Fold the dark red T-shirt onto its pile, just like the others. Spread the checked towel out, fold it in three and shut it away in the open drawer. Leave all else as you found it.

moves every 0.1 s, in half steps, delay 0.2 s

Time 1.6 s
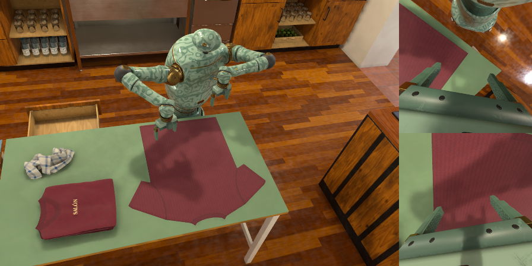C547 R490836556500600500580500560110e430765594 L570827622501600500579499561110e634766652

hold
R494494500500502500500 L500496497
R483488496500506500496 L502492493499502499496
R469480493500512500500 L502488485496506498500
R458472489500518500496 L504482478496506498496
R448464487500524500500 L506478471494508497500
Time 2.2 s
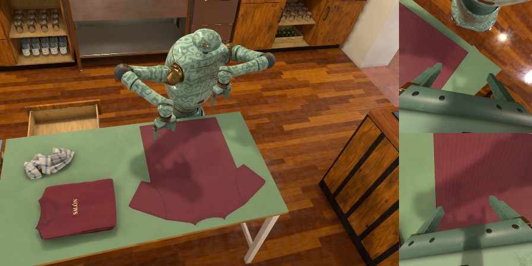C547 R488835555500600500582500558106e430764595 L570826620501600499580499560106e633766652

R438458486500526500496 L507474464492510497496
R433456482500528500500e495474542 L508472461492510497500
R433456482500528500496e497478535 L508472461492510497496
R433456482501528501500e501478531 L506472462492510497500
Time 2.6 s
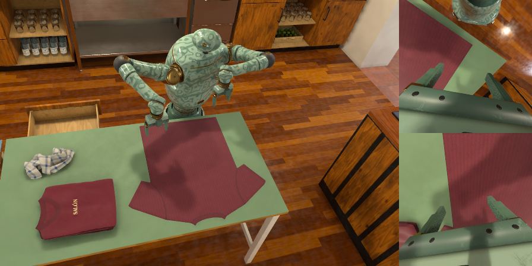C547 R475826551501600500592499540098e428756606 L572821612503600494584500554098e632764652

R433454482500528503496e504478526 L507472464492510497496
R434456484500528503500 L509472462492510497500
R431456484500528500496 L508472461492510497496
R433456482500528500500 L506474462492510497500
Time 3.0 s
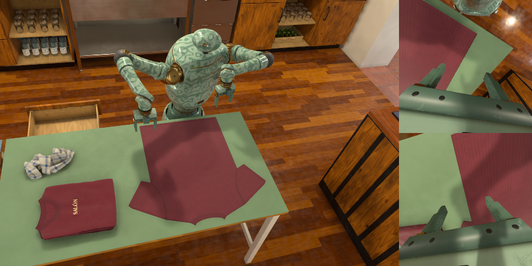C547 R462817547500600500597500523090e429753610 L574816605505599489588501548090e630763651

R433456482500530500496e501498504 L506472462492510497496
R434456484501530501500e497504500 L508472461492510497500
R433456482500528503496e500502494 L508472461492512497496
R433456482500528503500e505498490 L508472461492512497500
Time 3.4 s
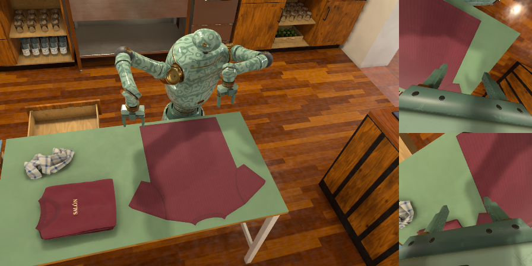C547 R448808543501600500600499501082e429750613 L575810596506598483591501541082e628763650

R436456483500528500496e502504485 L507472464492510497496
R436456483500528500500e504506480 L506472462492510497500
R433456482500528503497e503510473 L506472462492510497497
R439458483500526503500e496526469 L507474464492508497500
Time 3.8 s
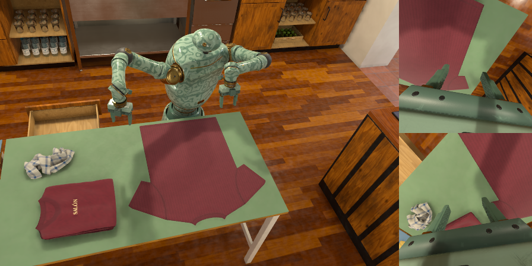C547 R434798538501600500598499480074e430750611 L577804588507597477594501533074e626763648

R446462485499524501500e491540463 L506476468492508497500
R457472488500518500500e493542463 L503480476494508497500
R468480491501514501500e496536466 L502486482496506498500
R480488496500508503500e497524479 L503492489
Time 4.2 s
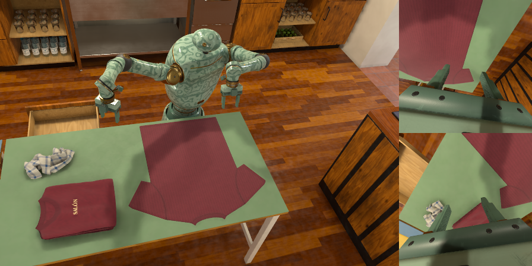C547 R421789535501600500592499462071e429755604 L579798580508596472596500527071e623764646

Re497510494
hold
R501498501500500500500
hold
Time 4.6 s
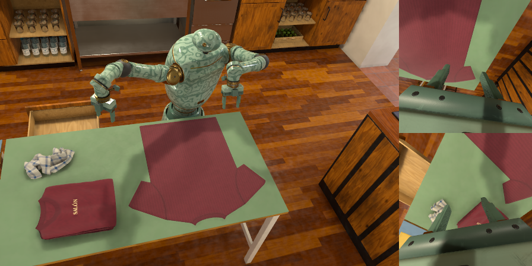C547 R418787534500600500590500457071e429760600 L579797578508595470597500525071e622764645

hold
B502499504
B506496516
B512491530
B517487543
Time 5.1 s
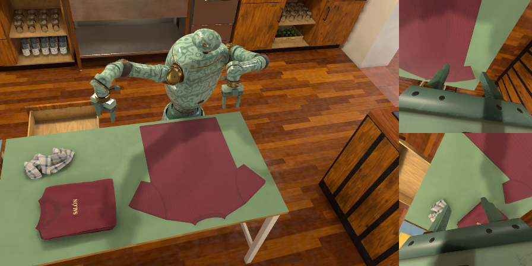C547 R419787532500600500591500458071e431760597 L580797579508595470597500526071e623764646

B521485552
B523485557
B522485556
B520486550
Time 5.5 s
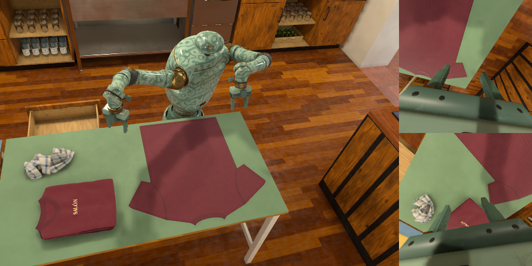C547 R442787510500600500596500471071e447760574 L596797578512595472592500539071e630764651

B516489540
B511493527
B505496513
hold
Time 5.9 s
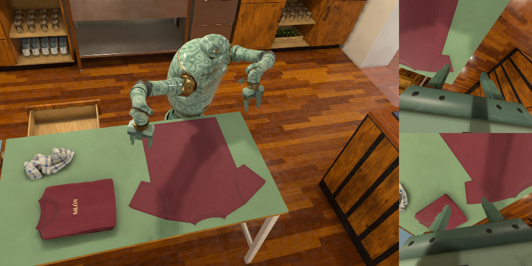C547 R470788492500600500599500484071e463760558 L612797579516595474586500551071e635764657

hold
L499498501
hold
hold
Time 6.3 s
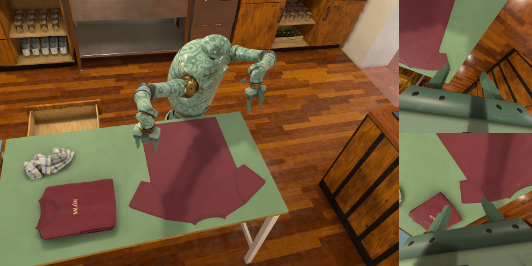C547 R472787490500600500599500485071e464760557 L613797580516595474585500552071e635764657

hold
R508506503 L496504504
R522514504497498500497 L493510507503502500497
R536522507494494500500 L490518509504504502500
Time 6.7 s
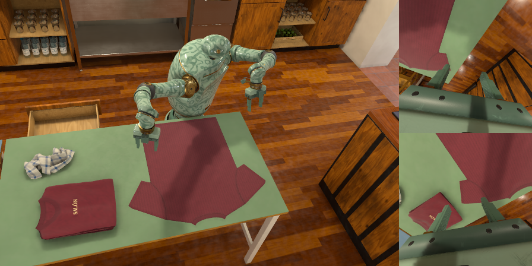C547 R472787490500600500599500485071e463761557 L613797580516595474585500552071e635764657

R548528511494492500500 L484524512506506503500
R559536511494492500500 L479528516508508503500
R567540512493492498497 L478532517508508503497
R570542512493492498500e489534494 L476534519508508503500
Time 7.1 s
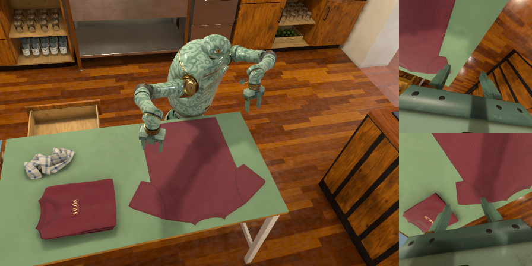C547 R481793492500600496599500489068e459765559 L611802582514596476587500549068e636766656

R570540512493492498500 L476532519508508503500
R572540511493490498500 L477532516508508503500
R570540509493490498497 L477532516508508503497
R572538508493490498500 L476532519508508503500
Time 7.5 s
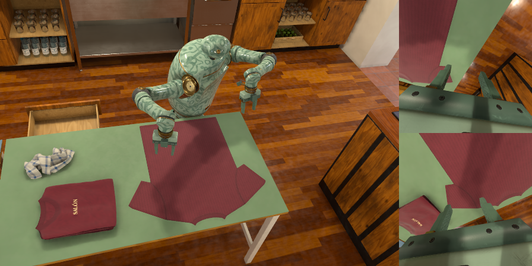C547 R496802495501600491600499495065e457771557 L606809586510598482590499544065e637769656

R572538508493492498500 L476530519508508503500
R570536509493492498500e516532472 L478530517508508503500
R572536508493490498497e517536471 L478530517508508503497
R573536507493490498500 L476530519507508505500
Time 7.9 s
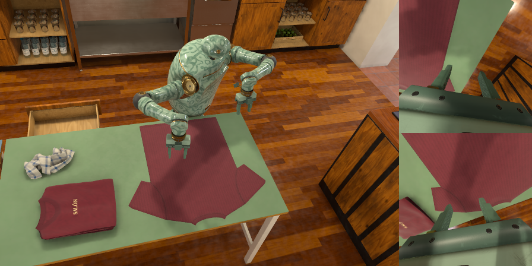C547 R511811497502599486600498502062e460777552 L601816589507599487592498538062e637772654

R572536508493492498500 L476530519507508505500
R575534508493492498500 L478528517508510503500e499524490
R573532507492490500497 L478526517508510503497
R575532505492490500500 L476528519508508503500
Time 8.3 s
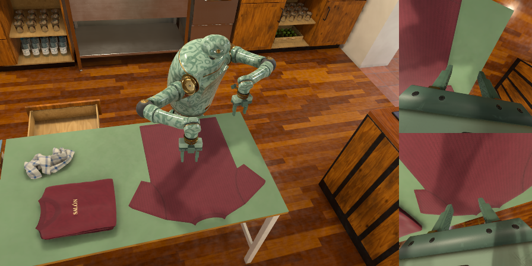C547 R526819499504598481600497509059e466784546 L596823592503600492595499532059e637776653

R573530504493492498500 L476526519508508503500
R575530505493492498500 L475526517508506503500
R575530505494494500497 L478526517508504503497
R576528504496496501500 L478526517510502502500
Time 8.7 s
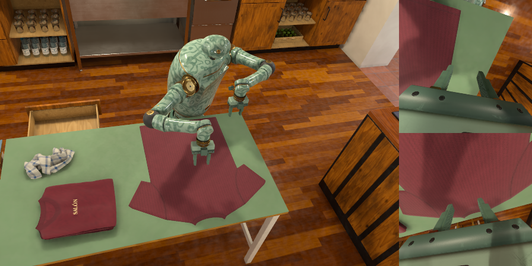C547 R542826500506597476599498515056e477797538 L591829596501600499597500526056e636780651

R576528504497496500500 L478524517510500502500
R575528502496498498500 L476524519510500502500
R575526502496498498500 L476524519510500502500
R575526502497496500500 L476524519508500503500
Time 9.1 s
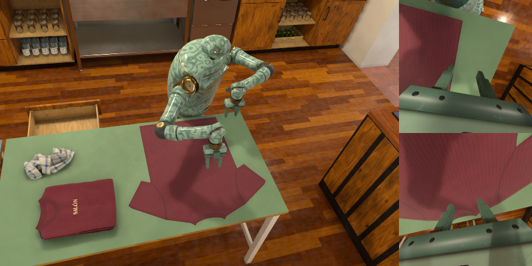C547 R557832501507596474598498518053e489805534 L586834599499600505597500525053e635781649

R575526502496496501497 L478524517508500503497
R576526501 L478524517510500502500
R575524500496498498500 L478522517510500502500e491520490
R577524498496498498500 L476522519510500502500
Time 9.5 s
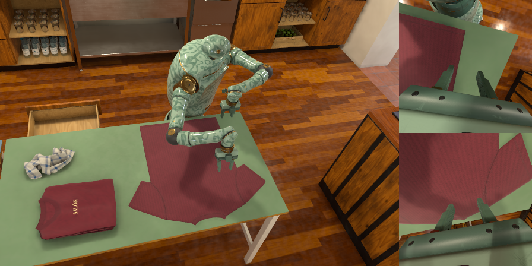C547 R573838501507596473598499520050e504813532 L581839603497599512597500525050e633784647

R577524498496498498500 L476522519508500503500
R577524498497498500500 L478522517508500503500
R578522497497496500496 L478520517510500502496
R578520497496496498500 L477520516510500502500
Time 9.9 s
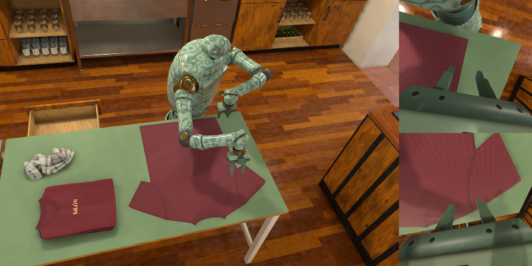C547 R592845501507595471598499521050e525819535 L576845607495598519597500525050e630788645

R578522497496498498500 L475520517510500502500
R578520494496498498500 L476520519508500503500
R577518493496496498500 L478520517508500503500
R570516494 L479516516508500503500
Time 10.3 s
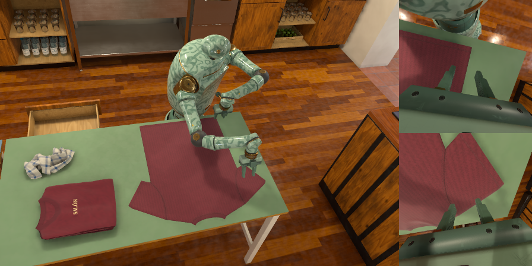C547 R607849501508595470597499523046e537820538 L571849609494596526597500525046e628790643

R560514494497498500500 L481514515507500502500
R546510494 L485510511506500500500
R531504496496498498500 L491506508
R516502497 L496502504
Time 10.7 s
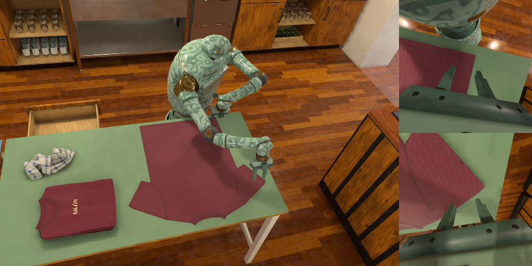C547 R623854500508595468597500525046e555815546 L567854613492594532597500525046e625793641

R503500497499500499500
hold
hold
L499500501
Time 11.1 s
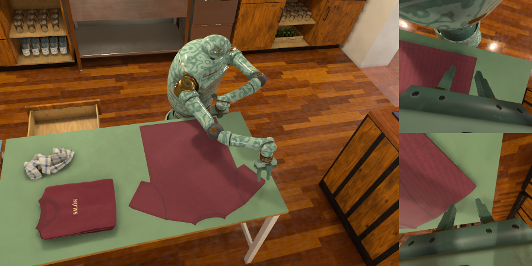C547 R627854499508594467597500525046e557814547 L566854614492594533597500525046e625793641

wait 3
L497498503
hold
hold
L500500500
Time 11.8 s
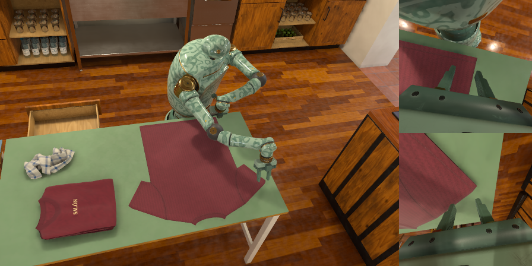C547 R626855499509594467597500525046e557814547 L566854614492594533597500525046e625793641

R500500503 L500502500
R498506504 L499506501
R496512504 L496514501
R493518504 L496520501501500501500e497524500
R493520507 L497522500e499526501
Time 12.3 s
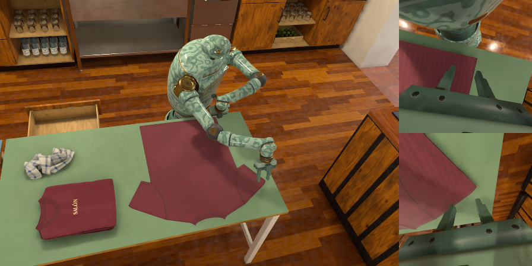C547 R626856499509594467597500525046e556816547 L566855614492594533597500525046e625794640

R493522507 L499522501e497520500
R494520505 L499520501e499516499
R496516504 L496516501
R497508503 L497510500500498500500
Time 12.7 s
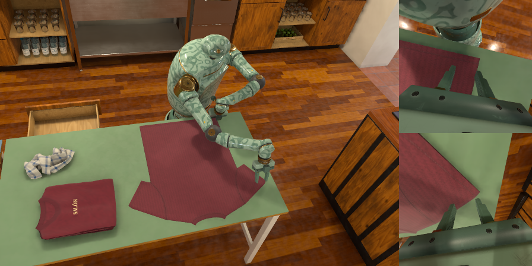C547 R625860500509594467597500525046e554819547 L565860614491594533597500525046e625799641

hold
hold
hold
hold
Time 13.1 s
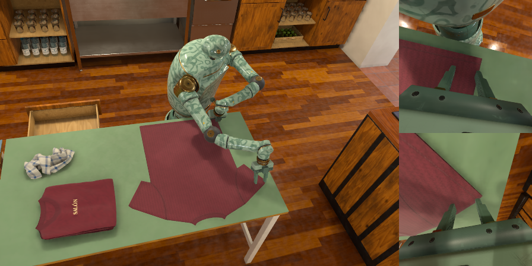C547 R624862501509594467597500525046e554820547 L565862614491594533597500526046e624800640

hold
R499498501
R499496501
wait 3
R499500501 L499500501
R499504501 L499502501
R499506501 L499504501
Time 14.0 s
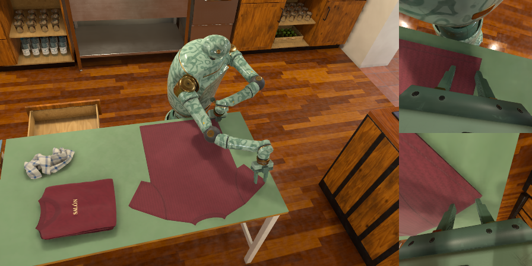C547 R624862501509594467597500525046e554820546 L565862614491594533597500526046e624800640

R499506501 L500504500
R501506501 L501504501
R501506501 L500504503
R499504501500500500497 L499504501
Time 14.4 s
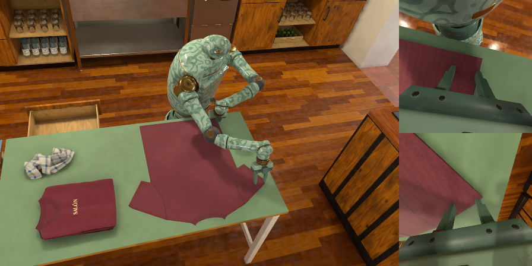C547 R624863501509594467597500525046e553820547 L565863614491594533597500526046e624801640

R499506501 L499504501500500500497
L499504501500500500496
R499506501 L500506500500500500490
hold
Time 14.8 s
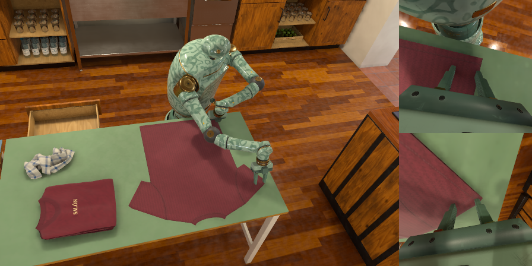C547 R624864501509594467597500525043e553820547 L565864614491594533597500526045e624801640

L500506500500500500509
hold
hold
hold
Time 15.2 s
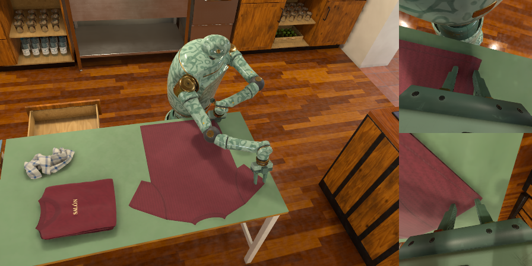C547 R624864501509594467597499525043e553821547 L565864614491594533597500526044e624801640

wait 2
R497506500501500501496 L500504500500500500495
R496506498 L497504500
R493506498501500501490 L497504500500500500490
R493506498 L494504500
R493506498499500501497 L494504500500500500496
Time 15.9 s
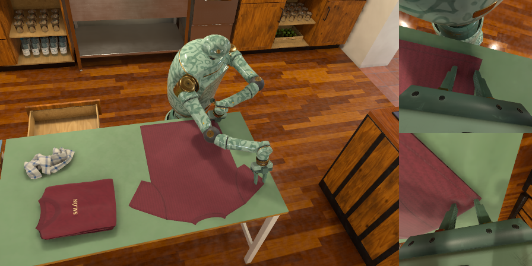C547 R624864501509594467597499525039e553821547 L564864614491594534597500525039e624801640

R490506498 L494504500
R490506498501500501495 L494504500500500500495
R492506497501500501500 L493504498
R492506497500500503496 L493504498500500500496
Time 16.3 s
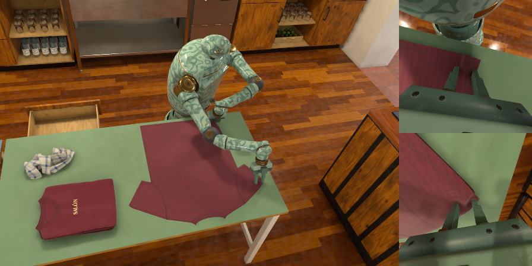C547 R623864501509594467597499525026e552821546 L563864614491594533597500525025e623801640

R492506497 L493504498
R493506498501500501495 L494504500500500500496
R493508498 L494504500
R493506498500500500495 L494504500500500500495
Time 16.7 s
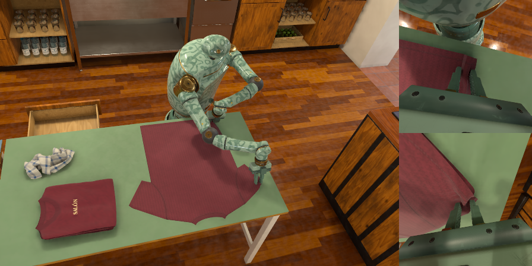C547 R622864500509594467597500525017e551822546 L562864613491594533597500525017e622801639

R490506498 L493504501
R490508498501500501494 L492504500500500500494
R490508498501500501494 L492504500500500500494
R492508497 L493504498
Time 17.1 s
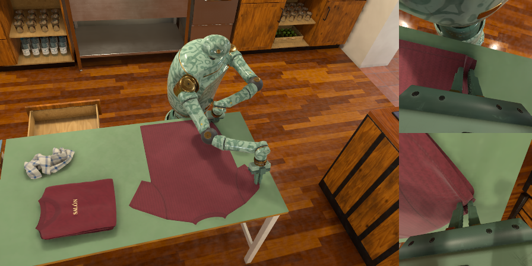C547 R621864500510594467597499526003e549822545 L561864613491594533597500525004e621801639

R492506497
hold
R496508498
L499504501
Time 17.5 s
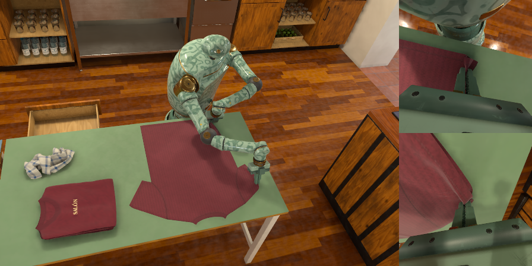C547 R620864500510594467597499526003e549822545 L560864613491594533597500525004e621801638

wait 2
R496500498 L497502500
R494490497 L497500500
R492476497499502501500 L497498500
R492464500 L497494503
R489458499 L497492503
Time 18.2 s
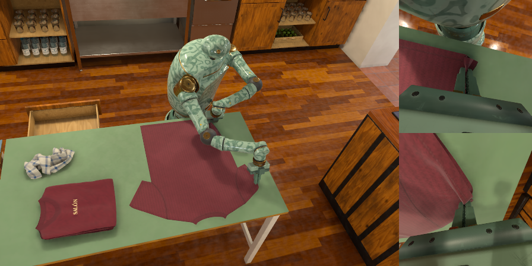C547 R619863500509594467597500525003e548822544 L560864612491594533597500525004e621801638

R485454498 L497490500
R482454495 L497490500
R480454496501500499500 L496492501
R478454496502500496500 L496492501
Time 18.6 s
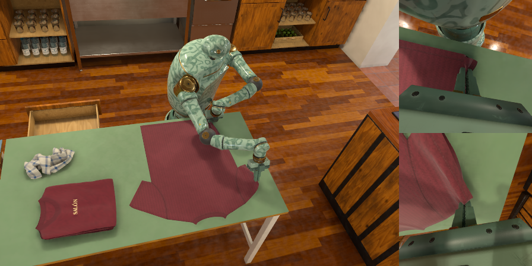C547 R617853499509594467597500525003e546819542 L560862612491594533597500525004e620800638

R473456494502500496500 L494492500
R471460494502500496500 L494492500
R469460493502500493500 L494492500
R466464493502502493500 L494492500
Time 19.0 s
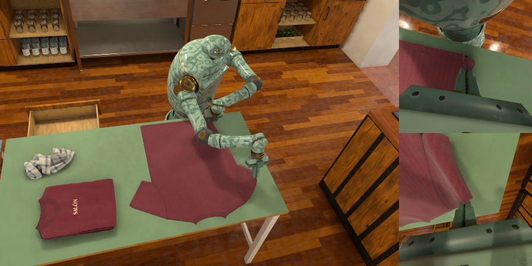C547 R612844498511594468597497525003e541817539 L559860612491594533597500525004e620798638

R464466493503500494500 L494492500
R465470494503500494500 L496494501
R464472493502500493500 L496494501
R462476491502500493500 L494494500
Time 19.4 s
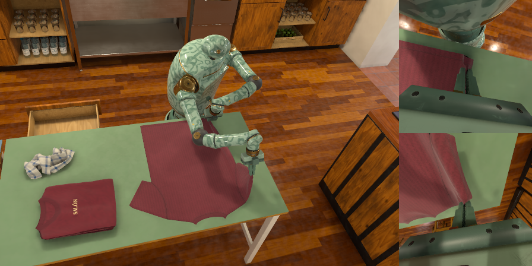C547 R604836496516594469597492525003e534815536 L558859612491594533597500525004e619797637

R459476491502500493500 L494494500
R457478491502500493500 L494494500
R457480491503500492500 L494494500
R459484491503500492500
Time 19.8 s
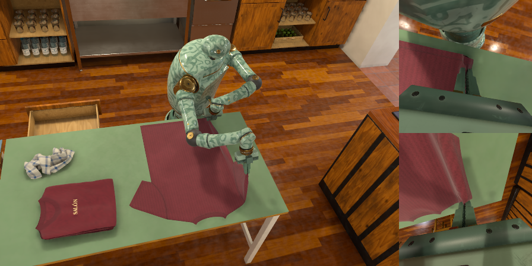C547 R597831494520593470596487525003e527815534 L557858612491594533597500525004e619797637

R464486493502500493500 L497496500
R471492494
R480494496500500497500 L499496501
R490496498501500499500 L499498501
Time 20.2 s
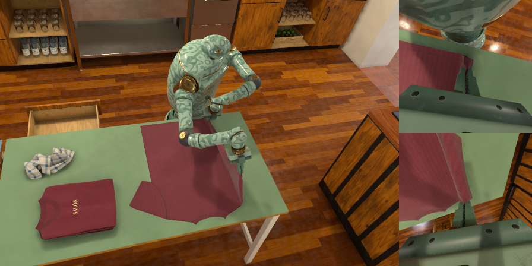C547 R588828492526592471595481525003e516814532 L556857612491594533597500525004e618796636

hold
hold
hold
hold
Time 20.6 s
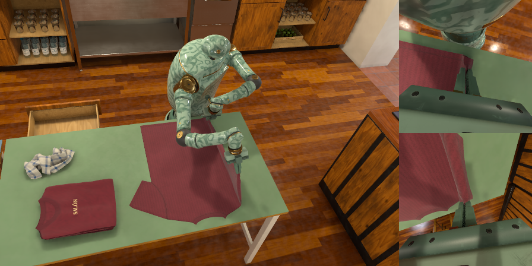C547 R586827491527592472595480524003e515814532 L556857612491594533597500525004e618796636

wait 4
B497497500
B491490500
B484481500
B478475500
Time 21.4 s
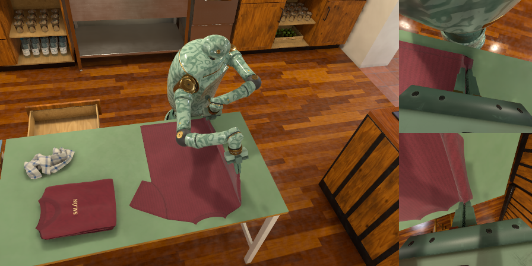C547 R585827491526592472595480524003e515814532 L555857611491594533597501525004e617796636

B476473500
B478475500
B483480500
R501500501 B490489500
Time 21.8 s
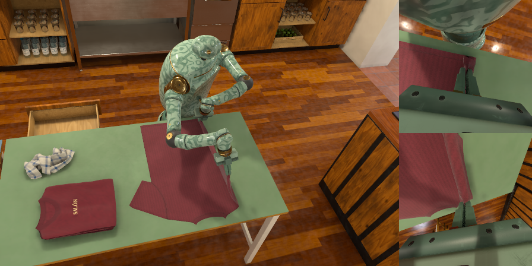C547 R571827488527592472595480524003e502814529 L541857608491594533597500525004e605796633

hold
hold
hold
hold
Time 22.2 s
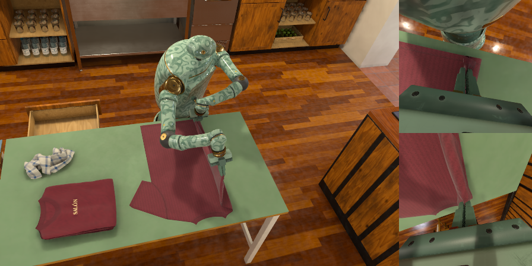C547 R566827487527592472595480525003e495814528 L536857607491594533597500525004e598796632

hold
hold
hold
hold
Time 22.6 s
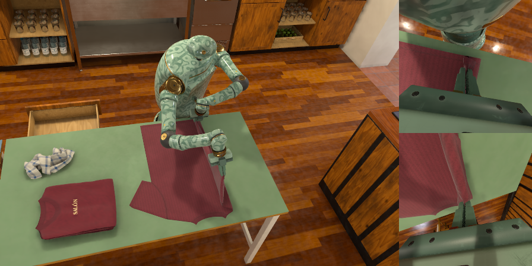C547 R566827486527592472595480524003e495814528 L536857607491594533597500525004e598796632

hold
hold
hold
hold
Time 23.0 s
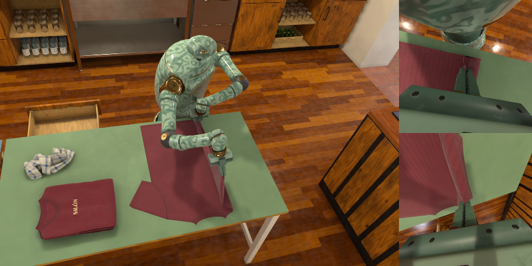C547 R566827486527592472595480524003e495814528 L536857607491594533597500525004e598796632

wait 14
R492500500500500497500
R483502496500500494500
R472508493503500492500
R466512493503500489500 L500500500
R462516491504500486500 L499502499
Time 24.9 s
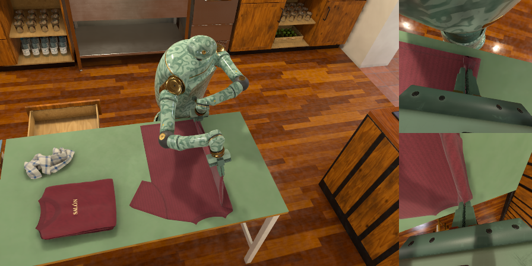C547 R564828486529592472594477524003e493814528 L536857607491594533597500525004e598796632

R458520489504500483500
R457524491504500483500 L499502501
R461526492505500485500 L499502501
R465532494504500486500e451518520 L499502501
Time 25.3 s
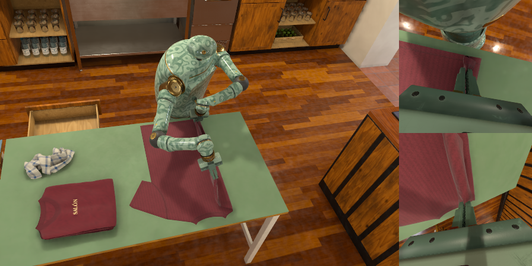C547 R554832483540588475591465524003e477817530 L536857607491594533597500525004e597796632

R466536493502500487500e455522522 L499504501
R468540494503500489500e461522522 L499504501
R471544494503500489500 L499504501
R473544494503500489500 L499504501499500499500
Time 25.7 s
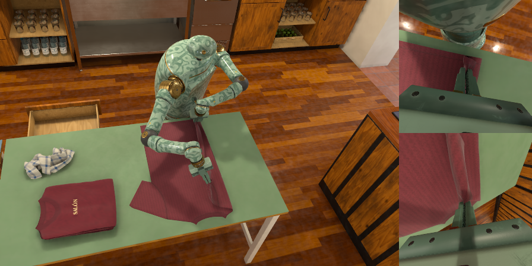C547 R547840481549584477587456523003e467821534 L536858607491594533597500525004e597797632

R475546496503500489500 L499506501
R476546497502500490500 L497506500
R478546496502502490500 L497506500
R482542498503502492500e497540524 L499506501
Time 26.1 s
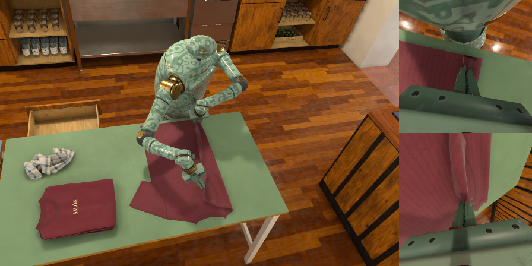C547 R542850480556580479583448522003e462828540 L536859607491594533597500525004e597797631

R486536499502500493500 L500506500
R490528498500500494500 L500504500
R493520498 L499502501
hold
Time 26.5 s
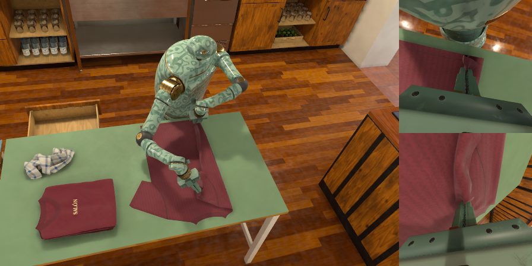C547 R538858479560577480580443520003e462835544 L535861606491594533597500525004e597798631

R500502503500500500500
hold
hold
hold
R500498500501500499513 L501500501500500500512
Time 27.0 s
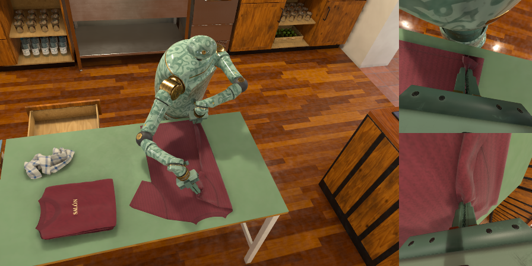C547 R538859479560577480580443520003e461836545 L535861607491594533597500525004e597798631

hold
hold
L499500501
hold
hold
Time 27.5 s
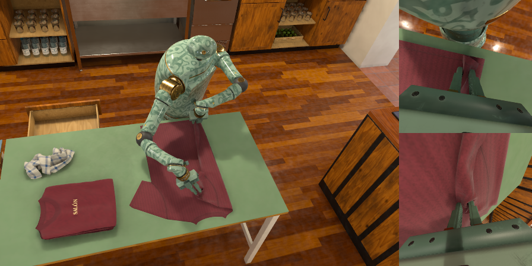C547 R538859479561577480579442520016e462836545 L535861607491594533597500525016e597799631

hold
hold
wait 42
R499500501500500500508 L500500500500500500508
hold
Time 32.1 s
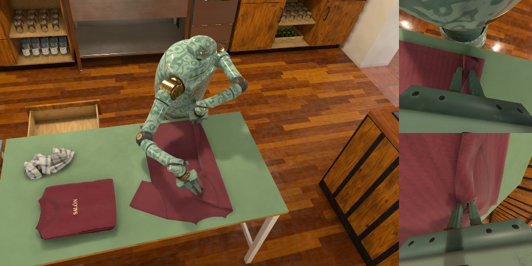C547 R538859479561577480579443520016e462836545 L535861607491594533597500525016e597799631

hold
L499498501
hold
hold
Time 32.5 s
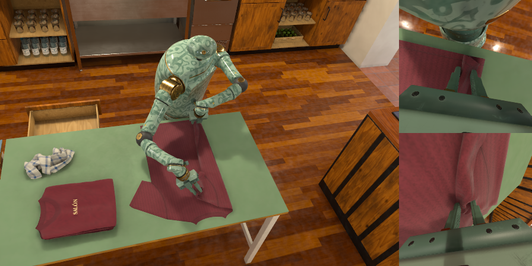C547 R538859479561577480579442520024e461836545 L535861607491594533597500525024e597799631

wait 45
R493496498500498500500 L500498500
R482494495499498501506 L501492501500500500506
R472484493498500507500 L503478500
R465472494498500510507 L503466497500500500505
R460458498498500513500 L504456496
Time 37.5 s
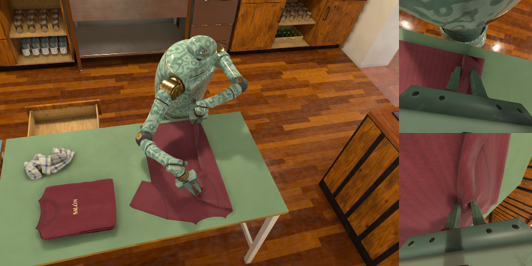C547 R535859478560578481580443521030e460834544 L536860607491594533597500525030e597797631

R460454504499500517500 L507452493497500500500
R461450508499498520500 L509452492493500498500
R463452509499498520504 L512456489492500497504
R463450512500498521500 L513458488490500498500
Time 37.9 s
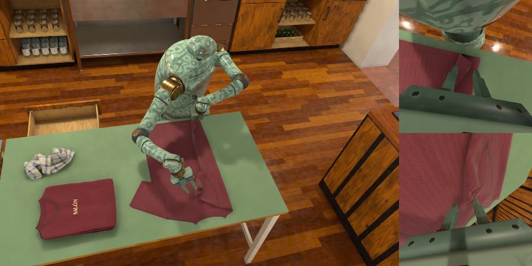C547 R527850478551583479585453522035e454824542 L537850605491595531597500525035e598790632

R465450515500498521500 L515462487490500498500
R466448520500498521500 L516464482490500498500e510482508
R465448521500498521504 L518466481492500497504
R469450520499498520500 L516472482492500497500
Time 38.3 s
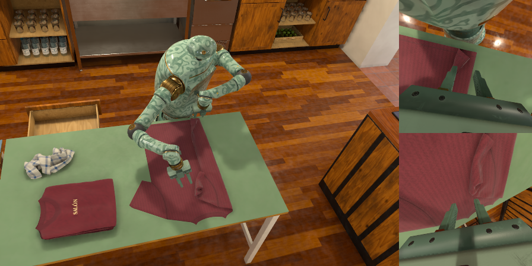C547 R520839481538590479591466524039e451814540 L540842602493597524597500525039e600784634

R475454520499498517500 L515478484492500497500
R482466516501500513500 L513484488493500498500
R487476512501500510500 L509488492
R493488507 L504494496
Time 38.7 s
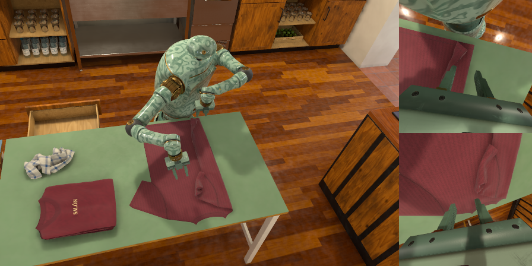C547 R514830484527594479594478525043e449808539 L543836599495598519597500525043e601781635

hold
hold
hold
R511498503501500501500 L500502503
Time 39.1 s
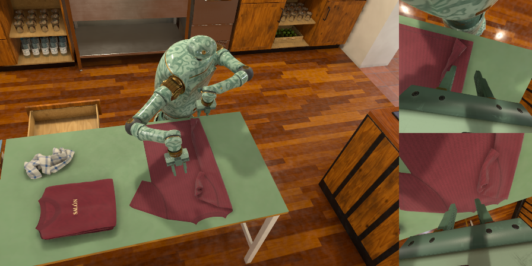C547 R513827486523595479595482525043e449806539 L545835598495598518597500525043e601780635

R524500503503500503494 L500508506500500500494
R538504503501500504500 L501514507
R548508505500500506494 L502518509501500501494
R556514506501500507500 L501522510504502502500
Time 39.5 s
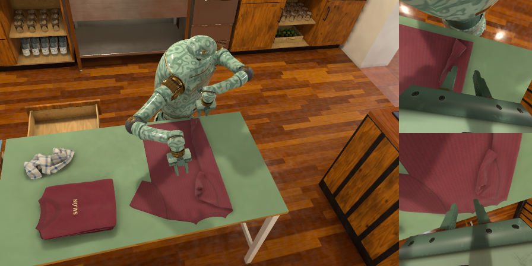C547 R518828486521596480596484525037e451800537 L545837598495598518597500525037e602781635

R561518504501500507494 L502526511504502502494
R559522503501500507500 L501526510503500500500
R556524503502500509494 L499526511503500500494
R552528504502500509500 L499528511503500500500
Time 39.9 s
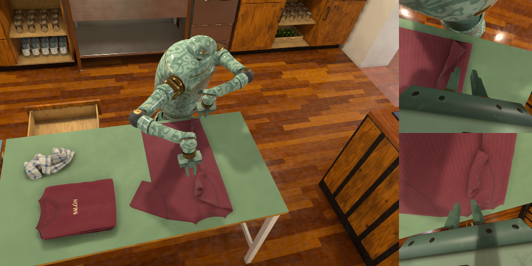C547 R530832487515597481596490525025e459781534 L545842600495598520597500525025e603785635

R549532504501498507494 L501528510503500500494e506530500
R544534501501498507500 L500528508504500502500e503530500
R538534498501500507500 L497528508504500502500
R534536499500500506500 L495528507
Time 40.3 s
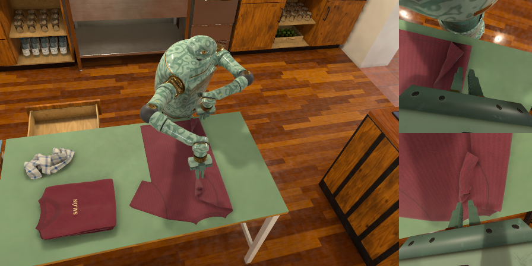C547 R541840488508598483597497525013e474771531 L545849602494597523597500525013e604790635

R531540499501500504500 L495528507
R527546497 L497528506
R523552495 L497530506
R519552497 L497528506
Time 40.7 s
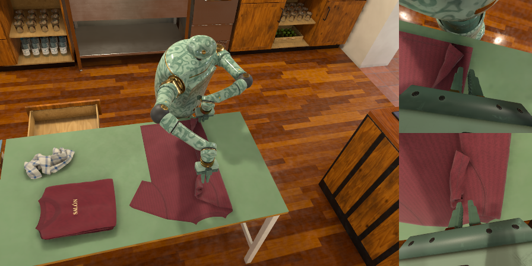C547 R548848488504599484597500525013e483770530 L544854603494597524597500525013e603793635

R514546498 L497522506
R509536498 L498516504
R504524499 L499512501
R500512500 L499506501
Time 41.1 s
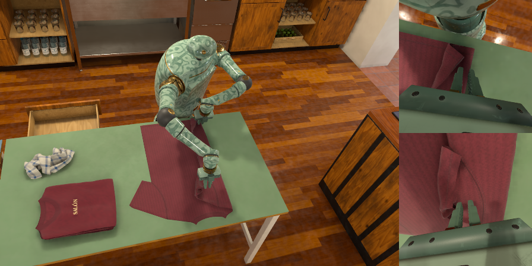C547 R552860487504599484597500525013e491774528 L544860605494597524597500525013e603798635

hold
hold
hold
R501498501499500501500
hold
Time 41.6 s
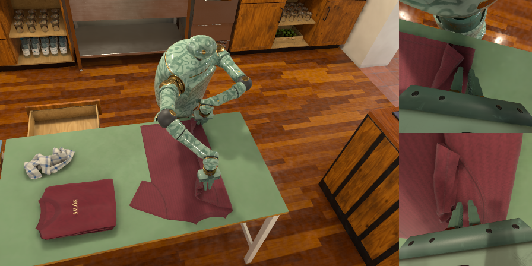C547 R552861487505599484597499525013e492775527 L544861605494597524597500525013e603798635

L500498500
hold
hold
R499500501
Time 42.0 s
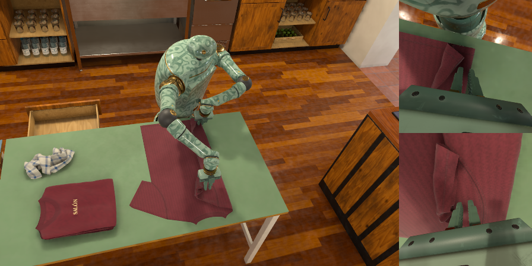C547 R552861487504599483597500525013e492775528 L544861604494597524597500525013e603798635

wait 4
B499499500
hold
B499499500
B499498500
R500498500 B498498500
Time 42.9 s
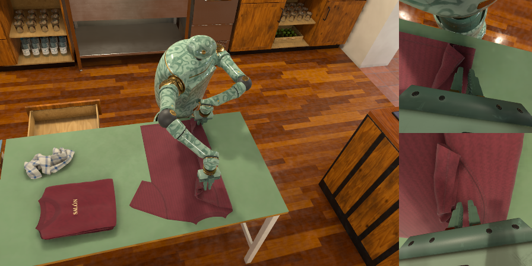C547 R551861487504599484597500525013e491775527 L543861604494597524597500525013e603798635

B498498500
B498498500
B497497500
B497497500
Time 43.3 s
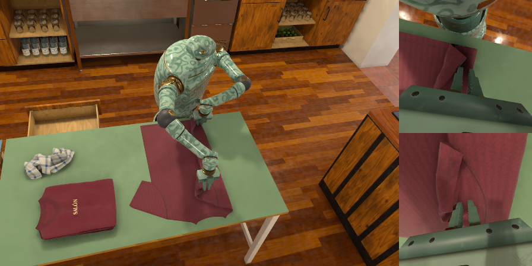C547 R550861487504599483597500525013e490775527 L542861604494597524597500525013e602798635

B497497500
B497497500
B497496500
B497496500
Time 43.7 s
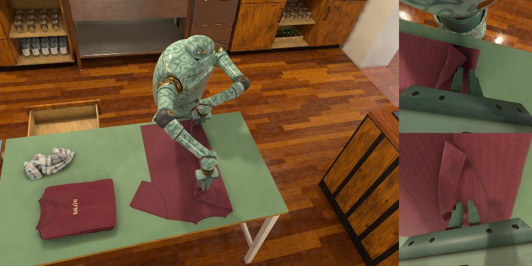C547 R548861486504599483597500525013e489775527 L541861604494597524597500525013e600798634

B497496500
B497496500
B496496500
B496496500
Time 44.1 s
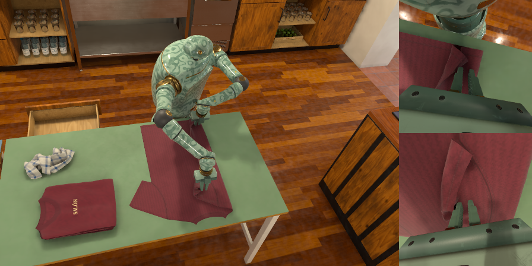C547 R547861486504599484597500525013e487775526 L539861603494597524597500525013e598798634

B496496500
B497496500
B497496500
B496496500
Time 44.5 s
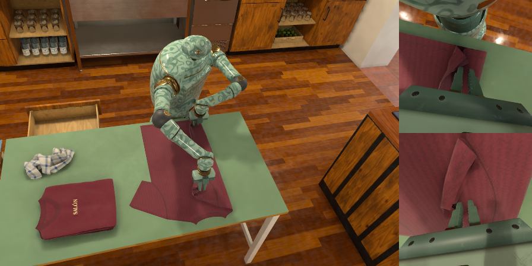C547 R544861485504599483597500525013e485775526 L536861603494597524597500525013e596798633

B496496500
B496496499
B497496499
B497496500
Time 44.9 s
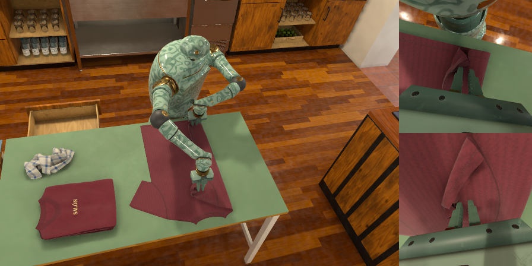C547 R542861485504599483597500525013e482775525 L534861602494597524597500525013e593798633

B497497500
B497497500
B497497500
B497497500
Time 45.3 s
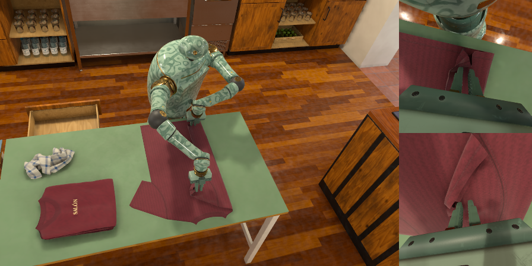C547 R539861484504599484597500525013e480775525 L532861602494597524597500525013e591798632

B497497500
B498497500
B498497500
B498498500
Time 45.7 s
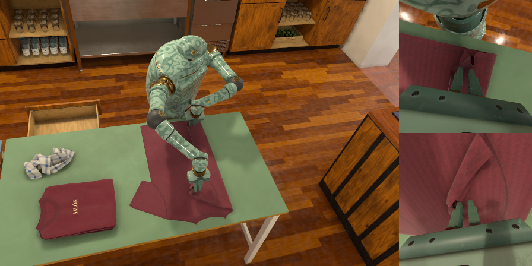C547 R538861484504599483597500525013e478775525 L530861601494597524597500525013e590798632

B498498500
hold
B499499500
hold
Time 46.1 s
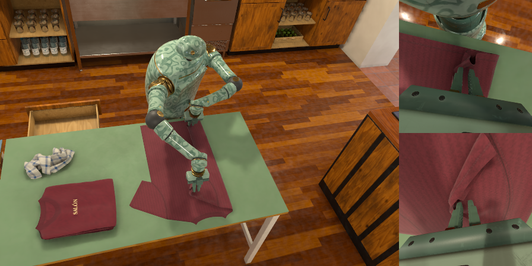C547 R537861484504599483597500525013e477775524 L529861601494597524597500525013e588798631

B499499500
hold
B498498500
B494493500
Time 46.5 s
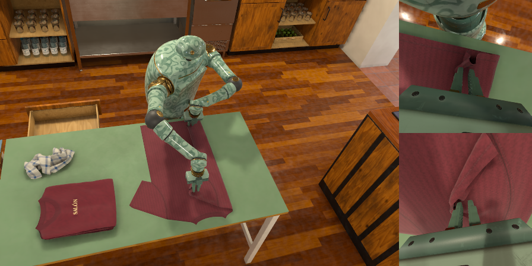C547 R536861484504599483597500525013e476775524 L528861601494597524597500525013e588798631

B487485500
B480478500
L494498500501500499500 B478475500
B480478500
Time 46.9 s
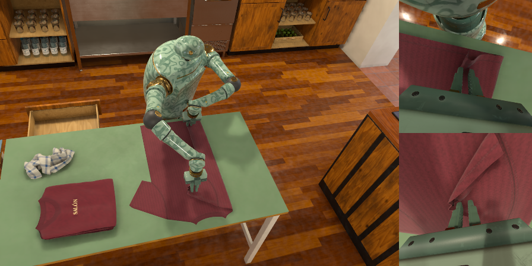C547 R531861482504599483597500525013e469775522 L523861600494597524597500525013e580798630

B487485500
L504500502
hold
hold
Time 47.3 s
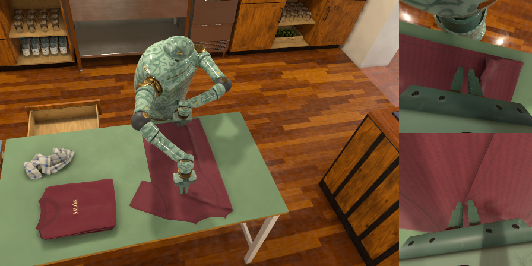C547 R519861480504599484597500525013e460775520 L512861597494597525597499525013e571798627

hold
hold
hold
hold
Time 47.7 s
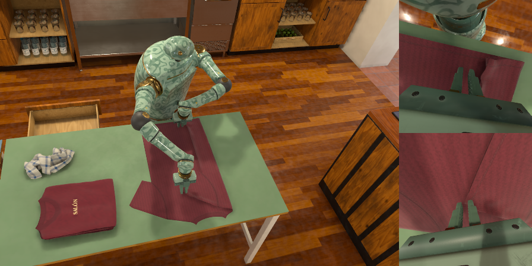C547 R520861480504599483597500525013e460775520 L512861597494597525597500525013e572798628

R510494499497496500504 L497496503501496501504
R523490498496492498511 L496492504503492500511
R538486495492488497500 L494486505504488502500
R548482494490484495508 L491484505504484502508
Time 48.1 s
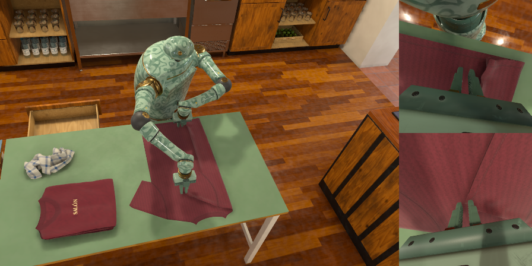C547 R521861480505598482596500527024e462774521 L512860597493597525596500526024e572797628

R553480493488482495500 L491482505506482503500
R553480493488482495508 L490482507507482502508
R553480493489482497500 L491482505507482502500
R548480494490484495504 L491482505506484503504
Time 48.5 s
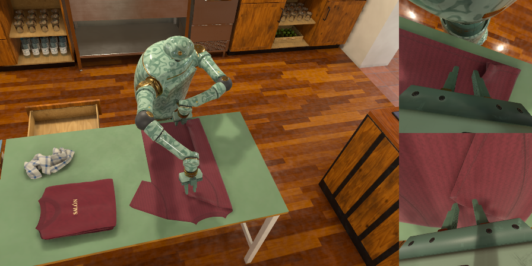C547 R530858479509597477593500536032e466774521 L511858598489596527593500536032e572795628

R541484495490486495500 L493486504504486502500
R530488497492490497500 L496490504503490500500
R516494499 L497494503
hold
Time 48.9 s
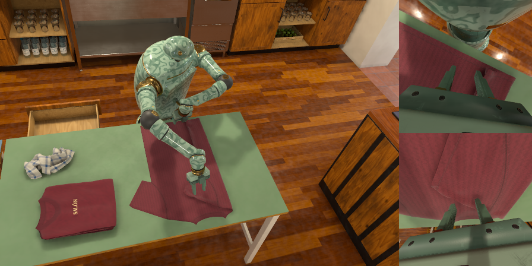C547 R542854477516594471588500548044e473773522 L509854599484594529588500548044e572792628

hold
hold
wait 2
Re488516495
Re479534489
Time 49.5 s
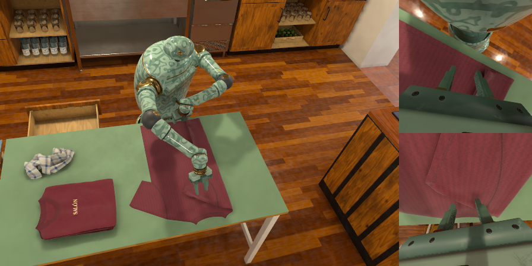C547 R543854477517594470587500549044e473773522 L509854599484594530587500549044e572792628

Re479538489
Re483536491
Re485538492
R500500503e488540492
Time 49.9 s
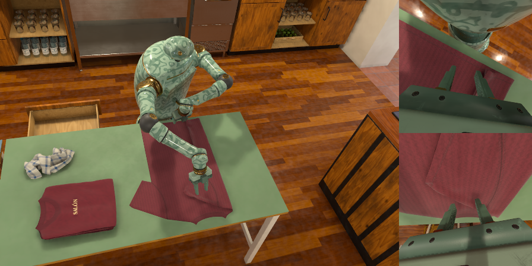C547 R543854477517594470587500549044e469780520 L509853599484594530587500549044e572792628

Re488534495
hold
hold
hold
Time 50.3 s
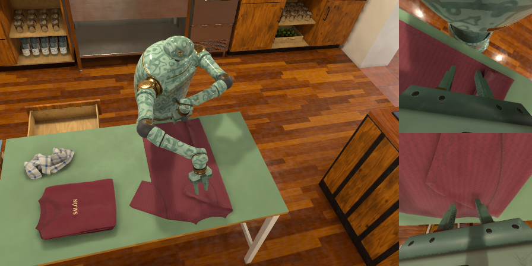C547 R543854477517594470587500549044e467786519 L509854599484594530587500549044e572792628

hold
R499496499
R495492494499500501500
R486484488496500501500
R480476481494500503500
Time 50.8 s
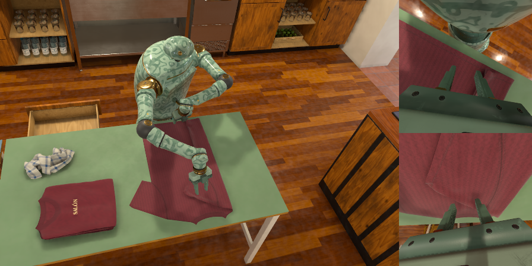C547 R543853477517594470587500549044e467787519 L509854599484594530587500549044e572792628

R472468475493502504500e486480502
R465464470490504504500e484468503
R456456464488504505500e480466505
R448450461488504505500e473466506
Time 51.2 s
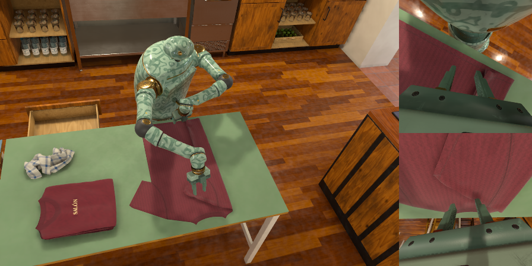C547 R538848472515593465588504548044e463782519 L509854599484594530587500549044e572792628

R437446457488506505500e467462508 Le500498500
R429444457487508506500e463462512
R420442456487510506500e458464513
R411444459488512505500e452466516
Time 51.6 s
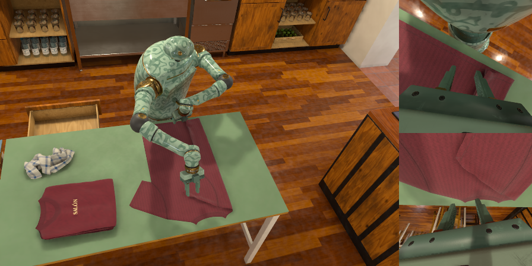C547 R526837463510590457589511544044e456774521 L509854599484594530587500549044e572792628

R404448463490512504500e448470517
R398454468491512505500e448472520
R394462472493514504500e445476523
R392470479496514501500e444484521
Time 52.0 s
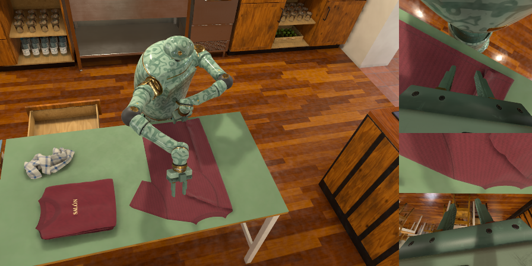C547 R507826453504586449592517535044e445768524 L509854599484594530587500549044e572792628

R393480486499514501500e444494521
R397492493501514501500e445500523
R402502499504512499500e448502523
R412512504506512497500e451508523
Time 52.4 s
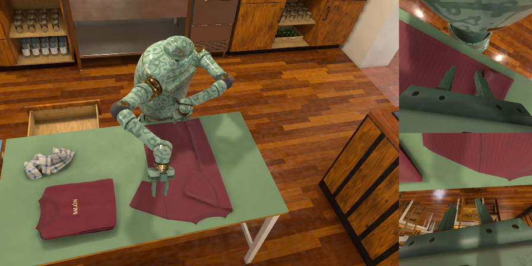C547 R484820448498584446595519526044e432767529 L508854599484594530587500549044e572792628

R422524512507510496500e454514520
R436532515507508496500e457522518
R448538517509506495500e462526515
R459542521510502493500e468526513
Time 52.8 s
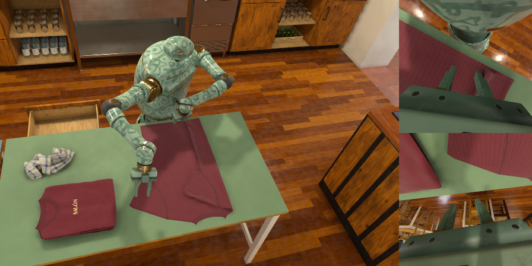C547 R466824449496587450597515519044e422770533 L509853599484594530587500549044e572792628

R471544521510500493500e473530509
R482542522509500495500e478532506
R492542521510498496500e484532503
R499540520509496495500e487528504
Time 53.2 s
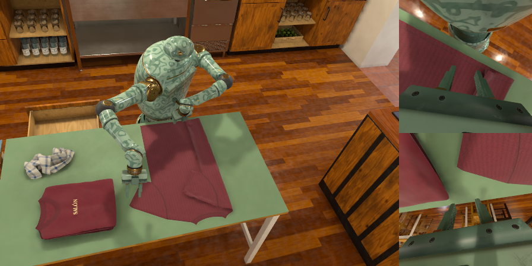C547 R459832452500590456598510518044e416775535 L509853599484594530587500549044e572792628

R505536517509496495500e493528498
R508532517509496495500e494524500
R511526515507496496500e497518500
R512522513504496496500e497516500
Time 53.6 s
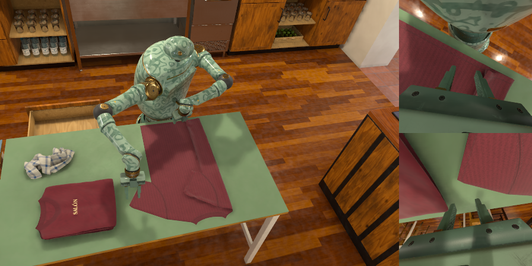C547 R458842456504593463598504522044e413782535 L509853599484594530587500549044e572792628

R511516512503496497500e496514501
R508512509503496497500e499512499
R505508506
R503504503
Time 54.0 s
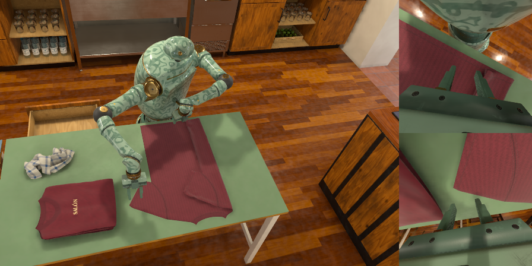C547 R460846459508594466597501525044e413785535 L509853599484594530587500549044e572792628

hold
hold
hold
R504498502
R510498502 B499499498
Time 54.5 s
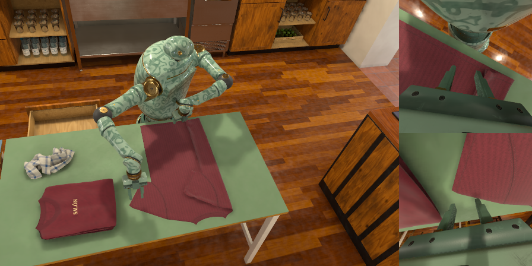C547 R461847460508594467597500525044e413785535 L509854599484594530587500549044e572792628

R518498502500498500500 B498497496
R527500503500496500500 B497495494
R537500502 B495494492
R545500502500496500500 B494494490
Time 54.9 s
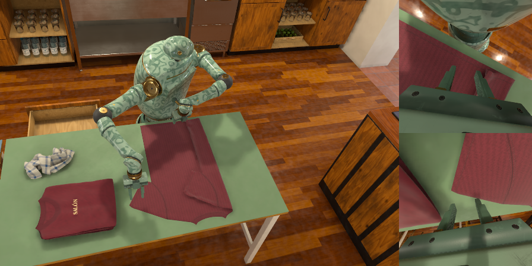C547 R461847460508594467597500525044e412786534 L508854599484594530588500548044e572792627

R551498505500496500500 B494493489
R559496506500494500500 B493491487
R565500506500494500500 B492490486
R568500506500494500500 B492489484
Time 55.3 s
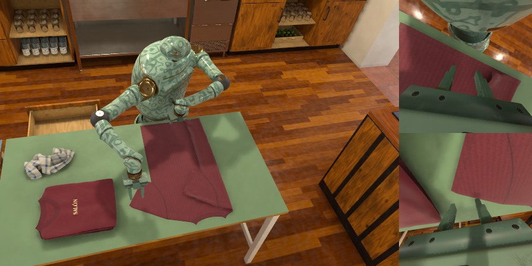C547 R461847460508594467597500525044e409790532 L502853597485594530589500546044e567792624

R575498505499494499500 B491488483
R580498505499492499500 B490488483
R582498507500492500500 B490488482
R583496508500492500500 B490487481
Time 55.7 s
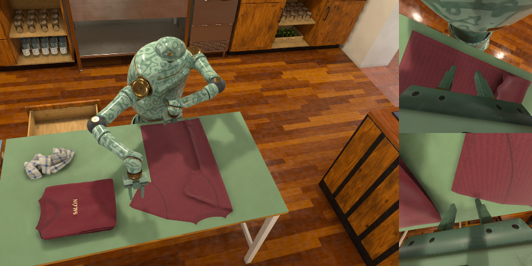C547 R461847460508594467597500525044e405797528 L494854594486594531591500542044e559792618

R585498507500492500500 B490487481
R582500507500492500500 B490487482
R583498508500494500500 B490487482
R580498508499494499500 B490488482
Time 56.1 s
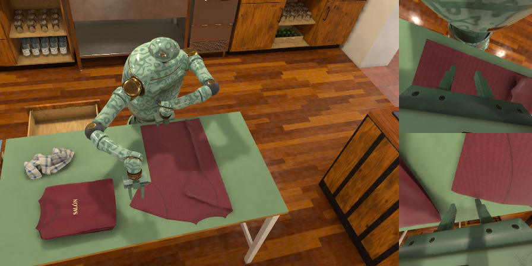C547 R461847460509594467597500525044e402806524 L482854591488594532593500536044e548792609

R576498507497492500500 B490488483
R573496507499492501500 B491488484
R570496506500494500500 B492489485
R563500505500496500500 B492491485
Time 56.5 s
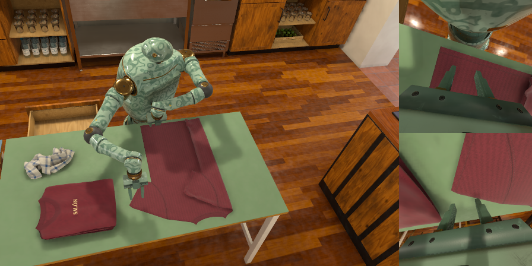C547 R461847460508594467597500525044e401810522 L471854589490594532595500531044e538792604

R556498506500496500500 B493491487
R549496507499494499500 B494492489
R541498503 B495493491
R535500503500498500500 B496495492
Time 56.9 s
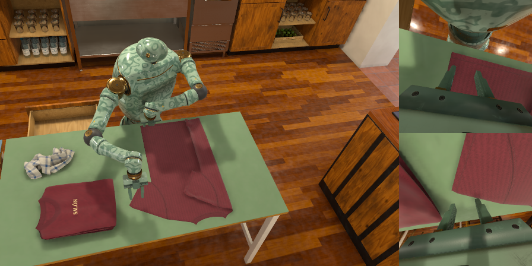C547 R460847460508594467597500525044e400811521 L463853587491594533596500527044e531792600

R527498503500498500500 B497496494
R515498502 B498497496
R507498502
hold
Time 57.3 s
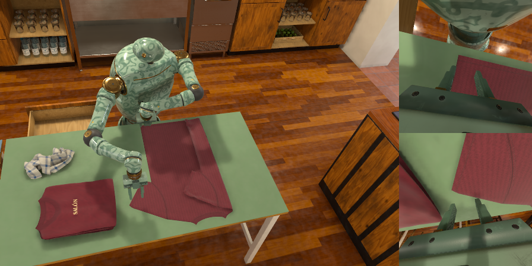C547 R460847460509594467597500525044e400812521 L459854587492594533597500525044e528792598

hold
hold
hold
R500506500 L501504501
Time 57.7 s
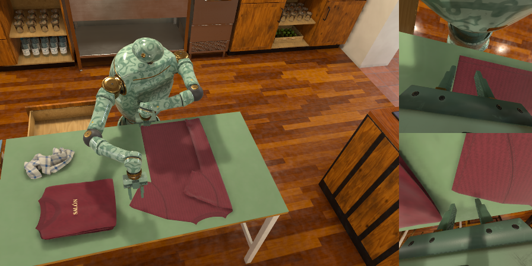C547 R460847460509594467597500525044e400812521 L459854587492594533597500525044e528792598

R500514500 L501508501
R500524500 L504514502
R501530499 L504518502
R501534499 L506520503
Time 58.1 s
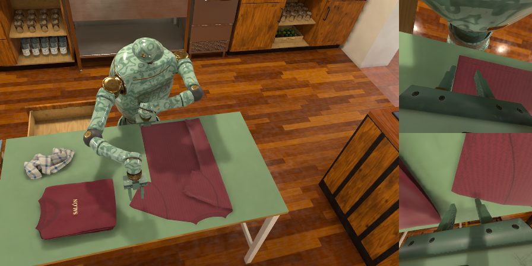C547 R460850460509594467597500524044e400813521 L459855587492594533597500525044e528793598

R501534499 L506520503
R501534499 L506520500
R500532500 L506518500
R499526499499498501500 L504514502
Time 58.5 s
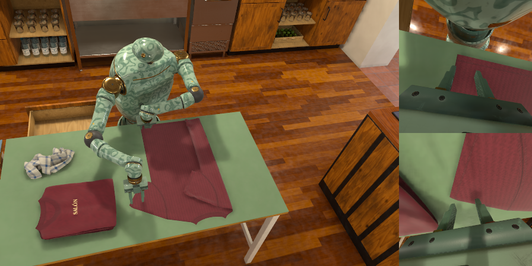C547 R461858459509594467597500525044e401816522 L460860587492594533597500525044e529796598

R499518499 L501510501
R500510500 L501506501
hold
hold
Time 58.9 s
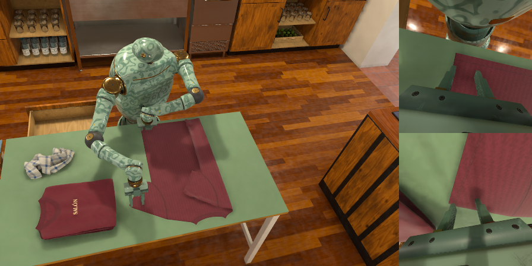C547 R461863459508594467597500525044e401818523 L461863587492594533597500525044e529798599

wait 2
R500502503 L499502501
R500504503 L499504501
R500506500 L500504500
R500506500 L500504500
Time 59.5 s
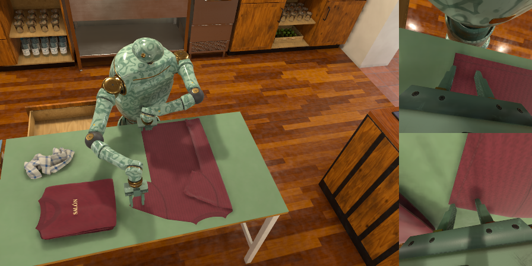C547 R461863459508594467597500525044e401818523 L461863587492594533597500525044e529798599

L500504500
L500504500
L500506500
hold
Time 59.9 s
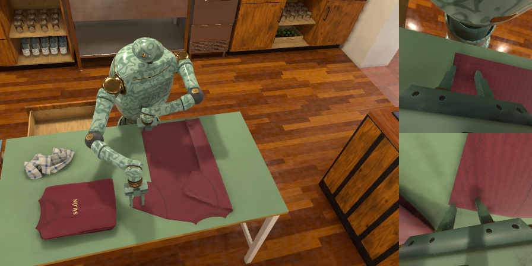C547 R461863459509594467597500525044e401818523 L461864587492594533597500525044e529799599

R500508500
R500506500500500500494 L501504501501500501494
R503506500 L503504500
R504506502501500501496 L504504502500500500490
R504506502 L504504502499500501496
R504506502500500500495 L506504503499500501497
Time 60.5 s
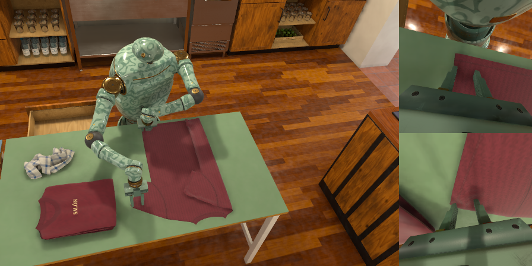C547 R461863459509594467597500525035e401818523 L461864587492594534597500525032e529799599

R507506502 L507504502
R507506502501500501496 L507504502500500500493
R507506502 L506504500
R504506502500500500496 L506504500500500500496
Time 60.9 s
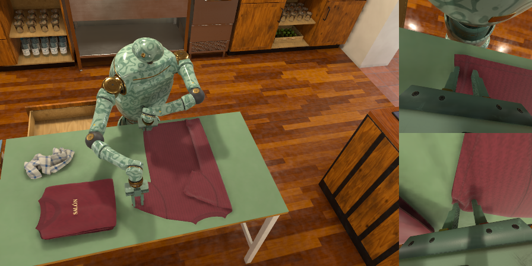C547 R462863459509594467597499525025e402819523 L462864588492594533597500525025e531799599

R504506502 L507504502
R504506502500500500495 L507504502500500500496
R507506502 L507504502
R507506502501500501496 L507504502500500500495
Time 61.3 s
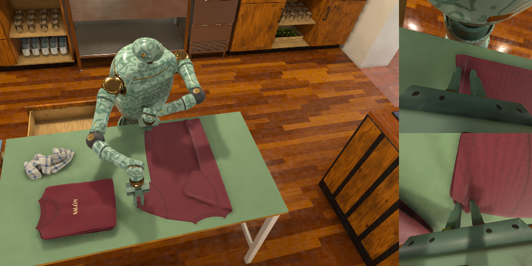C547 R463863459509594467597499525016e403819523 L463864588492594533597500525017e532799600

L507506502
R506506503500500500494 L507504502500500500494
R508506503500500500494 L508504500500500500494
R507506502500500500495 L508504500
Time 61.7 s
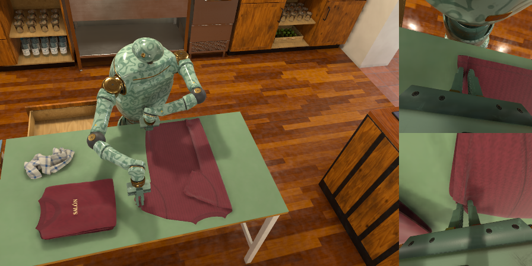C547 R464863459509594467597500525012e404819522 L464864588491594533597500525012e533799600

hold
L503506500
hold
R501508501 L501504501
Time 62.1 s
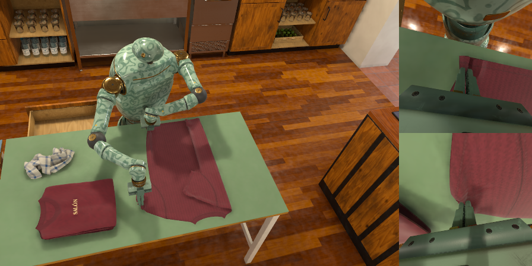C547 R465863460509594466597500525002e404819522 L465864588491594533597500525005e534799600

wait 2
R503500500
R504490502 L501502499
R507478502503500500500 L503498500
R508464503 L501496501
R511456503 L501492501
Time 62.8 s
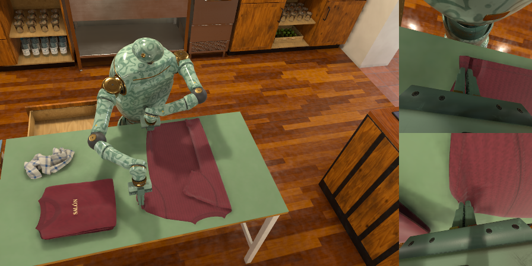C547 R466861460509594467597500525002e405818522 L466864588491594533597500525004e534798600

R515452505 L500490500
R518452505500502500500 L501490501500502500500
R522454507500504500500 L501490501
R525454507501506499500 L501490501500504500500
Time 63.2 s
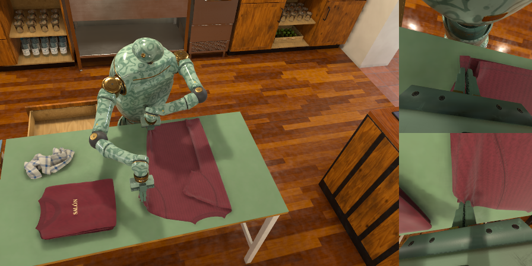C547 R469852461509594467597500525002e408814521 L466862588491594533597500525004e534797600

R526456508500506497500 L503492503
R528458510500506497500 L503492503500504503500
R531460510 L504490502
R533462510500504500500 L504490502500504500500
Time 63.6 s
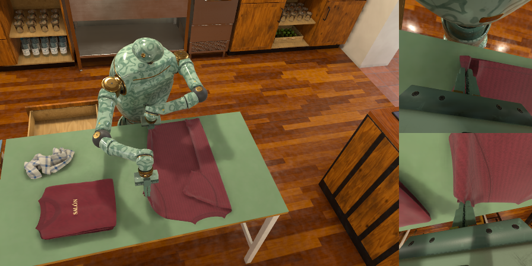C547 R475842462509594468598498520002e413810520 L466860588492594533598501522004e535796601

R535464509499506499500 L504490502500504500500
R533468510 L501490501
R529474509500504497500 L503492500499502501500
R522480507 L503494500
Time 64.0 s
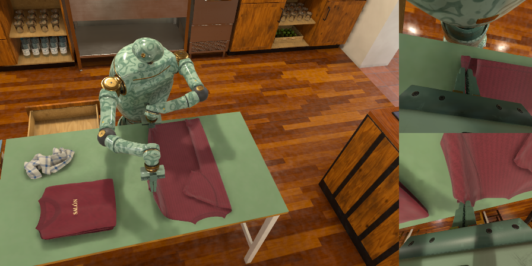C547 R482835464508594467598497517002e420806519 L467858588492594533598501520004e535794601

R515486505500502500500 L501496501
R508492503 L500498503
hold
hold
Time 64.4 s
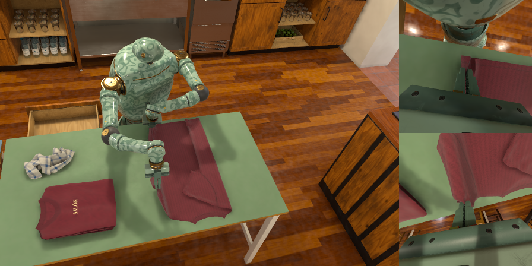C547 R486832465508594468599497516002e424804520 L468857588492594533598502519004e536794601

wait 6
B500500501
B501500511
B503499528
B505499545
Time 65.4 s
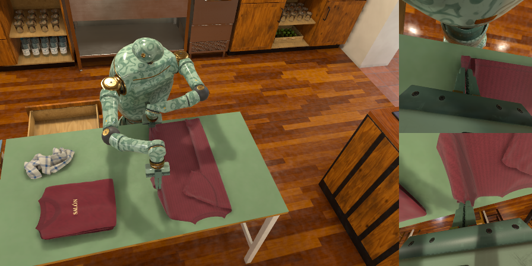C547 R488832466509594468598496517002e425804519 L468857589491594533598502520004e537794602

B506499555
B507499555
B506499547
B504500532
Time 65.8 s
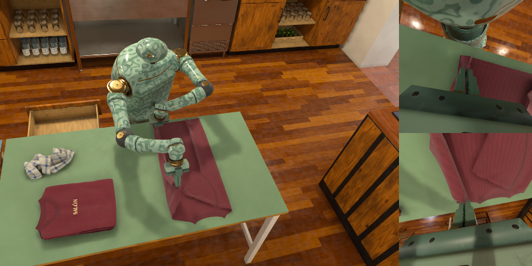C547 R518832473513594469595497531002e448804517 L480857592486594531594502535004e545794615

B501500514
hold
hold
hold
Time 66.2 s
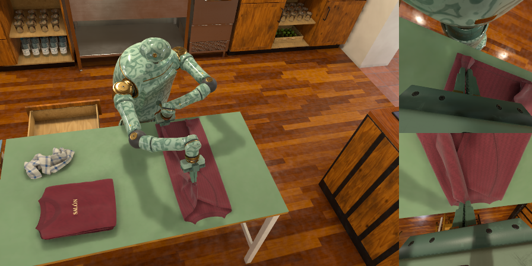C547 R529832477515594470593497537002e456804516 L484857593485594530592502540004e548794620

hold
hold
hold
hold
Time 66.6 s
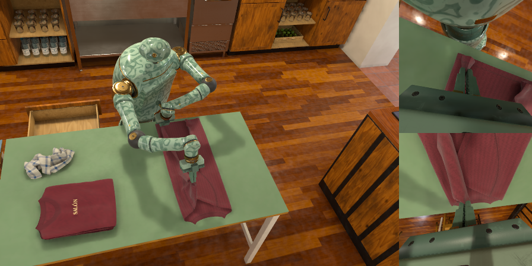C547 R528832477515594470593497537002e456804516 L484857593485594530592502540004e548794620

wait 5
R506502503499500501500
R514506504497502503500 L499500501500502500500
R524514505496504504500 L499500501500504497500
R528518507496504504500 L499500499500506497500
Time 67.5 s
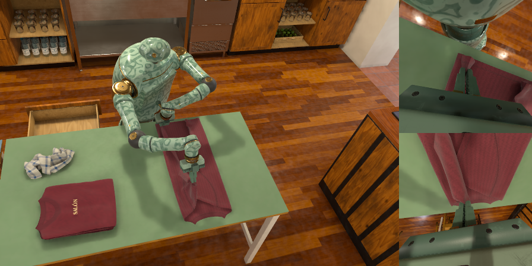C547 R529833477514594469593498537002e457804517 L484857593485594530592502540004e548794620

R532524509493504504500 L499502499500506497500
R536528507491506505500 L500502500502506496500
R535532509493506507500 L500502500502508496500
R532534509493504507500 L500504500501508499500
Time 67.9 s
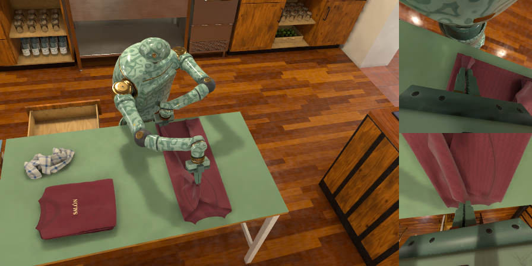C547 R536838479510593465594502533002e463804520 L484858593488594531593500536004e546794619

R526536508493504504500 L500504500500506500500
R525538507491504502500 L501504501500506500500
R522542507493504501500 L501506501500506500500
R521542505493504501500 L501506501499506501500
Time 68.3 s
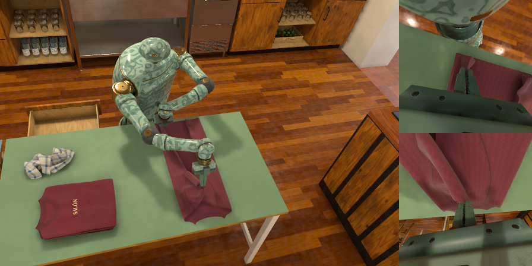C547 R543847481504591460595508529002e473806527 L484859593491594533595498530004e544794618

R517540504 L501506501499506501500
R511536503496502501500 L503506503500504503500
R507530502 L501506501500504503500
R504520502497502500500 L501504501
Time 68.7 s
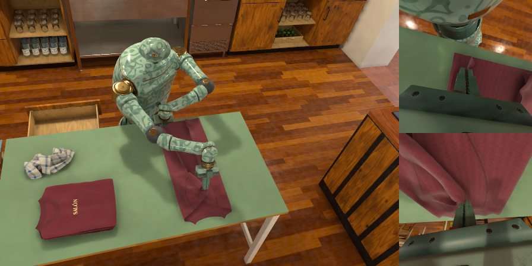C547 R547855481503590457596510526002e477809530 L484860593492594533596499527004e545795618

R501508501
hold
hold
hold
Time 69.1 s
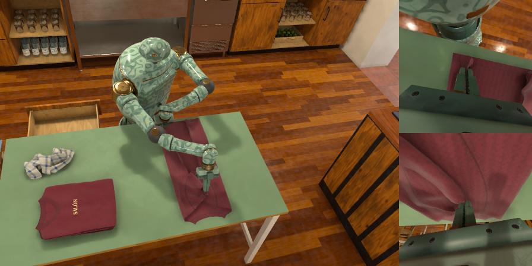C547 R548859482502589455596510525002e479810532 L485861593491594533597500525004e545796618

hold
R499498501500500500514 L500500500500500500511
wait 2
L499498501
hold
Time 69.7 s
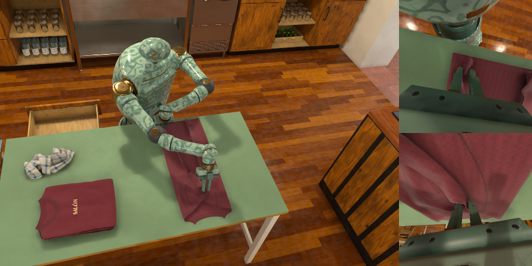C547 R547859482502589455596510525016e479810532 L485861593491594533597500525015e545796618

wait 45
R500498500500500500510 L499500501499500499510
hold
hold
hold
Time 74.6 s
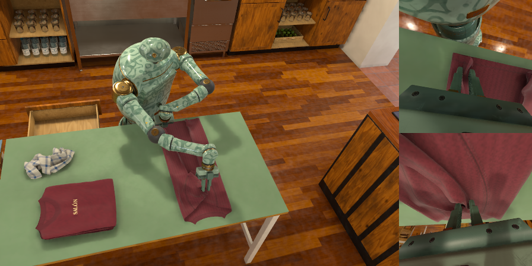C547 R547859482502590455596510525026e479810532 L485861593491594533597500525020e545796618

L500498500
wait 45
R499496501
R496488501 L501498501
R493476501501500499500 L508498503
R486462502506500495500 L517498504
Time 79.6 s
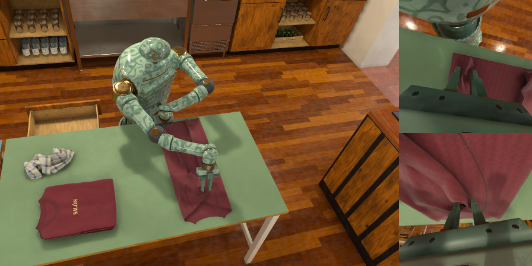C547 R547858482502589455596510525026e479810532 L485861593492594533597500525025e545796618

R476456500509500492500 L528500504
R465458500512500489500 L538500506
R453466499513500488491 L544500506
R445482496510500491500e430506461 L538500506
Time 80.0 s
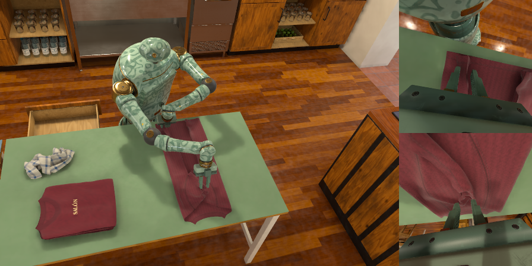C547 R544851481506591460597505526026e474809528 L490861594491594533597500525025e548796620

R438496494507500493500 L531500507
R431502492506500495500 L527500506
R428502492506500495496 L527498506
R431502492506500495500 L527498506
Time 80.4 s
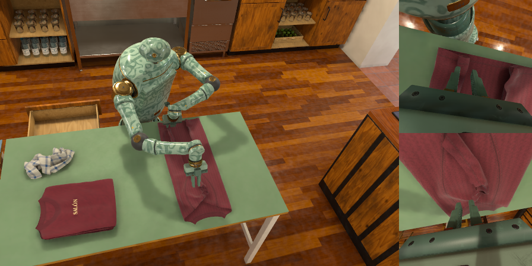C547 R530847480513593466597496526017e455812518 L498861596491594533597500525025e554795626

R434506492506502495500 L531496507
R435522491 L539490508e523498522
R442534493501500499500 L542478505499500499503
R465540497 L533466497494500497500
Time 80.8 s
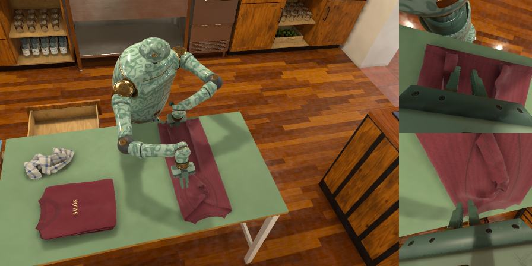C547 R515849477516594468596492525013e439814514 L505860597491594533597500525025e559795630

R483538499 L520456490489500497500
R494530500 L511452488486500496500
R499522501 L505452488486500496500
R500516500 L500458492489500497500
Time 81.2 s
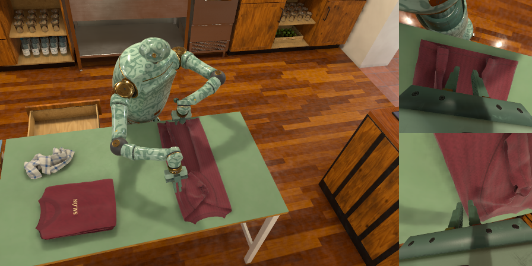C547 R511856477517594469596491525013e434817514 L510853596493596527597500525028e562790633

R500510500 L497470494493500498500
L497486497
hold
hold
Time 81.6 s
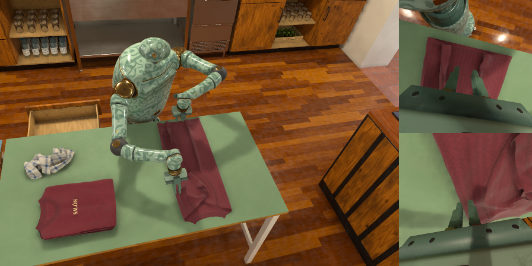C547 R511859477516594469596491525013e433818515 L510845594495598520597500525028e562783635

R508496503
R518496508
R531496510
R540496512
R549496515
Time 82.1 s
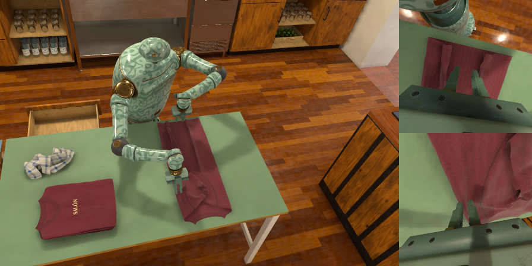C547 R513859478516594469596491525013e437819515 L510845594495598520597500525028e562783635

R556496517
R559498517499500496500
R560498516496500493500
R559500517495500491500
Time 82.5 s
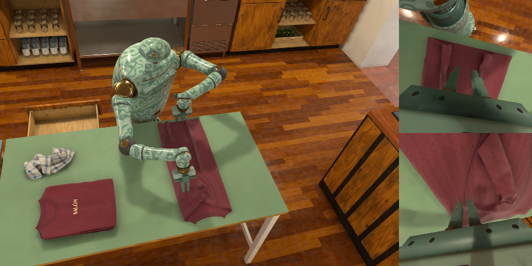C547 R523859480516594469596492525013e445819517 L510845594495598520597500525028e562783634

R560502516495500491500
R562500512493502493500
R563498507493502493500
R566498502493500493500
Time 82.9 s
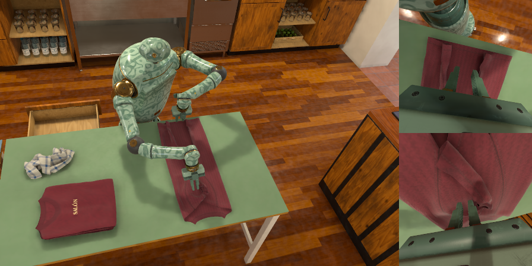C547 R537860484522592466596487525013e458819521 L510845594495598520597500525028e562783634

R568500498493500490500
R564498499493502490500
R558494501492502491500
R551482508492500494500
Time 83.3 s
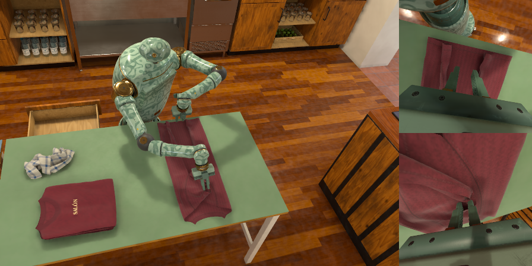C547 R552860485527589462595482524013e470817527 L510845594495598520597500525028e562783634

R543470515493500495500
R529458514494500500500
R515450513497498503503
R499450514500494506500
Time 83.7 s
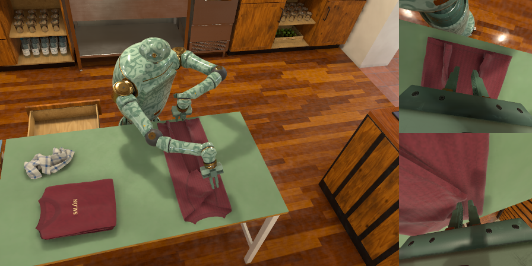C547 R562856487530586458595480525013e478813532 L510845594495598520597500525028e562783634

R489456518501490510500 L499498501
R479460524504490513500e492482488
R472462531505490514500
R463462539505490514500
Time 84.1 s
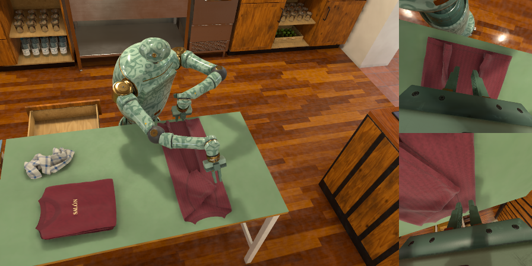C547 R562846490527587459594485530016e478809531 L510845594495598520597500525028e562783635

R457466545504490513503
R454470544504492513500
R455474543505492512500
R464482535504494510500
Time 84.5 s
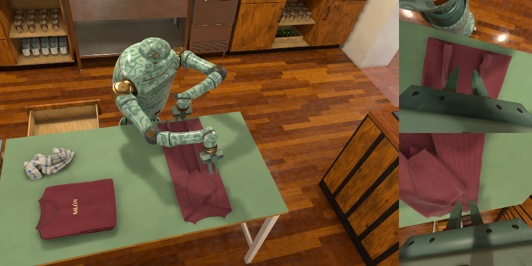C547 R554838499521590463593493537019e473809527 L510845594495598520597500525028e562783635

R472490525503496506500
R485494513
R493498504501500501500
hold
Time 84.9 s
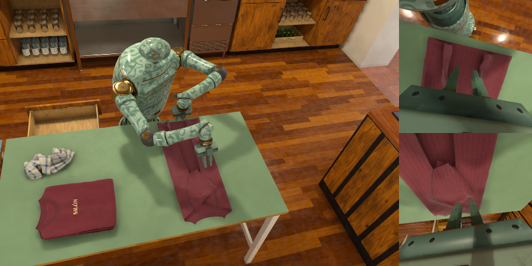C547 R547835505518592465591497541019e469809524 L510845594495598520597500525028e562783635

hold
hold
B499505493
B497514481
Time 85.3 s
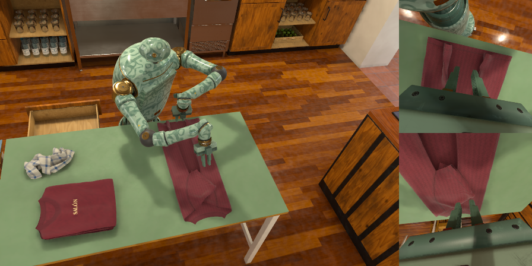C547 R546835505518592466591498540019e469809524 L510845594495598520597500525028e562783635

B496523468
B494532456
B493540445
B493546436
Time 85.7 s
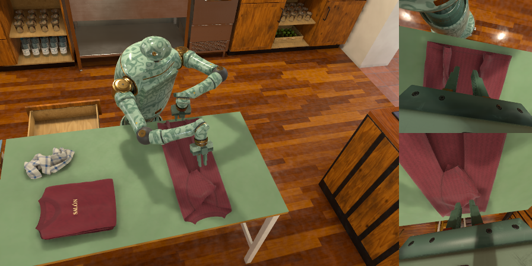C547 R537835504514592465595498532019e462809531 L509845596497598521599500517028e564783632

B493550429
B492554425
B492555424
B492554426
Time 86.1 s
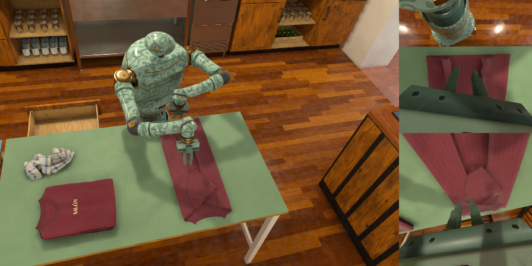C547 R515835506507592462599498512019e448809547 L507845602501598521600500496028e568783626

B492552428
B493547435
B494540443
B495533454
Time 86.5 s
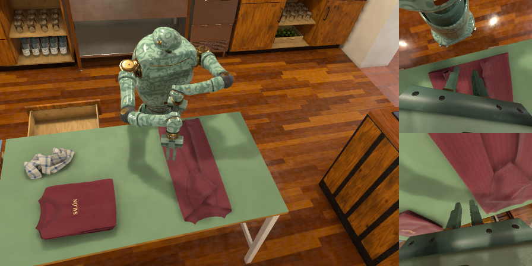C547 R494835513499592462600498491019e437809568 L506845608506598520597500475028e571783618

B495524466
B497515479
B499506492
hold
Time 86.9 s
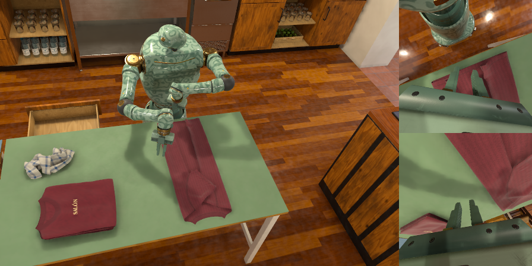C547 R484835518495592462598498480019e433809578 L507845612508598519594500465028e572783614

R500500500
hold
hold
hold
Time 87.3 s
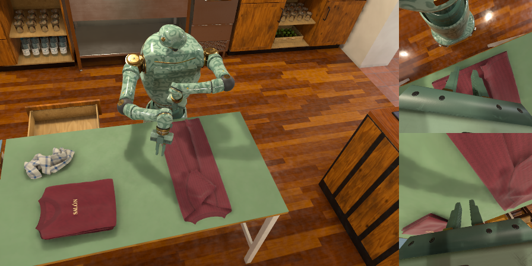C547 R484835518494592462598498480019e433809579 L507845611508598519593500464028e572783614

hold
R501500507500496500500 L501500501500502500500
R501502513501492501503 L504500502499504501503
R499504520503486503500 L508500500499506501500
R502506526504480504500 L510502499499508501500
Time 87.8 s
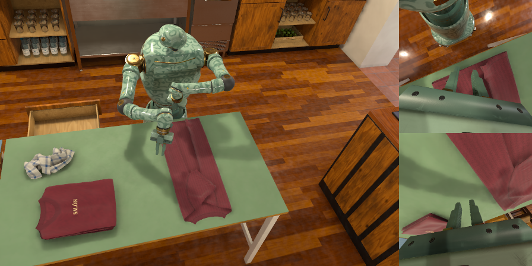C547 R484835519495592462598498482019e432810579 L507845611508598519593500463028e573783614

R503506533504476504500 L513502499499512501500
R502506536504474504500 L514502498499514501500
R501508537504472504500 L514504498497512503500
R501510537505472506504 L513504499497512503500
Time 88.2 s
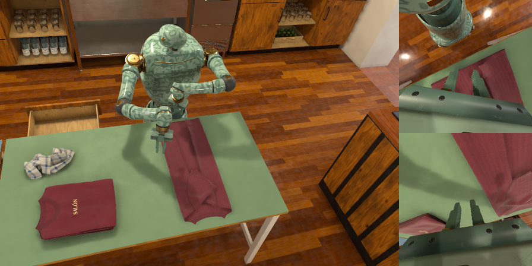C547 R485836525498593463600501497022e428812580 L509846611508598518590500457031e575785615

R504508537507472505500 L514502501497514503503
R502508538507474505500 L516502499499514501500
R502508538505474506500 L516504499499512501500
R501508537505472506503 L514504498497512503500
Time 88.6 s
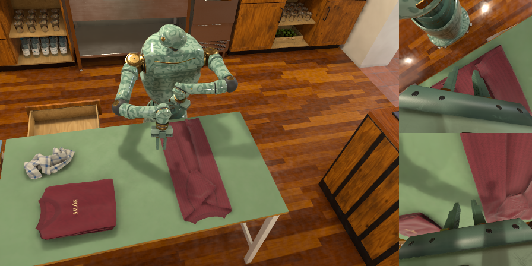C547 R485838532502594467598504518026e424814581 L512846611508599515585501448034e579787616

R501508537504472504500 L514504498497514503500
R501508537504472504500 L514504501499514501500
R502510538507472505500e491512505 L513504499499512501503
R501510537507474505500e493512507 L514502498497512503500
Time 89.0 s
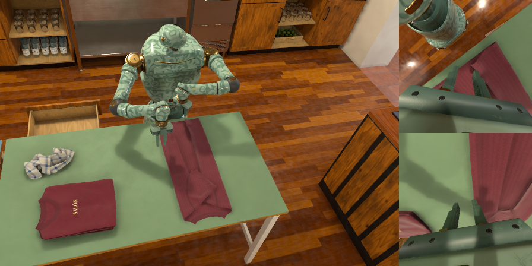C547 R485840540505595470592507538029e420815582 L516848610507599513580502440034e582789617

R501508537505474506500e491510505 L516502499497514503500
R502508538505472506504 L514502501499514501500
R502508538504472504500 L514504498499512501500
R501508537504472504500 L514504498497512503500
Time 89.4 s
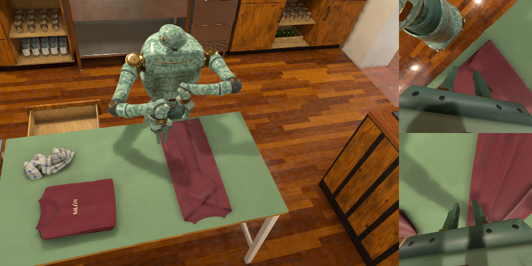C547 R485842548507596475582509556029e418818583 L519848610507599510573502432037e585791619

R500508538505472506500 L514504501497514503503
R501508537505474506503 L516504499499514501500
R501508537505474506500 L514504498499512501500
R501508537505472506500 L513502499497512503500e515518508
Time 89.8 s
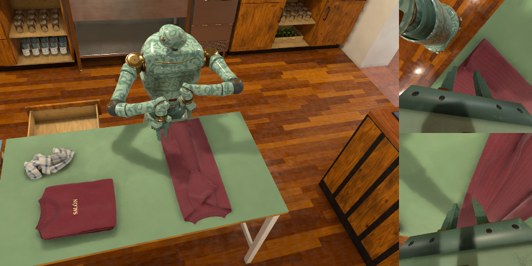C547 R485844556508597479568510573036e416819584 L522849610506599508566502425040e589793620

R500508538506472503500 L513502499497514503500
R501508540506472503503 L514504498499514501500
R501508537505472506500e501508504 L514504498499512501500
R501508537505474506500e503508503 L514502501497512503503
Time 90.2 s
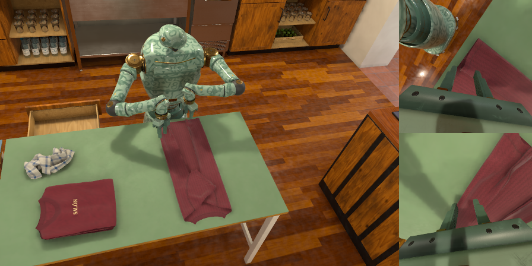C547 R485846564509598484551509585039e415820584 L525850609505600506558502419040e592797622

R500508538504474504500 L514504501497514503500
R500508538504472504503 L514504498499514501500
R501508537505472506500 L514502498499512501500
R501508537505472506500 L516502499497512503500
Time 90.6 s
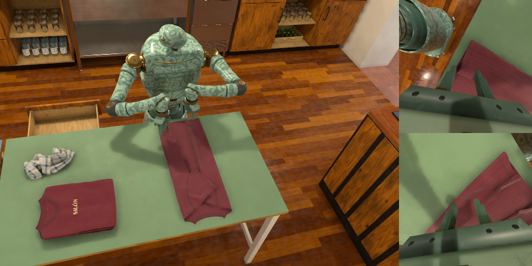C547 R485848572508599489532508594042e415821585 L528851609504600504550502413043e596799624

R500508538505472506500e497490497 L514504501498512504500
R500508538504472504503e494484497 L513504499499512501503
R498508537504474504500e499492499 L513504499499514501500
R500508538505474506500 L514502498497514503500
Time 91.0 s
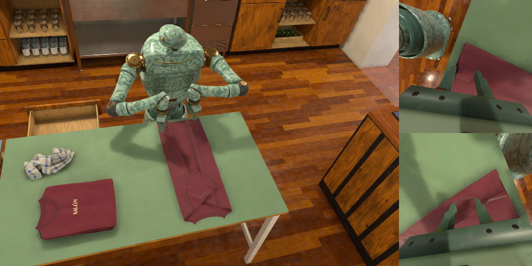C547 R485850580505600493511506599045e415820585 L531852609502600503542502409043e599802627

R501508537505472506500 L514502498497512503500
R501506537504472504500 L513504499499512501500
R498506534504476504500 L513504499499512501500
R499506528504480504503e503490494 L511502501499510501500
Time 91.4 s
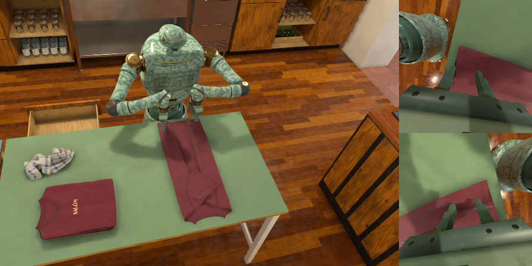C547 R485852588503600497490503599045e416820584 L534853608501600501533501405046e602804630

R500504521503484503500 L508502500499508501500
R498502515503488503500 L506500500
R500500508 L503500500499502501500
R500500503
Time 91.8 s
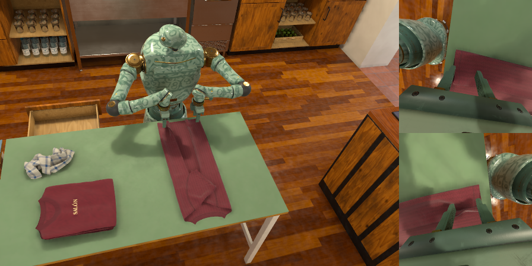C547 R485853594500600499476501597048e417819584 L536854608500600500526500403046e604806632

hold
hold
L499498501
hold
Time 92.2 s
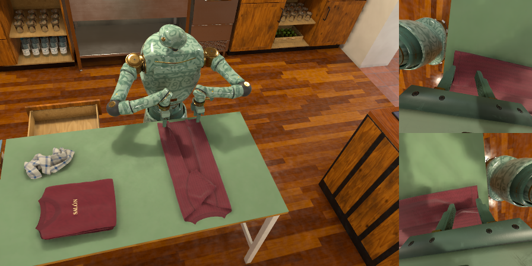C547 R485854594500600500475500597048e417819584 L537854608500600500525500403046e604806632

R500502503 L499502501
R498508504 L500508503
R498514504 L501514504
R497522506 L501520507
R497526508500500497500 L500526508
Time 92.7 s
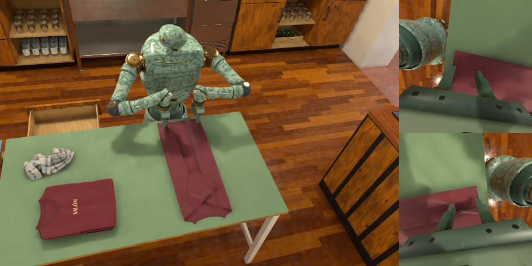C547 R485855595500600500475500597048e416820584 L537855608500600500525500403046e604808632

R497526508 L500526508
R497524508 L501524507501500499500e498524507
R498518507 L503518506
R498512504500500500497 L501510504
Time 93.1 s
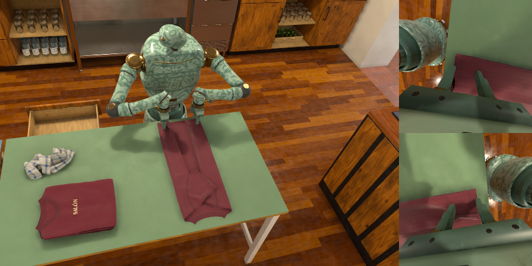C547 R484861596501600500475500597048e415825587 L537861610500600500525500403046e604812634

R499504501500500500509 L500504503
hold
hold
hold
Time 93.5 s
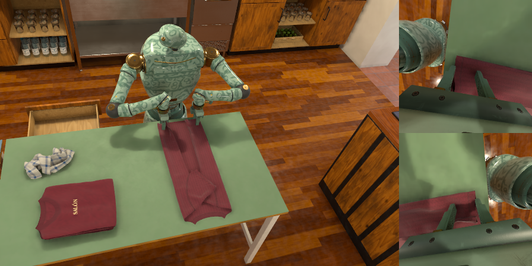C547 R484863596501600500475500597047e414827588 L537863610500600500525500403046e604814634

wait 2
R500500503
R500502503 L500502500
R499506501 L500506500
R500506500 L499506501
R500504500 L499506501
R500504500 L500506500
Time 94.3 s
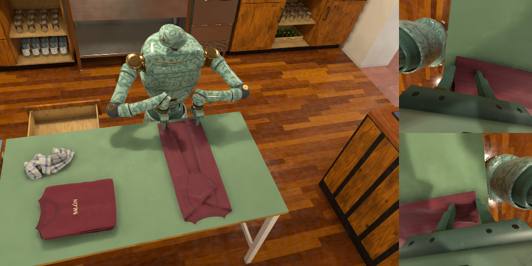C547 R483863597501600500475500597047e414827588 L537863610500600501525501403046e604814634

R500504500 L501506501
hold
R500506500
L500504500
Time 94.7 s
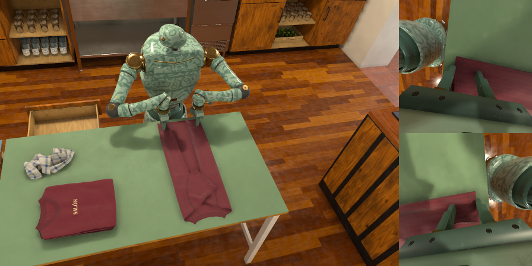C547 R484864597501600500475500597047e414828588 L537864610500600500525500403046e604815635

R500504500
hold
R500504500500500500495 L500504500500500500496
R500504497 L500504497
R502504496500500500494 L502504496500500500494
R500504494 L502504493
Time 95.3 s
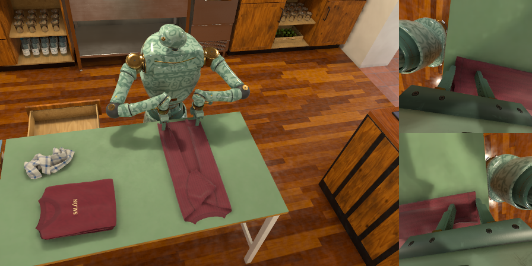C547 R484864597501600500475500597043e414828588 L537864610500600500525500403043e604815635

R500504494501500501495 L502506493500500500495
R502504493 L502506493
R502504493500500500495 L503504494500500500495
R500506492 L502504493
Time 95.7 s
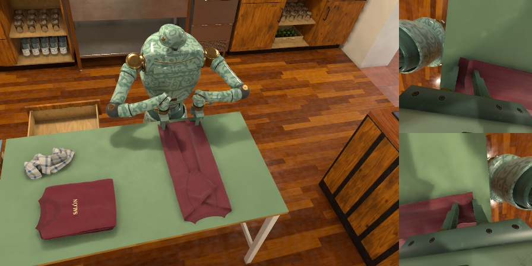C547 R484864596500600500475500597032e415827588 L537864609500600501525501403032e604815634

R502504493500500500495 L502506493499500499494
R502504493 L503506492
R500506494500500500495 L503504492500500500495
R502504493 L502506493
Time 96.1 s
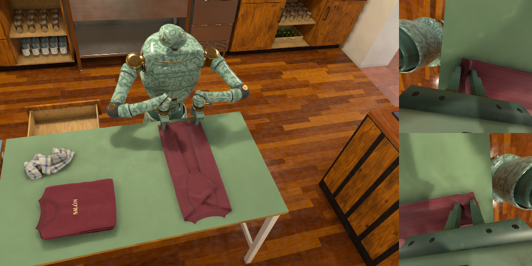C547 R484864594501600500475500597022e415828588 L537864608500600501525501403022e604815634

R502504493501500501494 L502506493500500500494
R500506492 L503506492
R500504492500500500494 L503506492499500499493
R500506492500500500494 L503504492499500499493
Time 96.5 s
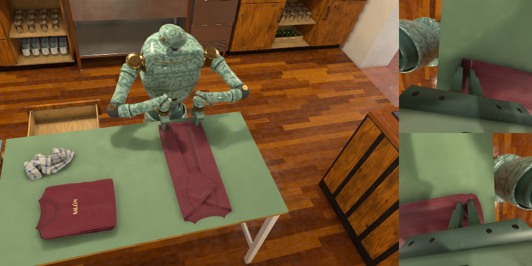C547 R485864593500600500474500597012e415827588 L538864607500600501525501403014e603815634

R500506494 L502506493
R500504494
hold
hold
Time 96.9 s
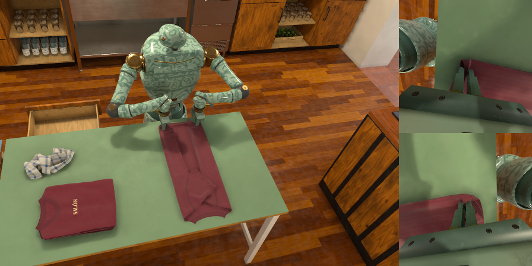C547 R485864592500600500474500597005e415827588 L538864606500600501525501403008e603815634

L501504499
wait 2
R498500504500502500500 L500498503
R497494508 L500494508499500501500
R494490517 L495488518
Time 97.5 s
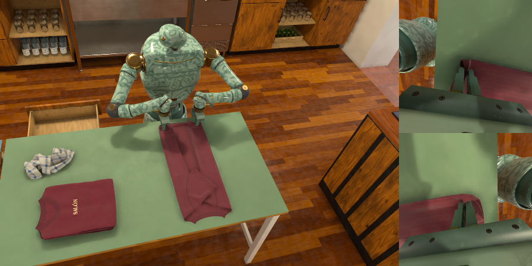C547 R485864592500600500474500597005e415827588 L538864606500600501525500403008e603814634

R492486526 L493484528
R490486536 L491486538
R489486545 L491488546
R491482546 L491482546
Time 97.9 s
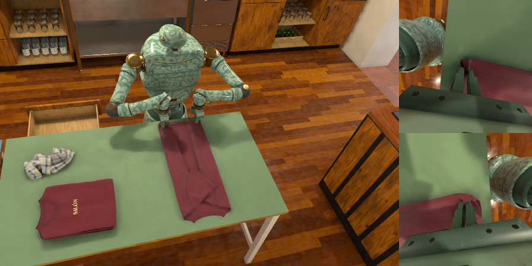C547 R483861597500600500475500597004e414824587 L537861611500600500525500403008e604812634

R489476542 L491474543
R491468535e506472486 L493466534
R493460525e508468485 L493462525
R498456510 L497458511
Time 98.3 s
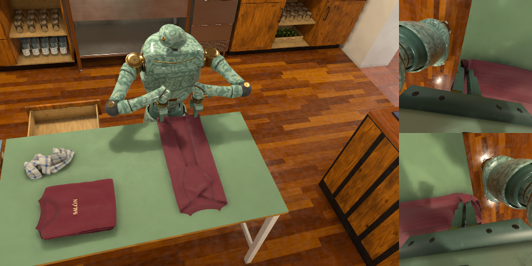C547 R481856606500600500475500597004e414819584 L534856620500600499526499403008e605807633

R501454499 L500454500
R503454492500502500500 L502452493e499466496
R503452489 L503452489500502500500
R504452486 L504454486
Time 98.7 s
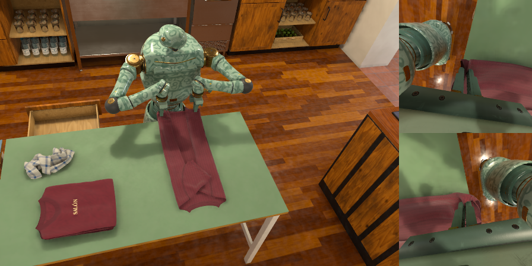C547 R481846606500600500475500597004e416810581 L534846620500600500525500403008e605799632

R504454483 L504454483
R504458480499500501500 L505458482499500499500
R505460479497500500500 L505460479496500498500
R507460475496500498500 L507460475496500498500
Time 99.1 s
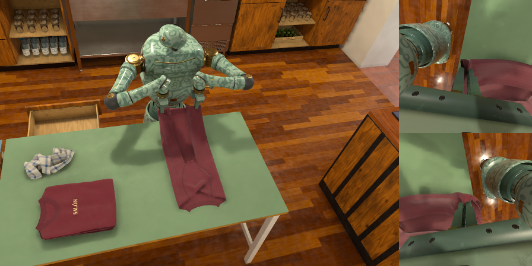C547 R482838603500600500476500597004e416802580 L535838617499600499525500403008e605793632

R506460471496500498500e499458501 L506460471496500498500
R506462468496500501500e500464500 L506462468496500498500
R507464466494500500500e503472500 L507464466496500498500
R509466465e500470500 L510468464
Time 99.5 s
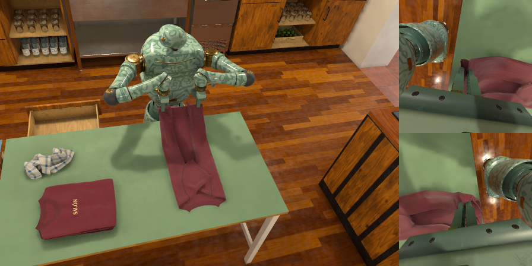C547 R483829597501600497476503597004e416794580 L536829611501600496525496403008e605786632

R509468462496500498500e499468501 L509468462496500498500
R508470461494500500500e501474501 L509470462494500500500
R509472462493500498500e504480502 L509472462493500498500
R510476461493500498500e506486500 L510476461493500498500
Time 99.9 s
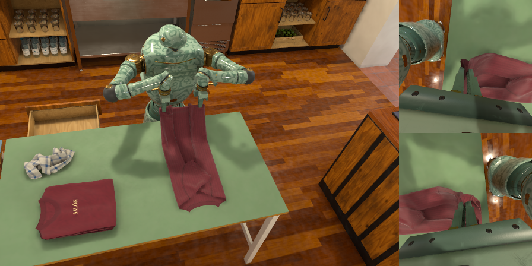C547 R485821588502600494475507597004e416786580 L539821602501600494525493403008e603781632

R511478458493500498500e507492499 L509478459493500498500
R509478457492500500500e507488499 L509478457490500498500
R509478457490500498500e506486500 L508480458490500498500
R508482461492500497500e504486502 L508482461493500498500
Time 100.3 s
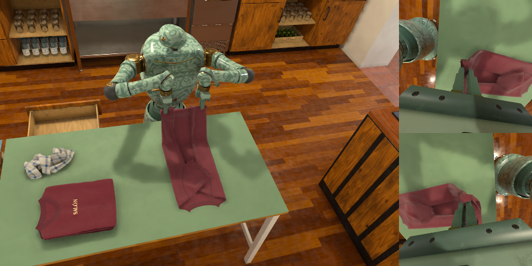C547 R488816579503599489475512596004e418783580 L541816593503599488525488404008e602779631

R507486466493500498500e507496499 L509486465493500498500
R506490473494500500500e509502498 L507490472
R505494482e506504497 L505494482496500498500
R503496492e500498500 L500496492
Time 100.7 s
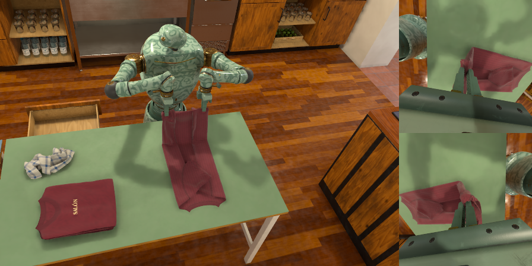C547 R490814572504599484475516596004e419782580 L543813585504599484525484404008e600779629

R500498500499500499500 L499498499497500500500
hold
hold
hold
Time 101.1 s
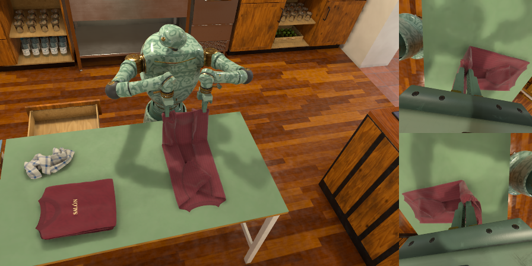C547 R490813570505598483476517595004e419782580 L543813584504598483525482405008e600779629

R500498500 L501498501
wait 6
B503500500
B506500499
B508500499
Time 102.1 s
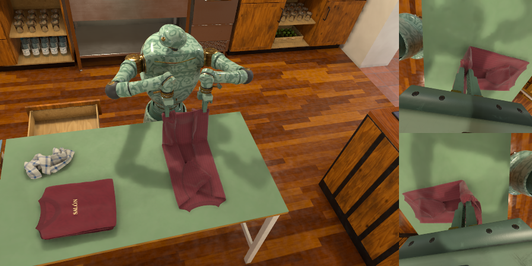C547 R490813570505598483476517595004e420782579 L544813584504598483525482405008e600779629

B510500499
B513500498
B515500498
B517499498
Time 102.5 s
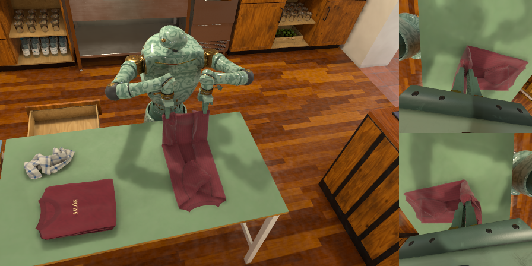C547 R491813567505598483476517595004e420782575 L544813580504598483524482405008e601779624

B518499498
B519500497
B520500497
B521500497
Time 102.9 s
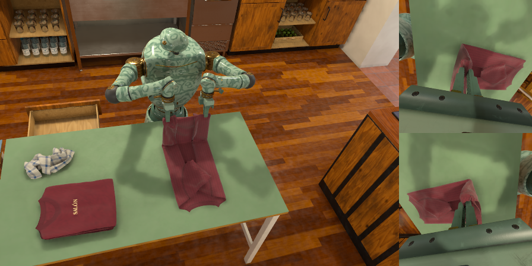C547 R492813559505598483477517596004e421782568 L545813572504598483524482405008e603779616

B521500498
B521500498
B521499497
B520499497
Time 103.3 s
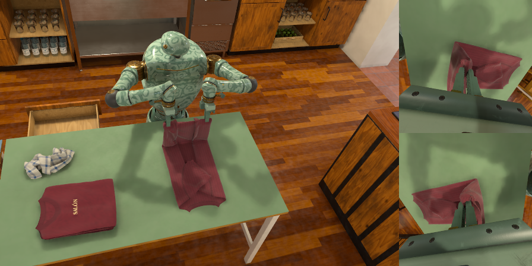C547 R493813552504598483477517596004e423782562 L547813564504598483523482404008e604779609

B518500498
B516500498
B515500498
B513500498
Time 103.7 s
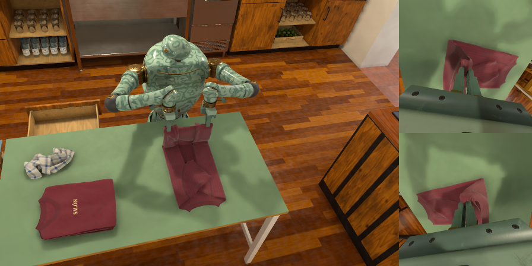C547 R494813542504598483478517596004e424782553 L548813555504598483522482404008e606779598

B511500499
B508500499
B505500499
B503500500
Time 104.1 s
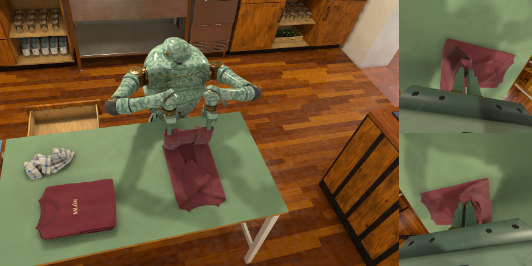C547 R495813538504598483479517596004e425782549 L549813550504598483522482404008e607779593

hold
hold
hold
hold
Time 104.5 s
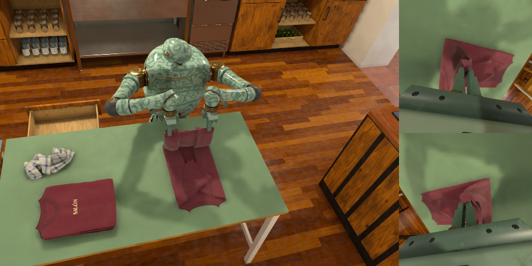C547 R495813536504598483479517596004e425782548 L549813548504598483522482404008e607779592

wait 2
R500498500 L500498500
R505498493 L503498494
R506500483497500500500 L508500485497500500500
R511500471494498500500 L511500474496500498500
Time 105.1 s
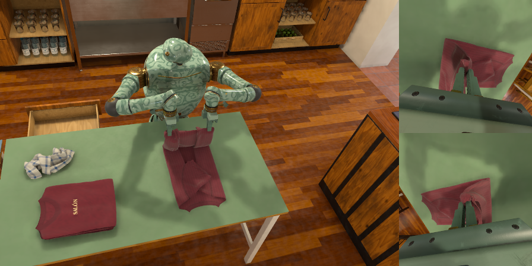C547 R496813536504598483479517596004e425782548 L549813548504598483522482404008e607780592

R517500463494498500500 L514500465496498498500
R521502454493498498500 L518502457493498498500
R521504449493498498500 L521504451492498500500
R521506446493498498500 L521506449492498500500
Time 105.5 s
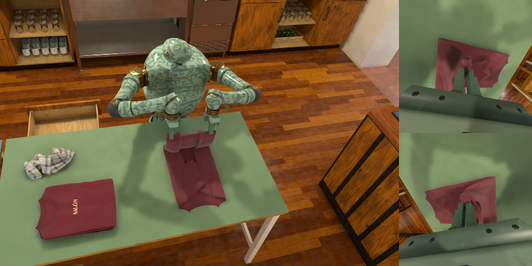C547 R499813529505598480478520595004e428783547 L552813542505598480523480405008e606781591

R521504446490498498500e531530493 L518506449493498498500
R518506449490498498500 L517508450492498497500
R518508449492498500500 L515508451492498497500e486528488
R518510449492498500500 L515510451490500498500e485532487
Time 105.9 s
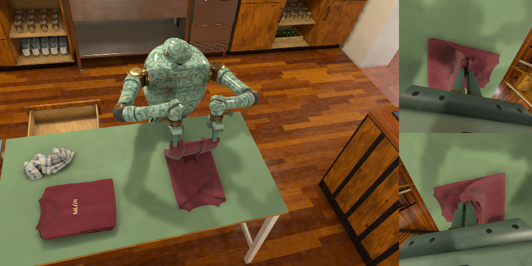C547 R504815516506597475476526594004e436790545 L557815529507597475524474406008e604786589

R518512449490498498500 L515512448490500498500e484530488
R514516450489500497500 L514516450490500498500e482528489
R512520451490500498500 L511522452490500498500e479534489
R511526450490500498500 L512526451490500498500e481534491
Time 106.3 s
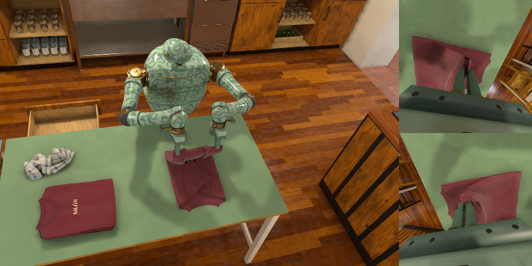C547 R508818505508595469476532592004e442796545 L561818518508595469523468408008e600792586

R512530451490500498500 L511530450490500498500
R511534452492500497500 L510534451490500498500
R509534454492500497500 L508534452490500498500
R511534455490498498500 L509534454490500498500
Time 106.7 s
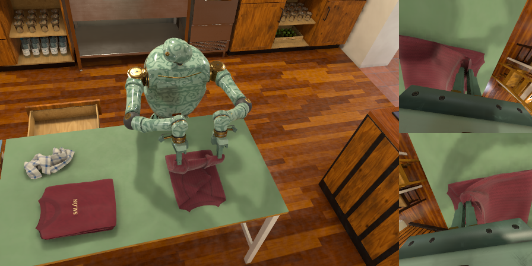C547 R510824495509593465477536590004e447801545 L563824509509593465523464410008e597798584

R509534457489498497500 L509534457490500498500
R509536459490500498500 L509536459490500498500
R510536461493500498500 L508536461490500498500
R510538461493500498500 L508538461
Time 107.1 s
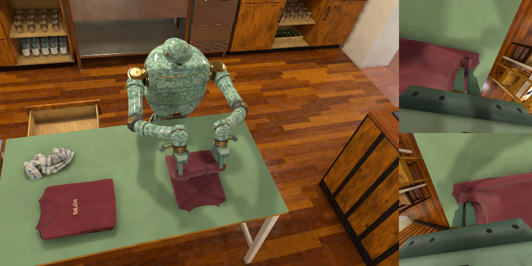C547 R512833484510591459477542588004e452807546 L566833498511591459522458412008e591804582

R509540462492500497500 L506540462493500498500
R507542464493500498500 L507542464493500498500
R510540467493500498500 L507542466492500500500
R509538471493500498500 L506538471492500500500
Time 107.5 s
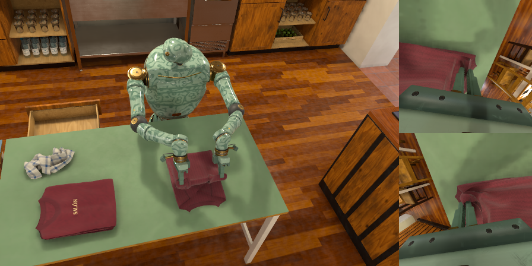C547 R515842476511589455478546586004e456810547 L568842490512589456522454414008e586807581

R505534476493500498500 L504534475
R502526482 L502526482496500498500
R503518489 L502518487
R503508494
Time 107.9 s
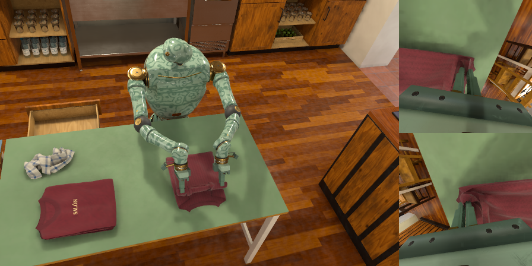C547 R516849471512587452478549584004e459811548 L569849485512587453522451415008e583809580

R501500499497500500500
L499498501497500500500
R499498501
hold
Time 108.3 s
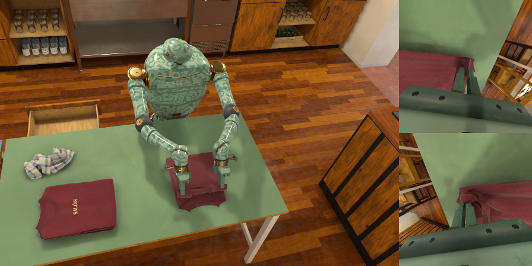C547 R517851470512587451478550584004e461811549 L570851483513587452521450416008e581809579

hold
hold
L500496500
hold
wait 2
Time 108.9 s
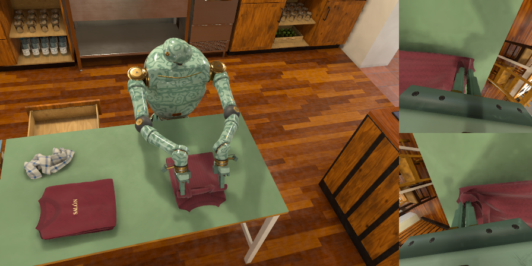C547 R516851469512586451478550584004e461811549 L570851483513586451521450416008e581809580

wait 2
R500502500 L500502500
R501506499499500499500 L500506500497498500500
R503512497497498497500 L500512497
R502516496494498497500 L502516496496500498500
R500518497 L500518497494500500500
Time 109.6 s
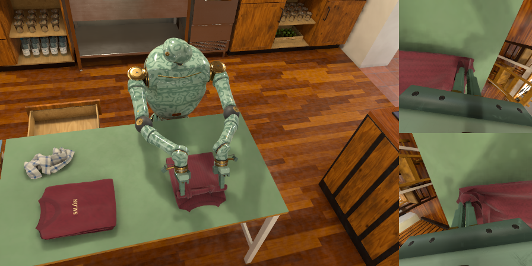C547 R517852469513586451478551583004e461812549 L570852483513586451522449417008e581810580

R501518499496500498500 L500516497494500500500
R501514499 L501514499496500498500
R500510497497500500511 L501510499499500499508
hold
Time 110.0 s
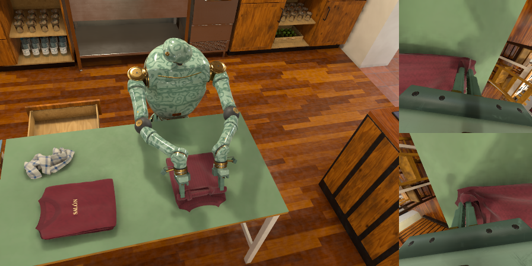C547 R517856468514584448479554582004e460815549 L570856482513584448522446418008e581813580

L500500500
hold
R499498501500500500511 L499498501499500501510
R499496501 L500496500
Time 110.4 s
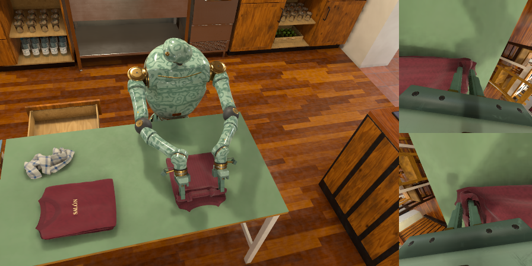C547 R517857468514584448479554581015e460815549 L570857482514584448521446419016e581813580

R501494499 L500496497499500499500
R503496489496500498500 L502496487496500498500
R505498476492500497500 L504496478493500498500
R506496471489500497500 L507496472489500497500
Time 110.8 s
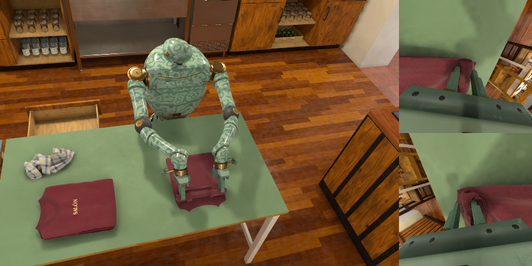C547 R517857467514584448479554581026e461814549 L570857481514584447521445419026e580812580

R507494469487500498500 L509496471486500496500
R509494471485500498500 L509496471486500496500
R509492471486500496500 L509494471486500496500
R506486473487500498500 L504488472487500498500
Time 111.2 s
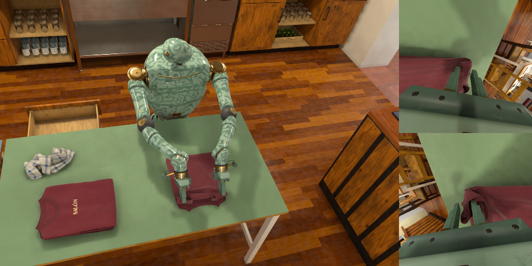C547 R518857462516580442480560577026e464813550 L572856476515580441520439423026e577811579

R505476479490500498500 L504478478490500498500
R502462493493500498500 L502460493
R498444507499500499500 L500444508
R493430528506500500500 L494428527504500502500
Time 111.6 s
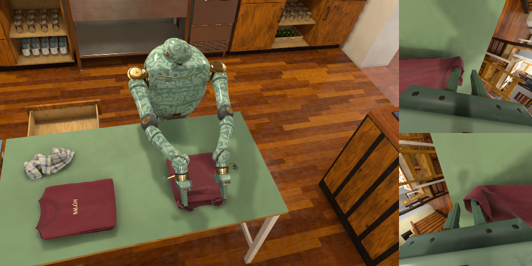C547 R520853456517574435481567571026e468810550 L573853469517574435519433429026e572808577

R491422546510500502500 L489420545510500502503e553480508
R484424563514500504500 L486420562514500504500e555478510
R481430574518502505504 L482428576518500505500e549480510
R480436580521502505500e465484491 L482434581521500505500
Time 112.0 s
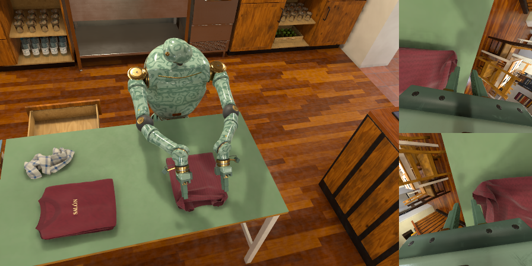C547 R518838462517576438481564574026e458808548 L571838476516577438519436426029e584805580

R482442578520500504500e472480493 L482440578520500504500
R484456566515500505500e480484496 L485454564515500502500
R489470548511500503500 L490470549513500502500
R496488525 L494488527
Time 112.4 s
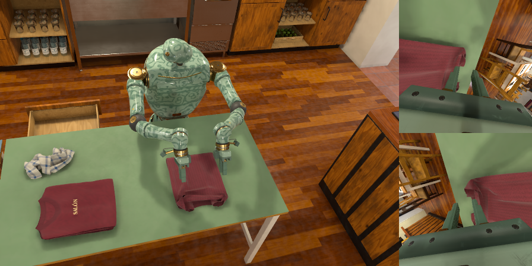C547 R514825478514584448479554582030e452805546 L567825492514584448522446419029e591801582

R497496508504500502500
hold
hold
R499500514503500500500 L496498514504500502500
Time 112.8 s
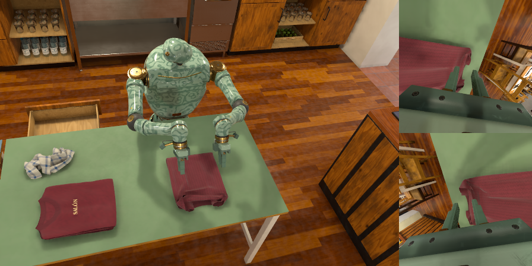C547 R513822483513586451478550584030e451804546 L566822497513586451522450416029e592800582

R497500530506500500497 L491500529507500502500
R492500548510500502500 L488498546510500502500
R488500562514500504500 L484500560513500502496
R486500574517500504500 L479500573517500504500
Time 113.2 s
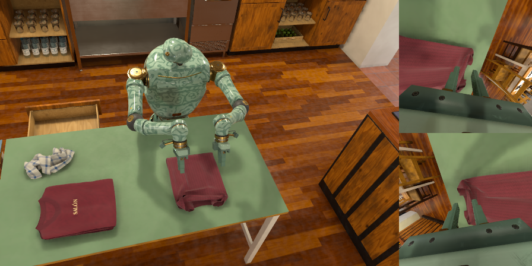C547 R513822486513587453478549585027e450805546 L565822499512588454523452415029e593800583

R486500583520502504496 L476500581520500504500
R486500586521502505500 L476498587521500505500
R484500587521500505500 L477500588521500505496
R486500588521500505500 L476500587521500505500
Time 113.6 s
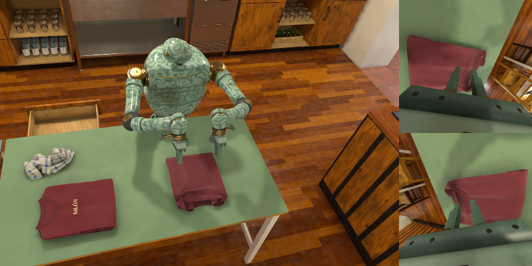C547 R510822501510592463477538589023e444803545 L561822514510592463524462411025e598798585

R483500588521500505495 L474500588521502505500
R483500588521500505500 L476498587521500505500
R484500590522500504500 L476498587522500504496
R486498588522502504500e481472503 L474498588522500504500
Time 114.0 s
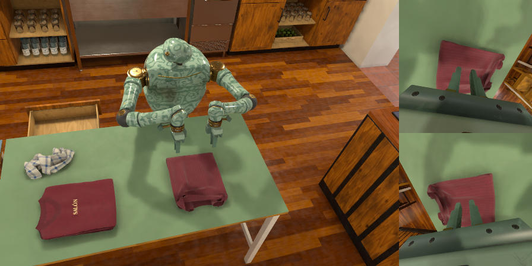C547 R506823521506597478475523594018e436794545 L554823534505597478524477406021e605791589

R484498587521502505496e486476502 L476498587521500505500
R487498581518500505500 L478498580518500505500
R488498570517500504500 L481498568517500504497
R492498553514500504500 L485498552514500504500e504494504
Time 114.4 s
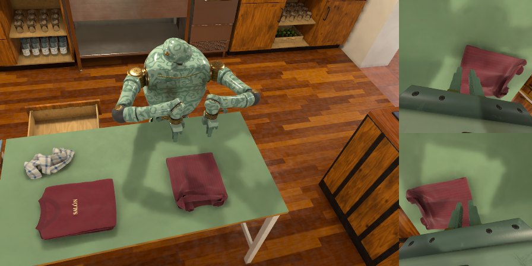C547 R502823540502600492475509597014e432789546 L549823552502600492525491404017e608785592

R494498538510500502500 L490498536510500502500
R498498521506500500500 L496500520
L498500507503500500500
hold
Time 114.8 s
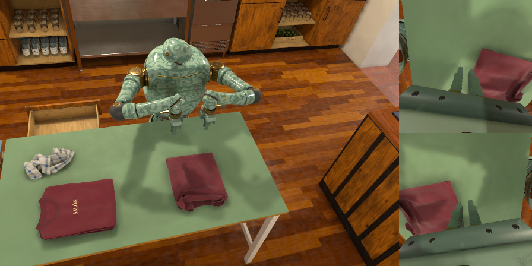C547 R500822550500600500475500597014e431786546 L546822562500600500525500403014e609784593

R500500500 L499498501
hold
hold
B500501500
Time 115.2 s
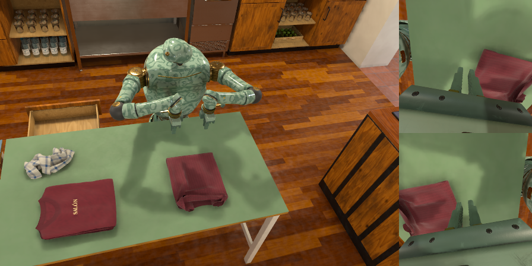C547 R500822550500600500475500597014e431786546 L546822562500600500525501403014e609784592

B498506500
B495512500
B493519500
B491525501
B489531500
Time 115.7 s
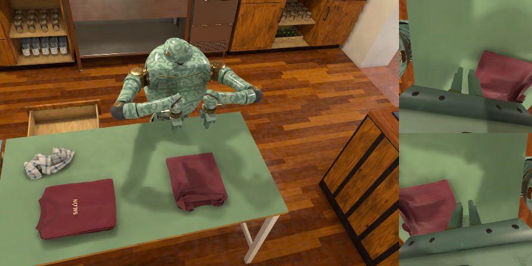C547 R502823551500600501475500597014e433786548 L548823563500600501525501403014e611784594

B487536500
B485541500
B484545501
B482549501
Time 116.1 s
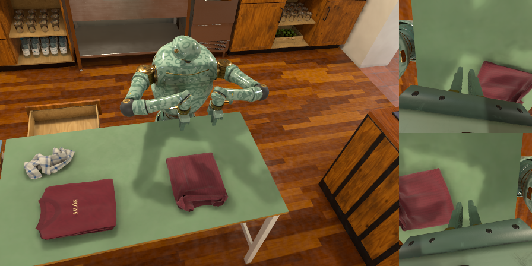C547 R513822559500600501475500597014e444786555 L559822571500600501525501403014e622784602

B481551501
B481554500
B480556500
B480556501
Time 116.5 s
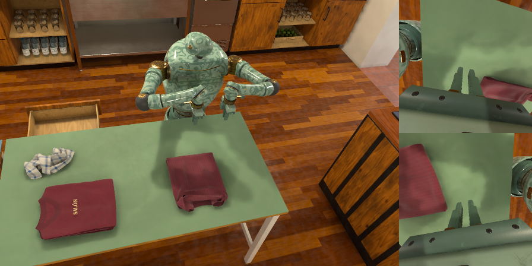C547 R532822572500600500475500597014e463786568 L578822584500600501526501403014e640784615

B479556501
B480555501
B480554500
B482551500
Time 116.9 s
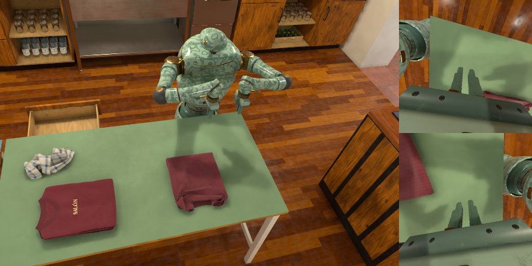C547 R553822586500600500475500597014e484786582 L599822599500600500526501403014e662784629

B483548500
B484545501
B485541501
B487535501
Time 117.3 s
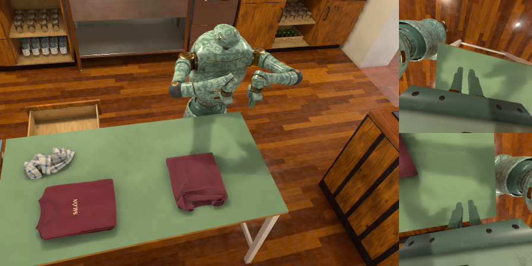C547 R573822600500600500475500597014e503786596 L619822612500600500526500403014e681784643

B489529500
B491524500
B494518500
B496511500
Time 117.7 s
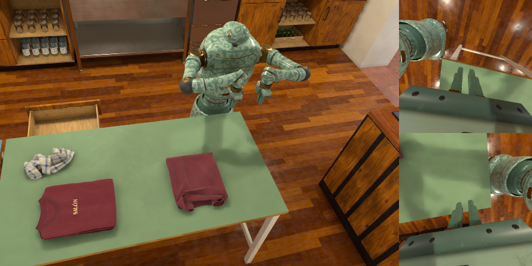C547 R587822610500600500474500597014e517786605 L633822622500600500526500403014e695784653

B498505500
B500503497
B500506491
B500511484
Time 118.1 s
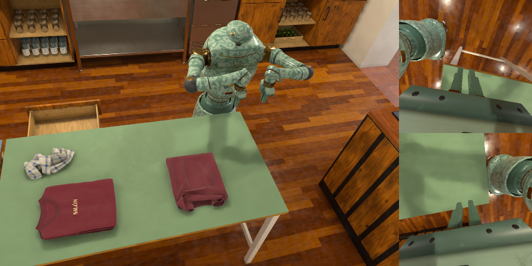C547 R591822613500600500474500597014e522786609 L637822625500600500526500403014e700784656

B500517478
B500522471
B501526464
B501530458
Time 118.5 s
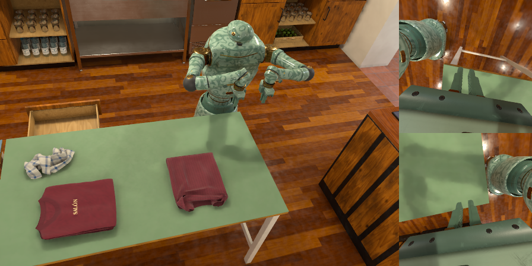C547 R591822614500600500480500598014e521786615 L637822624500600500521500402014e701784650

B501535452
B501539446
B502543441
B502546436
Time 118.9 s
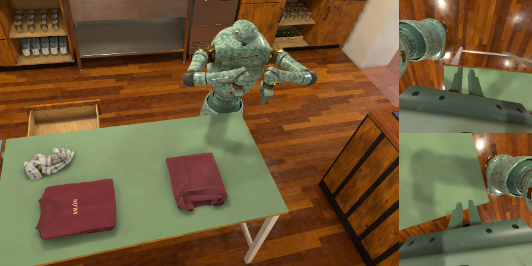C547 R589822617500600500491500600014e520786624 L636822621500600501510501400014e703784641

B503549431
B503552428
B503555424
B503557421
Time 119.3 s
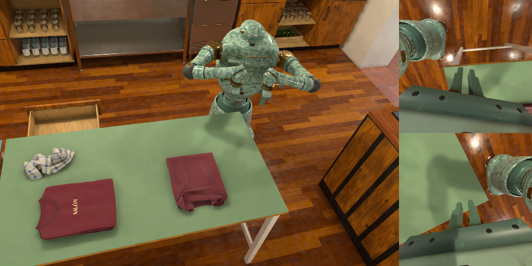C547 R587822622501600500513500599014e521786647 L634822616500600500488500401014e703784619

B504559419
B504559418
B504560416
B504561415
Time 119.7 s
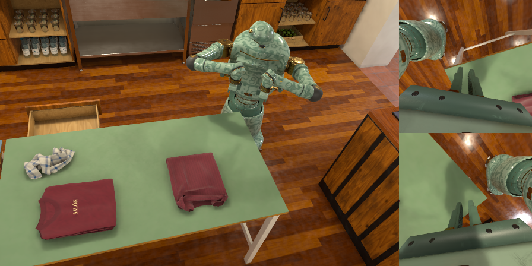C547 R586822628501600500533500594014e526786663 L631822613500600500468500405014e700784603

B504562415
B504561415
B504560416
B504559418
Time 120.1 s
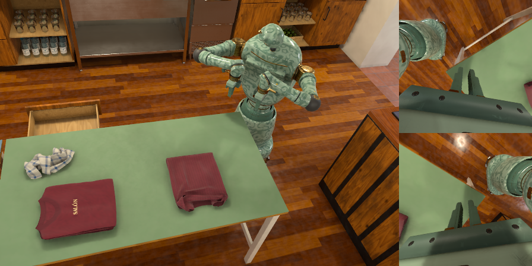C547 R586822635501600500556500583014e537786684 L626822609500600500445501417014e690784582

B503558420
B503556423
B503554425
B503551429
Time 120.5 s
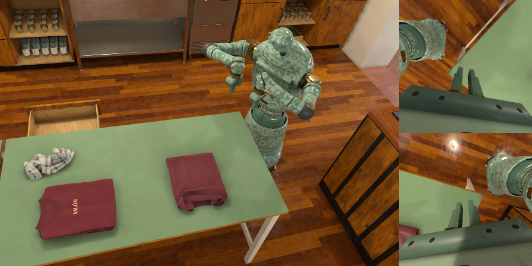C547 R589822642500600500576500565014e557786704 L620822606500600500424501435014e673784561

B502548433
B502545438
B502541443
B501537449
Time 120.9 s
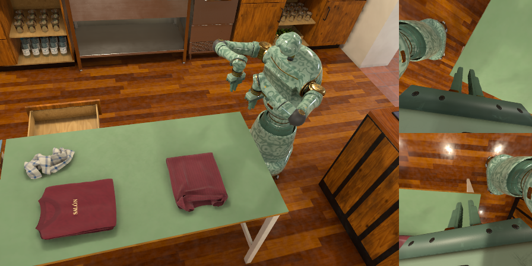C547 R592822647500600500588500547014e574786714 L615822605500600500412501452014e657784551

B501533454
B501529460
B500524466
B500519473
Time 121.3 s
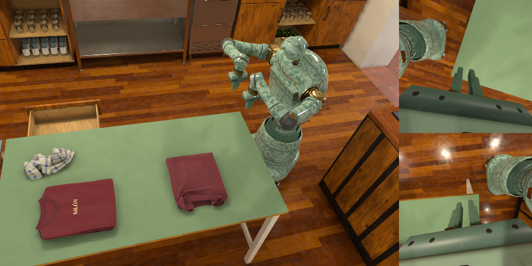C547 R595822650500600500594500533014e586786719 L611822606500600500406500466014e646784545

B500515480
B500510487
B500505494
hold
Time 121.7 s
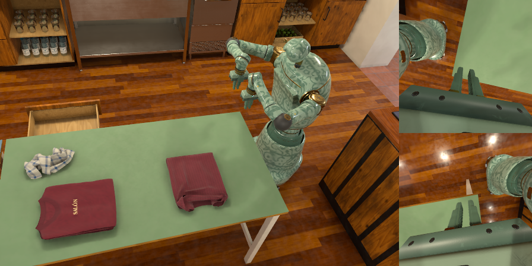C547 R596822651500600500596500527014e591786721 L609822606500600500404500473014e641784544

hold
hold
hold
B500502500
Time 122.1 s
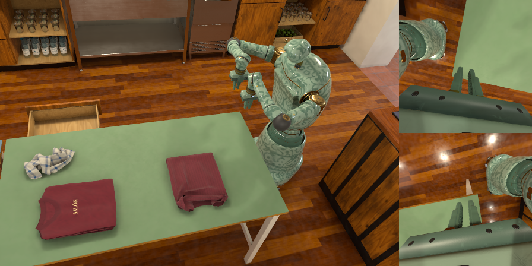C547 R597822651500600500597500526014e592786721 L609822606500600500404501474014e640784543

B500507500
B501513500
B501520500
B501527499
B502532499
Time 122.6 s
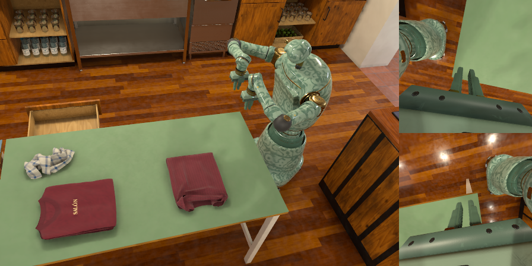C547 R597822648500600500597500526014e593786716 L610822602500600500404500474014e641784538

B502538500
B502543500
B503549499
B503553499
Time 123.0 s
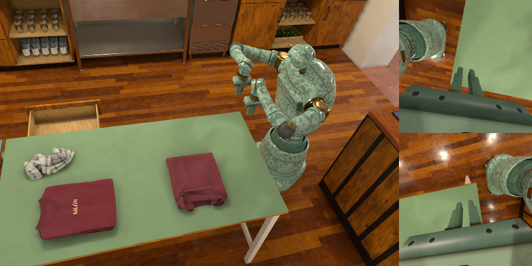C547 R600822633500600499597500526014e597786700 L613822588501600500404501474014e644784523

B503557499
B503561500
B503564500
B504567499
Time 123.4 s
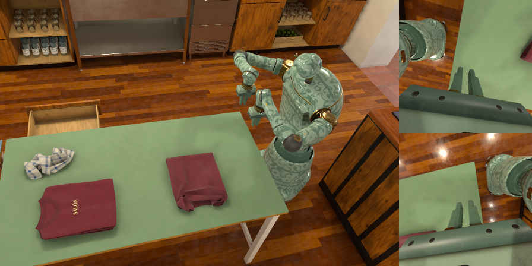C547 R605822614500600500597500525014e600786683 L617822568501600500403501474014e648784505

B504569499
B504571499
B503572500
B504572500
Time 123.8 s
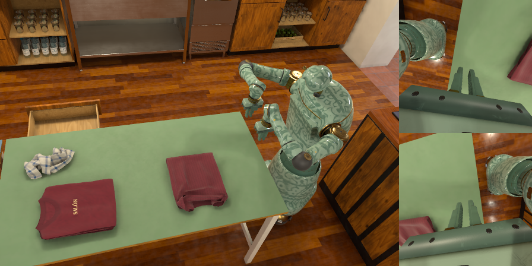C547 R611822582500600500597500525014e608786648 L623822536501600500403501474014e655784470

B504572499
B504571499
B503570499
B503569500
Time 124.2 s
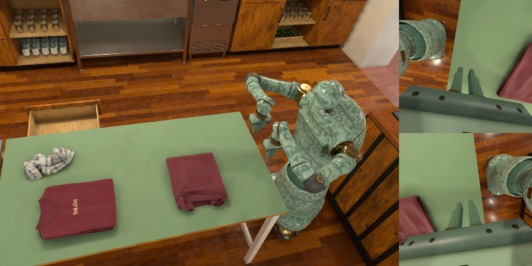C547 R617822555500600500597500525014e613786625 L629822510500600500403500474014e660784447

B504566499
B504563499
B503559499
B502555500
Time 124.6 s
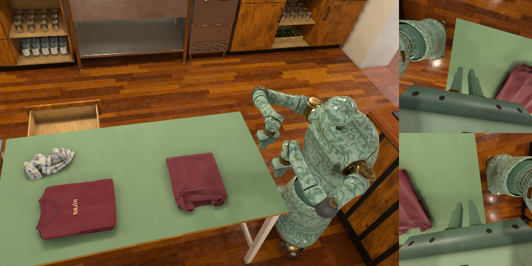C547 R624822523500600500597500525014e621786589 L636822477500600500403500475014e667784411

B502551500
B503546500
B503541499
B502535499
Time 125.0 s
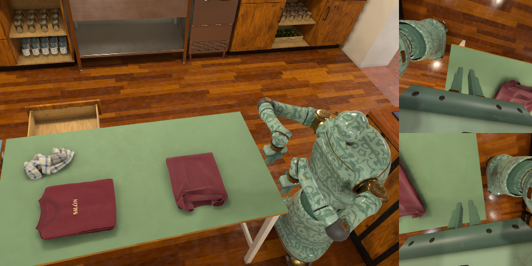C547 R628822503500600500597500525014e624786572 L640822457500600500403500475014e670784394

B501529500
B501523500
B501517500
B501511500
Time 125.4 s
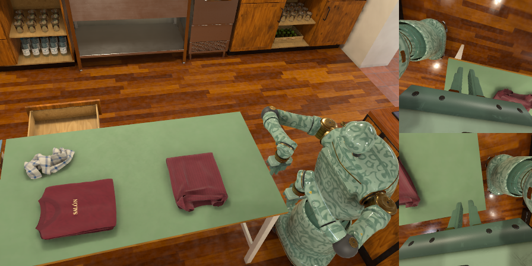C547 R631822488500600500597500525014e627786557 L643822442500600500403501475014e673784379

hold
B500503497
B500506490
B500511483
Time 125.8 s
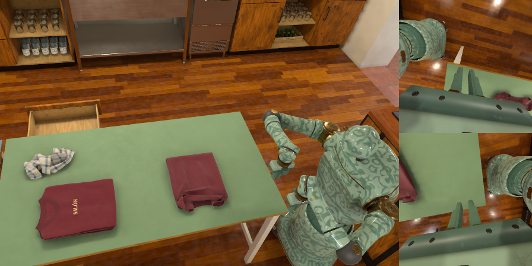C547 R632822483500600500597500525014e629786552 L644822437500600500403501475014e674784374

B500516477
B500520470
B501525464
B501529458
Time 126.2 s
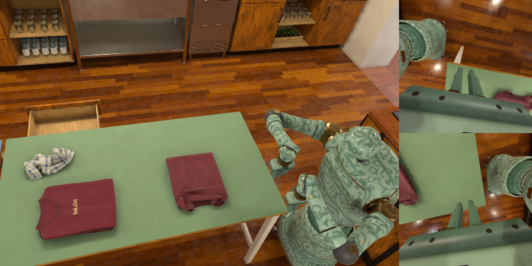C547 R633822484500600500598500519014e635786554 L642822438501600500402501480014e668784373

B502533451
B502536446
B502540441
B502543436
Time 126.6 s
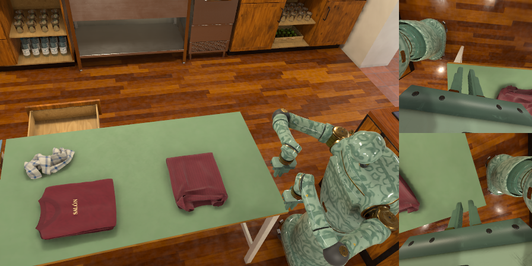C547 R636822487500600500600500506014e648786556 L639822440500600500400500494014e655784372

B503547431
B503550427
B504552424
B504553422
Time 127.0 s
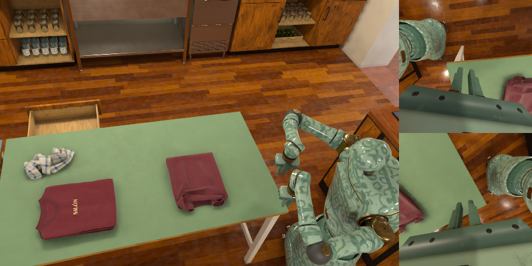C547 R641822490500600499599500486014e667786555 L635822443500600500401500513014e637784374

B504555419
B504556417
B504557415
B504557415
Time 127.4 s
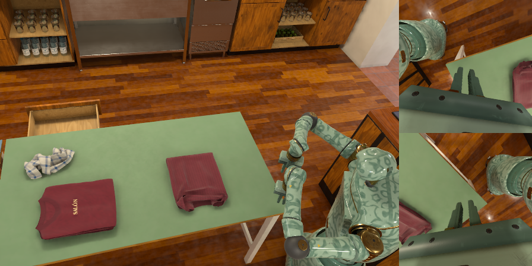C547 R647822492500600499594500466014e683786551 L631822447501600500406501533014e621784378

B505558415
B505558415
B504557416
B504556418
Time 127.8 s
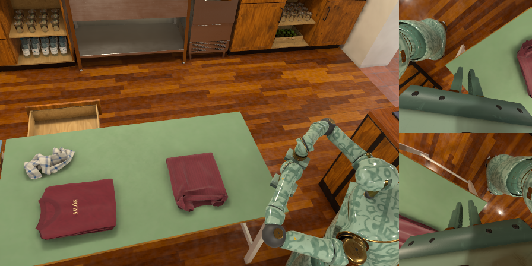C547 R655822493500600499580500441014e709786538 L627822455500600500419500559014e596784393

B504555419
B504553422
B504550425
B503548429
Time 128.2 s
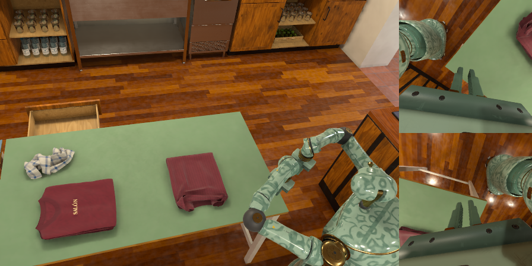C547 R662822492500600500563500423014e725786523 L626822462500600500436501577014e580784410

B503546433
B502543437
B502539442
B502535448
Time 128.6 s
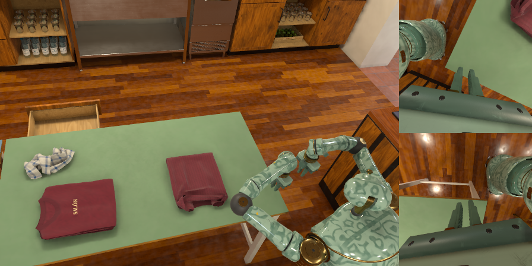C547 R668822490500600500548500412014e734786511 L626822467500600500452501587014e573784422

B502532453
B501528459
B500524465
B500519472
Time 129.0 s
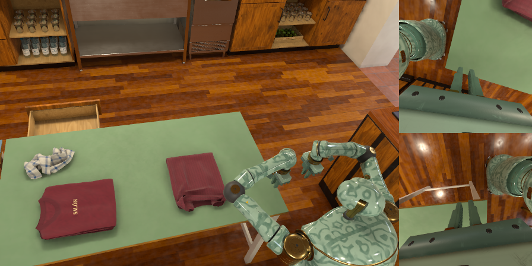C547 R672822487500600500532500405014e741786495 L627822472500600499468501595014e566784438

B500514479
B500510485
B500506492
hold
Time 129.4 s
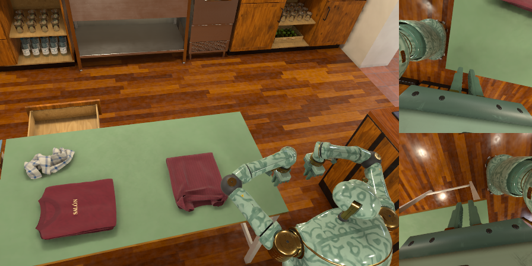C547 R674822486500600500525500403014e743786489 L628822474500600500475501597014e565784443

hold
hold
hold
B501505500
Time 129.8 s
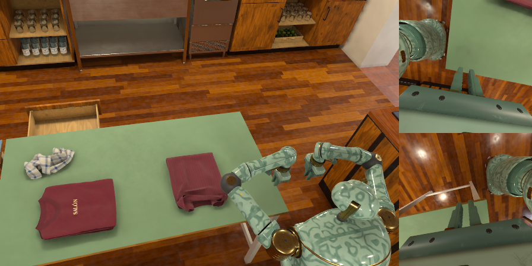C547 R674822485500600500523500403014e743786488 L628822474500600500476501597014e565784445

B504513500
B507522500
B509531500
B511540500
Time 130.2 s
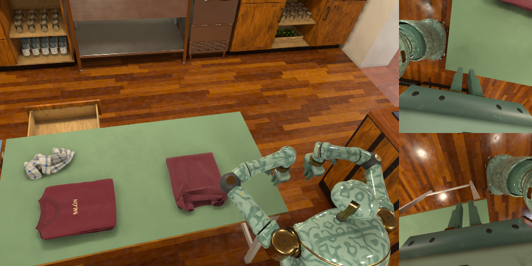C547 R671822485499600500523500403014e738786488 L625822474500600500476500597014e559784445

B513547500
B515553500
B517558500
B518562500
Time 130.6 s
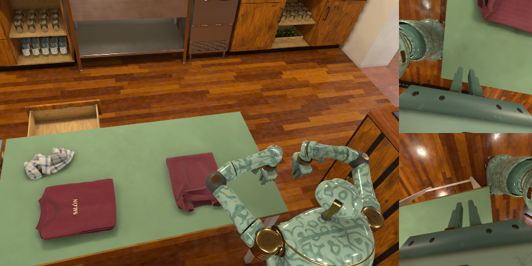C547 R652822486500600500523500403014e718786489 L606822475500600500476500597014e539784446

B518565501
B519566501
B519567500
B519566500
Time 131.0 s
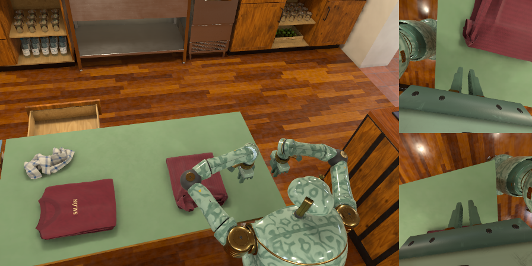C547 R627822487500600500523500403014e696786490 L581822476500600499476501597014e518784446

B518563501
B517559501
B515554500
B514548500
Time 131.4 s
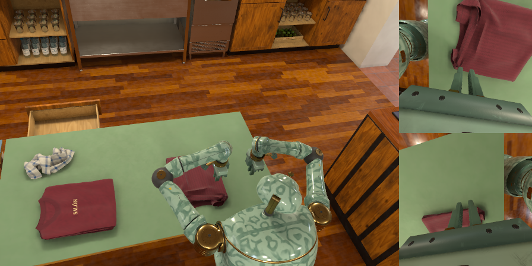C547 R594822488500600500524500403014e660786492 L548822477500600500476501597014e482784447

B512541500
B509533500
B507524500
B504515500
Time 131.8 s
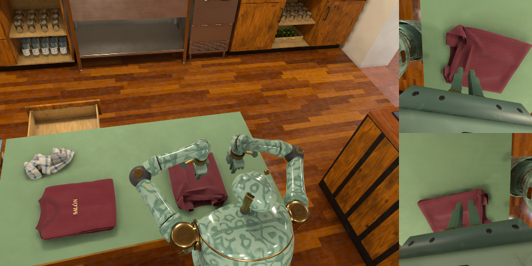C547 R573822489500600500524500403014e641786492 L527823478500600499476501597014e463784448

hold
hold
hold
hold
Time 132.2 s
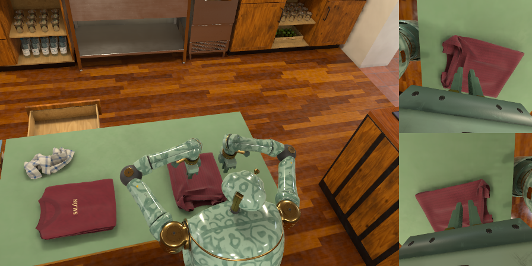C547 R567822489500600500524500403014e637786492 L521823478500600499476501597014e459784448

hold
hold
hold
R493506498 L501506501
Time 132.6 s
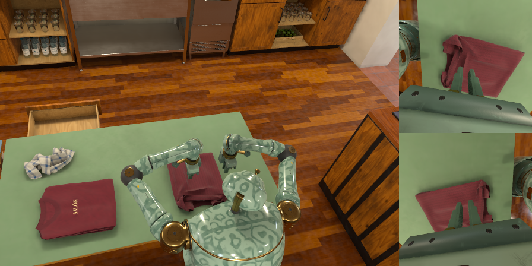C547 R568822489500600500524500403014e637786492 L522822478500600500476501597014e459784448

R485514498 L500514503
R478524496 L500524506
R473532497 L500530508
R471540494500498500500 L501538510
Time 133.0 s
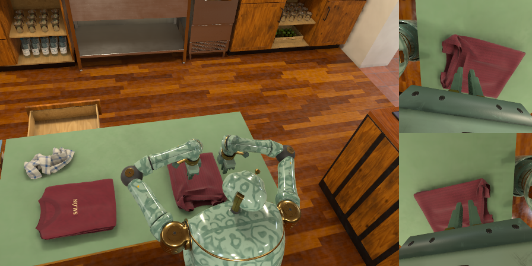C547 R565825489500600500524500403014e635788493 L522825479500600499476501597014e459786449

R469546493 L501544507
R472550493 L501548504
R475550493e476548500 L501550504501498499500
R481550493501498501500 L503550503
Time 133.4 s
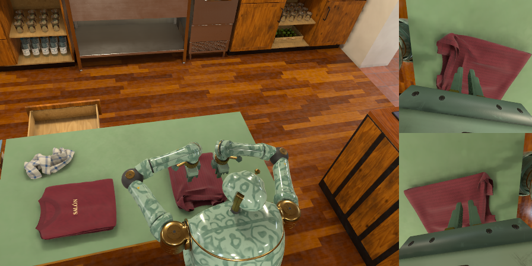C547 R559835488500600499524499403014e629796494 L522835481500600499476501597014e459793449

R485552495 L501550501e503548497
R492554494 L501552499
R495556494 L500556497
R499558493 L502558493
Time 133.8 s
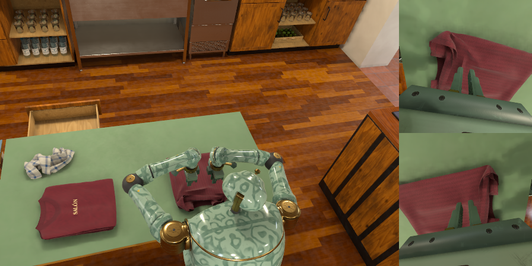C547 R555847487500600500525500403014e626806493 L522846481500600500475500597014e459803449

R503556489 L503556489
R508536476e506534492 L505536476
R509516462e504516496 L507514464
R511504450e504502499 L511504450
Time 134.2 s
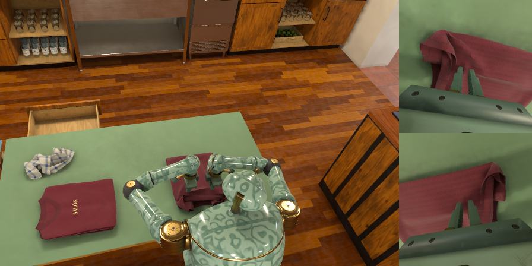C547 R556858484500600500525500403014e626815491 L523857479500600500475500597014e459811447

R514502441e503498500 L514502441
R516502440500500500497e503498500 L514502438
R514502441e499496501 L514500441
R513498443e496494501 L513500443
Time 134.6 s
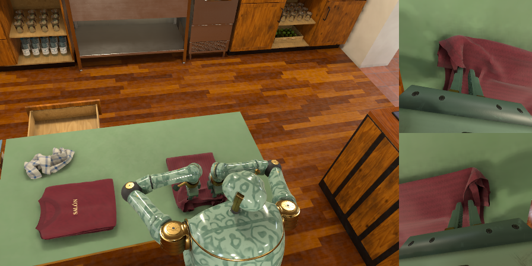C547 R558859474500600500525500403014e627815491 L526858469501600500475500597014e458812446

R513496443e491492502 L513498443
R512490451e490486504 L511490450499500501497
R509480462e490478507 L509480462499500501509
R504468480e490468507 L505466479
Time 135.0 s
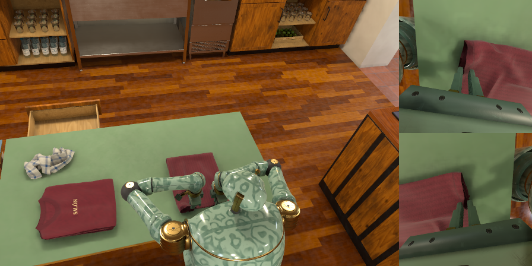C547 R562858461500600500525500403011e626813491 L529858455500600500475500597014e458810446

R500458494499500499503e494462508 L500456494
R498450504 L498452504
R498450510500500500500 L498452510
R498458510 L498456510
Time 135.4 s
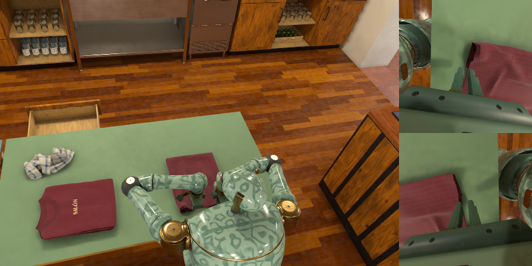C547 R562850459500600500525500403014e625805493 L529849453500600500475500597013e458802448

R498468507 L498468507e499480501
R498482504 L500482503
L501494501
hold
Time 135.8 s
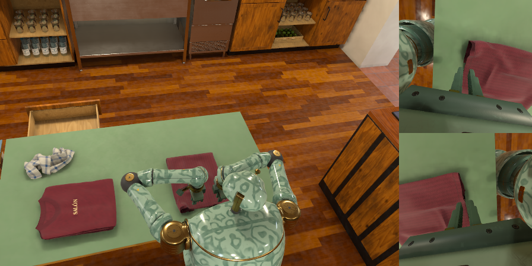C547 R562843461500600500525500403014e625799494 L529842455500600500475500597013e458797448

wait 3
R501500499 L499500499
L499502499
hold
hold
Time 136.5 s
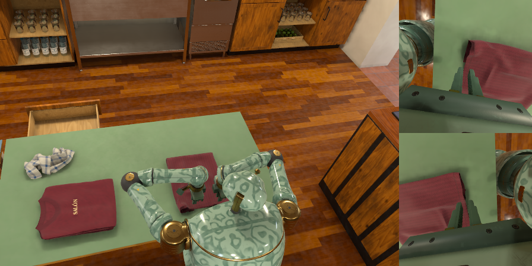C547 R562843461500600500525500403014e625799494 L529842455500600500475500597013e458797448

hold
R499498511 L497496508
R496494525500500500503 L493494522500500500504
R495492542 L488492538
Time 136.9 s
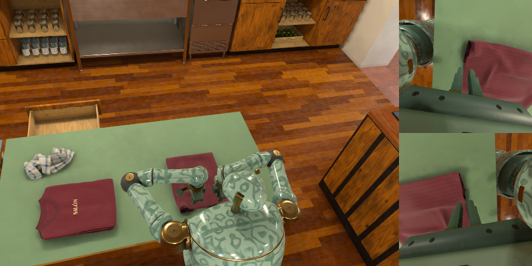C547 R562843462500600500525500403014e625799494 L529842456500600500475500597013e458797448

R493490558500500500503e511508498 L485492549501500499504
R492490569e510512499 L481490560
R491492576501500499504e506508500 L480492567501500501503
R489494580e501506499 L478494571501500501500
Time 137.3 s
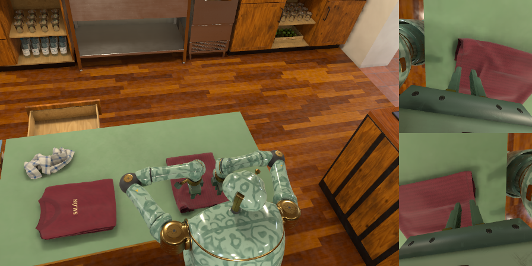C547 R560841473500600499525499403020e628800493 L525841466501600500475500597021e457797447

R489494580501500501503e496508498 L479494573503500500504
R490496579501500501500e492510500 L478496571
R489498580501500499504e484510501 L478500574500500500503
R487498581 L479500575
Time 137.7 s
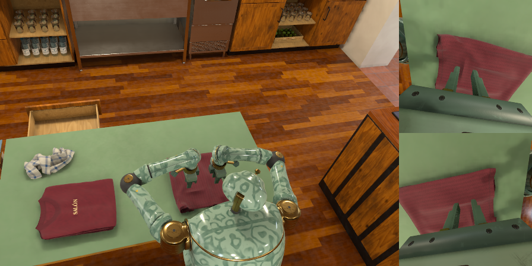C547 R557840491500600499525499403027e627802493 L520840481500600500475500597028e458799448

R488500579503500500504 L479500573503500500504
R488502579 L479504573
R488506579501500501503 L479510575503500500504e530522516
R486512577 L479514575e536524519
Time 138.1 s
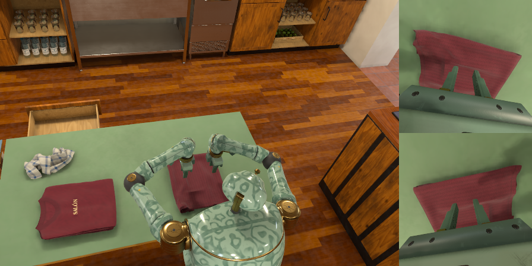C547 R554840508501600500525499403035e622803493 L515840498500600500475500597035e462800451

R486518577503500500504 L479518575501498501503e540522520
R486522577 L481524577
R486524577 L481528577503500500503
R488524570 L481526568
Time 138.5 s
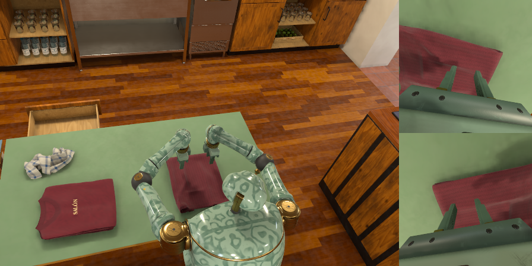C547 R551844525500600499525499403042e612807492 L510844514500600499474500597042e471805456

R490522558503500500504 L484524557
R492516542 L489520545
R494510529 L493514531
R496504517 L498506515
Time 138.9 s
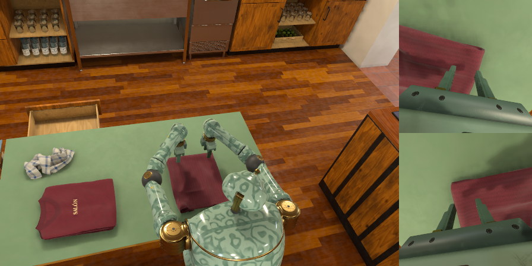C547 R549850538500600499525499403046e601806490 L505850527500600500475501597045e481806460

L501500504
hold
L500498500500500500500
hold
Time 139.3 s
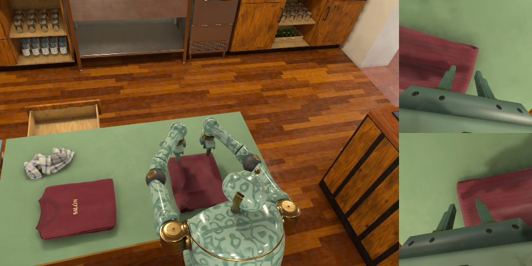C547 R549851540500600500525500403046e599805489 L505850529500600500475500597045e483806461

hold
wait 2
R499498499
R497496500 L501496499
hold
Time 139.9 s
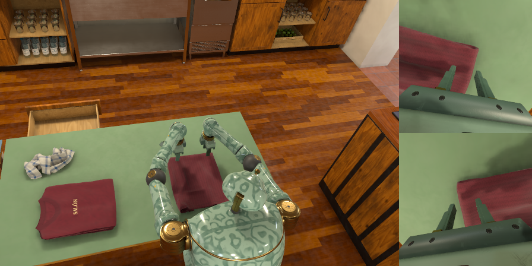C547 R549851540500600500525500403046e599805489 L505850529500600500475500597045e484806461

hold
hold
R501504499 L500504500
R503510500497500500500 L500510500499500499503
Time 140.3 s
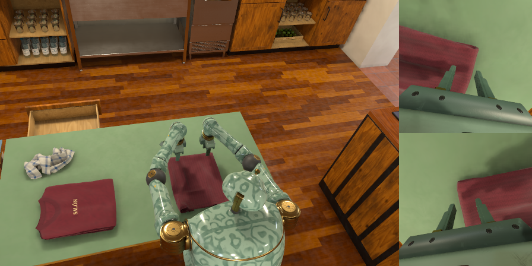C547 R548850540500600500525500403046e598805489 L505850529500600500475500597045e484806461

R501518501 L499518501497500500500
R500520503497500500503 L497522500497500500500
R500522503497500500500 L497524500497500500500
R500522503497500500500 L497524503497500500500
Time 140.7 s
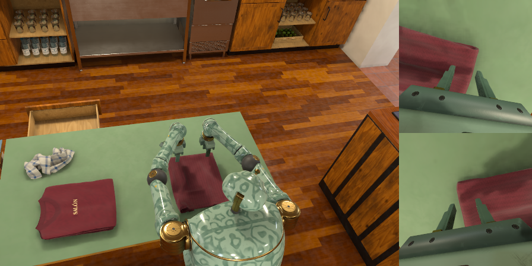C547 R549854541500600498525498403049e596805488 L505854529500600498475502597048e485807461

R501522501496500498500 L497524503497500500500
R503522503 L499522501497500500503
R500518503 L499518501497500500500
R501512501499500499500 L499512501
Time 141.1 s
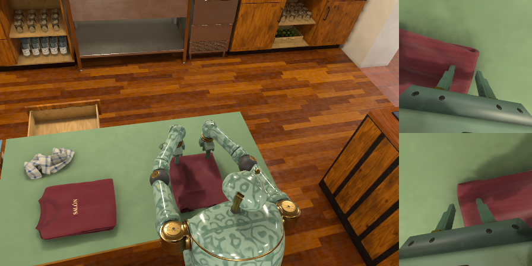C547 R548859541501600495525495403049e593805487 L504859530501600496475504597050e488808461

L500506500
hold
hold
R501500499
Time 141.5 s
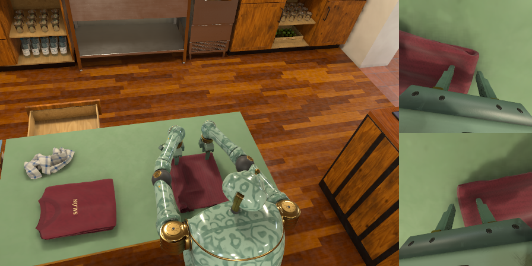C547 R549861542502600495525494403049e589804485 L504861530501600495475505597051e490808462

hold
hold
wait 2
R500502500 L500502500
R500504500 L500504500
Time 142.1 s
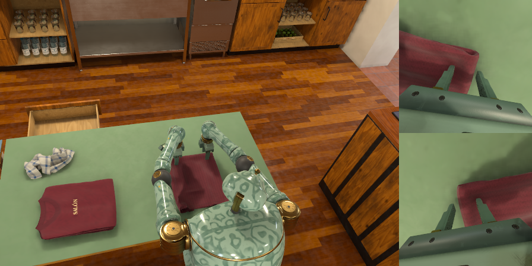C547 R549861542502600495525494403049e589804485 L504861530501600495475505597051e490809462

R499506499 L501506499
R500506497 L501506499
R501506499 L501506499
R500506500 L500506497
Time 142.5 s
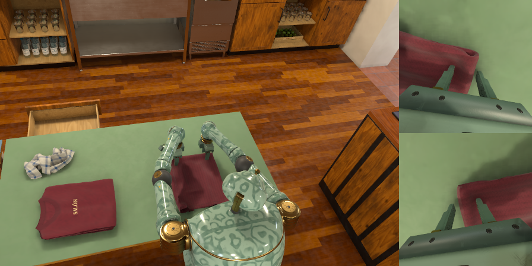C547 R548863542502600495525494403049e589804485 L504862530501600495475505597051e491809462

R499506499
R500506500 L500504500
hold
L500506500
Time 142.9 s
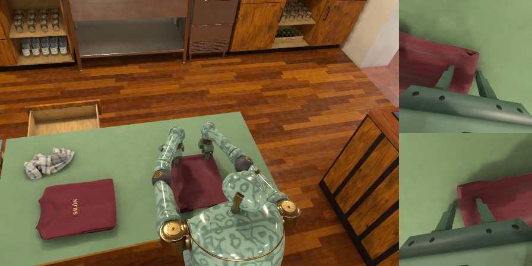C547 R549864542502600495525494403049e588804485 L504863530501600495475505597051e491809462

R500504500
R500506500
hold
hold
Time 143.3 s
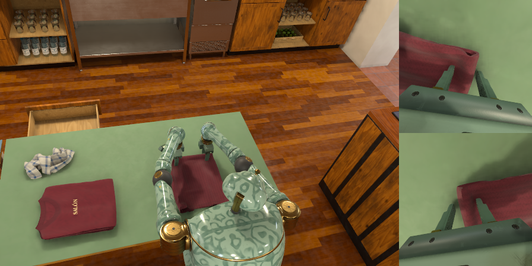C547 R549864542502600495525494403049e588804484 L504863530501600495475505597051e491809462

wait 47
R500504500501500501495 L501504499501500499494
R500506497 L500504497
R502506496500500500495 L502506496500500500493
R502506496 L500506494
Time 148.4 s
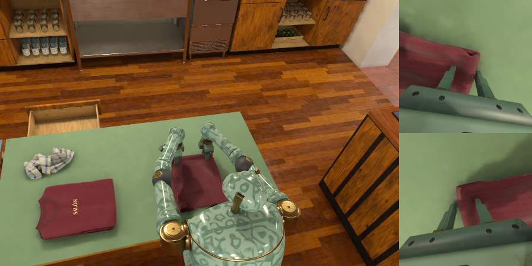C547 R549864541501600495525495403044e590806485 L504863530502600495475505597045e490810462

R502508496500500500495 L500506494500500500495
R502506493 L500506494
R502506496500500500493 L500506494501500501494
R502508496 L500506494
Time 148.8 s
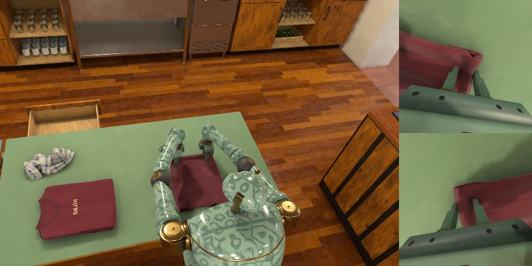C547 R549864540501600495525495403034e592807486 L504863529502600495475505597034e489810461

R502508496500500500494 L500506494500500500494
R502506493 L500506494
R502508493500500500493 L500508494500500500494
R502508493 L502506493
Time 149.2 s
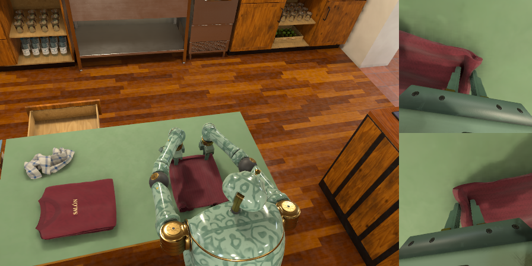C547 R549863539501600495525495403023e594809487 L504863528501600495475505597023e487811460

R502506493500500500494 L502508493500500500494
R503506494 L502508493
R503508494500500500493 L500506494500500500493
R503508492499500499493 L499506493500500500493
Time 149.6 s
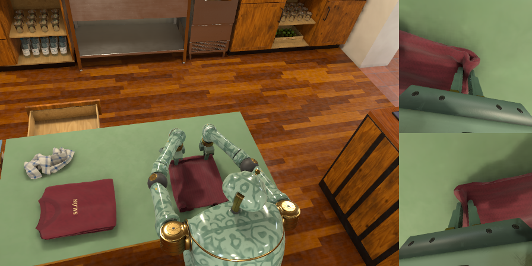C547 R549863538501600495525495403013e596810487 L505863527501600496475504597013e486812460

R503506492 L500506492
hold
hold
hold
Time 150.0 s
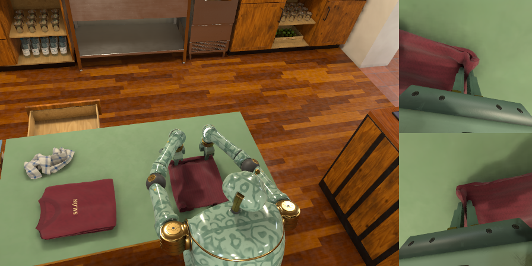C547 R550863537501600495526495403008e598811487 L505863526501600496475504597008e484813459

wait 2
R501498499501500501500 L499498499
R503488497 L499488496
R502474496504502502500 L499474496503500500500
R500458494507502502500 L499460496507500502500
R502448493510500502500 L502450493508500503500
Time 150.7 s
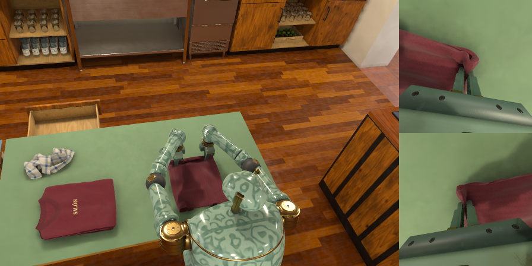C547 R550862537501600495526495403008e600812488 L505862526501600496475505597008e483813459

R502446490513500502500 L502448490511500503500
R502446487515500502500 L502446487514500504500
R504446483517500504500 L502444485517500504500
R505446479518500505500 L502446479517500504500
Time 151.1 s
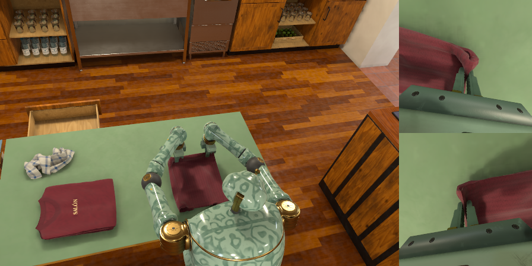C547 R550851536499600504525505403008e608810490 L505851524499600504475496597007e476809457

R505448476518500505500 L505448476517500504500
R506448473517500504500 L506446473518500505500
R506448473517500504500 L507446472518500505500
R506446473518500505500 L507446472517500504500
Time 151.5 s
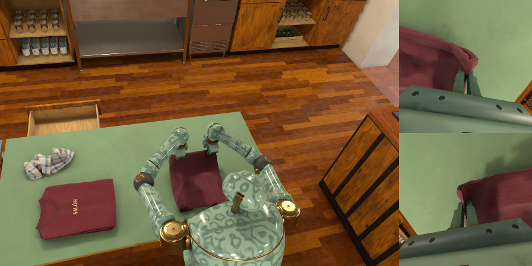C547 R551839531495598518524519405007e616808492 L506839520496598517475482595007e468805454

R507446475518500505500 L506446473517500504500
R507446475517500504500 L506446473517500504500
R507446475517500504500 L506446473518500505500
R507446475518500505500 L504446475518500505500
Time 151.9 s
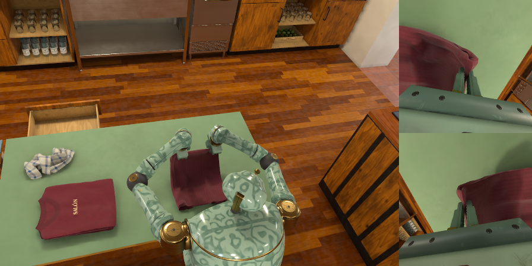C547 R553828526492595531523532408007e623802493 L508828514492595530476469592007e462799451

R507448475521500505500 L505446476518500505500
R506446473521500505500e516472499 L507446475521500505500e489474491
R506446473520500504500 L506448473521500505500
R506446473520500504500 L506448473520500504500
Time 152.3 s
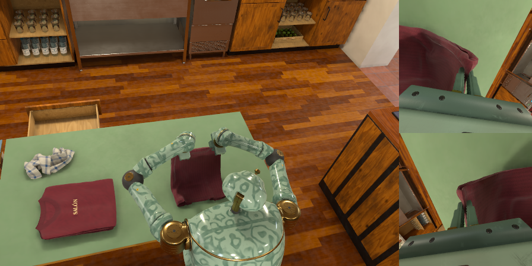C547 R554818521489590543522544413007e626796494 L509818510489590542477457587007e459793449

R506446473520500504500 L506446473518500505500
R507444475520500504500 L506444473519500507500
R507444475521500505500 L506444473521500505500
R505444476521500505500e509464495 L505446476520500504500
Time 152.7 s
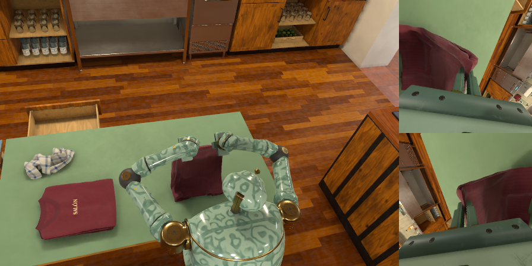C547 R555805515485581557520559422007e630786493 L511805503485581557480442579007e456784446

R504444478518500505500e503466494 L505444479518500505500
R504442480518500505500 L505442479518500505500
R505440479517500504500 L505442479518500505500
R507440481517500504500 L504442480517500504500e502466490
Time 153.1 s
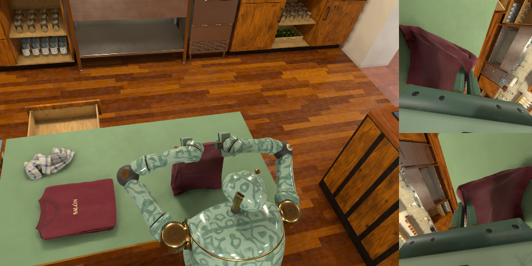C547 R557793510482571568517570431007e631778492 L512793499482571568482430569007e456775444

R505442482517500504500 L504442480517500504500e503466489
R504440483517500504500 L504440483517500504500e502462487
R502438482517500504500 L504438483518500505500e506462486
R504446483515500502500e506460483 L502446485515500505500e503470489
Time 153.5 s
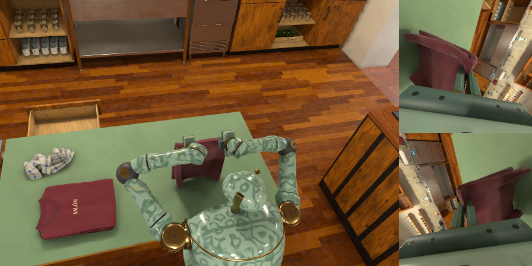C547 R558780506480561576515579441007e632768489 L513780495480562576484421560007e456767441

R503452489514500504500e511456479 L503452489514500504500
R503464492511500503500 L502464490510500502500
R502474493507500502500 L502474493507500502500
R500486497504500502500 L500486497
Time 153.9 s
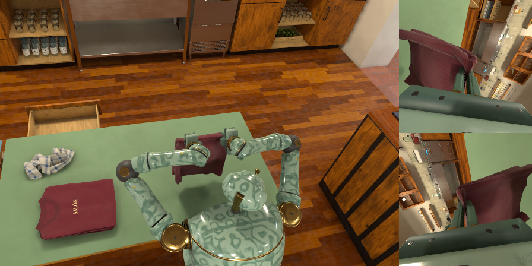C547 R558770504479553582513585448007e633761486 L514770492479553582487415552007e457763439

hold
R501498499
hold
hold
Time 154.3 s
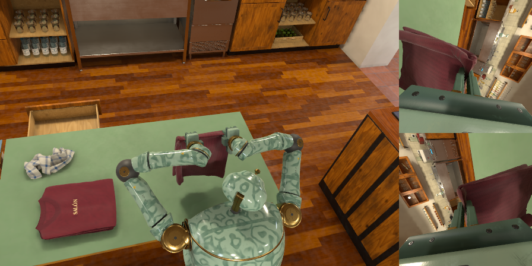C547 R558767503478550584512586451007e634759485 L514767491479551583487414549007e458761438

hold
hold
hold
hold
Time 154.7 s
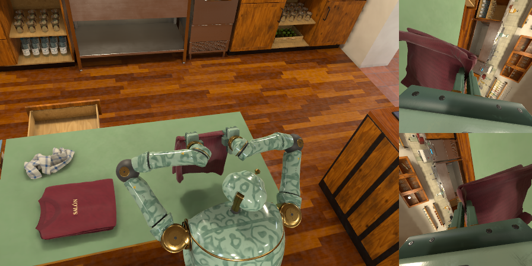C547 R559767503478550584512586451007e634759485 L514767491479551583487414549007e458761438

hold
hold
hold
hold
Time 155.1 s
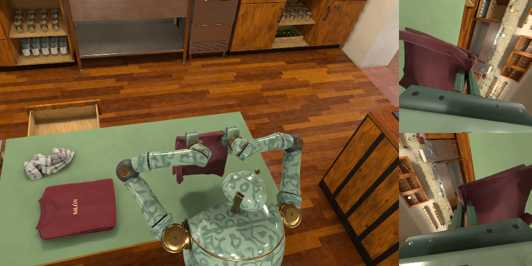C547 R559767503478550584512586451007e634759485 L514767491479551583487414549007e458761438

hold
hold
hold
hold
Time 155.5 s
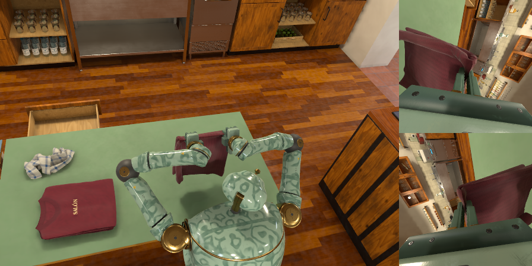C547 R559767503478550584512586451007e634759485 L514767491479551583487414549007e458761438

hold
B500501501
B501507504
B503516509
R494498497501500499500 B505526514
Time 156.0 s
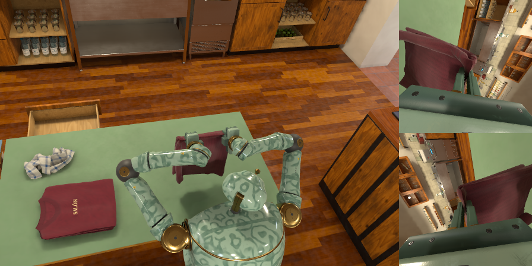C547 R558767503478550584512586451007e632759485 L513767491478551583487414549007e456761438

B507536519
B508544523
B509551527
B510557530
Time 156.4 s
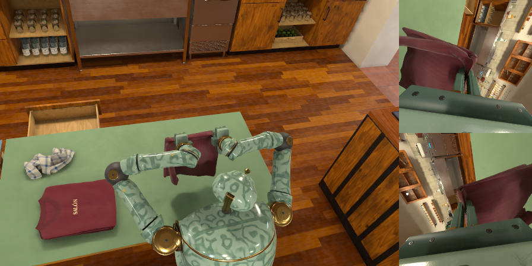C547 R539767501474550583514587452007e612759487 L495767488474551582485414549007e438761430

B511562533
B511565535
B511567536
B511568536
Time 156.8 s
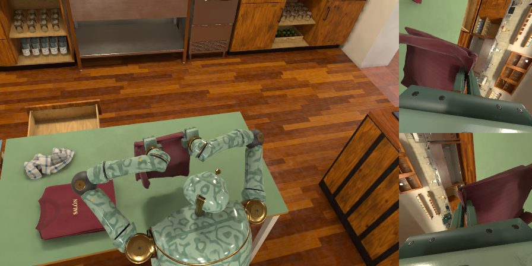C547 R502767495466550580519587454007e574759488 L459767478467551579480414547007e407761415

B511567536
B511565535
B511561533
R501498499 B510556530
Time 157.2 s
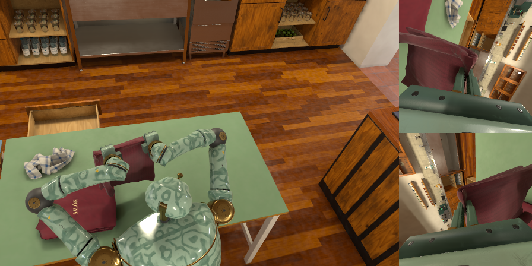C547 R464767486459550576523587456007e542759486 L424767464460551576476414545007e382761399

B509550527
B507542522
B506534518
B505524513
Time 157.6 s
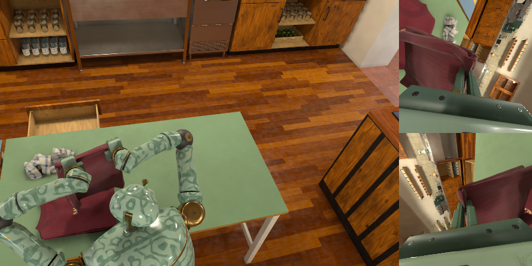C547 R429767473452550572527587458007e507759481 L391767448453551572472414543007e355761380

B503515508
hold
hold
hold
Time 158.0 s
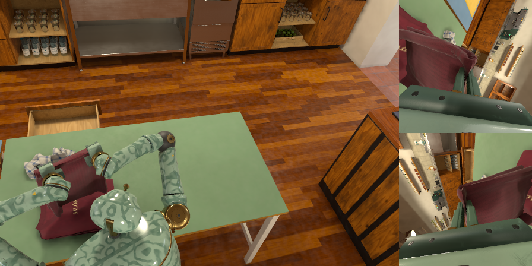C547 R414767466449550570529587459007e491759477 L376767439450551570470414541007e344761370

hold
hold
hold
hold
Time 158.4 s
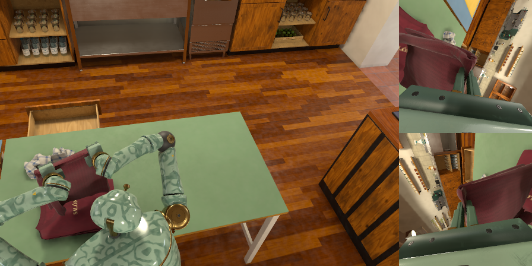C547 R414767466449550570529587459007e491759477 L377767439450551570470414541007e343761370

hold
hold
hold
hold
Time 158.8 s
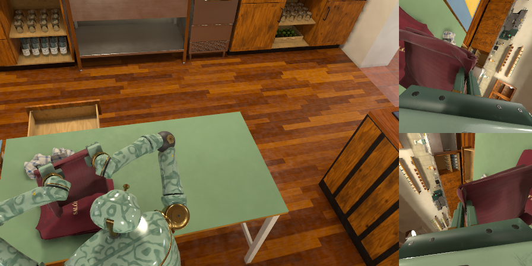C547 R414767466449550570529587459007e491759477 L377767439450551570470414541007e343761370

hold
hold
hold
hold
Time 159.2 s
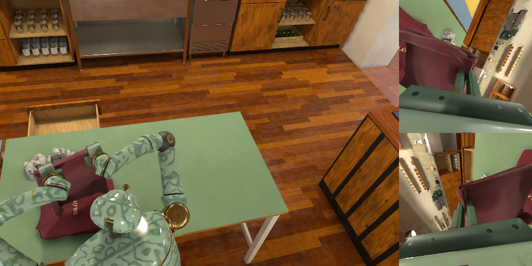C547 R414767466449550570529587459007e491759477 L377767439450551570470414541007e343761370

hold
hold
hold
hold
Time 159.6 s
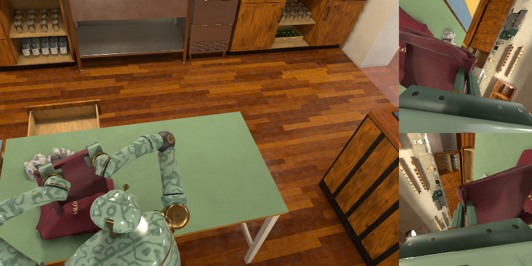C547 R414767466449550570529587459007e491759477 L377767439450551570470414541007e343761370

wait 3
R497498500500496500500 L500498494500496500500
R490498501500492500500 L498498491501492501500
R483498502503488500500 L496498487501488501500
R474498502503484500500 L494498481501482501500
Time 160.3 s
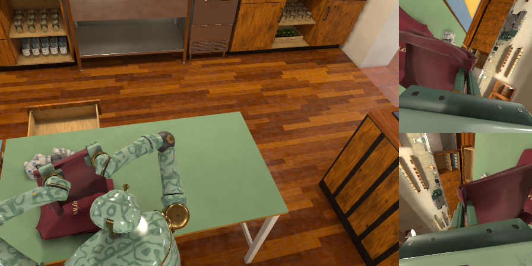C547 R413767466448550569530587460007e491759477 L376767439448551569470414541007e344760369

R466498501503478500500 L490498477501478501500
R460498501501476501500 L487498474503476503500
R457500501501476501500 L484498474503476503500
R453500499501474501500e457568504 L481498474501474501500
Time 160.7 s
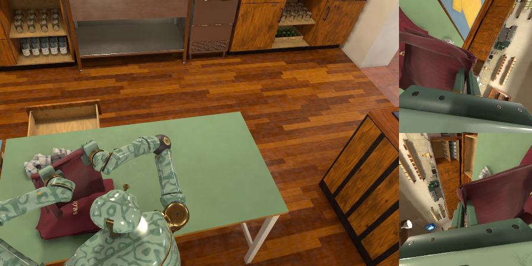C547 R407767467439549562535587465007e487768480 L375767435439549562466413535007e346753366

R449500497503474503500 L479498473500474500500
R445500496503476503500 L475500472501474501500
R441500491503476500500 L473500470501476501500
R438502488503476500500 L473500470501476501500
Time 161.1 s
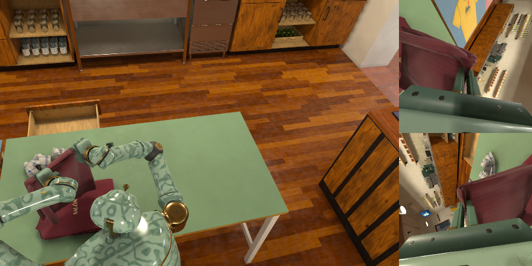C547 R395767467427548548540588473007e476784480 L370767429427548548460412526007e352742360

R440502490503474503500 L473500473501476501500
R441502491501474504500 L474502475501474501500e516480488
R440500490501476501500 L474502477500474503500
R438500488501476501500 L473502479500476503500
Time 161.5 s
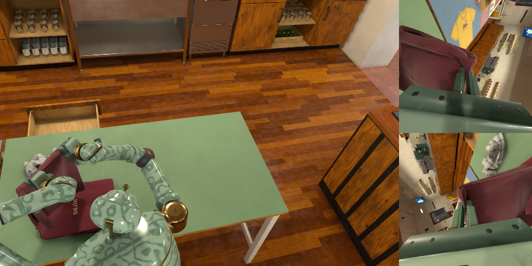C547 R383768465420547536543588481007e470790477 L364767423420547537457412519007e355738356

R438502488501476501500e464524478 L473500479501476501500
R437502490503476503500 L474500480500476500500
R437502490501476504500 L475502482499476501500
R440500490501476504500 L475502482501476504500
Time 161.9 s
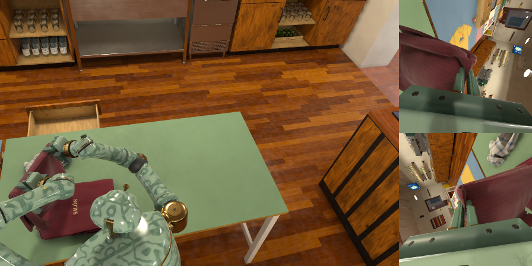C547 R370768463414546522545589489007e462795473 L358768419414546521456411511007e358734354

R441502489501476504500 L477502483501478504500
R440502487501476504500 L477502486500478503500
R440504487501476504500 L475504487500476503500
R440504487501478504500 L476506489501476504500
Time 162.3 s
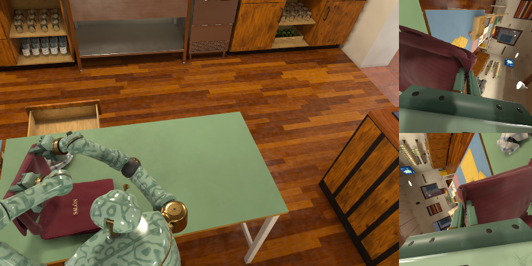C547 R354769461410544504544590498007e454796466 L352769415410544504456410503007e364730354

R440506487500480503500 L475506490503478503500
R441508486500480503500 L472510490501482501500
R443512484500480503500 L471516489500482503500e495506512
R444516486500482503500 L472520490500482503500
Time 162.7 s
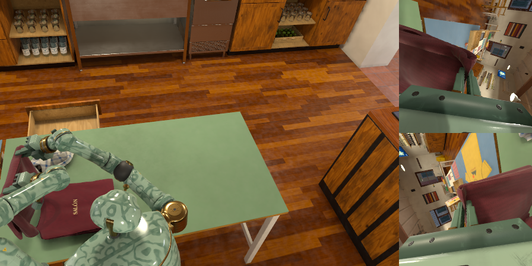C547 R341771458410542490542591504007e446793459 L346771413410542490458409495007e366729356

R454524488501486504500 L475526493500486503500
R465530488501488504500e486490478 L481532493498490504500
R474534492500492506500e491502490 L485536495498492504500
R482536495500496506500 L489540497500494503500
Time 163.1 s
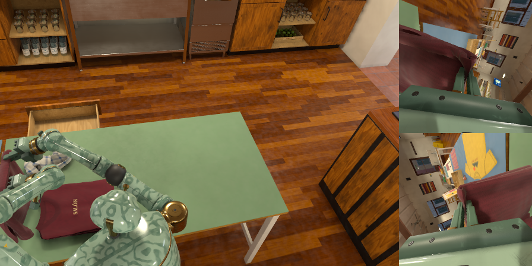C547 R330777456411540479539592509007e441789452 L341777411411540480461408491007e365731359

R489534497500498503500 L492534497501496504500
R494522497500498503500 L496524496
R499510496 L502512496
R501502499
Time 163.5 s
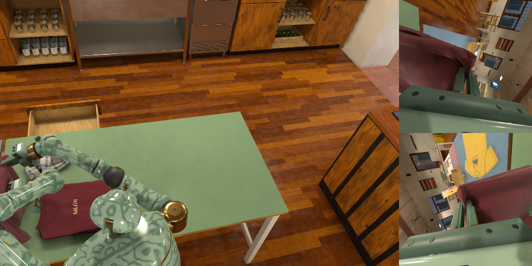C547 R327784455410538477536593509007e440793451 L338784410410538477464407490007e364733363

hold
hold
hold
hold
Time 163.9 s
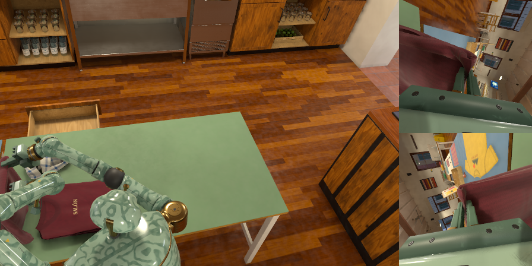C547 R327785455410537477536593509007e440794451 L339785410410538477464407490007e364733363

hold
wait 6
R507502499501498499500 L506502500
R510508499500498497500 L510508502500500497500
R510510502500500497500 L510510502
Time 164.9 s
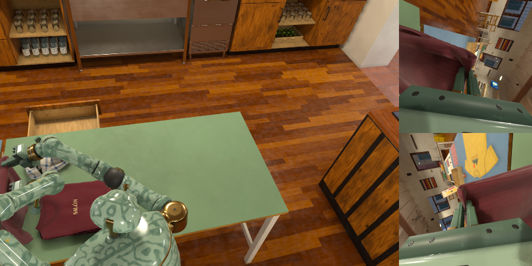C547 R327785455410537477536593509007e440794451 L339785410410538477464407490007e364733363

R508510500500500497500 L510510502500500497500
R510508499 L510510502
R511508501503500497500 L510508502501498499500
R507506502 L507504499501498499500
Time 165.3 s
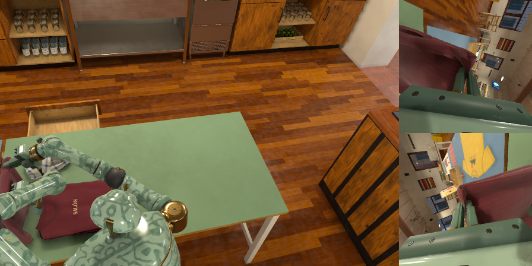C547 R329787455411540477538592510007e442796453 L341787411411540477462408491007e365733365

hold
hold
hold
hold
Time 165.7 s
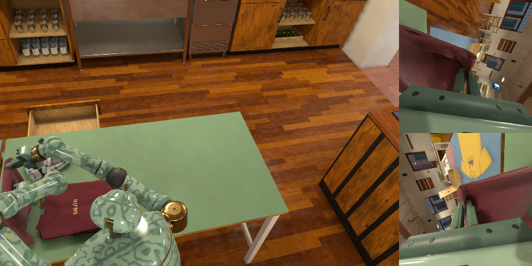C547 R330789456412541477539591511007e442797453 L342789411412540476461409490007e365733365

hold
hold
B499498500
B496490500
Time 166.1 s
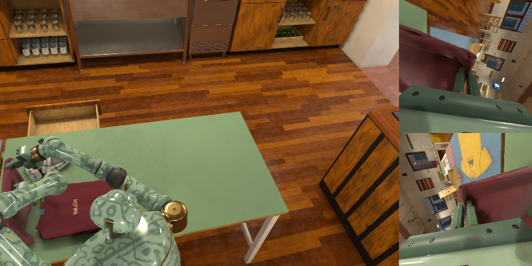C547 R330789456412541477539591511007e442797453 L342788411412540476461409490007e365733365

B492478500
R508494500 B488468501
B487465501
B489471500
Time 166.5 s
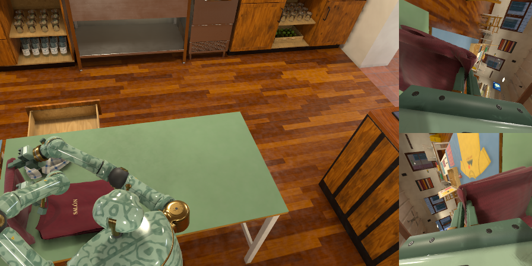C547 R334789456412541477540591511007e447797454 L345789412412541476461409490007e369733367

B494483500
hold
hold
hold
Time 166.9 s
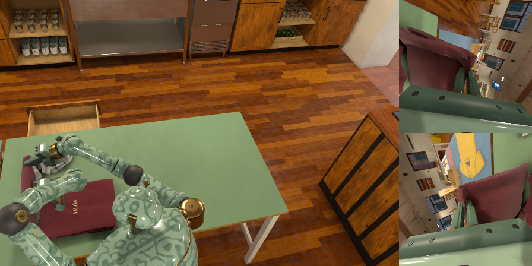C547 R348788460411540477539591511007e459797458 L359788416412540476461408490007e382733370

hold
hold
hold
hold
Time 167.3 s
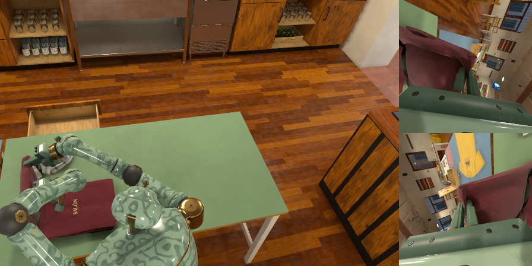C547 R347788460412541477539591511007e459797458 L358788416412540476461408490007e382733370

hold
hold
hold
hold
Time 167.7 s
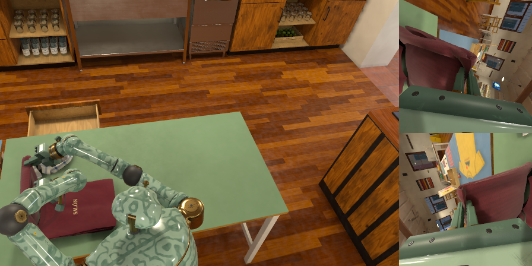C547 R347788460412541477539591511007e459797458 L358788416412540476461409490007e382733370

hold
hold
hold
hold
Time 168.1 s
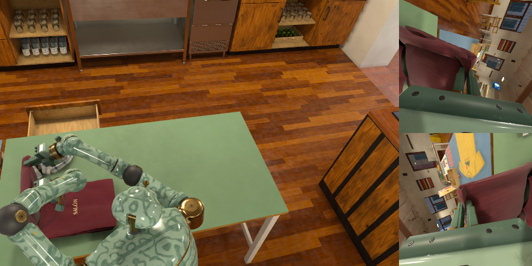C547 R347788460412541477539591511007e459797458 L358788416412540476461409490007e382733370

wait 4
R507502499 L507504499
R514508501500500497500 L514508501500500497500
R522516507502500496500 L522514504502500496500
R529522509503500494500 L529520506503500494500
R534526507502500493500 L536528507502500493500
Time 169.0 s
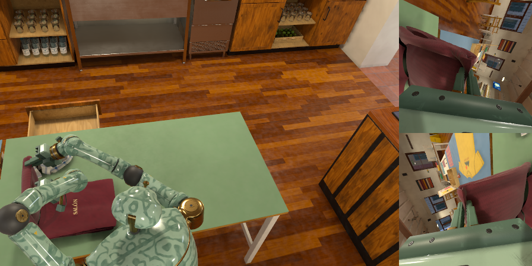C547 R349790460412542477540591511007e461800460 L360790416412541477460409490007e383733371

R538530509500500492500 L539530508502500490500
R541530509500500492500 L539532508502500490500
R539532508503500492500 L541532506503500492500e507510526
R539532508503498492500 L542532508502500493500
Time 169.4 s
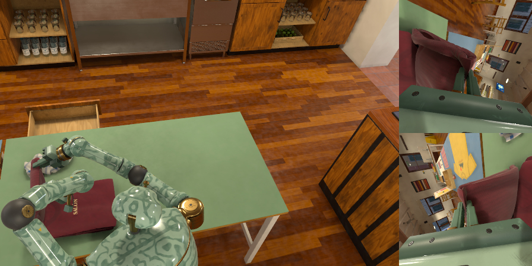C547 R355795462414546478544589512007e464805464 L367795418414546477456411488007e385734375

R539532508502498493500 L539532508502500493500
R539532508500500494500 L539532508502500493500
R538532509500500494500 L538532506
R538534509 L536532507502500496500
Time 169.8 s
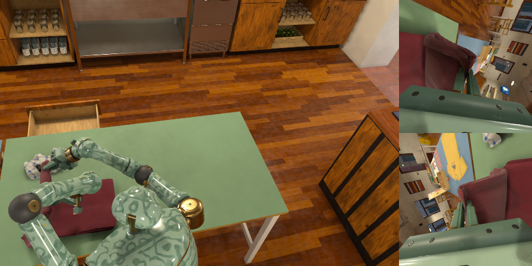C547 R363802464417551478549586513007e471811468 L375802420417551478451414487007e388736381

R536534507502498496500 L538534509502500493500
R536532507502500493500 L539534508502500493500
R536532507502500493500 L538534506503500494500e513518529
R539534508 L538534506502500496500e511522530
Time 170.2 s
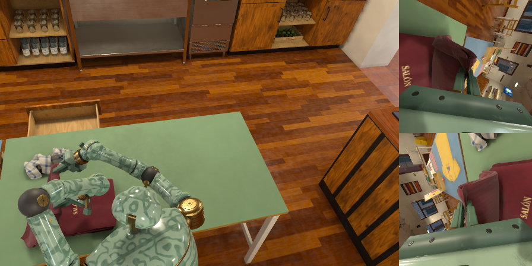C547 R372811467419554479552584514007e479818473 L384811422419555479447416486007e393739389

R538534509502498496500 L536534507500500494500
R538534509502500493500 L538534506500500494500
R536532507502500493500 L538532506502500493500
R538532506500500494500 L538534506
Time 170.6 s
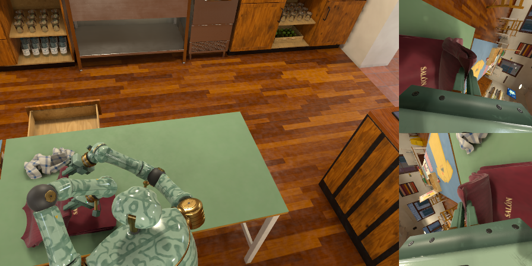C547 R380818469421557480555582515007e486824475 L392818424421557480444418486007e396743396

R536532507500500494500 L536534507502500496500
R538534509 L538534506502500493500
R538534509502498496500 L538532506
R536534507502498496500 L538534506502500496500
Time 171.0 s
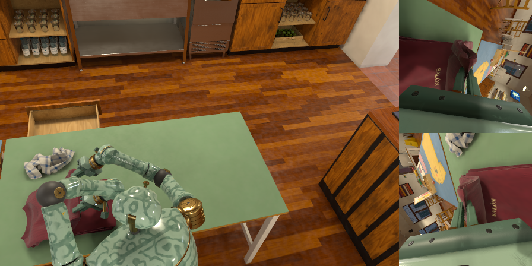C547 R388825471423561480559580515007e494828477 L400826426423560480442420485007e401747402

R536534507500500494500 L538534509502500496500e516530526
R538534509500500494500 L538534506502500493500
R538534509503500494500 L538534506
R536532507502500496500 L539532508502500496500
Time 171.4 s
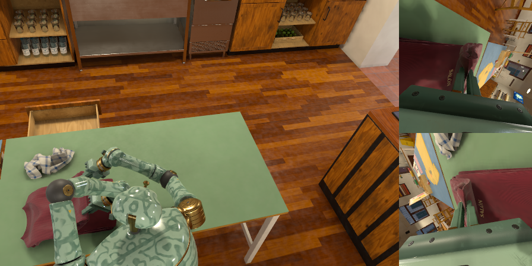C547 R396833473425563480561578516007e502832477 L408833428425563481439422484007e405753407

R539532508500500494500 L539532508500500494500
R539532508500500494500 L538532506500500494500
R536532507502500496500 L538532506502500493500e507538520
R538532509502500496500 L539532508e505548523
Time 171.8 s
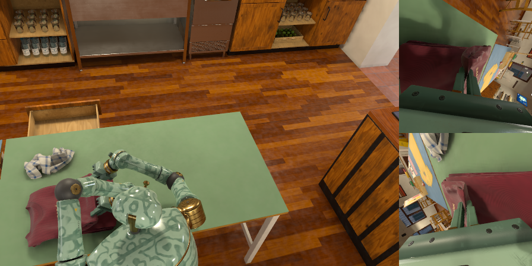C547 R404840475427566481564575516007e510836478 L416840431427566481436425484007e411759412

R538532509502500496500 L538532506502500496500e506552522
R535530509502500496500 L535530506502500496500e506548519
R529524506 L529524506502500496500e506536513
R522516504500500497500 L522516504e511524509
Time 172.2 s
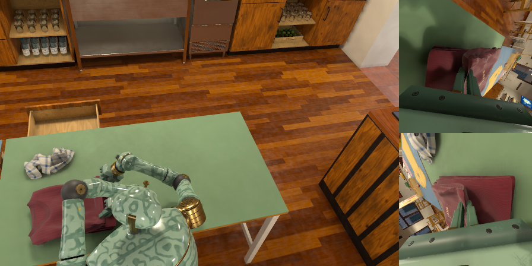C547 R411847476429568482566573517007e516838477 L423847432429568482435426483007e411767415

R515512502 L517512501500500497500e505518506
R510506502 L510506499e500510503
Le496506501
hold
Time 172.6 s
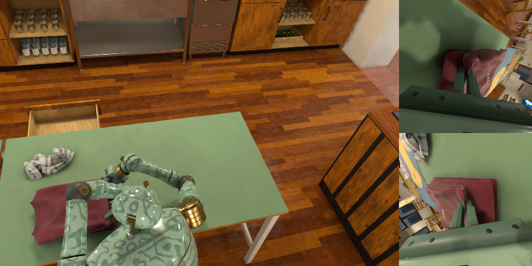C547 R416851478430569482567573517007e521839476 L428851433430569482433428483007e413773418

hold
hold
R504500502 L504498502
R507498505500500497500 L507498505
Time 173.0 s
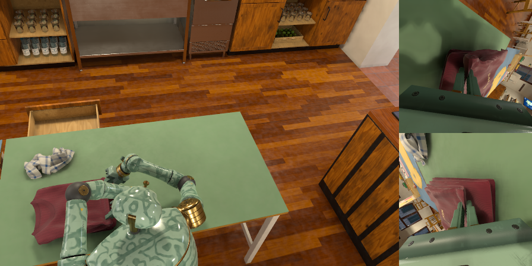C547 R417851478430569482567573517007e521839476 L428851434430569482433428483007e413773418

R511496506 L512496505501498499500
R515496508 L515496505
R515496508e508500500 L515496505
R515498508e507500499 L515498505
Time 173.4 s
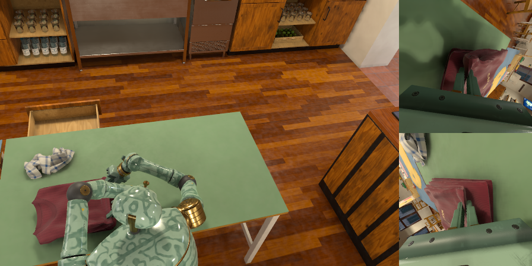C547 R419851479430569482567572517007e523839477 L430851435430570482433428482007e415773418

R517500506e510498499 L517500506e508510503
R518500505 L517500506e507516505
R514500504 L514500504e501518504
R508500503 L510500502e497514503
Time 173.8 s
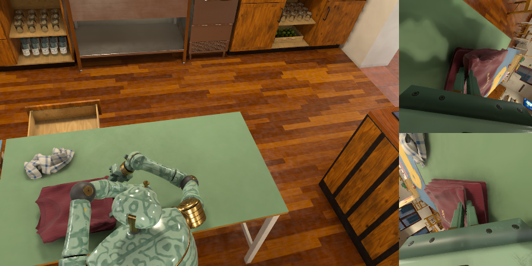C547 R422851480430570482567572517007e525839477 L433851436431570482433428482007e417774419

R504500502 Le500510503
L501500499
hold
hold
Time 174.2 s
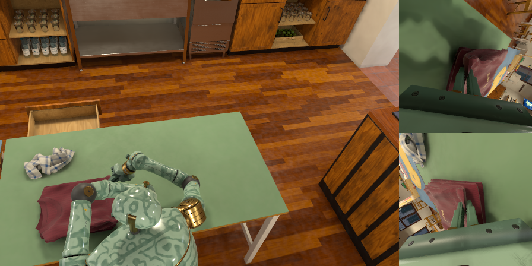C547 R423851481430569482567572517007e527839477 L435851437430569482433428482007e417777419

R501500499500500497509 L501500499500500500509
hold
R500498500
hold
hold
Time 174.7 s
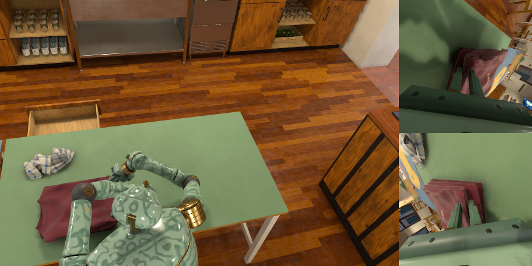C547 R423851481431570482568571517016e526838477 L435851437430569482433428482016e417777419

hold
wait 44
R501498499500500500506 L500498500500500500506
hold
hold
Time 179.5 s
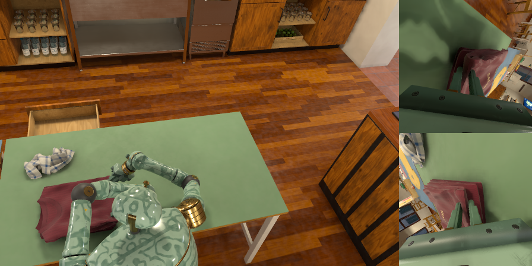C547 R423851481431570482568571517019e526838477 L435851437430570482433428482016e417777419

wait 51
R499500499
hold
hold
hold
hold
B500499500
B497493500
B492483500
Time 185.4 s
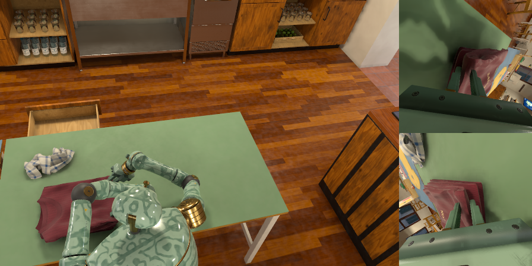C547 R423851481431570482568571517022e526838477 L435851437430570482433428482022e417777419

R506500500 L504498499 B488473500
B485466499
B485466499
B487471500
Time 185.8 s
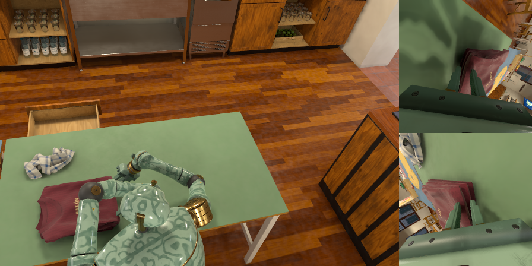C547 R434851483431570482568571517022e538838479 L446851439431570482433428482022e428777422

B491480500
hold
hold
hold
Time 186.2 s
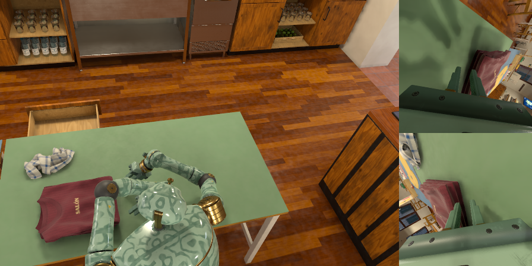C547 R445851485431570482568571517022e547838481 L456851441430569482433428482022e438777423

hold
hold
hold
hold
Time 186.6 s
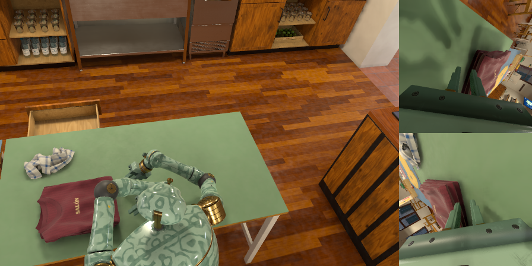C547 R444851485431570482568571517022e547838481 L455851441430570482433428482022e438777423

hold
hold
R507492502500500497500 L497488500500500497500
R515484502502500493504 L493472501502500493504
R525474504503500489500 L487456504503500489500
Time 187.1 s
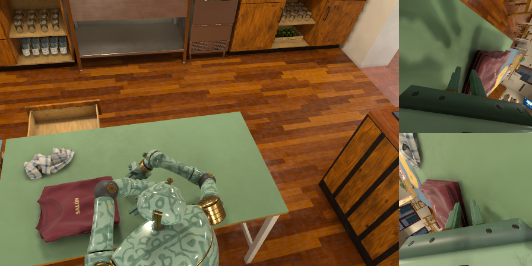C547 R444851485431570482568571517022e547838481 L455851441431570482433428482022e437776423

R534466507505500485505 L484442506504500486503
R536464507505500482500 L481436506504500480500e442462477
R535462506505502482500 L479438503505500479500e435472475
R527468503499510484500 L477450502505498485500
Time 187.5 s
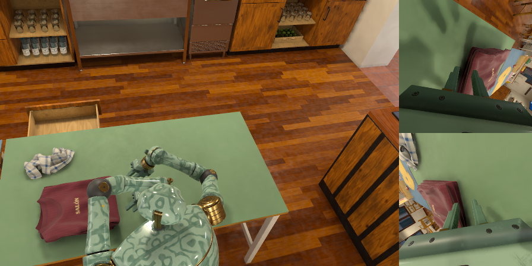C547 R449846486437576484573565519029e549832485 L453842442436575484427434481029e431770421

R521472500496518487503 L477462499505498490503
R520476498493524490500 L477468499506496492500
R517474498493528493500 L476470500506496492500
R516476497493528493500 L475472499505494493500
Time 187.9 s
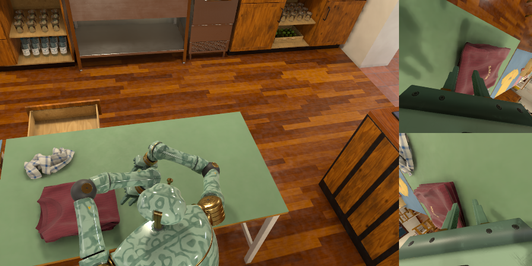C547 R455839487445583489582556511032e551822489 L448830442447584487420445477032e417763414

R517476498493528493500 L476472497505494493500
R517478498493528493500 L476472497506496495500
R516478497493530493503 L476472497506496495503
R516478497492530491500 L476474497505496493500e468498480
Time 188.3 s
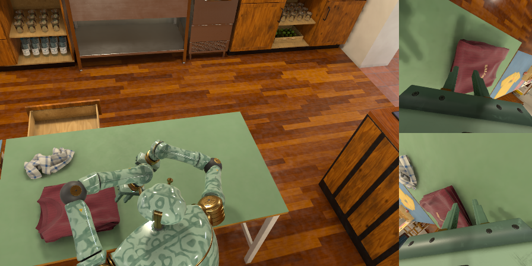C547 R459834487449586496586551491032e553816491 L442824442452587489418451472032e410760409

R516478497492528491504 L476474497506496492500
R514480495493528493500 L473476497506496492500
R514480495493528493500 L475476496506494495500
R516480497493528493500 L475478496506494495500
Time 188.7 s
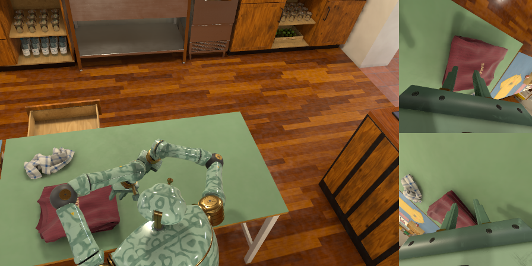C547 R462829487454589502584544469036e553809493 L437819442457590492416457467035e402759403

R516480497492528494503 L476478497506496492503
R514482495493528493500 L475478496506496492500
R513482494493528493500 L475480493506496495500
R513482494493528493500 L475480493506496495500
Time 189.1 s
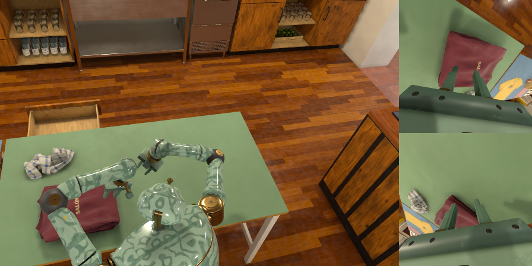C547 R465825486459591506578538450039e553802494 L431814441462593494415463463038e396758397

R514484495492528491500 L476482495505496493503
R513484496492528491500 L473482494506496492500
R512484495493528493503 L473484494506494492500
R513486494493528493500 L475484493505494493500
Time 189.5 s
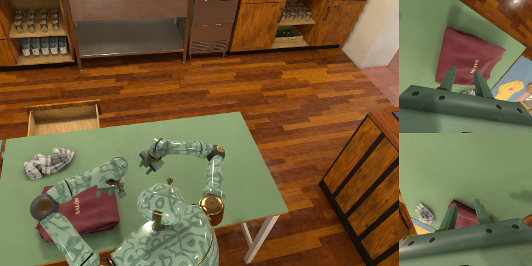C547 R468822485467594509567530432039e552795495 L426810440467594497414469458041e391758391

R513486494493530493500 L476484492506496495500e474510475
R512486495493530493500 L475486490506496495500
R510488493493528493500 L472488490506496492503
R510490493492528491500 L474488492506496492500
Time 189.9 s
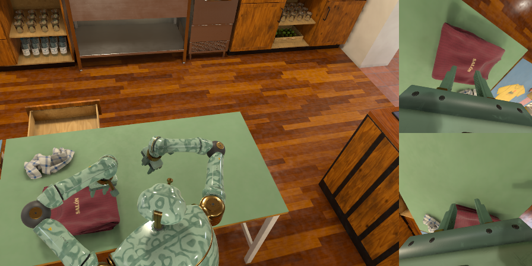C547 R471819484474596510552523418042e551787495 L420807438472596501415476454041e385760385

R512490495492528491503 L475488490506496495500
R512490495493528493500 L475488487506496495500
R510490493492528494500 L475490487506496492500
R507490493492528494500 L472492487506494492500
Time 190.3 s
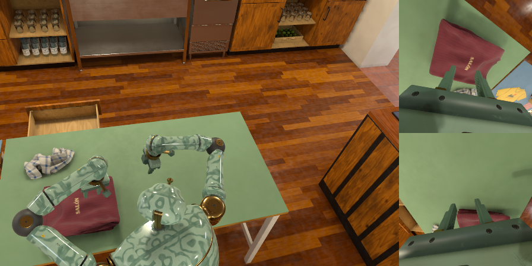C547 R473817483482598509537516408045e550783494 L415805436477597504415482451044e382761380

R507492493493528493500 L472492487505494493503
R509494495493528493500 L475492485505496493500
R509494495493528493504e492482497 L475494485506496495500
R507494493493528493500e493488498 L475496485507496493500
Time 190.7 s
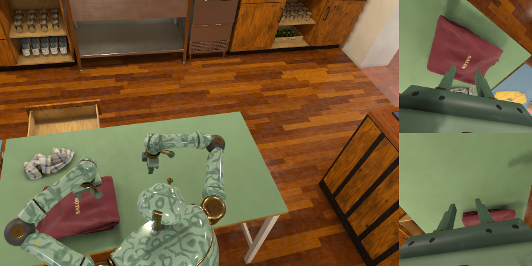C547 R475816482490599507515508401045e549776493 L409803433483598508416489447047e376764371

R507496493493528493500e492486497 L475496485506496492500
R506496495493526493500e490482495 L477494483505496493500
R506498495495522494500 L481496485504496496503
R504498496496516496500 L485500489503496497500
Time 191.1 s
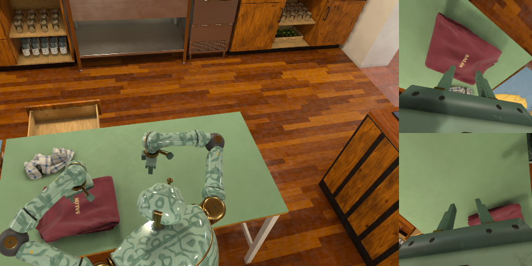C547 R476815481497600503494503400049e548773492 L403802430488598512417497444047e373767364

R501500499497512497500 L489500494503498497500
hold
R500498497 L500498497
hold
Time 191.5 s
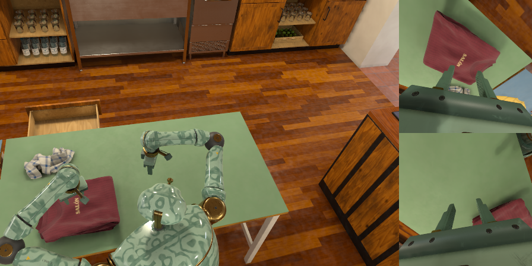C547 R477815480500600500483500401049e547771492 L400802428490598515418500442050e372769360

hold
hold
B499498499
B497494498
B496489496
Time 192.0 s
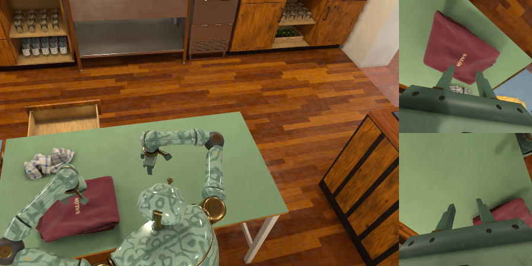C547 R477815480500600500483500401049e547771492 L400802428490598515418500442050e372769360

B494484495
B492480494
B490476492
B488472490
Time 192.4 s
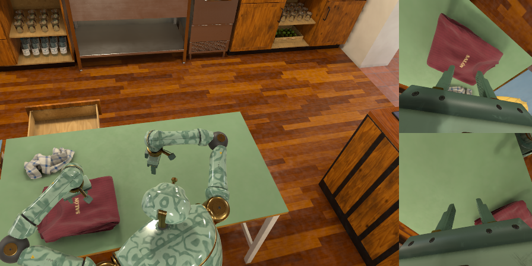C547 R482815481500600500482500402049e553771493 L406802430490598515418500443050e376769363

B487468489
B485464489
B484461488
B482457486
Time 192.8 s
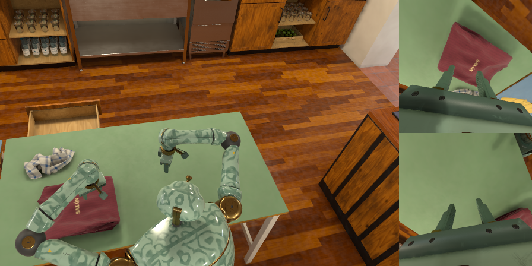C547 R501815485500600500479500402049e574771495 L423802436490598515416500446050e393769371

L501498499 B481455485
B480452484
B479450483
B478448483
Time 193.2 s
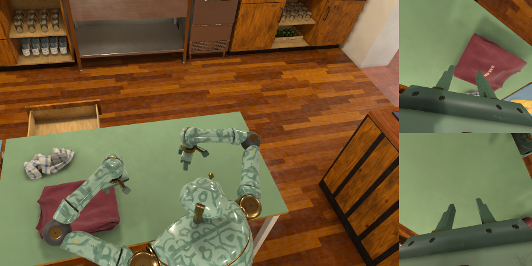C547 R526815490500600500475500403049e601771496 L446802444491598515414500449050e414769381

B478447482
B477445482
B477444482
B476444481
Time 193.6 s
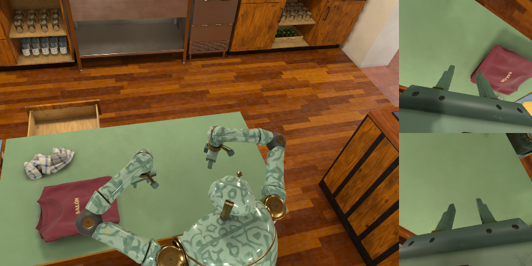C547 R557815494500600500470500405049e632771496 L474802453492598516411500454050e440769391

B476444481
B477444482
B477444482
B477446482
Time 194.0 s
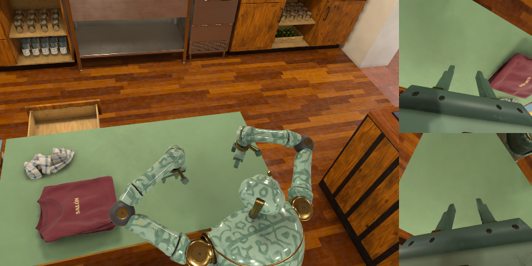C547 R587815496500600500465500406049e658771495 L502802459493598516409500458050e461769398

B478447482
B479449483
B479451484
B480453484
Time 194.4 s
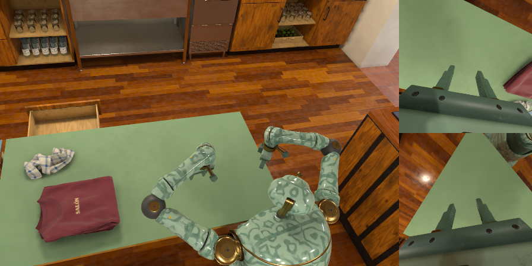C547 R619815497500600500460500408049e690771492 L533802465493598517407500463050e488769406

B482456485
B483459486
B484462488
B486465489
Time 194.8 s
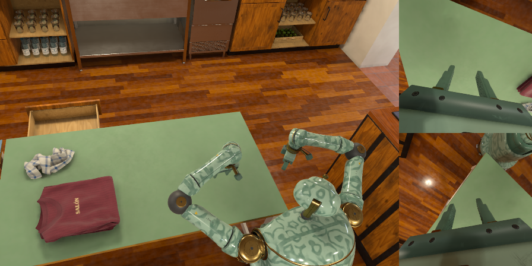C547 R650815496500600500455500411049e724771487 L562802469494598517405500468050e517769413

B487469490
B489474491
B491478493
B493482494
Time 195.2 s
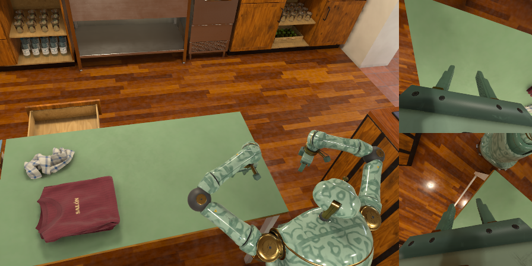C547 R670815495500600500452500412049e742771483 L581802470495598517404500472050e534769416

B494486495
B496490497
hold
B500498501
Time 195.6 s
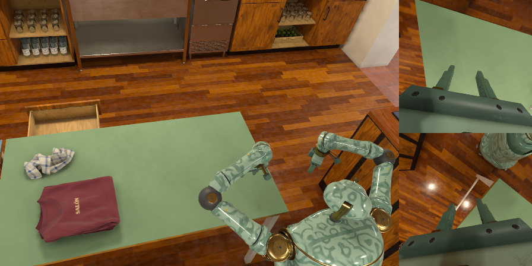C547 R679815494500600500451500413049e749771482 L590802471495598517404500473050e540769417

B500495506
B500490514
B500485521
B500481527
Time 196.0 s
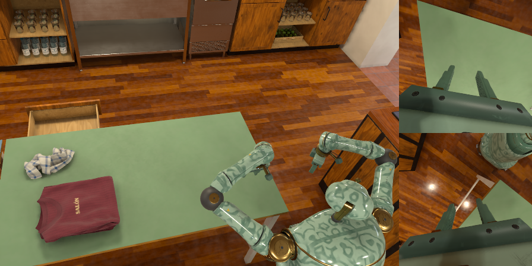C547 R680815495500600500452500412049e750771484 L591802470495598517404500472050e542769415

B501476534
B501472540
B501467546
B502463552
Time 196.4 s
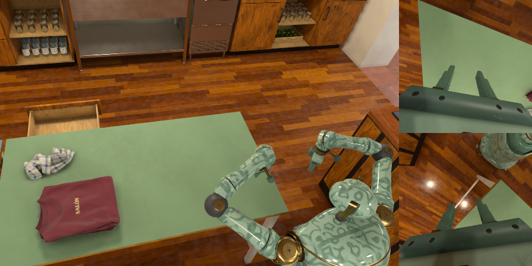C547 R678815497500600500459500409049e749771491 L591802466494598517406500465050e546769408

B503460557
B503457562
B502453567
B503450571
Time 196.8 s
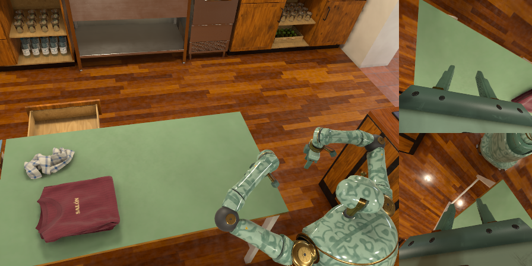C547 R672815502500600500475500403049e742771511 L592802457491598515414500449050e559769390

B504447574
R501500501 B504445577
B504444580
B504442582
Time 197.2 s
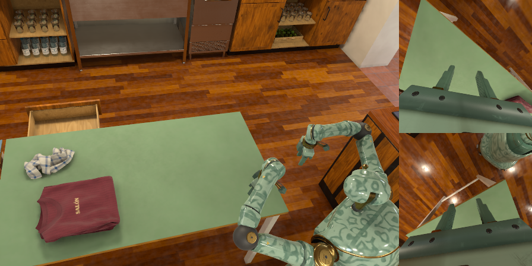C547 R664815507500600500497500400049e730771531 L595802445488598513427500432050e578769373

B504441584
B505440585
B505440585
B505440585
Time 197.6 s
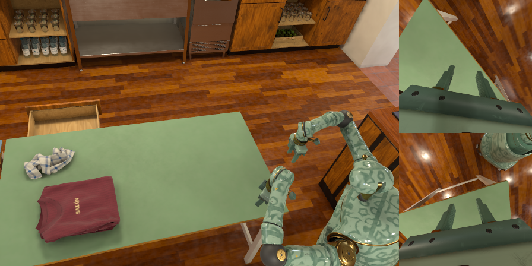C547 R653815511500600500521500402049e711771550 L602802433485598510446500416050e604769359

B504441585
B504442583
B504443581
B504444578
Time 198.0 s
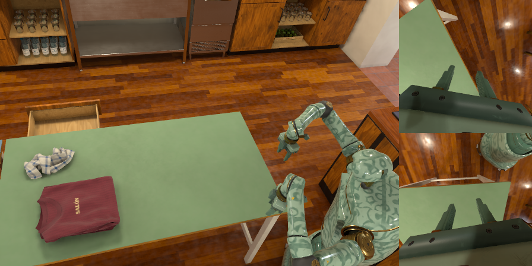C547 R643815511500600500543500410049e693771561 L610802425483598506466500406050e625769353

B504446576
B504449573
B503452568
B502455564
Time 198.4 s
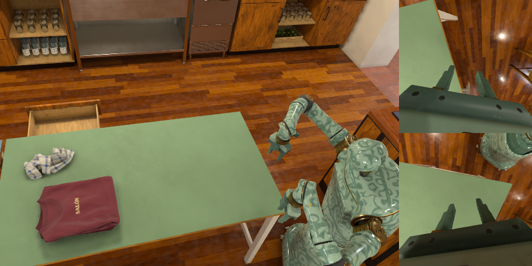C547 R631815509500600500565500424049e663771571 L622802417482598501492500400050e658769352

B502458560
B502462554
B502466548
B501470543
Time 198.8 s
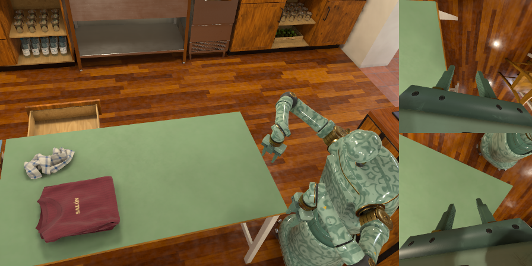C547 R623815506500600500578500438049e644771573 L632802413482598498511500401050e679769356

B501474537
B501479530
B500483523
B500488516
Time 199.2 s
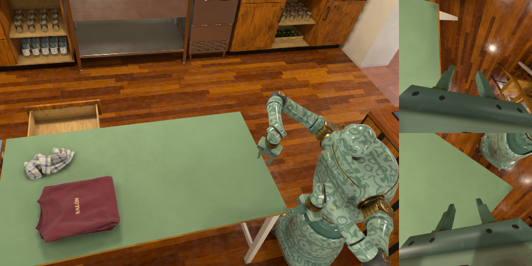C547 R618815503500600500585500447049e634771572 L638802412483598496522500402050e689769360

B500493510
hold
hold
hold
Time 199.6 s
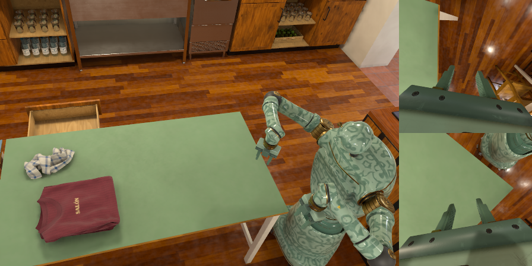C547 R616815501500600500587500452049e628771571 L641802412483598495527500404050e695769362

hold
hold
B500496500
B500490500
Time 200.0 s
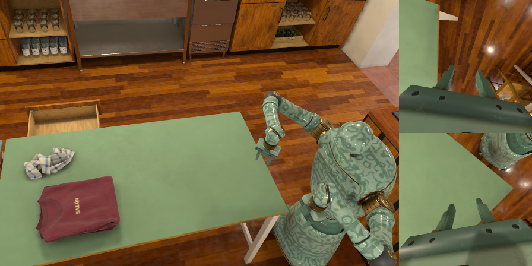C547 R616815501500600500587500451049e628771571 L640802412483598495527500404050e695769362

B499484500
B499479500
B499473499
B499468499
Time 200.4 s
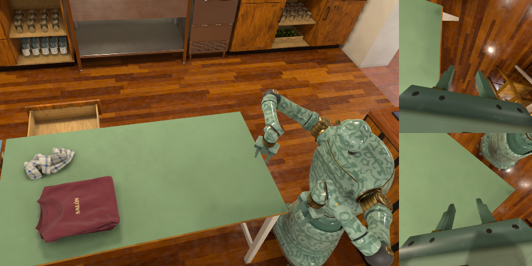C547 R615815506500600500587500451049e628771575 L639802417483598495527500404050e694769366

B498463499
B498458499
B498453499
B498449499
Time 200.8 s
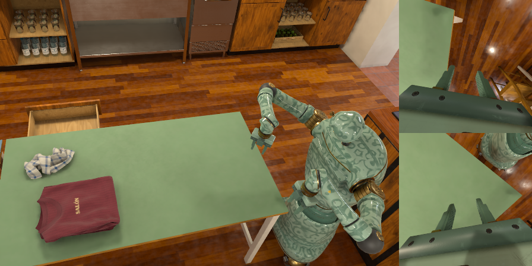C547 R611815523500600500587500451049e624771593 L635802433483598495527500404050e689769384

B497445499
B497442499
B497439499
B497437499
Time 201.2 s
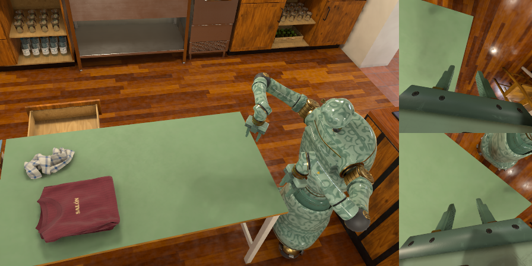C547 R606815546500600500587500451049e619771616 L630802457483598495527500404050e683769407

B497435499
B497434498
B497432498
B497432499
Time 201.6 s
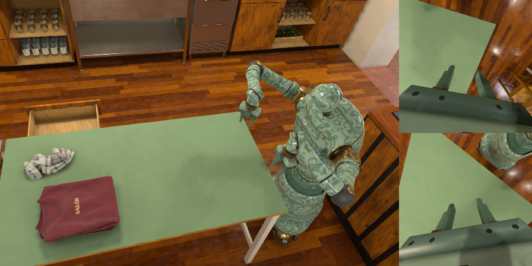C547 R600815574500600500587500451049e613771644 L623802484483598495526500404050e677769434

B497433499
B497434498
B497435498
B497436499
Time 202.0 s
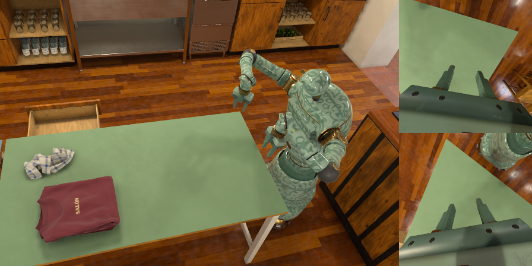C547 R594815599500600500587500450049e608771666 L617802510483598495526500403050e672769456

B497438499
B498442499
B498445499
B498449499
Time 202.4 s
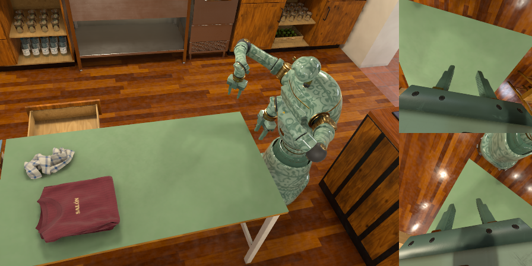C547 R588815630500600500586500450049e601771699 L611802540483598495526500403050e664769489

B498453499
B498457499
B498461499
B498467499
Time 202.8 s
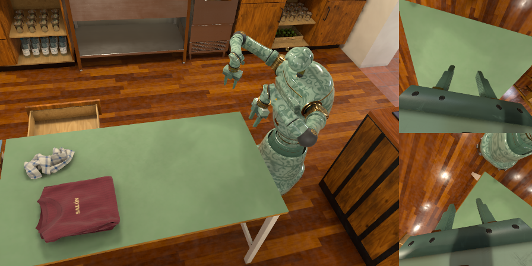C547 R584815648500600500586500450049e598771715 L606802558483598495525500403050e660769505

B499473499
B499478500
B499484500
B499490500
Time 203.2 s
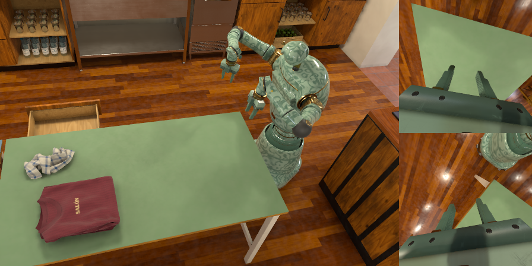C547 R581815663500600500586500449049e595771732 L603802573483598495525500403050e656769522

B500495500
B500497503
B500494508
B500489515
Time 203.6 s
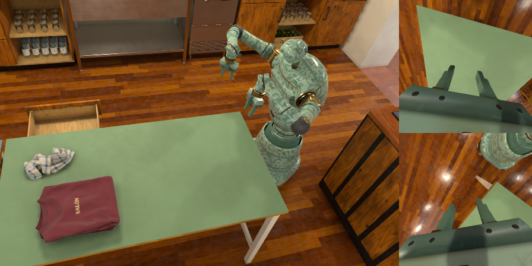C547 R581815665500600500586500450049e594771735 L603802575483598495525500403050e656769525

B501484523
B501479530
B501475536
B501471542
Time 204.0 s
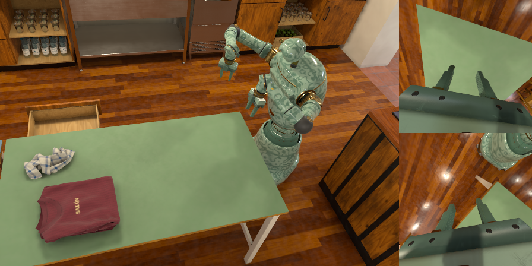C547 R578815663500600500589500455049e587771734 L606802575483598494532500405050e662769528

B501466547
B501462553
B502459559
B503456564
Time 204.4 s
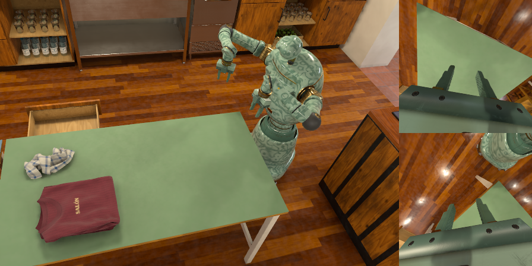C547 R574815659500600500595500468049e573771730 L614802575484598492544500410050e676769536

B503452568
B503449571
B504447575
B504445579
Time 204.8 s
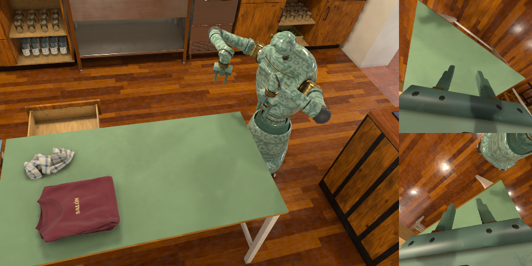C547 R569815651500600500599500488049e553771721 L625802577486598489562500421050e693769552

B504443581
B504442583
B505441584
B505440585
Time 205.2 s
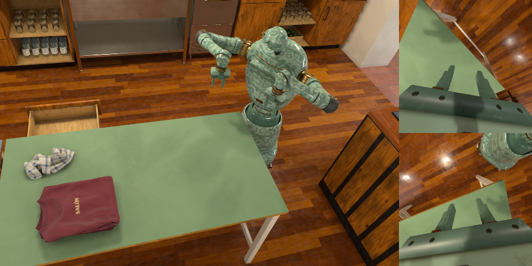C547 R565815641500600500599500512049e533771704 L637802583489598486579500438050e709769574

B505440585
B504441584
B504441584
B504442583
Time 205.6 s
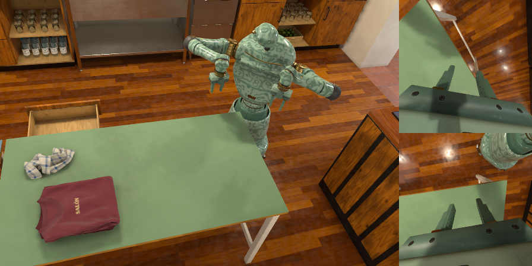C547 R563815631500600500594500534049e520771688 L646802590492598484590500457050e718769595

B505443581
B504445578
B504447575
B503450571
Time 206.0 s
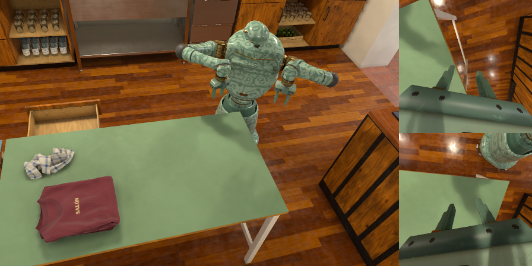C547 R564815618500600500581500558049e506771659 L655802602497598482599500484050e723769629

B503453567
B503456562
B502459558
B502463553
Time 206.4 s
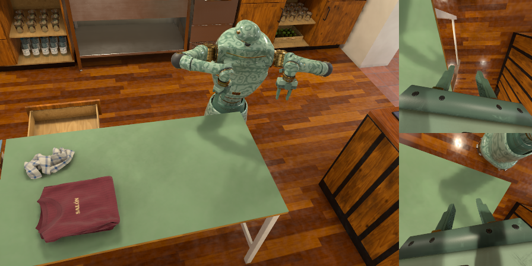C547 R567815610500600500569500572049e502771642 L660802611500598482600500502050e722769648

B501467547
B501471541
B501476535
B501481528
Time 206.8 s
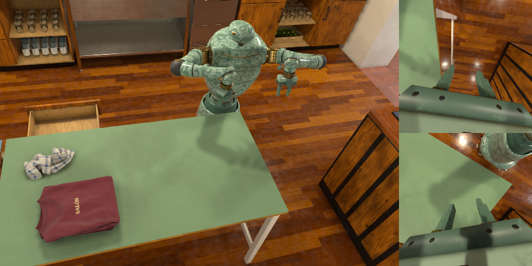C547 R571815603500600500556500583049e502771622 L662802619503598482598500519050e716769669

B500485521
B500490514
B500494508
hold
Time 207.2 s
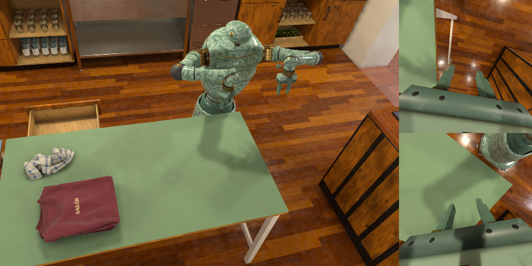C547 R572815601500600500550500586049e503771614 L662802623505598483597500525050e713769676

hold
hold
hold
B501496500
B501490501
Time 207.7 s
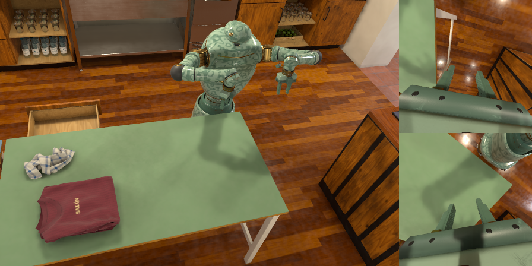C547 R573815601500600500550500587049e503771614 L663802623505598483597500526050e713769676

B502484502
B504477502
B505470502
B505464503
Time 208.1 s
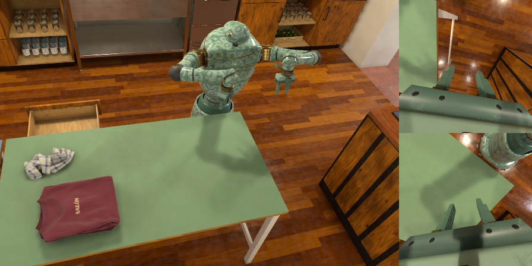C547 R570815599500600500550500587049e500771612 L659802622505598483597500526050e710769675

B506458503
B508452503
B509447504
B509443504
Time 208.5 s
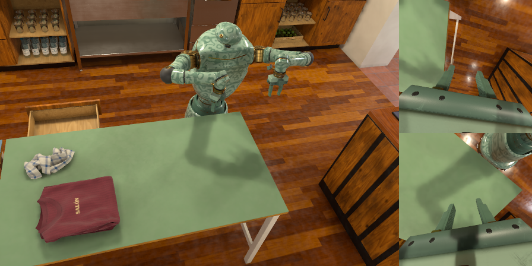C547 R554814592500600500549500587049e482771603 L644802616505598483596500527050e691769668

B509439504
B510436505
B510433505
B511430505
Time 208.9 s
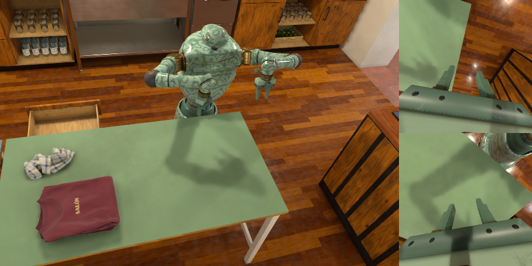C547 R536815583500600500548500588049e465771594 L625802607505598483596500528050e674769661

B511429505
B511428505
B511428506
B512428506
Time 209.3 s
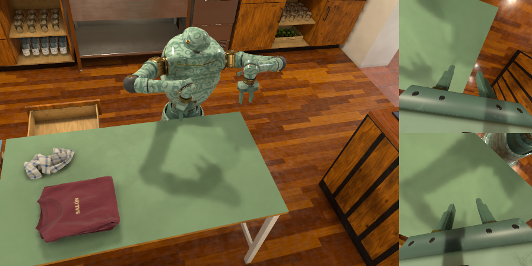C547 R510815570500600500547500588049e440771580 L599802595505598483596500529050e647769650

B512429505
B511431505
B510433505
B510436505
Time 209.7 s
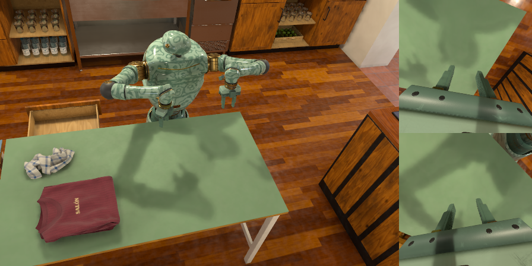C547 R481815554500600500545500589049e407771561 L569802581506598483595500531050e613769636

B509440504
B508445504
B508449504
B507454503
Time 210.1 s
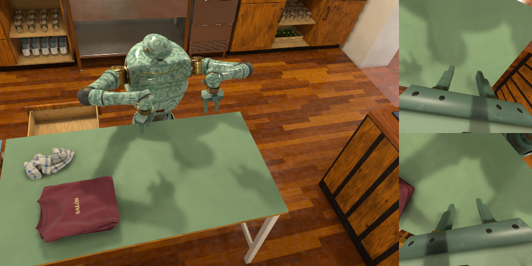C547 R458815541500600500544500590049e385771549 L546802570506598483595500532050e590769626

B506460503
B505466502
B505472502
B504478502
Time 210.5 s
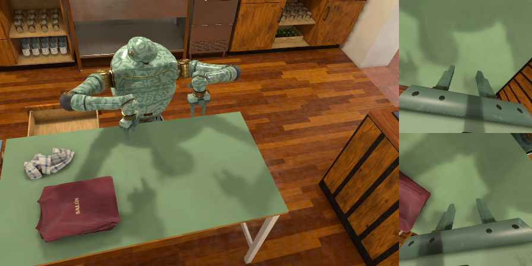C547 R442815532500600500543500590049e370771539 L530802562506598483594500533050e575769618

B502485501
B501492500
hold
hold
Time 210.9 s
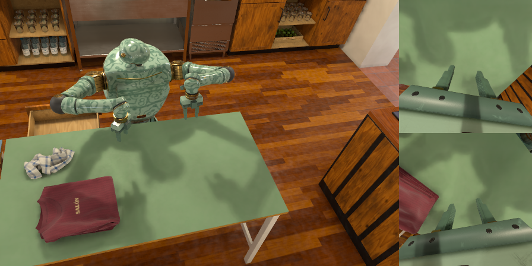C547 R435815528500600500543500590049e364771536 L523802558506598483594500534050e569769615

hold
hold
hold
hold
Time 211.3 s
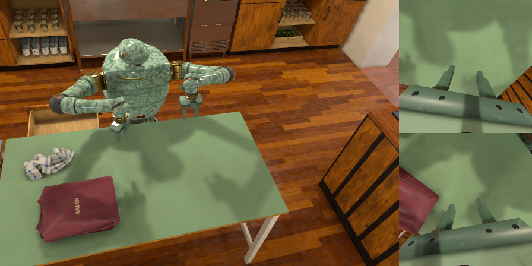C547 R435815528500600500543500590049e364771536 L523802558506598483594500534050e569769615

R489500497
R475502493500502500500
R458504489500504500500
R446504485499506499500
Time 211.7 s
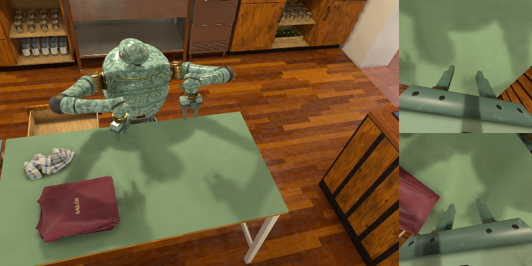C547 R434815528500600500543500590049e362772536 L523802558506598483594500534050e569769615

R432506481499506499500
R425508479497506500500
R423508478499508501500
R423508478499508501500
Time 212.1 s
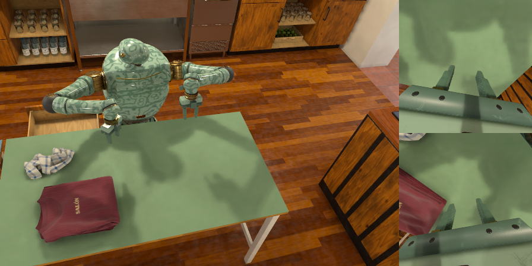C547 R421816524501600499547501589049e350775541 L523802558506598483594500534050e569769615

R422508476499506499500
R422506476499506499500
R420506478499508501500
R422508479499508501500
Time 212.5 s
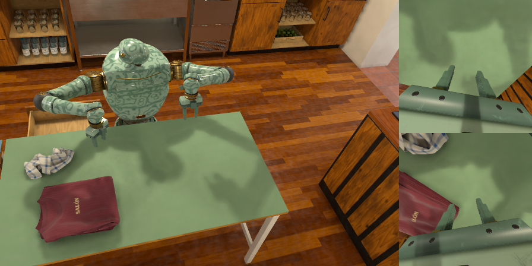C547 R405818518502600498551501586049e338780548 L523802558506598483594500534050e569769615

R423508478499506501500
R422508476497506500500
R423508478499508499500
R423508478500508500500
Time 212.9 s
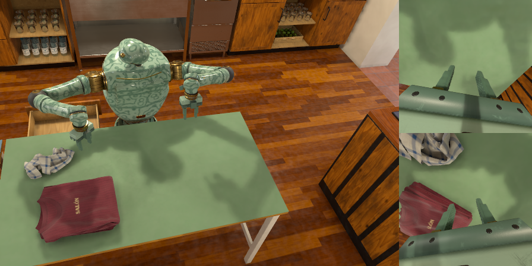C547 R388820513501600496555502583049e329784556 L523802558506598483594500534050e569769615

R423508478499508501500
R423508478497506500500
R422508476497506500500
R422508476497508500500
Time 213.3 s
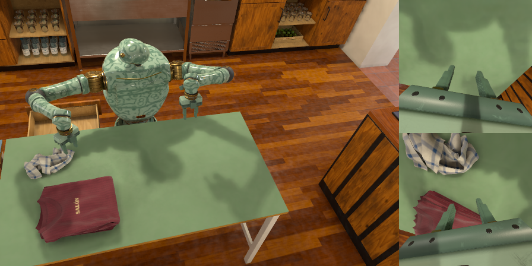C547 R371822507502600495560503580049e324787562 L523802558506598483594500534050e569769615

R423506478499508501500
R423508478499508501500
R423508478497506500500
R423508478497506500500
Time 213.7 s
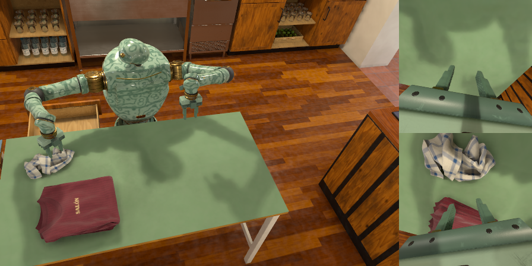C547 R354824501502600494565503576049e321789566 L523802558506598483594500534050e569769615

R420508478497508500500
R423506478497508500500
R430506480499506501500
R443506482499506501500
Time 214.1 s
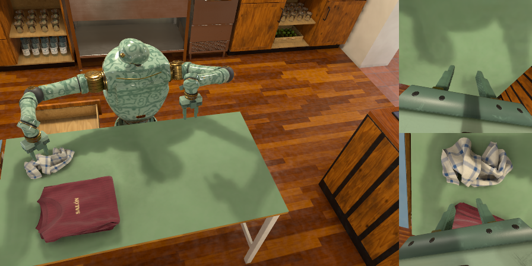C547 R340826497502600493568503573049e320790568 L523802558506598483594500534050e569769615

R457504485
R471502491
R483500496499502501500
hold
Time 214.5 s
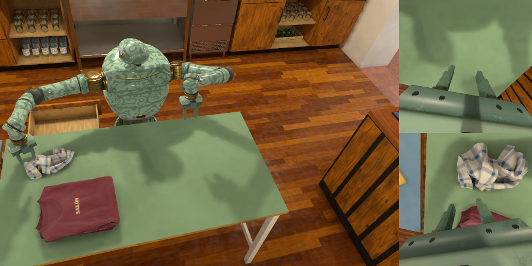C547 R326827492502600492571504570049e321790566 L523802558506598483594500534050e569769615

hold
hold
hold
R504500502500504500500
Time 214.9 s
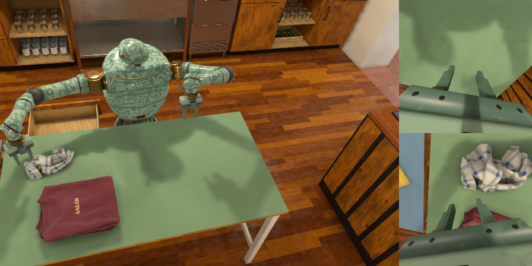C547 R325827492502600492571505570049e321790566 L523802558506598483594500534050e569769615

R507500502501508499500
R507504502501514499500
R508508503501520499500
R511512503503524500500
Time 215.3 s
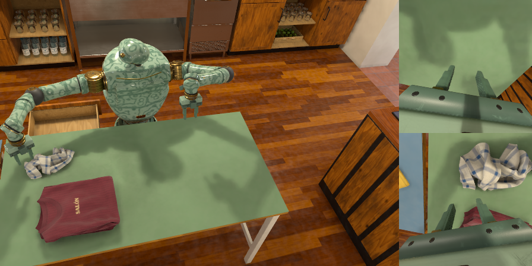C547 R326828492502600492574504567049e321790566 L523802558506598483594500534050e569769615

R511516503503526500497
R511520503503526500500
R511522503503526500500
R511524503503528500500
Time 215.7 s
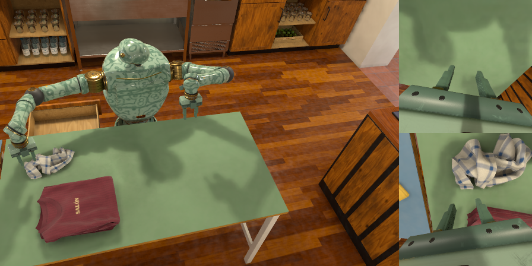C547 R328831492501600494585503552046e321790566 L523802558506598483594500534050e569769615

R508526503504528499500
R507530502504528499500
R506532503503526500496
R504532502501526499500
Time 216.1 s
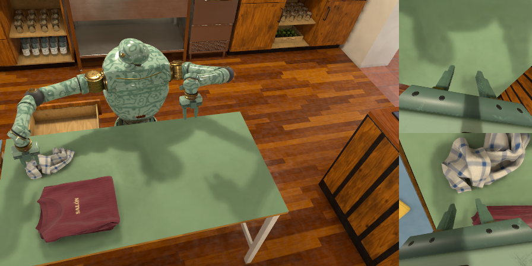C547 R330837493500600497594501534046e321791566 L523802558506598483594500534050e569769615

R504532502501526499500
R503534500503520500500
R501538501503512500500
R500538500
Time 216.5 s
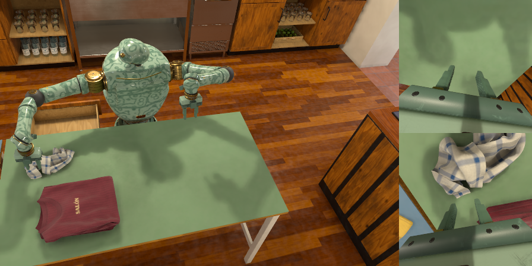C547 R331844493500600499599500515042e322792565 L523802558506598483594500534050e569769615

R499536501
R500528500
R500520500
R500510500
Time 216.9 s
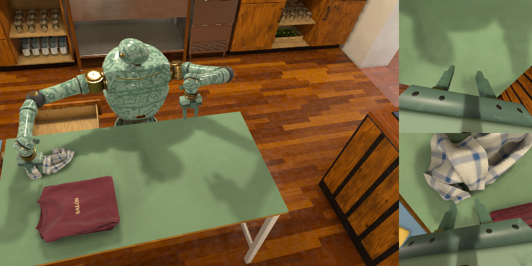C547 R331853493500600500599500511042e322794564 L523802558506598483594500534050e569769615

hold
hold
hold
R499504501
R499510501
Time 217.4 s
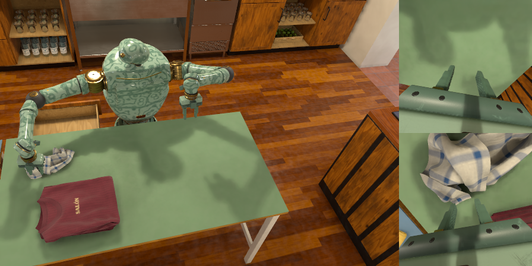C547 R331854493500600500599500511042e322794564 L523802558506598483594500534050e569769615

R498518504
R498522504
R497524503
R497524503
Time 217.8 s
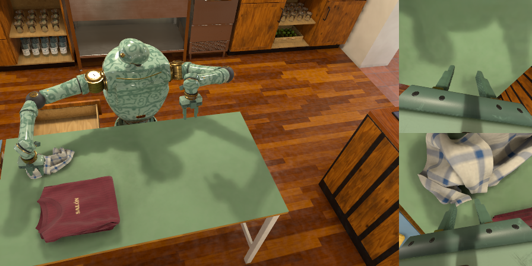C547 R331858493500600500599500511042e322795564 L523802558506598483594500534050e569769615

R498520504
R500514503e500494500
R499506501
R500500500497500500500
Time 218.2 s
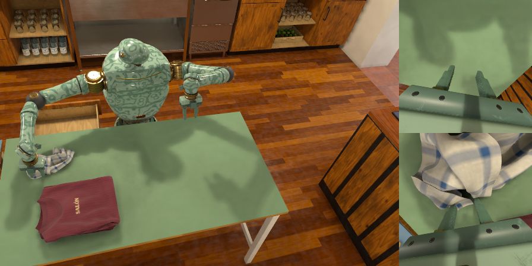C547 R330863494500600500599500511042e322795564 L523802558506598483594500534050e569769615

hold
hold
hold
hold
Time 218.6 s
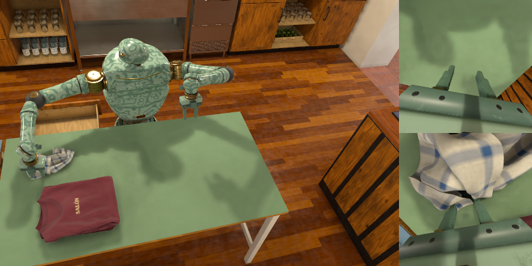C547 R330863493500600499599500511042e322795564 L523802558506598483594500534050e569769615

R499502501
R499504501
R501504501
R501504501
R500504500
R499504501
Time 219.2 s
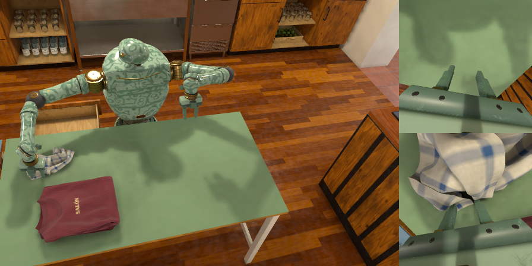C547 R330864493500600499599500511042e322795564 L523802558506598483594500534050e569769615

R499506501
R500506500501500499496
R499504501
R499504501500500500494
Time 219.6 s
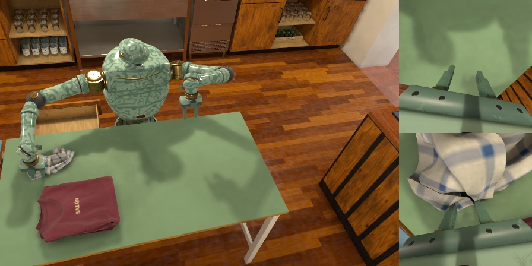C547 R330864493500600499599500511038e322795564 L523802559506598483594500534050e569769615

R497504500
R497504500500500497497
hold
R499506501500500500495
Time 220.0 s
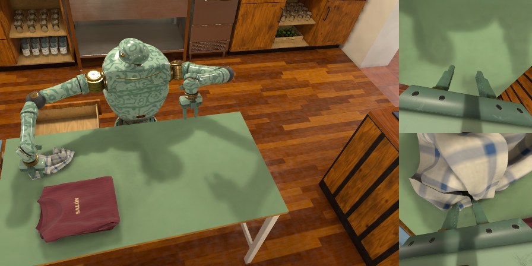C547 R330864493500600499599500511029e322795564 L523802558506598483594500534050e569769615

R497506500
R497504500501500499496
R496504501
R497504500499500499496
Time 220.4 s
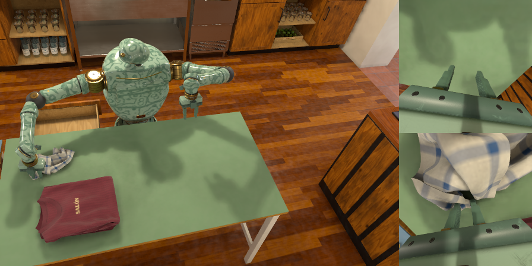C547 R329864493500600500599500511020e322795564 L523802558506598483594500534050e569769615

R496506501
R497504500500500500496
R496504501
R497504500501500499494
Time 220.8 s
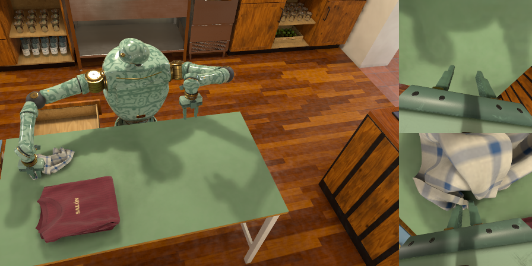C547 R329864493500600499599500511012e322795564 L523802558506598483594500534050e569769615

R494504500500498500494
hold
R497506500500500500495
hold
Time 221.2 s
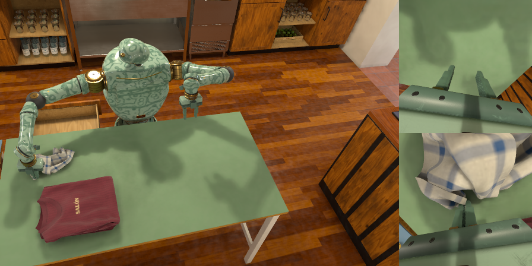C547 R328864493500600499599501512003e322795564 L523802558506598483594500534050e569769615

R499504501
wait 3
R499492501
R500484503
R501468504
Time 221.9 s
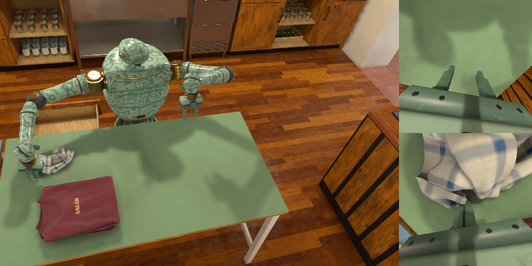C547 R328864493500600500599500511002e322795564 L523802558506598483594500534050e569769615

R503454506
R504444507499500499500
R507440507497500497500
R507438510494500497500
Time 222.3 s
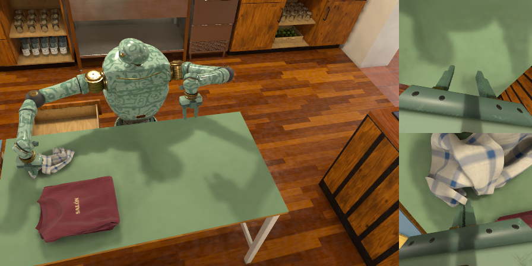C547 R328855494500600499599500512002e321794566 L523802558506598483594500534050e569769615

R508438512492500497500
R509436513489500497500
R511438515489500497500
R512438516489502497500
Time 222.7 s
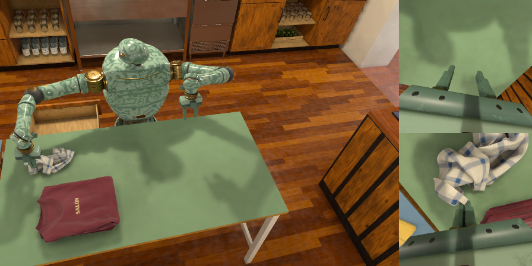C547 R330841496502600493599499512002e318792572 L523802558506598483594500534050e569769615

R513438518489502497500
R513440518490500498500
R513438515490500498500
R516438512488500495500
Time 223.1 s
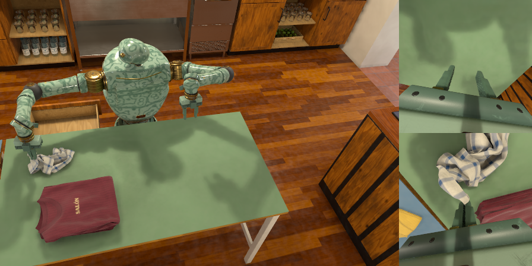C547 R332828500504599484599498511002e315791577 L523802558506598483594500534050e569769615

R516438512485500495500
R516438512485500495500
R518438511482502495500
R518438511481502493500
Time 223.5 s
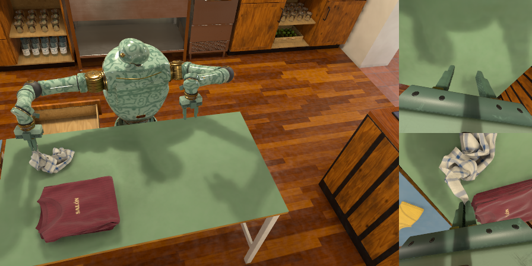C547 R336814503507596474599496512002e314791581 L523802558506598483594500534050e569769615

R519438509481502493500
R519436509481502493500
R521436511481500493500e496504504
R519436512479500495500e499506501
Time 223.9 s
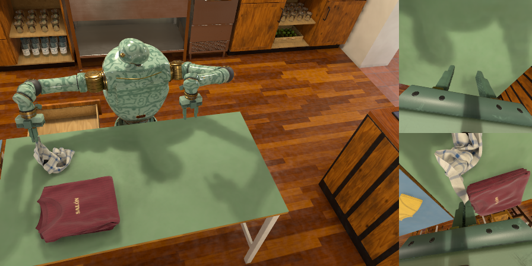C547 R340801505511591460599493511002e313791583 L523802558506598483594500534050e569769615

R519438512480502496500
R521438511482502495500
R524436511481502493500
R524436511481500493500
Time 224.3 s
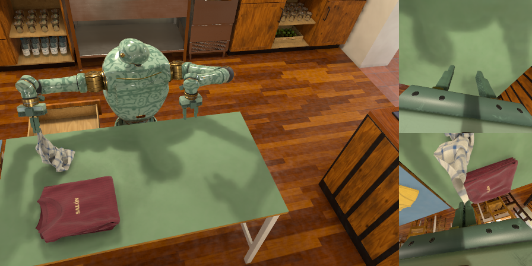C547 R344787507514584447599491511002e313791583 L523802558506598483594500534050e569769615

R524438511481500493500
R524440511480500496500
R526438511480500496500
R528438510482500495500
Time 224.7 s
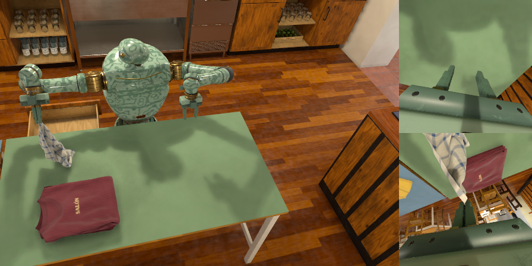C547 R348776510517575437599488512002e313790583 L523802558506598483594500534050e569769615

R531438507482500495500
R531438507480500496500
R534438507480500496500
R534438507481500493500
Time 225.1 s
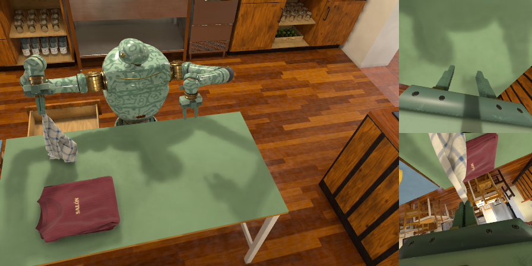C547 R355761512519564426598487514002e315787578 L523802558506598483594500534050e569769615

R534440507481500493500
R531446507483500496500
R528454504485500498500e511480488
R522464504489500497500
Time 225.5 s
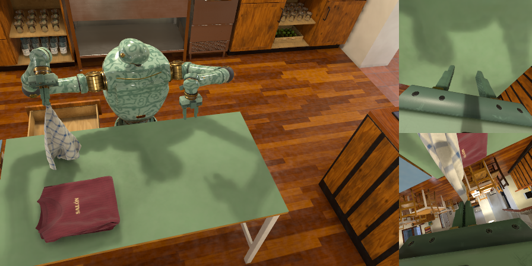C547 R362750513521554418598485516002e317784574 L523802558506598483594500534050e569769615

R514474504492500497500
R507486502
hold
hold
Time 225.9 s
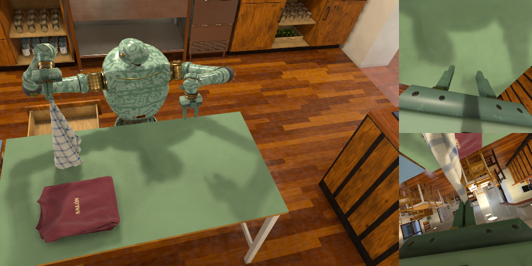C547 R366743514522547415597484517002e320780571 L523802558506598483594500534050e569769615

hold
hold
hold
hold
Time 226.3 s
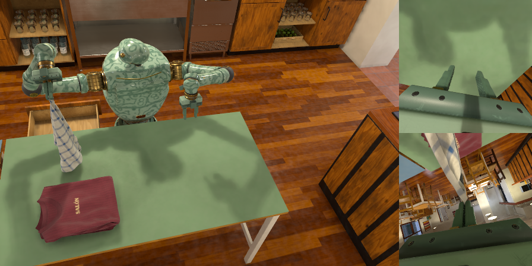C547 R366743514522547415597484517002e320780571 L523802558506598483594500534050e569769615

hold
hold
hold
hold
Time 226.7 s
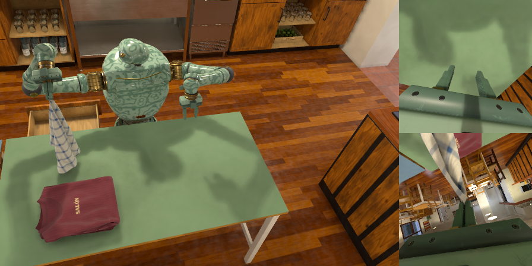C547 R366743514522547415597484517002e320780571 L523802558506598483594500534050e569769615

hold
hold
hold
hold
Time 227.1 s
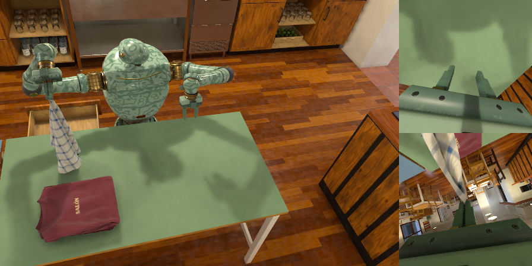C547 R366743514522547415597484517002e320780571 L523802558506598483594500534050e569769615

hold
hold
hold
hold
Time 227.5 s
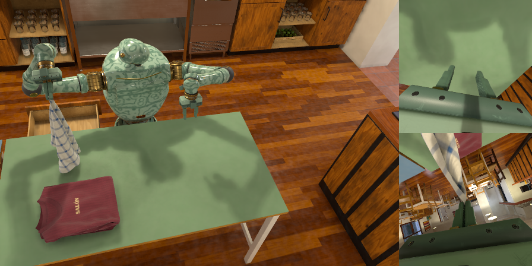C547 R366743514522547415597484517002e320780571 L523802558506598483594500534050e569769615

hold
hold
hold
hold
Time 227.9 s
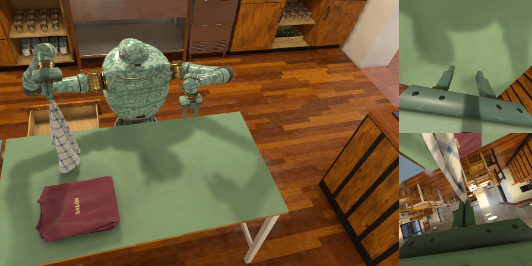C547 R366743514522547415597484517002e320780571 L523802558506598483594500534050e569769615

hold
hold
hold
hold
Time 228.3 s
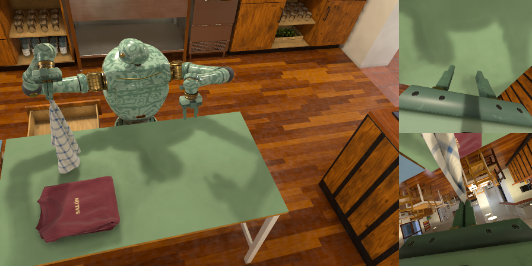C547 R366743514522547415597484517002e320780571 L523802558506598483594500534050e569769615

hold
hold
hold
hold
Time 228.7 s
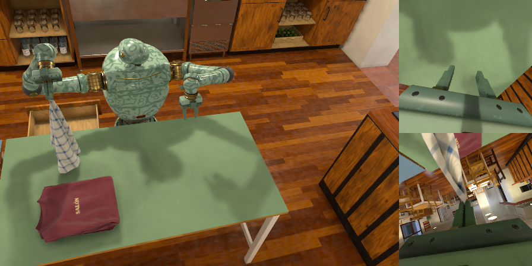C547 R366743514522547415597484517002e320780571 L523802558506598483594500534050e569769615

hold
hold
hold
hold
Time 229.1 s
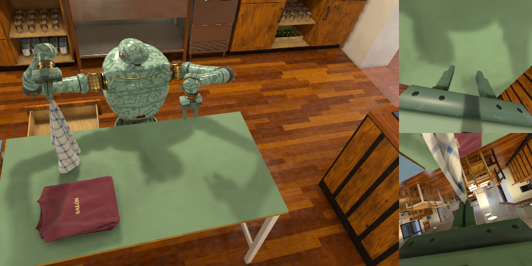C547 R366743514522547415597484517002e320780571 L523802558506598483594500534050e569769615

hold
hold
hold
B500502500
B498508498
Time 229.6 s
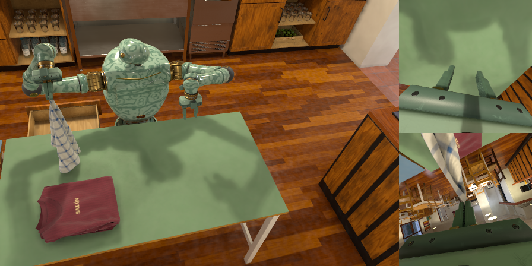C547 R366743514522547415597484517002e320780571 L523802558506598483594500534050e569769615

B496517496
B493527494
B491537493
R504498504 B490544491
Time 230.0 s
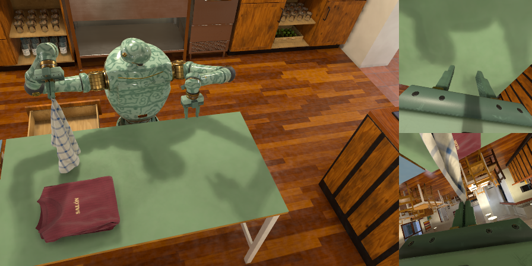C547 R369743517522547415597484516002e322780573 L526802560506598483594500533050e571769617

B489549489
B488553489
B487554489
B488553489
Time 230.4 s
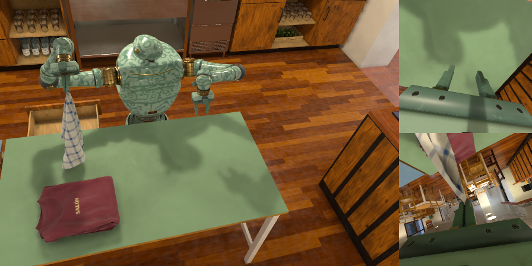C547 R384743531519547414598484513002e340780590 L542802570506598483595500530050e591769625

B488550489
B490545490
B491538492
B493529494
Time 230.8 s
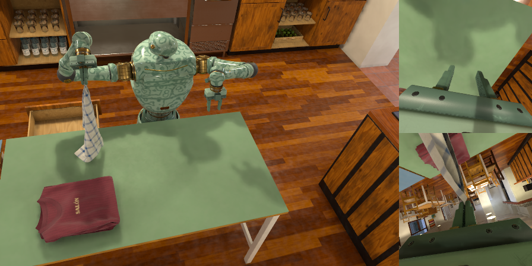C547 R399743545516547413598485510002e357780605 L559802578505598483596500527050e609769632

B495519496
B498509498
hold
hold
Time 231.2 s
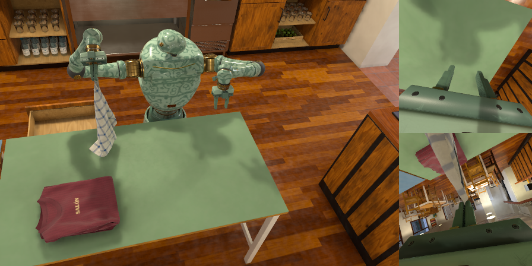C547 R406743551515547413598485509002e364780612 L566802582504598483597500525050e616769635

hold
hold
hold
hold
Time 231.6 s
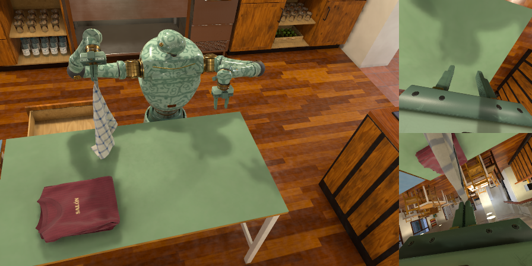C547 R405743551515547413598484509002e364780611 L565802582505598483597500525050e616769635

hold
hold
hold
hold
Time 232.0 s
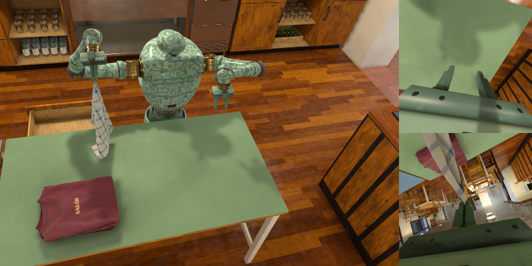C547 R405743551515547413598484509002e364780611 L565802582505598483597500525050e616769635

hold
hold
hold
R507494499
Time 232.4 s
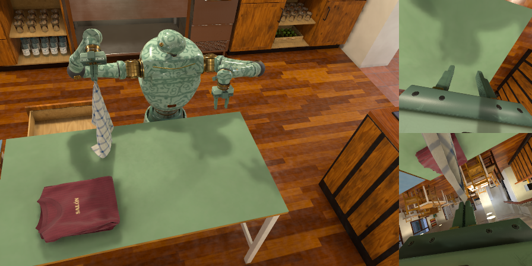C547 R405743551515547413598484509002e364780611 L565802582505598483597500525050e616769635

R517488495499498501500
R530480492496498501500
R539476489496498501500
R547472487496496501500
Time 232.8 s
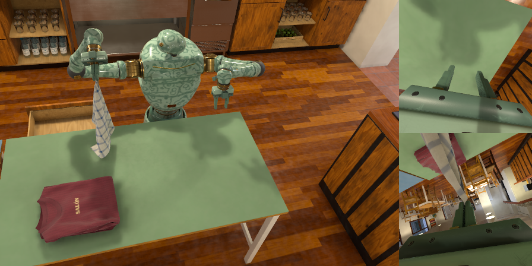C547 R409741550516546413598485510002e366777609 L565802582505598483597500525050e616769635

R553468484494494503500
R556468484494494503500
R557470483494496503500
R556470482494496503500
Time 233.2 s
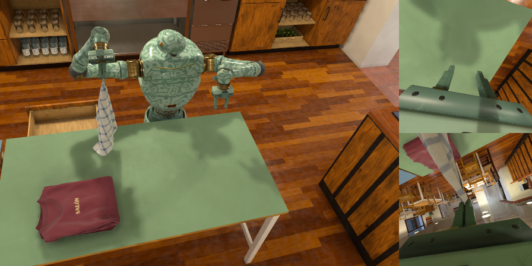C547 R418735547518544412598487513002e370773604 L565802582505598483597500525050e616769635

R556472482494494503500
R557474483494494503500
R557476483494496503500
R559478482493496501500
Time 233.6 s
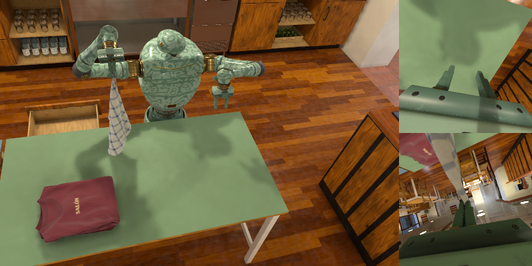C547 R432729542521541411598489518002e379765595 L565802582505598483597500525050e616769635

R558480480493494501500
R556484482494496503500
R556484482494496503500
R558484480494498503500
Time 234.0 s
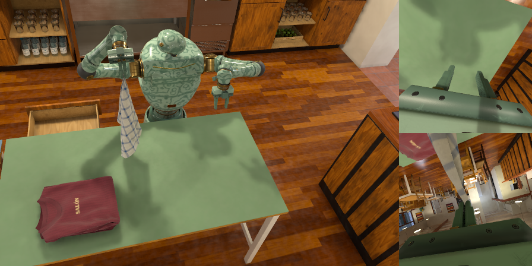C547 R445725538523538410597492521002e387760589 L565802582505598483597500525050e616769635

R558484480494498503500
R558486480496498504500
R558486480496498504500
R559488479494498503500
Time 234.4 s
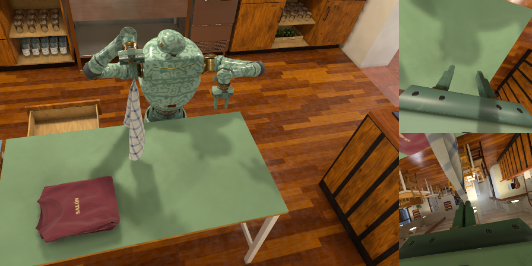C547 R457722533523536410597495523002e397756584 L565802582505598483597500525050e616769635

R559488479494498503500
R559490479494498503500
R558490480494498503500
R553492481
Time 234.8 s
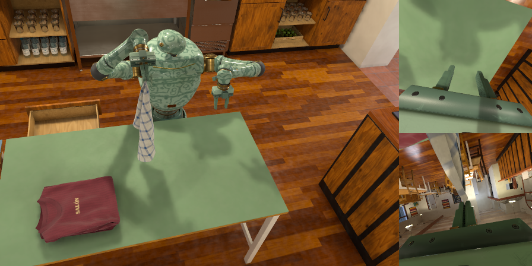C547 R470720529524533409597497524002e407753580 L565802582505598483597500525050e616769635

R546494485496500501500
R536496489497500503500
R523496493497498503500
R511498498
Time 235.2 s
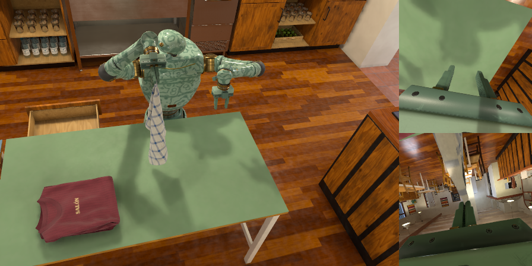C547 R481719525523532408597499524002e416751578 L565802582505598483597500525050e616769635

hold
hold
R499498501
hold
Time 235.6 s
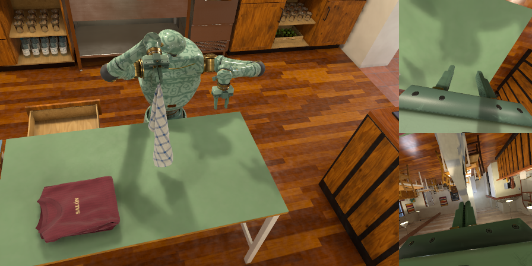C547 R482719524524531408597500525002e417752578 L565802582505598483597500525050e616769635

hold
hold
hold
hold
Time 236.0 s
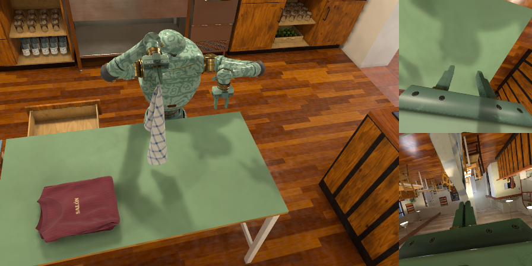C547 R482719524524531408597500525002e417752578 L565802582505598483597500525050e616769635

hold
hold
hold
hold
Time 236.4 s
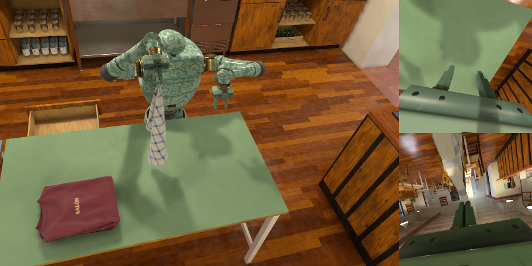C547 R482719524524531408597500525002e417752578 L565802582505598483597500525050e616769635

hold
hold
hold
hold
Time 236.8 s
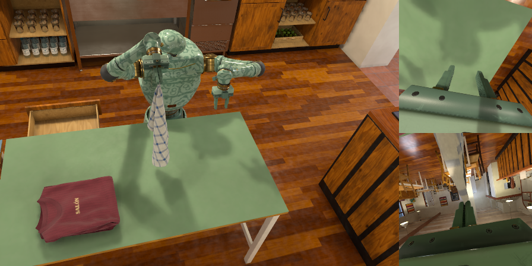C547 R482719524524531408597500525002e417752578 L565802582505598483597500525050e616769635

hold
hold
hold
hold
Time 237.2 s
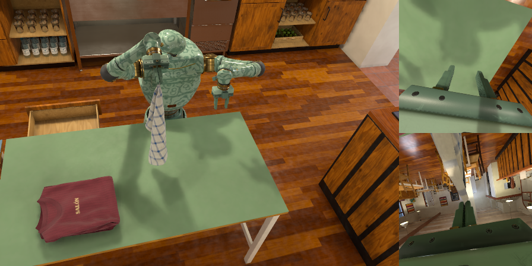C547 R482719524524531408597500525002e417752578 L565802582505598483597500525050e616769635

hold
hold
hold
hold
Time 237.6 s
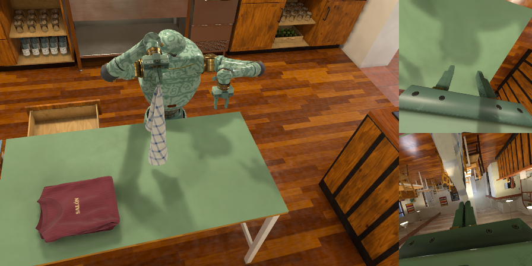C547 R482719524524531408597500525002e417752578 L565802582505598483597500525050e616769635

hold
hold
hold
hold
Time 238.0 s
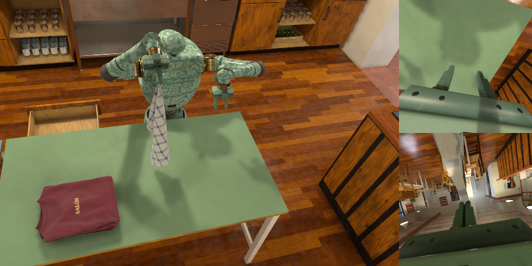C547 R482719524524531408597500525002e417752578 L565802582505598483597500525050e616769635

hold
hold
hold
hold
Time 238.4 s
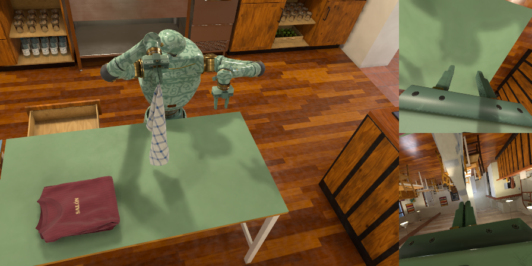C547 R482719524524531408597500525002e417752578 L565802582505598483597500525050e616769635

hold
hold
hold
hold
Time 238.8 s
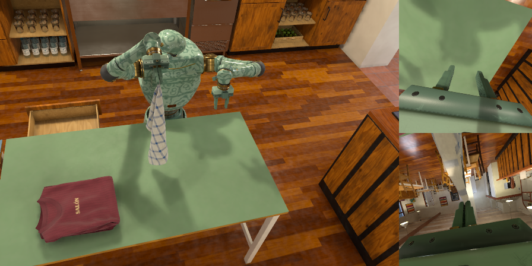C547 R482719524524531408597500525002e417752578 L565802582505598483597500525050e616769635

hold
hold
hold
hold
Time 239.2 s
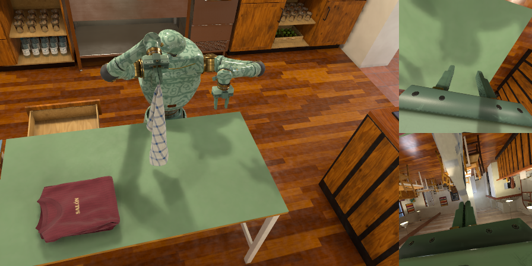C547 R482719524524531408597500525002e417752578 L565802582505598483597500525050e616769635

hold
hold
hold
L496500498496502501500
L492502494493506504500
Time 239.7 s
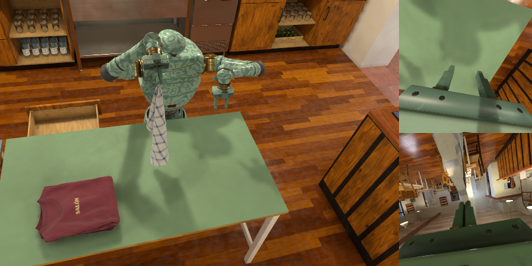C547 R482719524524531408597500525002e417752578 L565802582505598483597500525050e616769635

L489504491488510505500
L485506487485514508503
L482506484481518509500
L480506481480520510500
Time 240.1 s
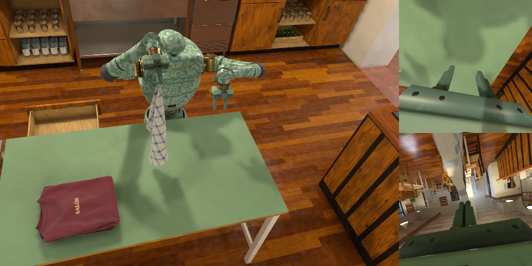C547 R482719524524531408597500525002e417752578 L563803579500597475598505518053e617773634

L477508480477520510500
L477508480477520510500
L477506480478520512500
L477506480478520512503
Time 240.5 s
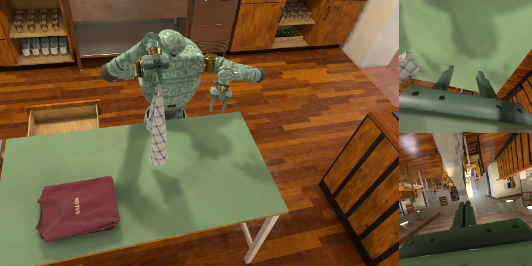C547 R482719524524531408597500525002e417752578 L559805575490592462599513504053e619779635

L477506480477520510500
L477506483477520510500
L477506483478518512500
L477506483478520512503
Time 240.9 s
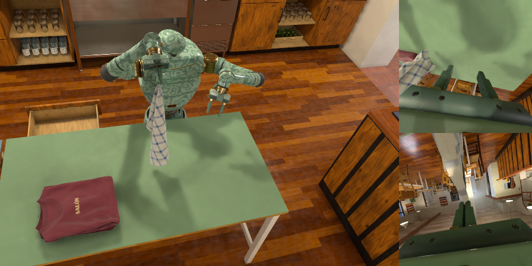C547 R482719524524531408597500525002e417752578 L554806571477584450597519486056e621789635

L478506482477520510500
L478506482477520510500
L477504483478520512500
L477504483478518512500
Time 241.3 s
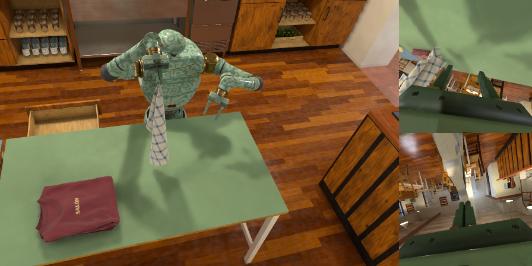C547 R482719524524531408597500525002e417752578 L549808566461571441592522466059e622800638

L477504483477518513500
L478504485475520512504
L478504485477520510500
L478504485477520510500
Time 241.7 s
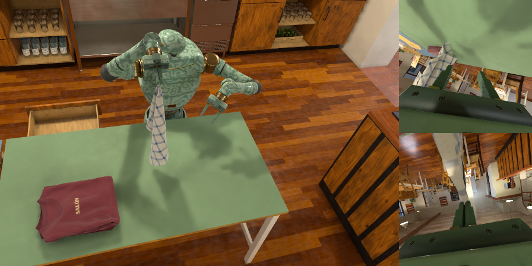C547 R482719524524531408597500525002e417752578 L544809562447557437583522450063e621810640

L477506486478520512500
L477504486478520512500
L477504486477518510500
L478504488477518510504
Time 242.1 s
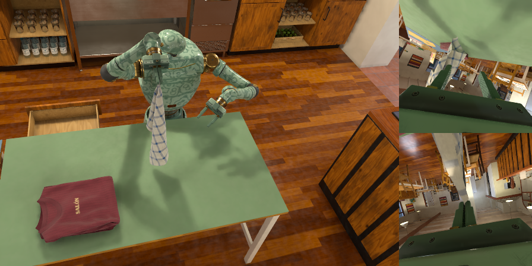C547 R482719524524531408597500525002e417752578 L539811559433542439573519434063e619819641

L478504488478520512500
L479504486477520510503
L479506486478518509500
L481504488478518509500
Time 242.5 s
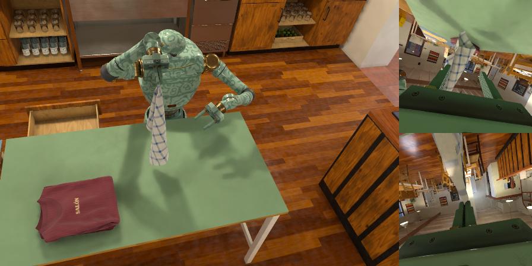C547 R482719524524531408597500525002e417752578 L535812556423529443562513423068e616825641

L482504489480518510500
L485504492481514509500
L488502495487510506500
L492502497490508504500
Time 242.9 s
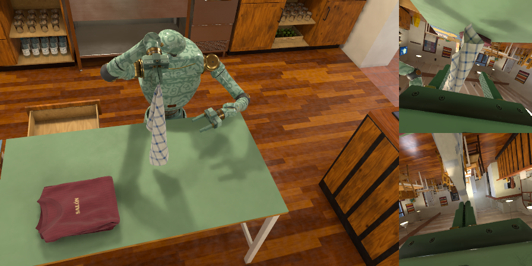C547 R482719524524531408597500525002e417752578 L531813553414515451550504414068e609834638

L496500498
hold
L499498501
hold
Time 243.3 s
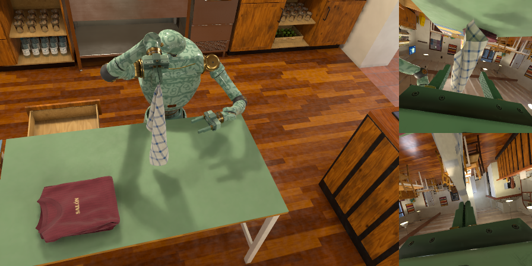C547 R482719524524531408597500525002e417752578 L529813552412510454546500411068e605838637

R499498501
R495498494500502497500
R488498484502502496500
R481500474503502492500 L501500501501500499500
R476500465503504489500
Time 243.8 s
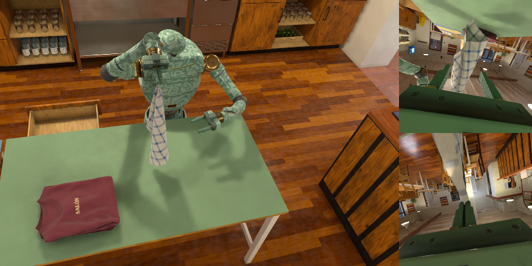C547 R481719523524531408597498524002e417752578 L529813552412510454546500411068e605838637

R474498459504506486500 L500500503500498497500
R474500456505506485500 L500500503500498497500
R475498458504506483500 L503500503
R476498462504506483500 L503500503503500497500
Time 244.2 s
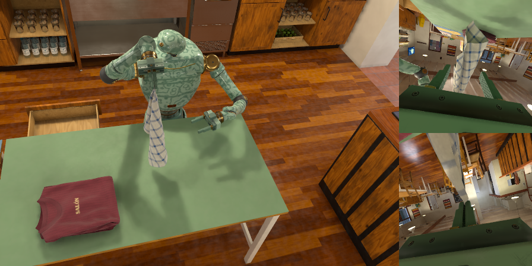C547 R476719514523533408597488520002e417754576 L529814552412512453547500412068e606837637

R479500465505506485500 L504500504503498497500
R480500469505506485500 L504500504
R483498472504506483500 L504502504500498497500
R484498474504508483500 L504500504
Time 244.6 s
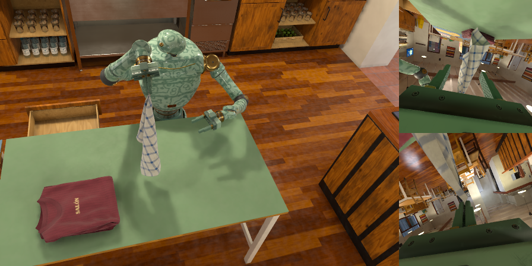C547 R471719505523534409596476515002e417756575 L530814553413514452548500412068e607836638

R487500477504508483500 L504500507503500497500
R487500480505506485500 L507502507503500497497
R490500482506506483500 L507502507
R492498485505506482500 L505502506500498497500
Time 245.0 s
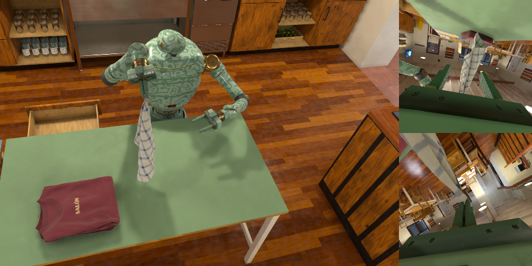C547 R468719499523535409593464509002e419756575 L531814554414516452549501413067e608835639

R495498488504506483500 L507502507
R493500490505506485500 L507500507500498497500
R495500491505508485500 L508502509
R496498496504508483500 L508502509503500497500
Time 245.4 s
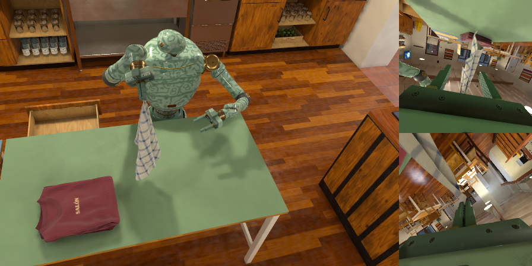C547 R467719496523536410588452503002e420756574 L533815555415518451550500413065e610835641

R497500497505506482500 L508502509503500497500
R497500497506506483500 L508502509500498497500
R499502499505506488500 L509504510502498496500
R501506504505504490500 L511504512502498496497
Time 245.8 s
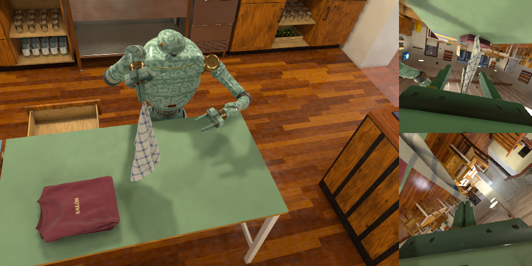C547 R466720495523537410581442497002e421756574 L534816557415520451550500414065e612834643

R505522509507502496500 L515506516503496494497
R509538516510500499500 L520512519505496493500
R514552522510500502500 L524514524505496493500
R516558523510500502500 L526516525505496493500
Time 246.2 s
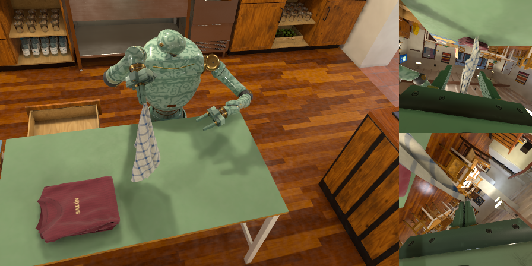C547 R467723496523540411579439492002e421757574 L537817560417524449552500415062e614832645

R519556524510500502500 L521516524505496493500
R520550525508500503500 L517514519505498493500
R521544527506498503500 L515512516505498493500
R521540527506498503500 L513512518503498494500
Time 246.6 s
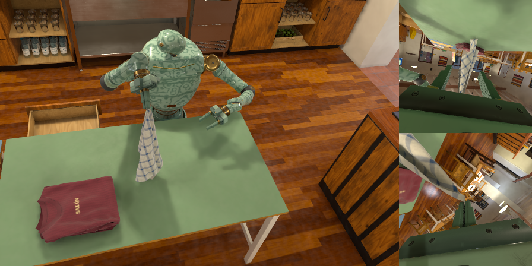C547 R471736501522547414580441488002e416763572 L543821565420531448555501417062e619829653

R521536527506498503500 L512510516503498494500
R525536528506498503500 L512510513
R525538528506498503500 L509510513502500496500
R527536530506498503500 L509510513503498494500
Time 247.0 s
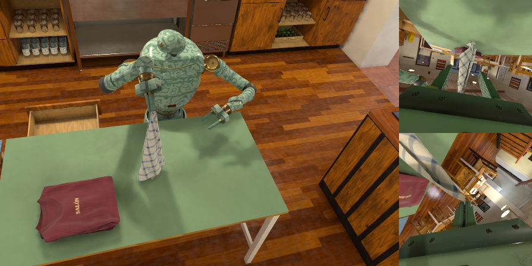C547 R476744507522550416582444488002e415765571 L545823568422535447556500417062e621827657

R527534532506498503500 L509510513503498494500
R530534533506498503500 L509510513504498496500
R531534534506498503500 L509510513
R531532534504498504500 L508508512502500496500
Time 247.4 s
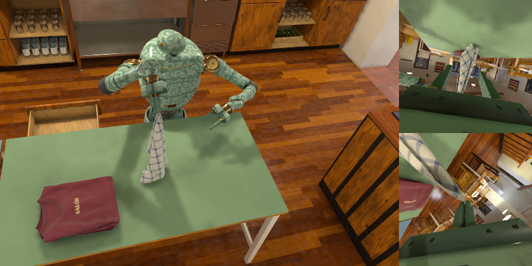C547 R482753514522554418583446487002e415767571 L547826571424539447557501418062e622825661

R531530534504500504500 L508508512503498494500
R532528536506500503500 L507510510503498494500
R532526536506498503500 L507510510503498494500
R532526536506498503500 L508508512503498494497
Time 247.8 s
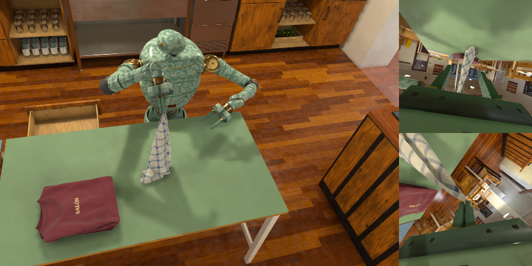C547 R489760521520557420585449486002e417766571 L549828573426542447558501419062e624823663

R532524536504498504500 L508508512
R532524536504498504500 L507508510502500496500
R532520536506498503500 L507508510503500494500
R529518535507498505500 L505508512504498496500
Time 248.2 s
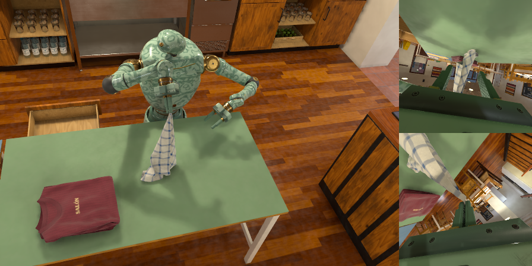C547 R496766529520560423587453486002e420764571 L551830575428545447559500419059e625821666

R531518537507496505500 L505506512503498497500
R532518536504496504500 L508506512502498496500
R532518536504498504500 L507508510502500496500
R532518538505498506500 L507508510503500497500
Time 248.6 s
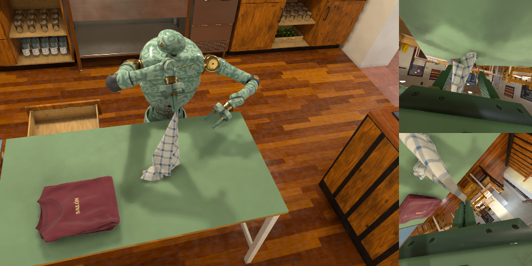C547 R503770536520564425589456486002e425761571 L552832578430549447560500420059e626819668

R532516538505496506500 L507508510503498497500
R535514539507496505500 L505506512502498496500
R535514539506496503500 L504506510502500496500
R535514539504496504500 L507506510503500497500
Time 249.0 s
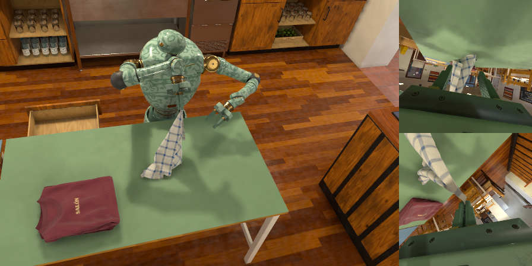C547 R509774544519567428591460486002e430758572 L553834579432551448561500421059e626818670

R533514540505496506500 L507508510503498497500
R533512540507498505500 L504506510502498496500
R535510539506498503500 L504506510503500494500
R536508540504496504500e541490509 L504506510
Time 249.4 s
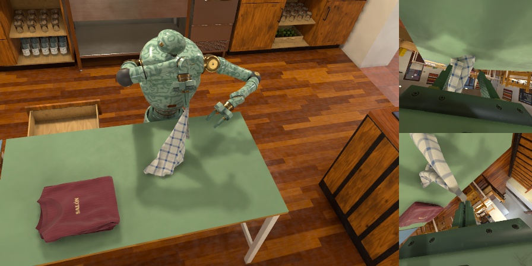C547 R517777553518571432592464487002e439753575 L555836582434554448562500421059e627815672

R532506538504496504500 L504504507503498497500
R527506532504498504500 L504504507
R520504525504498502500 L501502507
R515502516503498503500 L501502504500500497500
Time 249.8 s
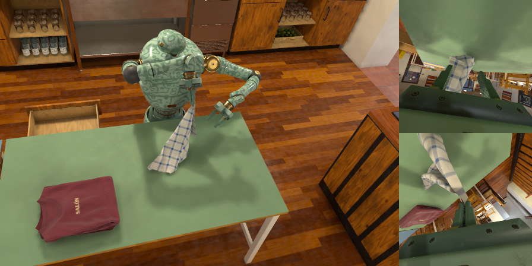C547 R524779561517573434594468488002e447750577 L556837583435556449562501422059e627814673

R508500509
R503500503500500500500
R499498501
hold
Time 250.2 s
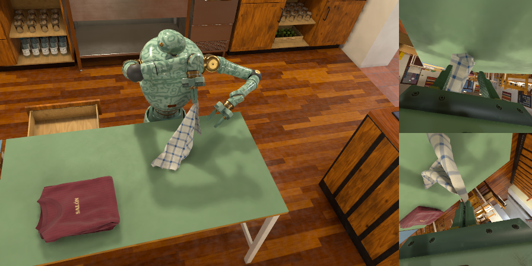C547 R526779563516574435594469488002e449750578 L556837584436557449562500422059e627813674

hold
hold
hold
hold
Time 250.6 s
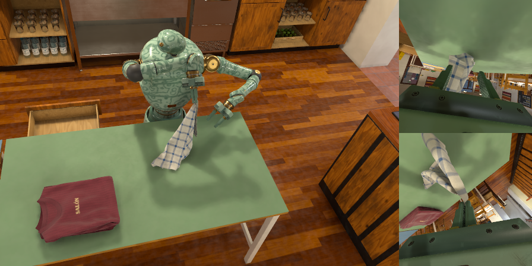C547 R526779563517574435594469488002e449750578 L556837584436557449562500422059e627813674

hold
hold
hold
hold
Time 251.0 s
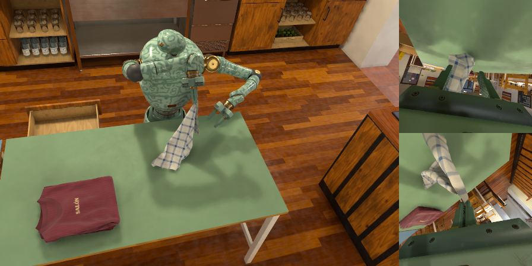C547 R526779563517574435594469488002e449750578 L556837584436557449562500422059e627813674

hold
hold
hold
hold
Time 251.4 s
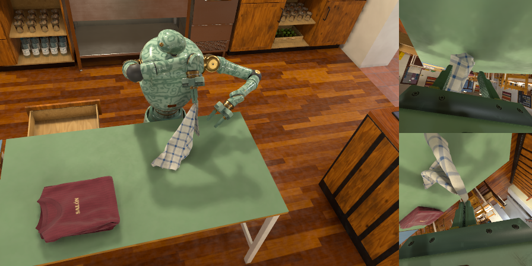C547 R526779563517574435594469488002e449750578 L556837584436557449562500422059e627813674

hold
hold
hold
hold
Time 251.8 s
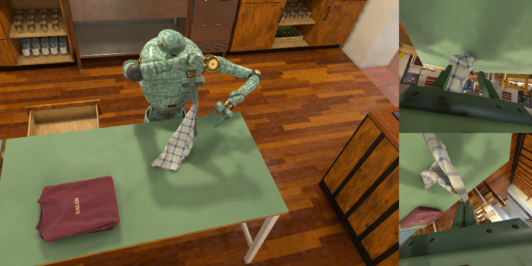C547 R526779563517574435594469488002e449750578 L556837584436557449562500422059e627813674

hold
hold
hold
hold
hold
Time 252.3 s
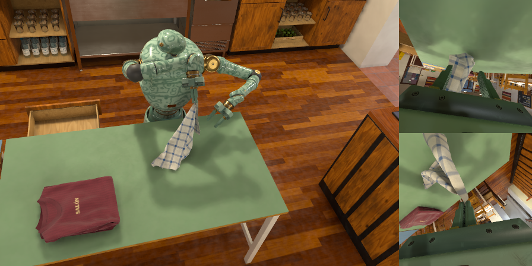C547 R526779563517574435594469488002e449750578 L556837584436557449562500422059e627813674

hold
hold
hold
hold
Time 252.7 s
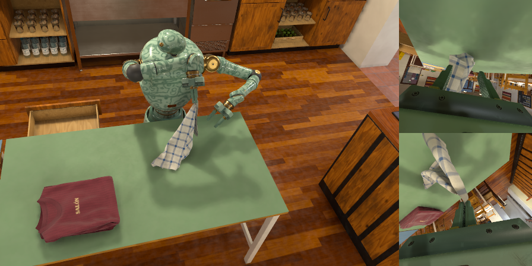C547 R526779563517574435594469488002e449750578 L556837584436557449562500422059e627813674

hold
hold
hold
hold
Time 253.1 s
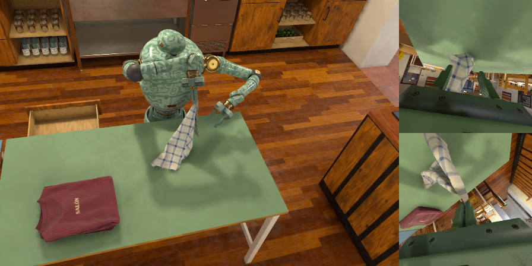C547 R526779563517574435594469488002e449750578 L556837584436557449562500422059e627813674

hold
hold
hold
hold
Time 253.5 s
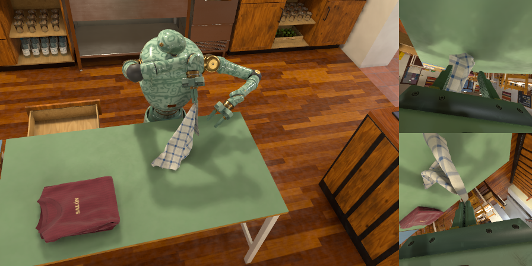C547 R526779563517574435594469488002e449750578 L556837584436557449562500422059e627813674

hold
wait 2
L500498497501504499500
L500498494501508499500
L502498490500512497500
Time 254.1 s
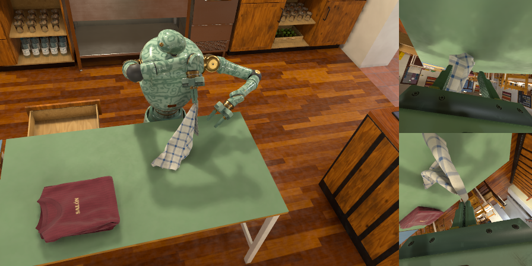C547 R526779563517574435594469488002e449750578 L556837584436557449562500422059e627813674

L502496487502518496497
L501496483502522496500
L501496480503524494500
L501496480502524493500
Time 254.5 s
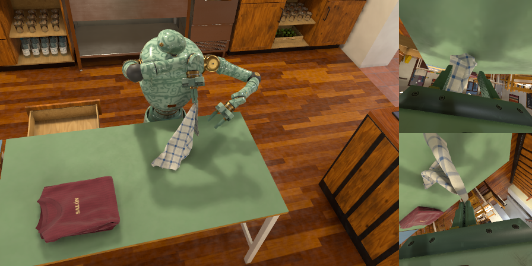C547 R526779563517574435594469488002e449749578 L556837581432560457553500415059e626817667

L500496482502524493500
L498496483502526493500
L498496483502526493497
L497498484502524493500
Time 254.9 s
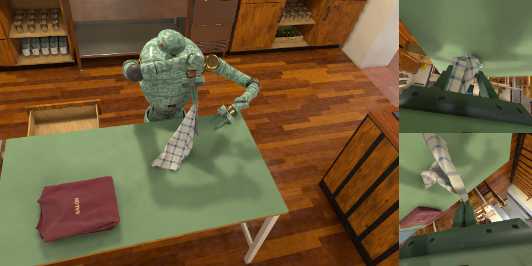C547 R526779563517574435594469488002e449749578 L557836577428563472536499407056e623820655

L497498484502524493500
L495498486503524494500
L494500487500524494497
L492500488500526494500
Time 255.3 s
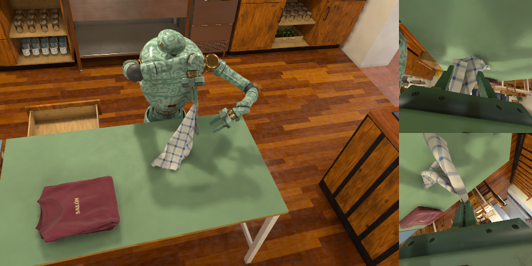C547 R526779563517574435594469488002e449749578 L556836573427567487518500402053e620820644

L492500488500526494500
L492500488497524494500
L491500487497524494500
L491498487499526496500
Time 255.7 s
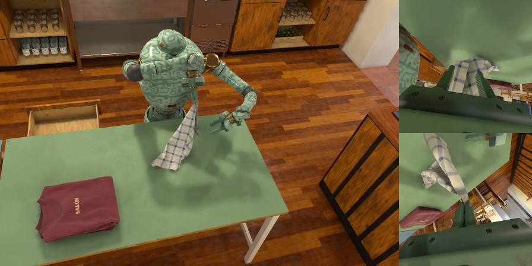C547 R526779563517574435594469488002e449749578 L555836570428570501499500400050e615818634

L489498485499526496496
L488500487497524494500
L488500487497524494500
L488500489497524494500
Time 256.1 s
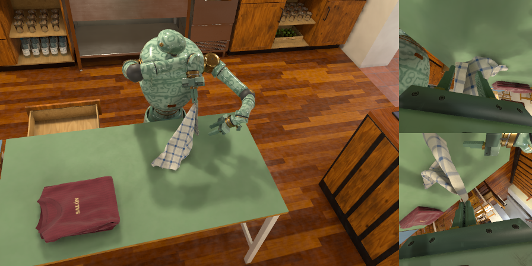C547 R526779563517574435594469488002e449749578 L554836567432572512482500402046e611816627

L486500488497526494500
L488500489500522494500
L488500492499520496500
L490500495499514496500
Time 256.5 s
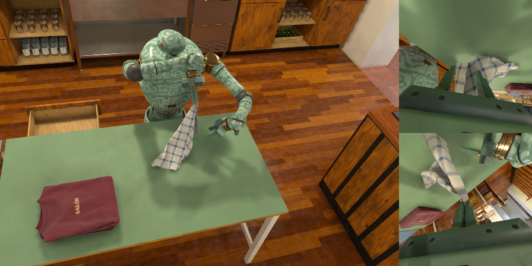C547 R526779563517574435594469488002e449749578 L551836564439575525462499408046e603812617

L492500497500510497500
L496498498
hold
hold
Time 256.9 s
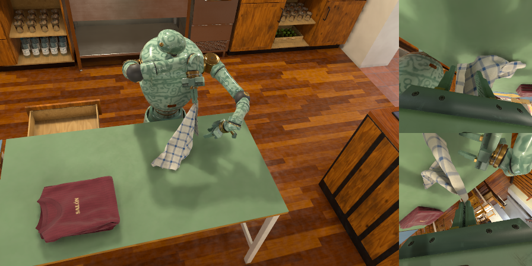C547 R526779563517574435594469488002e449749578 L549837563443576531453501412046e600810613

hold
L493502504497502500497
L485504508497506500500
L478508512499510499500
L474510513499512499500
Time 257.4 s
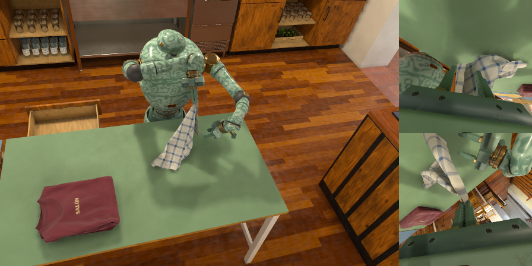C547 R526779563517574435594469488002e449750578 L548837563444577531452500412043e600811613

L472514514499512499500
L472514517499512499500
L475516517499512499500
L477518516499510499497
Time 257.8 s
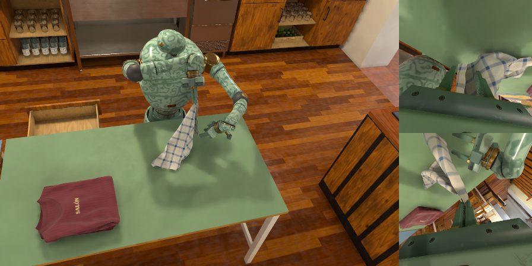C547 R526779563517574435594469488002e449750578 L543840565448578535444500417043e597812612

L479520516499508499500
L479520516500506500500
L482522516499506501500
L482524516497506500500
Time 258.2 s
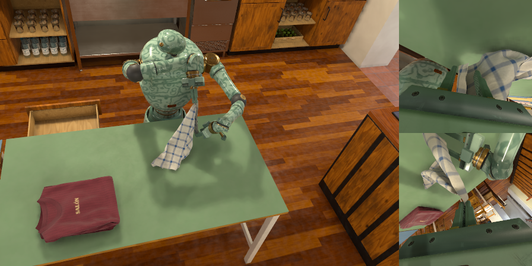C547 R526779563517574435594469488002e449750578 L538843568451578538439500421040e595815611

L488520514499504499500
L491516511499502499497
L497508506500502500500
hold
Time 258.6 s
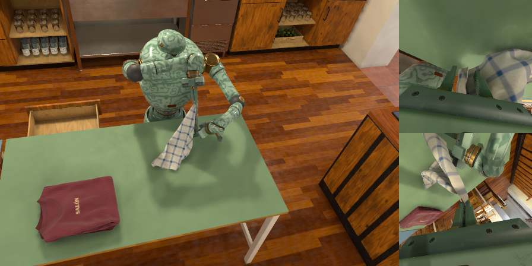C547 R526779563517574435594469488002e449750578 L535849572453579539436499423040e594819612

L499498501
L499498501500500500489
hold
L500500500500500500488
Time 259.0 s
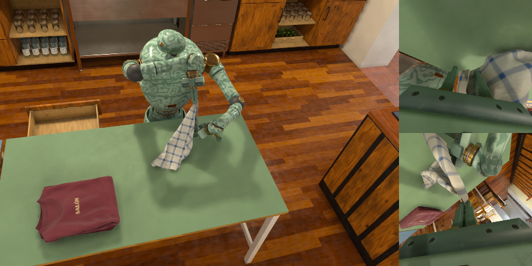C547 R526779563517574435594469488002e449750578 L534850572453579540435499424026e594819612

hold
hold
L499498501499500499493
L499498501499500499493
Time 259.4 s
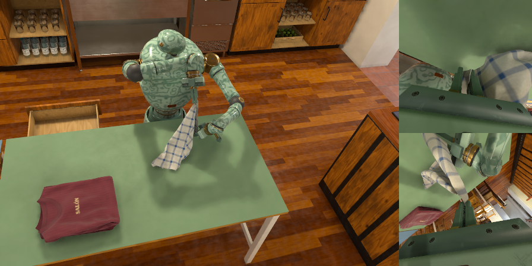C547 R526779563517574435594469488002e449750578 L534850572453579540435499424014e594820612

L500498503500500500495
hold
hold
L500498500
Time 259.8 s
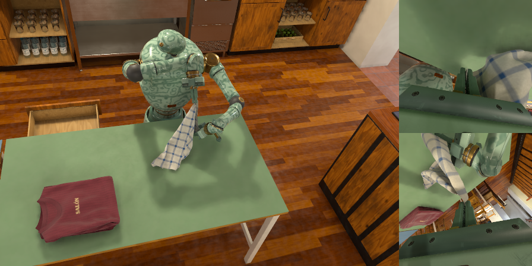C547 R526779563517574435594469488002e449750578 L534850572453579540435500424002e594819612

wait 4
R497496500 L503492500499496499500
R492494497 L506484500497494497500
R486490494497500500500 L510472499497490494500
R482486492496500498500 L514464498496486493500
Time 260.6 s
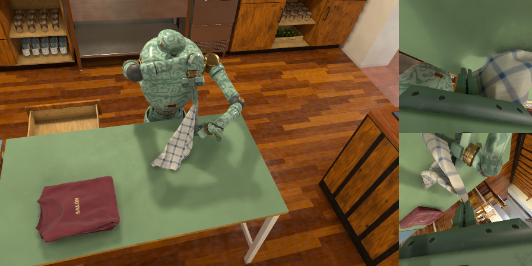C547 R526779563517574435594469488002e449749578 L534849572453579539436500423002e594819612

R479484489496500498500 L517458498495484491500
R478482488494500500500 L519454497493482490500e522474507
R478482488494500500500 L517454495493482490500e518474505
R478482488494500500500 L517454495493482490500
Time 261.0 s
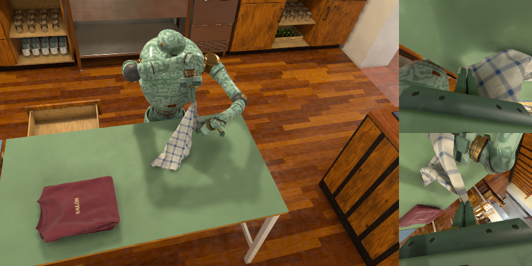C547 R522776560518572433594467489002e444749578 L538841571454584530445500417002e600813614

R479480486 L515456492493482490500
R481480488496502498500 L513458491493480490500
R482482486494502497500 L510460491491480490500
R482482486496502496500e485506495 L509462489489482491500
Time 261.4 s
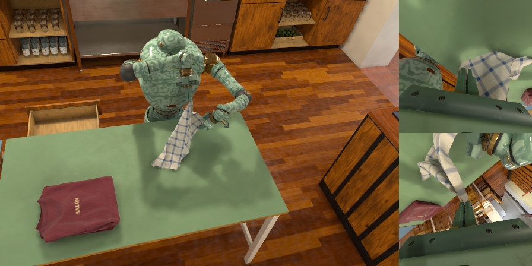C547 R518772557518570431594466490002e439749577 L541831570457588520457500410002e603806615

R484482488496504496500e486508494 L511464488489482491500
R485482487496504496500e486506496 L509464489491482490500
R488482487496502496500e486502499 L509464489491482490500
R487482485496502496500 L511466488489482491500
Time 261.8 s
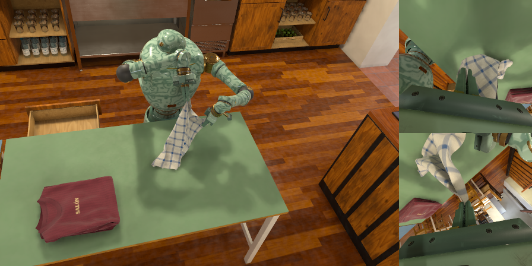C547 R514769554519567428592463489002e436750576 L544823567462592507470495405002e605799615

R485482487496504496500 L511466488489482491500
R486484488494504497500 L510466491491482490500
R488482487494502497500 L511466488491482490500
R487482485496502496500 L511466488489482491500
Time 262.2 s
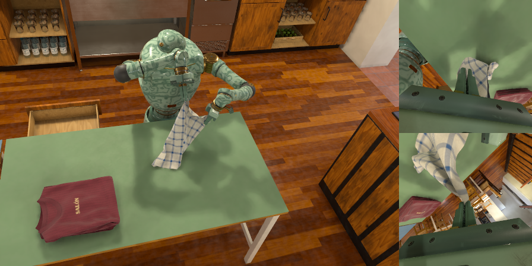C547 R511765551519564426591460489002e433750576 L546816564469595496482490402002e606793616

R488482484496504496500 L511464488489482491500
R488480484495504494500 L512462486489482491500
R487480485495502494500 L512462486491482490500
R485480484496502496500 L511460485488484489500
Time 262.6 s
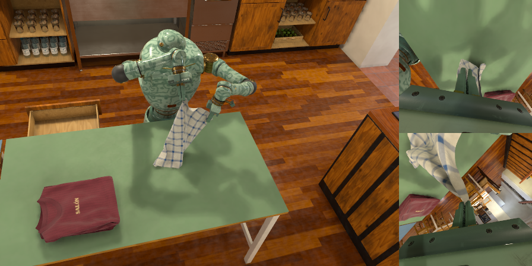C547 R509762547519561423589457488002e431751576 L549808561477596485495483402002e606786616

R485480481496504496500 L509456483485486489500
R487480480496504493500 L511454482482488492500
R486480478495504491500 L511452479482490492500
R486480478496504490500 L510450478482490492500
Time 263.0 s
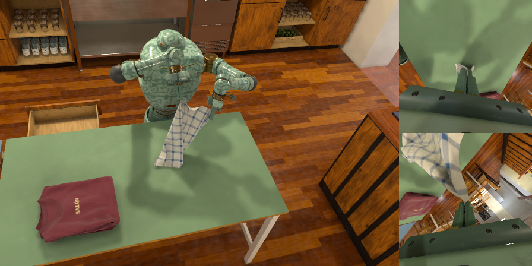C547 R506758543520559421587453488002e429751576 L551801558486596475504476403002e605780616

R486478475496506490500 L507448475481490491500e488480495
R487476474496506493500 L507448475479490492500
R487478471496504493500e500514492 L507448472479488492500
R489478470495504491500 L507446472481490491500
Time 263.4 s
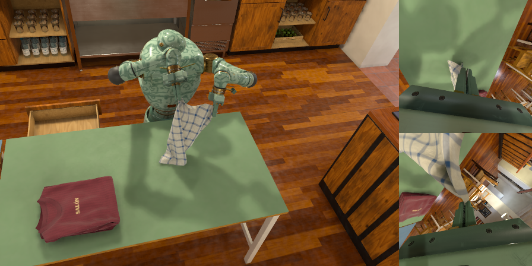C547 R503754538521555419584447486002e427753575 L553790553494592462509463408002e603775616

R489478470496504490500 L506444471481490491500
R489478470496504490500 L506444471479490492500
R490480471495504491500 L507446469479490492500
R490480468495506491500 L507448469479490492500
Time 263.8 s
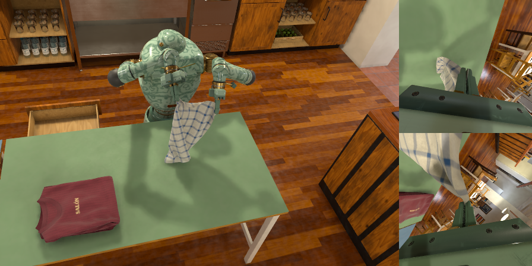C547 R501749530522552417579441484002e426756573 L555777546505585448513448416002e598768614

R492480467496506493500 L507448469479490492500
R493480469496504493500 L507448469481490493500
R496482471496504490500 L507450466481492493500
R497482470495504488500 L506450465480496496500
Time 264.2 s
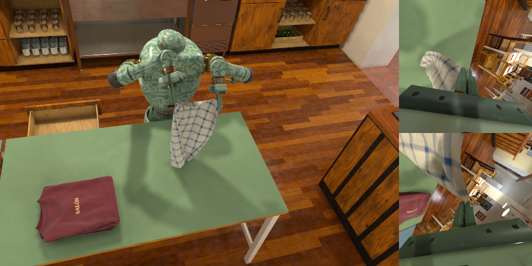C547 R499745523522549415575437483002e427757573 L557768540513578438515437424002e594765613

R499484466495504488500 L507452464480500496500
R500484465496504490500 L506452462480500496500
R500484465498504489500 L508454461480498496500
R500484465496504487500 L506452459479498498500
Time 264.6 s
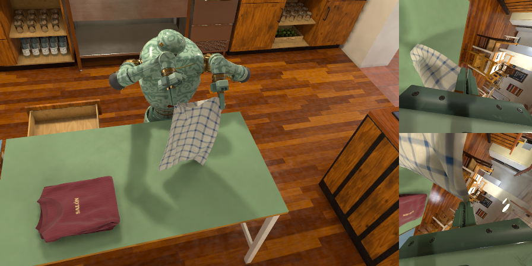C547 R499741515523544413569430482002e429759572 L559756531519567428514426435002e588763610

R505486463495504488500 L508454458479500498500
R506486462495506488500 L508454458480500496500
R505486466496506490500 L508460461482498498500
R504488472496504493500 L505464466485498498500
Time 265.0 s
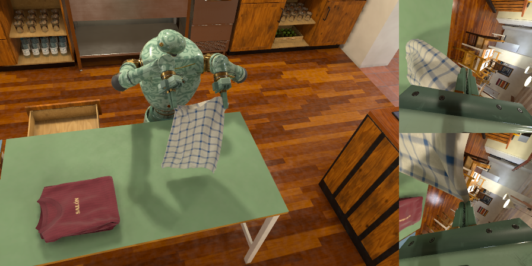C547 R499739508523541412563425481002e432760571 L560747523520557421513418444002e585762608

R502490479496502493500 L503472473487500498500
R504494486 L502480482490500498500
R502496493
L500494500
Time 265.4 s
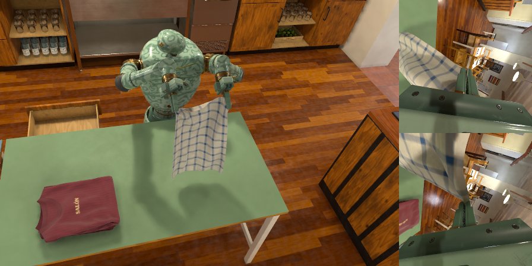C547 R501736500523538410557420481002e436760571 L562739515522548415512412454002e579761607

hold
hold
hold
hold
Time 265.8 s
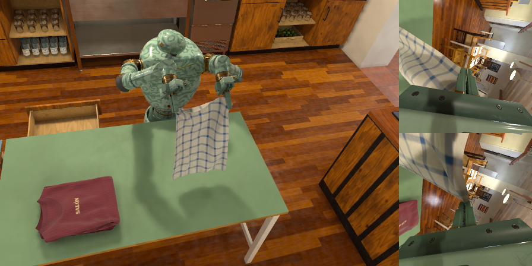C547 R501736500523538410557420481002e436760571 L562739514523547414512412455002e579760607

hold
hold
hold
hold
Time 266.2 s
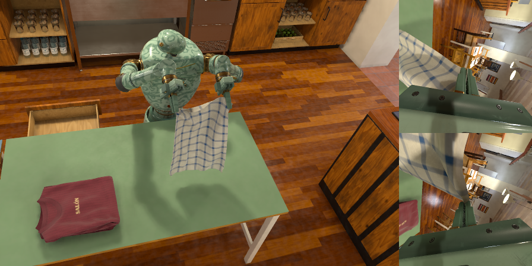C547 R501736500523538410557420481002e436760571 L562739514523547415512412455002e579760607

hold
hold
hold
hold
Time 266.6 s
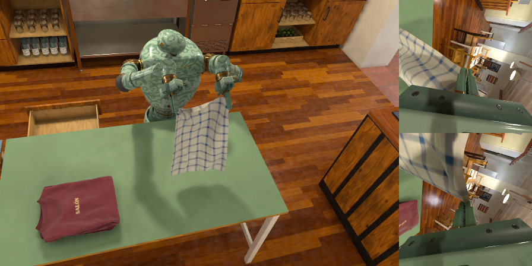C547 R501736500523538410557420481002e436760571 L562739514523547415512412455002e579760607

hold
hold
hold
hold
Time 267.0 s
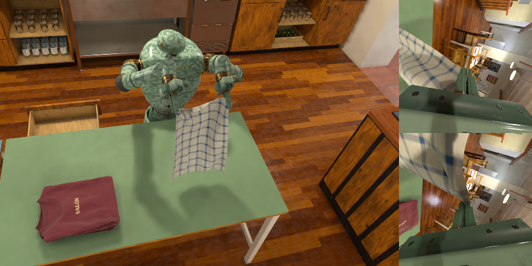C547 R501736500523538410557420481002e436760571 L562739514523547415512412455002e579760607

hold
hold
hold
hold
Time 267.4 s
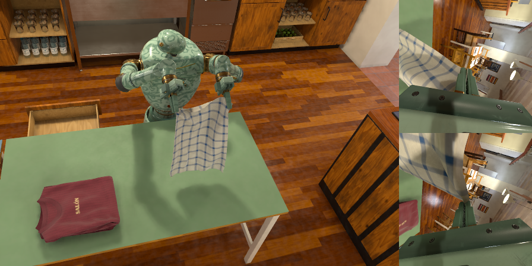C547 R501736500523538410557420481002e436760571 L562739514523547415512412455002e579760607

hold
hold
hold
hold
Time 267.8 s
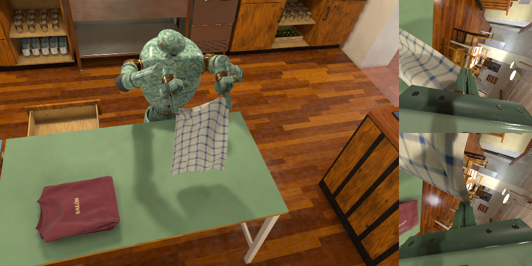C547 R501736500523538410557420481002e436760571 L562739514523547415512412455002e579760607

hold
hold
R502498490499500499500 L502498493497500500500
R505498479 L504498480
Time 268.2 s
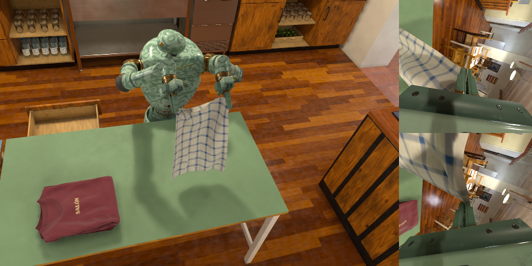C547 R501736500523538410557420481002e436760571 L562739514523547415512412455002e579760607

R509500462494500500500 L507500466494500500500
R511500452492500500500 L509500459492500500500
R513500448492500500500 L512500454490500498500
R513502448492498500500 L511502452489500497500
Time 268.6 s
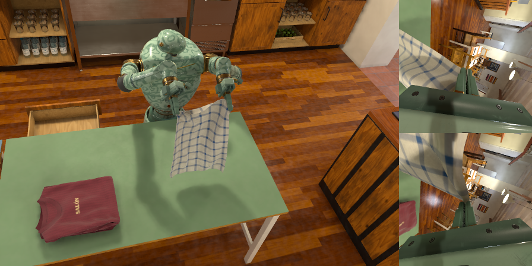C547 R502736494523536410557419483002e440761571 L563739509523545413512410457002e576761605

R511504455490498501500 L509504459487500498500
R507508464490500501500 L506506465487502498500
R507514475493500501500 L505512476
R505524485496498504500 L505524485
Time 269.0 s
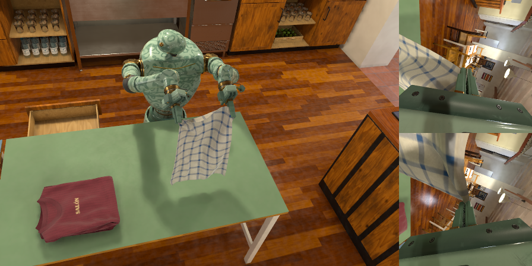C547 R505738483524530408557419488002e446762571 L566740499523538410510407464002e572762604

R502540490500496506500 L502540490
R499554493502498509500 L502554493501500501500
R500558497505498509500 L500556497504500502500
R501552504505496509500e481518491 L500550503507500502500
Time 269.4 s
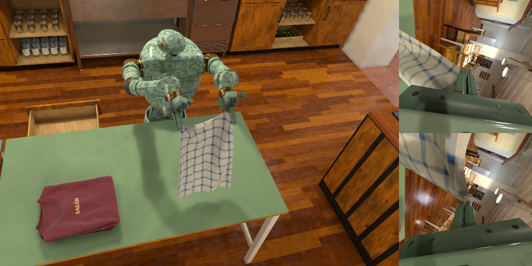C547 R506745479524529407560421490002e445767569 L567747496523536409509407465002e575768602

R496544514508496509500 L498544513508500500500
R493542522511496509500 L495540521510500502500
R493540531511496509500 L494538529510500502500
R493538536509498510500 L491538535510500502500
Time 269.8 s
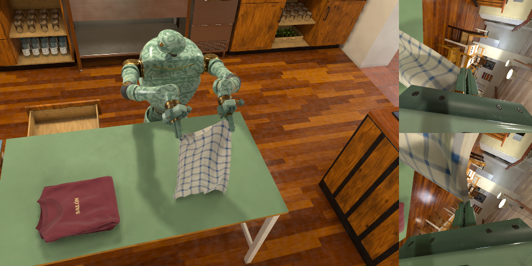C547 R506756480524535410566426488002e440771567 L567758497522541411510409461002e579773602

R491536543511498509500 L491536541510500502500
R489538548511496509500 L491534543511500503500
R486536550511496509500 L489534548511500503500
R487536552511498509500 L489534548510500502500
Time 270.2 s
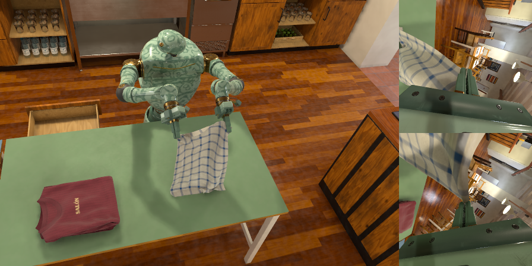C547 R504765489523543413571431485002e433775566 L565766504522547414512412454002e586778603

R487536552512498511500e474500502 L489534548510500502500
R489536550512496511500e473498503 L489536548511500503500e525506513
R488536546511496509500 L489536545511500503500e521506511
R488538543511496509500 L491536541510500502500e519508509
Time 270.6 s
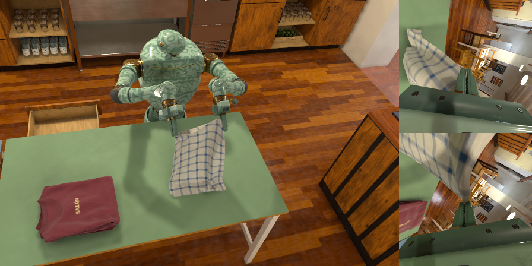C547 R501773499522551417576438482002e427776566 L562774514521553418514415449002e592782606

R490540539511496509500 L491538538510500502500e519512509
R493540536510496508500 L493540536510500502500
R491538538510496508500 L493538536510500502500
R492540539508496509500 L493538536510500502500
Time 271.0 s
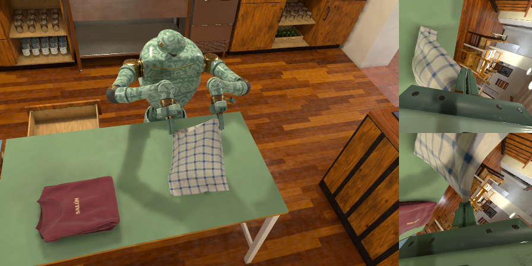C547 R499781508521558422581444481002e422778566 L560782522520559422515419443002e596785608

R491542538508496509500 L491540535510500502500
R493542536510496508500 L491542535510500502500
R491540535510496508500 L491540535508500503500
R490540536510496508500 L493538536507500502500
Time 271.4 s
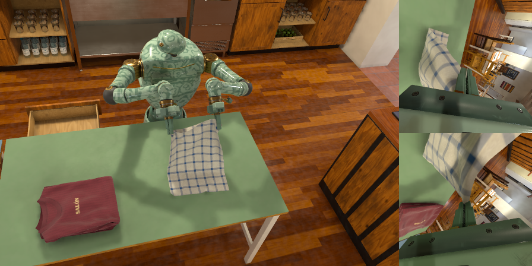C547 R497789515520563425584450480002e419779566 L559790529519563425516423439002e599787610

R491540538510494508500 L493540536508500500500
R493540536508494506500 L491542535510500502500
R491542535510496508500 L491540535510500502500
R490542536508496509500 L491540538507500502500
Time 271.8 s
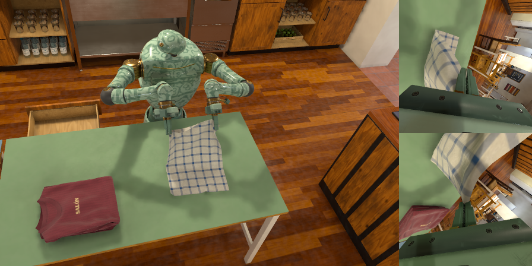C547 R495798523519569430587456480002e416781567 L557799536518567428517426435002e602789612

R491540538508496509500 L491540538507500502500
R491540538510496508500 L493538536510500502500
R491540538510494508500 L493540536510500502500
R491540538508494506500 L491540538508500503500
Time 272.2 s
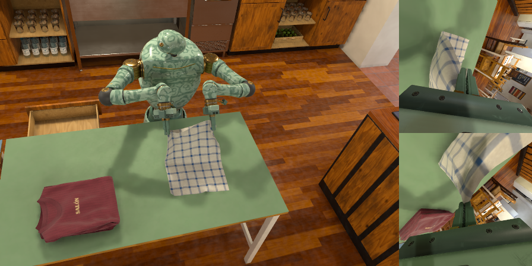C547 R493808531517574435591463481002e413783567 L554809545517572433518431430002e605792615

R490538539508496506500 L491538538507500502500
R491538541508496506500 L491538538508500500500
R492538539508494506500 L490538539510500502500
R491538538510494505500 L491538538510500502500
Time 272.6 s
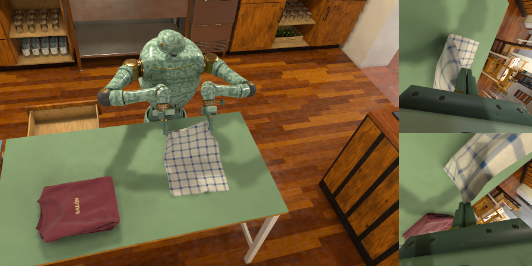C547 R490817540516579440593468483002e411785568 L552818552516576437519435427002e607794617

R490538539511494506500 L491536538507500502500
R489538542510494508500 L491538541507500502500
R491538541508494506500 L491538541510500502500e505516506
R490538539508496506500 L491538541510500502500e501518504
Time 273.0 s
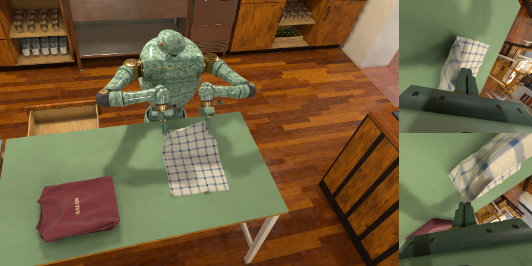C547 R488826548515583447595473485002e409787568 L550826560515579441520439423002e608796618

R490538539508496506500 L490538539507500502500
R491536541510494505500 L491538538507500502500
R491538541510494505500 L491538538508500500500
R491540538508494506500 L491538538510500502500
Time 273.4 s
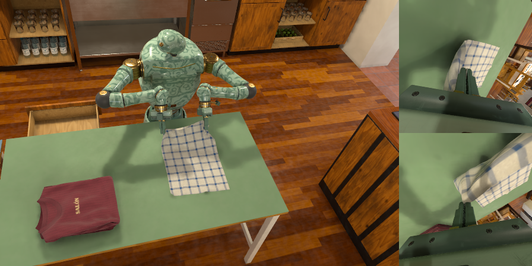C547 R486834556513587452597478487002e408790568 L548835569513583446521444420002e609800619

R491540538508494506500 L491538538510500502500
R491540538511496506500 L493538536508500503500
R493540536511496506500 L493538536508500503500
R493542536511496503500 L493540536510500502500
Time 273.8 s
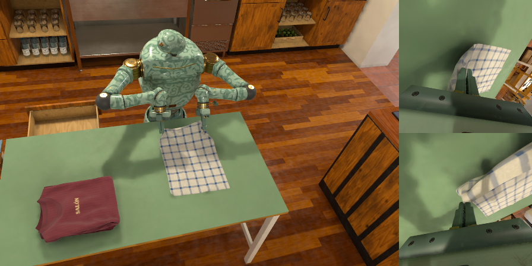C547 R484842563512590457598482490002e408793568 L546842576512586450522449417002e609802620

R491542535511496503500e499532501 L491540535510500502500
R490542536511498503500e500532503 L490540533511500501500
R491540538511498503500e503528503 L491540535513500502500
R491536538511498503500 L491538538511500503500
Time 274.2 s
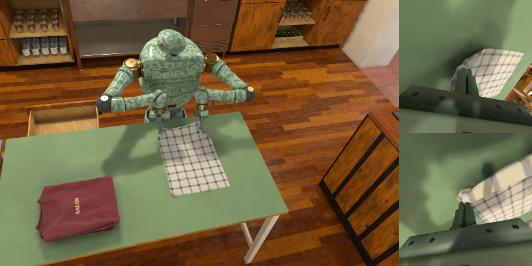C547 R482852572509594466599487491002e408800569 L544852584511590457523456413002e608808620

R491534538511498503500 L491532538510500502500
R491528532508500503500 L493526534510500502500
R493520525507500502500 L494520527508500503500
R496512520506500503500 L496514520
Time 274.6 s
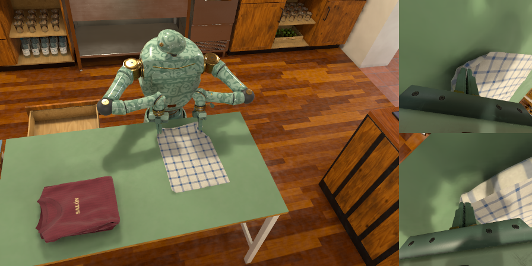C547 R480860580507596474599490492002e409804569 L542860592509593464523463410002e608812621

L497506511503500500500
hold
hold
R500500500
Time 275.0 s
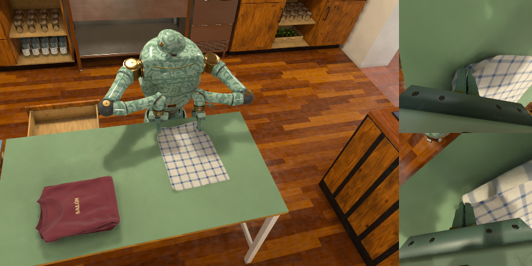C547 R479862583506597477599492491002e409805569 L541863595508594467524466409002e608813622

R500500500499500499513 L500500500500500500514
L500500500
hold
hold
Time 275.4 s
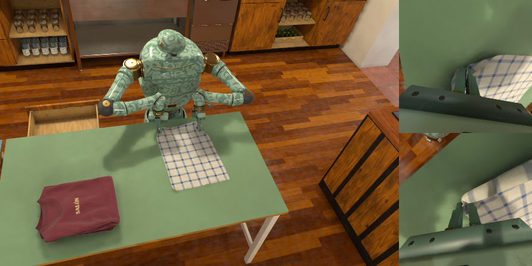C547 R479862583506597476599491491015e409805569 L541863595508594467524466409016e608813622

L501498501
R497500503503500500500 L503498503501500501500
R494500505506498500500 L504500507504500502500
R491500511508498503500 L506500513507500502500
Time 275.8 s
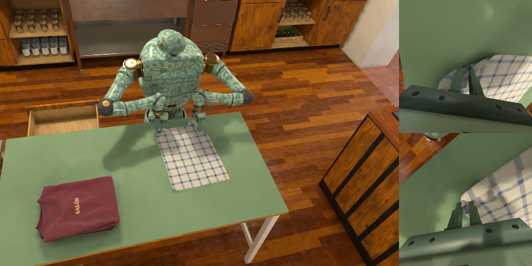C547 R479862583506597476599491491015e409805569 L541862595508594467524466409016e608813622

R488502514511498503500 L509500516510500502500
R485502513514498504500 L513500518513500502500
R484502515514496504500 L515500519515500502500
R484500515514496504500 L514500522517502504500
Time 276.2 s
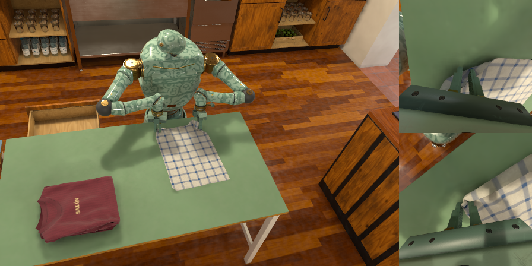C547 R477863585504599485600494492015e406805570 L543863598506596474525473407016e611812624

R485498516514496504500 L513500523517500504500
R484498515514496504500 L513500523515500502500
R484500515514496504500 L513500523515500502500
R484500515514498504500 L513500523515500505500
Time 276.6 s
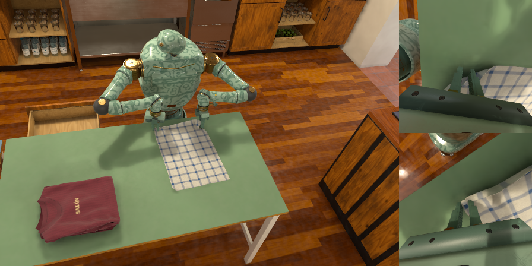C547 R474863588503600494600497495016e403805571 L546863602504599485525484404016e613811627

R484500515511498503500 L512498522515500505500
R482498513511496503500 L512498522517500504500
R484498512511496503500 L512498519515500502500
R487496509511496503500 L512496516514500504500
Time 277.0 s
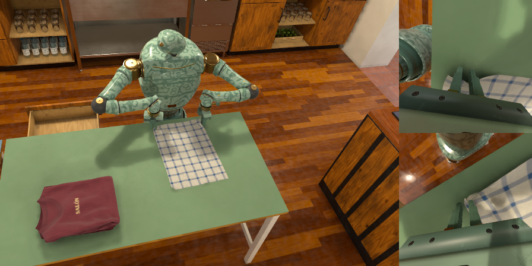C547 R470863591500600503600500497016e400804573 L548863607500600496525496403016e616810631

R487494509510494502504 L513492515511500503504
R487486506507492502500 L512484513510500502500
R487476504506490500507 L511476512506500500506
R489470502504490499500 L510472508506500500500
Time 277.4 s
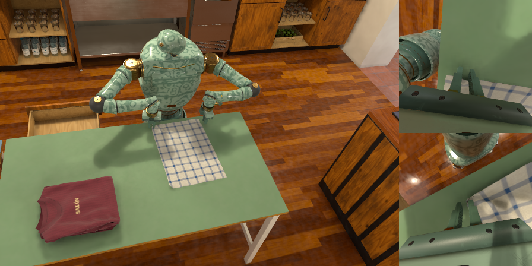C547 R467861593498599511600502502020e397803574 L551861611498600507525507403016e619807635

R490470501503490500500 L507470505506500500508
R493472498500488500500 L504472502500500500500
R497474494496488498504 L504474499497500500503e501490501
R499474493493488498500 L503474497496500498500
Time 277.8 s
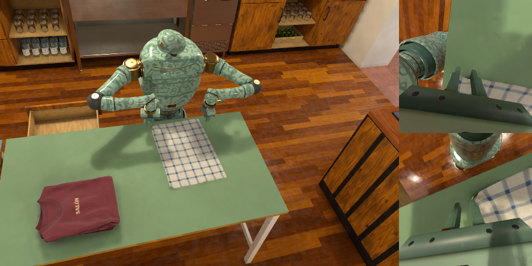C547 R465856593497599513600502509023e395800575 L553856612497600510525510404024e620804635

R500474492493486498500 L503474494496500498500
R502476490496486498500 L503476492496500498500
R503476489496486498505 L503476492496500498504
R504476486494486497500 L502476490496500498500
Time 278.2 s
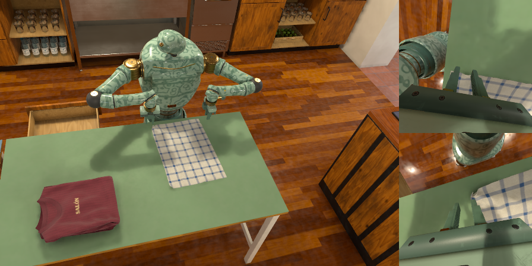C547 R465850591498600508598500520027e395795575 L554850611498600506525506403027e621800636

R505474485494488497500 L502474487496500498503
R506474483496488498500e506494497 L502474485496500498500
R508476482493486498504 L502476485494500500500
R509480483493488498500 L501480486
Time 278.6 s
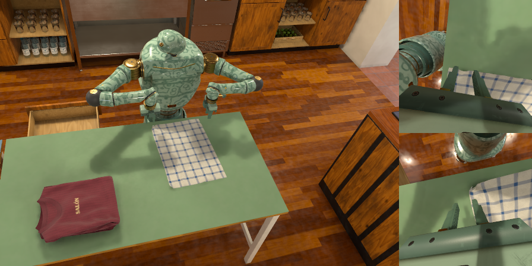C547 R466844587499600504595499530032e395793575 L554844608500600503525503403034e620796635

R509482483496490498500 L501482486497500500500
R508484485497492500500 L499486487
R505490490499494499500 L498490491499500499503
R503494497 L499494496
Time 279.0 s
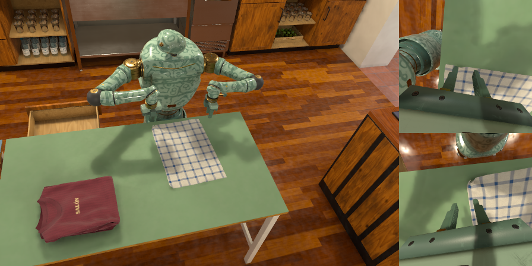C547 R468841584500600501593499537036e396792574 L555841605500600501525501403034e620794634

R500498500
hold
L501498501499500501503
hold
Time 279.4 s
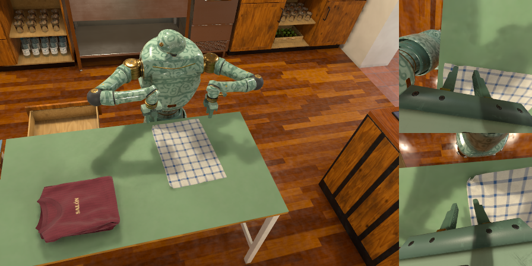C547 R468840583501600501592499539036e396791574 L554840604500600500525500403035e619793633

L500500503500500500500
L499500501
hold
hold
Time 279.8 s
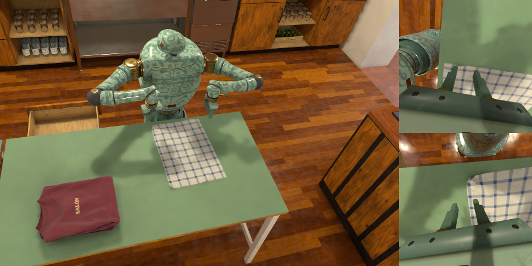C547 R468840583501600501592499539036e396791574 L555840604500600500525500403037e620793633

R501498501499496501500 L499500501
R503498503499490501500 L494500503
R504500504500484500500 L490500504
R505500506500480500500 L489498502
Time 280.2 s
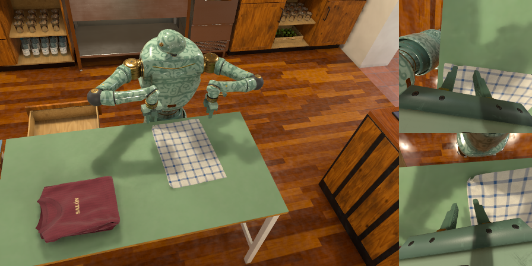C547 R468840583500600500591500542036e397791573 L554840604500600500525500403037e619793633

R508500506500474500500 L487500504500498500500
R508502506500470500500 L486502505
R508502506500470500500 L484502506
R507502507500470500500 L486502505
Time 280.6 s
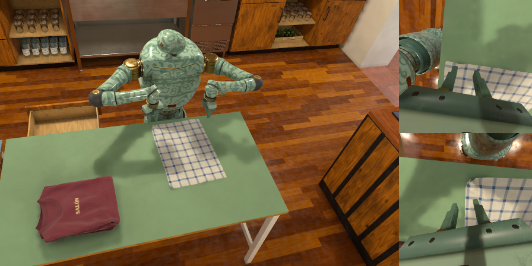C547 R470840584500600500582500558036e399792572 L551840605500600500526500403037e618793631

R507502507500468500500 L487502506500498500500
R507504507500470500500 L487504506
R505504506500470500500 L487504506
R505506506500470500500e510520496 L488504505
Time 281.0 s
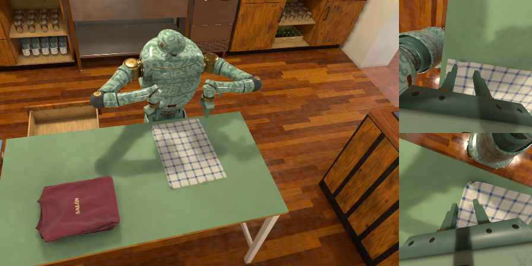C547 R471841586501600500566500575036e401794571 L548841606500600500527500404037e616792628

R507506507500470500500 L488506505500498500500
R505506506500470500500 L488508508500498500497
R505506506500470500500 L488506508
R505508506500468500500 L490506507500498500500
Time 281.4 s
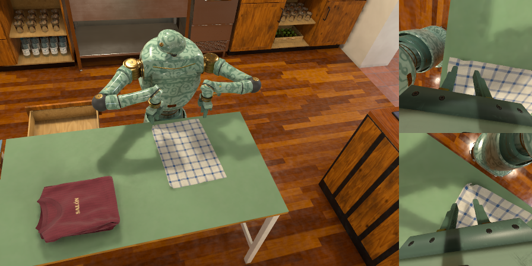C547 R473842587501600500548499588036e403798571 L546843607500600500528500404037e615793626

R505508506500468500500 L490508507
R505508506500470500500 L491510508
R504510507499470501500 L491510508
R503510506499470501500 L493510507500498500500
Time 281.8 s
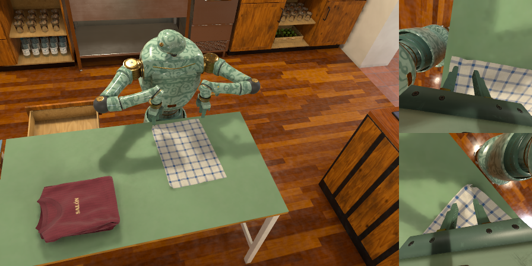C547 R474844588501600500526499597036e405801570 L544844608500600500529500404034e613794624

R503512506500470500500e506526500 L493510507
R503512506500470500500e506530503 L491512508
R503512506500470500500e506524503 L491512508500498500500
R503512506500470500500e506520503 L492512510
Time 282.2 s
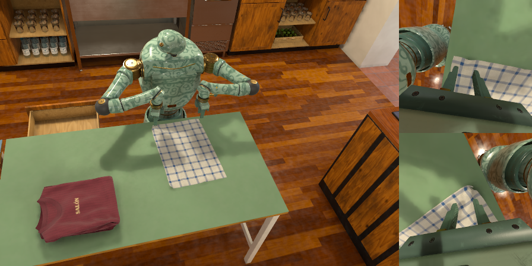C547 R474847589500600500506500600036e406804570 L542847609500600500530500404034e613795623

R503514506500468500500e504522502 L494514508
R503514506500470500500e506524503 L494514508
R503514506500472500500 L494514508500498500500
R503516506500476500500 L494516508
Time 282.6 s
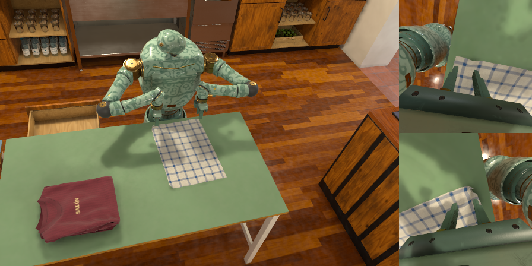C547 R475850590500600500480500598036e407811571 L540850611500600500530500405034e611798622

R501526507500486500500 L494526508
R498534507500494500500 L497534508e498538504
R497538508 L498538510
R497536508 L498536507
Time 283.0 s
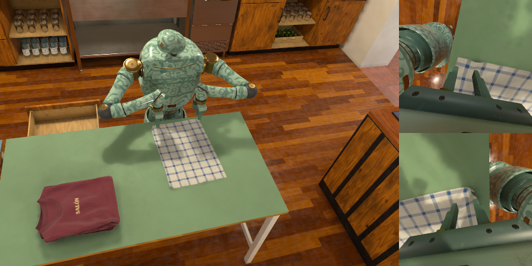C547 R475856591500600500469500595036e407817573 L539856612500600500531500405034e610803621

R497530508 L498528507
R497520506 L500520506
R498508504 L500510503
hold
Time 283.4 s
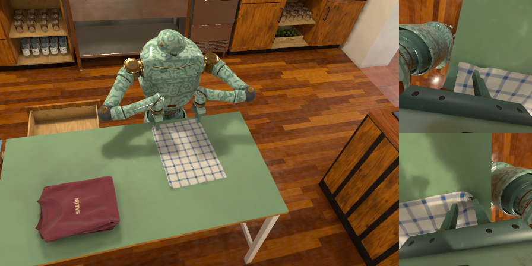C547 R474862592500600500469500595036e406822575 L539862614500600500531500405034e610809623

R500500500500500500497
R500500500500500500496
hold
R500498500500500500503
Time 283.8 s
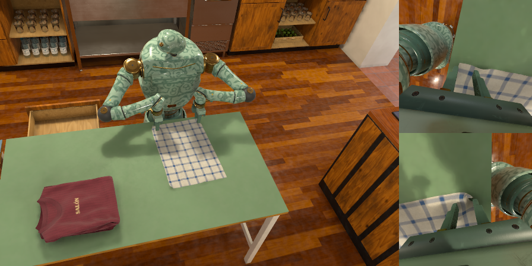C547 R474863592500600500469500595032e406822576 L539863614500600500531500405034e610809623

hold
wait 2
R500500503
R500502503 L500502500
R500504500 L500504500
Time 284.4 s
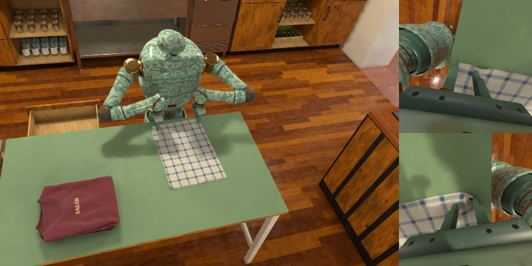C547 R474862592500600500469500595035e406822575 L539863614500600500531500405034e610809623

R500504500 L500506503
R499504501 L500504503
R500504503 L499504501
R500504500 L500504500
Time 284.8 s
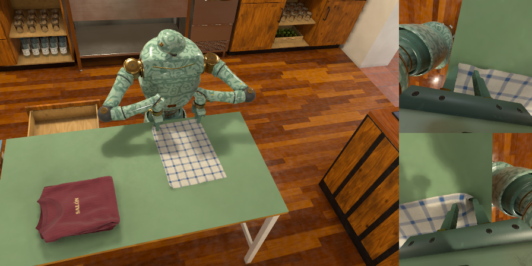C547 R474863592500600500469500595035e406823576 L539864614500600500531500405034e610810623

R500504500 L500504500
R500504500499500499496 L500504500500500500497
R500504500 L500506500
R500504497499500501492 L501506499500500500496
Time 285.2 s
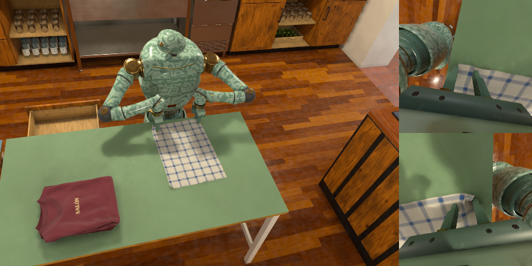C547 R474864592500600500469500595035e405824576 L539865614500600500531500405033e610811623

R502504496 L502506496
R502504496500502500490 L502506496500500500497
R502504496 L502504496
R500504494500500500496 L502504496500500500497
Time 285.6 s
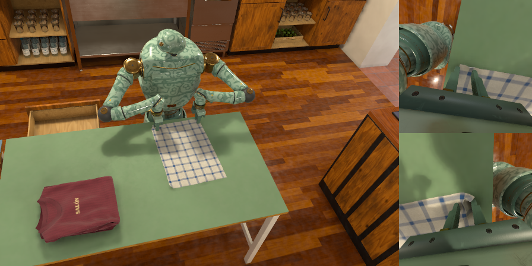C547 R475864592500600500469500595025e406824576 L539865613500600500531500405024e610811623

hold
R502504496497500500497 L502504496500500500497
R502504496 L502504493
R500502494500500500497 L502504496500500500497
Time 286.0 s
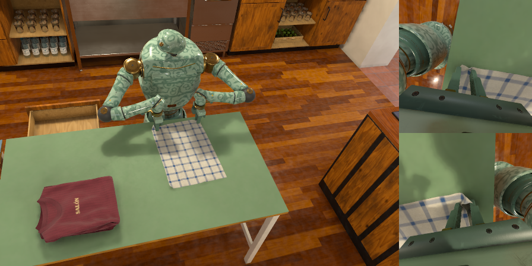C547 R475864592500600500469500595018e406824576 L539865613500600500531500405019e610811623

R500504494 L502504496
R502504496500500500497 L502504496500500500497
R502502496 L502504496
R502504493499500501494 L503504494500500500493
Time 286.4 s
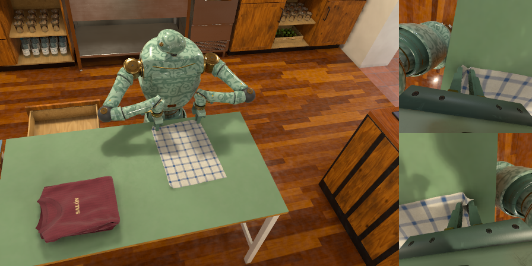C547 R475864591501600500469500595013e406824576 L540865612500600500531500405013e610810624

R502504493499500501494 L503504492500500500494
R500504494 L502504493500500500495
R502504496500500500495
hold
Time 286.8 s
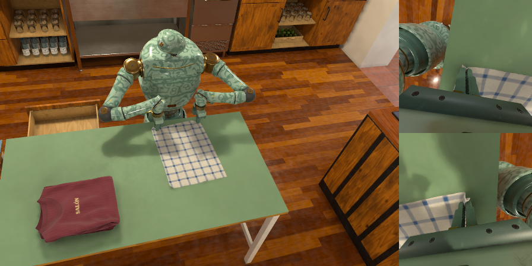C547 R475864590500600500469500595005e406824576 L540865611500600500531500405004e610810624

hold
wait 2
R500498497 L500498497
R500490494 L502492496501500501500
R502480493503500500500 L503480492504500502500
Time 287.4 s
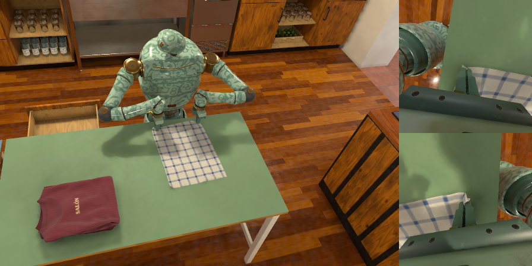C547 R476864589500600500469500595002e406823576 L540865611500600500531500405002e610810624

R503472492504500502500 L503472492
R504468486504500502500 L505466488504500502500
R504466483504502502500 L505464485504500502500
R504466483504502502500 L505466482504500502500
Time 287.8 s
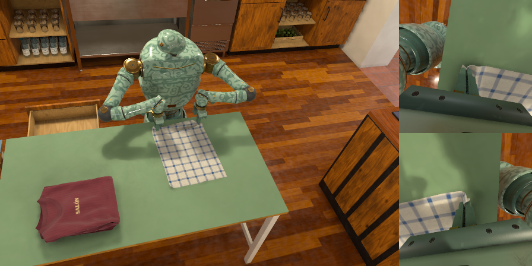C547 R476861588500600502469498595002e407820574 L540861609499600502531502405002e611807623

R504468480504500502500 L507468481506500500500
R505472479506500503500 L508470479506500500500
R507474478506500503500 L507472478504500502500
R507474475504500502500 L508474476504500502500
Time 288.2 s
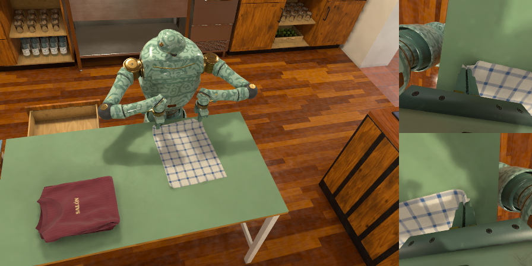C547 R477853583499600505469494595002e409812571 L542853604498600506531506405002e612800623

R506474473504500502500 L508474474506500500500
R507474472506500503500e512486492 L509474471507498502500
R510474469506500503500 L509474471507498502500
R510474467504500502500 L510476469504500502500
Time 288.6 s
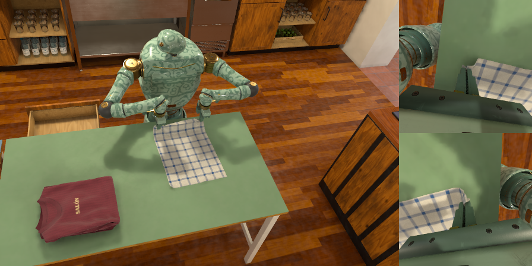C547 R479847578497600509469490595002e411808569 L544847599497599510531510405002e611796622

R510476467506500500500 L512476468504500502500
R509480468506500500500 L510478467506500500500
R509482465504500502500 L512480465506500500500
R509484465506500503500 L512484465504500502500
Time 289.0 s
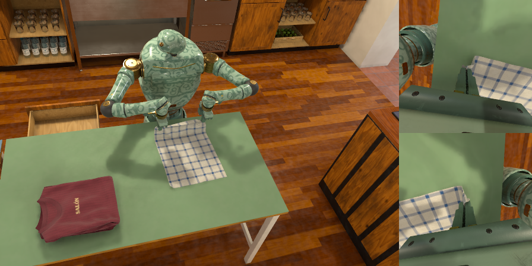C547 R481842570496599514469485594002e414804567 L546842592495599514531515406002e610793620

R512486465506500503500e519474491 L512488465504500502500
R510490467504500502500e517476492 L510492467506500500500
R509494465504500502500e519488494 L510494467506500500500
R509498465504500502500 L510498467504500502500
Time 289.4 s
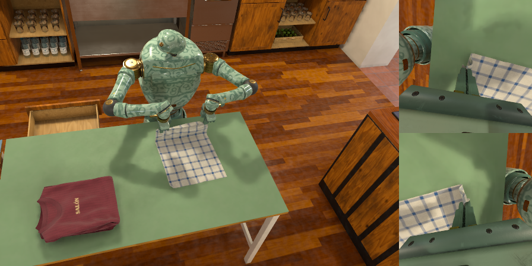C547 R484839563494598518470481593002e418799566 L549839584494598518531519407002e608792618

R510502467504500502500 L510504467504500502500
R510508467504500502500 L510508467504500502500
R509510465504500502500 L510512467503500500500
R509514465e524496497 L512514465503500500500
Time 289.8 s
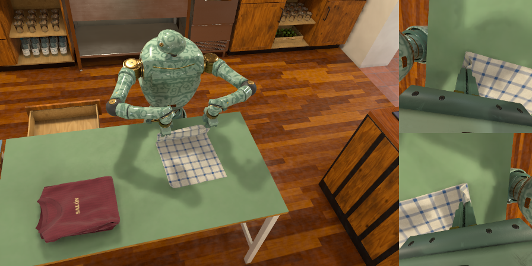C547 R486839556493597522470477593002e422798565 L551839578492597522530523408002e606792616

R510516467503500503500 L512516465504500502500e480518483
R510518467504500502500 L510518467504500502500
R510520467504500502500 L510522467504500502500
R509520468503500500500 L509522468503500500500
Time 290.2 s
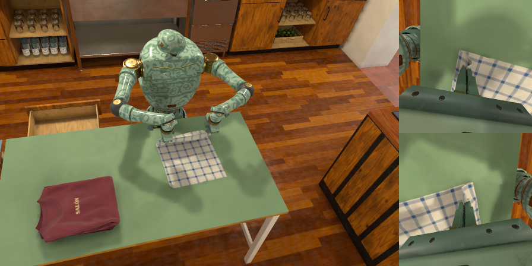C547 R489842548491596525470473592002e430799564 L554842569491596526530527409002e601795612

R509522471503500500500 L509522471503500500500
R508522474503500503500 L508522474503500500500
R507522475503500503500 L508524474504500502500
R505524476 L508526476503500500500
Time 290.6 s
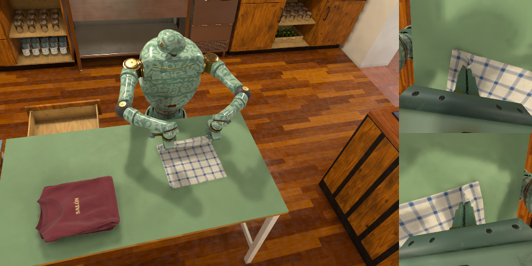C547 R491847541491595529471470591002e437801564 L556847562490595529530530409002e596798608

R505528476501500501500 L507526478
R507530478 L505530479501500499500
R507530481503500500500 L507532481503500500500
R505530485 L506532483
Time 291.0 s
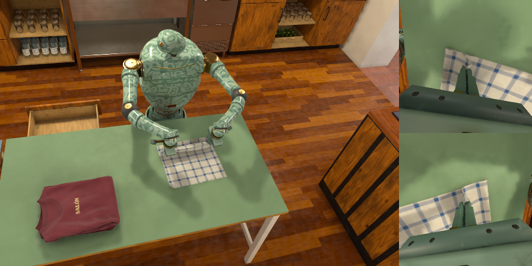C547 R493853535490595531471467590002e444805565 L558853557490595531530532410002e591802605

R504526486 L504528486501500501500
R502520490 L502520490
R500514494 L500514494
R500506497 L501506499
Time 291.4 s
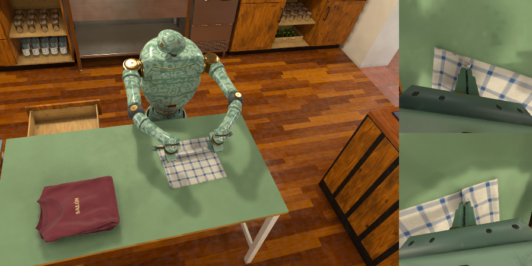C547 R494860532490594532471466590002e450807566 L559860553489594533529534411002e587806604

R500500500501500501500
hold
hold
R500498506499500499500 L500498506499500499500
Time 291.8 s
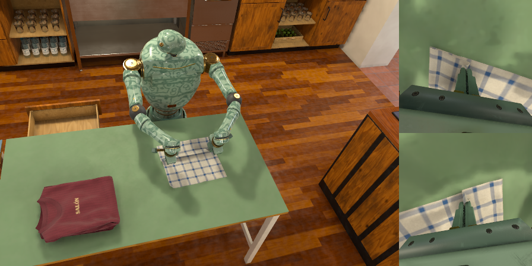C547 R494861531489594532471466589002e452808567 L559861552489594532529534411002e586806603

R498498510496500498500 L498500510
R495498512 L495500512499500499500
R495500512499500499500 L495500512499500499500
R496500514499498499500 L498500513496500498500
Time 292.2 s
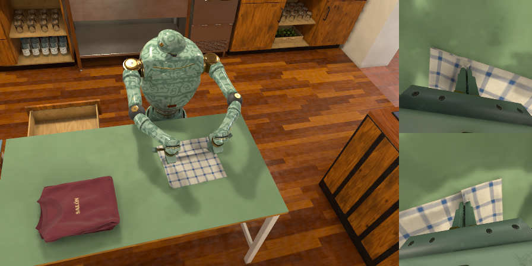C547 R494861532490595530471468590002e448808566 L559861554490594532529533410002e588806604

R498498513497498500514 L498500513497500500514
R497498508
L498500504500500500500
hold
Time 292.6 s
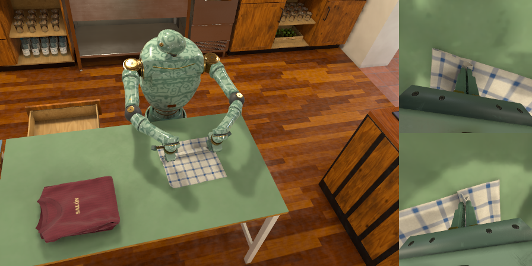C547 R493861535490595529470470590016e444809566 L558862556490595530530531410016e591807606

hold
hold
hold
hold
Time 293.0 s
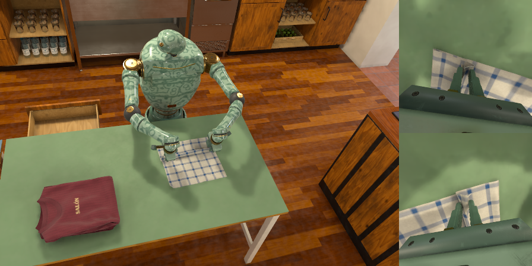C547 R493861535490595529470469590016e444809566 L558862556491595529530531410016e591807606

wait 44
R501500499499500499500 L500498497497500500500
R503500494494500497500 L502500493496500498500
R503500489492500497500 L503500489492500497500
R505500485489500497500 L504500483488500495500
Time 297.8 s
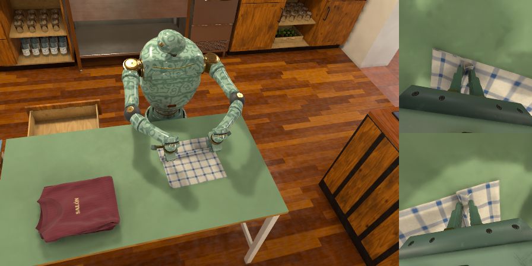C547 R494861534491596527470471591016e444810566 L558862555491596528530530409016e591807606

R507500481486502496500 L505500479486500496500
R508500476485502495500 L507500478486500496500
R507500475488500495500 L507500475486500496500
R507500475489500497500 L508500474488500495500
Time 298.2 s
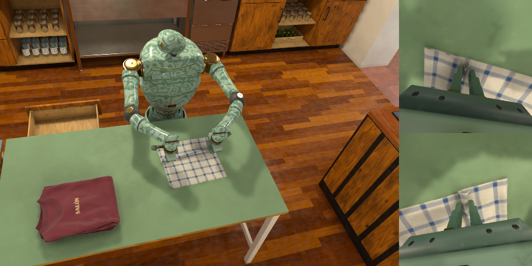C547 R495862530494598519470481593016e443811566 L559862551494598519530520407016e591807606

R510500472489500497500 L508500474489500497500
R510498472490500498500 L509498471490500498500
R510498472492500497500 L509500471490500498500
R509498471492498497500 L509500471489500497500
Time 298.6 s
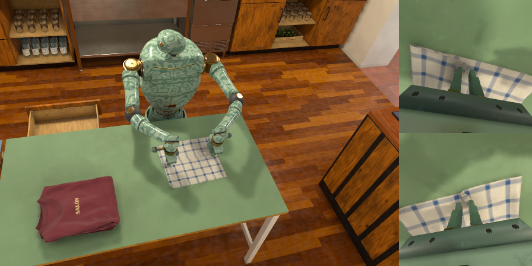C547 R497862524497599511470488595016e446811566 L561862545496599511531512406016e590808606

R508498474490498498500 L508498474490500495500
R508494476490500498503 L507494475492498497503
R508486479490500495500 L507488478490500498500
R505480479492500497503 L507480481492500500503
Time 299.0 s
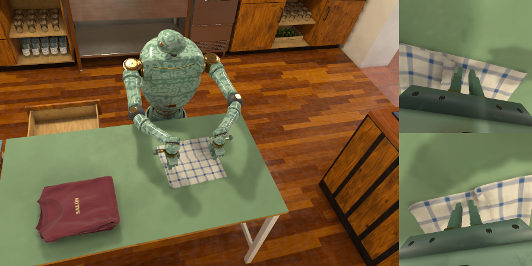C547 R499862518498600505469495595019e450809567 L563862539499600505531505405019e587808604

R504476483493500498500 L506476483494500497500
R505476485496500498504 L504476486496500498504
R504476486 L502476487
R505474488500500500503 L503474489500500500504
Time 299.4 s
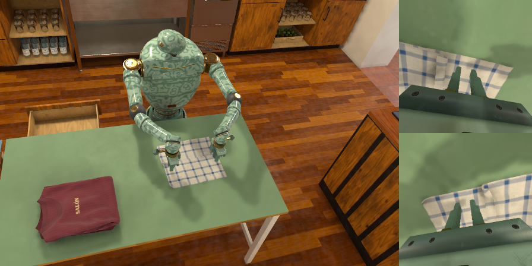C547 R500858514500600501469499595026e451808567 L565858535500600501531501405026e586806604

R505474490 L503474489
R503472492499500501503 L502474490500500500503
R502474493 L502476493
R500478494 L500478494
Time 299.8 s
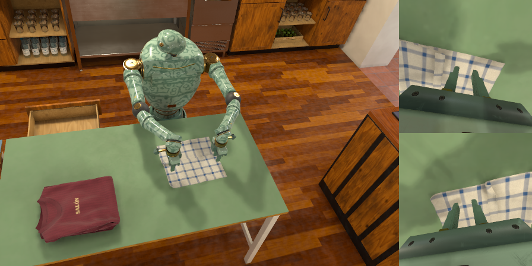C547 R501852511500600501469500595032e456802567 L566852532500600500531500405033e584802602

R500484497 L502482496
R500488497 L501486499499500499500
R500492500
hold
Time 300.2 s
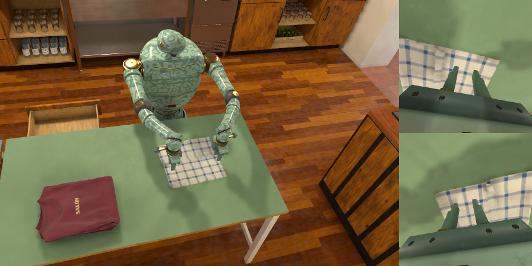C547 R501849510500600500469500595032e458799567 L566849531500600500531500405033e582800601

hold
R500498500
hold
hold
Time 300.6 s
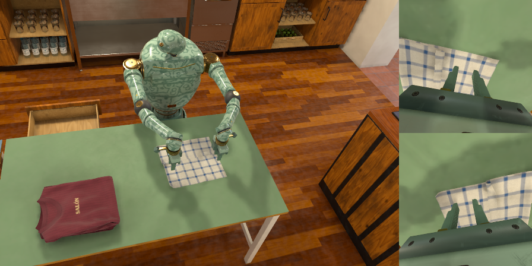C547 R501848510500600500469500595032e458799567 L566849531500600500531500405033e583800601

R501498510 L495498507
R502500517500500500497 L489498512500500500497
R500500527 L482500522
R502502536500502500497 L477500529500500500496
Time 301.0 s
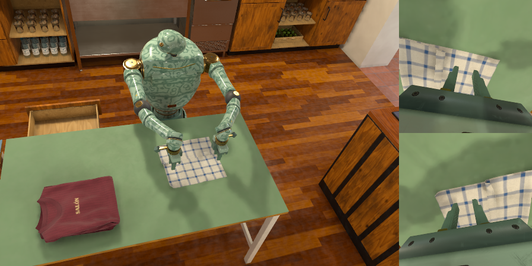C547 R502848511500600500469500595032e457800567 L565849532500600500531500405033e583800601

R502504541 L474502534
R503504545501500499496 L471504537501500501496
R502506547 L471506537
R501508545500500500497 L470506535501500501497
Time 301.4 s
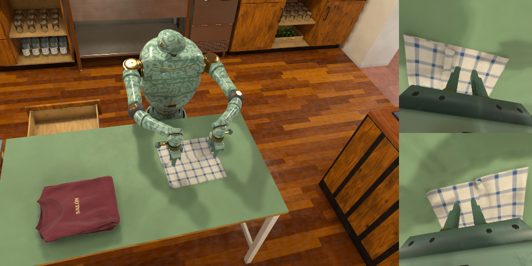C547 R502849520500600500469500595022e447805566 L559849539500600500531499405022e589802604

R501510545 L473506535
R503510545500500500497 L473508535500500500497
R503514545 L471514537
R502520547501500499497 L471520537501500501497
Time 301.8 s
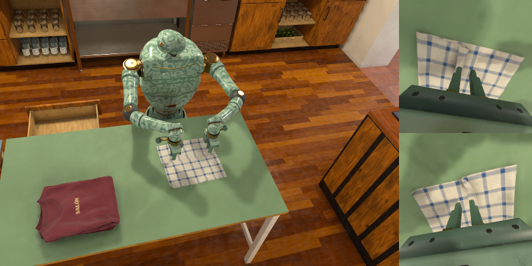C547 R502851529500600499469501595016e441808565 L553851546500600500532500405016e592803606

R499524541 L476524533
R501528534 L479528527
R499530523 L486530521
R498530513 L492530512
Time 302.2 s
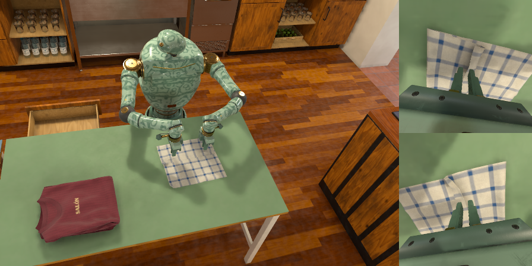C547 R502855537501600499470501595013e437811566 L548856552500600500532500405013e593805607

R500524506 L497524506
R500518503 L500516503
L500508503
R499502501
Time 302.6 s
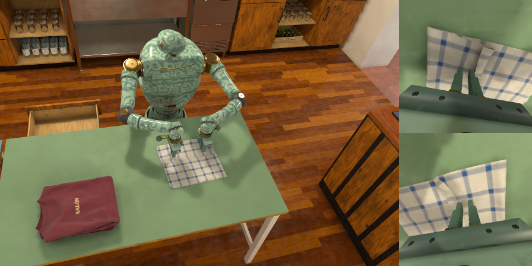C547 R502862539501600500470500595013e436816567 L547862554500600500532500405013e594809608

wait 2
L500500500
R501500501
L500502500
R499502501
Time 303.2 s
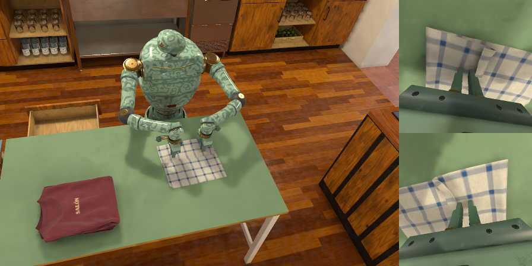C547 R502862540501600500470500595013e436816567 L547863554499600500532500405013e594810609

R499502501 L499502501
hold
R501500501 L501502501
R500502500 L501502501
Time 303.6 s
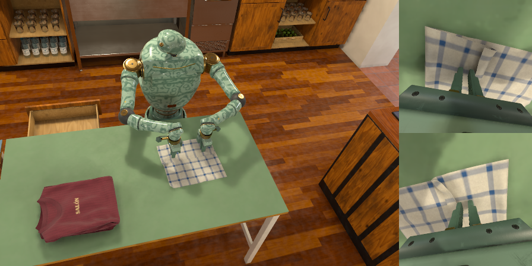C547 R502863540501600500470500595013e436816567 L546863554499600500532500405013e593810609

R500502500500500500508 L501502499499500499508
R502500496 L500502494
R503500492500500500509 L502502493500500500509
R503500492 L503502492
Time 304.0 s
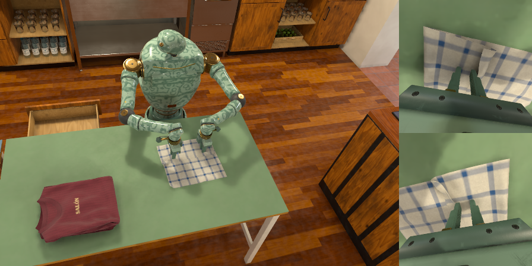C547 R502863539501600500470500595021e436817567 L547864554500600500531500405021e593811609

R503502492500500500508 L503502492500500500508
R502502490 L502502493
R502502490500500500509 L502502493500500500509
R503502492 L503502492
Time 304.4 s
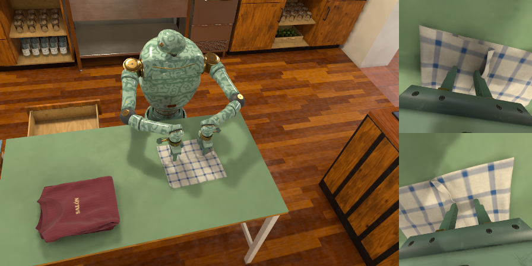C547 R503864537501600500470500595038e438817567 L547864552500600500532500405038e592811608

R503502492500500500508 L503502489500500500509
R503502492 L502502490
R502502490499500501509 L503502492500500500509
R502500490 L503502492
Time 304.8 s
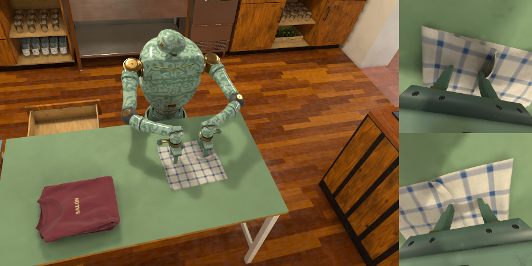C547 R504864535501600500469500595055e439817567 L548864550500600500532500405056e591811607

R502500490500500500509 L505502490500500500508
R502502490 L505502490
R503502492500500500508 L503502492500500500509
R503500492 L502502490
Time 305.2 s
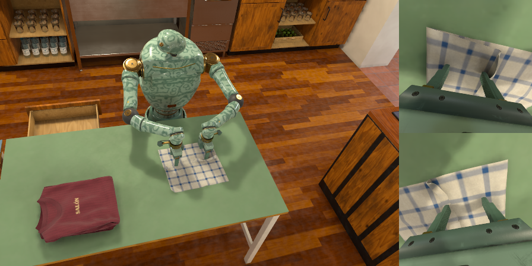C547 R504864533500600500470500595073e441816567 L549864548500600500532500405072e590811607

R502500490500500500509 L502502490500500500509
R502502490 L502502490
R502502493 L502502493
L503502497
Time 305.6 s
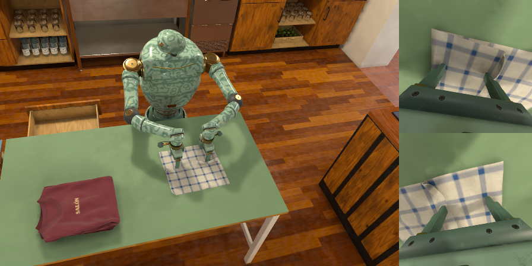C547 R505864531501600500469500595090e443816568 L549864546500600500532500405090e589811606

R500500500500500500505 L501500501500502500505
R498502504 L500502503
R498502507500500500506 L500502506500500500506
R498502507 L498502507
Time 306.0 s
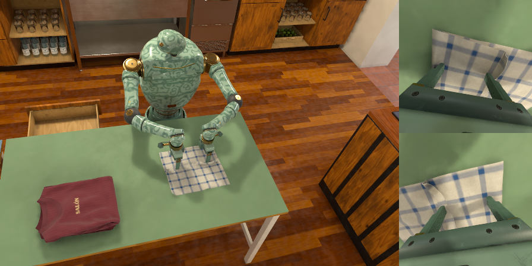C547 R505864531501600500469500595094e443816568 L549864545500600500531500405094e589811606

R498502507500500500505 L498502507500500500505
R497502508 L497502508
R497502508500500500505 L497502508501500499506
R497502508 L497502508
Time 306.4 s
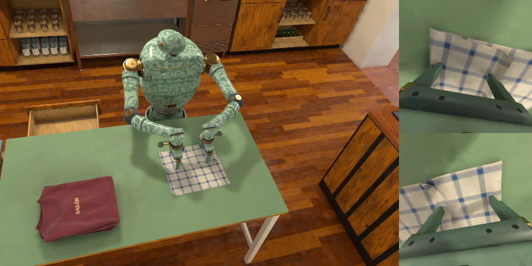C547 R505864532501600500469501595105e442816567 L549864546500600499531499405104e589811606

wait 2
L500502503
hold
R500500503
hold
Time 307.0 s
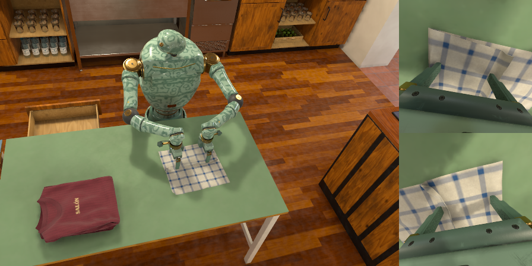C547 R504864533501600500469500595110e441816567 L549864547500600500531500405109e590811606

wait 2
R500500503 L498502504
R498502507 L497502508
R495502512 L496502514
R493502519 L493502519
R490502525500502500500 L492504524501502501500
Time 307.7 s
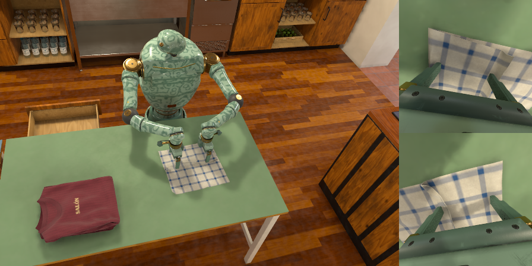C547 R504864534501600500469500595110e440817567 L548864548501600500531500405109e590811607

R489502529 L490504528
R488502532500502500500 L490502531
R488502532 L490504531500502500500
R488502532500502500500 L490504531
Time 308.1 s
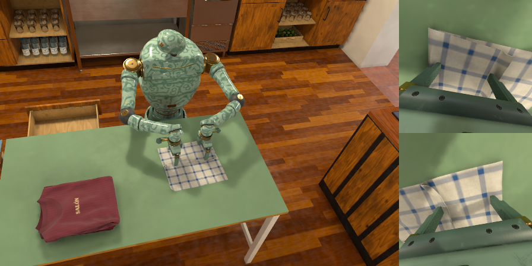C547 R502864540501600500470500596110e435817567 L546864554500600500530500405109e593811608

R488502532 L491504532
R488502532500502500500 L490502531503502500500
R488504532 L490502531
R488504532500502500500 L490504531500502500500
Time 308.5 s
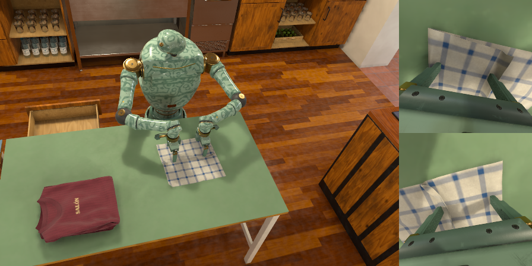C547 R499864546501600500472500596110e431817568 L544864559500600500529500404110e595811610

R488502532 L490504531500502500500
R488502532500502500500 L488502532
R488502532 L490502531501502501500
R488502532500502500500 L490502531
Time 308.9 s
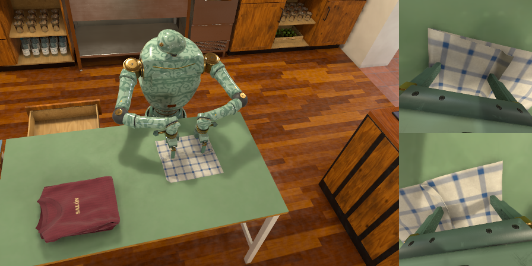C547 R497864553501600500473500596110e427817568 L542864565500600500528500404110e597811611

R488502532 L490504531500502500500
R488502532 L488502532501502499500
R488502532500502500500 L488502532
R489502529 L491502529
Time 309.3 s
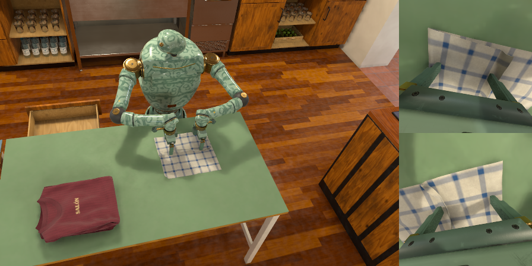C547 R495864559501600500474500596110e423817568 L540864571500600500526500404110e599810612

R492502526 L492502526500502500500
R493502522 L493502522
R494502517499502501500 L494502517
R497502511 L497504511
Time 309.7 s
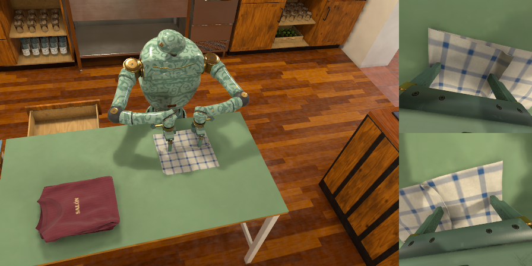C547 R493864564501600500475500597110e421816568 L538864576500600499525499403110e599810613

hold
R499502501500500500500
hold
hold
hold
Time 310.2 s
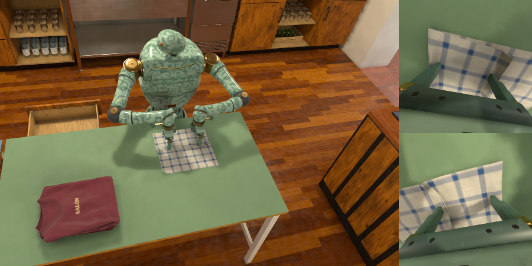C547 R492864566500600500475500597110e421816568 L538865577500600500525500403110e600810613

R500496497
R500490494
R504490483
R507496472500500500484
R510500464
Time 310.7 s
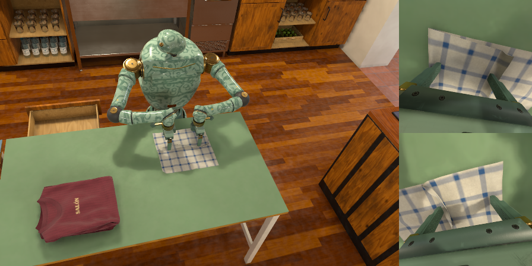C547 R492863564500600500475500597110e421815568 L538865577500600500525499403110e600810613

R510500461500500500473
R511498458
R509500457499500501480
R511500458
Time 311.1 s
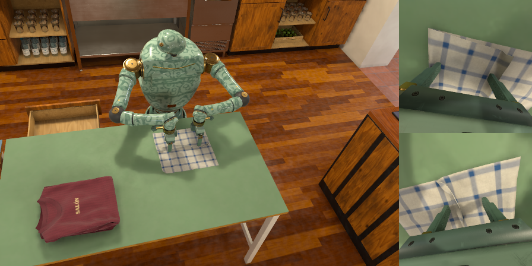C547 R495863556500600500475500597074e424815568 L538865577500600500525499403110e600810613

R511498458499500499491
R508498455
R507500454500500500493
R505498455
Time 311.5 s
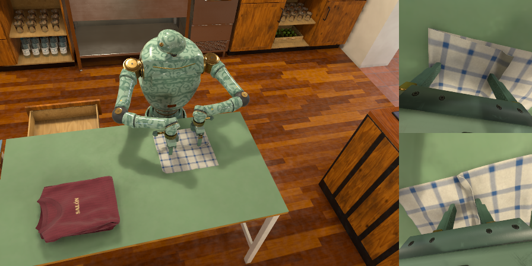C547 R497863548500600500475500597045e428815567 L538865577500600500525499403110e600810613

R505496458497500500496e521504500 L500500503
R501490459 L500492500501500501500
R498484462 L502480496501500501496
R496480466 L505470490
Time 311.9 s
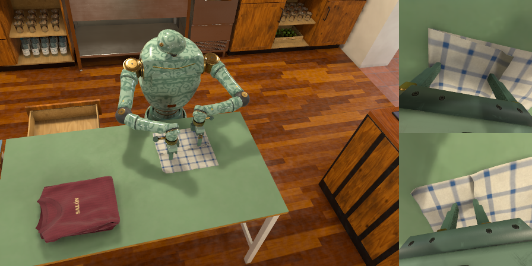C547 R498862537500600500475500597034e433815567 L538864577500600500525500403110e600810613

R496482471500500500500 L506468486500502500494
R496484474 L510472478
R494488476 L513478472500500500493
R493490477 L516482467
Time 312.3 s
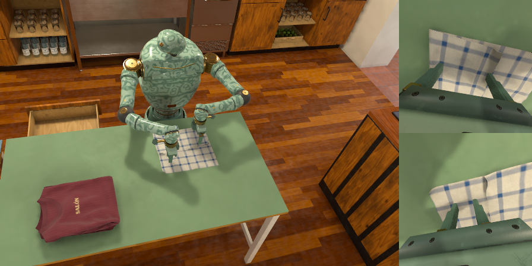C547 R497859530500600500475500597034e436812566 L539858574500600500525500403100e600805612

R494490478 L517484463500500500493
R495490480 L519486458
R494492481500500500497 L521486457500500500493
R494494481500500500497 L522488456
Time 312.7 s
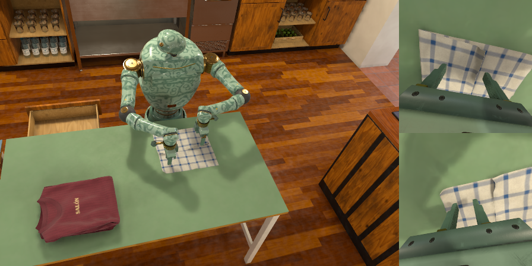C547 R496857525500600500475500597034e437811566 L542855567499600501525501403086e599804611

R495494483 L521490454499500499494
R497496484 L519494456
R497496484 L521496457499500501493
R497498484 L520498460
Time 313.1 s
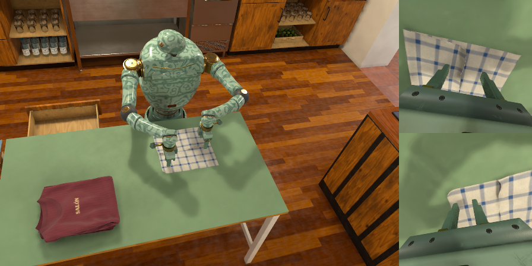C547 R495856521500600500475500597031e440809565 L548853556500600501525501403073e596802609

R497498484 L519500461499500499493
R497500484 L519502461
R498502486 L517504463497500500493
R499504487 L519506464
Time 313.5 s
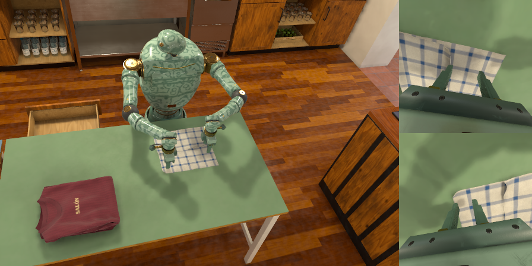C547 R495856517500600500475500597031e441808565 L552853549500600501524501403059e594803607

R499504487 L519508464500500500493
R496504487 L520512463
R498506489 L517514463499500499493
R499508487 L519518464
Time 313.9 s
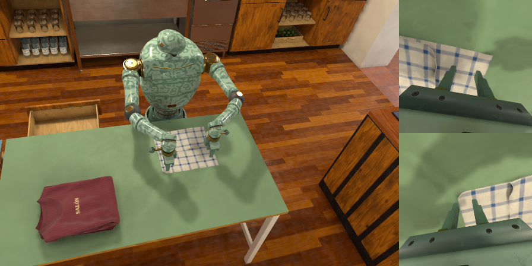C547 R494857514500600500475500597031e445808566 L557855539499600501525502403045e588804604

R499508487 L519518464497498500495
R499508490 L517518468
R499508493 L516516472500500500497
R499506496 L511514479
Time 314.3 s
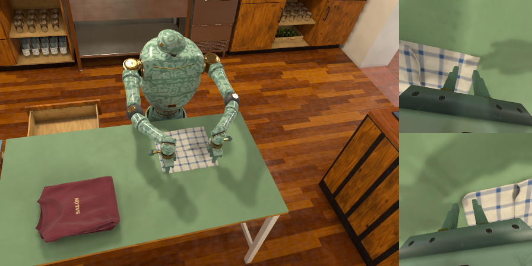C547 R494859511500600500475500597031e448808566 L561859532499600501525501403033e581805601

R500504497 L508508485
L503504492
L500500497
hold
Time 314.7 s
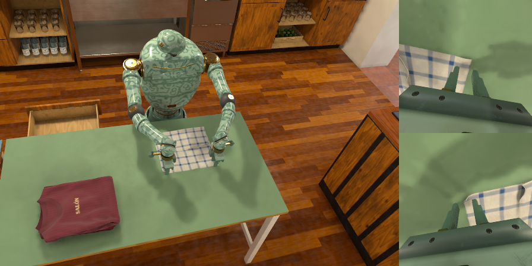C547 R494861510500600500475500597031e449808566 L563861528499600501525502403030e576805599

hold
R500502500 L500502503
R500508500 L500508503
R499514501 L500514500
R499514501 L500514500
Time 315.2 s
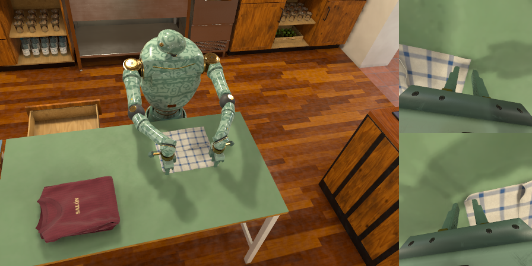C547 R494861510500600500475500597031e449808567 L563862528499600501525501403030e576806599

R500512500 L499512501
R501508501 L499508501
R500506503 L500508503
R499506501
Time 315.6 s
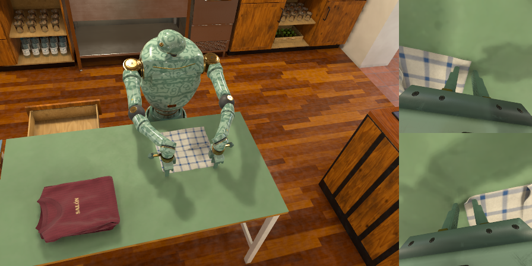C547 R494864510500600500475500597031e450809567 L563864528500600501525501403030e575807599

R500506500 L501506501
R500506500
R500506500500500500495 L499506501500500500497
R499506501 L498506504
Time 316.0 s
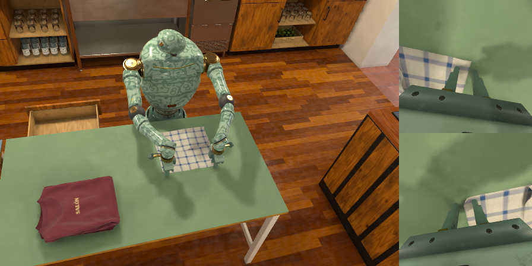C547 R494865510500600500475500597031e450810567 L563864528500600501525501403029e575807599

R500506503500500500497 L498506504500500500496
R498504504 L498506504
R498506504499500501496 L500506506500500500497
R500506506
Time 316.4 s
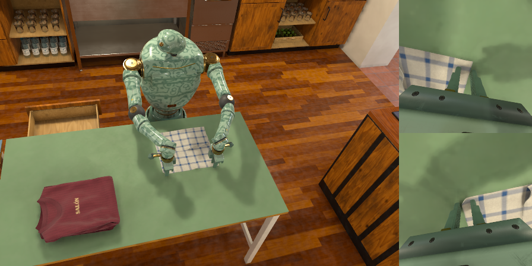C547 R494865511500600500475500597023e450810567 L563864529500600501525501403022e575807599

R500506506500500500497 L500506506500500500496
R500506506
R498506504500500500496 L498506504500500500496
R497506506 L500506506
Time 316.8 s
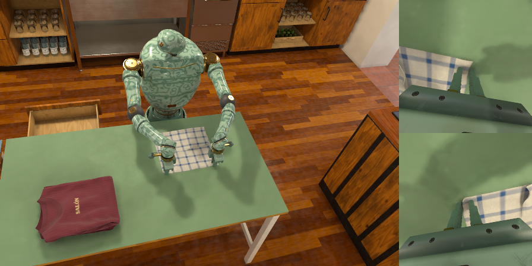C547 R494865511500600500475500597016e448811567 L563864530500600501525501403016e577808600

R497506506500500500493 L498506507499500501493
R497506508500500500493 L500506508500500500493
R498506507500500500495 L498506507
L498506504501500501495
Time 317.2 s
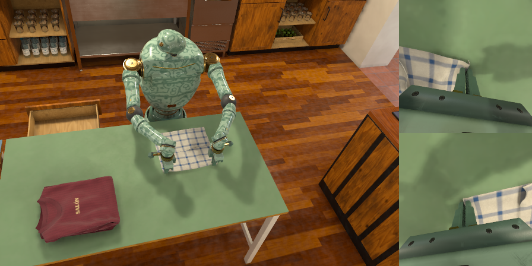C547 R494865512500600499475501597003e446811567 L563864530500600500525500403004e579808601

hold
hold
hold
hold
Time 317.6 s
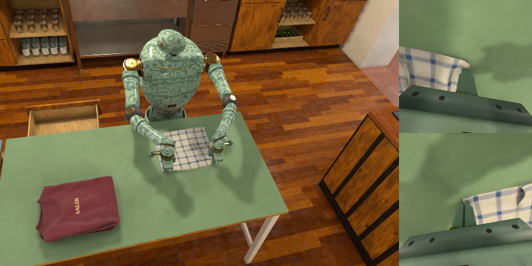C547 R494865513501600499475501597002e445812567 L562864531499600500525500403000e580808601

L500500500
L500500503
L500496503500498500500
L501490501499498499518
L501486501
L499486501500500500527
L499488501
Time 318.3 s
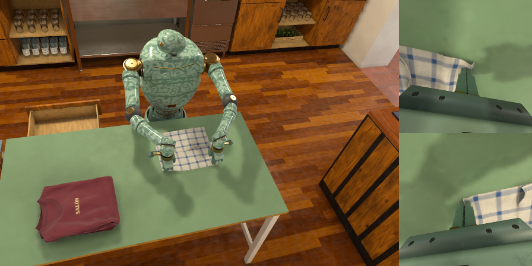C547 R494865513501600499475501597002e445812567 L562863531500600500525500403015e580808601

L499492501
hold
L500498500
hold
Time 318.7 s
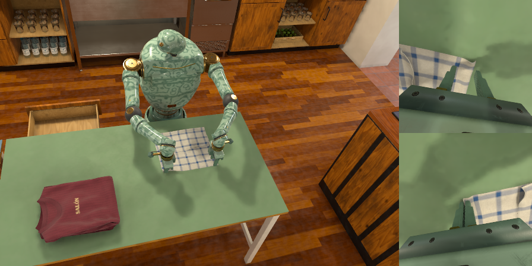C547 R494865513501600499475501597002e445812567 L562861532500600500525500403042e581807601

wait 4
L500502500
hold
hold
hold
L499502501500500500497
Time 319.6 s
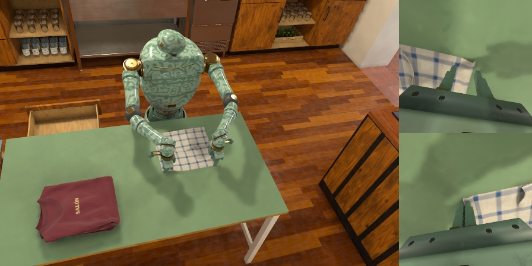C547 R494865513501600499475501597002e445812567 L562861532500600500525500403042e581807601

L500506503
L501510504499500499497
L500512503
L500512503
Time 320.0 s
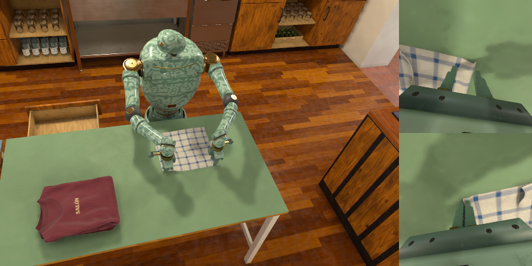C547 R494865513501600499475501597002e445812567 L563863532500600500525500403036e581808602

L500510503
L500510503499500499500
L500510503499500499497
hold
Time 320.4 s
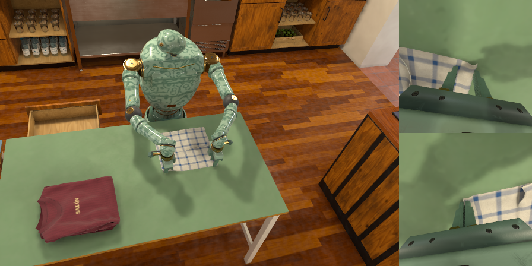C547 R494865513501600499475501597002e445812567 L562864532501600499525499403036e582809602

L501508501
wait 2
R499506501 L501506501500500500497
L500506503
L500506503500500500497
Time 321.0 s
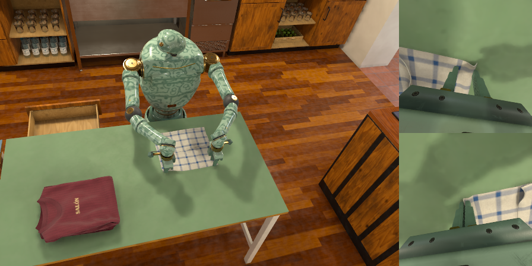C547 R494865513501600499475501597002e445812567 L562864533501600499525499403030e582809602

R499506501501500501500 L500506506
L500506506500500500497
L500508506
L500508506500500500497
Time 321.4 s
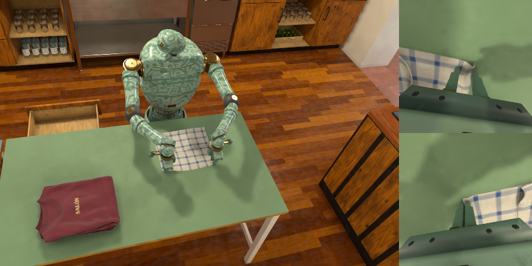C547 R494865513500600500475500597002e445812567 L562864533501600499525499403024e583809603

L500506506
L500506503500500500497
L500508506
L500506506500500500497
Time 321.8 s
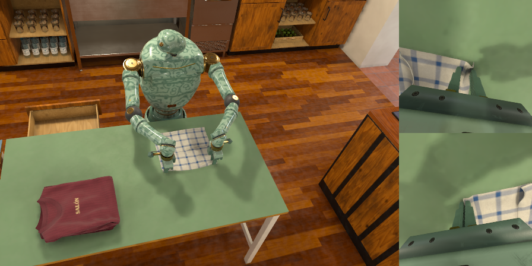C547 R494865513500600500475501597002e445812567 L562864534501600499525499403021e584809603

L500506506
L498508504501500501497
L500508506
L500506506500500500494
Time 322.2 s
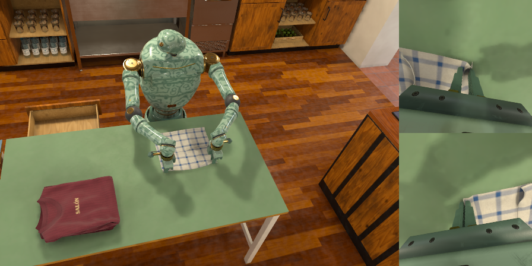C547 R494865513500600500475500597002e445812567 L562864534501600499525498403015e585809603

L500506508500500500494
hold
L500508506
hold
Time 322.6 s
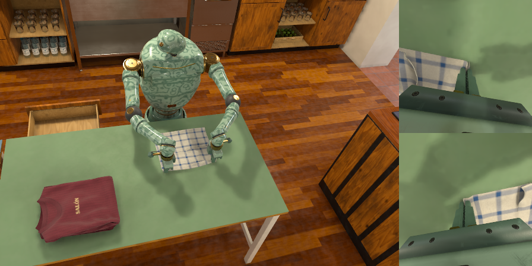C547 R494865513500600500475500597002e445812567 L562864535501600498525498403003e586810604

L500506503
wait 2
R498500504500500500500 L500502503
R500494506497500500500 L500496506499500499500
R498486507496500498500 L498488507496500498500
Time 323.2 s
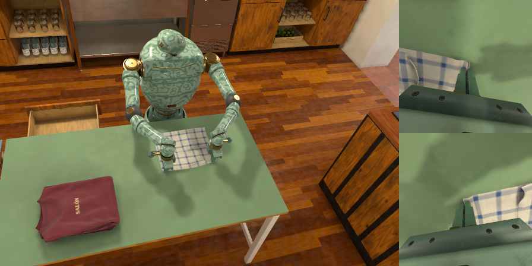C547 R494865513500600500475500597002e445812567 L562864536501600499525498403003e586810604

R498476510496500498500 L498478510494500500500
R496470514494500500500 L498472513494500500500
R498470518493500498500 L498472513494500500500
R496470520493500498500 L496472514494500500500
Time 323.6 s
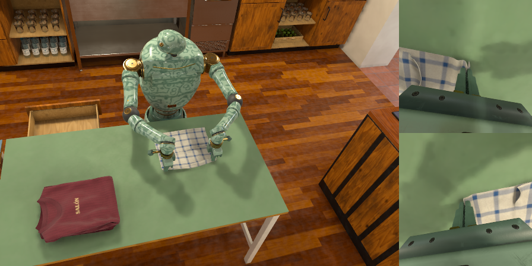C547 R493861515501600496475504597002e440811566 L561861537501600495525495403003e590808606

R496472520493498498500 L495472515493500498500
R496476520493498498500 L495476518493500498500
R495478521493500498500 L496478520493500498500
R495480524493500498500 L496478520493500498500
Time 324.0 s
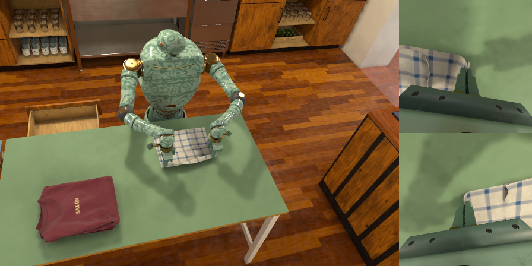C547 R493855519502600490475510596002e433811566 L560856540503599490525490404003e595806608

R494480527493500498500 L496478520493500498500
R493480528493500498500 L495480521493500498500
R494480529493500498500 L495480524493500498500
R493480531493500498500 L494480527493500498500
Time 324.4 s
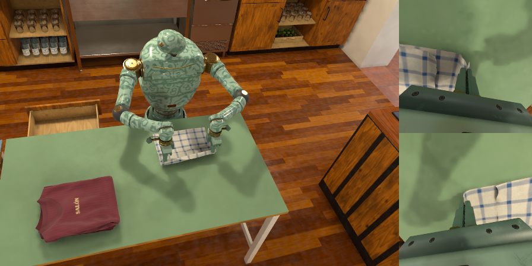C547 R491850524504599485475516596002e426810566 L559851544504599485525484404003e599804611

R493480531493500498500 L494480527493500498500
R493482534493500498500 L494482527493500498500
R493484534492500497500 L493484525493500498500
R491488532492500497500 L494486527493500498500
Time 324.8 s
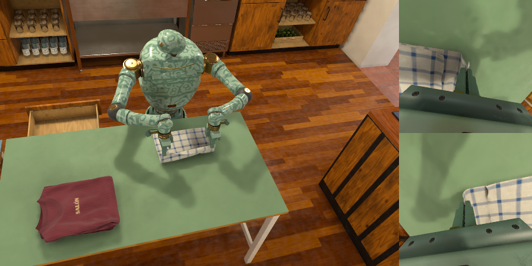C547 R490846530505598479475521595002e420808566 L558847550506598479524478406003e603802614

R491490532493500498500 L494488527493500498500
R493492531493500498500 L494492527493500498500
R493494531493500498500 L494494527493500498500
R494498532493500498500 L493498525493500498500
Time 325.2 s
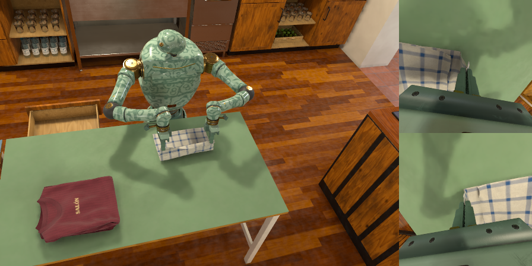C547 R488844536507596474476527593002e416807567 L557844554507596474524473407003e606801616

R493500531493500498500 L493500525493500498500
R493504531493500498500 L494504527493500498500
R491506532493500498500 L494506527493500498500
R493508534493500498500 L494510527493500498500
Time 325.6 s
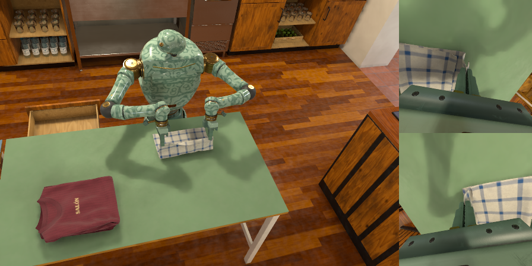C547 R486843543508595468476533592002e412807568 L555844560508595469524468408003e608801619

R493510534493500498500 L494512527493500498500
R493514531492500500500 L494512527493500498500
R493516531492500500500 L493514528493500498500
R493516531493500498500 L494516527493500498500
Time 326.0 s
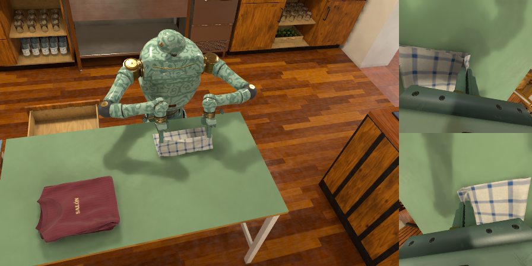C547 R484846550510592463477539589002e408808570 L554846566510592463523461411003e611803622

R493516531493498498500 L493516525493500498500
R494516529493498498500e492522510 L495516524493500498500
R493516528492500497500 L495518524493500498500
R494518527493500498500 L496520522493500498500
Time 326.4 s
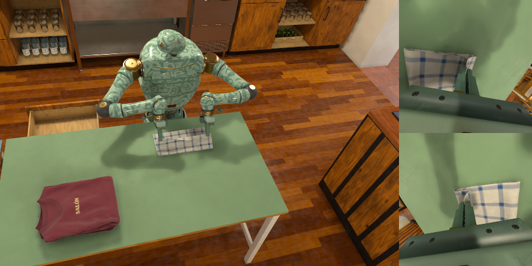C547 R483849557511590458477544587002e406812572 L552850571511590458522456413003e612805624

R493520525493500498500 L495520521493500498500
R495522524494500500500 L495522521493500498500
R496524522494500500500 L496522520493500498500
R496524520494500500500 L496524517
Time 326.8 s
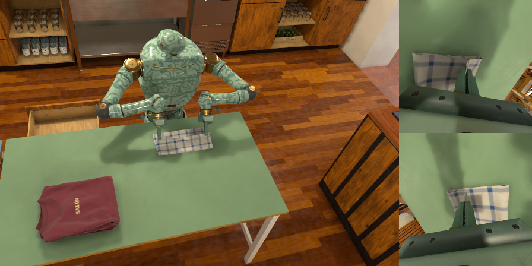C547 R481854562512587453478549585002e405816573 L551854576512587453522451415003e612809625

R496520517496500498500 L496522514496500498500
R496516514496500498500 L497516511
R497510508 L498510510497500500500
R498506504
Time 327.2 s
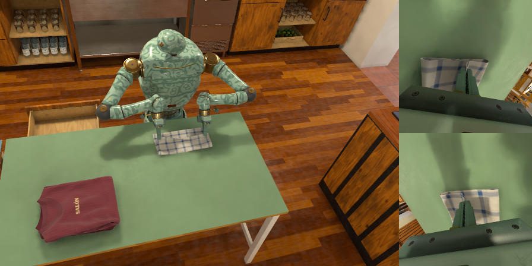C547 R480859566513586450478552583002e404820575 L550859579513585450521448417003e612813627

hold
hold
hold
L500500500
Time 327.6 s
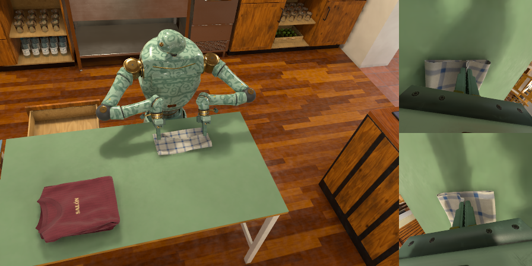C547 R480860567513585449478552582002e404820576 L550860580513585449521447418003e612813627

R500498503 L500500503
R500498506503500500500 L500498506503500500500
R498498510506500500500 L498498510506500500500
R495496512507500502500 L495496512508500500500
R495496515508500503500 L495496515510500502500
R496498514510500502500 L496496517510500502500
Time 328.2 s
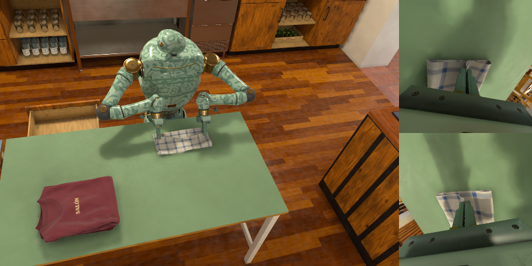C547 R480859568513587452478549584002e404819575 L550860582513587452522451416003e612813626

R496498514510500502500 L496498517510500502500
R495496515510500502500 L495496515511500503500
R496496514510500502500 L496496514508498503500
R498498510507502502500 L498498513507498502500
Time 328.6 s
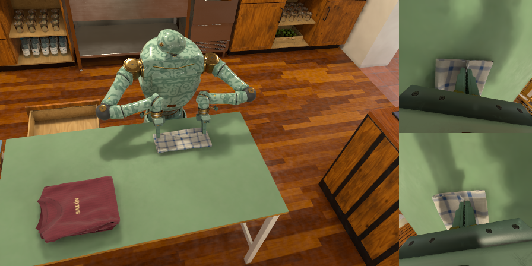C547 R479859571511590459477543587002e404817574 L549860585511591459523458412003e612811626

R500498506
hold
hold
R500500503500498500514 L499498501500500500513
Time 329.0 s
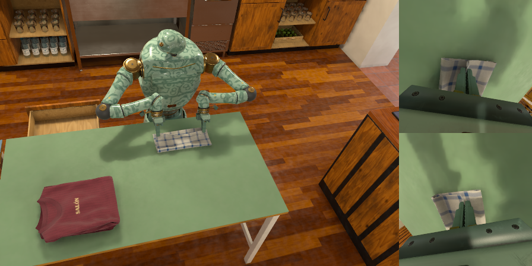C547 R479859573510592461478540589002e404816574 L548859586510592462524461411003e612810626

hold
R499498501500500500500
hold
hold
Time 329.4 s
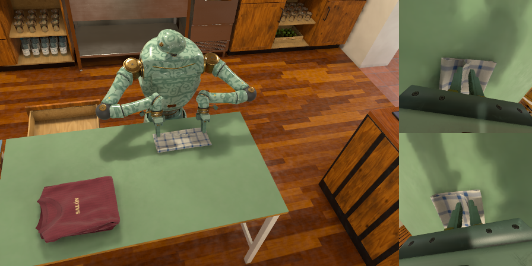C547 R479859573510592462477540589016e404816574 L548859586510592462524461411016e612810625

R500500500503500500500 L500500503503502500500
R500502503506500500500 L500500503504502502500
R498502504510500502500 L498502504508500503500
R498502507511500503500 L498502507511500503500
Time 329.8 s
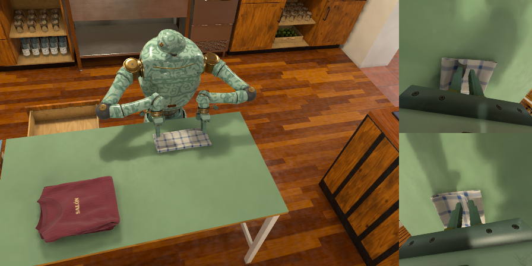C547 R478859573510593464477538590016e404816574 L548859587510593464523462410016e612810626

R498504507514500504500 L498502510513500502500
R498504510515500505500 L498502513514500504500
R497504511515500505500 L496502517515502505500
R496502514517500504500 L496502517517502504500
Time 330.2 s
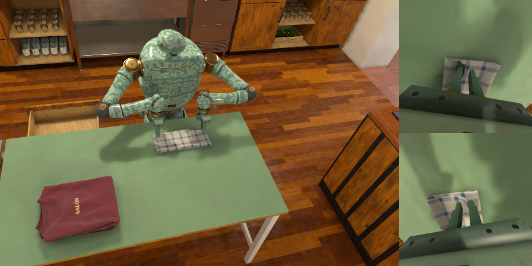C547 R478860574508596472476529593016e404815574 L548860588508595471524470408016e612809625

R496502517517500504500 L495502521517500504500
R496502520517500504500 L493500525517500504500
R495500524517500504500 L494500529517500504500
R493500525514500504500 L493500531515500505500
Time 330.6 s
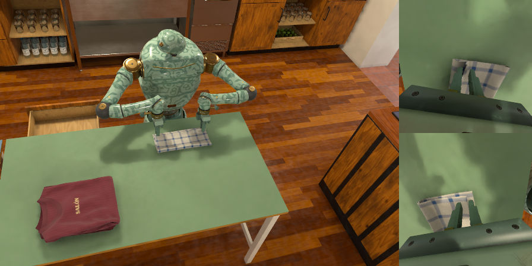C547 R477860577504599483475517595016e405814573 L547861592504598483524482405016e612808625

R493500525514500504500 L493500531514500504500
R494500527513500502500 L494500532513500502500
R495498524511500503500 L493498531513500502500
R495496521511500503504 L493496525510500502504
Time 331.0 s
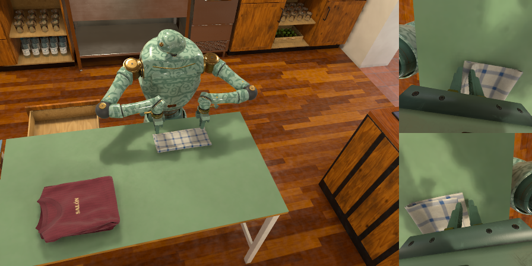C547 R476861583502600495475505597016e405813573 L545861599501600495525495403016e612807625

R498490513 L496490517507500502500
R498482504503500500505 L498484510503500500505
R500476500 L498476504
R500474497500500500508e503488494 L499474501500500500508
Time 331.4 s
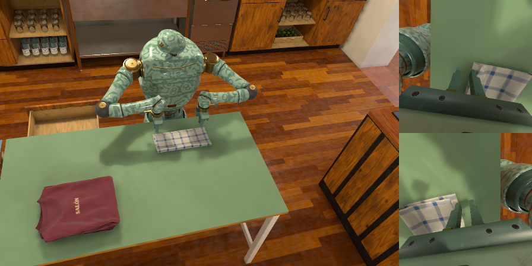C547 R475859586500600501475500597025e405810572 L544859603500600500525500403025e613805625

R503476494 L500476497
R506480492500500500507 L499480493500500500507
R509482486 L498482486
R512484484500500500506 L497484481500500500506
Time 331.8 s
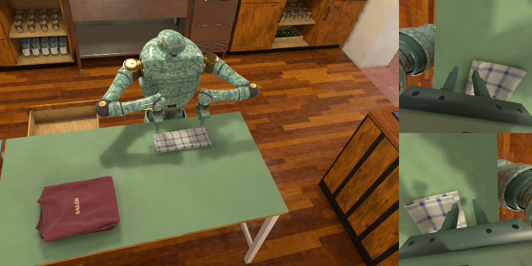C547 R476854585500600501475499597040e406807571 L544854602500600500525500403040e613801624

R514488482 L495488477
R512490484 L495490480e492502491
R509494486 L498492483
R506496492 L498496489
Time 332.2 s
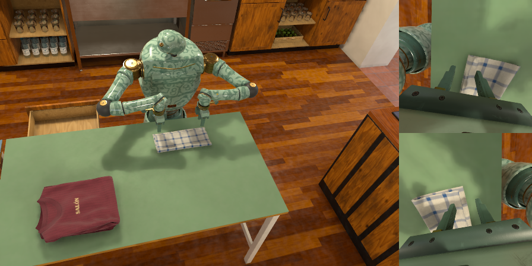C547 R479851581500600501475499597046e408805569 L543851598500600500525500403046e611799621

R504498496 L499498493
R501498499500500500503 L499500499500500500503
hold
hold
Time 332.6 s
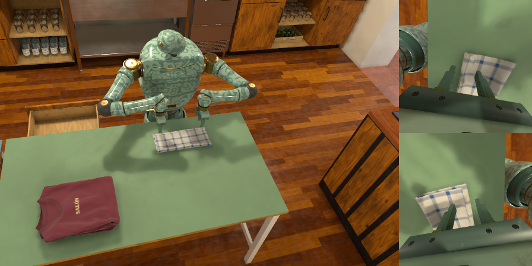C547 R480851580500600501474499597047e409805569 L543851596500600500525500403049e610800621

hold
R500500503
hold
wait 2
R504502499 L494500497
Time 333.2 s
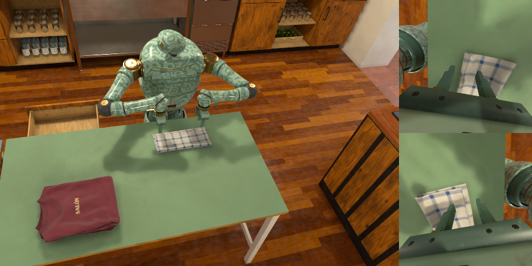C547 R480851580500600501475499597049e409805569 L543851596500600500525500403049e610800621

R510506499499500501497 L489504494500500500497
R514510498 L483510491
R517512498 L482514489
R514516498499500499500 L482516489
R511516498 L485516492
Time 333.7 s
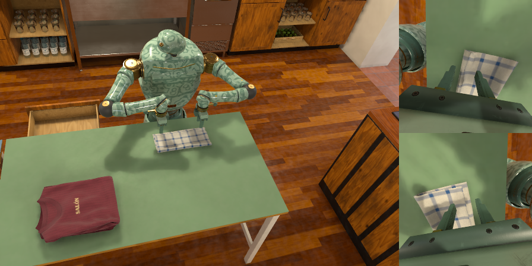C547 R482852579499600500475499597046e412806568 L540853594500600500525500403046e607801618

R509518498 L490518495
R506520497500500500497 L494520497
R501522499 L499522499
R500522500 L500522500
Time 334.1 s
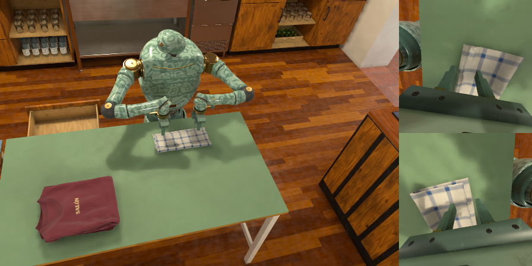C547 R484856579500600500475500597046e414809568 L538856593500600500525500403046e606803616

R500520500 L501520499
R500514500 L501514499
R500508500 L500508500
hold
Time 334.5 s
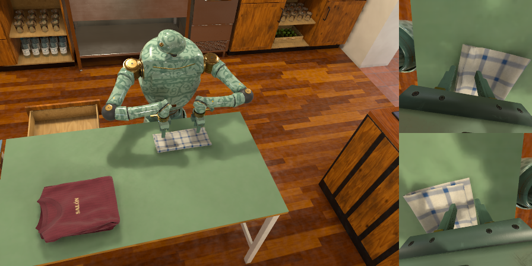C547 R485861578500600500475500597043e414813569 L538861592500600500525500403046e605807617

hold
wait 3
L499496501
hold
hold
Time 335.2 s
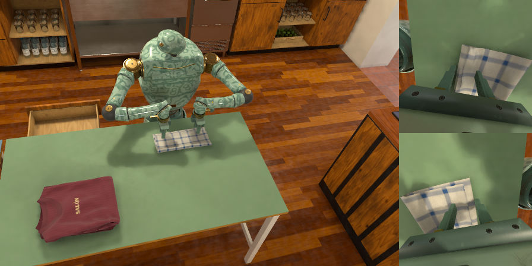C547 R485862578500600500475500597043e414813569 L538862592500600500525500403046e605808617

L501500501
hold
hold
R500502500 L500504500
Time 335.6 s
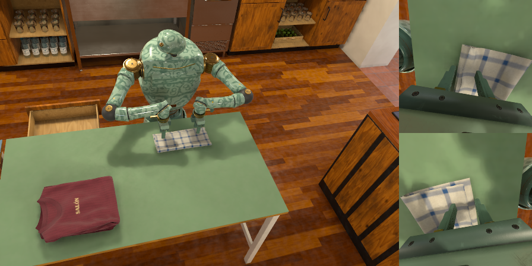C547 R485862578500600500475500597043e414813569 L538862592500600500525500403046e605808617

R499506501 L500508500
R499508501503500500500 L500510500501498501500
R499506501 L499510501
R500506500 L500508500
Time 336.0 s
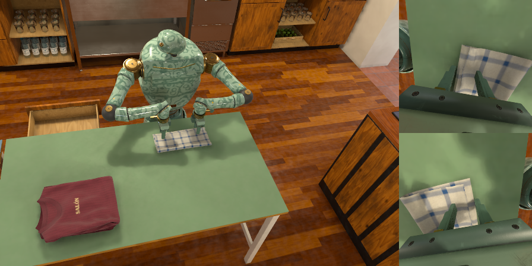C547 R485863578500600501475499597043e413814570 L538863592499600501525501403046e605809617

R501504501 L501506501
R501504501 L501506501
R500506500
L501504501503500500500
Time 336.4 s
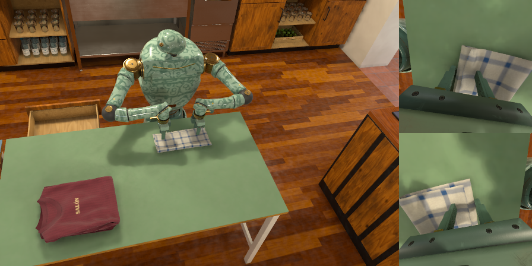C547 R485864578500600501475499597043e413815570 L538864592499600500526500403046e605810618

R500506500501500501497 L500504500503500500494
R500504500
R500504500501500501496 L501506499501500499496
R500504497 L500504497
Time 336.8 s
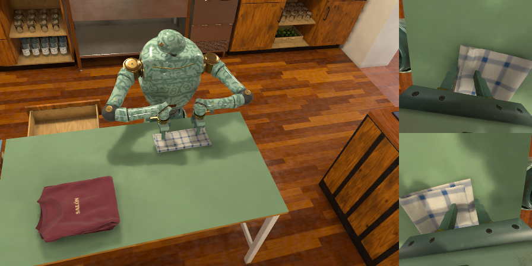C547 R485864578500600501475499597040e414815570 L538864592499600501526501403040e605809618

R500504497503500500496 L500504497501500501496
R500504494 L502504496
R500504494500500500496 L502504496501500501497
R500504494
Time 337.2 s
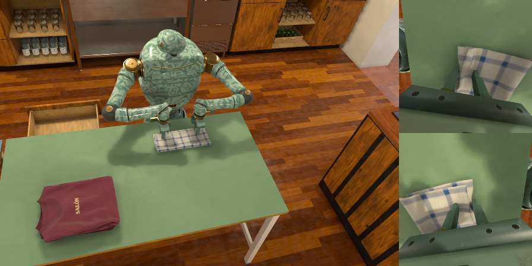C547 R485864577500600501475499597032e414815570 L538864591499600501526501403031e605810617

R502504496500500500496 L502504496501500499496
R500504494 L503504494
R499504496501500501497 L502504496500500500496
R500504494 L502504496
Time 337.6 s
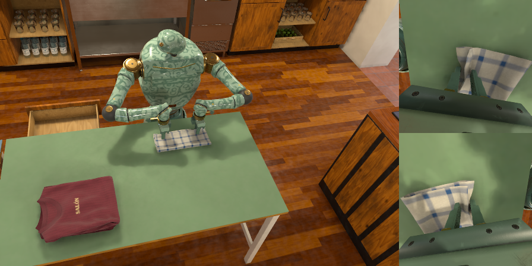C547 R485864576500600501475499597023e414815570 L538864590500600501526501403024e605809617

R502504496501500501496 L502504496501500501497
R500506494 L502506493
R500504494500500500496 L502504496501500499496
R500504494 L502504496
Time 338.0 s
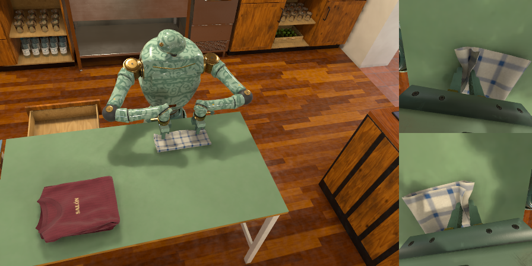C547 R485864575499600501475499597016e414815570 L539864589499600501526501403016e605810617

R500504494500502500493 L503506494500500500493
R502504493500502500493 L502504493500500500493
R500506492500500500495 L503504492500500500495
R500504494500500500495 L502506493500500500495
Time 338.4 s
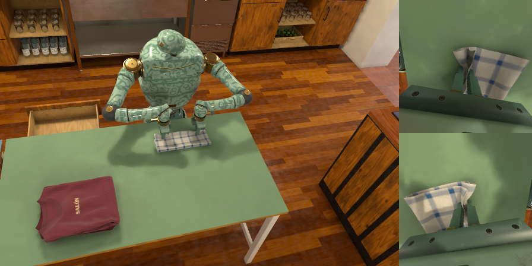C547 R486864574500600501475499597010e414815570 L539864588499600501526501403010e604809617

R500504497501500501495
L501504499
R500506497500500500500
hold
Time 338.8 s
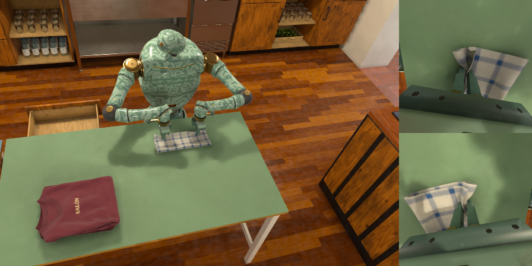C547 R486864574499600502475498597009e414815570 L539864588499600501526501403008e604809617

R500504500
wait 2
R500500497 L501500499
R500494497497500500500 L502494496497500500500
R502484496 L503484494496500498500
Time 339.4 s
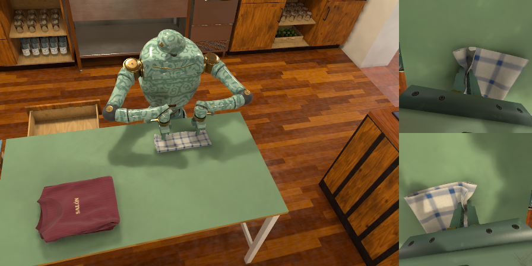C547 R486864574500600501475499597009e414815570 L539864588499600501526502403008e604809617

R502474496494500500500 L502476496496500498500
R502468496494500500500 L502470496493502498500
R502466493493500498500 L502466493493502498500
R502464493493500498500 L502464493493500498500
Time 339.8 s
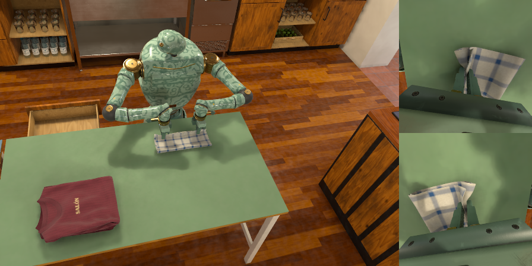C547 R486860572500600498475502597009e415811568 L539861586500600499525499403008e605806616

R502464493493500498500 L502464493493500498500
R503464492 L503466492494500497500
R503466489496500498500 L503466489496500498500
R503466489493500498500 L502466487494500500500
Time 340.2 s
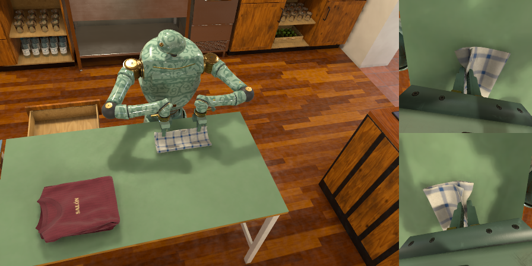C547 R487853571501600493475507597009e415805567 L540853585502600493525493403008e605800616

R502466487493500498500 L503466489494500500500
R503464489494500500500 L503466489493500498500
R502466487494500500500 L502464487493500498500
R502466487493500498500e501484499 L502466490496500498500
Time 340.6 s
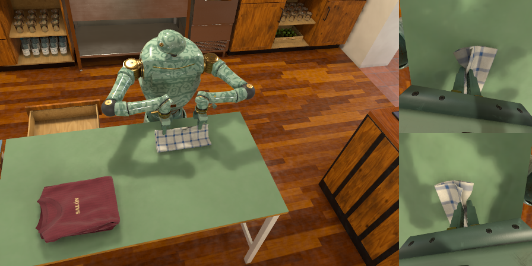C547 R487846568503599490475511596009e415801567 L541847582502599490525489404008e605796615

R502464490494500497500 L503466489496500498500
R502466490494500500500 L502466490493500498500
R502466490494500500500 L502464490493500498500
R503464492494500500500 L502464493494500500500
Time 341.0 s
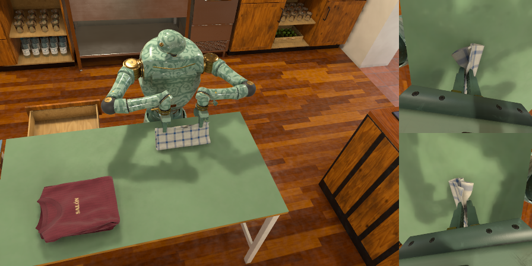C547 R488839566504599485475515596009e415797566 L541839580504599486525485404008e605791615

R502464493494500497500 L502464493496500498500
R503464494494500497500 L502464493494500497500e496484498
R500464494494500500500 L500466494493500498500e497486500
R502468496494500500500 L502468496494500500500
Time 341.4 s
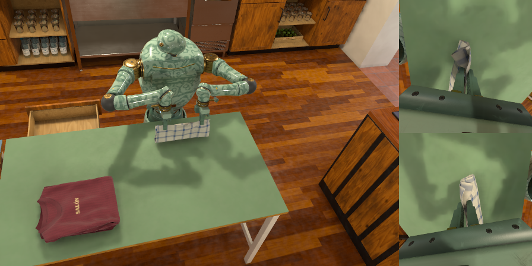C547 R488830564505598481475520595009e415790566 L542831577505598481524480405008e605785615

R502472496 L503472497496500498500
R500478497497500500500 L500478497
R500484500497500500500 L499486499497500500500
R500492500 L500492500
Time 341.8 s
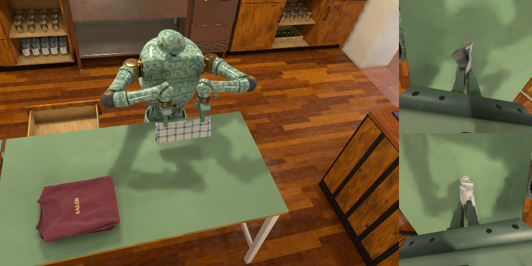C547 R489824562506597478475523594009e416785566 L542824576506597477524476406008e604781616

hold
hold
hold
hold
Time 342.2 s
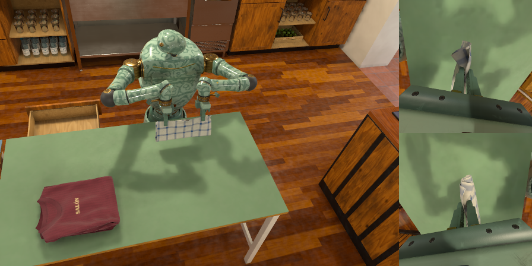C547 R489822562506597477475524594009e416784566 L542823576506597476524476406008e604781616

hold
hold
hold
hold
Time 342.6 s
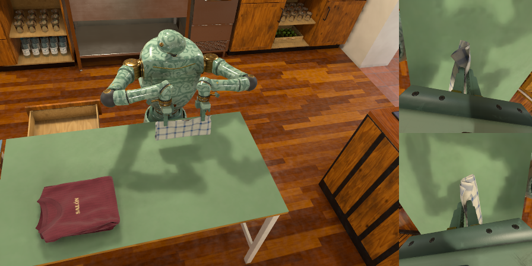C547 R489823562506597477475524594009e416784566 L542823576506597476524476406008e604781616

hold
hold
hold
hold
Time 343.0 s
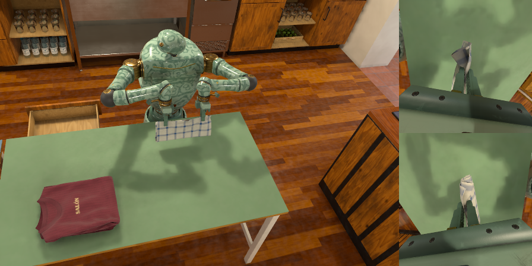C547 R489823562506597477475524594009e416784566 L542823576506597476524476406008e604781616

hold
hold
hold
hold
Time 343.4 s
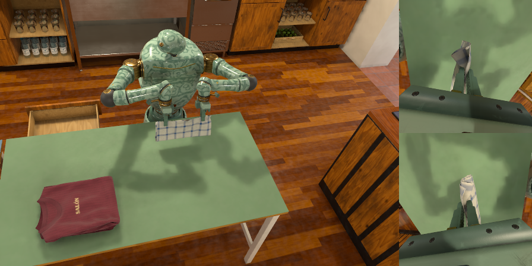C547 R489823562506597477475524594009e416784566 L542823576506597476524476406008e604781616

hold
hold
hold
hold
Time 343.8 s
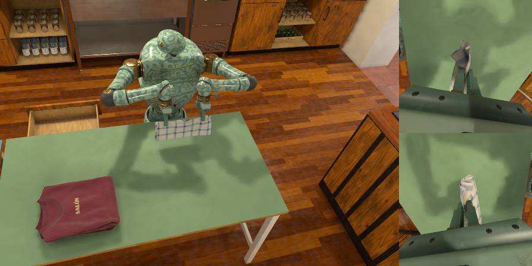C547 R489823562506597477475524594009e416784566 L542823576506597476524476406008e604781616

hold
hold
B499499500
B496496500
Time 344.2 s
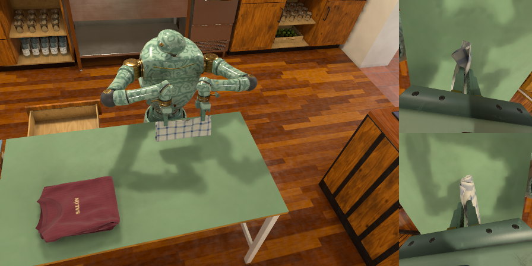C547 R489823562506597477475524594009e416784566 L542823576506597476524476406008e604781616

B490491500
B484486500
B479480500
B474476500
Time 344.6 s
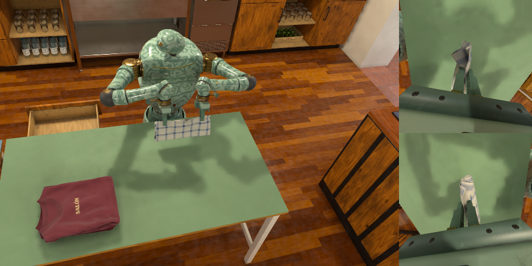C547 R486823564505597477475524594009e412784569 L539823578506597477524476406008e600781619

B469472500
B466469500
B463466500
B460463500
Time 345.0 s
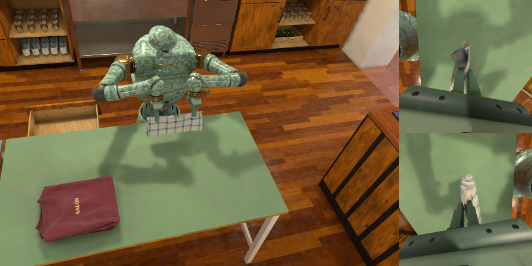C547 R472823573506597477475524594009e397784579 L526823587506597477524476406008e586781628

B457461500
B456459500
B456459500
B456459500
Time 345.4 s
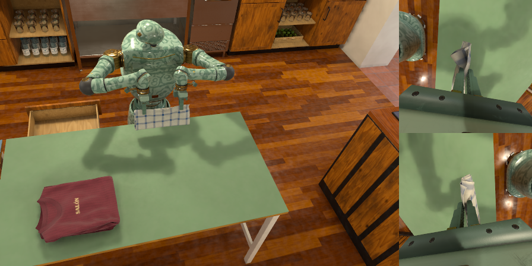C547 R452823586506597477475524594009e376784592 L505823600506597476524476406008e565781641

B457461500
B459462500
B461464500
B463466500
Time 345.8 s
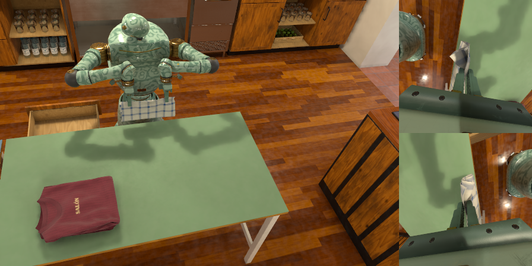C547 R430823600506597477475524594009e355784606 L484823614506597476524476406008e544781655

B467470499
B472474500
B477479500
B482483500
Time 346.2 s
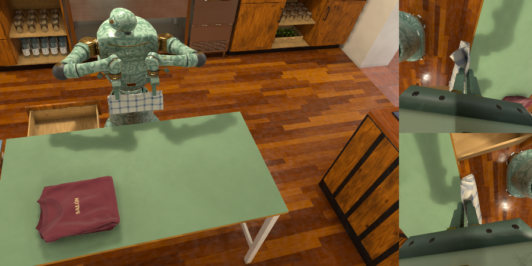C547 R413822611506597477476524594009e338784616 L466823625506597476524476406008e527781665

B487488500
B492493500
B497496500
B500493500
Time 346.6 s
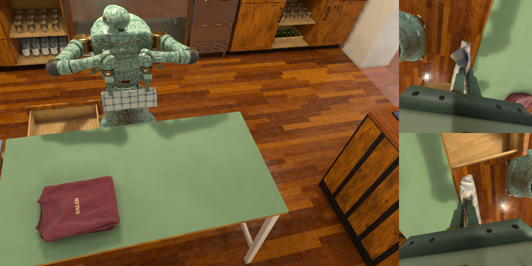C547 R404822616506597477475524594009e332784621 L458823630506597476524476406008e520781670

B500486500
B500477499
B500468499
B500460499
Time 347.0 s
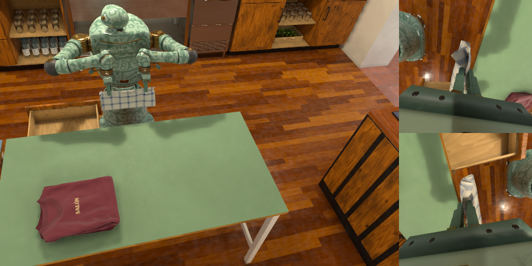C547 R401823615505597477475524594009e326784619 L454823629506597476524476406008e515781668

B500454499
B500448499
B499443499
B499439498
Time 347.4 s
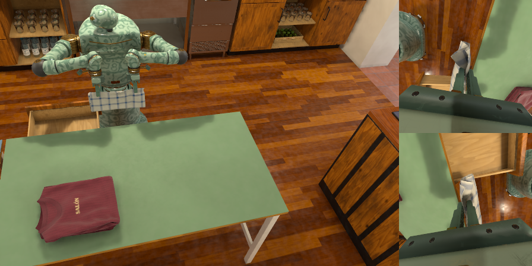C547 R383823611505597477476524594009e307784615 L436823624506597476524476406008e496781663

B500436498
B500434498
B500435499
B500436499
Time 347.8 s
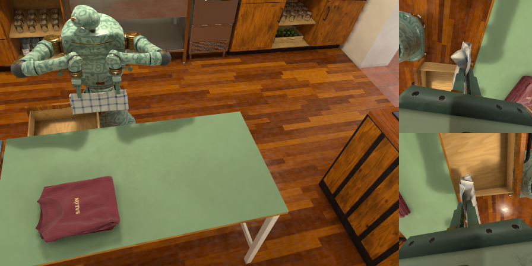C547 R356823604505597477476524594009e280784608 L410823618506597476523476406008e469781656

B500438499
B499442498
B499446498
B500452499
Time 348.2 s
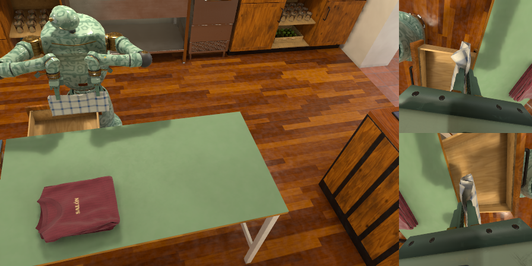C547 R329823598505597477477524594009e253784602 L382823611506597476523476406008e442781649

B500458499
B500465499
B500474499
B500482500
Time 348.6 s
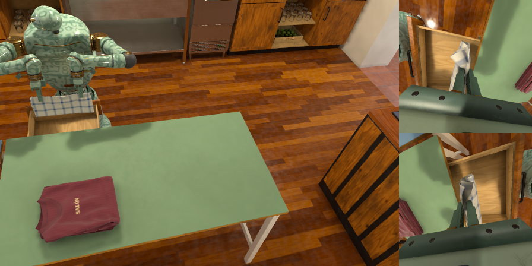C547 R309823593505597477477524594009e235784598 L363823606506597476522476406008e424781644

B500491500
hold
hold
hold
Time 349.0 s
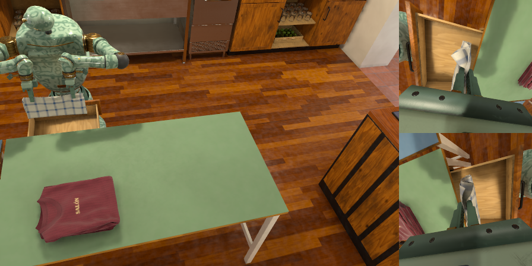C547 R302823591505597477477524594009e230784597 L356823604506597476522476406008e419781643

hold
hold
hold
hold
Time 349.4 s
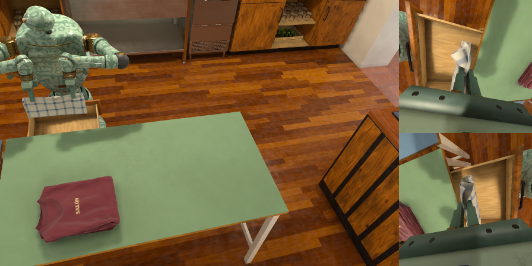C547 R303823592505597477477524594009e230784597 L356823604506597476522476406008e419781643

R501504499 L501504499
R503510494 L503510494
R506516492 L506516492
R508522488 L506522489
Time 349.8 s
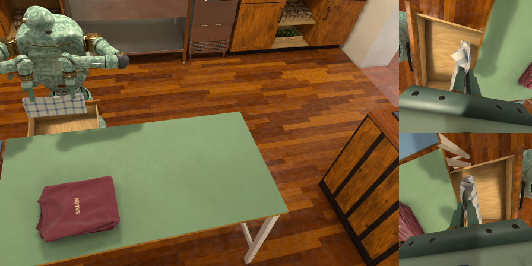C547 R303823591505597477477524594009e230785597 L357824604506597476522476406008e420782643

R509528483 L509526486500498500500
R509532483500498500500 L511530485
R509532483 L509532483
R509532483499498499500 L508534485
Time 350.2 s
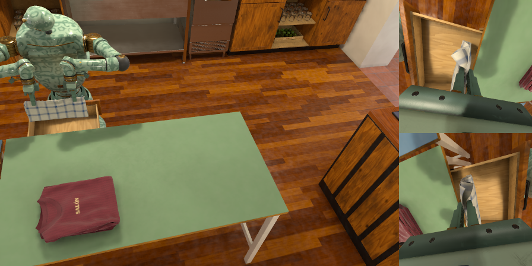C547 R305828588505597477477524594009e232789596 L358828602506597477523476406008e420785643

R509532483 L508534485
R508534485 L508534485500498500500
R508534485 L506532486
R508534485 L506532486
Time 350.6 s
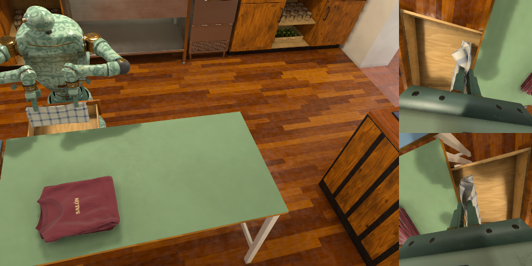C547 R307836584506597477476524594009e233797596 L360837598506597477523476406008e421793643

R506534486500498500500e507538502 L505534485
R505536485 L505536485
R505536482 L505536485
R505534482 L504534483
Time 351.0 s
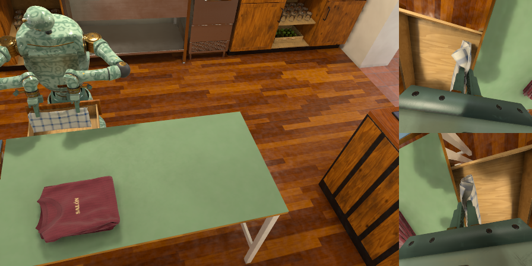C547 R309844581506597477475524594009e235805596 L362844594506597477524476406008e420799643

R504534483 L504534483
R502536485 L504536483
R504536486 L502536485
R502536487 L502536487
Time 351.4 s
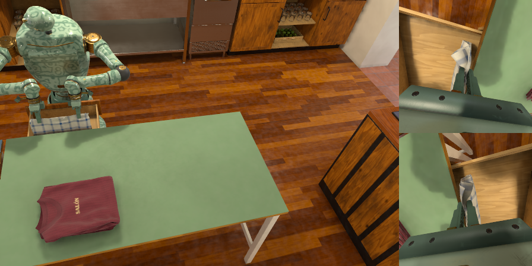C547 R310852577506597477476524594009e236811597 L363852590506597477524476406008e419805643

R502536490 L502536490499500501500e494534505
R500536494 L502536493
R500538500 L500538497497500500500
R500538503497500500500 L500538503
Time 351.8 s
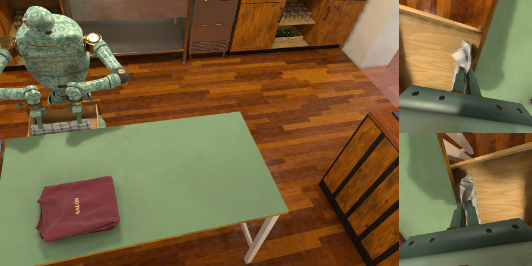C547 R310860574506597477476524594009e237817599 L364861588506597477524476406008e418811643

R498538507 L497538508
R497538511499500499500 L497536511497498500500
R496534514499500499500 L496534514
R496532517497500500500e494528514 L496534517497500500500
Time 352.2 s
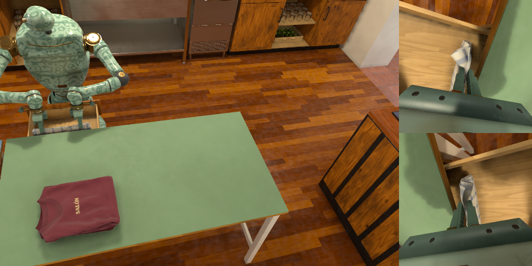C547 R310868574506597476476525594009e236821600 L364868588506597476524475406008e417815644

R496530522 L495530521
R494530527499500499500 L494528527
R493528528 L496528528499500499500
R493528531 L493528531
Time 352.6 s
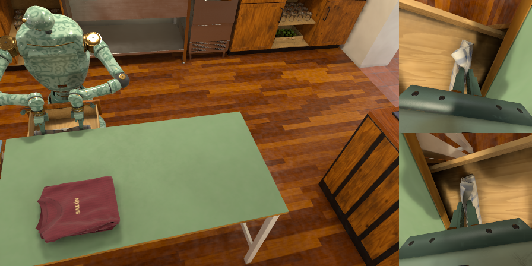C547 R309876578506596474476526593009e234827604 L362876592506596474524474407008e418821647

R493526531 L491526529
R493528531 L493528531
R493528528497500500500 L494528529
R494530527 L494530527
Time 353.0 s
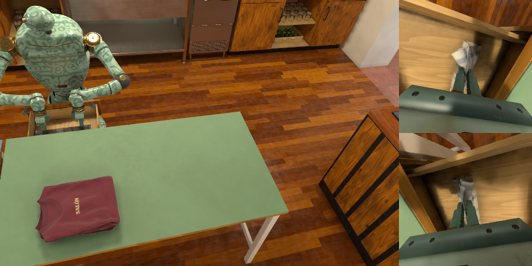C547 R307882584507596474476527593009e232831607 L361883598507596474524473407008e418825650

R493530525500500500500 L495530524
R493530525 L495530524
R496528522 L493526522
R495524518 L495524521499500501500
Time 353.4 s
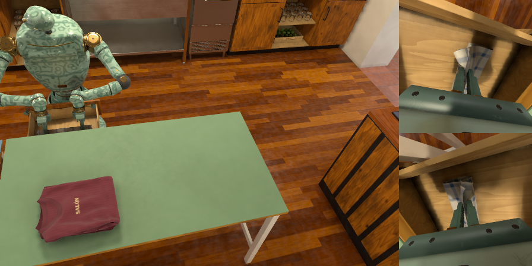C547 R306888589507596473476528593009e231834609 L360889603507596474524473407008e418828652

R496518514 L496518514
R498512510 L498512510
R500506506 L500506506
L500502503
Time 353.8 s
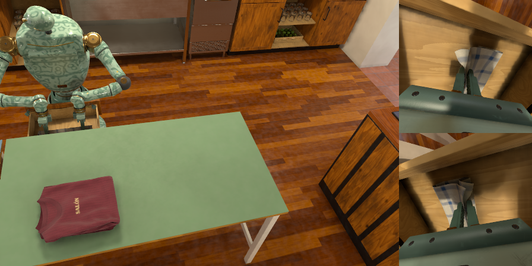C547 R305894593507596473476527593009e230837611 L359894607506596473524473407008e418831654

R499498501
hold
hold
hold
hold
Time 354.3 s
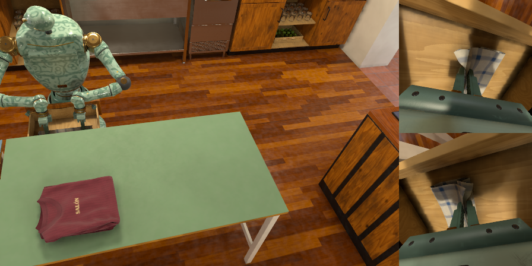C547 R305894594507596474476527593009e229838612 L359895608506596473524473407008e418832655

R500500500
R500502503 L499502501
R500504503 L499504501
R500506503 L500506503
R500508503 L498508504
R498508504 L498508504
R498508504 L498508504499500499500
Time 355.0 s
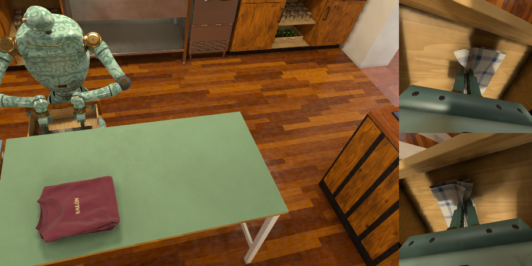C547 R305896594507596474476527593009e229838612 L358896608506596473524473407008e418832655

R500508503 L500508503
R500508503 L500508503
R500508503 L498510504
R498508504 L498510504
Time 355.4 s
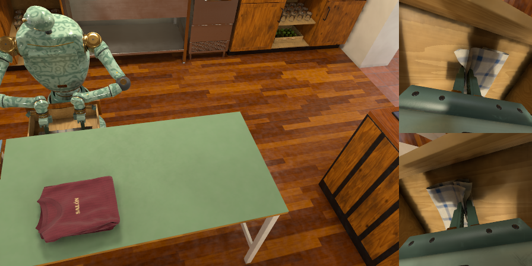C547 R305897595507596473476527593009e229839613 L358898608507596473524472407008e417833655

R498508504 L500508503
R500498500 L500498500
L500496500
R500498500
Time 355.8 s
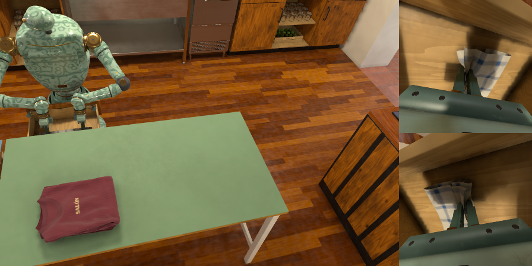C547 R305899595507596473476527593009e229840613 L358900609507596473524472407008e417834656

hold
hold
hold
R500498500500500500513 L500498500500500500514
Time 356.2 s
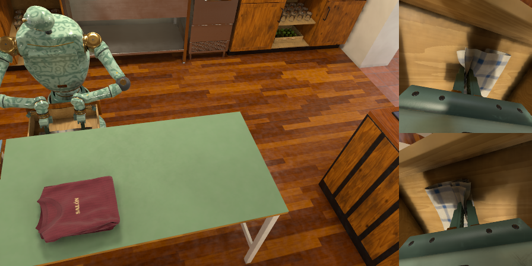C547 R305899595507596474476527593009e229840613 L358899609507596473524472407008e417834656

hold
hold
L501500501
hold
R500498503500498500500 L500498503503500500500
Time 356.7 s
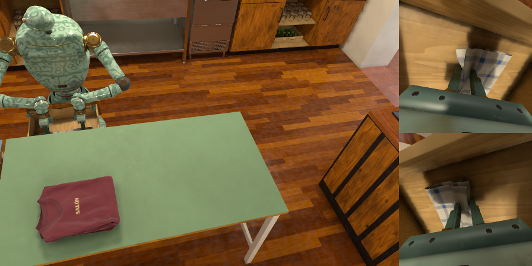C547 R305899595507596474476527593022e229840613 L358899609507596473524472407022e417834656

R500498506503498500500 L498496504506500500500
R497498508507500502500 L498496507507500502500
R497496511511500503500 L498496510510500502500
R496496514511500503500 L498494515513500502500
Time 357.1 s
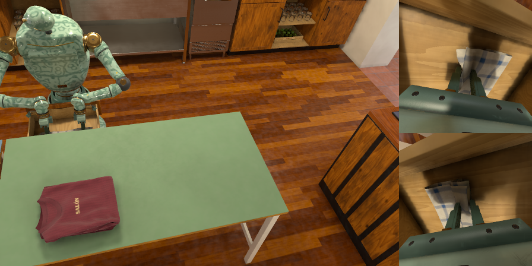C547 R305898596507597475475526593022e229839613 L358899610507597476524475406022e417833655

R496496517514500504500 L495494518514500504500
R495498521514500504500 L495496521515500505500
R495498524515500505500 L495498524517500504500
R493500528515500505500 L494500527517500504500
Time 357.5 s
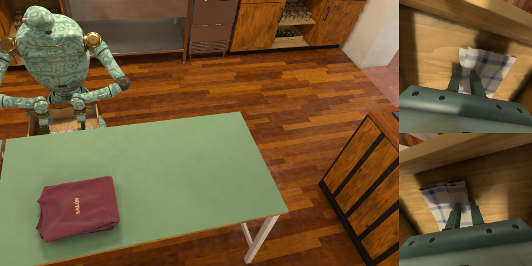C547 R304898598505598483475518595022e230838612 L357898612505598483525483405022e417832655

R493498531517500504500 L493500531514500504500
R494498527514500504500 L494498527513500502500
R496496520510500502500 L496494520513500502500
R498488513507500502500 L498486513
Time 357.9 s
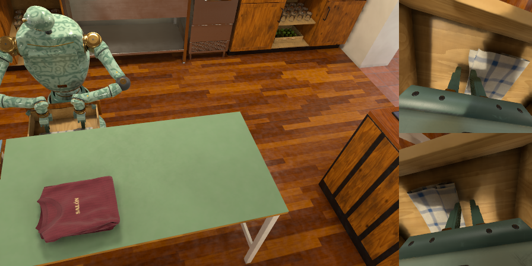C547 R302898605501600496474504597022e230837611 L356898619501600496525496403022e417832654

R497476508 L497476508
R498468504 L498470507
R500468503 L500468503
R500470500 L500470500
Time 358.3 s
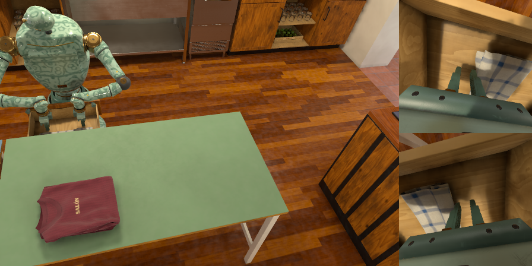C547 R302894607500600500474500597022e230835610 L355895621500600500525500403022e418829653

R500472500 L500472500
R499472496 L502472496
R500472494 L500472494
R503472492 L502472493
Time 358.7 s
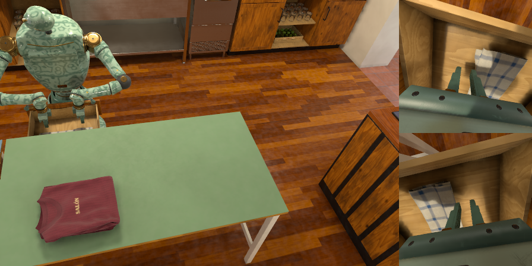C547 R302888607500600500474500597022e230831607 L355888621500600500525500403022e419825652

R503472492 L503472492
R503472492 L502472490
R502474490 L502472490
R502474490 L502474490
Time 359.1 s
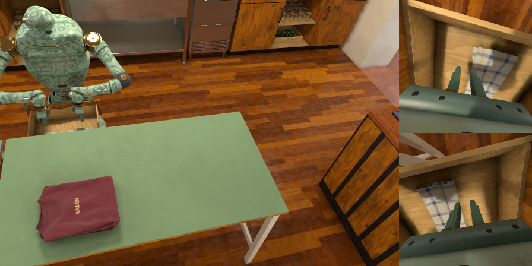C547 R302883605500600500474500597022e230828605 L356883619500600500525500403022e420823650

R502474490 L503474492
R502472490 L502474490
R502474490 L502474490
R503474489 L503474489
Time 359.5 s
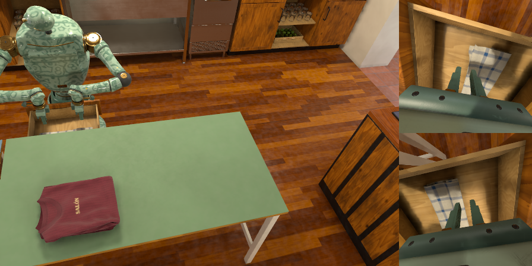C547 R303877603500600500474500597022e231823603 L356877617500600500525500403022e420818648

R503474489 L503474489
R503474489 L503474489
R503476489 L502474487
R502478487 L502478487
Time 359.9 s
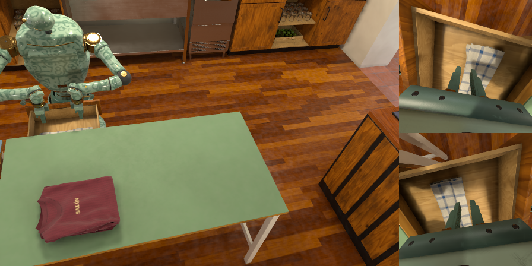C547 R303872601500600500474500597022e232820601 L357872615500600500525500403022e420815647

R502480487 L502480490
R502484490 L502484493
R503488494 L502488493
R501494499
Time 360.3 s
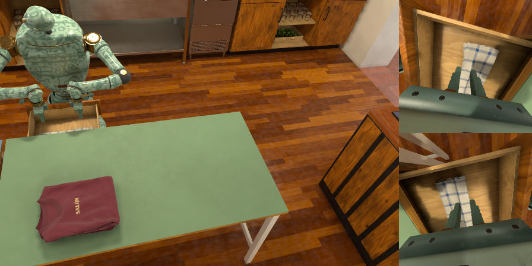C547 R304867598500600500474500596022e232816600 L357867612500600500525500403022e420811646

hold
hold
R499498501 L504504499500500500504
L510508499500500500512
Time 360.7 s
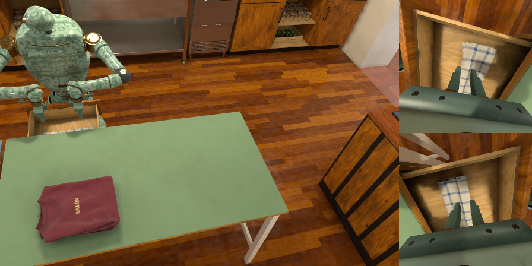C547 R304866597500600500474500596022e233816599 L358866611500600500525500403022e420810645

L516514497
L522520494500500500510
L523526493
L523530493500500500510
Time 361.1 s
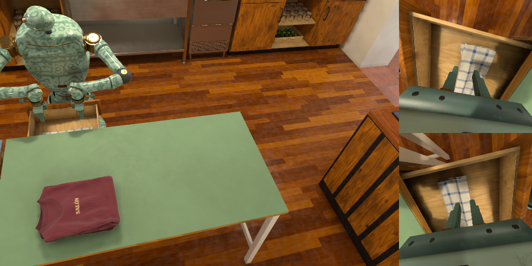C547 R304865597500600500474500596022e233816600 L361869610500600501525500403044e422812648

L522532494
L520534495499500501508
L513534496
L509534498
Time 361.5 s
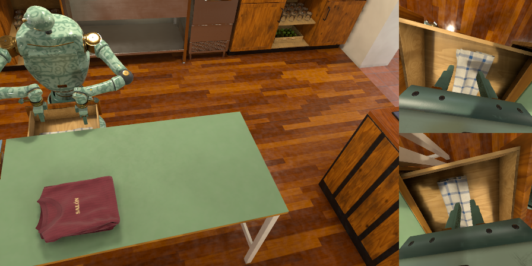C547 R304866597500600500474500597022e233816600 L366876609500600501525501403062e423817651

L504536499
L501536499
L501536499
L500538500499500499500
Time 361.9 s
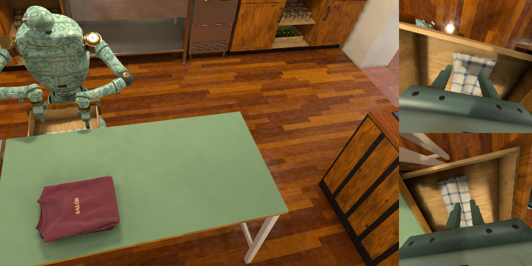C547 R304866597500600500474500597022e233816600 L367884608500600500525501403062e423821653

L500536500
L501532501497500500503
L501522501
L501516501
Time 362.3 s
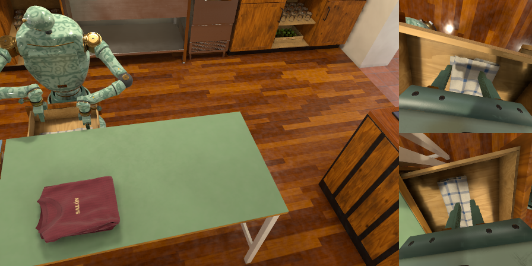C547 R304866597500600500474500597022e233816600 L367892608500600500525500403065e421826654

hold
hold
hold
hold
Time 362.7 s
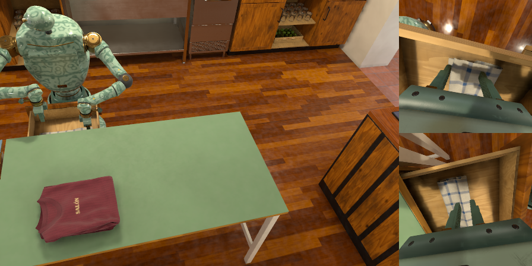C547 R304866597500600500474500597022e233816600 L367894608500600499525499403065e421827655

hold
L500502500
L500506500
L499512501
L500516500
L500518500
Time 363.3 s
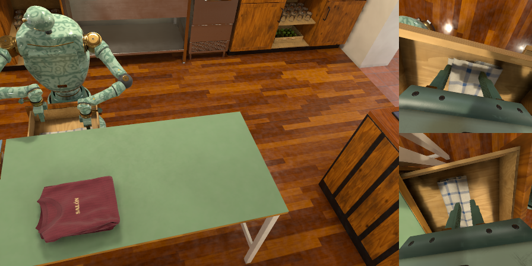C547 R304866597500600500474500596022e233816600 L367896608500600499525499403065e421828655

L500518500
L500516500
L500512500500500500497
L500510500
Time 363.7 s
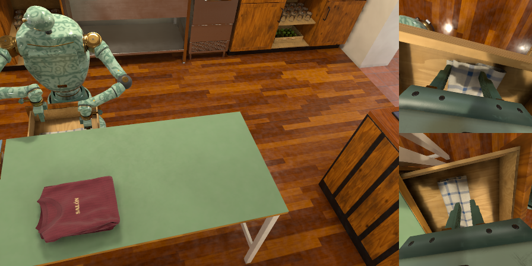C547 R304866597500600500474500596022e233816600 L367899608500600499525499403065e420829655

L500506500
L500504500
L501504501
L501504501
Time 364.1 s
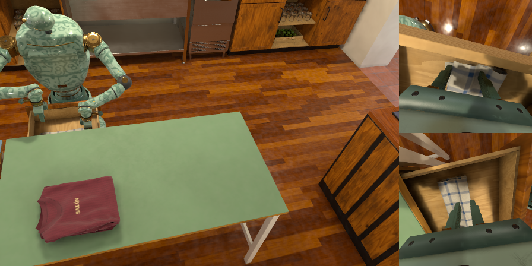C547 R304865597500600500474500597022e233816600 L368902608500600499525499403062e419831655

L501504501500500500503
hold
hold
L500504500500500500497
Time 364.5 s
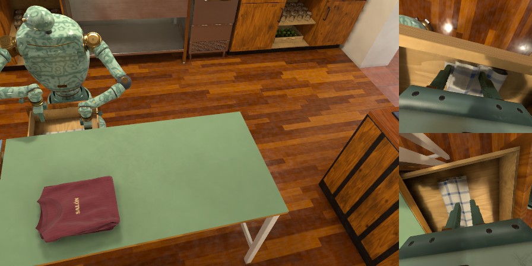C547 R304866597500600500474500597022e233816600 L368902608500600499525499403064e419831655

L501504501500500500490
L500504503
L500504503503500500509
hold
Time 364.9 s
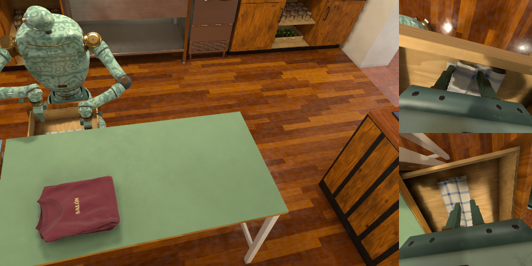C547 R304866597500600500474500597022e233816600 L368902607500600499525499403055e419831655

hold
L501504501500500500500
hold
hold
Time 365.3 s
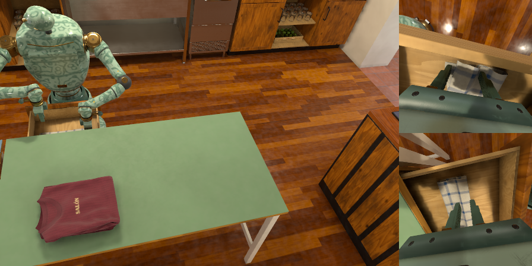C547 R304866597500600500474500596022e233816600 L367902608500600499525499403063e419831655

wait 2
L500504503500500500507
L500504506
L500504508501498501506
L499504511
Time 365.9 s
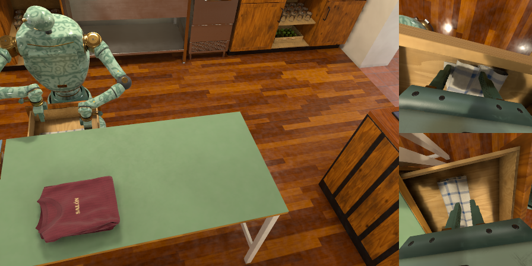C547 R304865597500600500474500596022e233816600 L367902608500600499525499403070e419831655

L499504511501500499506
L497504511
L498504510500500500507
L498504510501500501500
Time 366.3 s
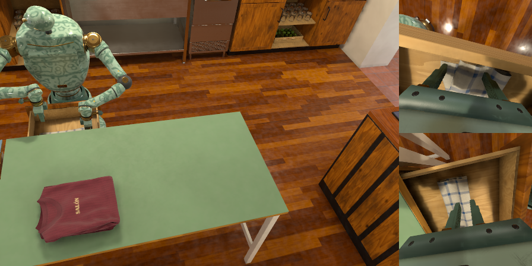C547 R304865597500600500474500597022e233816600 L367902609501600499525499403082e420831656

L498504510501500501506
L498504510
L498504510500500500507
L497504511
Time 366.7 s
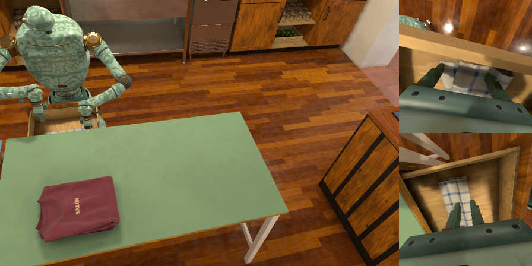C547 R304865597500600500474500596022e233816600 L367902611500600499525499403095e420831657

L497504511503500500506
L498504510
L500504508
L498504507
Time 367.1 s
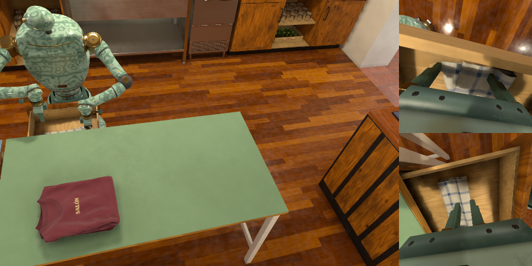C547 R304865597500600500474500597022e233816600 L366902612500600499525499403108e420831657

hold
hold
R501504499500502500503e503512503 L500498506
R504510499500502500510 L500492506
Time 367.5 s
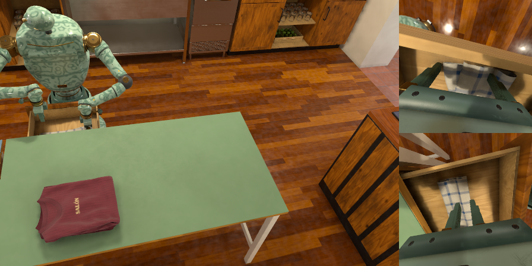C547 R304865597500600500474500596022e233816600 L366902613501600499525498403108e420831657

R506518500 L500482503
R507522499500500500509 L499474501
R507526496 L499472501
R509530498500502500505 L497472500501500501493
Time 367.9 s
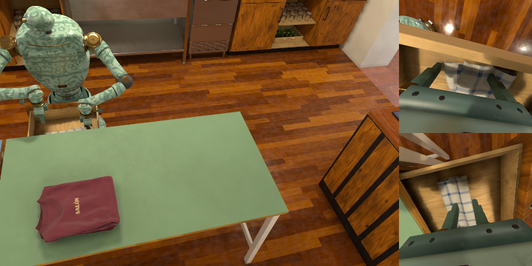C547 R305868597500600500475500597041e234819600 L366899613500600499525499403108e421830657

R510534496 L493476498
R510534496497500500504 L488478495500500500495
R510534496 L482482492
R509532498499500499505 L478484490500500500494
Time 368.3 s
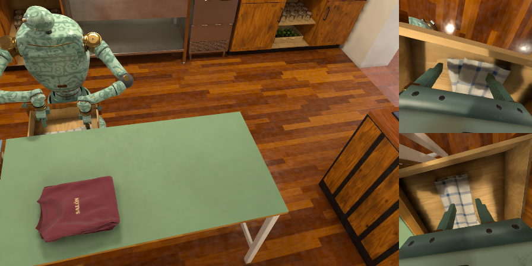C547 R307875596500600500476500597050e236824602 L365894613500600500525500403096e421827655

R510532496 L474488489
R510530496500500500503 L472490487500500500493
R509528498 L475494487
R509528498 L474498489500500500493
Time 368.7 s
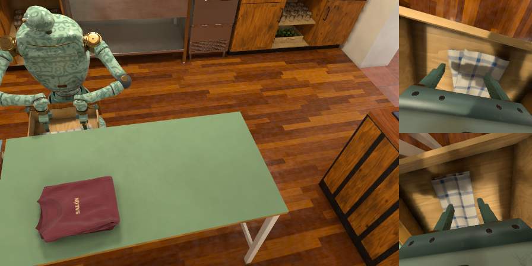C547 R310883595500600499476501597058e238829604 L360891610500600500525500403083e418826651

R509526498 L471504489
R509524498499500499503 L469506487500500500495
R509520498 L471508489
R507516496 L475508490500500500497
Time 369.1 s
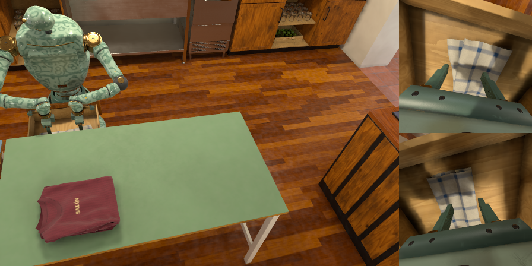C547 R311888594500600500476500597058e240831605 L355891608500600500525500403076e414827648

R504512499 L481508493
R503506500 L486506494
R503502500 L492504497
hold
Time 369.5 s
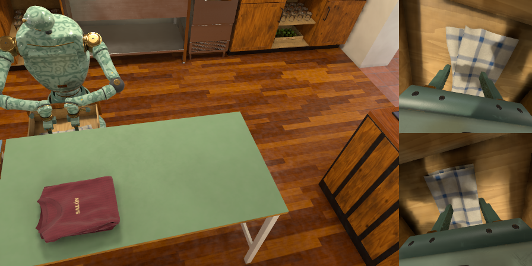C547 R313892594500600499476501597061e242834606 L350893605500600500525500403068e409828644

hold
hold
R500502500 L503500500
R500506497 L504504499
R502512496500498500497 L509510498497500500497
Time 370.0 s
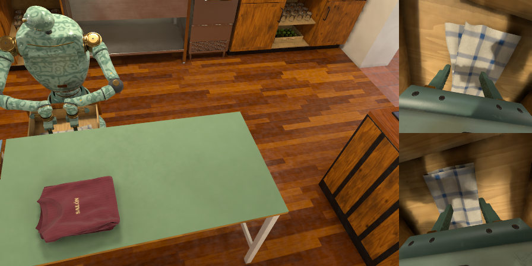C547 R313892594500600499476501597061e242834606 L349894605500600500525500403068e408829644

R500516494 L512514495
R500518494 L510516496497500500500
R500518497 L507516496
R500520497 L504518499
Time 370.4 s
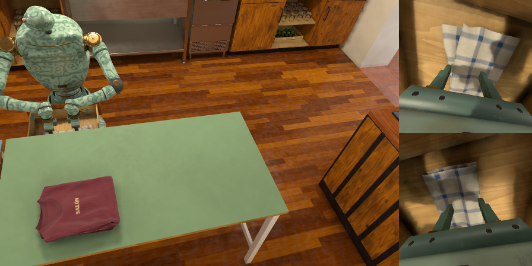C547 R313895592500600499475501597058e243835607 L351896604500600499525499403065e409830645

R500520497 L501518499
R500518500500500500497 L500518500
R501516501 L501516499
R500512500 L501514501
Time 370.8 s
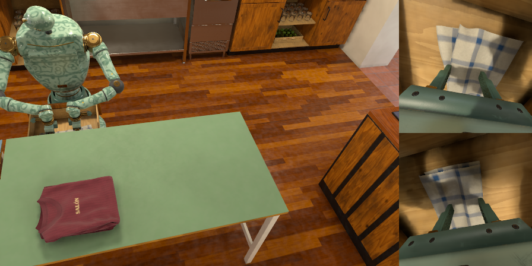C547 R313900592500600499475501597058e244837608 L352900603500600499525499403065e408832646

R500508500 L501506501499500499497
L501502501499500499496
R499506501 L500504500500500500509
R499504501
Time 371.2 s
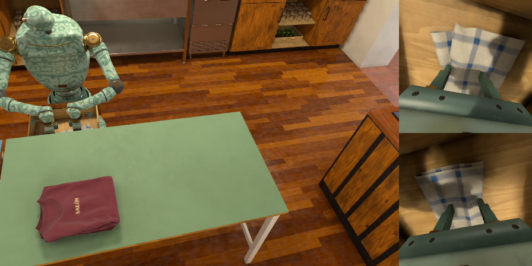C547 R314901592500600500475500597055e244838608 L352902603500600498525498403061e408833647

R499504499497500500500
hold
hold
L501506501
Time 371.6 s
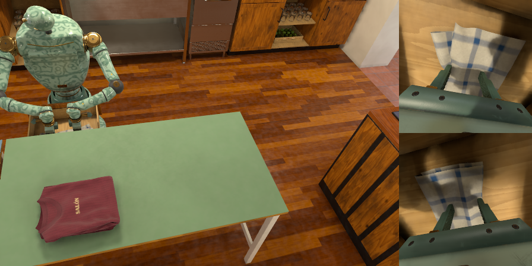C547 R314901592500600499475501597055e244838608 L352902603500600499525499403064e408833646

hold
L501504501
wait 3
R499504501500500500500 L501506501
hold
hold
R499506501500500500507 L500508503499500499505
R498506504 L498506504
R498506507500500500507 L500506506500500500509
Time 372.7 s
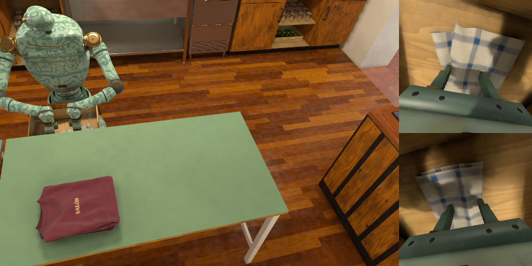C547 R314901592500600500475500597061e244838608 L352902603500600499525499403063e408833647

R497506508 L500506508
R495506510499500501506 L500506508500500500505
R495506510 L500508508
R497506508500500500507 L500506508499500499505
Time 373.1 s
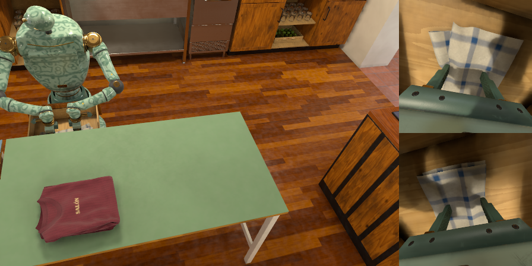C547 R313901593500600500475500597073e243838609 L352902604500600499525499403077e408833647

R497506508 L498506510
R495506510499500501506 L500508508497500500505
R495506510 L500508508
R497506508500500500506 L500506508500500500505
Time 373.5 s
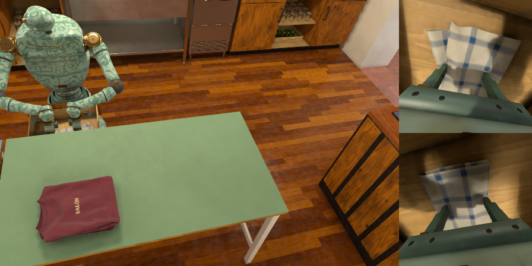C547 R313901594500600500475500597086e243838609 L351902605500600499525499403086e408833647

R497506508 L500506508
R498506510499500499507 L498506507499500499505
R498506510 L500506508
R497506508499500501506 L500506508499500499505
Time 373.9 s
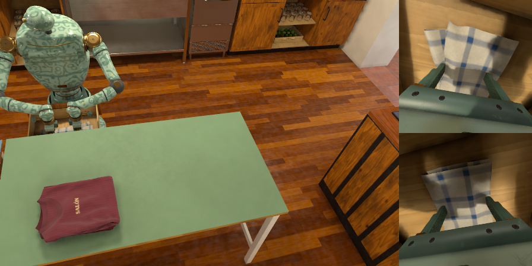C547 R312901596500600500475500597098e242838609 L351902606500600499525499403095e409833647

R495506510 L500506508
hold
hold
L500508503
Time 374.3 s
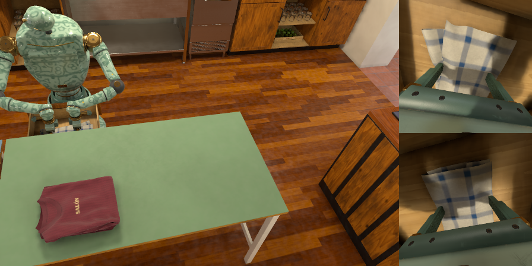C547 R312901597500600500475500597103e242839609 L351902607500600499525499403100e409833648

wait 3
R497502503 L500502503
R497496503 L500496503
R499488501 L500488503
R500480500500500500497 L500480503497500500497
R500476500 L500478503
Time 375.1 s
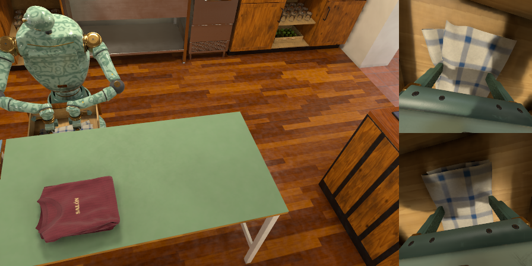C547 R312901598500600500475500597104e241839609 L351901607500600499525499403100e409833648

R499474501499500499492 L500480503500500500492
R494476503 L498482504
R491476502500502500491 L497484508500500500491
R486476502 L496486514
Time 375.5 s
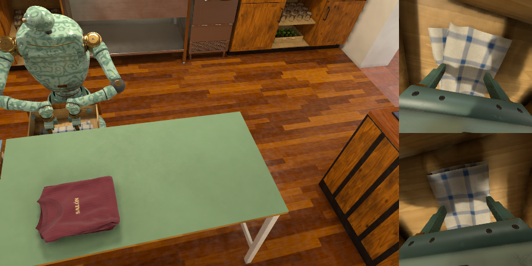C547 R312897598500600500475500597093e240836608 L351897608500600498525498403089e410831647

R480478505499500501491 L498488515500500500491
R477480505 L498492515
R477482505500500500494 L496496514500500500496
R480482505 L497500511
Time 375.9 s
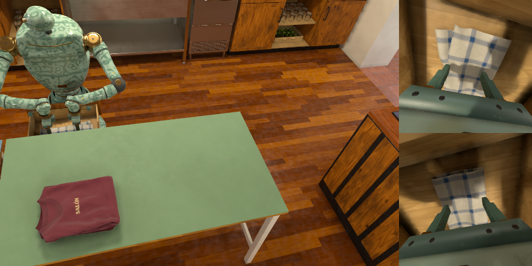C547 R308891598500600499475501597075e236833606 L350894611500600498525498403071e412830647

R478484506500500500495 L498504507500500500496
R481486506 L500506506
R483488505 L500506506
R486492505 L498506504
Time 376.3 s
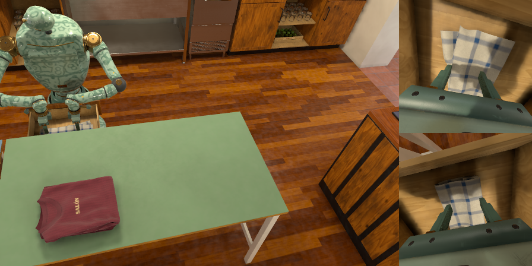C547 R304888599500600499475501597064e232831606 L349894613500600498525498403063e412830648

R489494502 L500506503
hold
R499498501500500500497
hold
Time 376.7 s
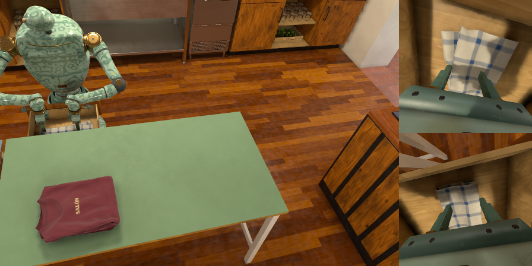C547 R301886600500600499475501597064e229829606 L349896613500600498525498403063e412831648

hold
R500500500
hold
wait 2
L499502501
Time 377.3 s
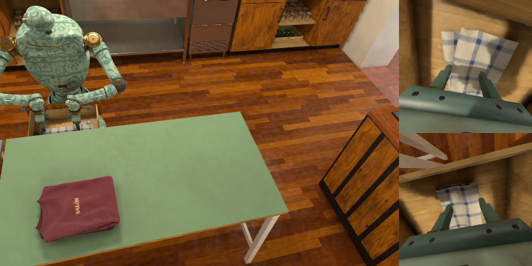C547 R301886600500600499475501597061e229829606 L349896613500600498525498403063e412831648

L499508501
L499514501503500500500
L499518501
L500518503
L500518503
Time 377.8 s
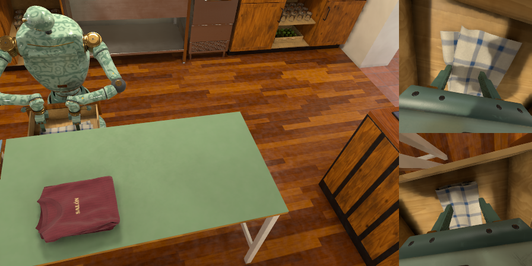C547 R301886600500600499475501597061e229829606 L349899613500600499525499403063e411832648

L500518503
L499516501
L499512501500500500497
L500512503501500499496
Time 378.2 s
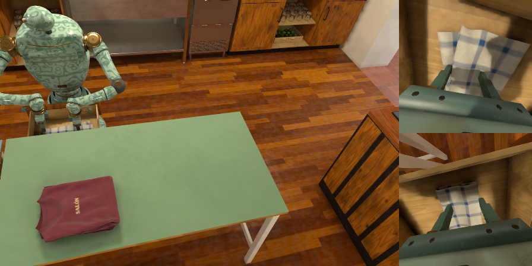C547 R301886600500600499475501597061e229829606 L349902614500600499525499403063e410834649

hold
L501508501
hold
hold
L500508503501500501503
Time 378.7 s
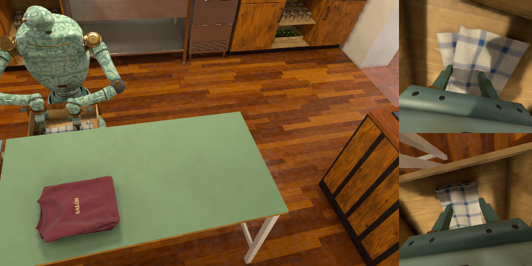C547 R301886600500600499475501597061e229829606 L349902614501600499525499403059e410834649

hold
hold
hold
L501506501
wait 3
L501508501500500500500
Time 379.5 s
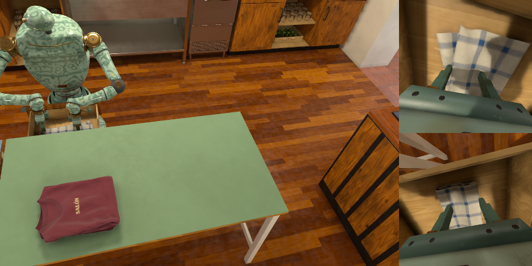C547 R301886600500600499475501597061e229829606 L349902614500600499525499403062e410834649

hold
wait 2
L500508503500500500504
L500510506
L498508507500500500506
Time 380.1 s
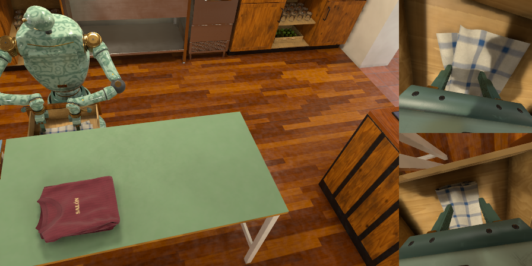C547 R301886600500600499475501597061e229829606 L349902614500600499525499403062e410834649

L500508508
L500508508501500499504
L498510510
L500508508500500500504
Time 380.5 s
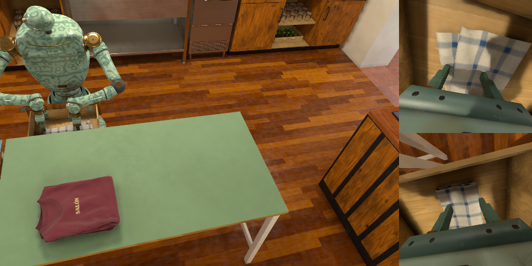C547 R301886600500600499475501597061e229829606 L349902614500600499525499403074e410834649

L498508510
L498510510501500501505
L498510510
L498508510500500500505
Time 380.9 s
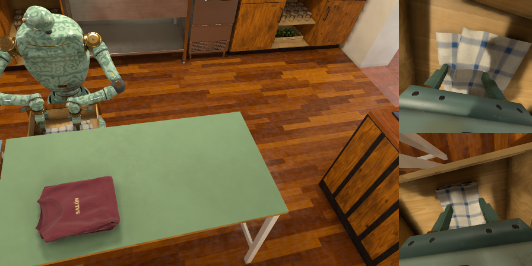C547 R301886600500600499475501597061e229829606 L349902615501600499525499403078e410834650

L499508511
L499510511501500499504
hold
L500510508
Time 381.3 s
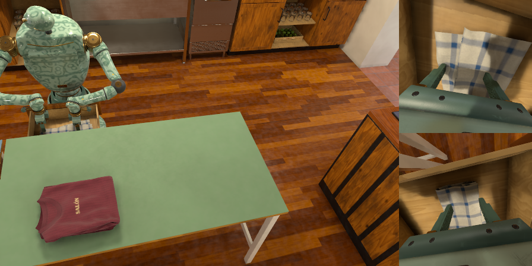C547 R301886600500600499475501597061e229829606 L348902616500600499525499403091e410834650

hold
hold
hold
L500508506
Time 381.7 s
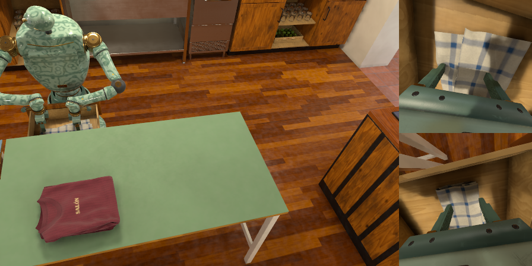C547 R301886600500600499475501597061e229829606 L348902617501600499525499403091e410834650

R501500501
R506502503
R510504505
R514506506
R519508509
R521512511
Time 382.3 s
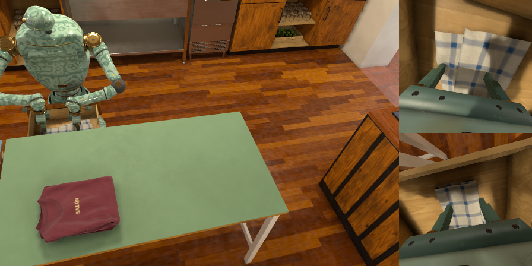C547 R302886600500600499475501597061e230830606 L348902617501600499525499403091e410834650

R522512510
R522512510
R525512510
R524514508
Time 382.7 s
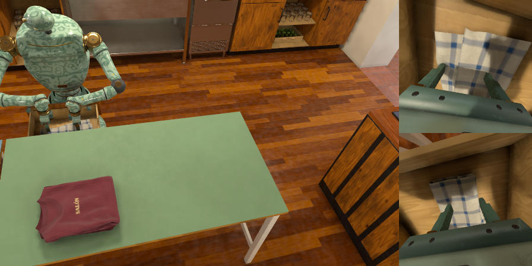C547 R307889603500600499475501597061e235832606 L348902617501600499525499403091e410834650

R524514508
R524514508
R522512507
R518510505
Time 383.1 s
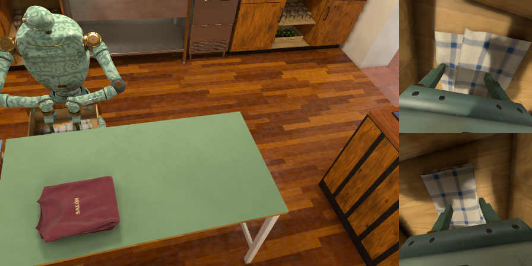C547 R312892604500600499475501597061e239834606 L348902617501600499525499403091e410834650

R515508505
R511506503
R507504502
hold
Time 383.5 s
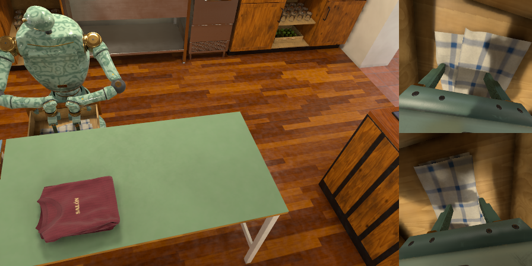C547 R316894606500600499475501597061e243836607 L348902617501600499525499403091e410834650

hold
hold
R503502500
R506506503501498501500
R508510503
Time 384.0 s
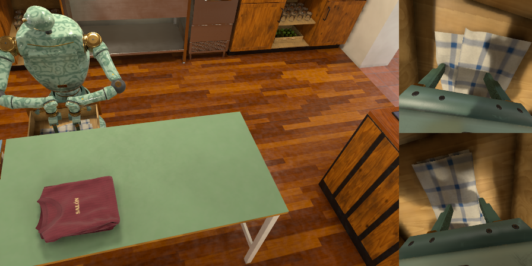C547 R316895606500600499475501597061e244836607 L348902617501600499525499403091e410834650

R511512503
R511516503
R508516503
R504518502
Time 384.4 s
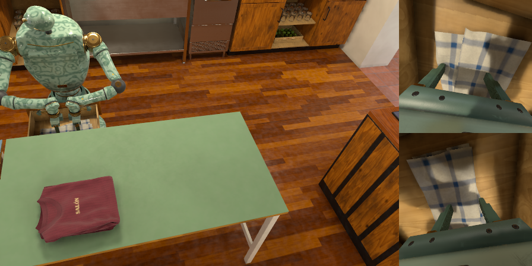C547 R319898606500600500474500597061e247838608 L348902617501600499525499403091e410834650

R501520501
R501520501
R501518501
R499518501
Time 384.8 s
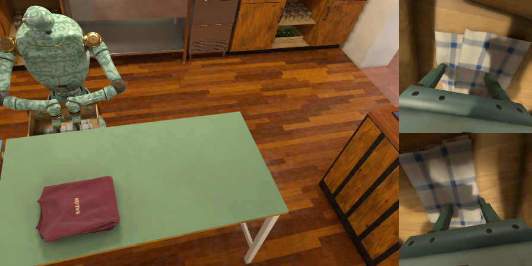C547 R319902607500600500474500597061e248840609 L348902617501600499525499403091e410834650

R500514500
R499510501
hold
R500508500
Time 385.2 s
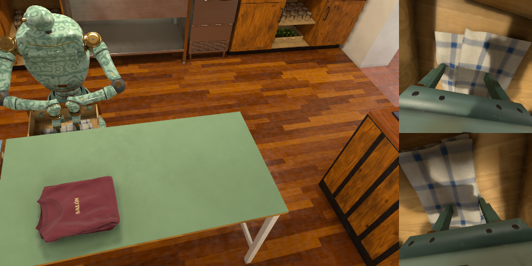C547 R319902607500600500474500597061e248840610 L348902617501600499525499403091e410834650

hold
R499506501
hold
hold
R500508500
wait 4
R500508503500500500505
R498508504
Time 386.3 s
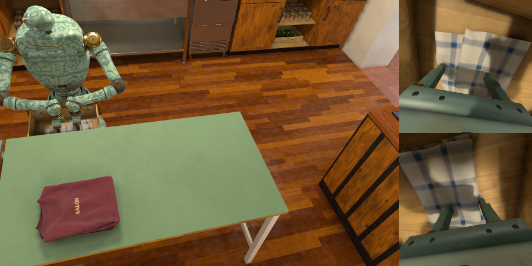C547 R319902607500600500474500597061e248840609 L348902617501600499525499403091e410834650

R498508507500500500506
R498508507
R497508508501500501504
R497508508
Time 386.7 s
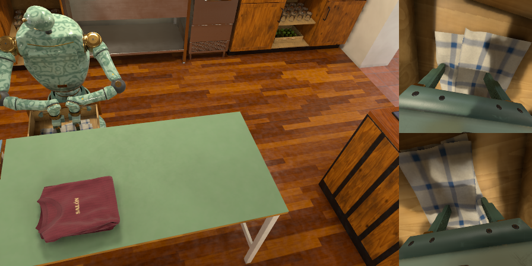C547 R319902607500600499474501597070e248840610 L348902617501600499525499403091e410834650

R497508508500500500505
R497510508
R497510508500500500505
R495508510
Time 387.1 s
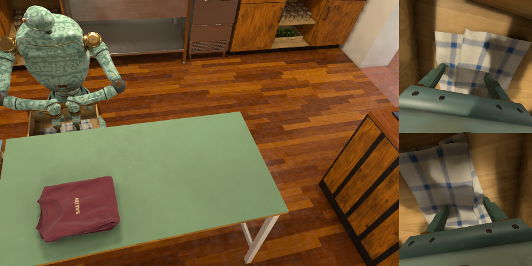C547 R319902608501600500475500597079e247840610 L348902617501600499525499403091e410834650

R497510508501500501505
R495510507
R495508507499500501504
R497508508
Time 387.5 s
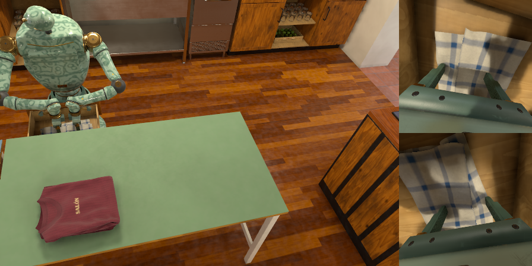C547 R319902609500600500475500597089e247840610 L348902617501600499525499403091e410834650

R497510508
R497510506
hold
hold
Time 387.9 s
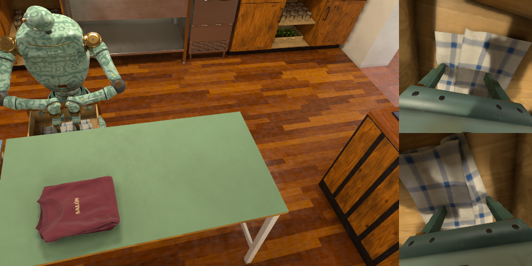C547 R319902610500600500475500597092e247840610 L348902617501600499525499403091e410834650

R499500501
R497498503
R499490501
R499480501
R499474499
R497474497500500500496
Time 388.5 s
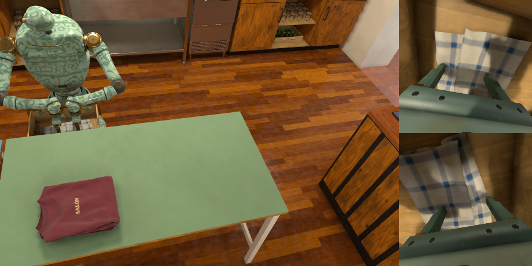C547 R318901611500600500474500597093e247840610 L348902617501600499525499403091e410834650

R496476498
R492476497500500500492
R486476494
R481478493500500500495
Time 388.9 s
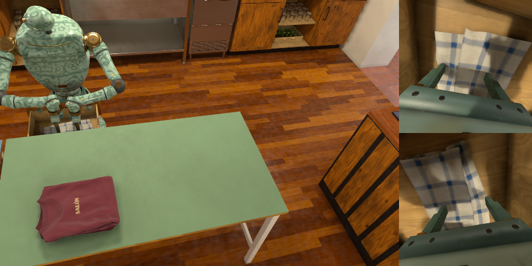C547 R317895610500600500475500597084e245836607 L348902617501600499525499403091e410834650

R476482492
R474484489501500501496
R474488489
R474494489500500500497
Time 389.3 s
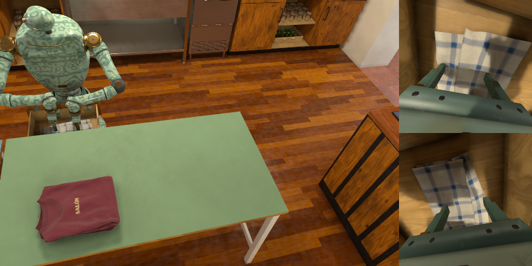C547 R313890608500600499474501597075e240833606 L348902617501600499525499403091e410834650

R474498489
R475500490500502500496
R475502490
R474502492501500501497
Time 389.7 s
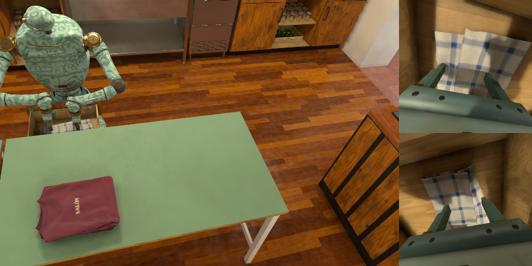C547 R307889606500600499475501597068e235832606 L348902617501600499525499403091e410834650

R474504492
R475506490
R475508490
R476508492500500500497
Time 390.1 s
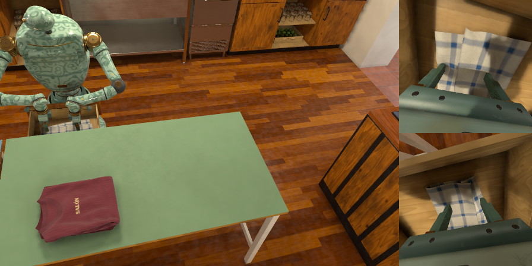C547 R303889604500600500475500597066e231831607 L348902617501600499525499403091e410834650

R483506494
R489506497
hold
hold
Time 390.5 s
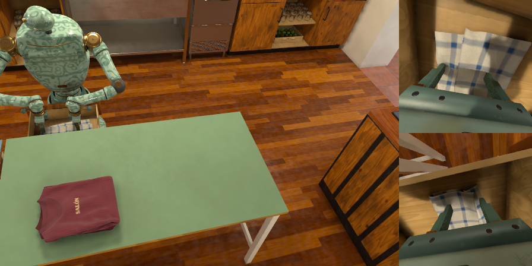C547 R298891602500600500475500597063e227831608 L348902617501600499525499403091e410834650

hold
R500504497
R500510497
R502516496
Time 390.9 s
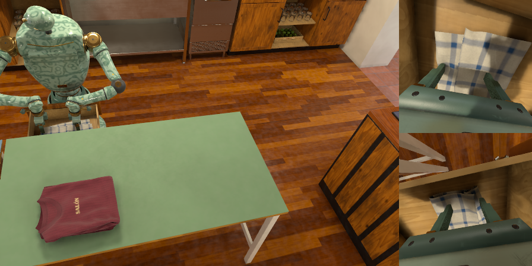C547 R297892602500600500475500597063e226831609 L348902617501600499525499403091e410834650

R503522497
R503526497
R501526499
R500526500499500499500
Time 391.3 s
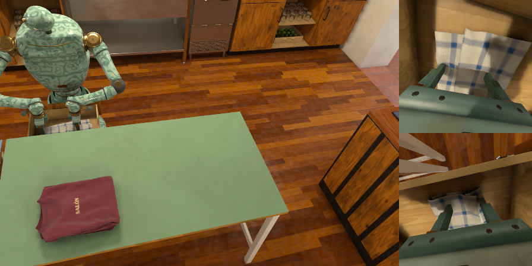C547 R298896601500600500475500597063e227834610 L348902617501600499525499403091e410834650

R500526500
R500524500
R500520500
R500518500500500500497
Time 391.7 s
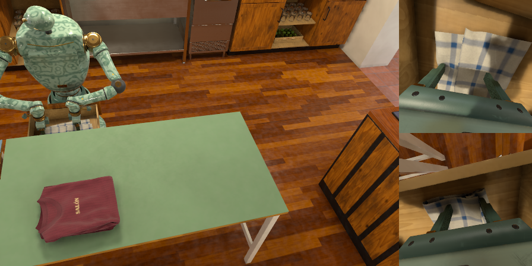C547 R298901601500600499475501597063e227836611 L348902617501600499525499403091e410834650

R500514500500500500509
R499510501
R499508501
hold
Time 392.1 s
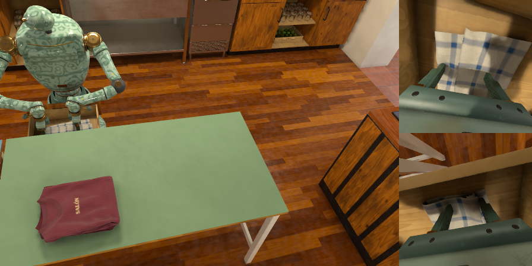C547 R298901601500600499475501597061e227836611 L348902617501600499525499403091e410834650

hold
R499506501
hold
hold
R499508501
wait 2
R499506501500500500505
R498506504
R497508506500500500506
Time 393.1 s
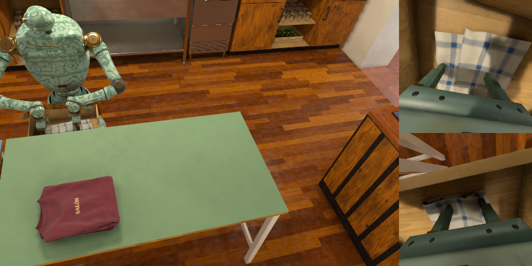C547 R298901601500600499475501597065e227836611 L348902617501600499525499403091e410834650

R498508507
R497508508500500500505
R497508508
R495508507500500500505
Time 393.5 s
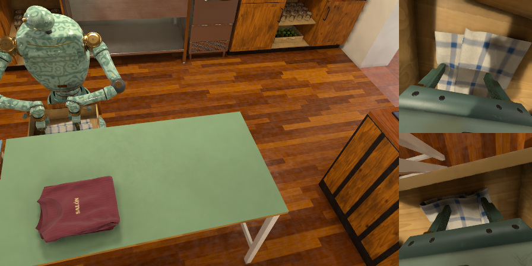C547 R298901602500600499475501597076e227837612 L348902617501600499525499403091e410834650

R497508508
R497508508500500500505
R497508508
R497508508500500500505
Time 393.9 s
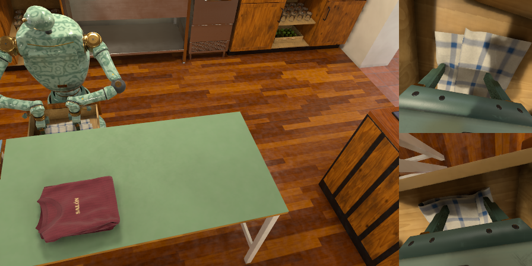C547 R297901603500600499475501597085e227837612 L348902617501600499525499403091e410834650

R497508508
R497508508
hold
hold
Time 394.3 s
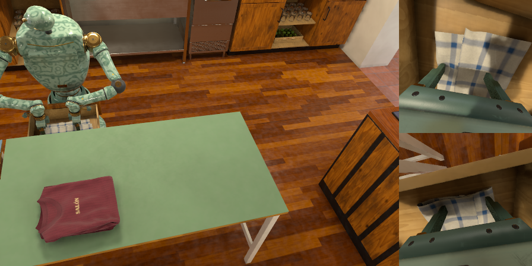C547 R297901604500600499475501597089e226837612 L348902617501600499525499403091e410834650

hold
R497504503 L500504503
R497498503 L500496503
R499488501 L500486503
R501476501 L501476501501500501497
R501468501 L500468500
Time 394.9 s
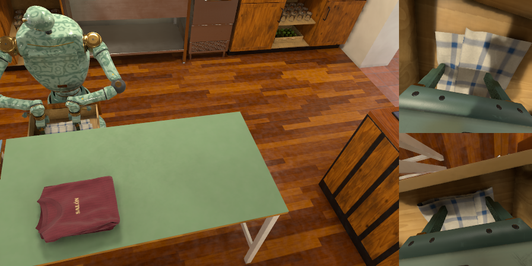C547 R297901604500600500475500597090e226836612 L348901617501600499525499403091e411834649

R500466500 L500464500
R503466500 L501464499
R504464499 L503464500
R507466502501500501500 L503466500
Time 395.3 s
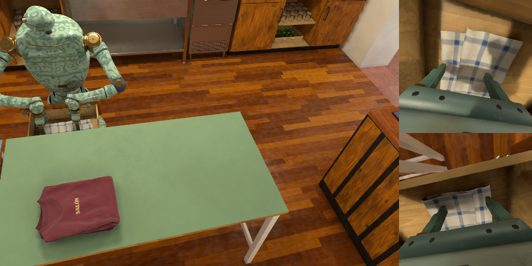C547 R297894604500600499475501597090e225833609 L348894617500600500525500403088e412830648

R508466500 L504466499
R511466501 L504466499500500500503
R514466501 L504466499
R517466501 L506466497
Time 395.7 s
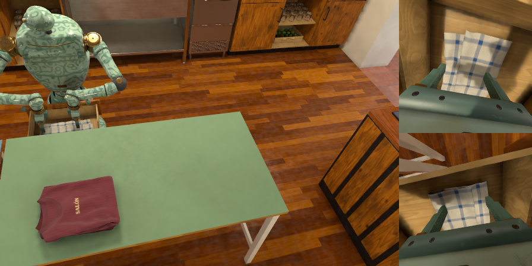C547 R299887604500600500475500597090e227828606 L349887617500600500525500403088e414825646

R520468501 L507466499
R518470502 L507470499
R517474501 L507474499501502501500
R513480502 L504480499
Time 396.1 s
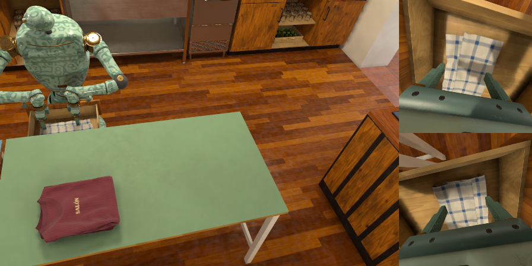C547 R302880604500600500475500597090e231824603 L350880616500600500525500403091e416820645

R508486500 L503488500
L503494500
hold
hold
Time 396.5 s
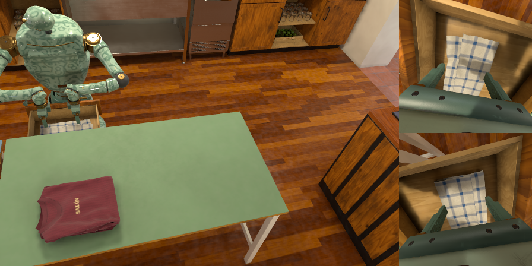C547 R305876604500600500475500597090e233822602 L351876616499600500525500403091e417818645

hold
R500504503500500500497 L500504503500500500495
R500508506500500500488 L501508507500500500487
R500514508 L502514511
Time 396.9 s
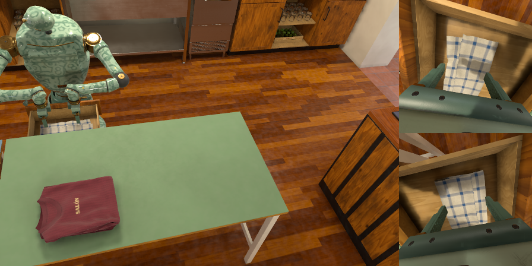C547 R305876604500600500475500597088e233822602 L351876616499600500525500403086e417818645

R499518511500500500489 L502518514499498499489
R496524514499500499500 L503524516
R496526514499500499489 L503526516499500499488
R496528514 L503528516
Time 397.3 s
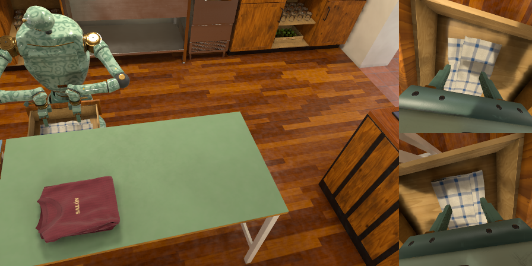C547 R305880606500600500475500597067e233824603 L352880619500600500525500403067e418820647

R498528515500500500491 L505528514499500499491
R496530514 L505528514
R498530513497500500492 L504530513497500500492
R498528513 L502530511
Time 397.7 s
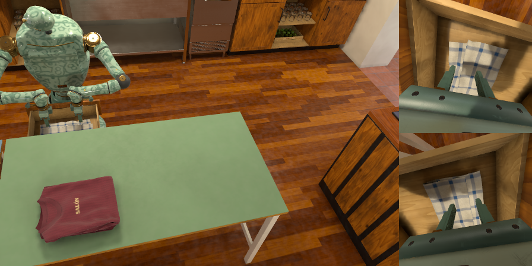C547 R304886609500600500475500597047e232828605 L353886622501600499525499403046e418824649

R498528513499500499494e496526517 L502530511500500500494
R498526510 L504526510500500500500
R497522508 L502522509
R498516507 L501518507
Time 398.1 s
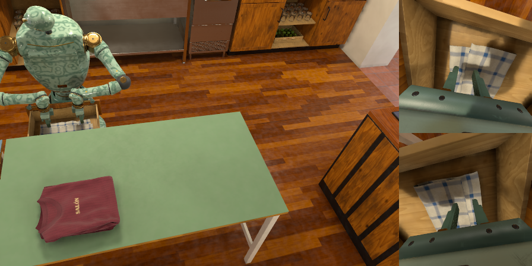C547 R303893611501600499475501597033e231834609 L353893624501600498525498403032e418829653

R498512504 L501512504
R500506503 L501506501
R501502501500500500497 L500502500499500499497
R500500500
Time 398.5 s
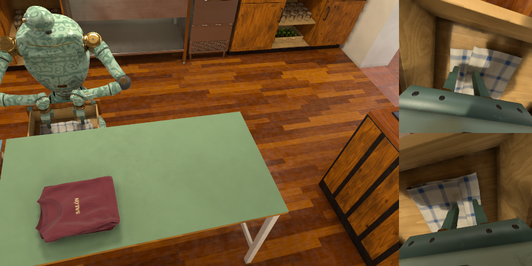C547 R303896612501600499475502597033e231836610 L354896625501600498525498403032e418830654

L499498501
hold
hold
hold
R499500501 L500500500
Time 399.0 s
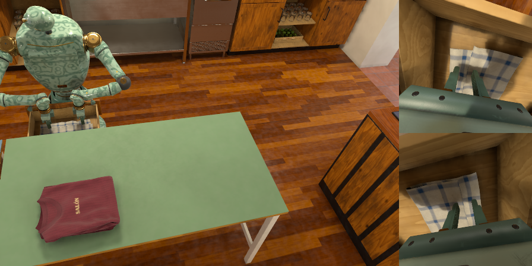C547 R303896612501600499475501597030e231836610 L354896625501600498525497403029e418830654

R500504503 L500504500
R500508503 L500508503500500503500
R500510503 L498512504
R498512504 L498512504
R497514506499498501500 L498512504
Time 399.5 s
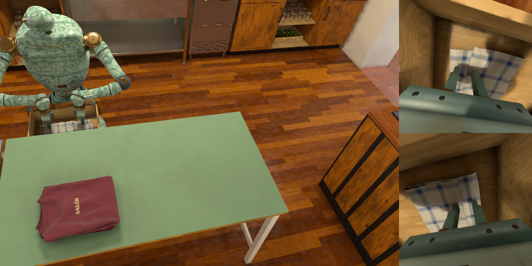C547 R303898613501600499475502597030e231837610 L354898625500600498525498403029e418831655

R498512504 L498512504
R500508503500500500500 L500510503
R499506501 L500506503
R499504501 L500504503
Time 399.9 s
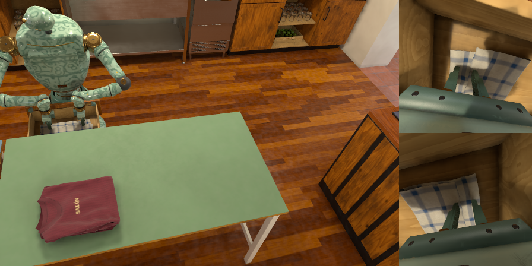C547 R303900613500600498475502597030e231838611 L353901626500600498525498403029e418833656

L500502500
R501502501 L500502500
R500502500 L500502500
R500502500 L500502500
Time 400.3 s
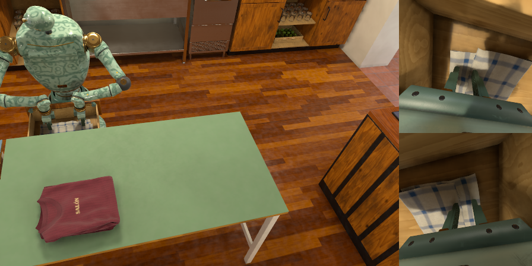C547 R303901613500600498475502597030e231839612 L353901626500600498525498403029e418833656

R500502500 L500502500
L499502501
R499502501 L500504500
hold
L500502500
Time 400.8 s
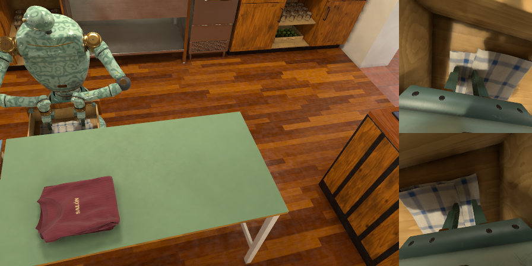C547 R303901613500600498475502597030e231839612 L353902626500600498525498403029e418834656

hold
R500502500
R502502496 L500502497
R502502493 L502502493
R502502487 L502502487
R502502485 L505502485
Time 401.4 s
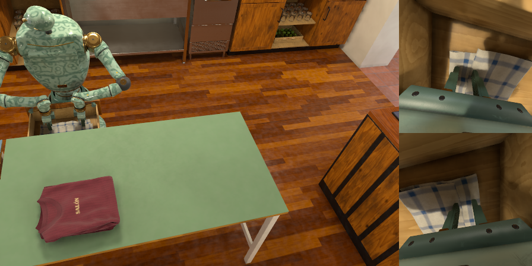C547 R303901613500600498475502597030e231839612 L353902625500600498525498403029e417833656

R504502483 L505502485
R502502485 L505502485
R502502485 L505502485
R504502486 L504502486
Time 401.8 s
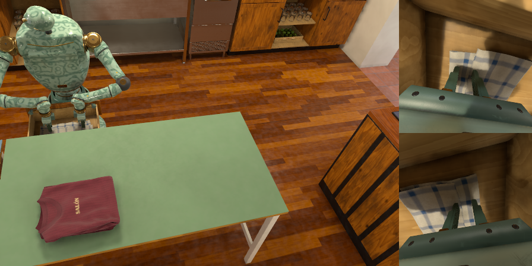C547 R304901610500600498475502597030e232838611 L354902623500600498525498403029e417833655

R503502489 L502502490
R500500492 L503502494
hold
R499502499 L501502499
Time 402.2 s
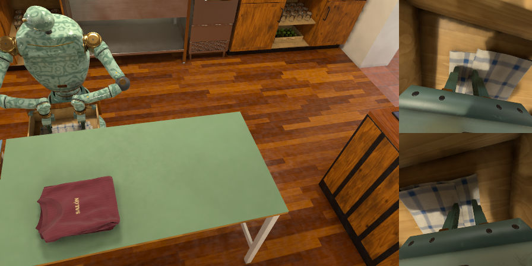C547 R304901608500600498475502597030e233838611 L355902620500600498525498403029e417833654

hold
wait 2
R500502500497500500500
L501504499497498500500
R500502500496500498500
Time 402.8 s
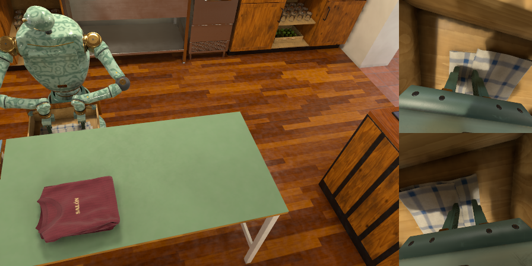C547 R304901607501600498475502597030e233838611 L355902620500600498525498403029e417833654

R500502500497500500500
L500502500
hold
R500502500499500499496 L501502501499500499496
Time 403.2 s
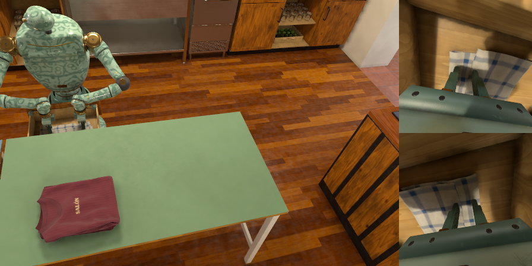C547 R304901607501600496475504597030e232838611 L355902620500600497526497403029e417833655

R499502501497500500500 L500502503497500500500
R498502504497500500495 L501504504497500500490
L500504506
R498502504497500500497 L500502506499500499497
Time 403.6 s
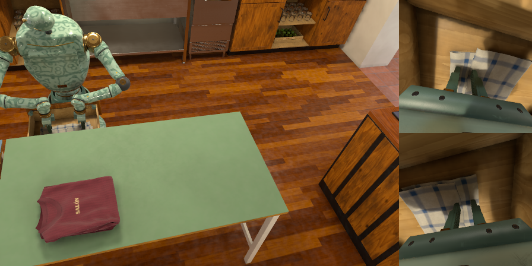C547 R304901608501600495475505597021e232838611 L355902620501600495526495403020e417833655

R498502504 L500502506
R498502504497500500495 L500504506497500500497
R498502507 L501502507
R498502507499500499497 L501502507499500499496
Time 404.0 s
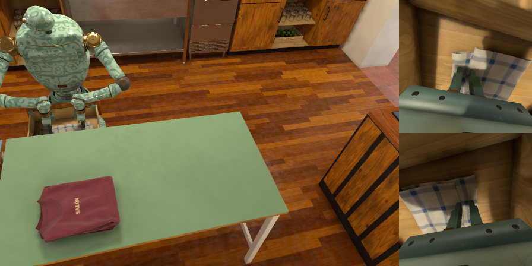C547 R304901608501600493475507596013e232839611 L355902621501600494526494404014e417833655

L500504506
R498502504497500500497 L500504506497500500497
R497502506 L498502507
R498502504499500501505 L500502506500500500505
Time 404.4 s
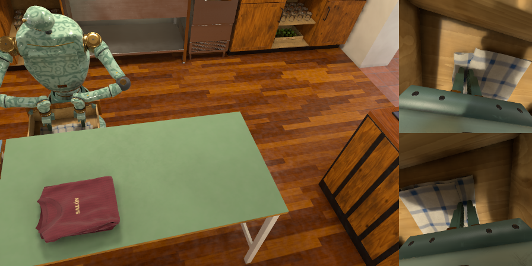C547 R304901609502600492475508596003e231839612 L354902622501600492526492404003e418834656

L500504503
hold
hold
hold
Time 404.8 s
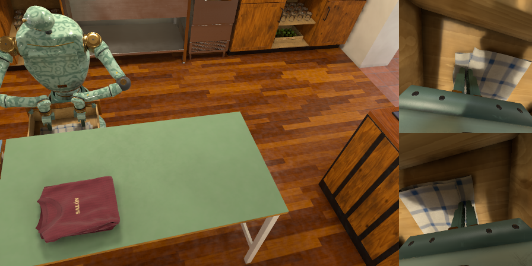C547 R304901609502600491475509596005e231839612 L354902622501600492526492404006e418834656

hold
R500496503 L500496503
R500488503501500499500 L500488503
R499478501 L500478500
R500470500503500500500 L500468500501502499503
R500462500 L501462501
R500458500503500500503 L501458501501500499506
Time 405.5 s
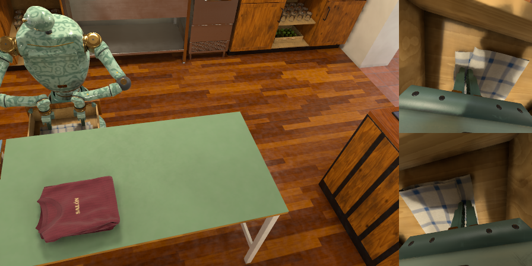C547 R304898610502600492475508596006e231837610 L354899622501600492525492404006e418831655

R499456501 L501456501
R500456503501500501504 L500454500501500501507
R500456503501500501500 L503454500
R500456503 L504456499500500500507
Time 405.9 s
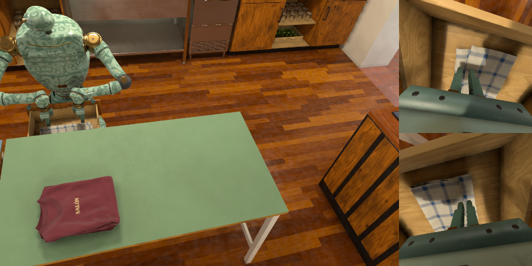C547 R304890610502600494475507597007e231833608 L354891623502600493525493403015e419827653

R499456501 L506456497501500499500
R499456501503500500500 L506456497501500499507
R499456501 L506454497
R500454503501502501503 L507454499501500501507
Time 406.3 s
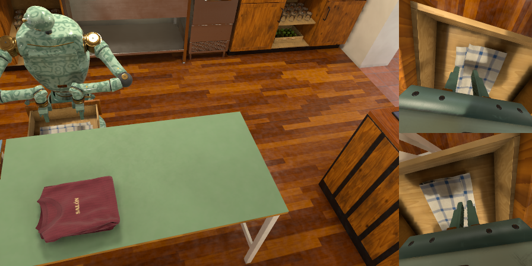C547 R303880610502600495475506597009e231825604 L356880622502600494525494403036e422819651

R501454504 L509456498
R500456506501500501500 L510458496501502499505
R498462504 L509460495
R500466503 L507466496500500500500
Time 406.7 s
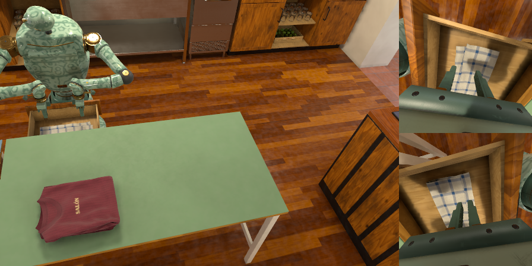C547 R303870611501600495475505597012e232818600 L357870621501600494525494403048e424813650

R500474503501500499500 L507474499
R500482503 L506482500
R499490501 L501490499
L500496500500500500503
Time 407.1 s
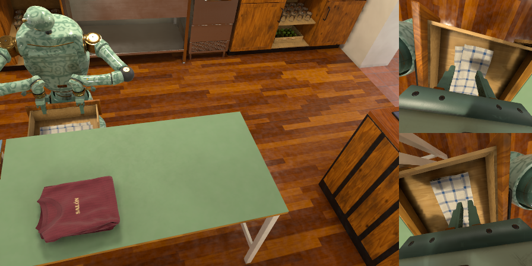C547 R303864611501600497475504597012e232813599 L359864621501600494525494403048e425808650

hold
hold
hold
hold
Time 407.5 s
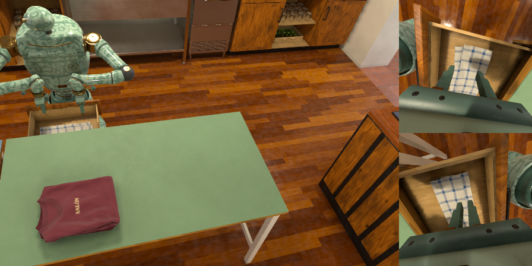C547 R303863611501600497475504597012e232813599 L359863621501600494525494403051e425808650

R502500509 L501496501
R505500517501500501503e510506499 L504490502501500499503
R506498527 L507484502
R508500536501500501496 L507482502500500500504
R512500543 L510478502
R515500546503500500491 L513474502500500500504
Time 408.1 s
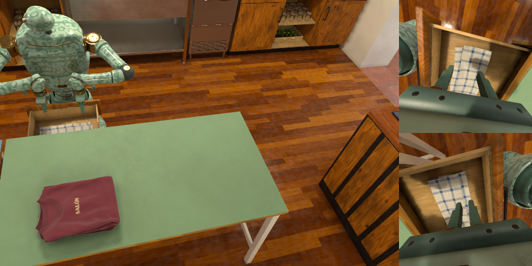C547 R304863616501600497475503597015e235813598 L360861621502600495525495403058e426806650

R515500549 L514472504
R515502549503500500495 L513474502500500500504
R515502549 L514474501
R515504549503500500500 L517474501501500499503
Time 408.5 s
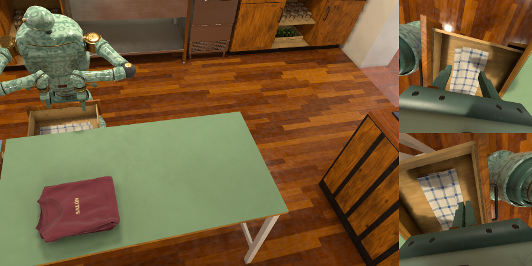C547 R307863624500600499475501597003e240813597 L362856621502600495525495403062e428802651

R517506552e544510501 L517472501
R519508553504500502500e548514502 L517472501500500500504
R518512556e549514504 L518472502
R517516552503500500500e545516505 L518472502500500500503
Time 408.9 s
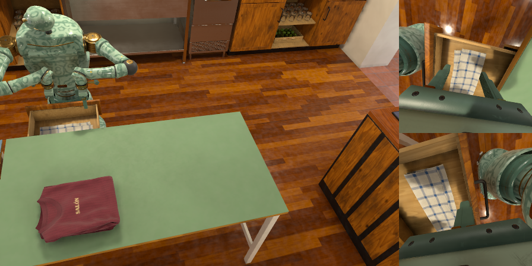C547 R310864636500600500475500597000e252814597 L366850621502600495525495403073e431797654

R512520540503500500500e531522507 L517474501
R507524523 L516478499
R502532511 L513482499
R501536504499500499500e494538514 L511484501
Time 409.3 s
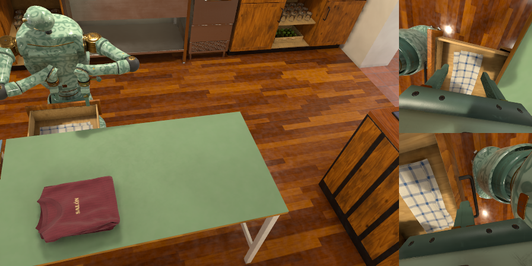C547 R313868645499600502475497597000e258817598 L370845621502600495525495403076e432795657

R499524501e488554522 L506488500
R500508500e486564529 L500496500500500500503
Re488566535
R501500501e491564538
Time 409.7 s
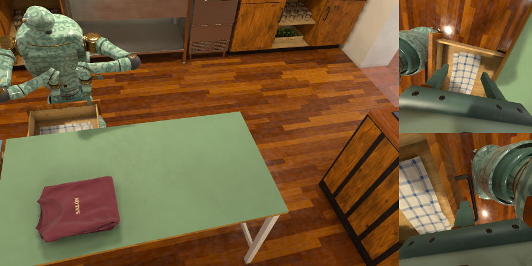C547 R313874647499600502475497597000e257829603 L372841621502600495525495403077e434793658

Re495560539
R500502503e497552538 L501498501
R500518503497498500500 L504494502
R500530500496498498500 L504492502
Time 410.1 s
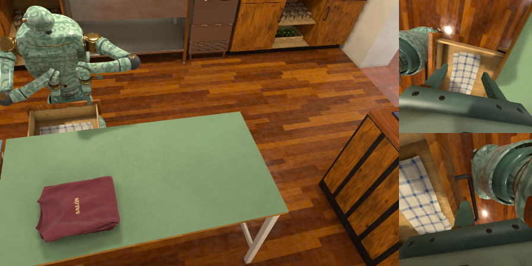C547 R313874647499600503475497597000e255842611 L372841621502600495525495403079e434793658

R499524501e489530526 L503494500
Re495524524
R501502501e499522523
R501508501e496520522 L501498501
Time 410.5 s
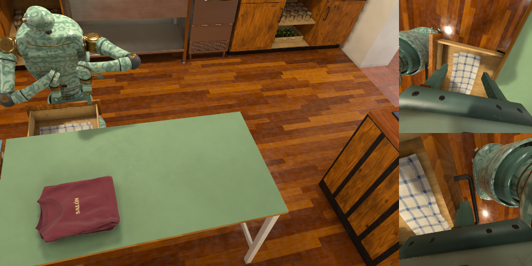C547 R313879647500600501475499597000e253848617 L373840621501600495525495403079e434792659

R499516501e495520521 L501496501
Re495512512
R500504500
hold
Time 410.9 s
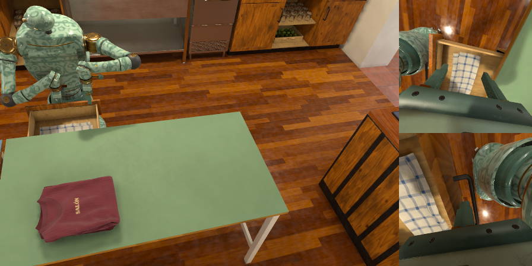C547 R313881647499600501474499597000e252852621 L373840621501600495525495403079e434792659

hold
hold
Re501506507
Re501512516
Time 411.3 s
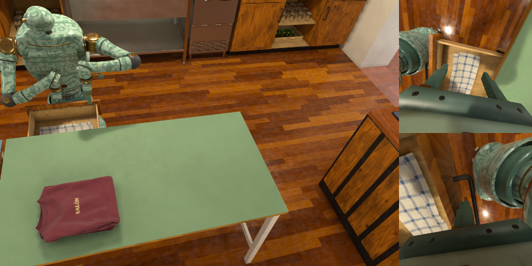C547 R313882647500600501475499597000e251852621 L373840621502600495525495403079e434792659

R500498500e502514517
R502498496496500498500e501506507
R503500492493500498500
R504500486492500500500
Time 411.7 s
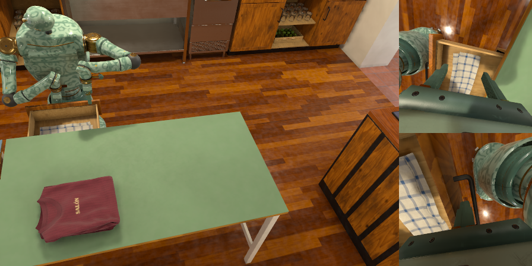C547 R314881646500600500475500597000e251854624 L373840621502600495525495403079e434792659

R505498482490502498500
R507498472486502496500
R507498466486500496500
R507496466486500496500e496496496
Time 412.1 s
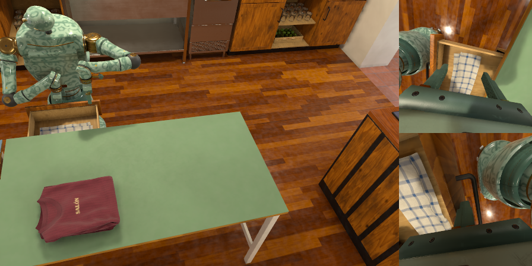C547 R314882643501600493476507597000e252854623 L373840621502600495525495403079e434792659

R507496466486500496500e496494496
R509498465486500496500e497496497
R507498464486500496500e497500500
R509498465489500497500e497502500
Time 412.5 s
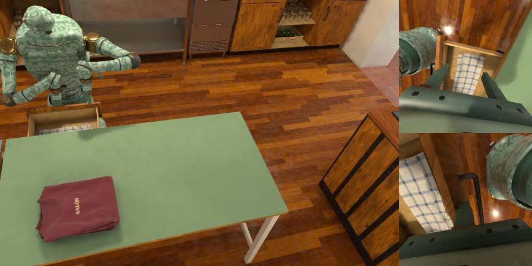C547 R316882637504599484476517596000e251854623 L373840621502600495525495403079e434792659

R509496462487500498500e497500500
R509496465486500496500e497500500
R509496465486500496500e497500500
R507496464486500496500e498494491
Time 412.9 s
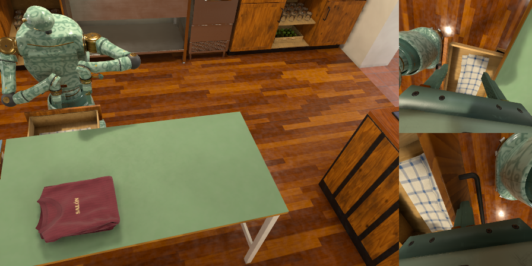C547 R318882630506597476476525594000e250854624 L373840621502600495525495403079e434792659

R507496464485500498500e498486483
R507496464485500498500e497484481
R507496464485500498500e497486484
R507496464486500496500e498492491
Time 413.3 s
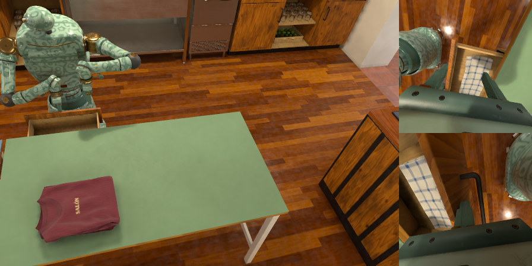C547 R319882624508595469477532592000e250854623 L373840621502600495525495403079e434792659

R507494464486500496500e496496496
R507494464486500496500e497498497
R507494464485500498500
R507494464483500496500
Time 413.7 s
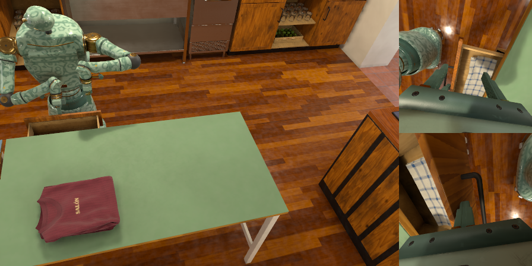C547 R321882618510592461477540589000e249852621 L373840621502600495525495403079e434792659

R507494464483500496500
R507494464483500496500
R507496464485500498500
R507496464485500498500e497494494
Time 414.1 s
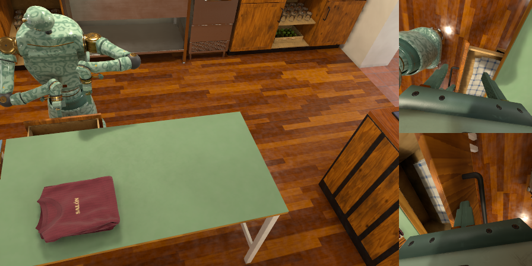C547 R323882610513586451479550584000e248850619 L373840621502600495525495403079e434792659

R509496465483500496500e497498500
R507496466483500496500e497496497
R507496466486500496500
R507496466486500496500
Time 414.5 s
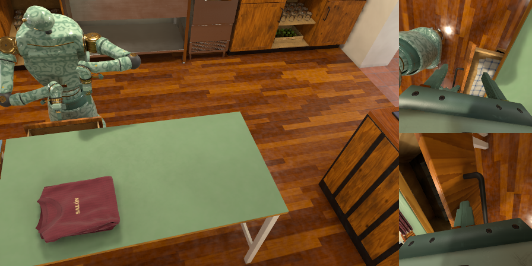C547 R325883604515581443480559578000e247849618 L373840621502600495525495403079e434792659

R507494466485500498500
R506494465485500498500
R507494464485500495500
R507494464485500495500
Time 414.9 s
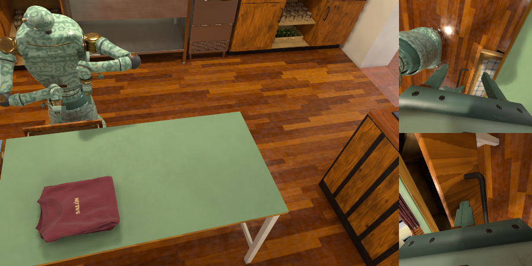C547 R326883598516576437481565573000e247848617 L373840621502600495525495403079e434792659

R507496466485500498500
R507496466486500499500
R507494466487500498500
R506494465486500496500
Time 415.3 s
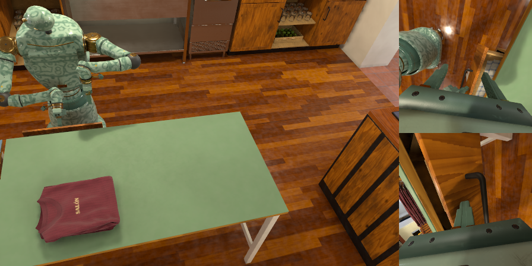C547 R328883591518568429483573566000e248845614 L373840621502600495525495403079e434792659

R507494464486500496500
R506494465487500498500
R507494466487500498500
R507494469487502498500e506488489
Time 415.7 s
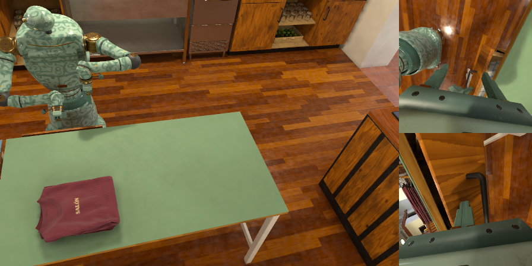C547 R330883585520562424484578560000e248844613 L373840621502600495525495403079e434792659

R506494473489502497500
R504494478492500497500
R504494483493500498500
R502494487
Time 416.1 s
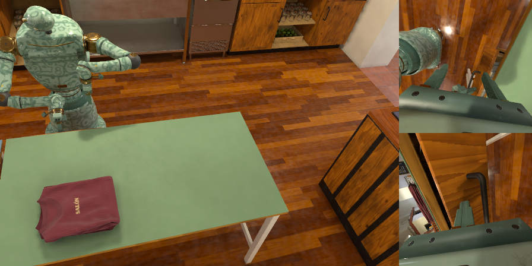C547 R331883580520558421486582556000e249842611 L373840621502600495525495403079e434792659

hold
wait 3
R500494494
R500494492
R502494487
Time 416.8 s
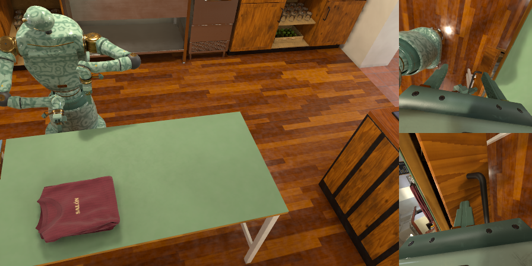C547 R331883579521556420487583555000e249842611 L373840621502600495525495403079e434792659

R501494486
R502494485
R502494485
R502494485494500500500
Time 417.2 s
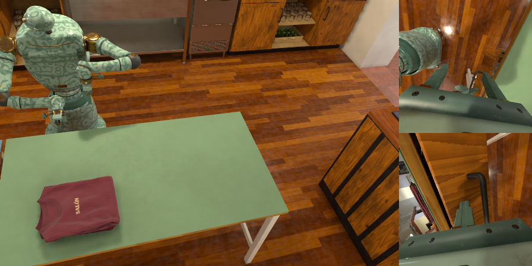C547 R331883578521556420486583555000e250841611 L373840621502600495525495403079e434792659

R502494485
R502494485
R502494485
R502494485
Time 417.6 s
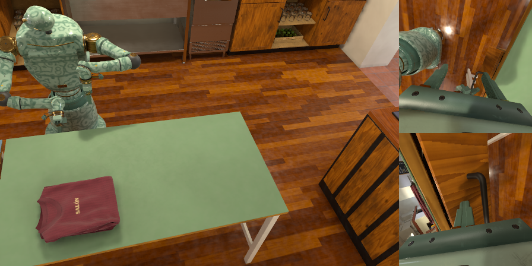C547 R332883575521555419486583554000e250841610 L373840621502600495525495403079e434792659

R502494485
R502494485
R502494485
R502494485
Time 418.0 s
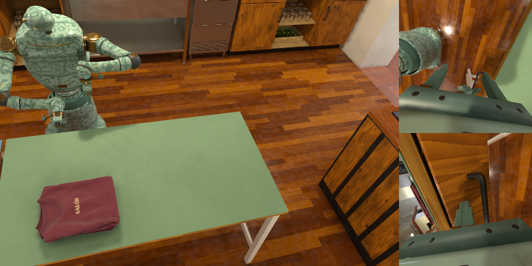C547 R333883573521555419486583554000e251840609 L373840621502600495525495403079e434792659

R502494485
R502494485
R502494485494500500500
R502494485
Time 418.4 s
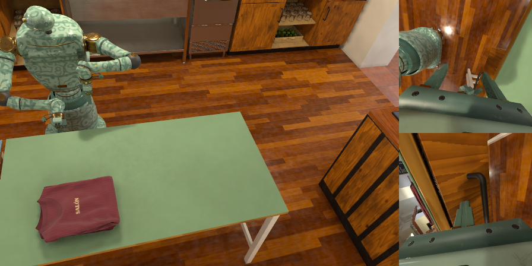C547 R333883571521555419486583554000e251839609 L373840621502600495525495403079e434792659

R502494485
R502492485
R502492485
R502492485e503488492
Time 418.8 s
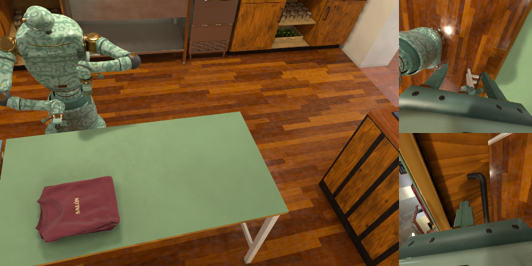C547 R334883569521554419486584553000e252838609 L373840621502600495525495403079e434792659

R502492485
R502494485
R502496487
R502496487497498500500
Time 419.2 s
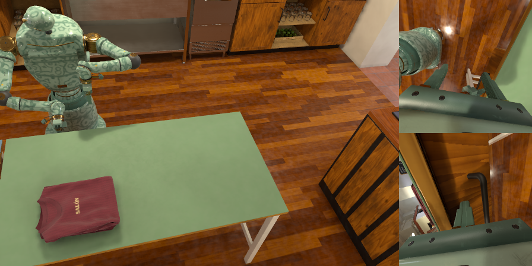C547 R334883566521554418487584552000e253837607 L373840621502600495525495403079e434792659

R502496487
R502496482497500500500
R500498500
hold
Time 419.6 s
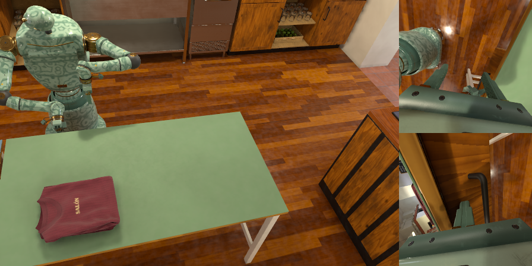C547 R334883566522554418486584552000e253836607 L373840622502600495525495403079e434792659

hold
hold
R500498500500500500500
hold
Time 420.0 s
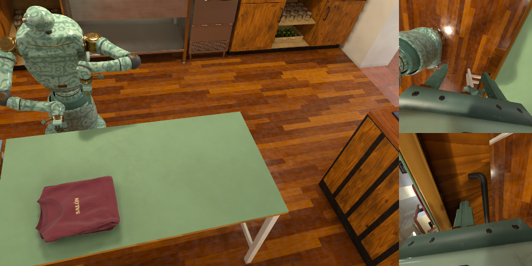C547 R334883566521553418486585551000e253837608 L373840621502600495525495403079e434792659

R499494501
R497490511
R495488524
R493484534
R489478542499500499500
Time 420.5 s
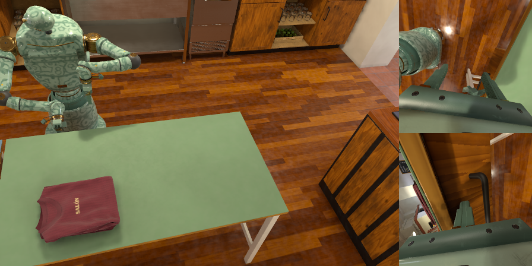C547 R334881567521553418486585551000e252838608 L373840621502600495525495403079e434792659

R488474549e487512509
R488468549500500500512
R488466549504500502500
R489466548510502502517
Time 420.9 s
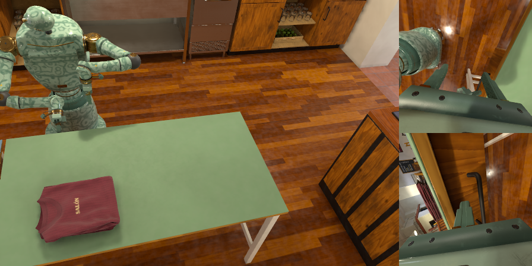C547 R331876577522553418487585551000e249840610 L373840621502600495525495403079e434792659

R489464548511502503500
R491460546511500503517e505516514
R491458546511500503500e508518515
R491456543513500502516e516524521
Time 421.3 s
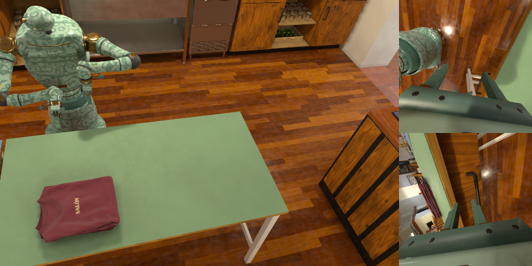C547 R329869587521558421485581556042e248844613 L373840621501600495525495403079e434792659

R492454542513500502500e523534531
R494454541511502503513e533540540
R494458535510502505500
R496462528508500503506
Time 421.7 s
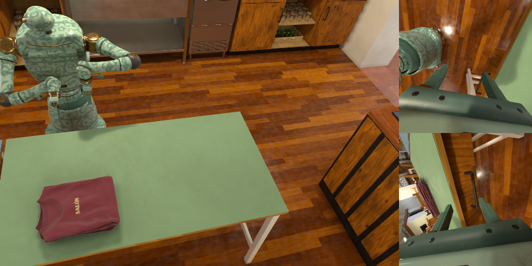C547 R326859596520566427484575564074e252851619 L373840621502600495525495403079e434792659

R496472520506500500500
R497482511503502500500
hold
hold
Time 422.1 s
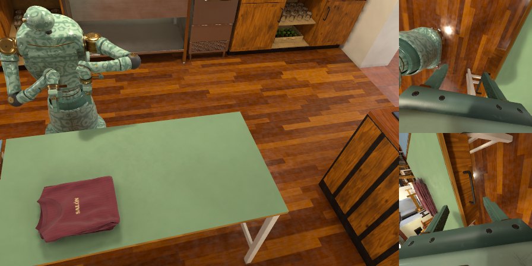C547 R325852601519570431482571568080e260858630 L373840621502600495525495403079e434792659

hold
hold
hold
hold
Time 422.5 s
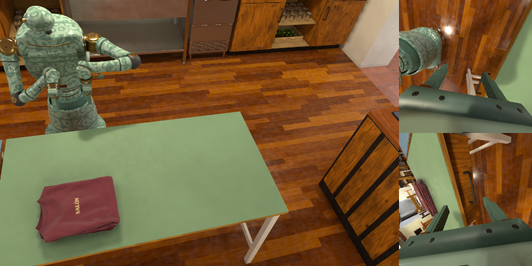C547 R325852601518570431483571568080e260858631 L373840621502600495525495403079e434792659

hold
hold
hold
hold
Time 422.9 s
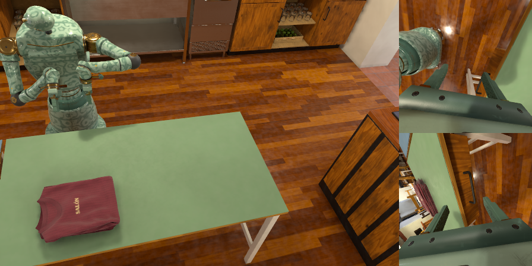C547 R325852601518570431483571568080e260858630 L373840621502600495525495403079e434792659

hold
hold
hold
hold
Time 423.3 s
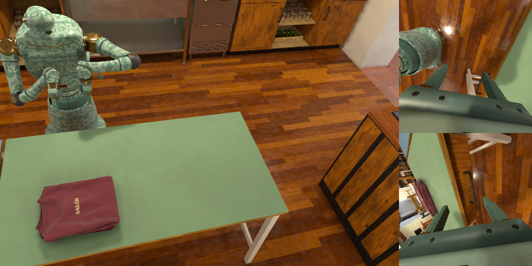C547 R325852601518570431483571568080e260858630 L373840621502600495525495403079e434792659

done
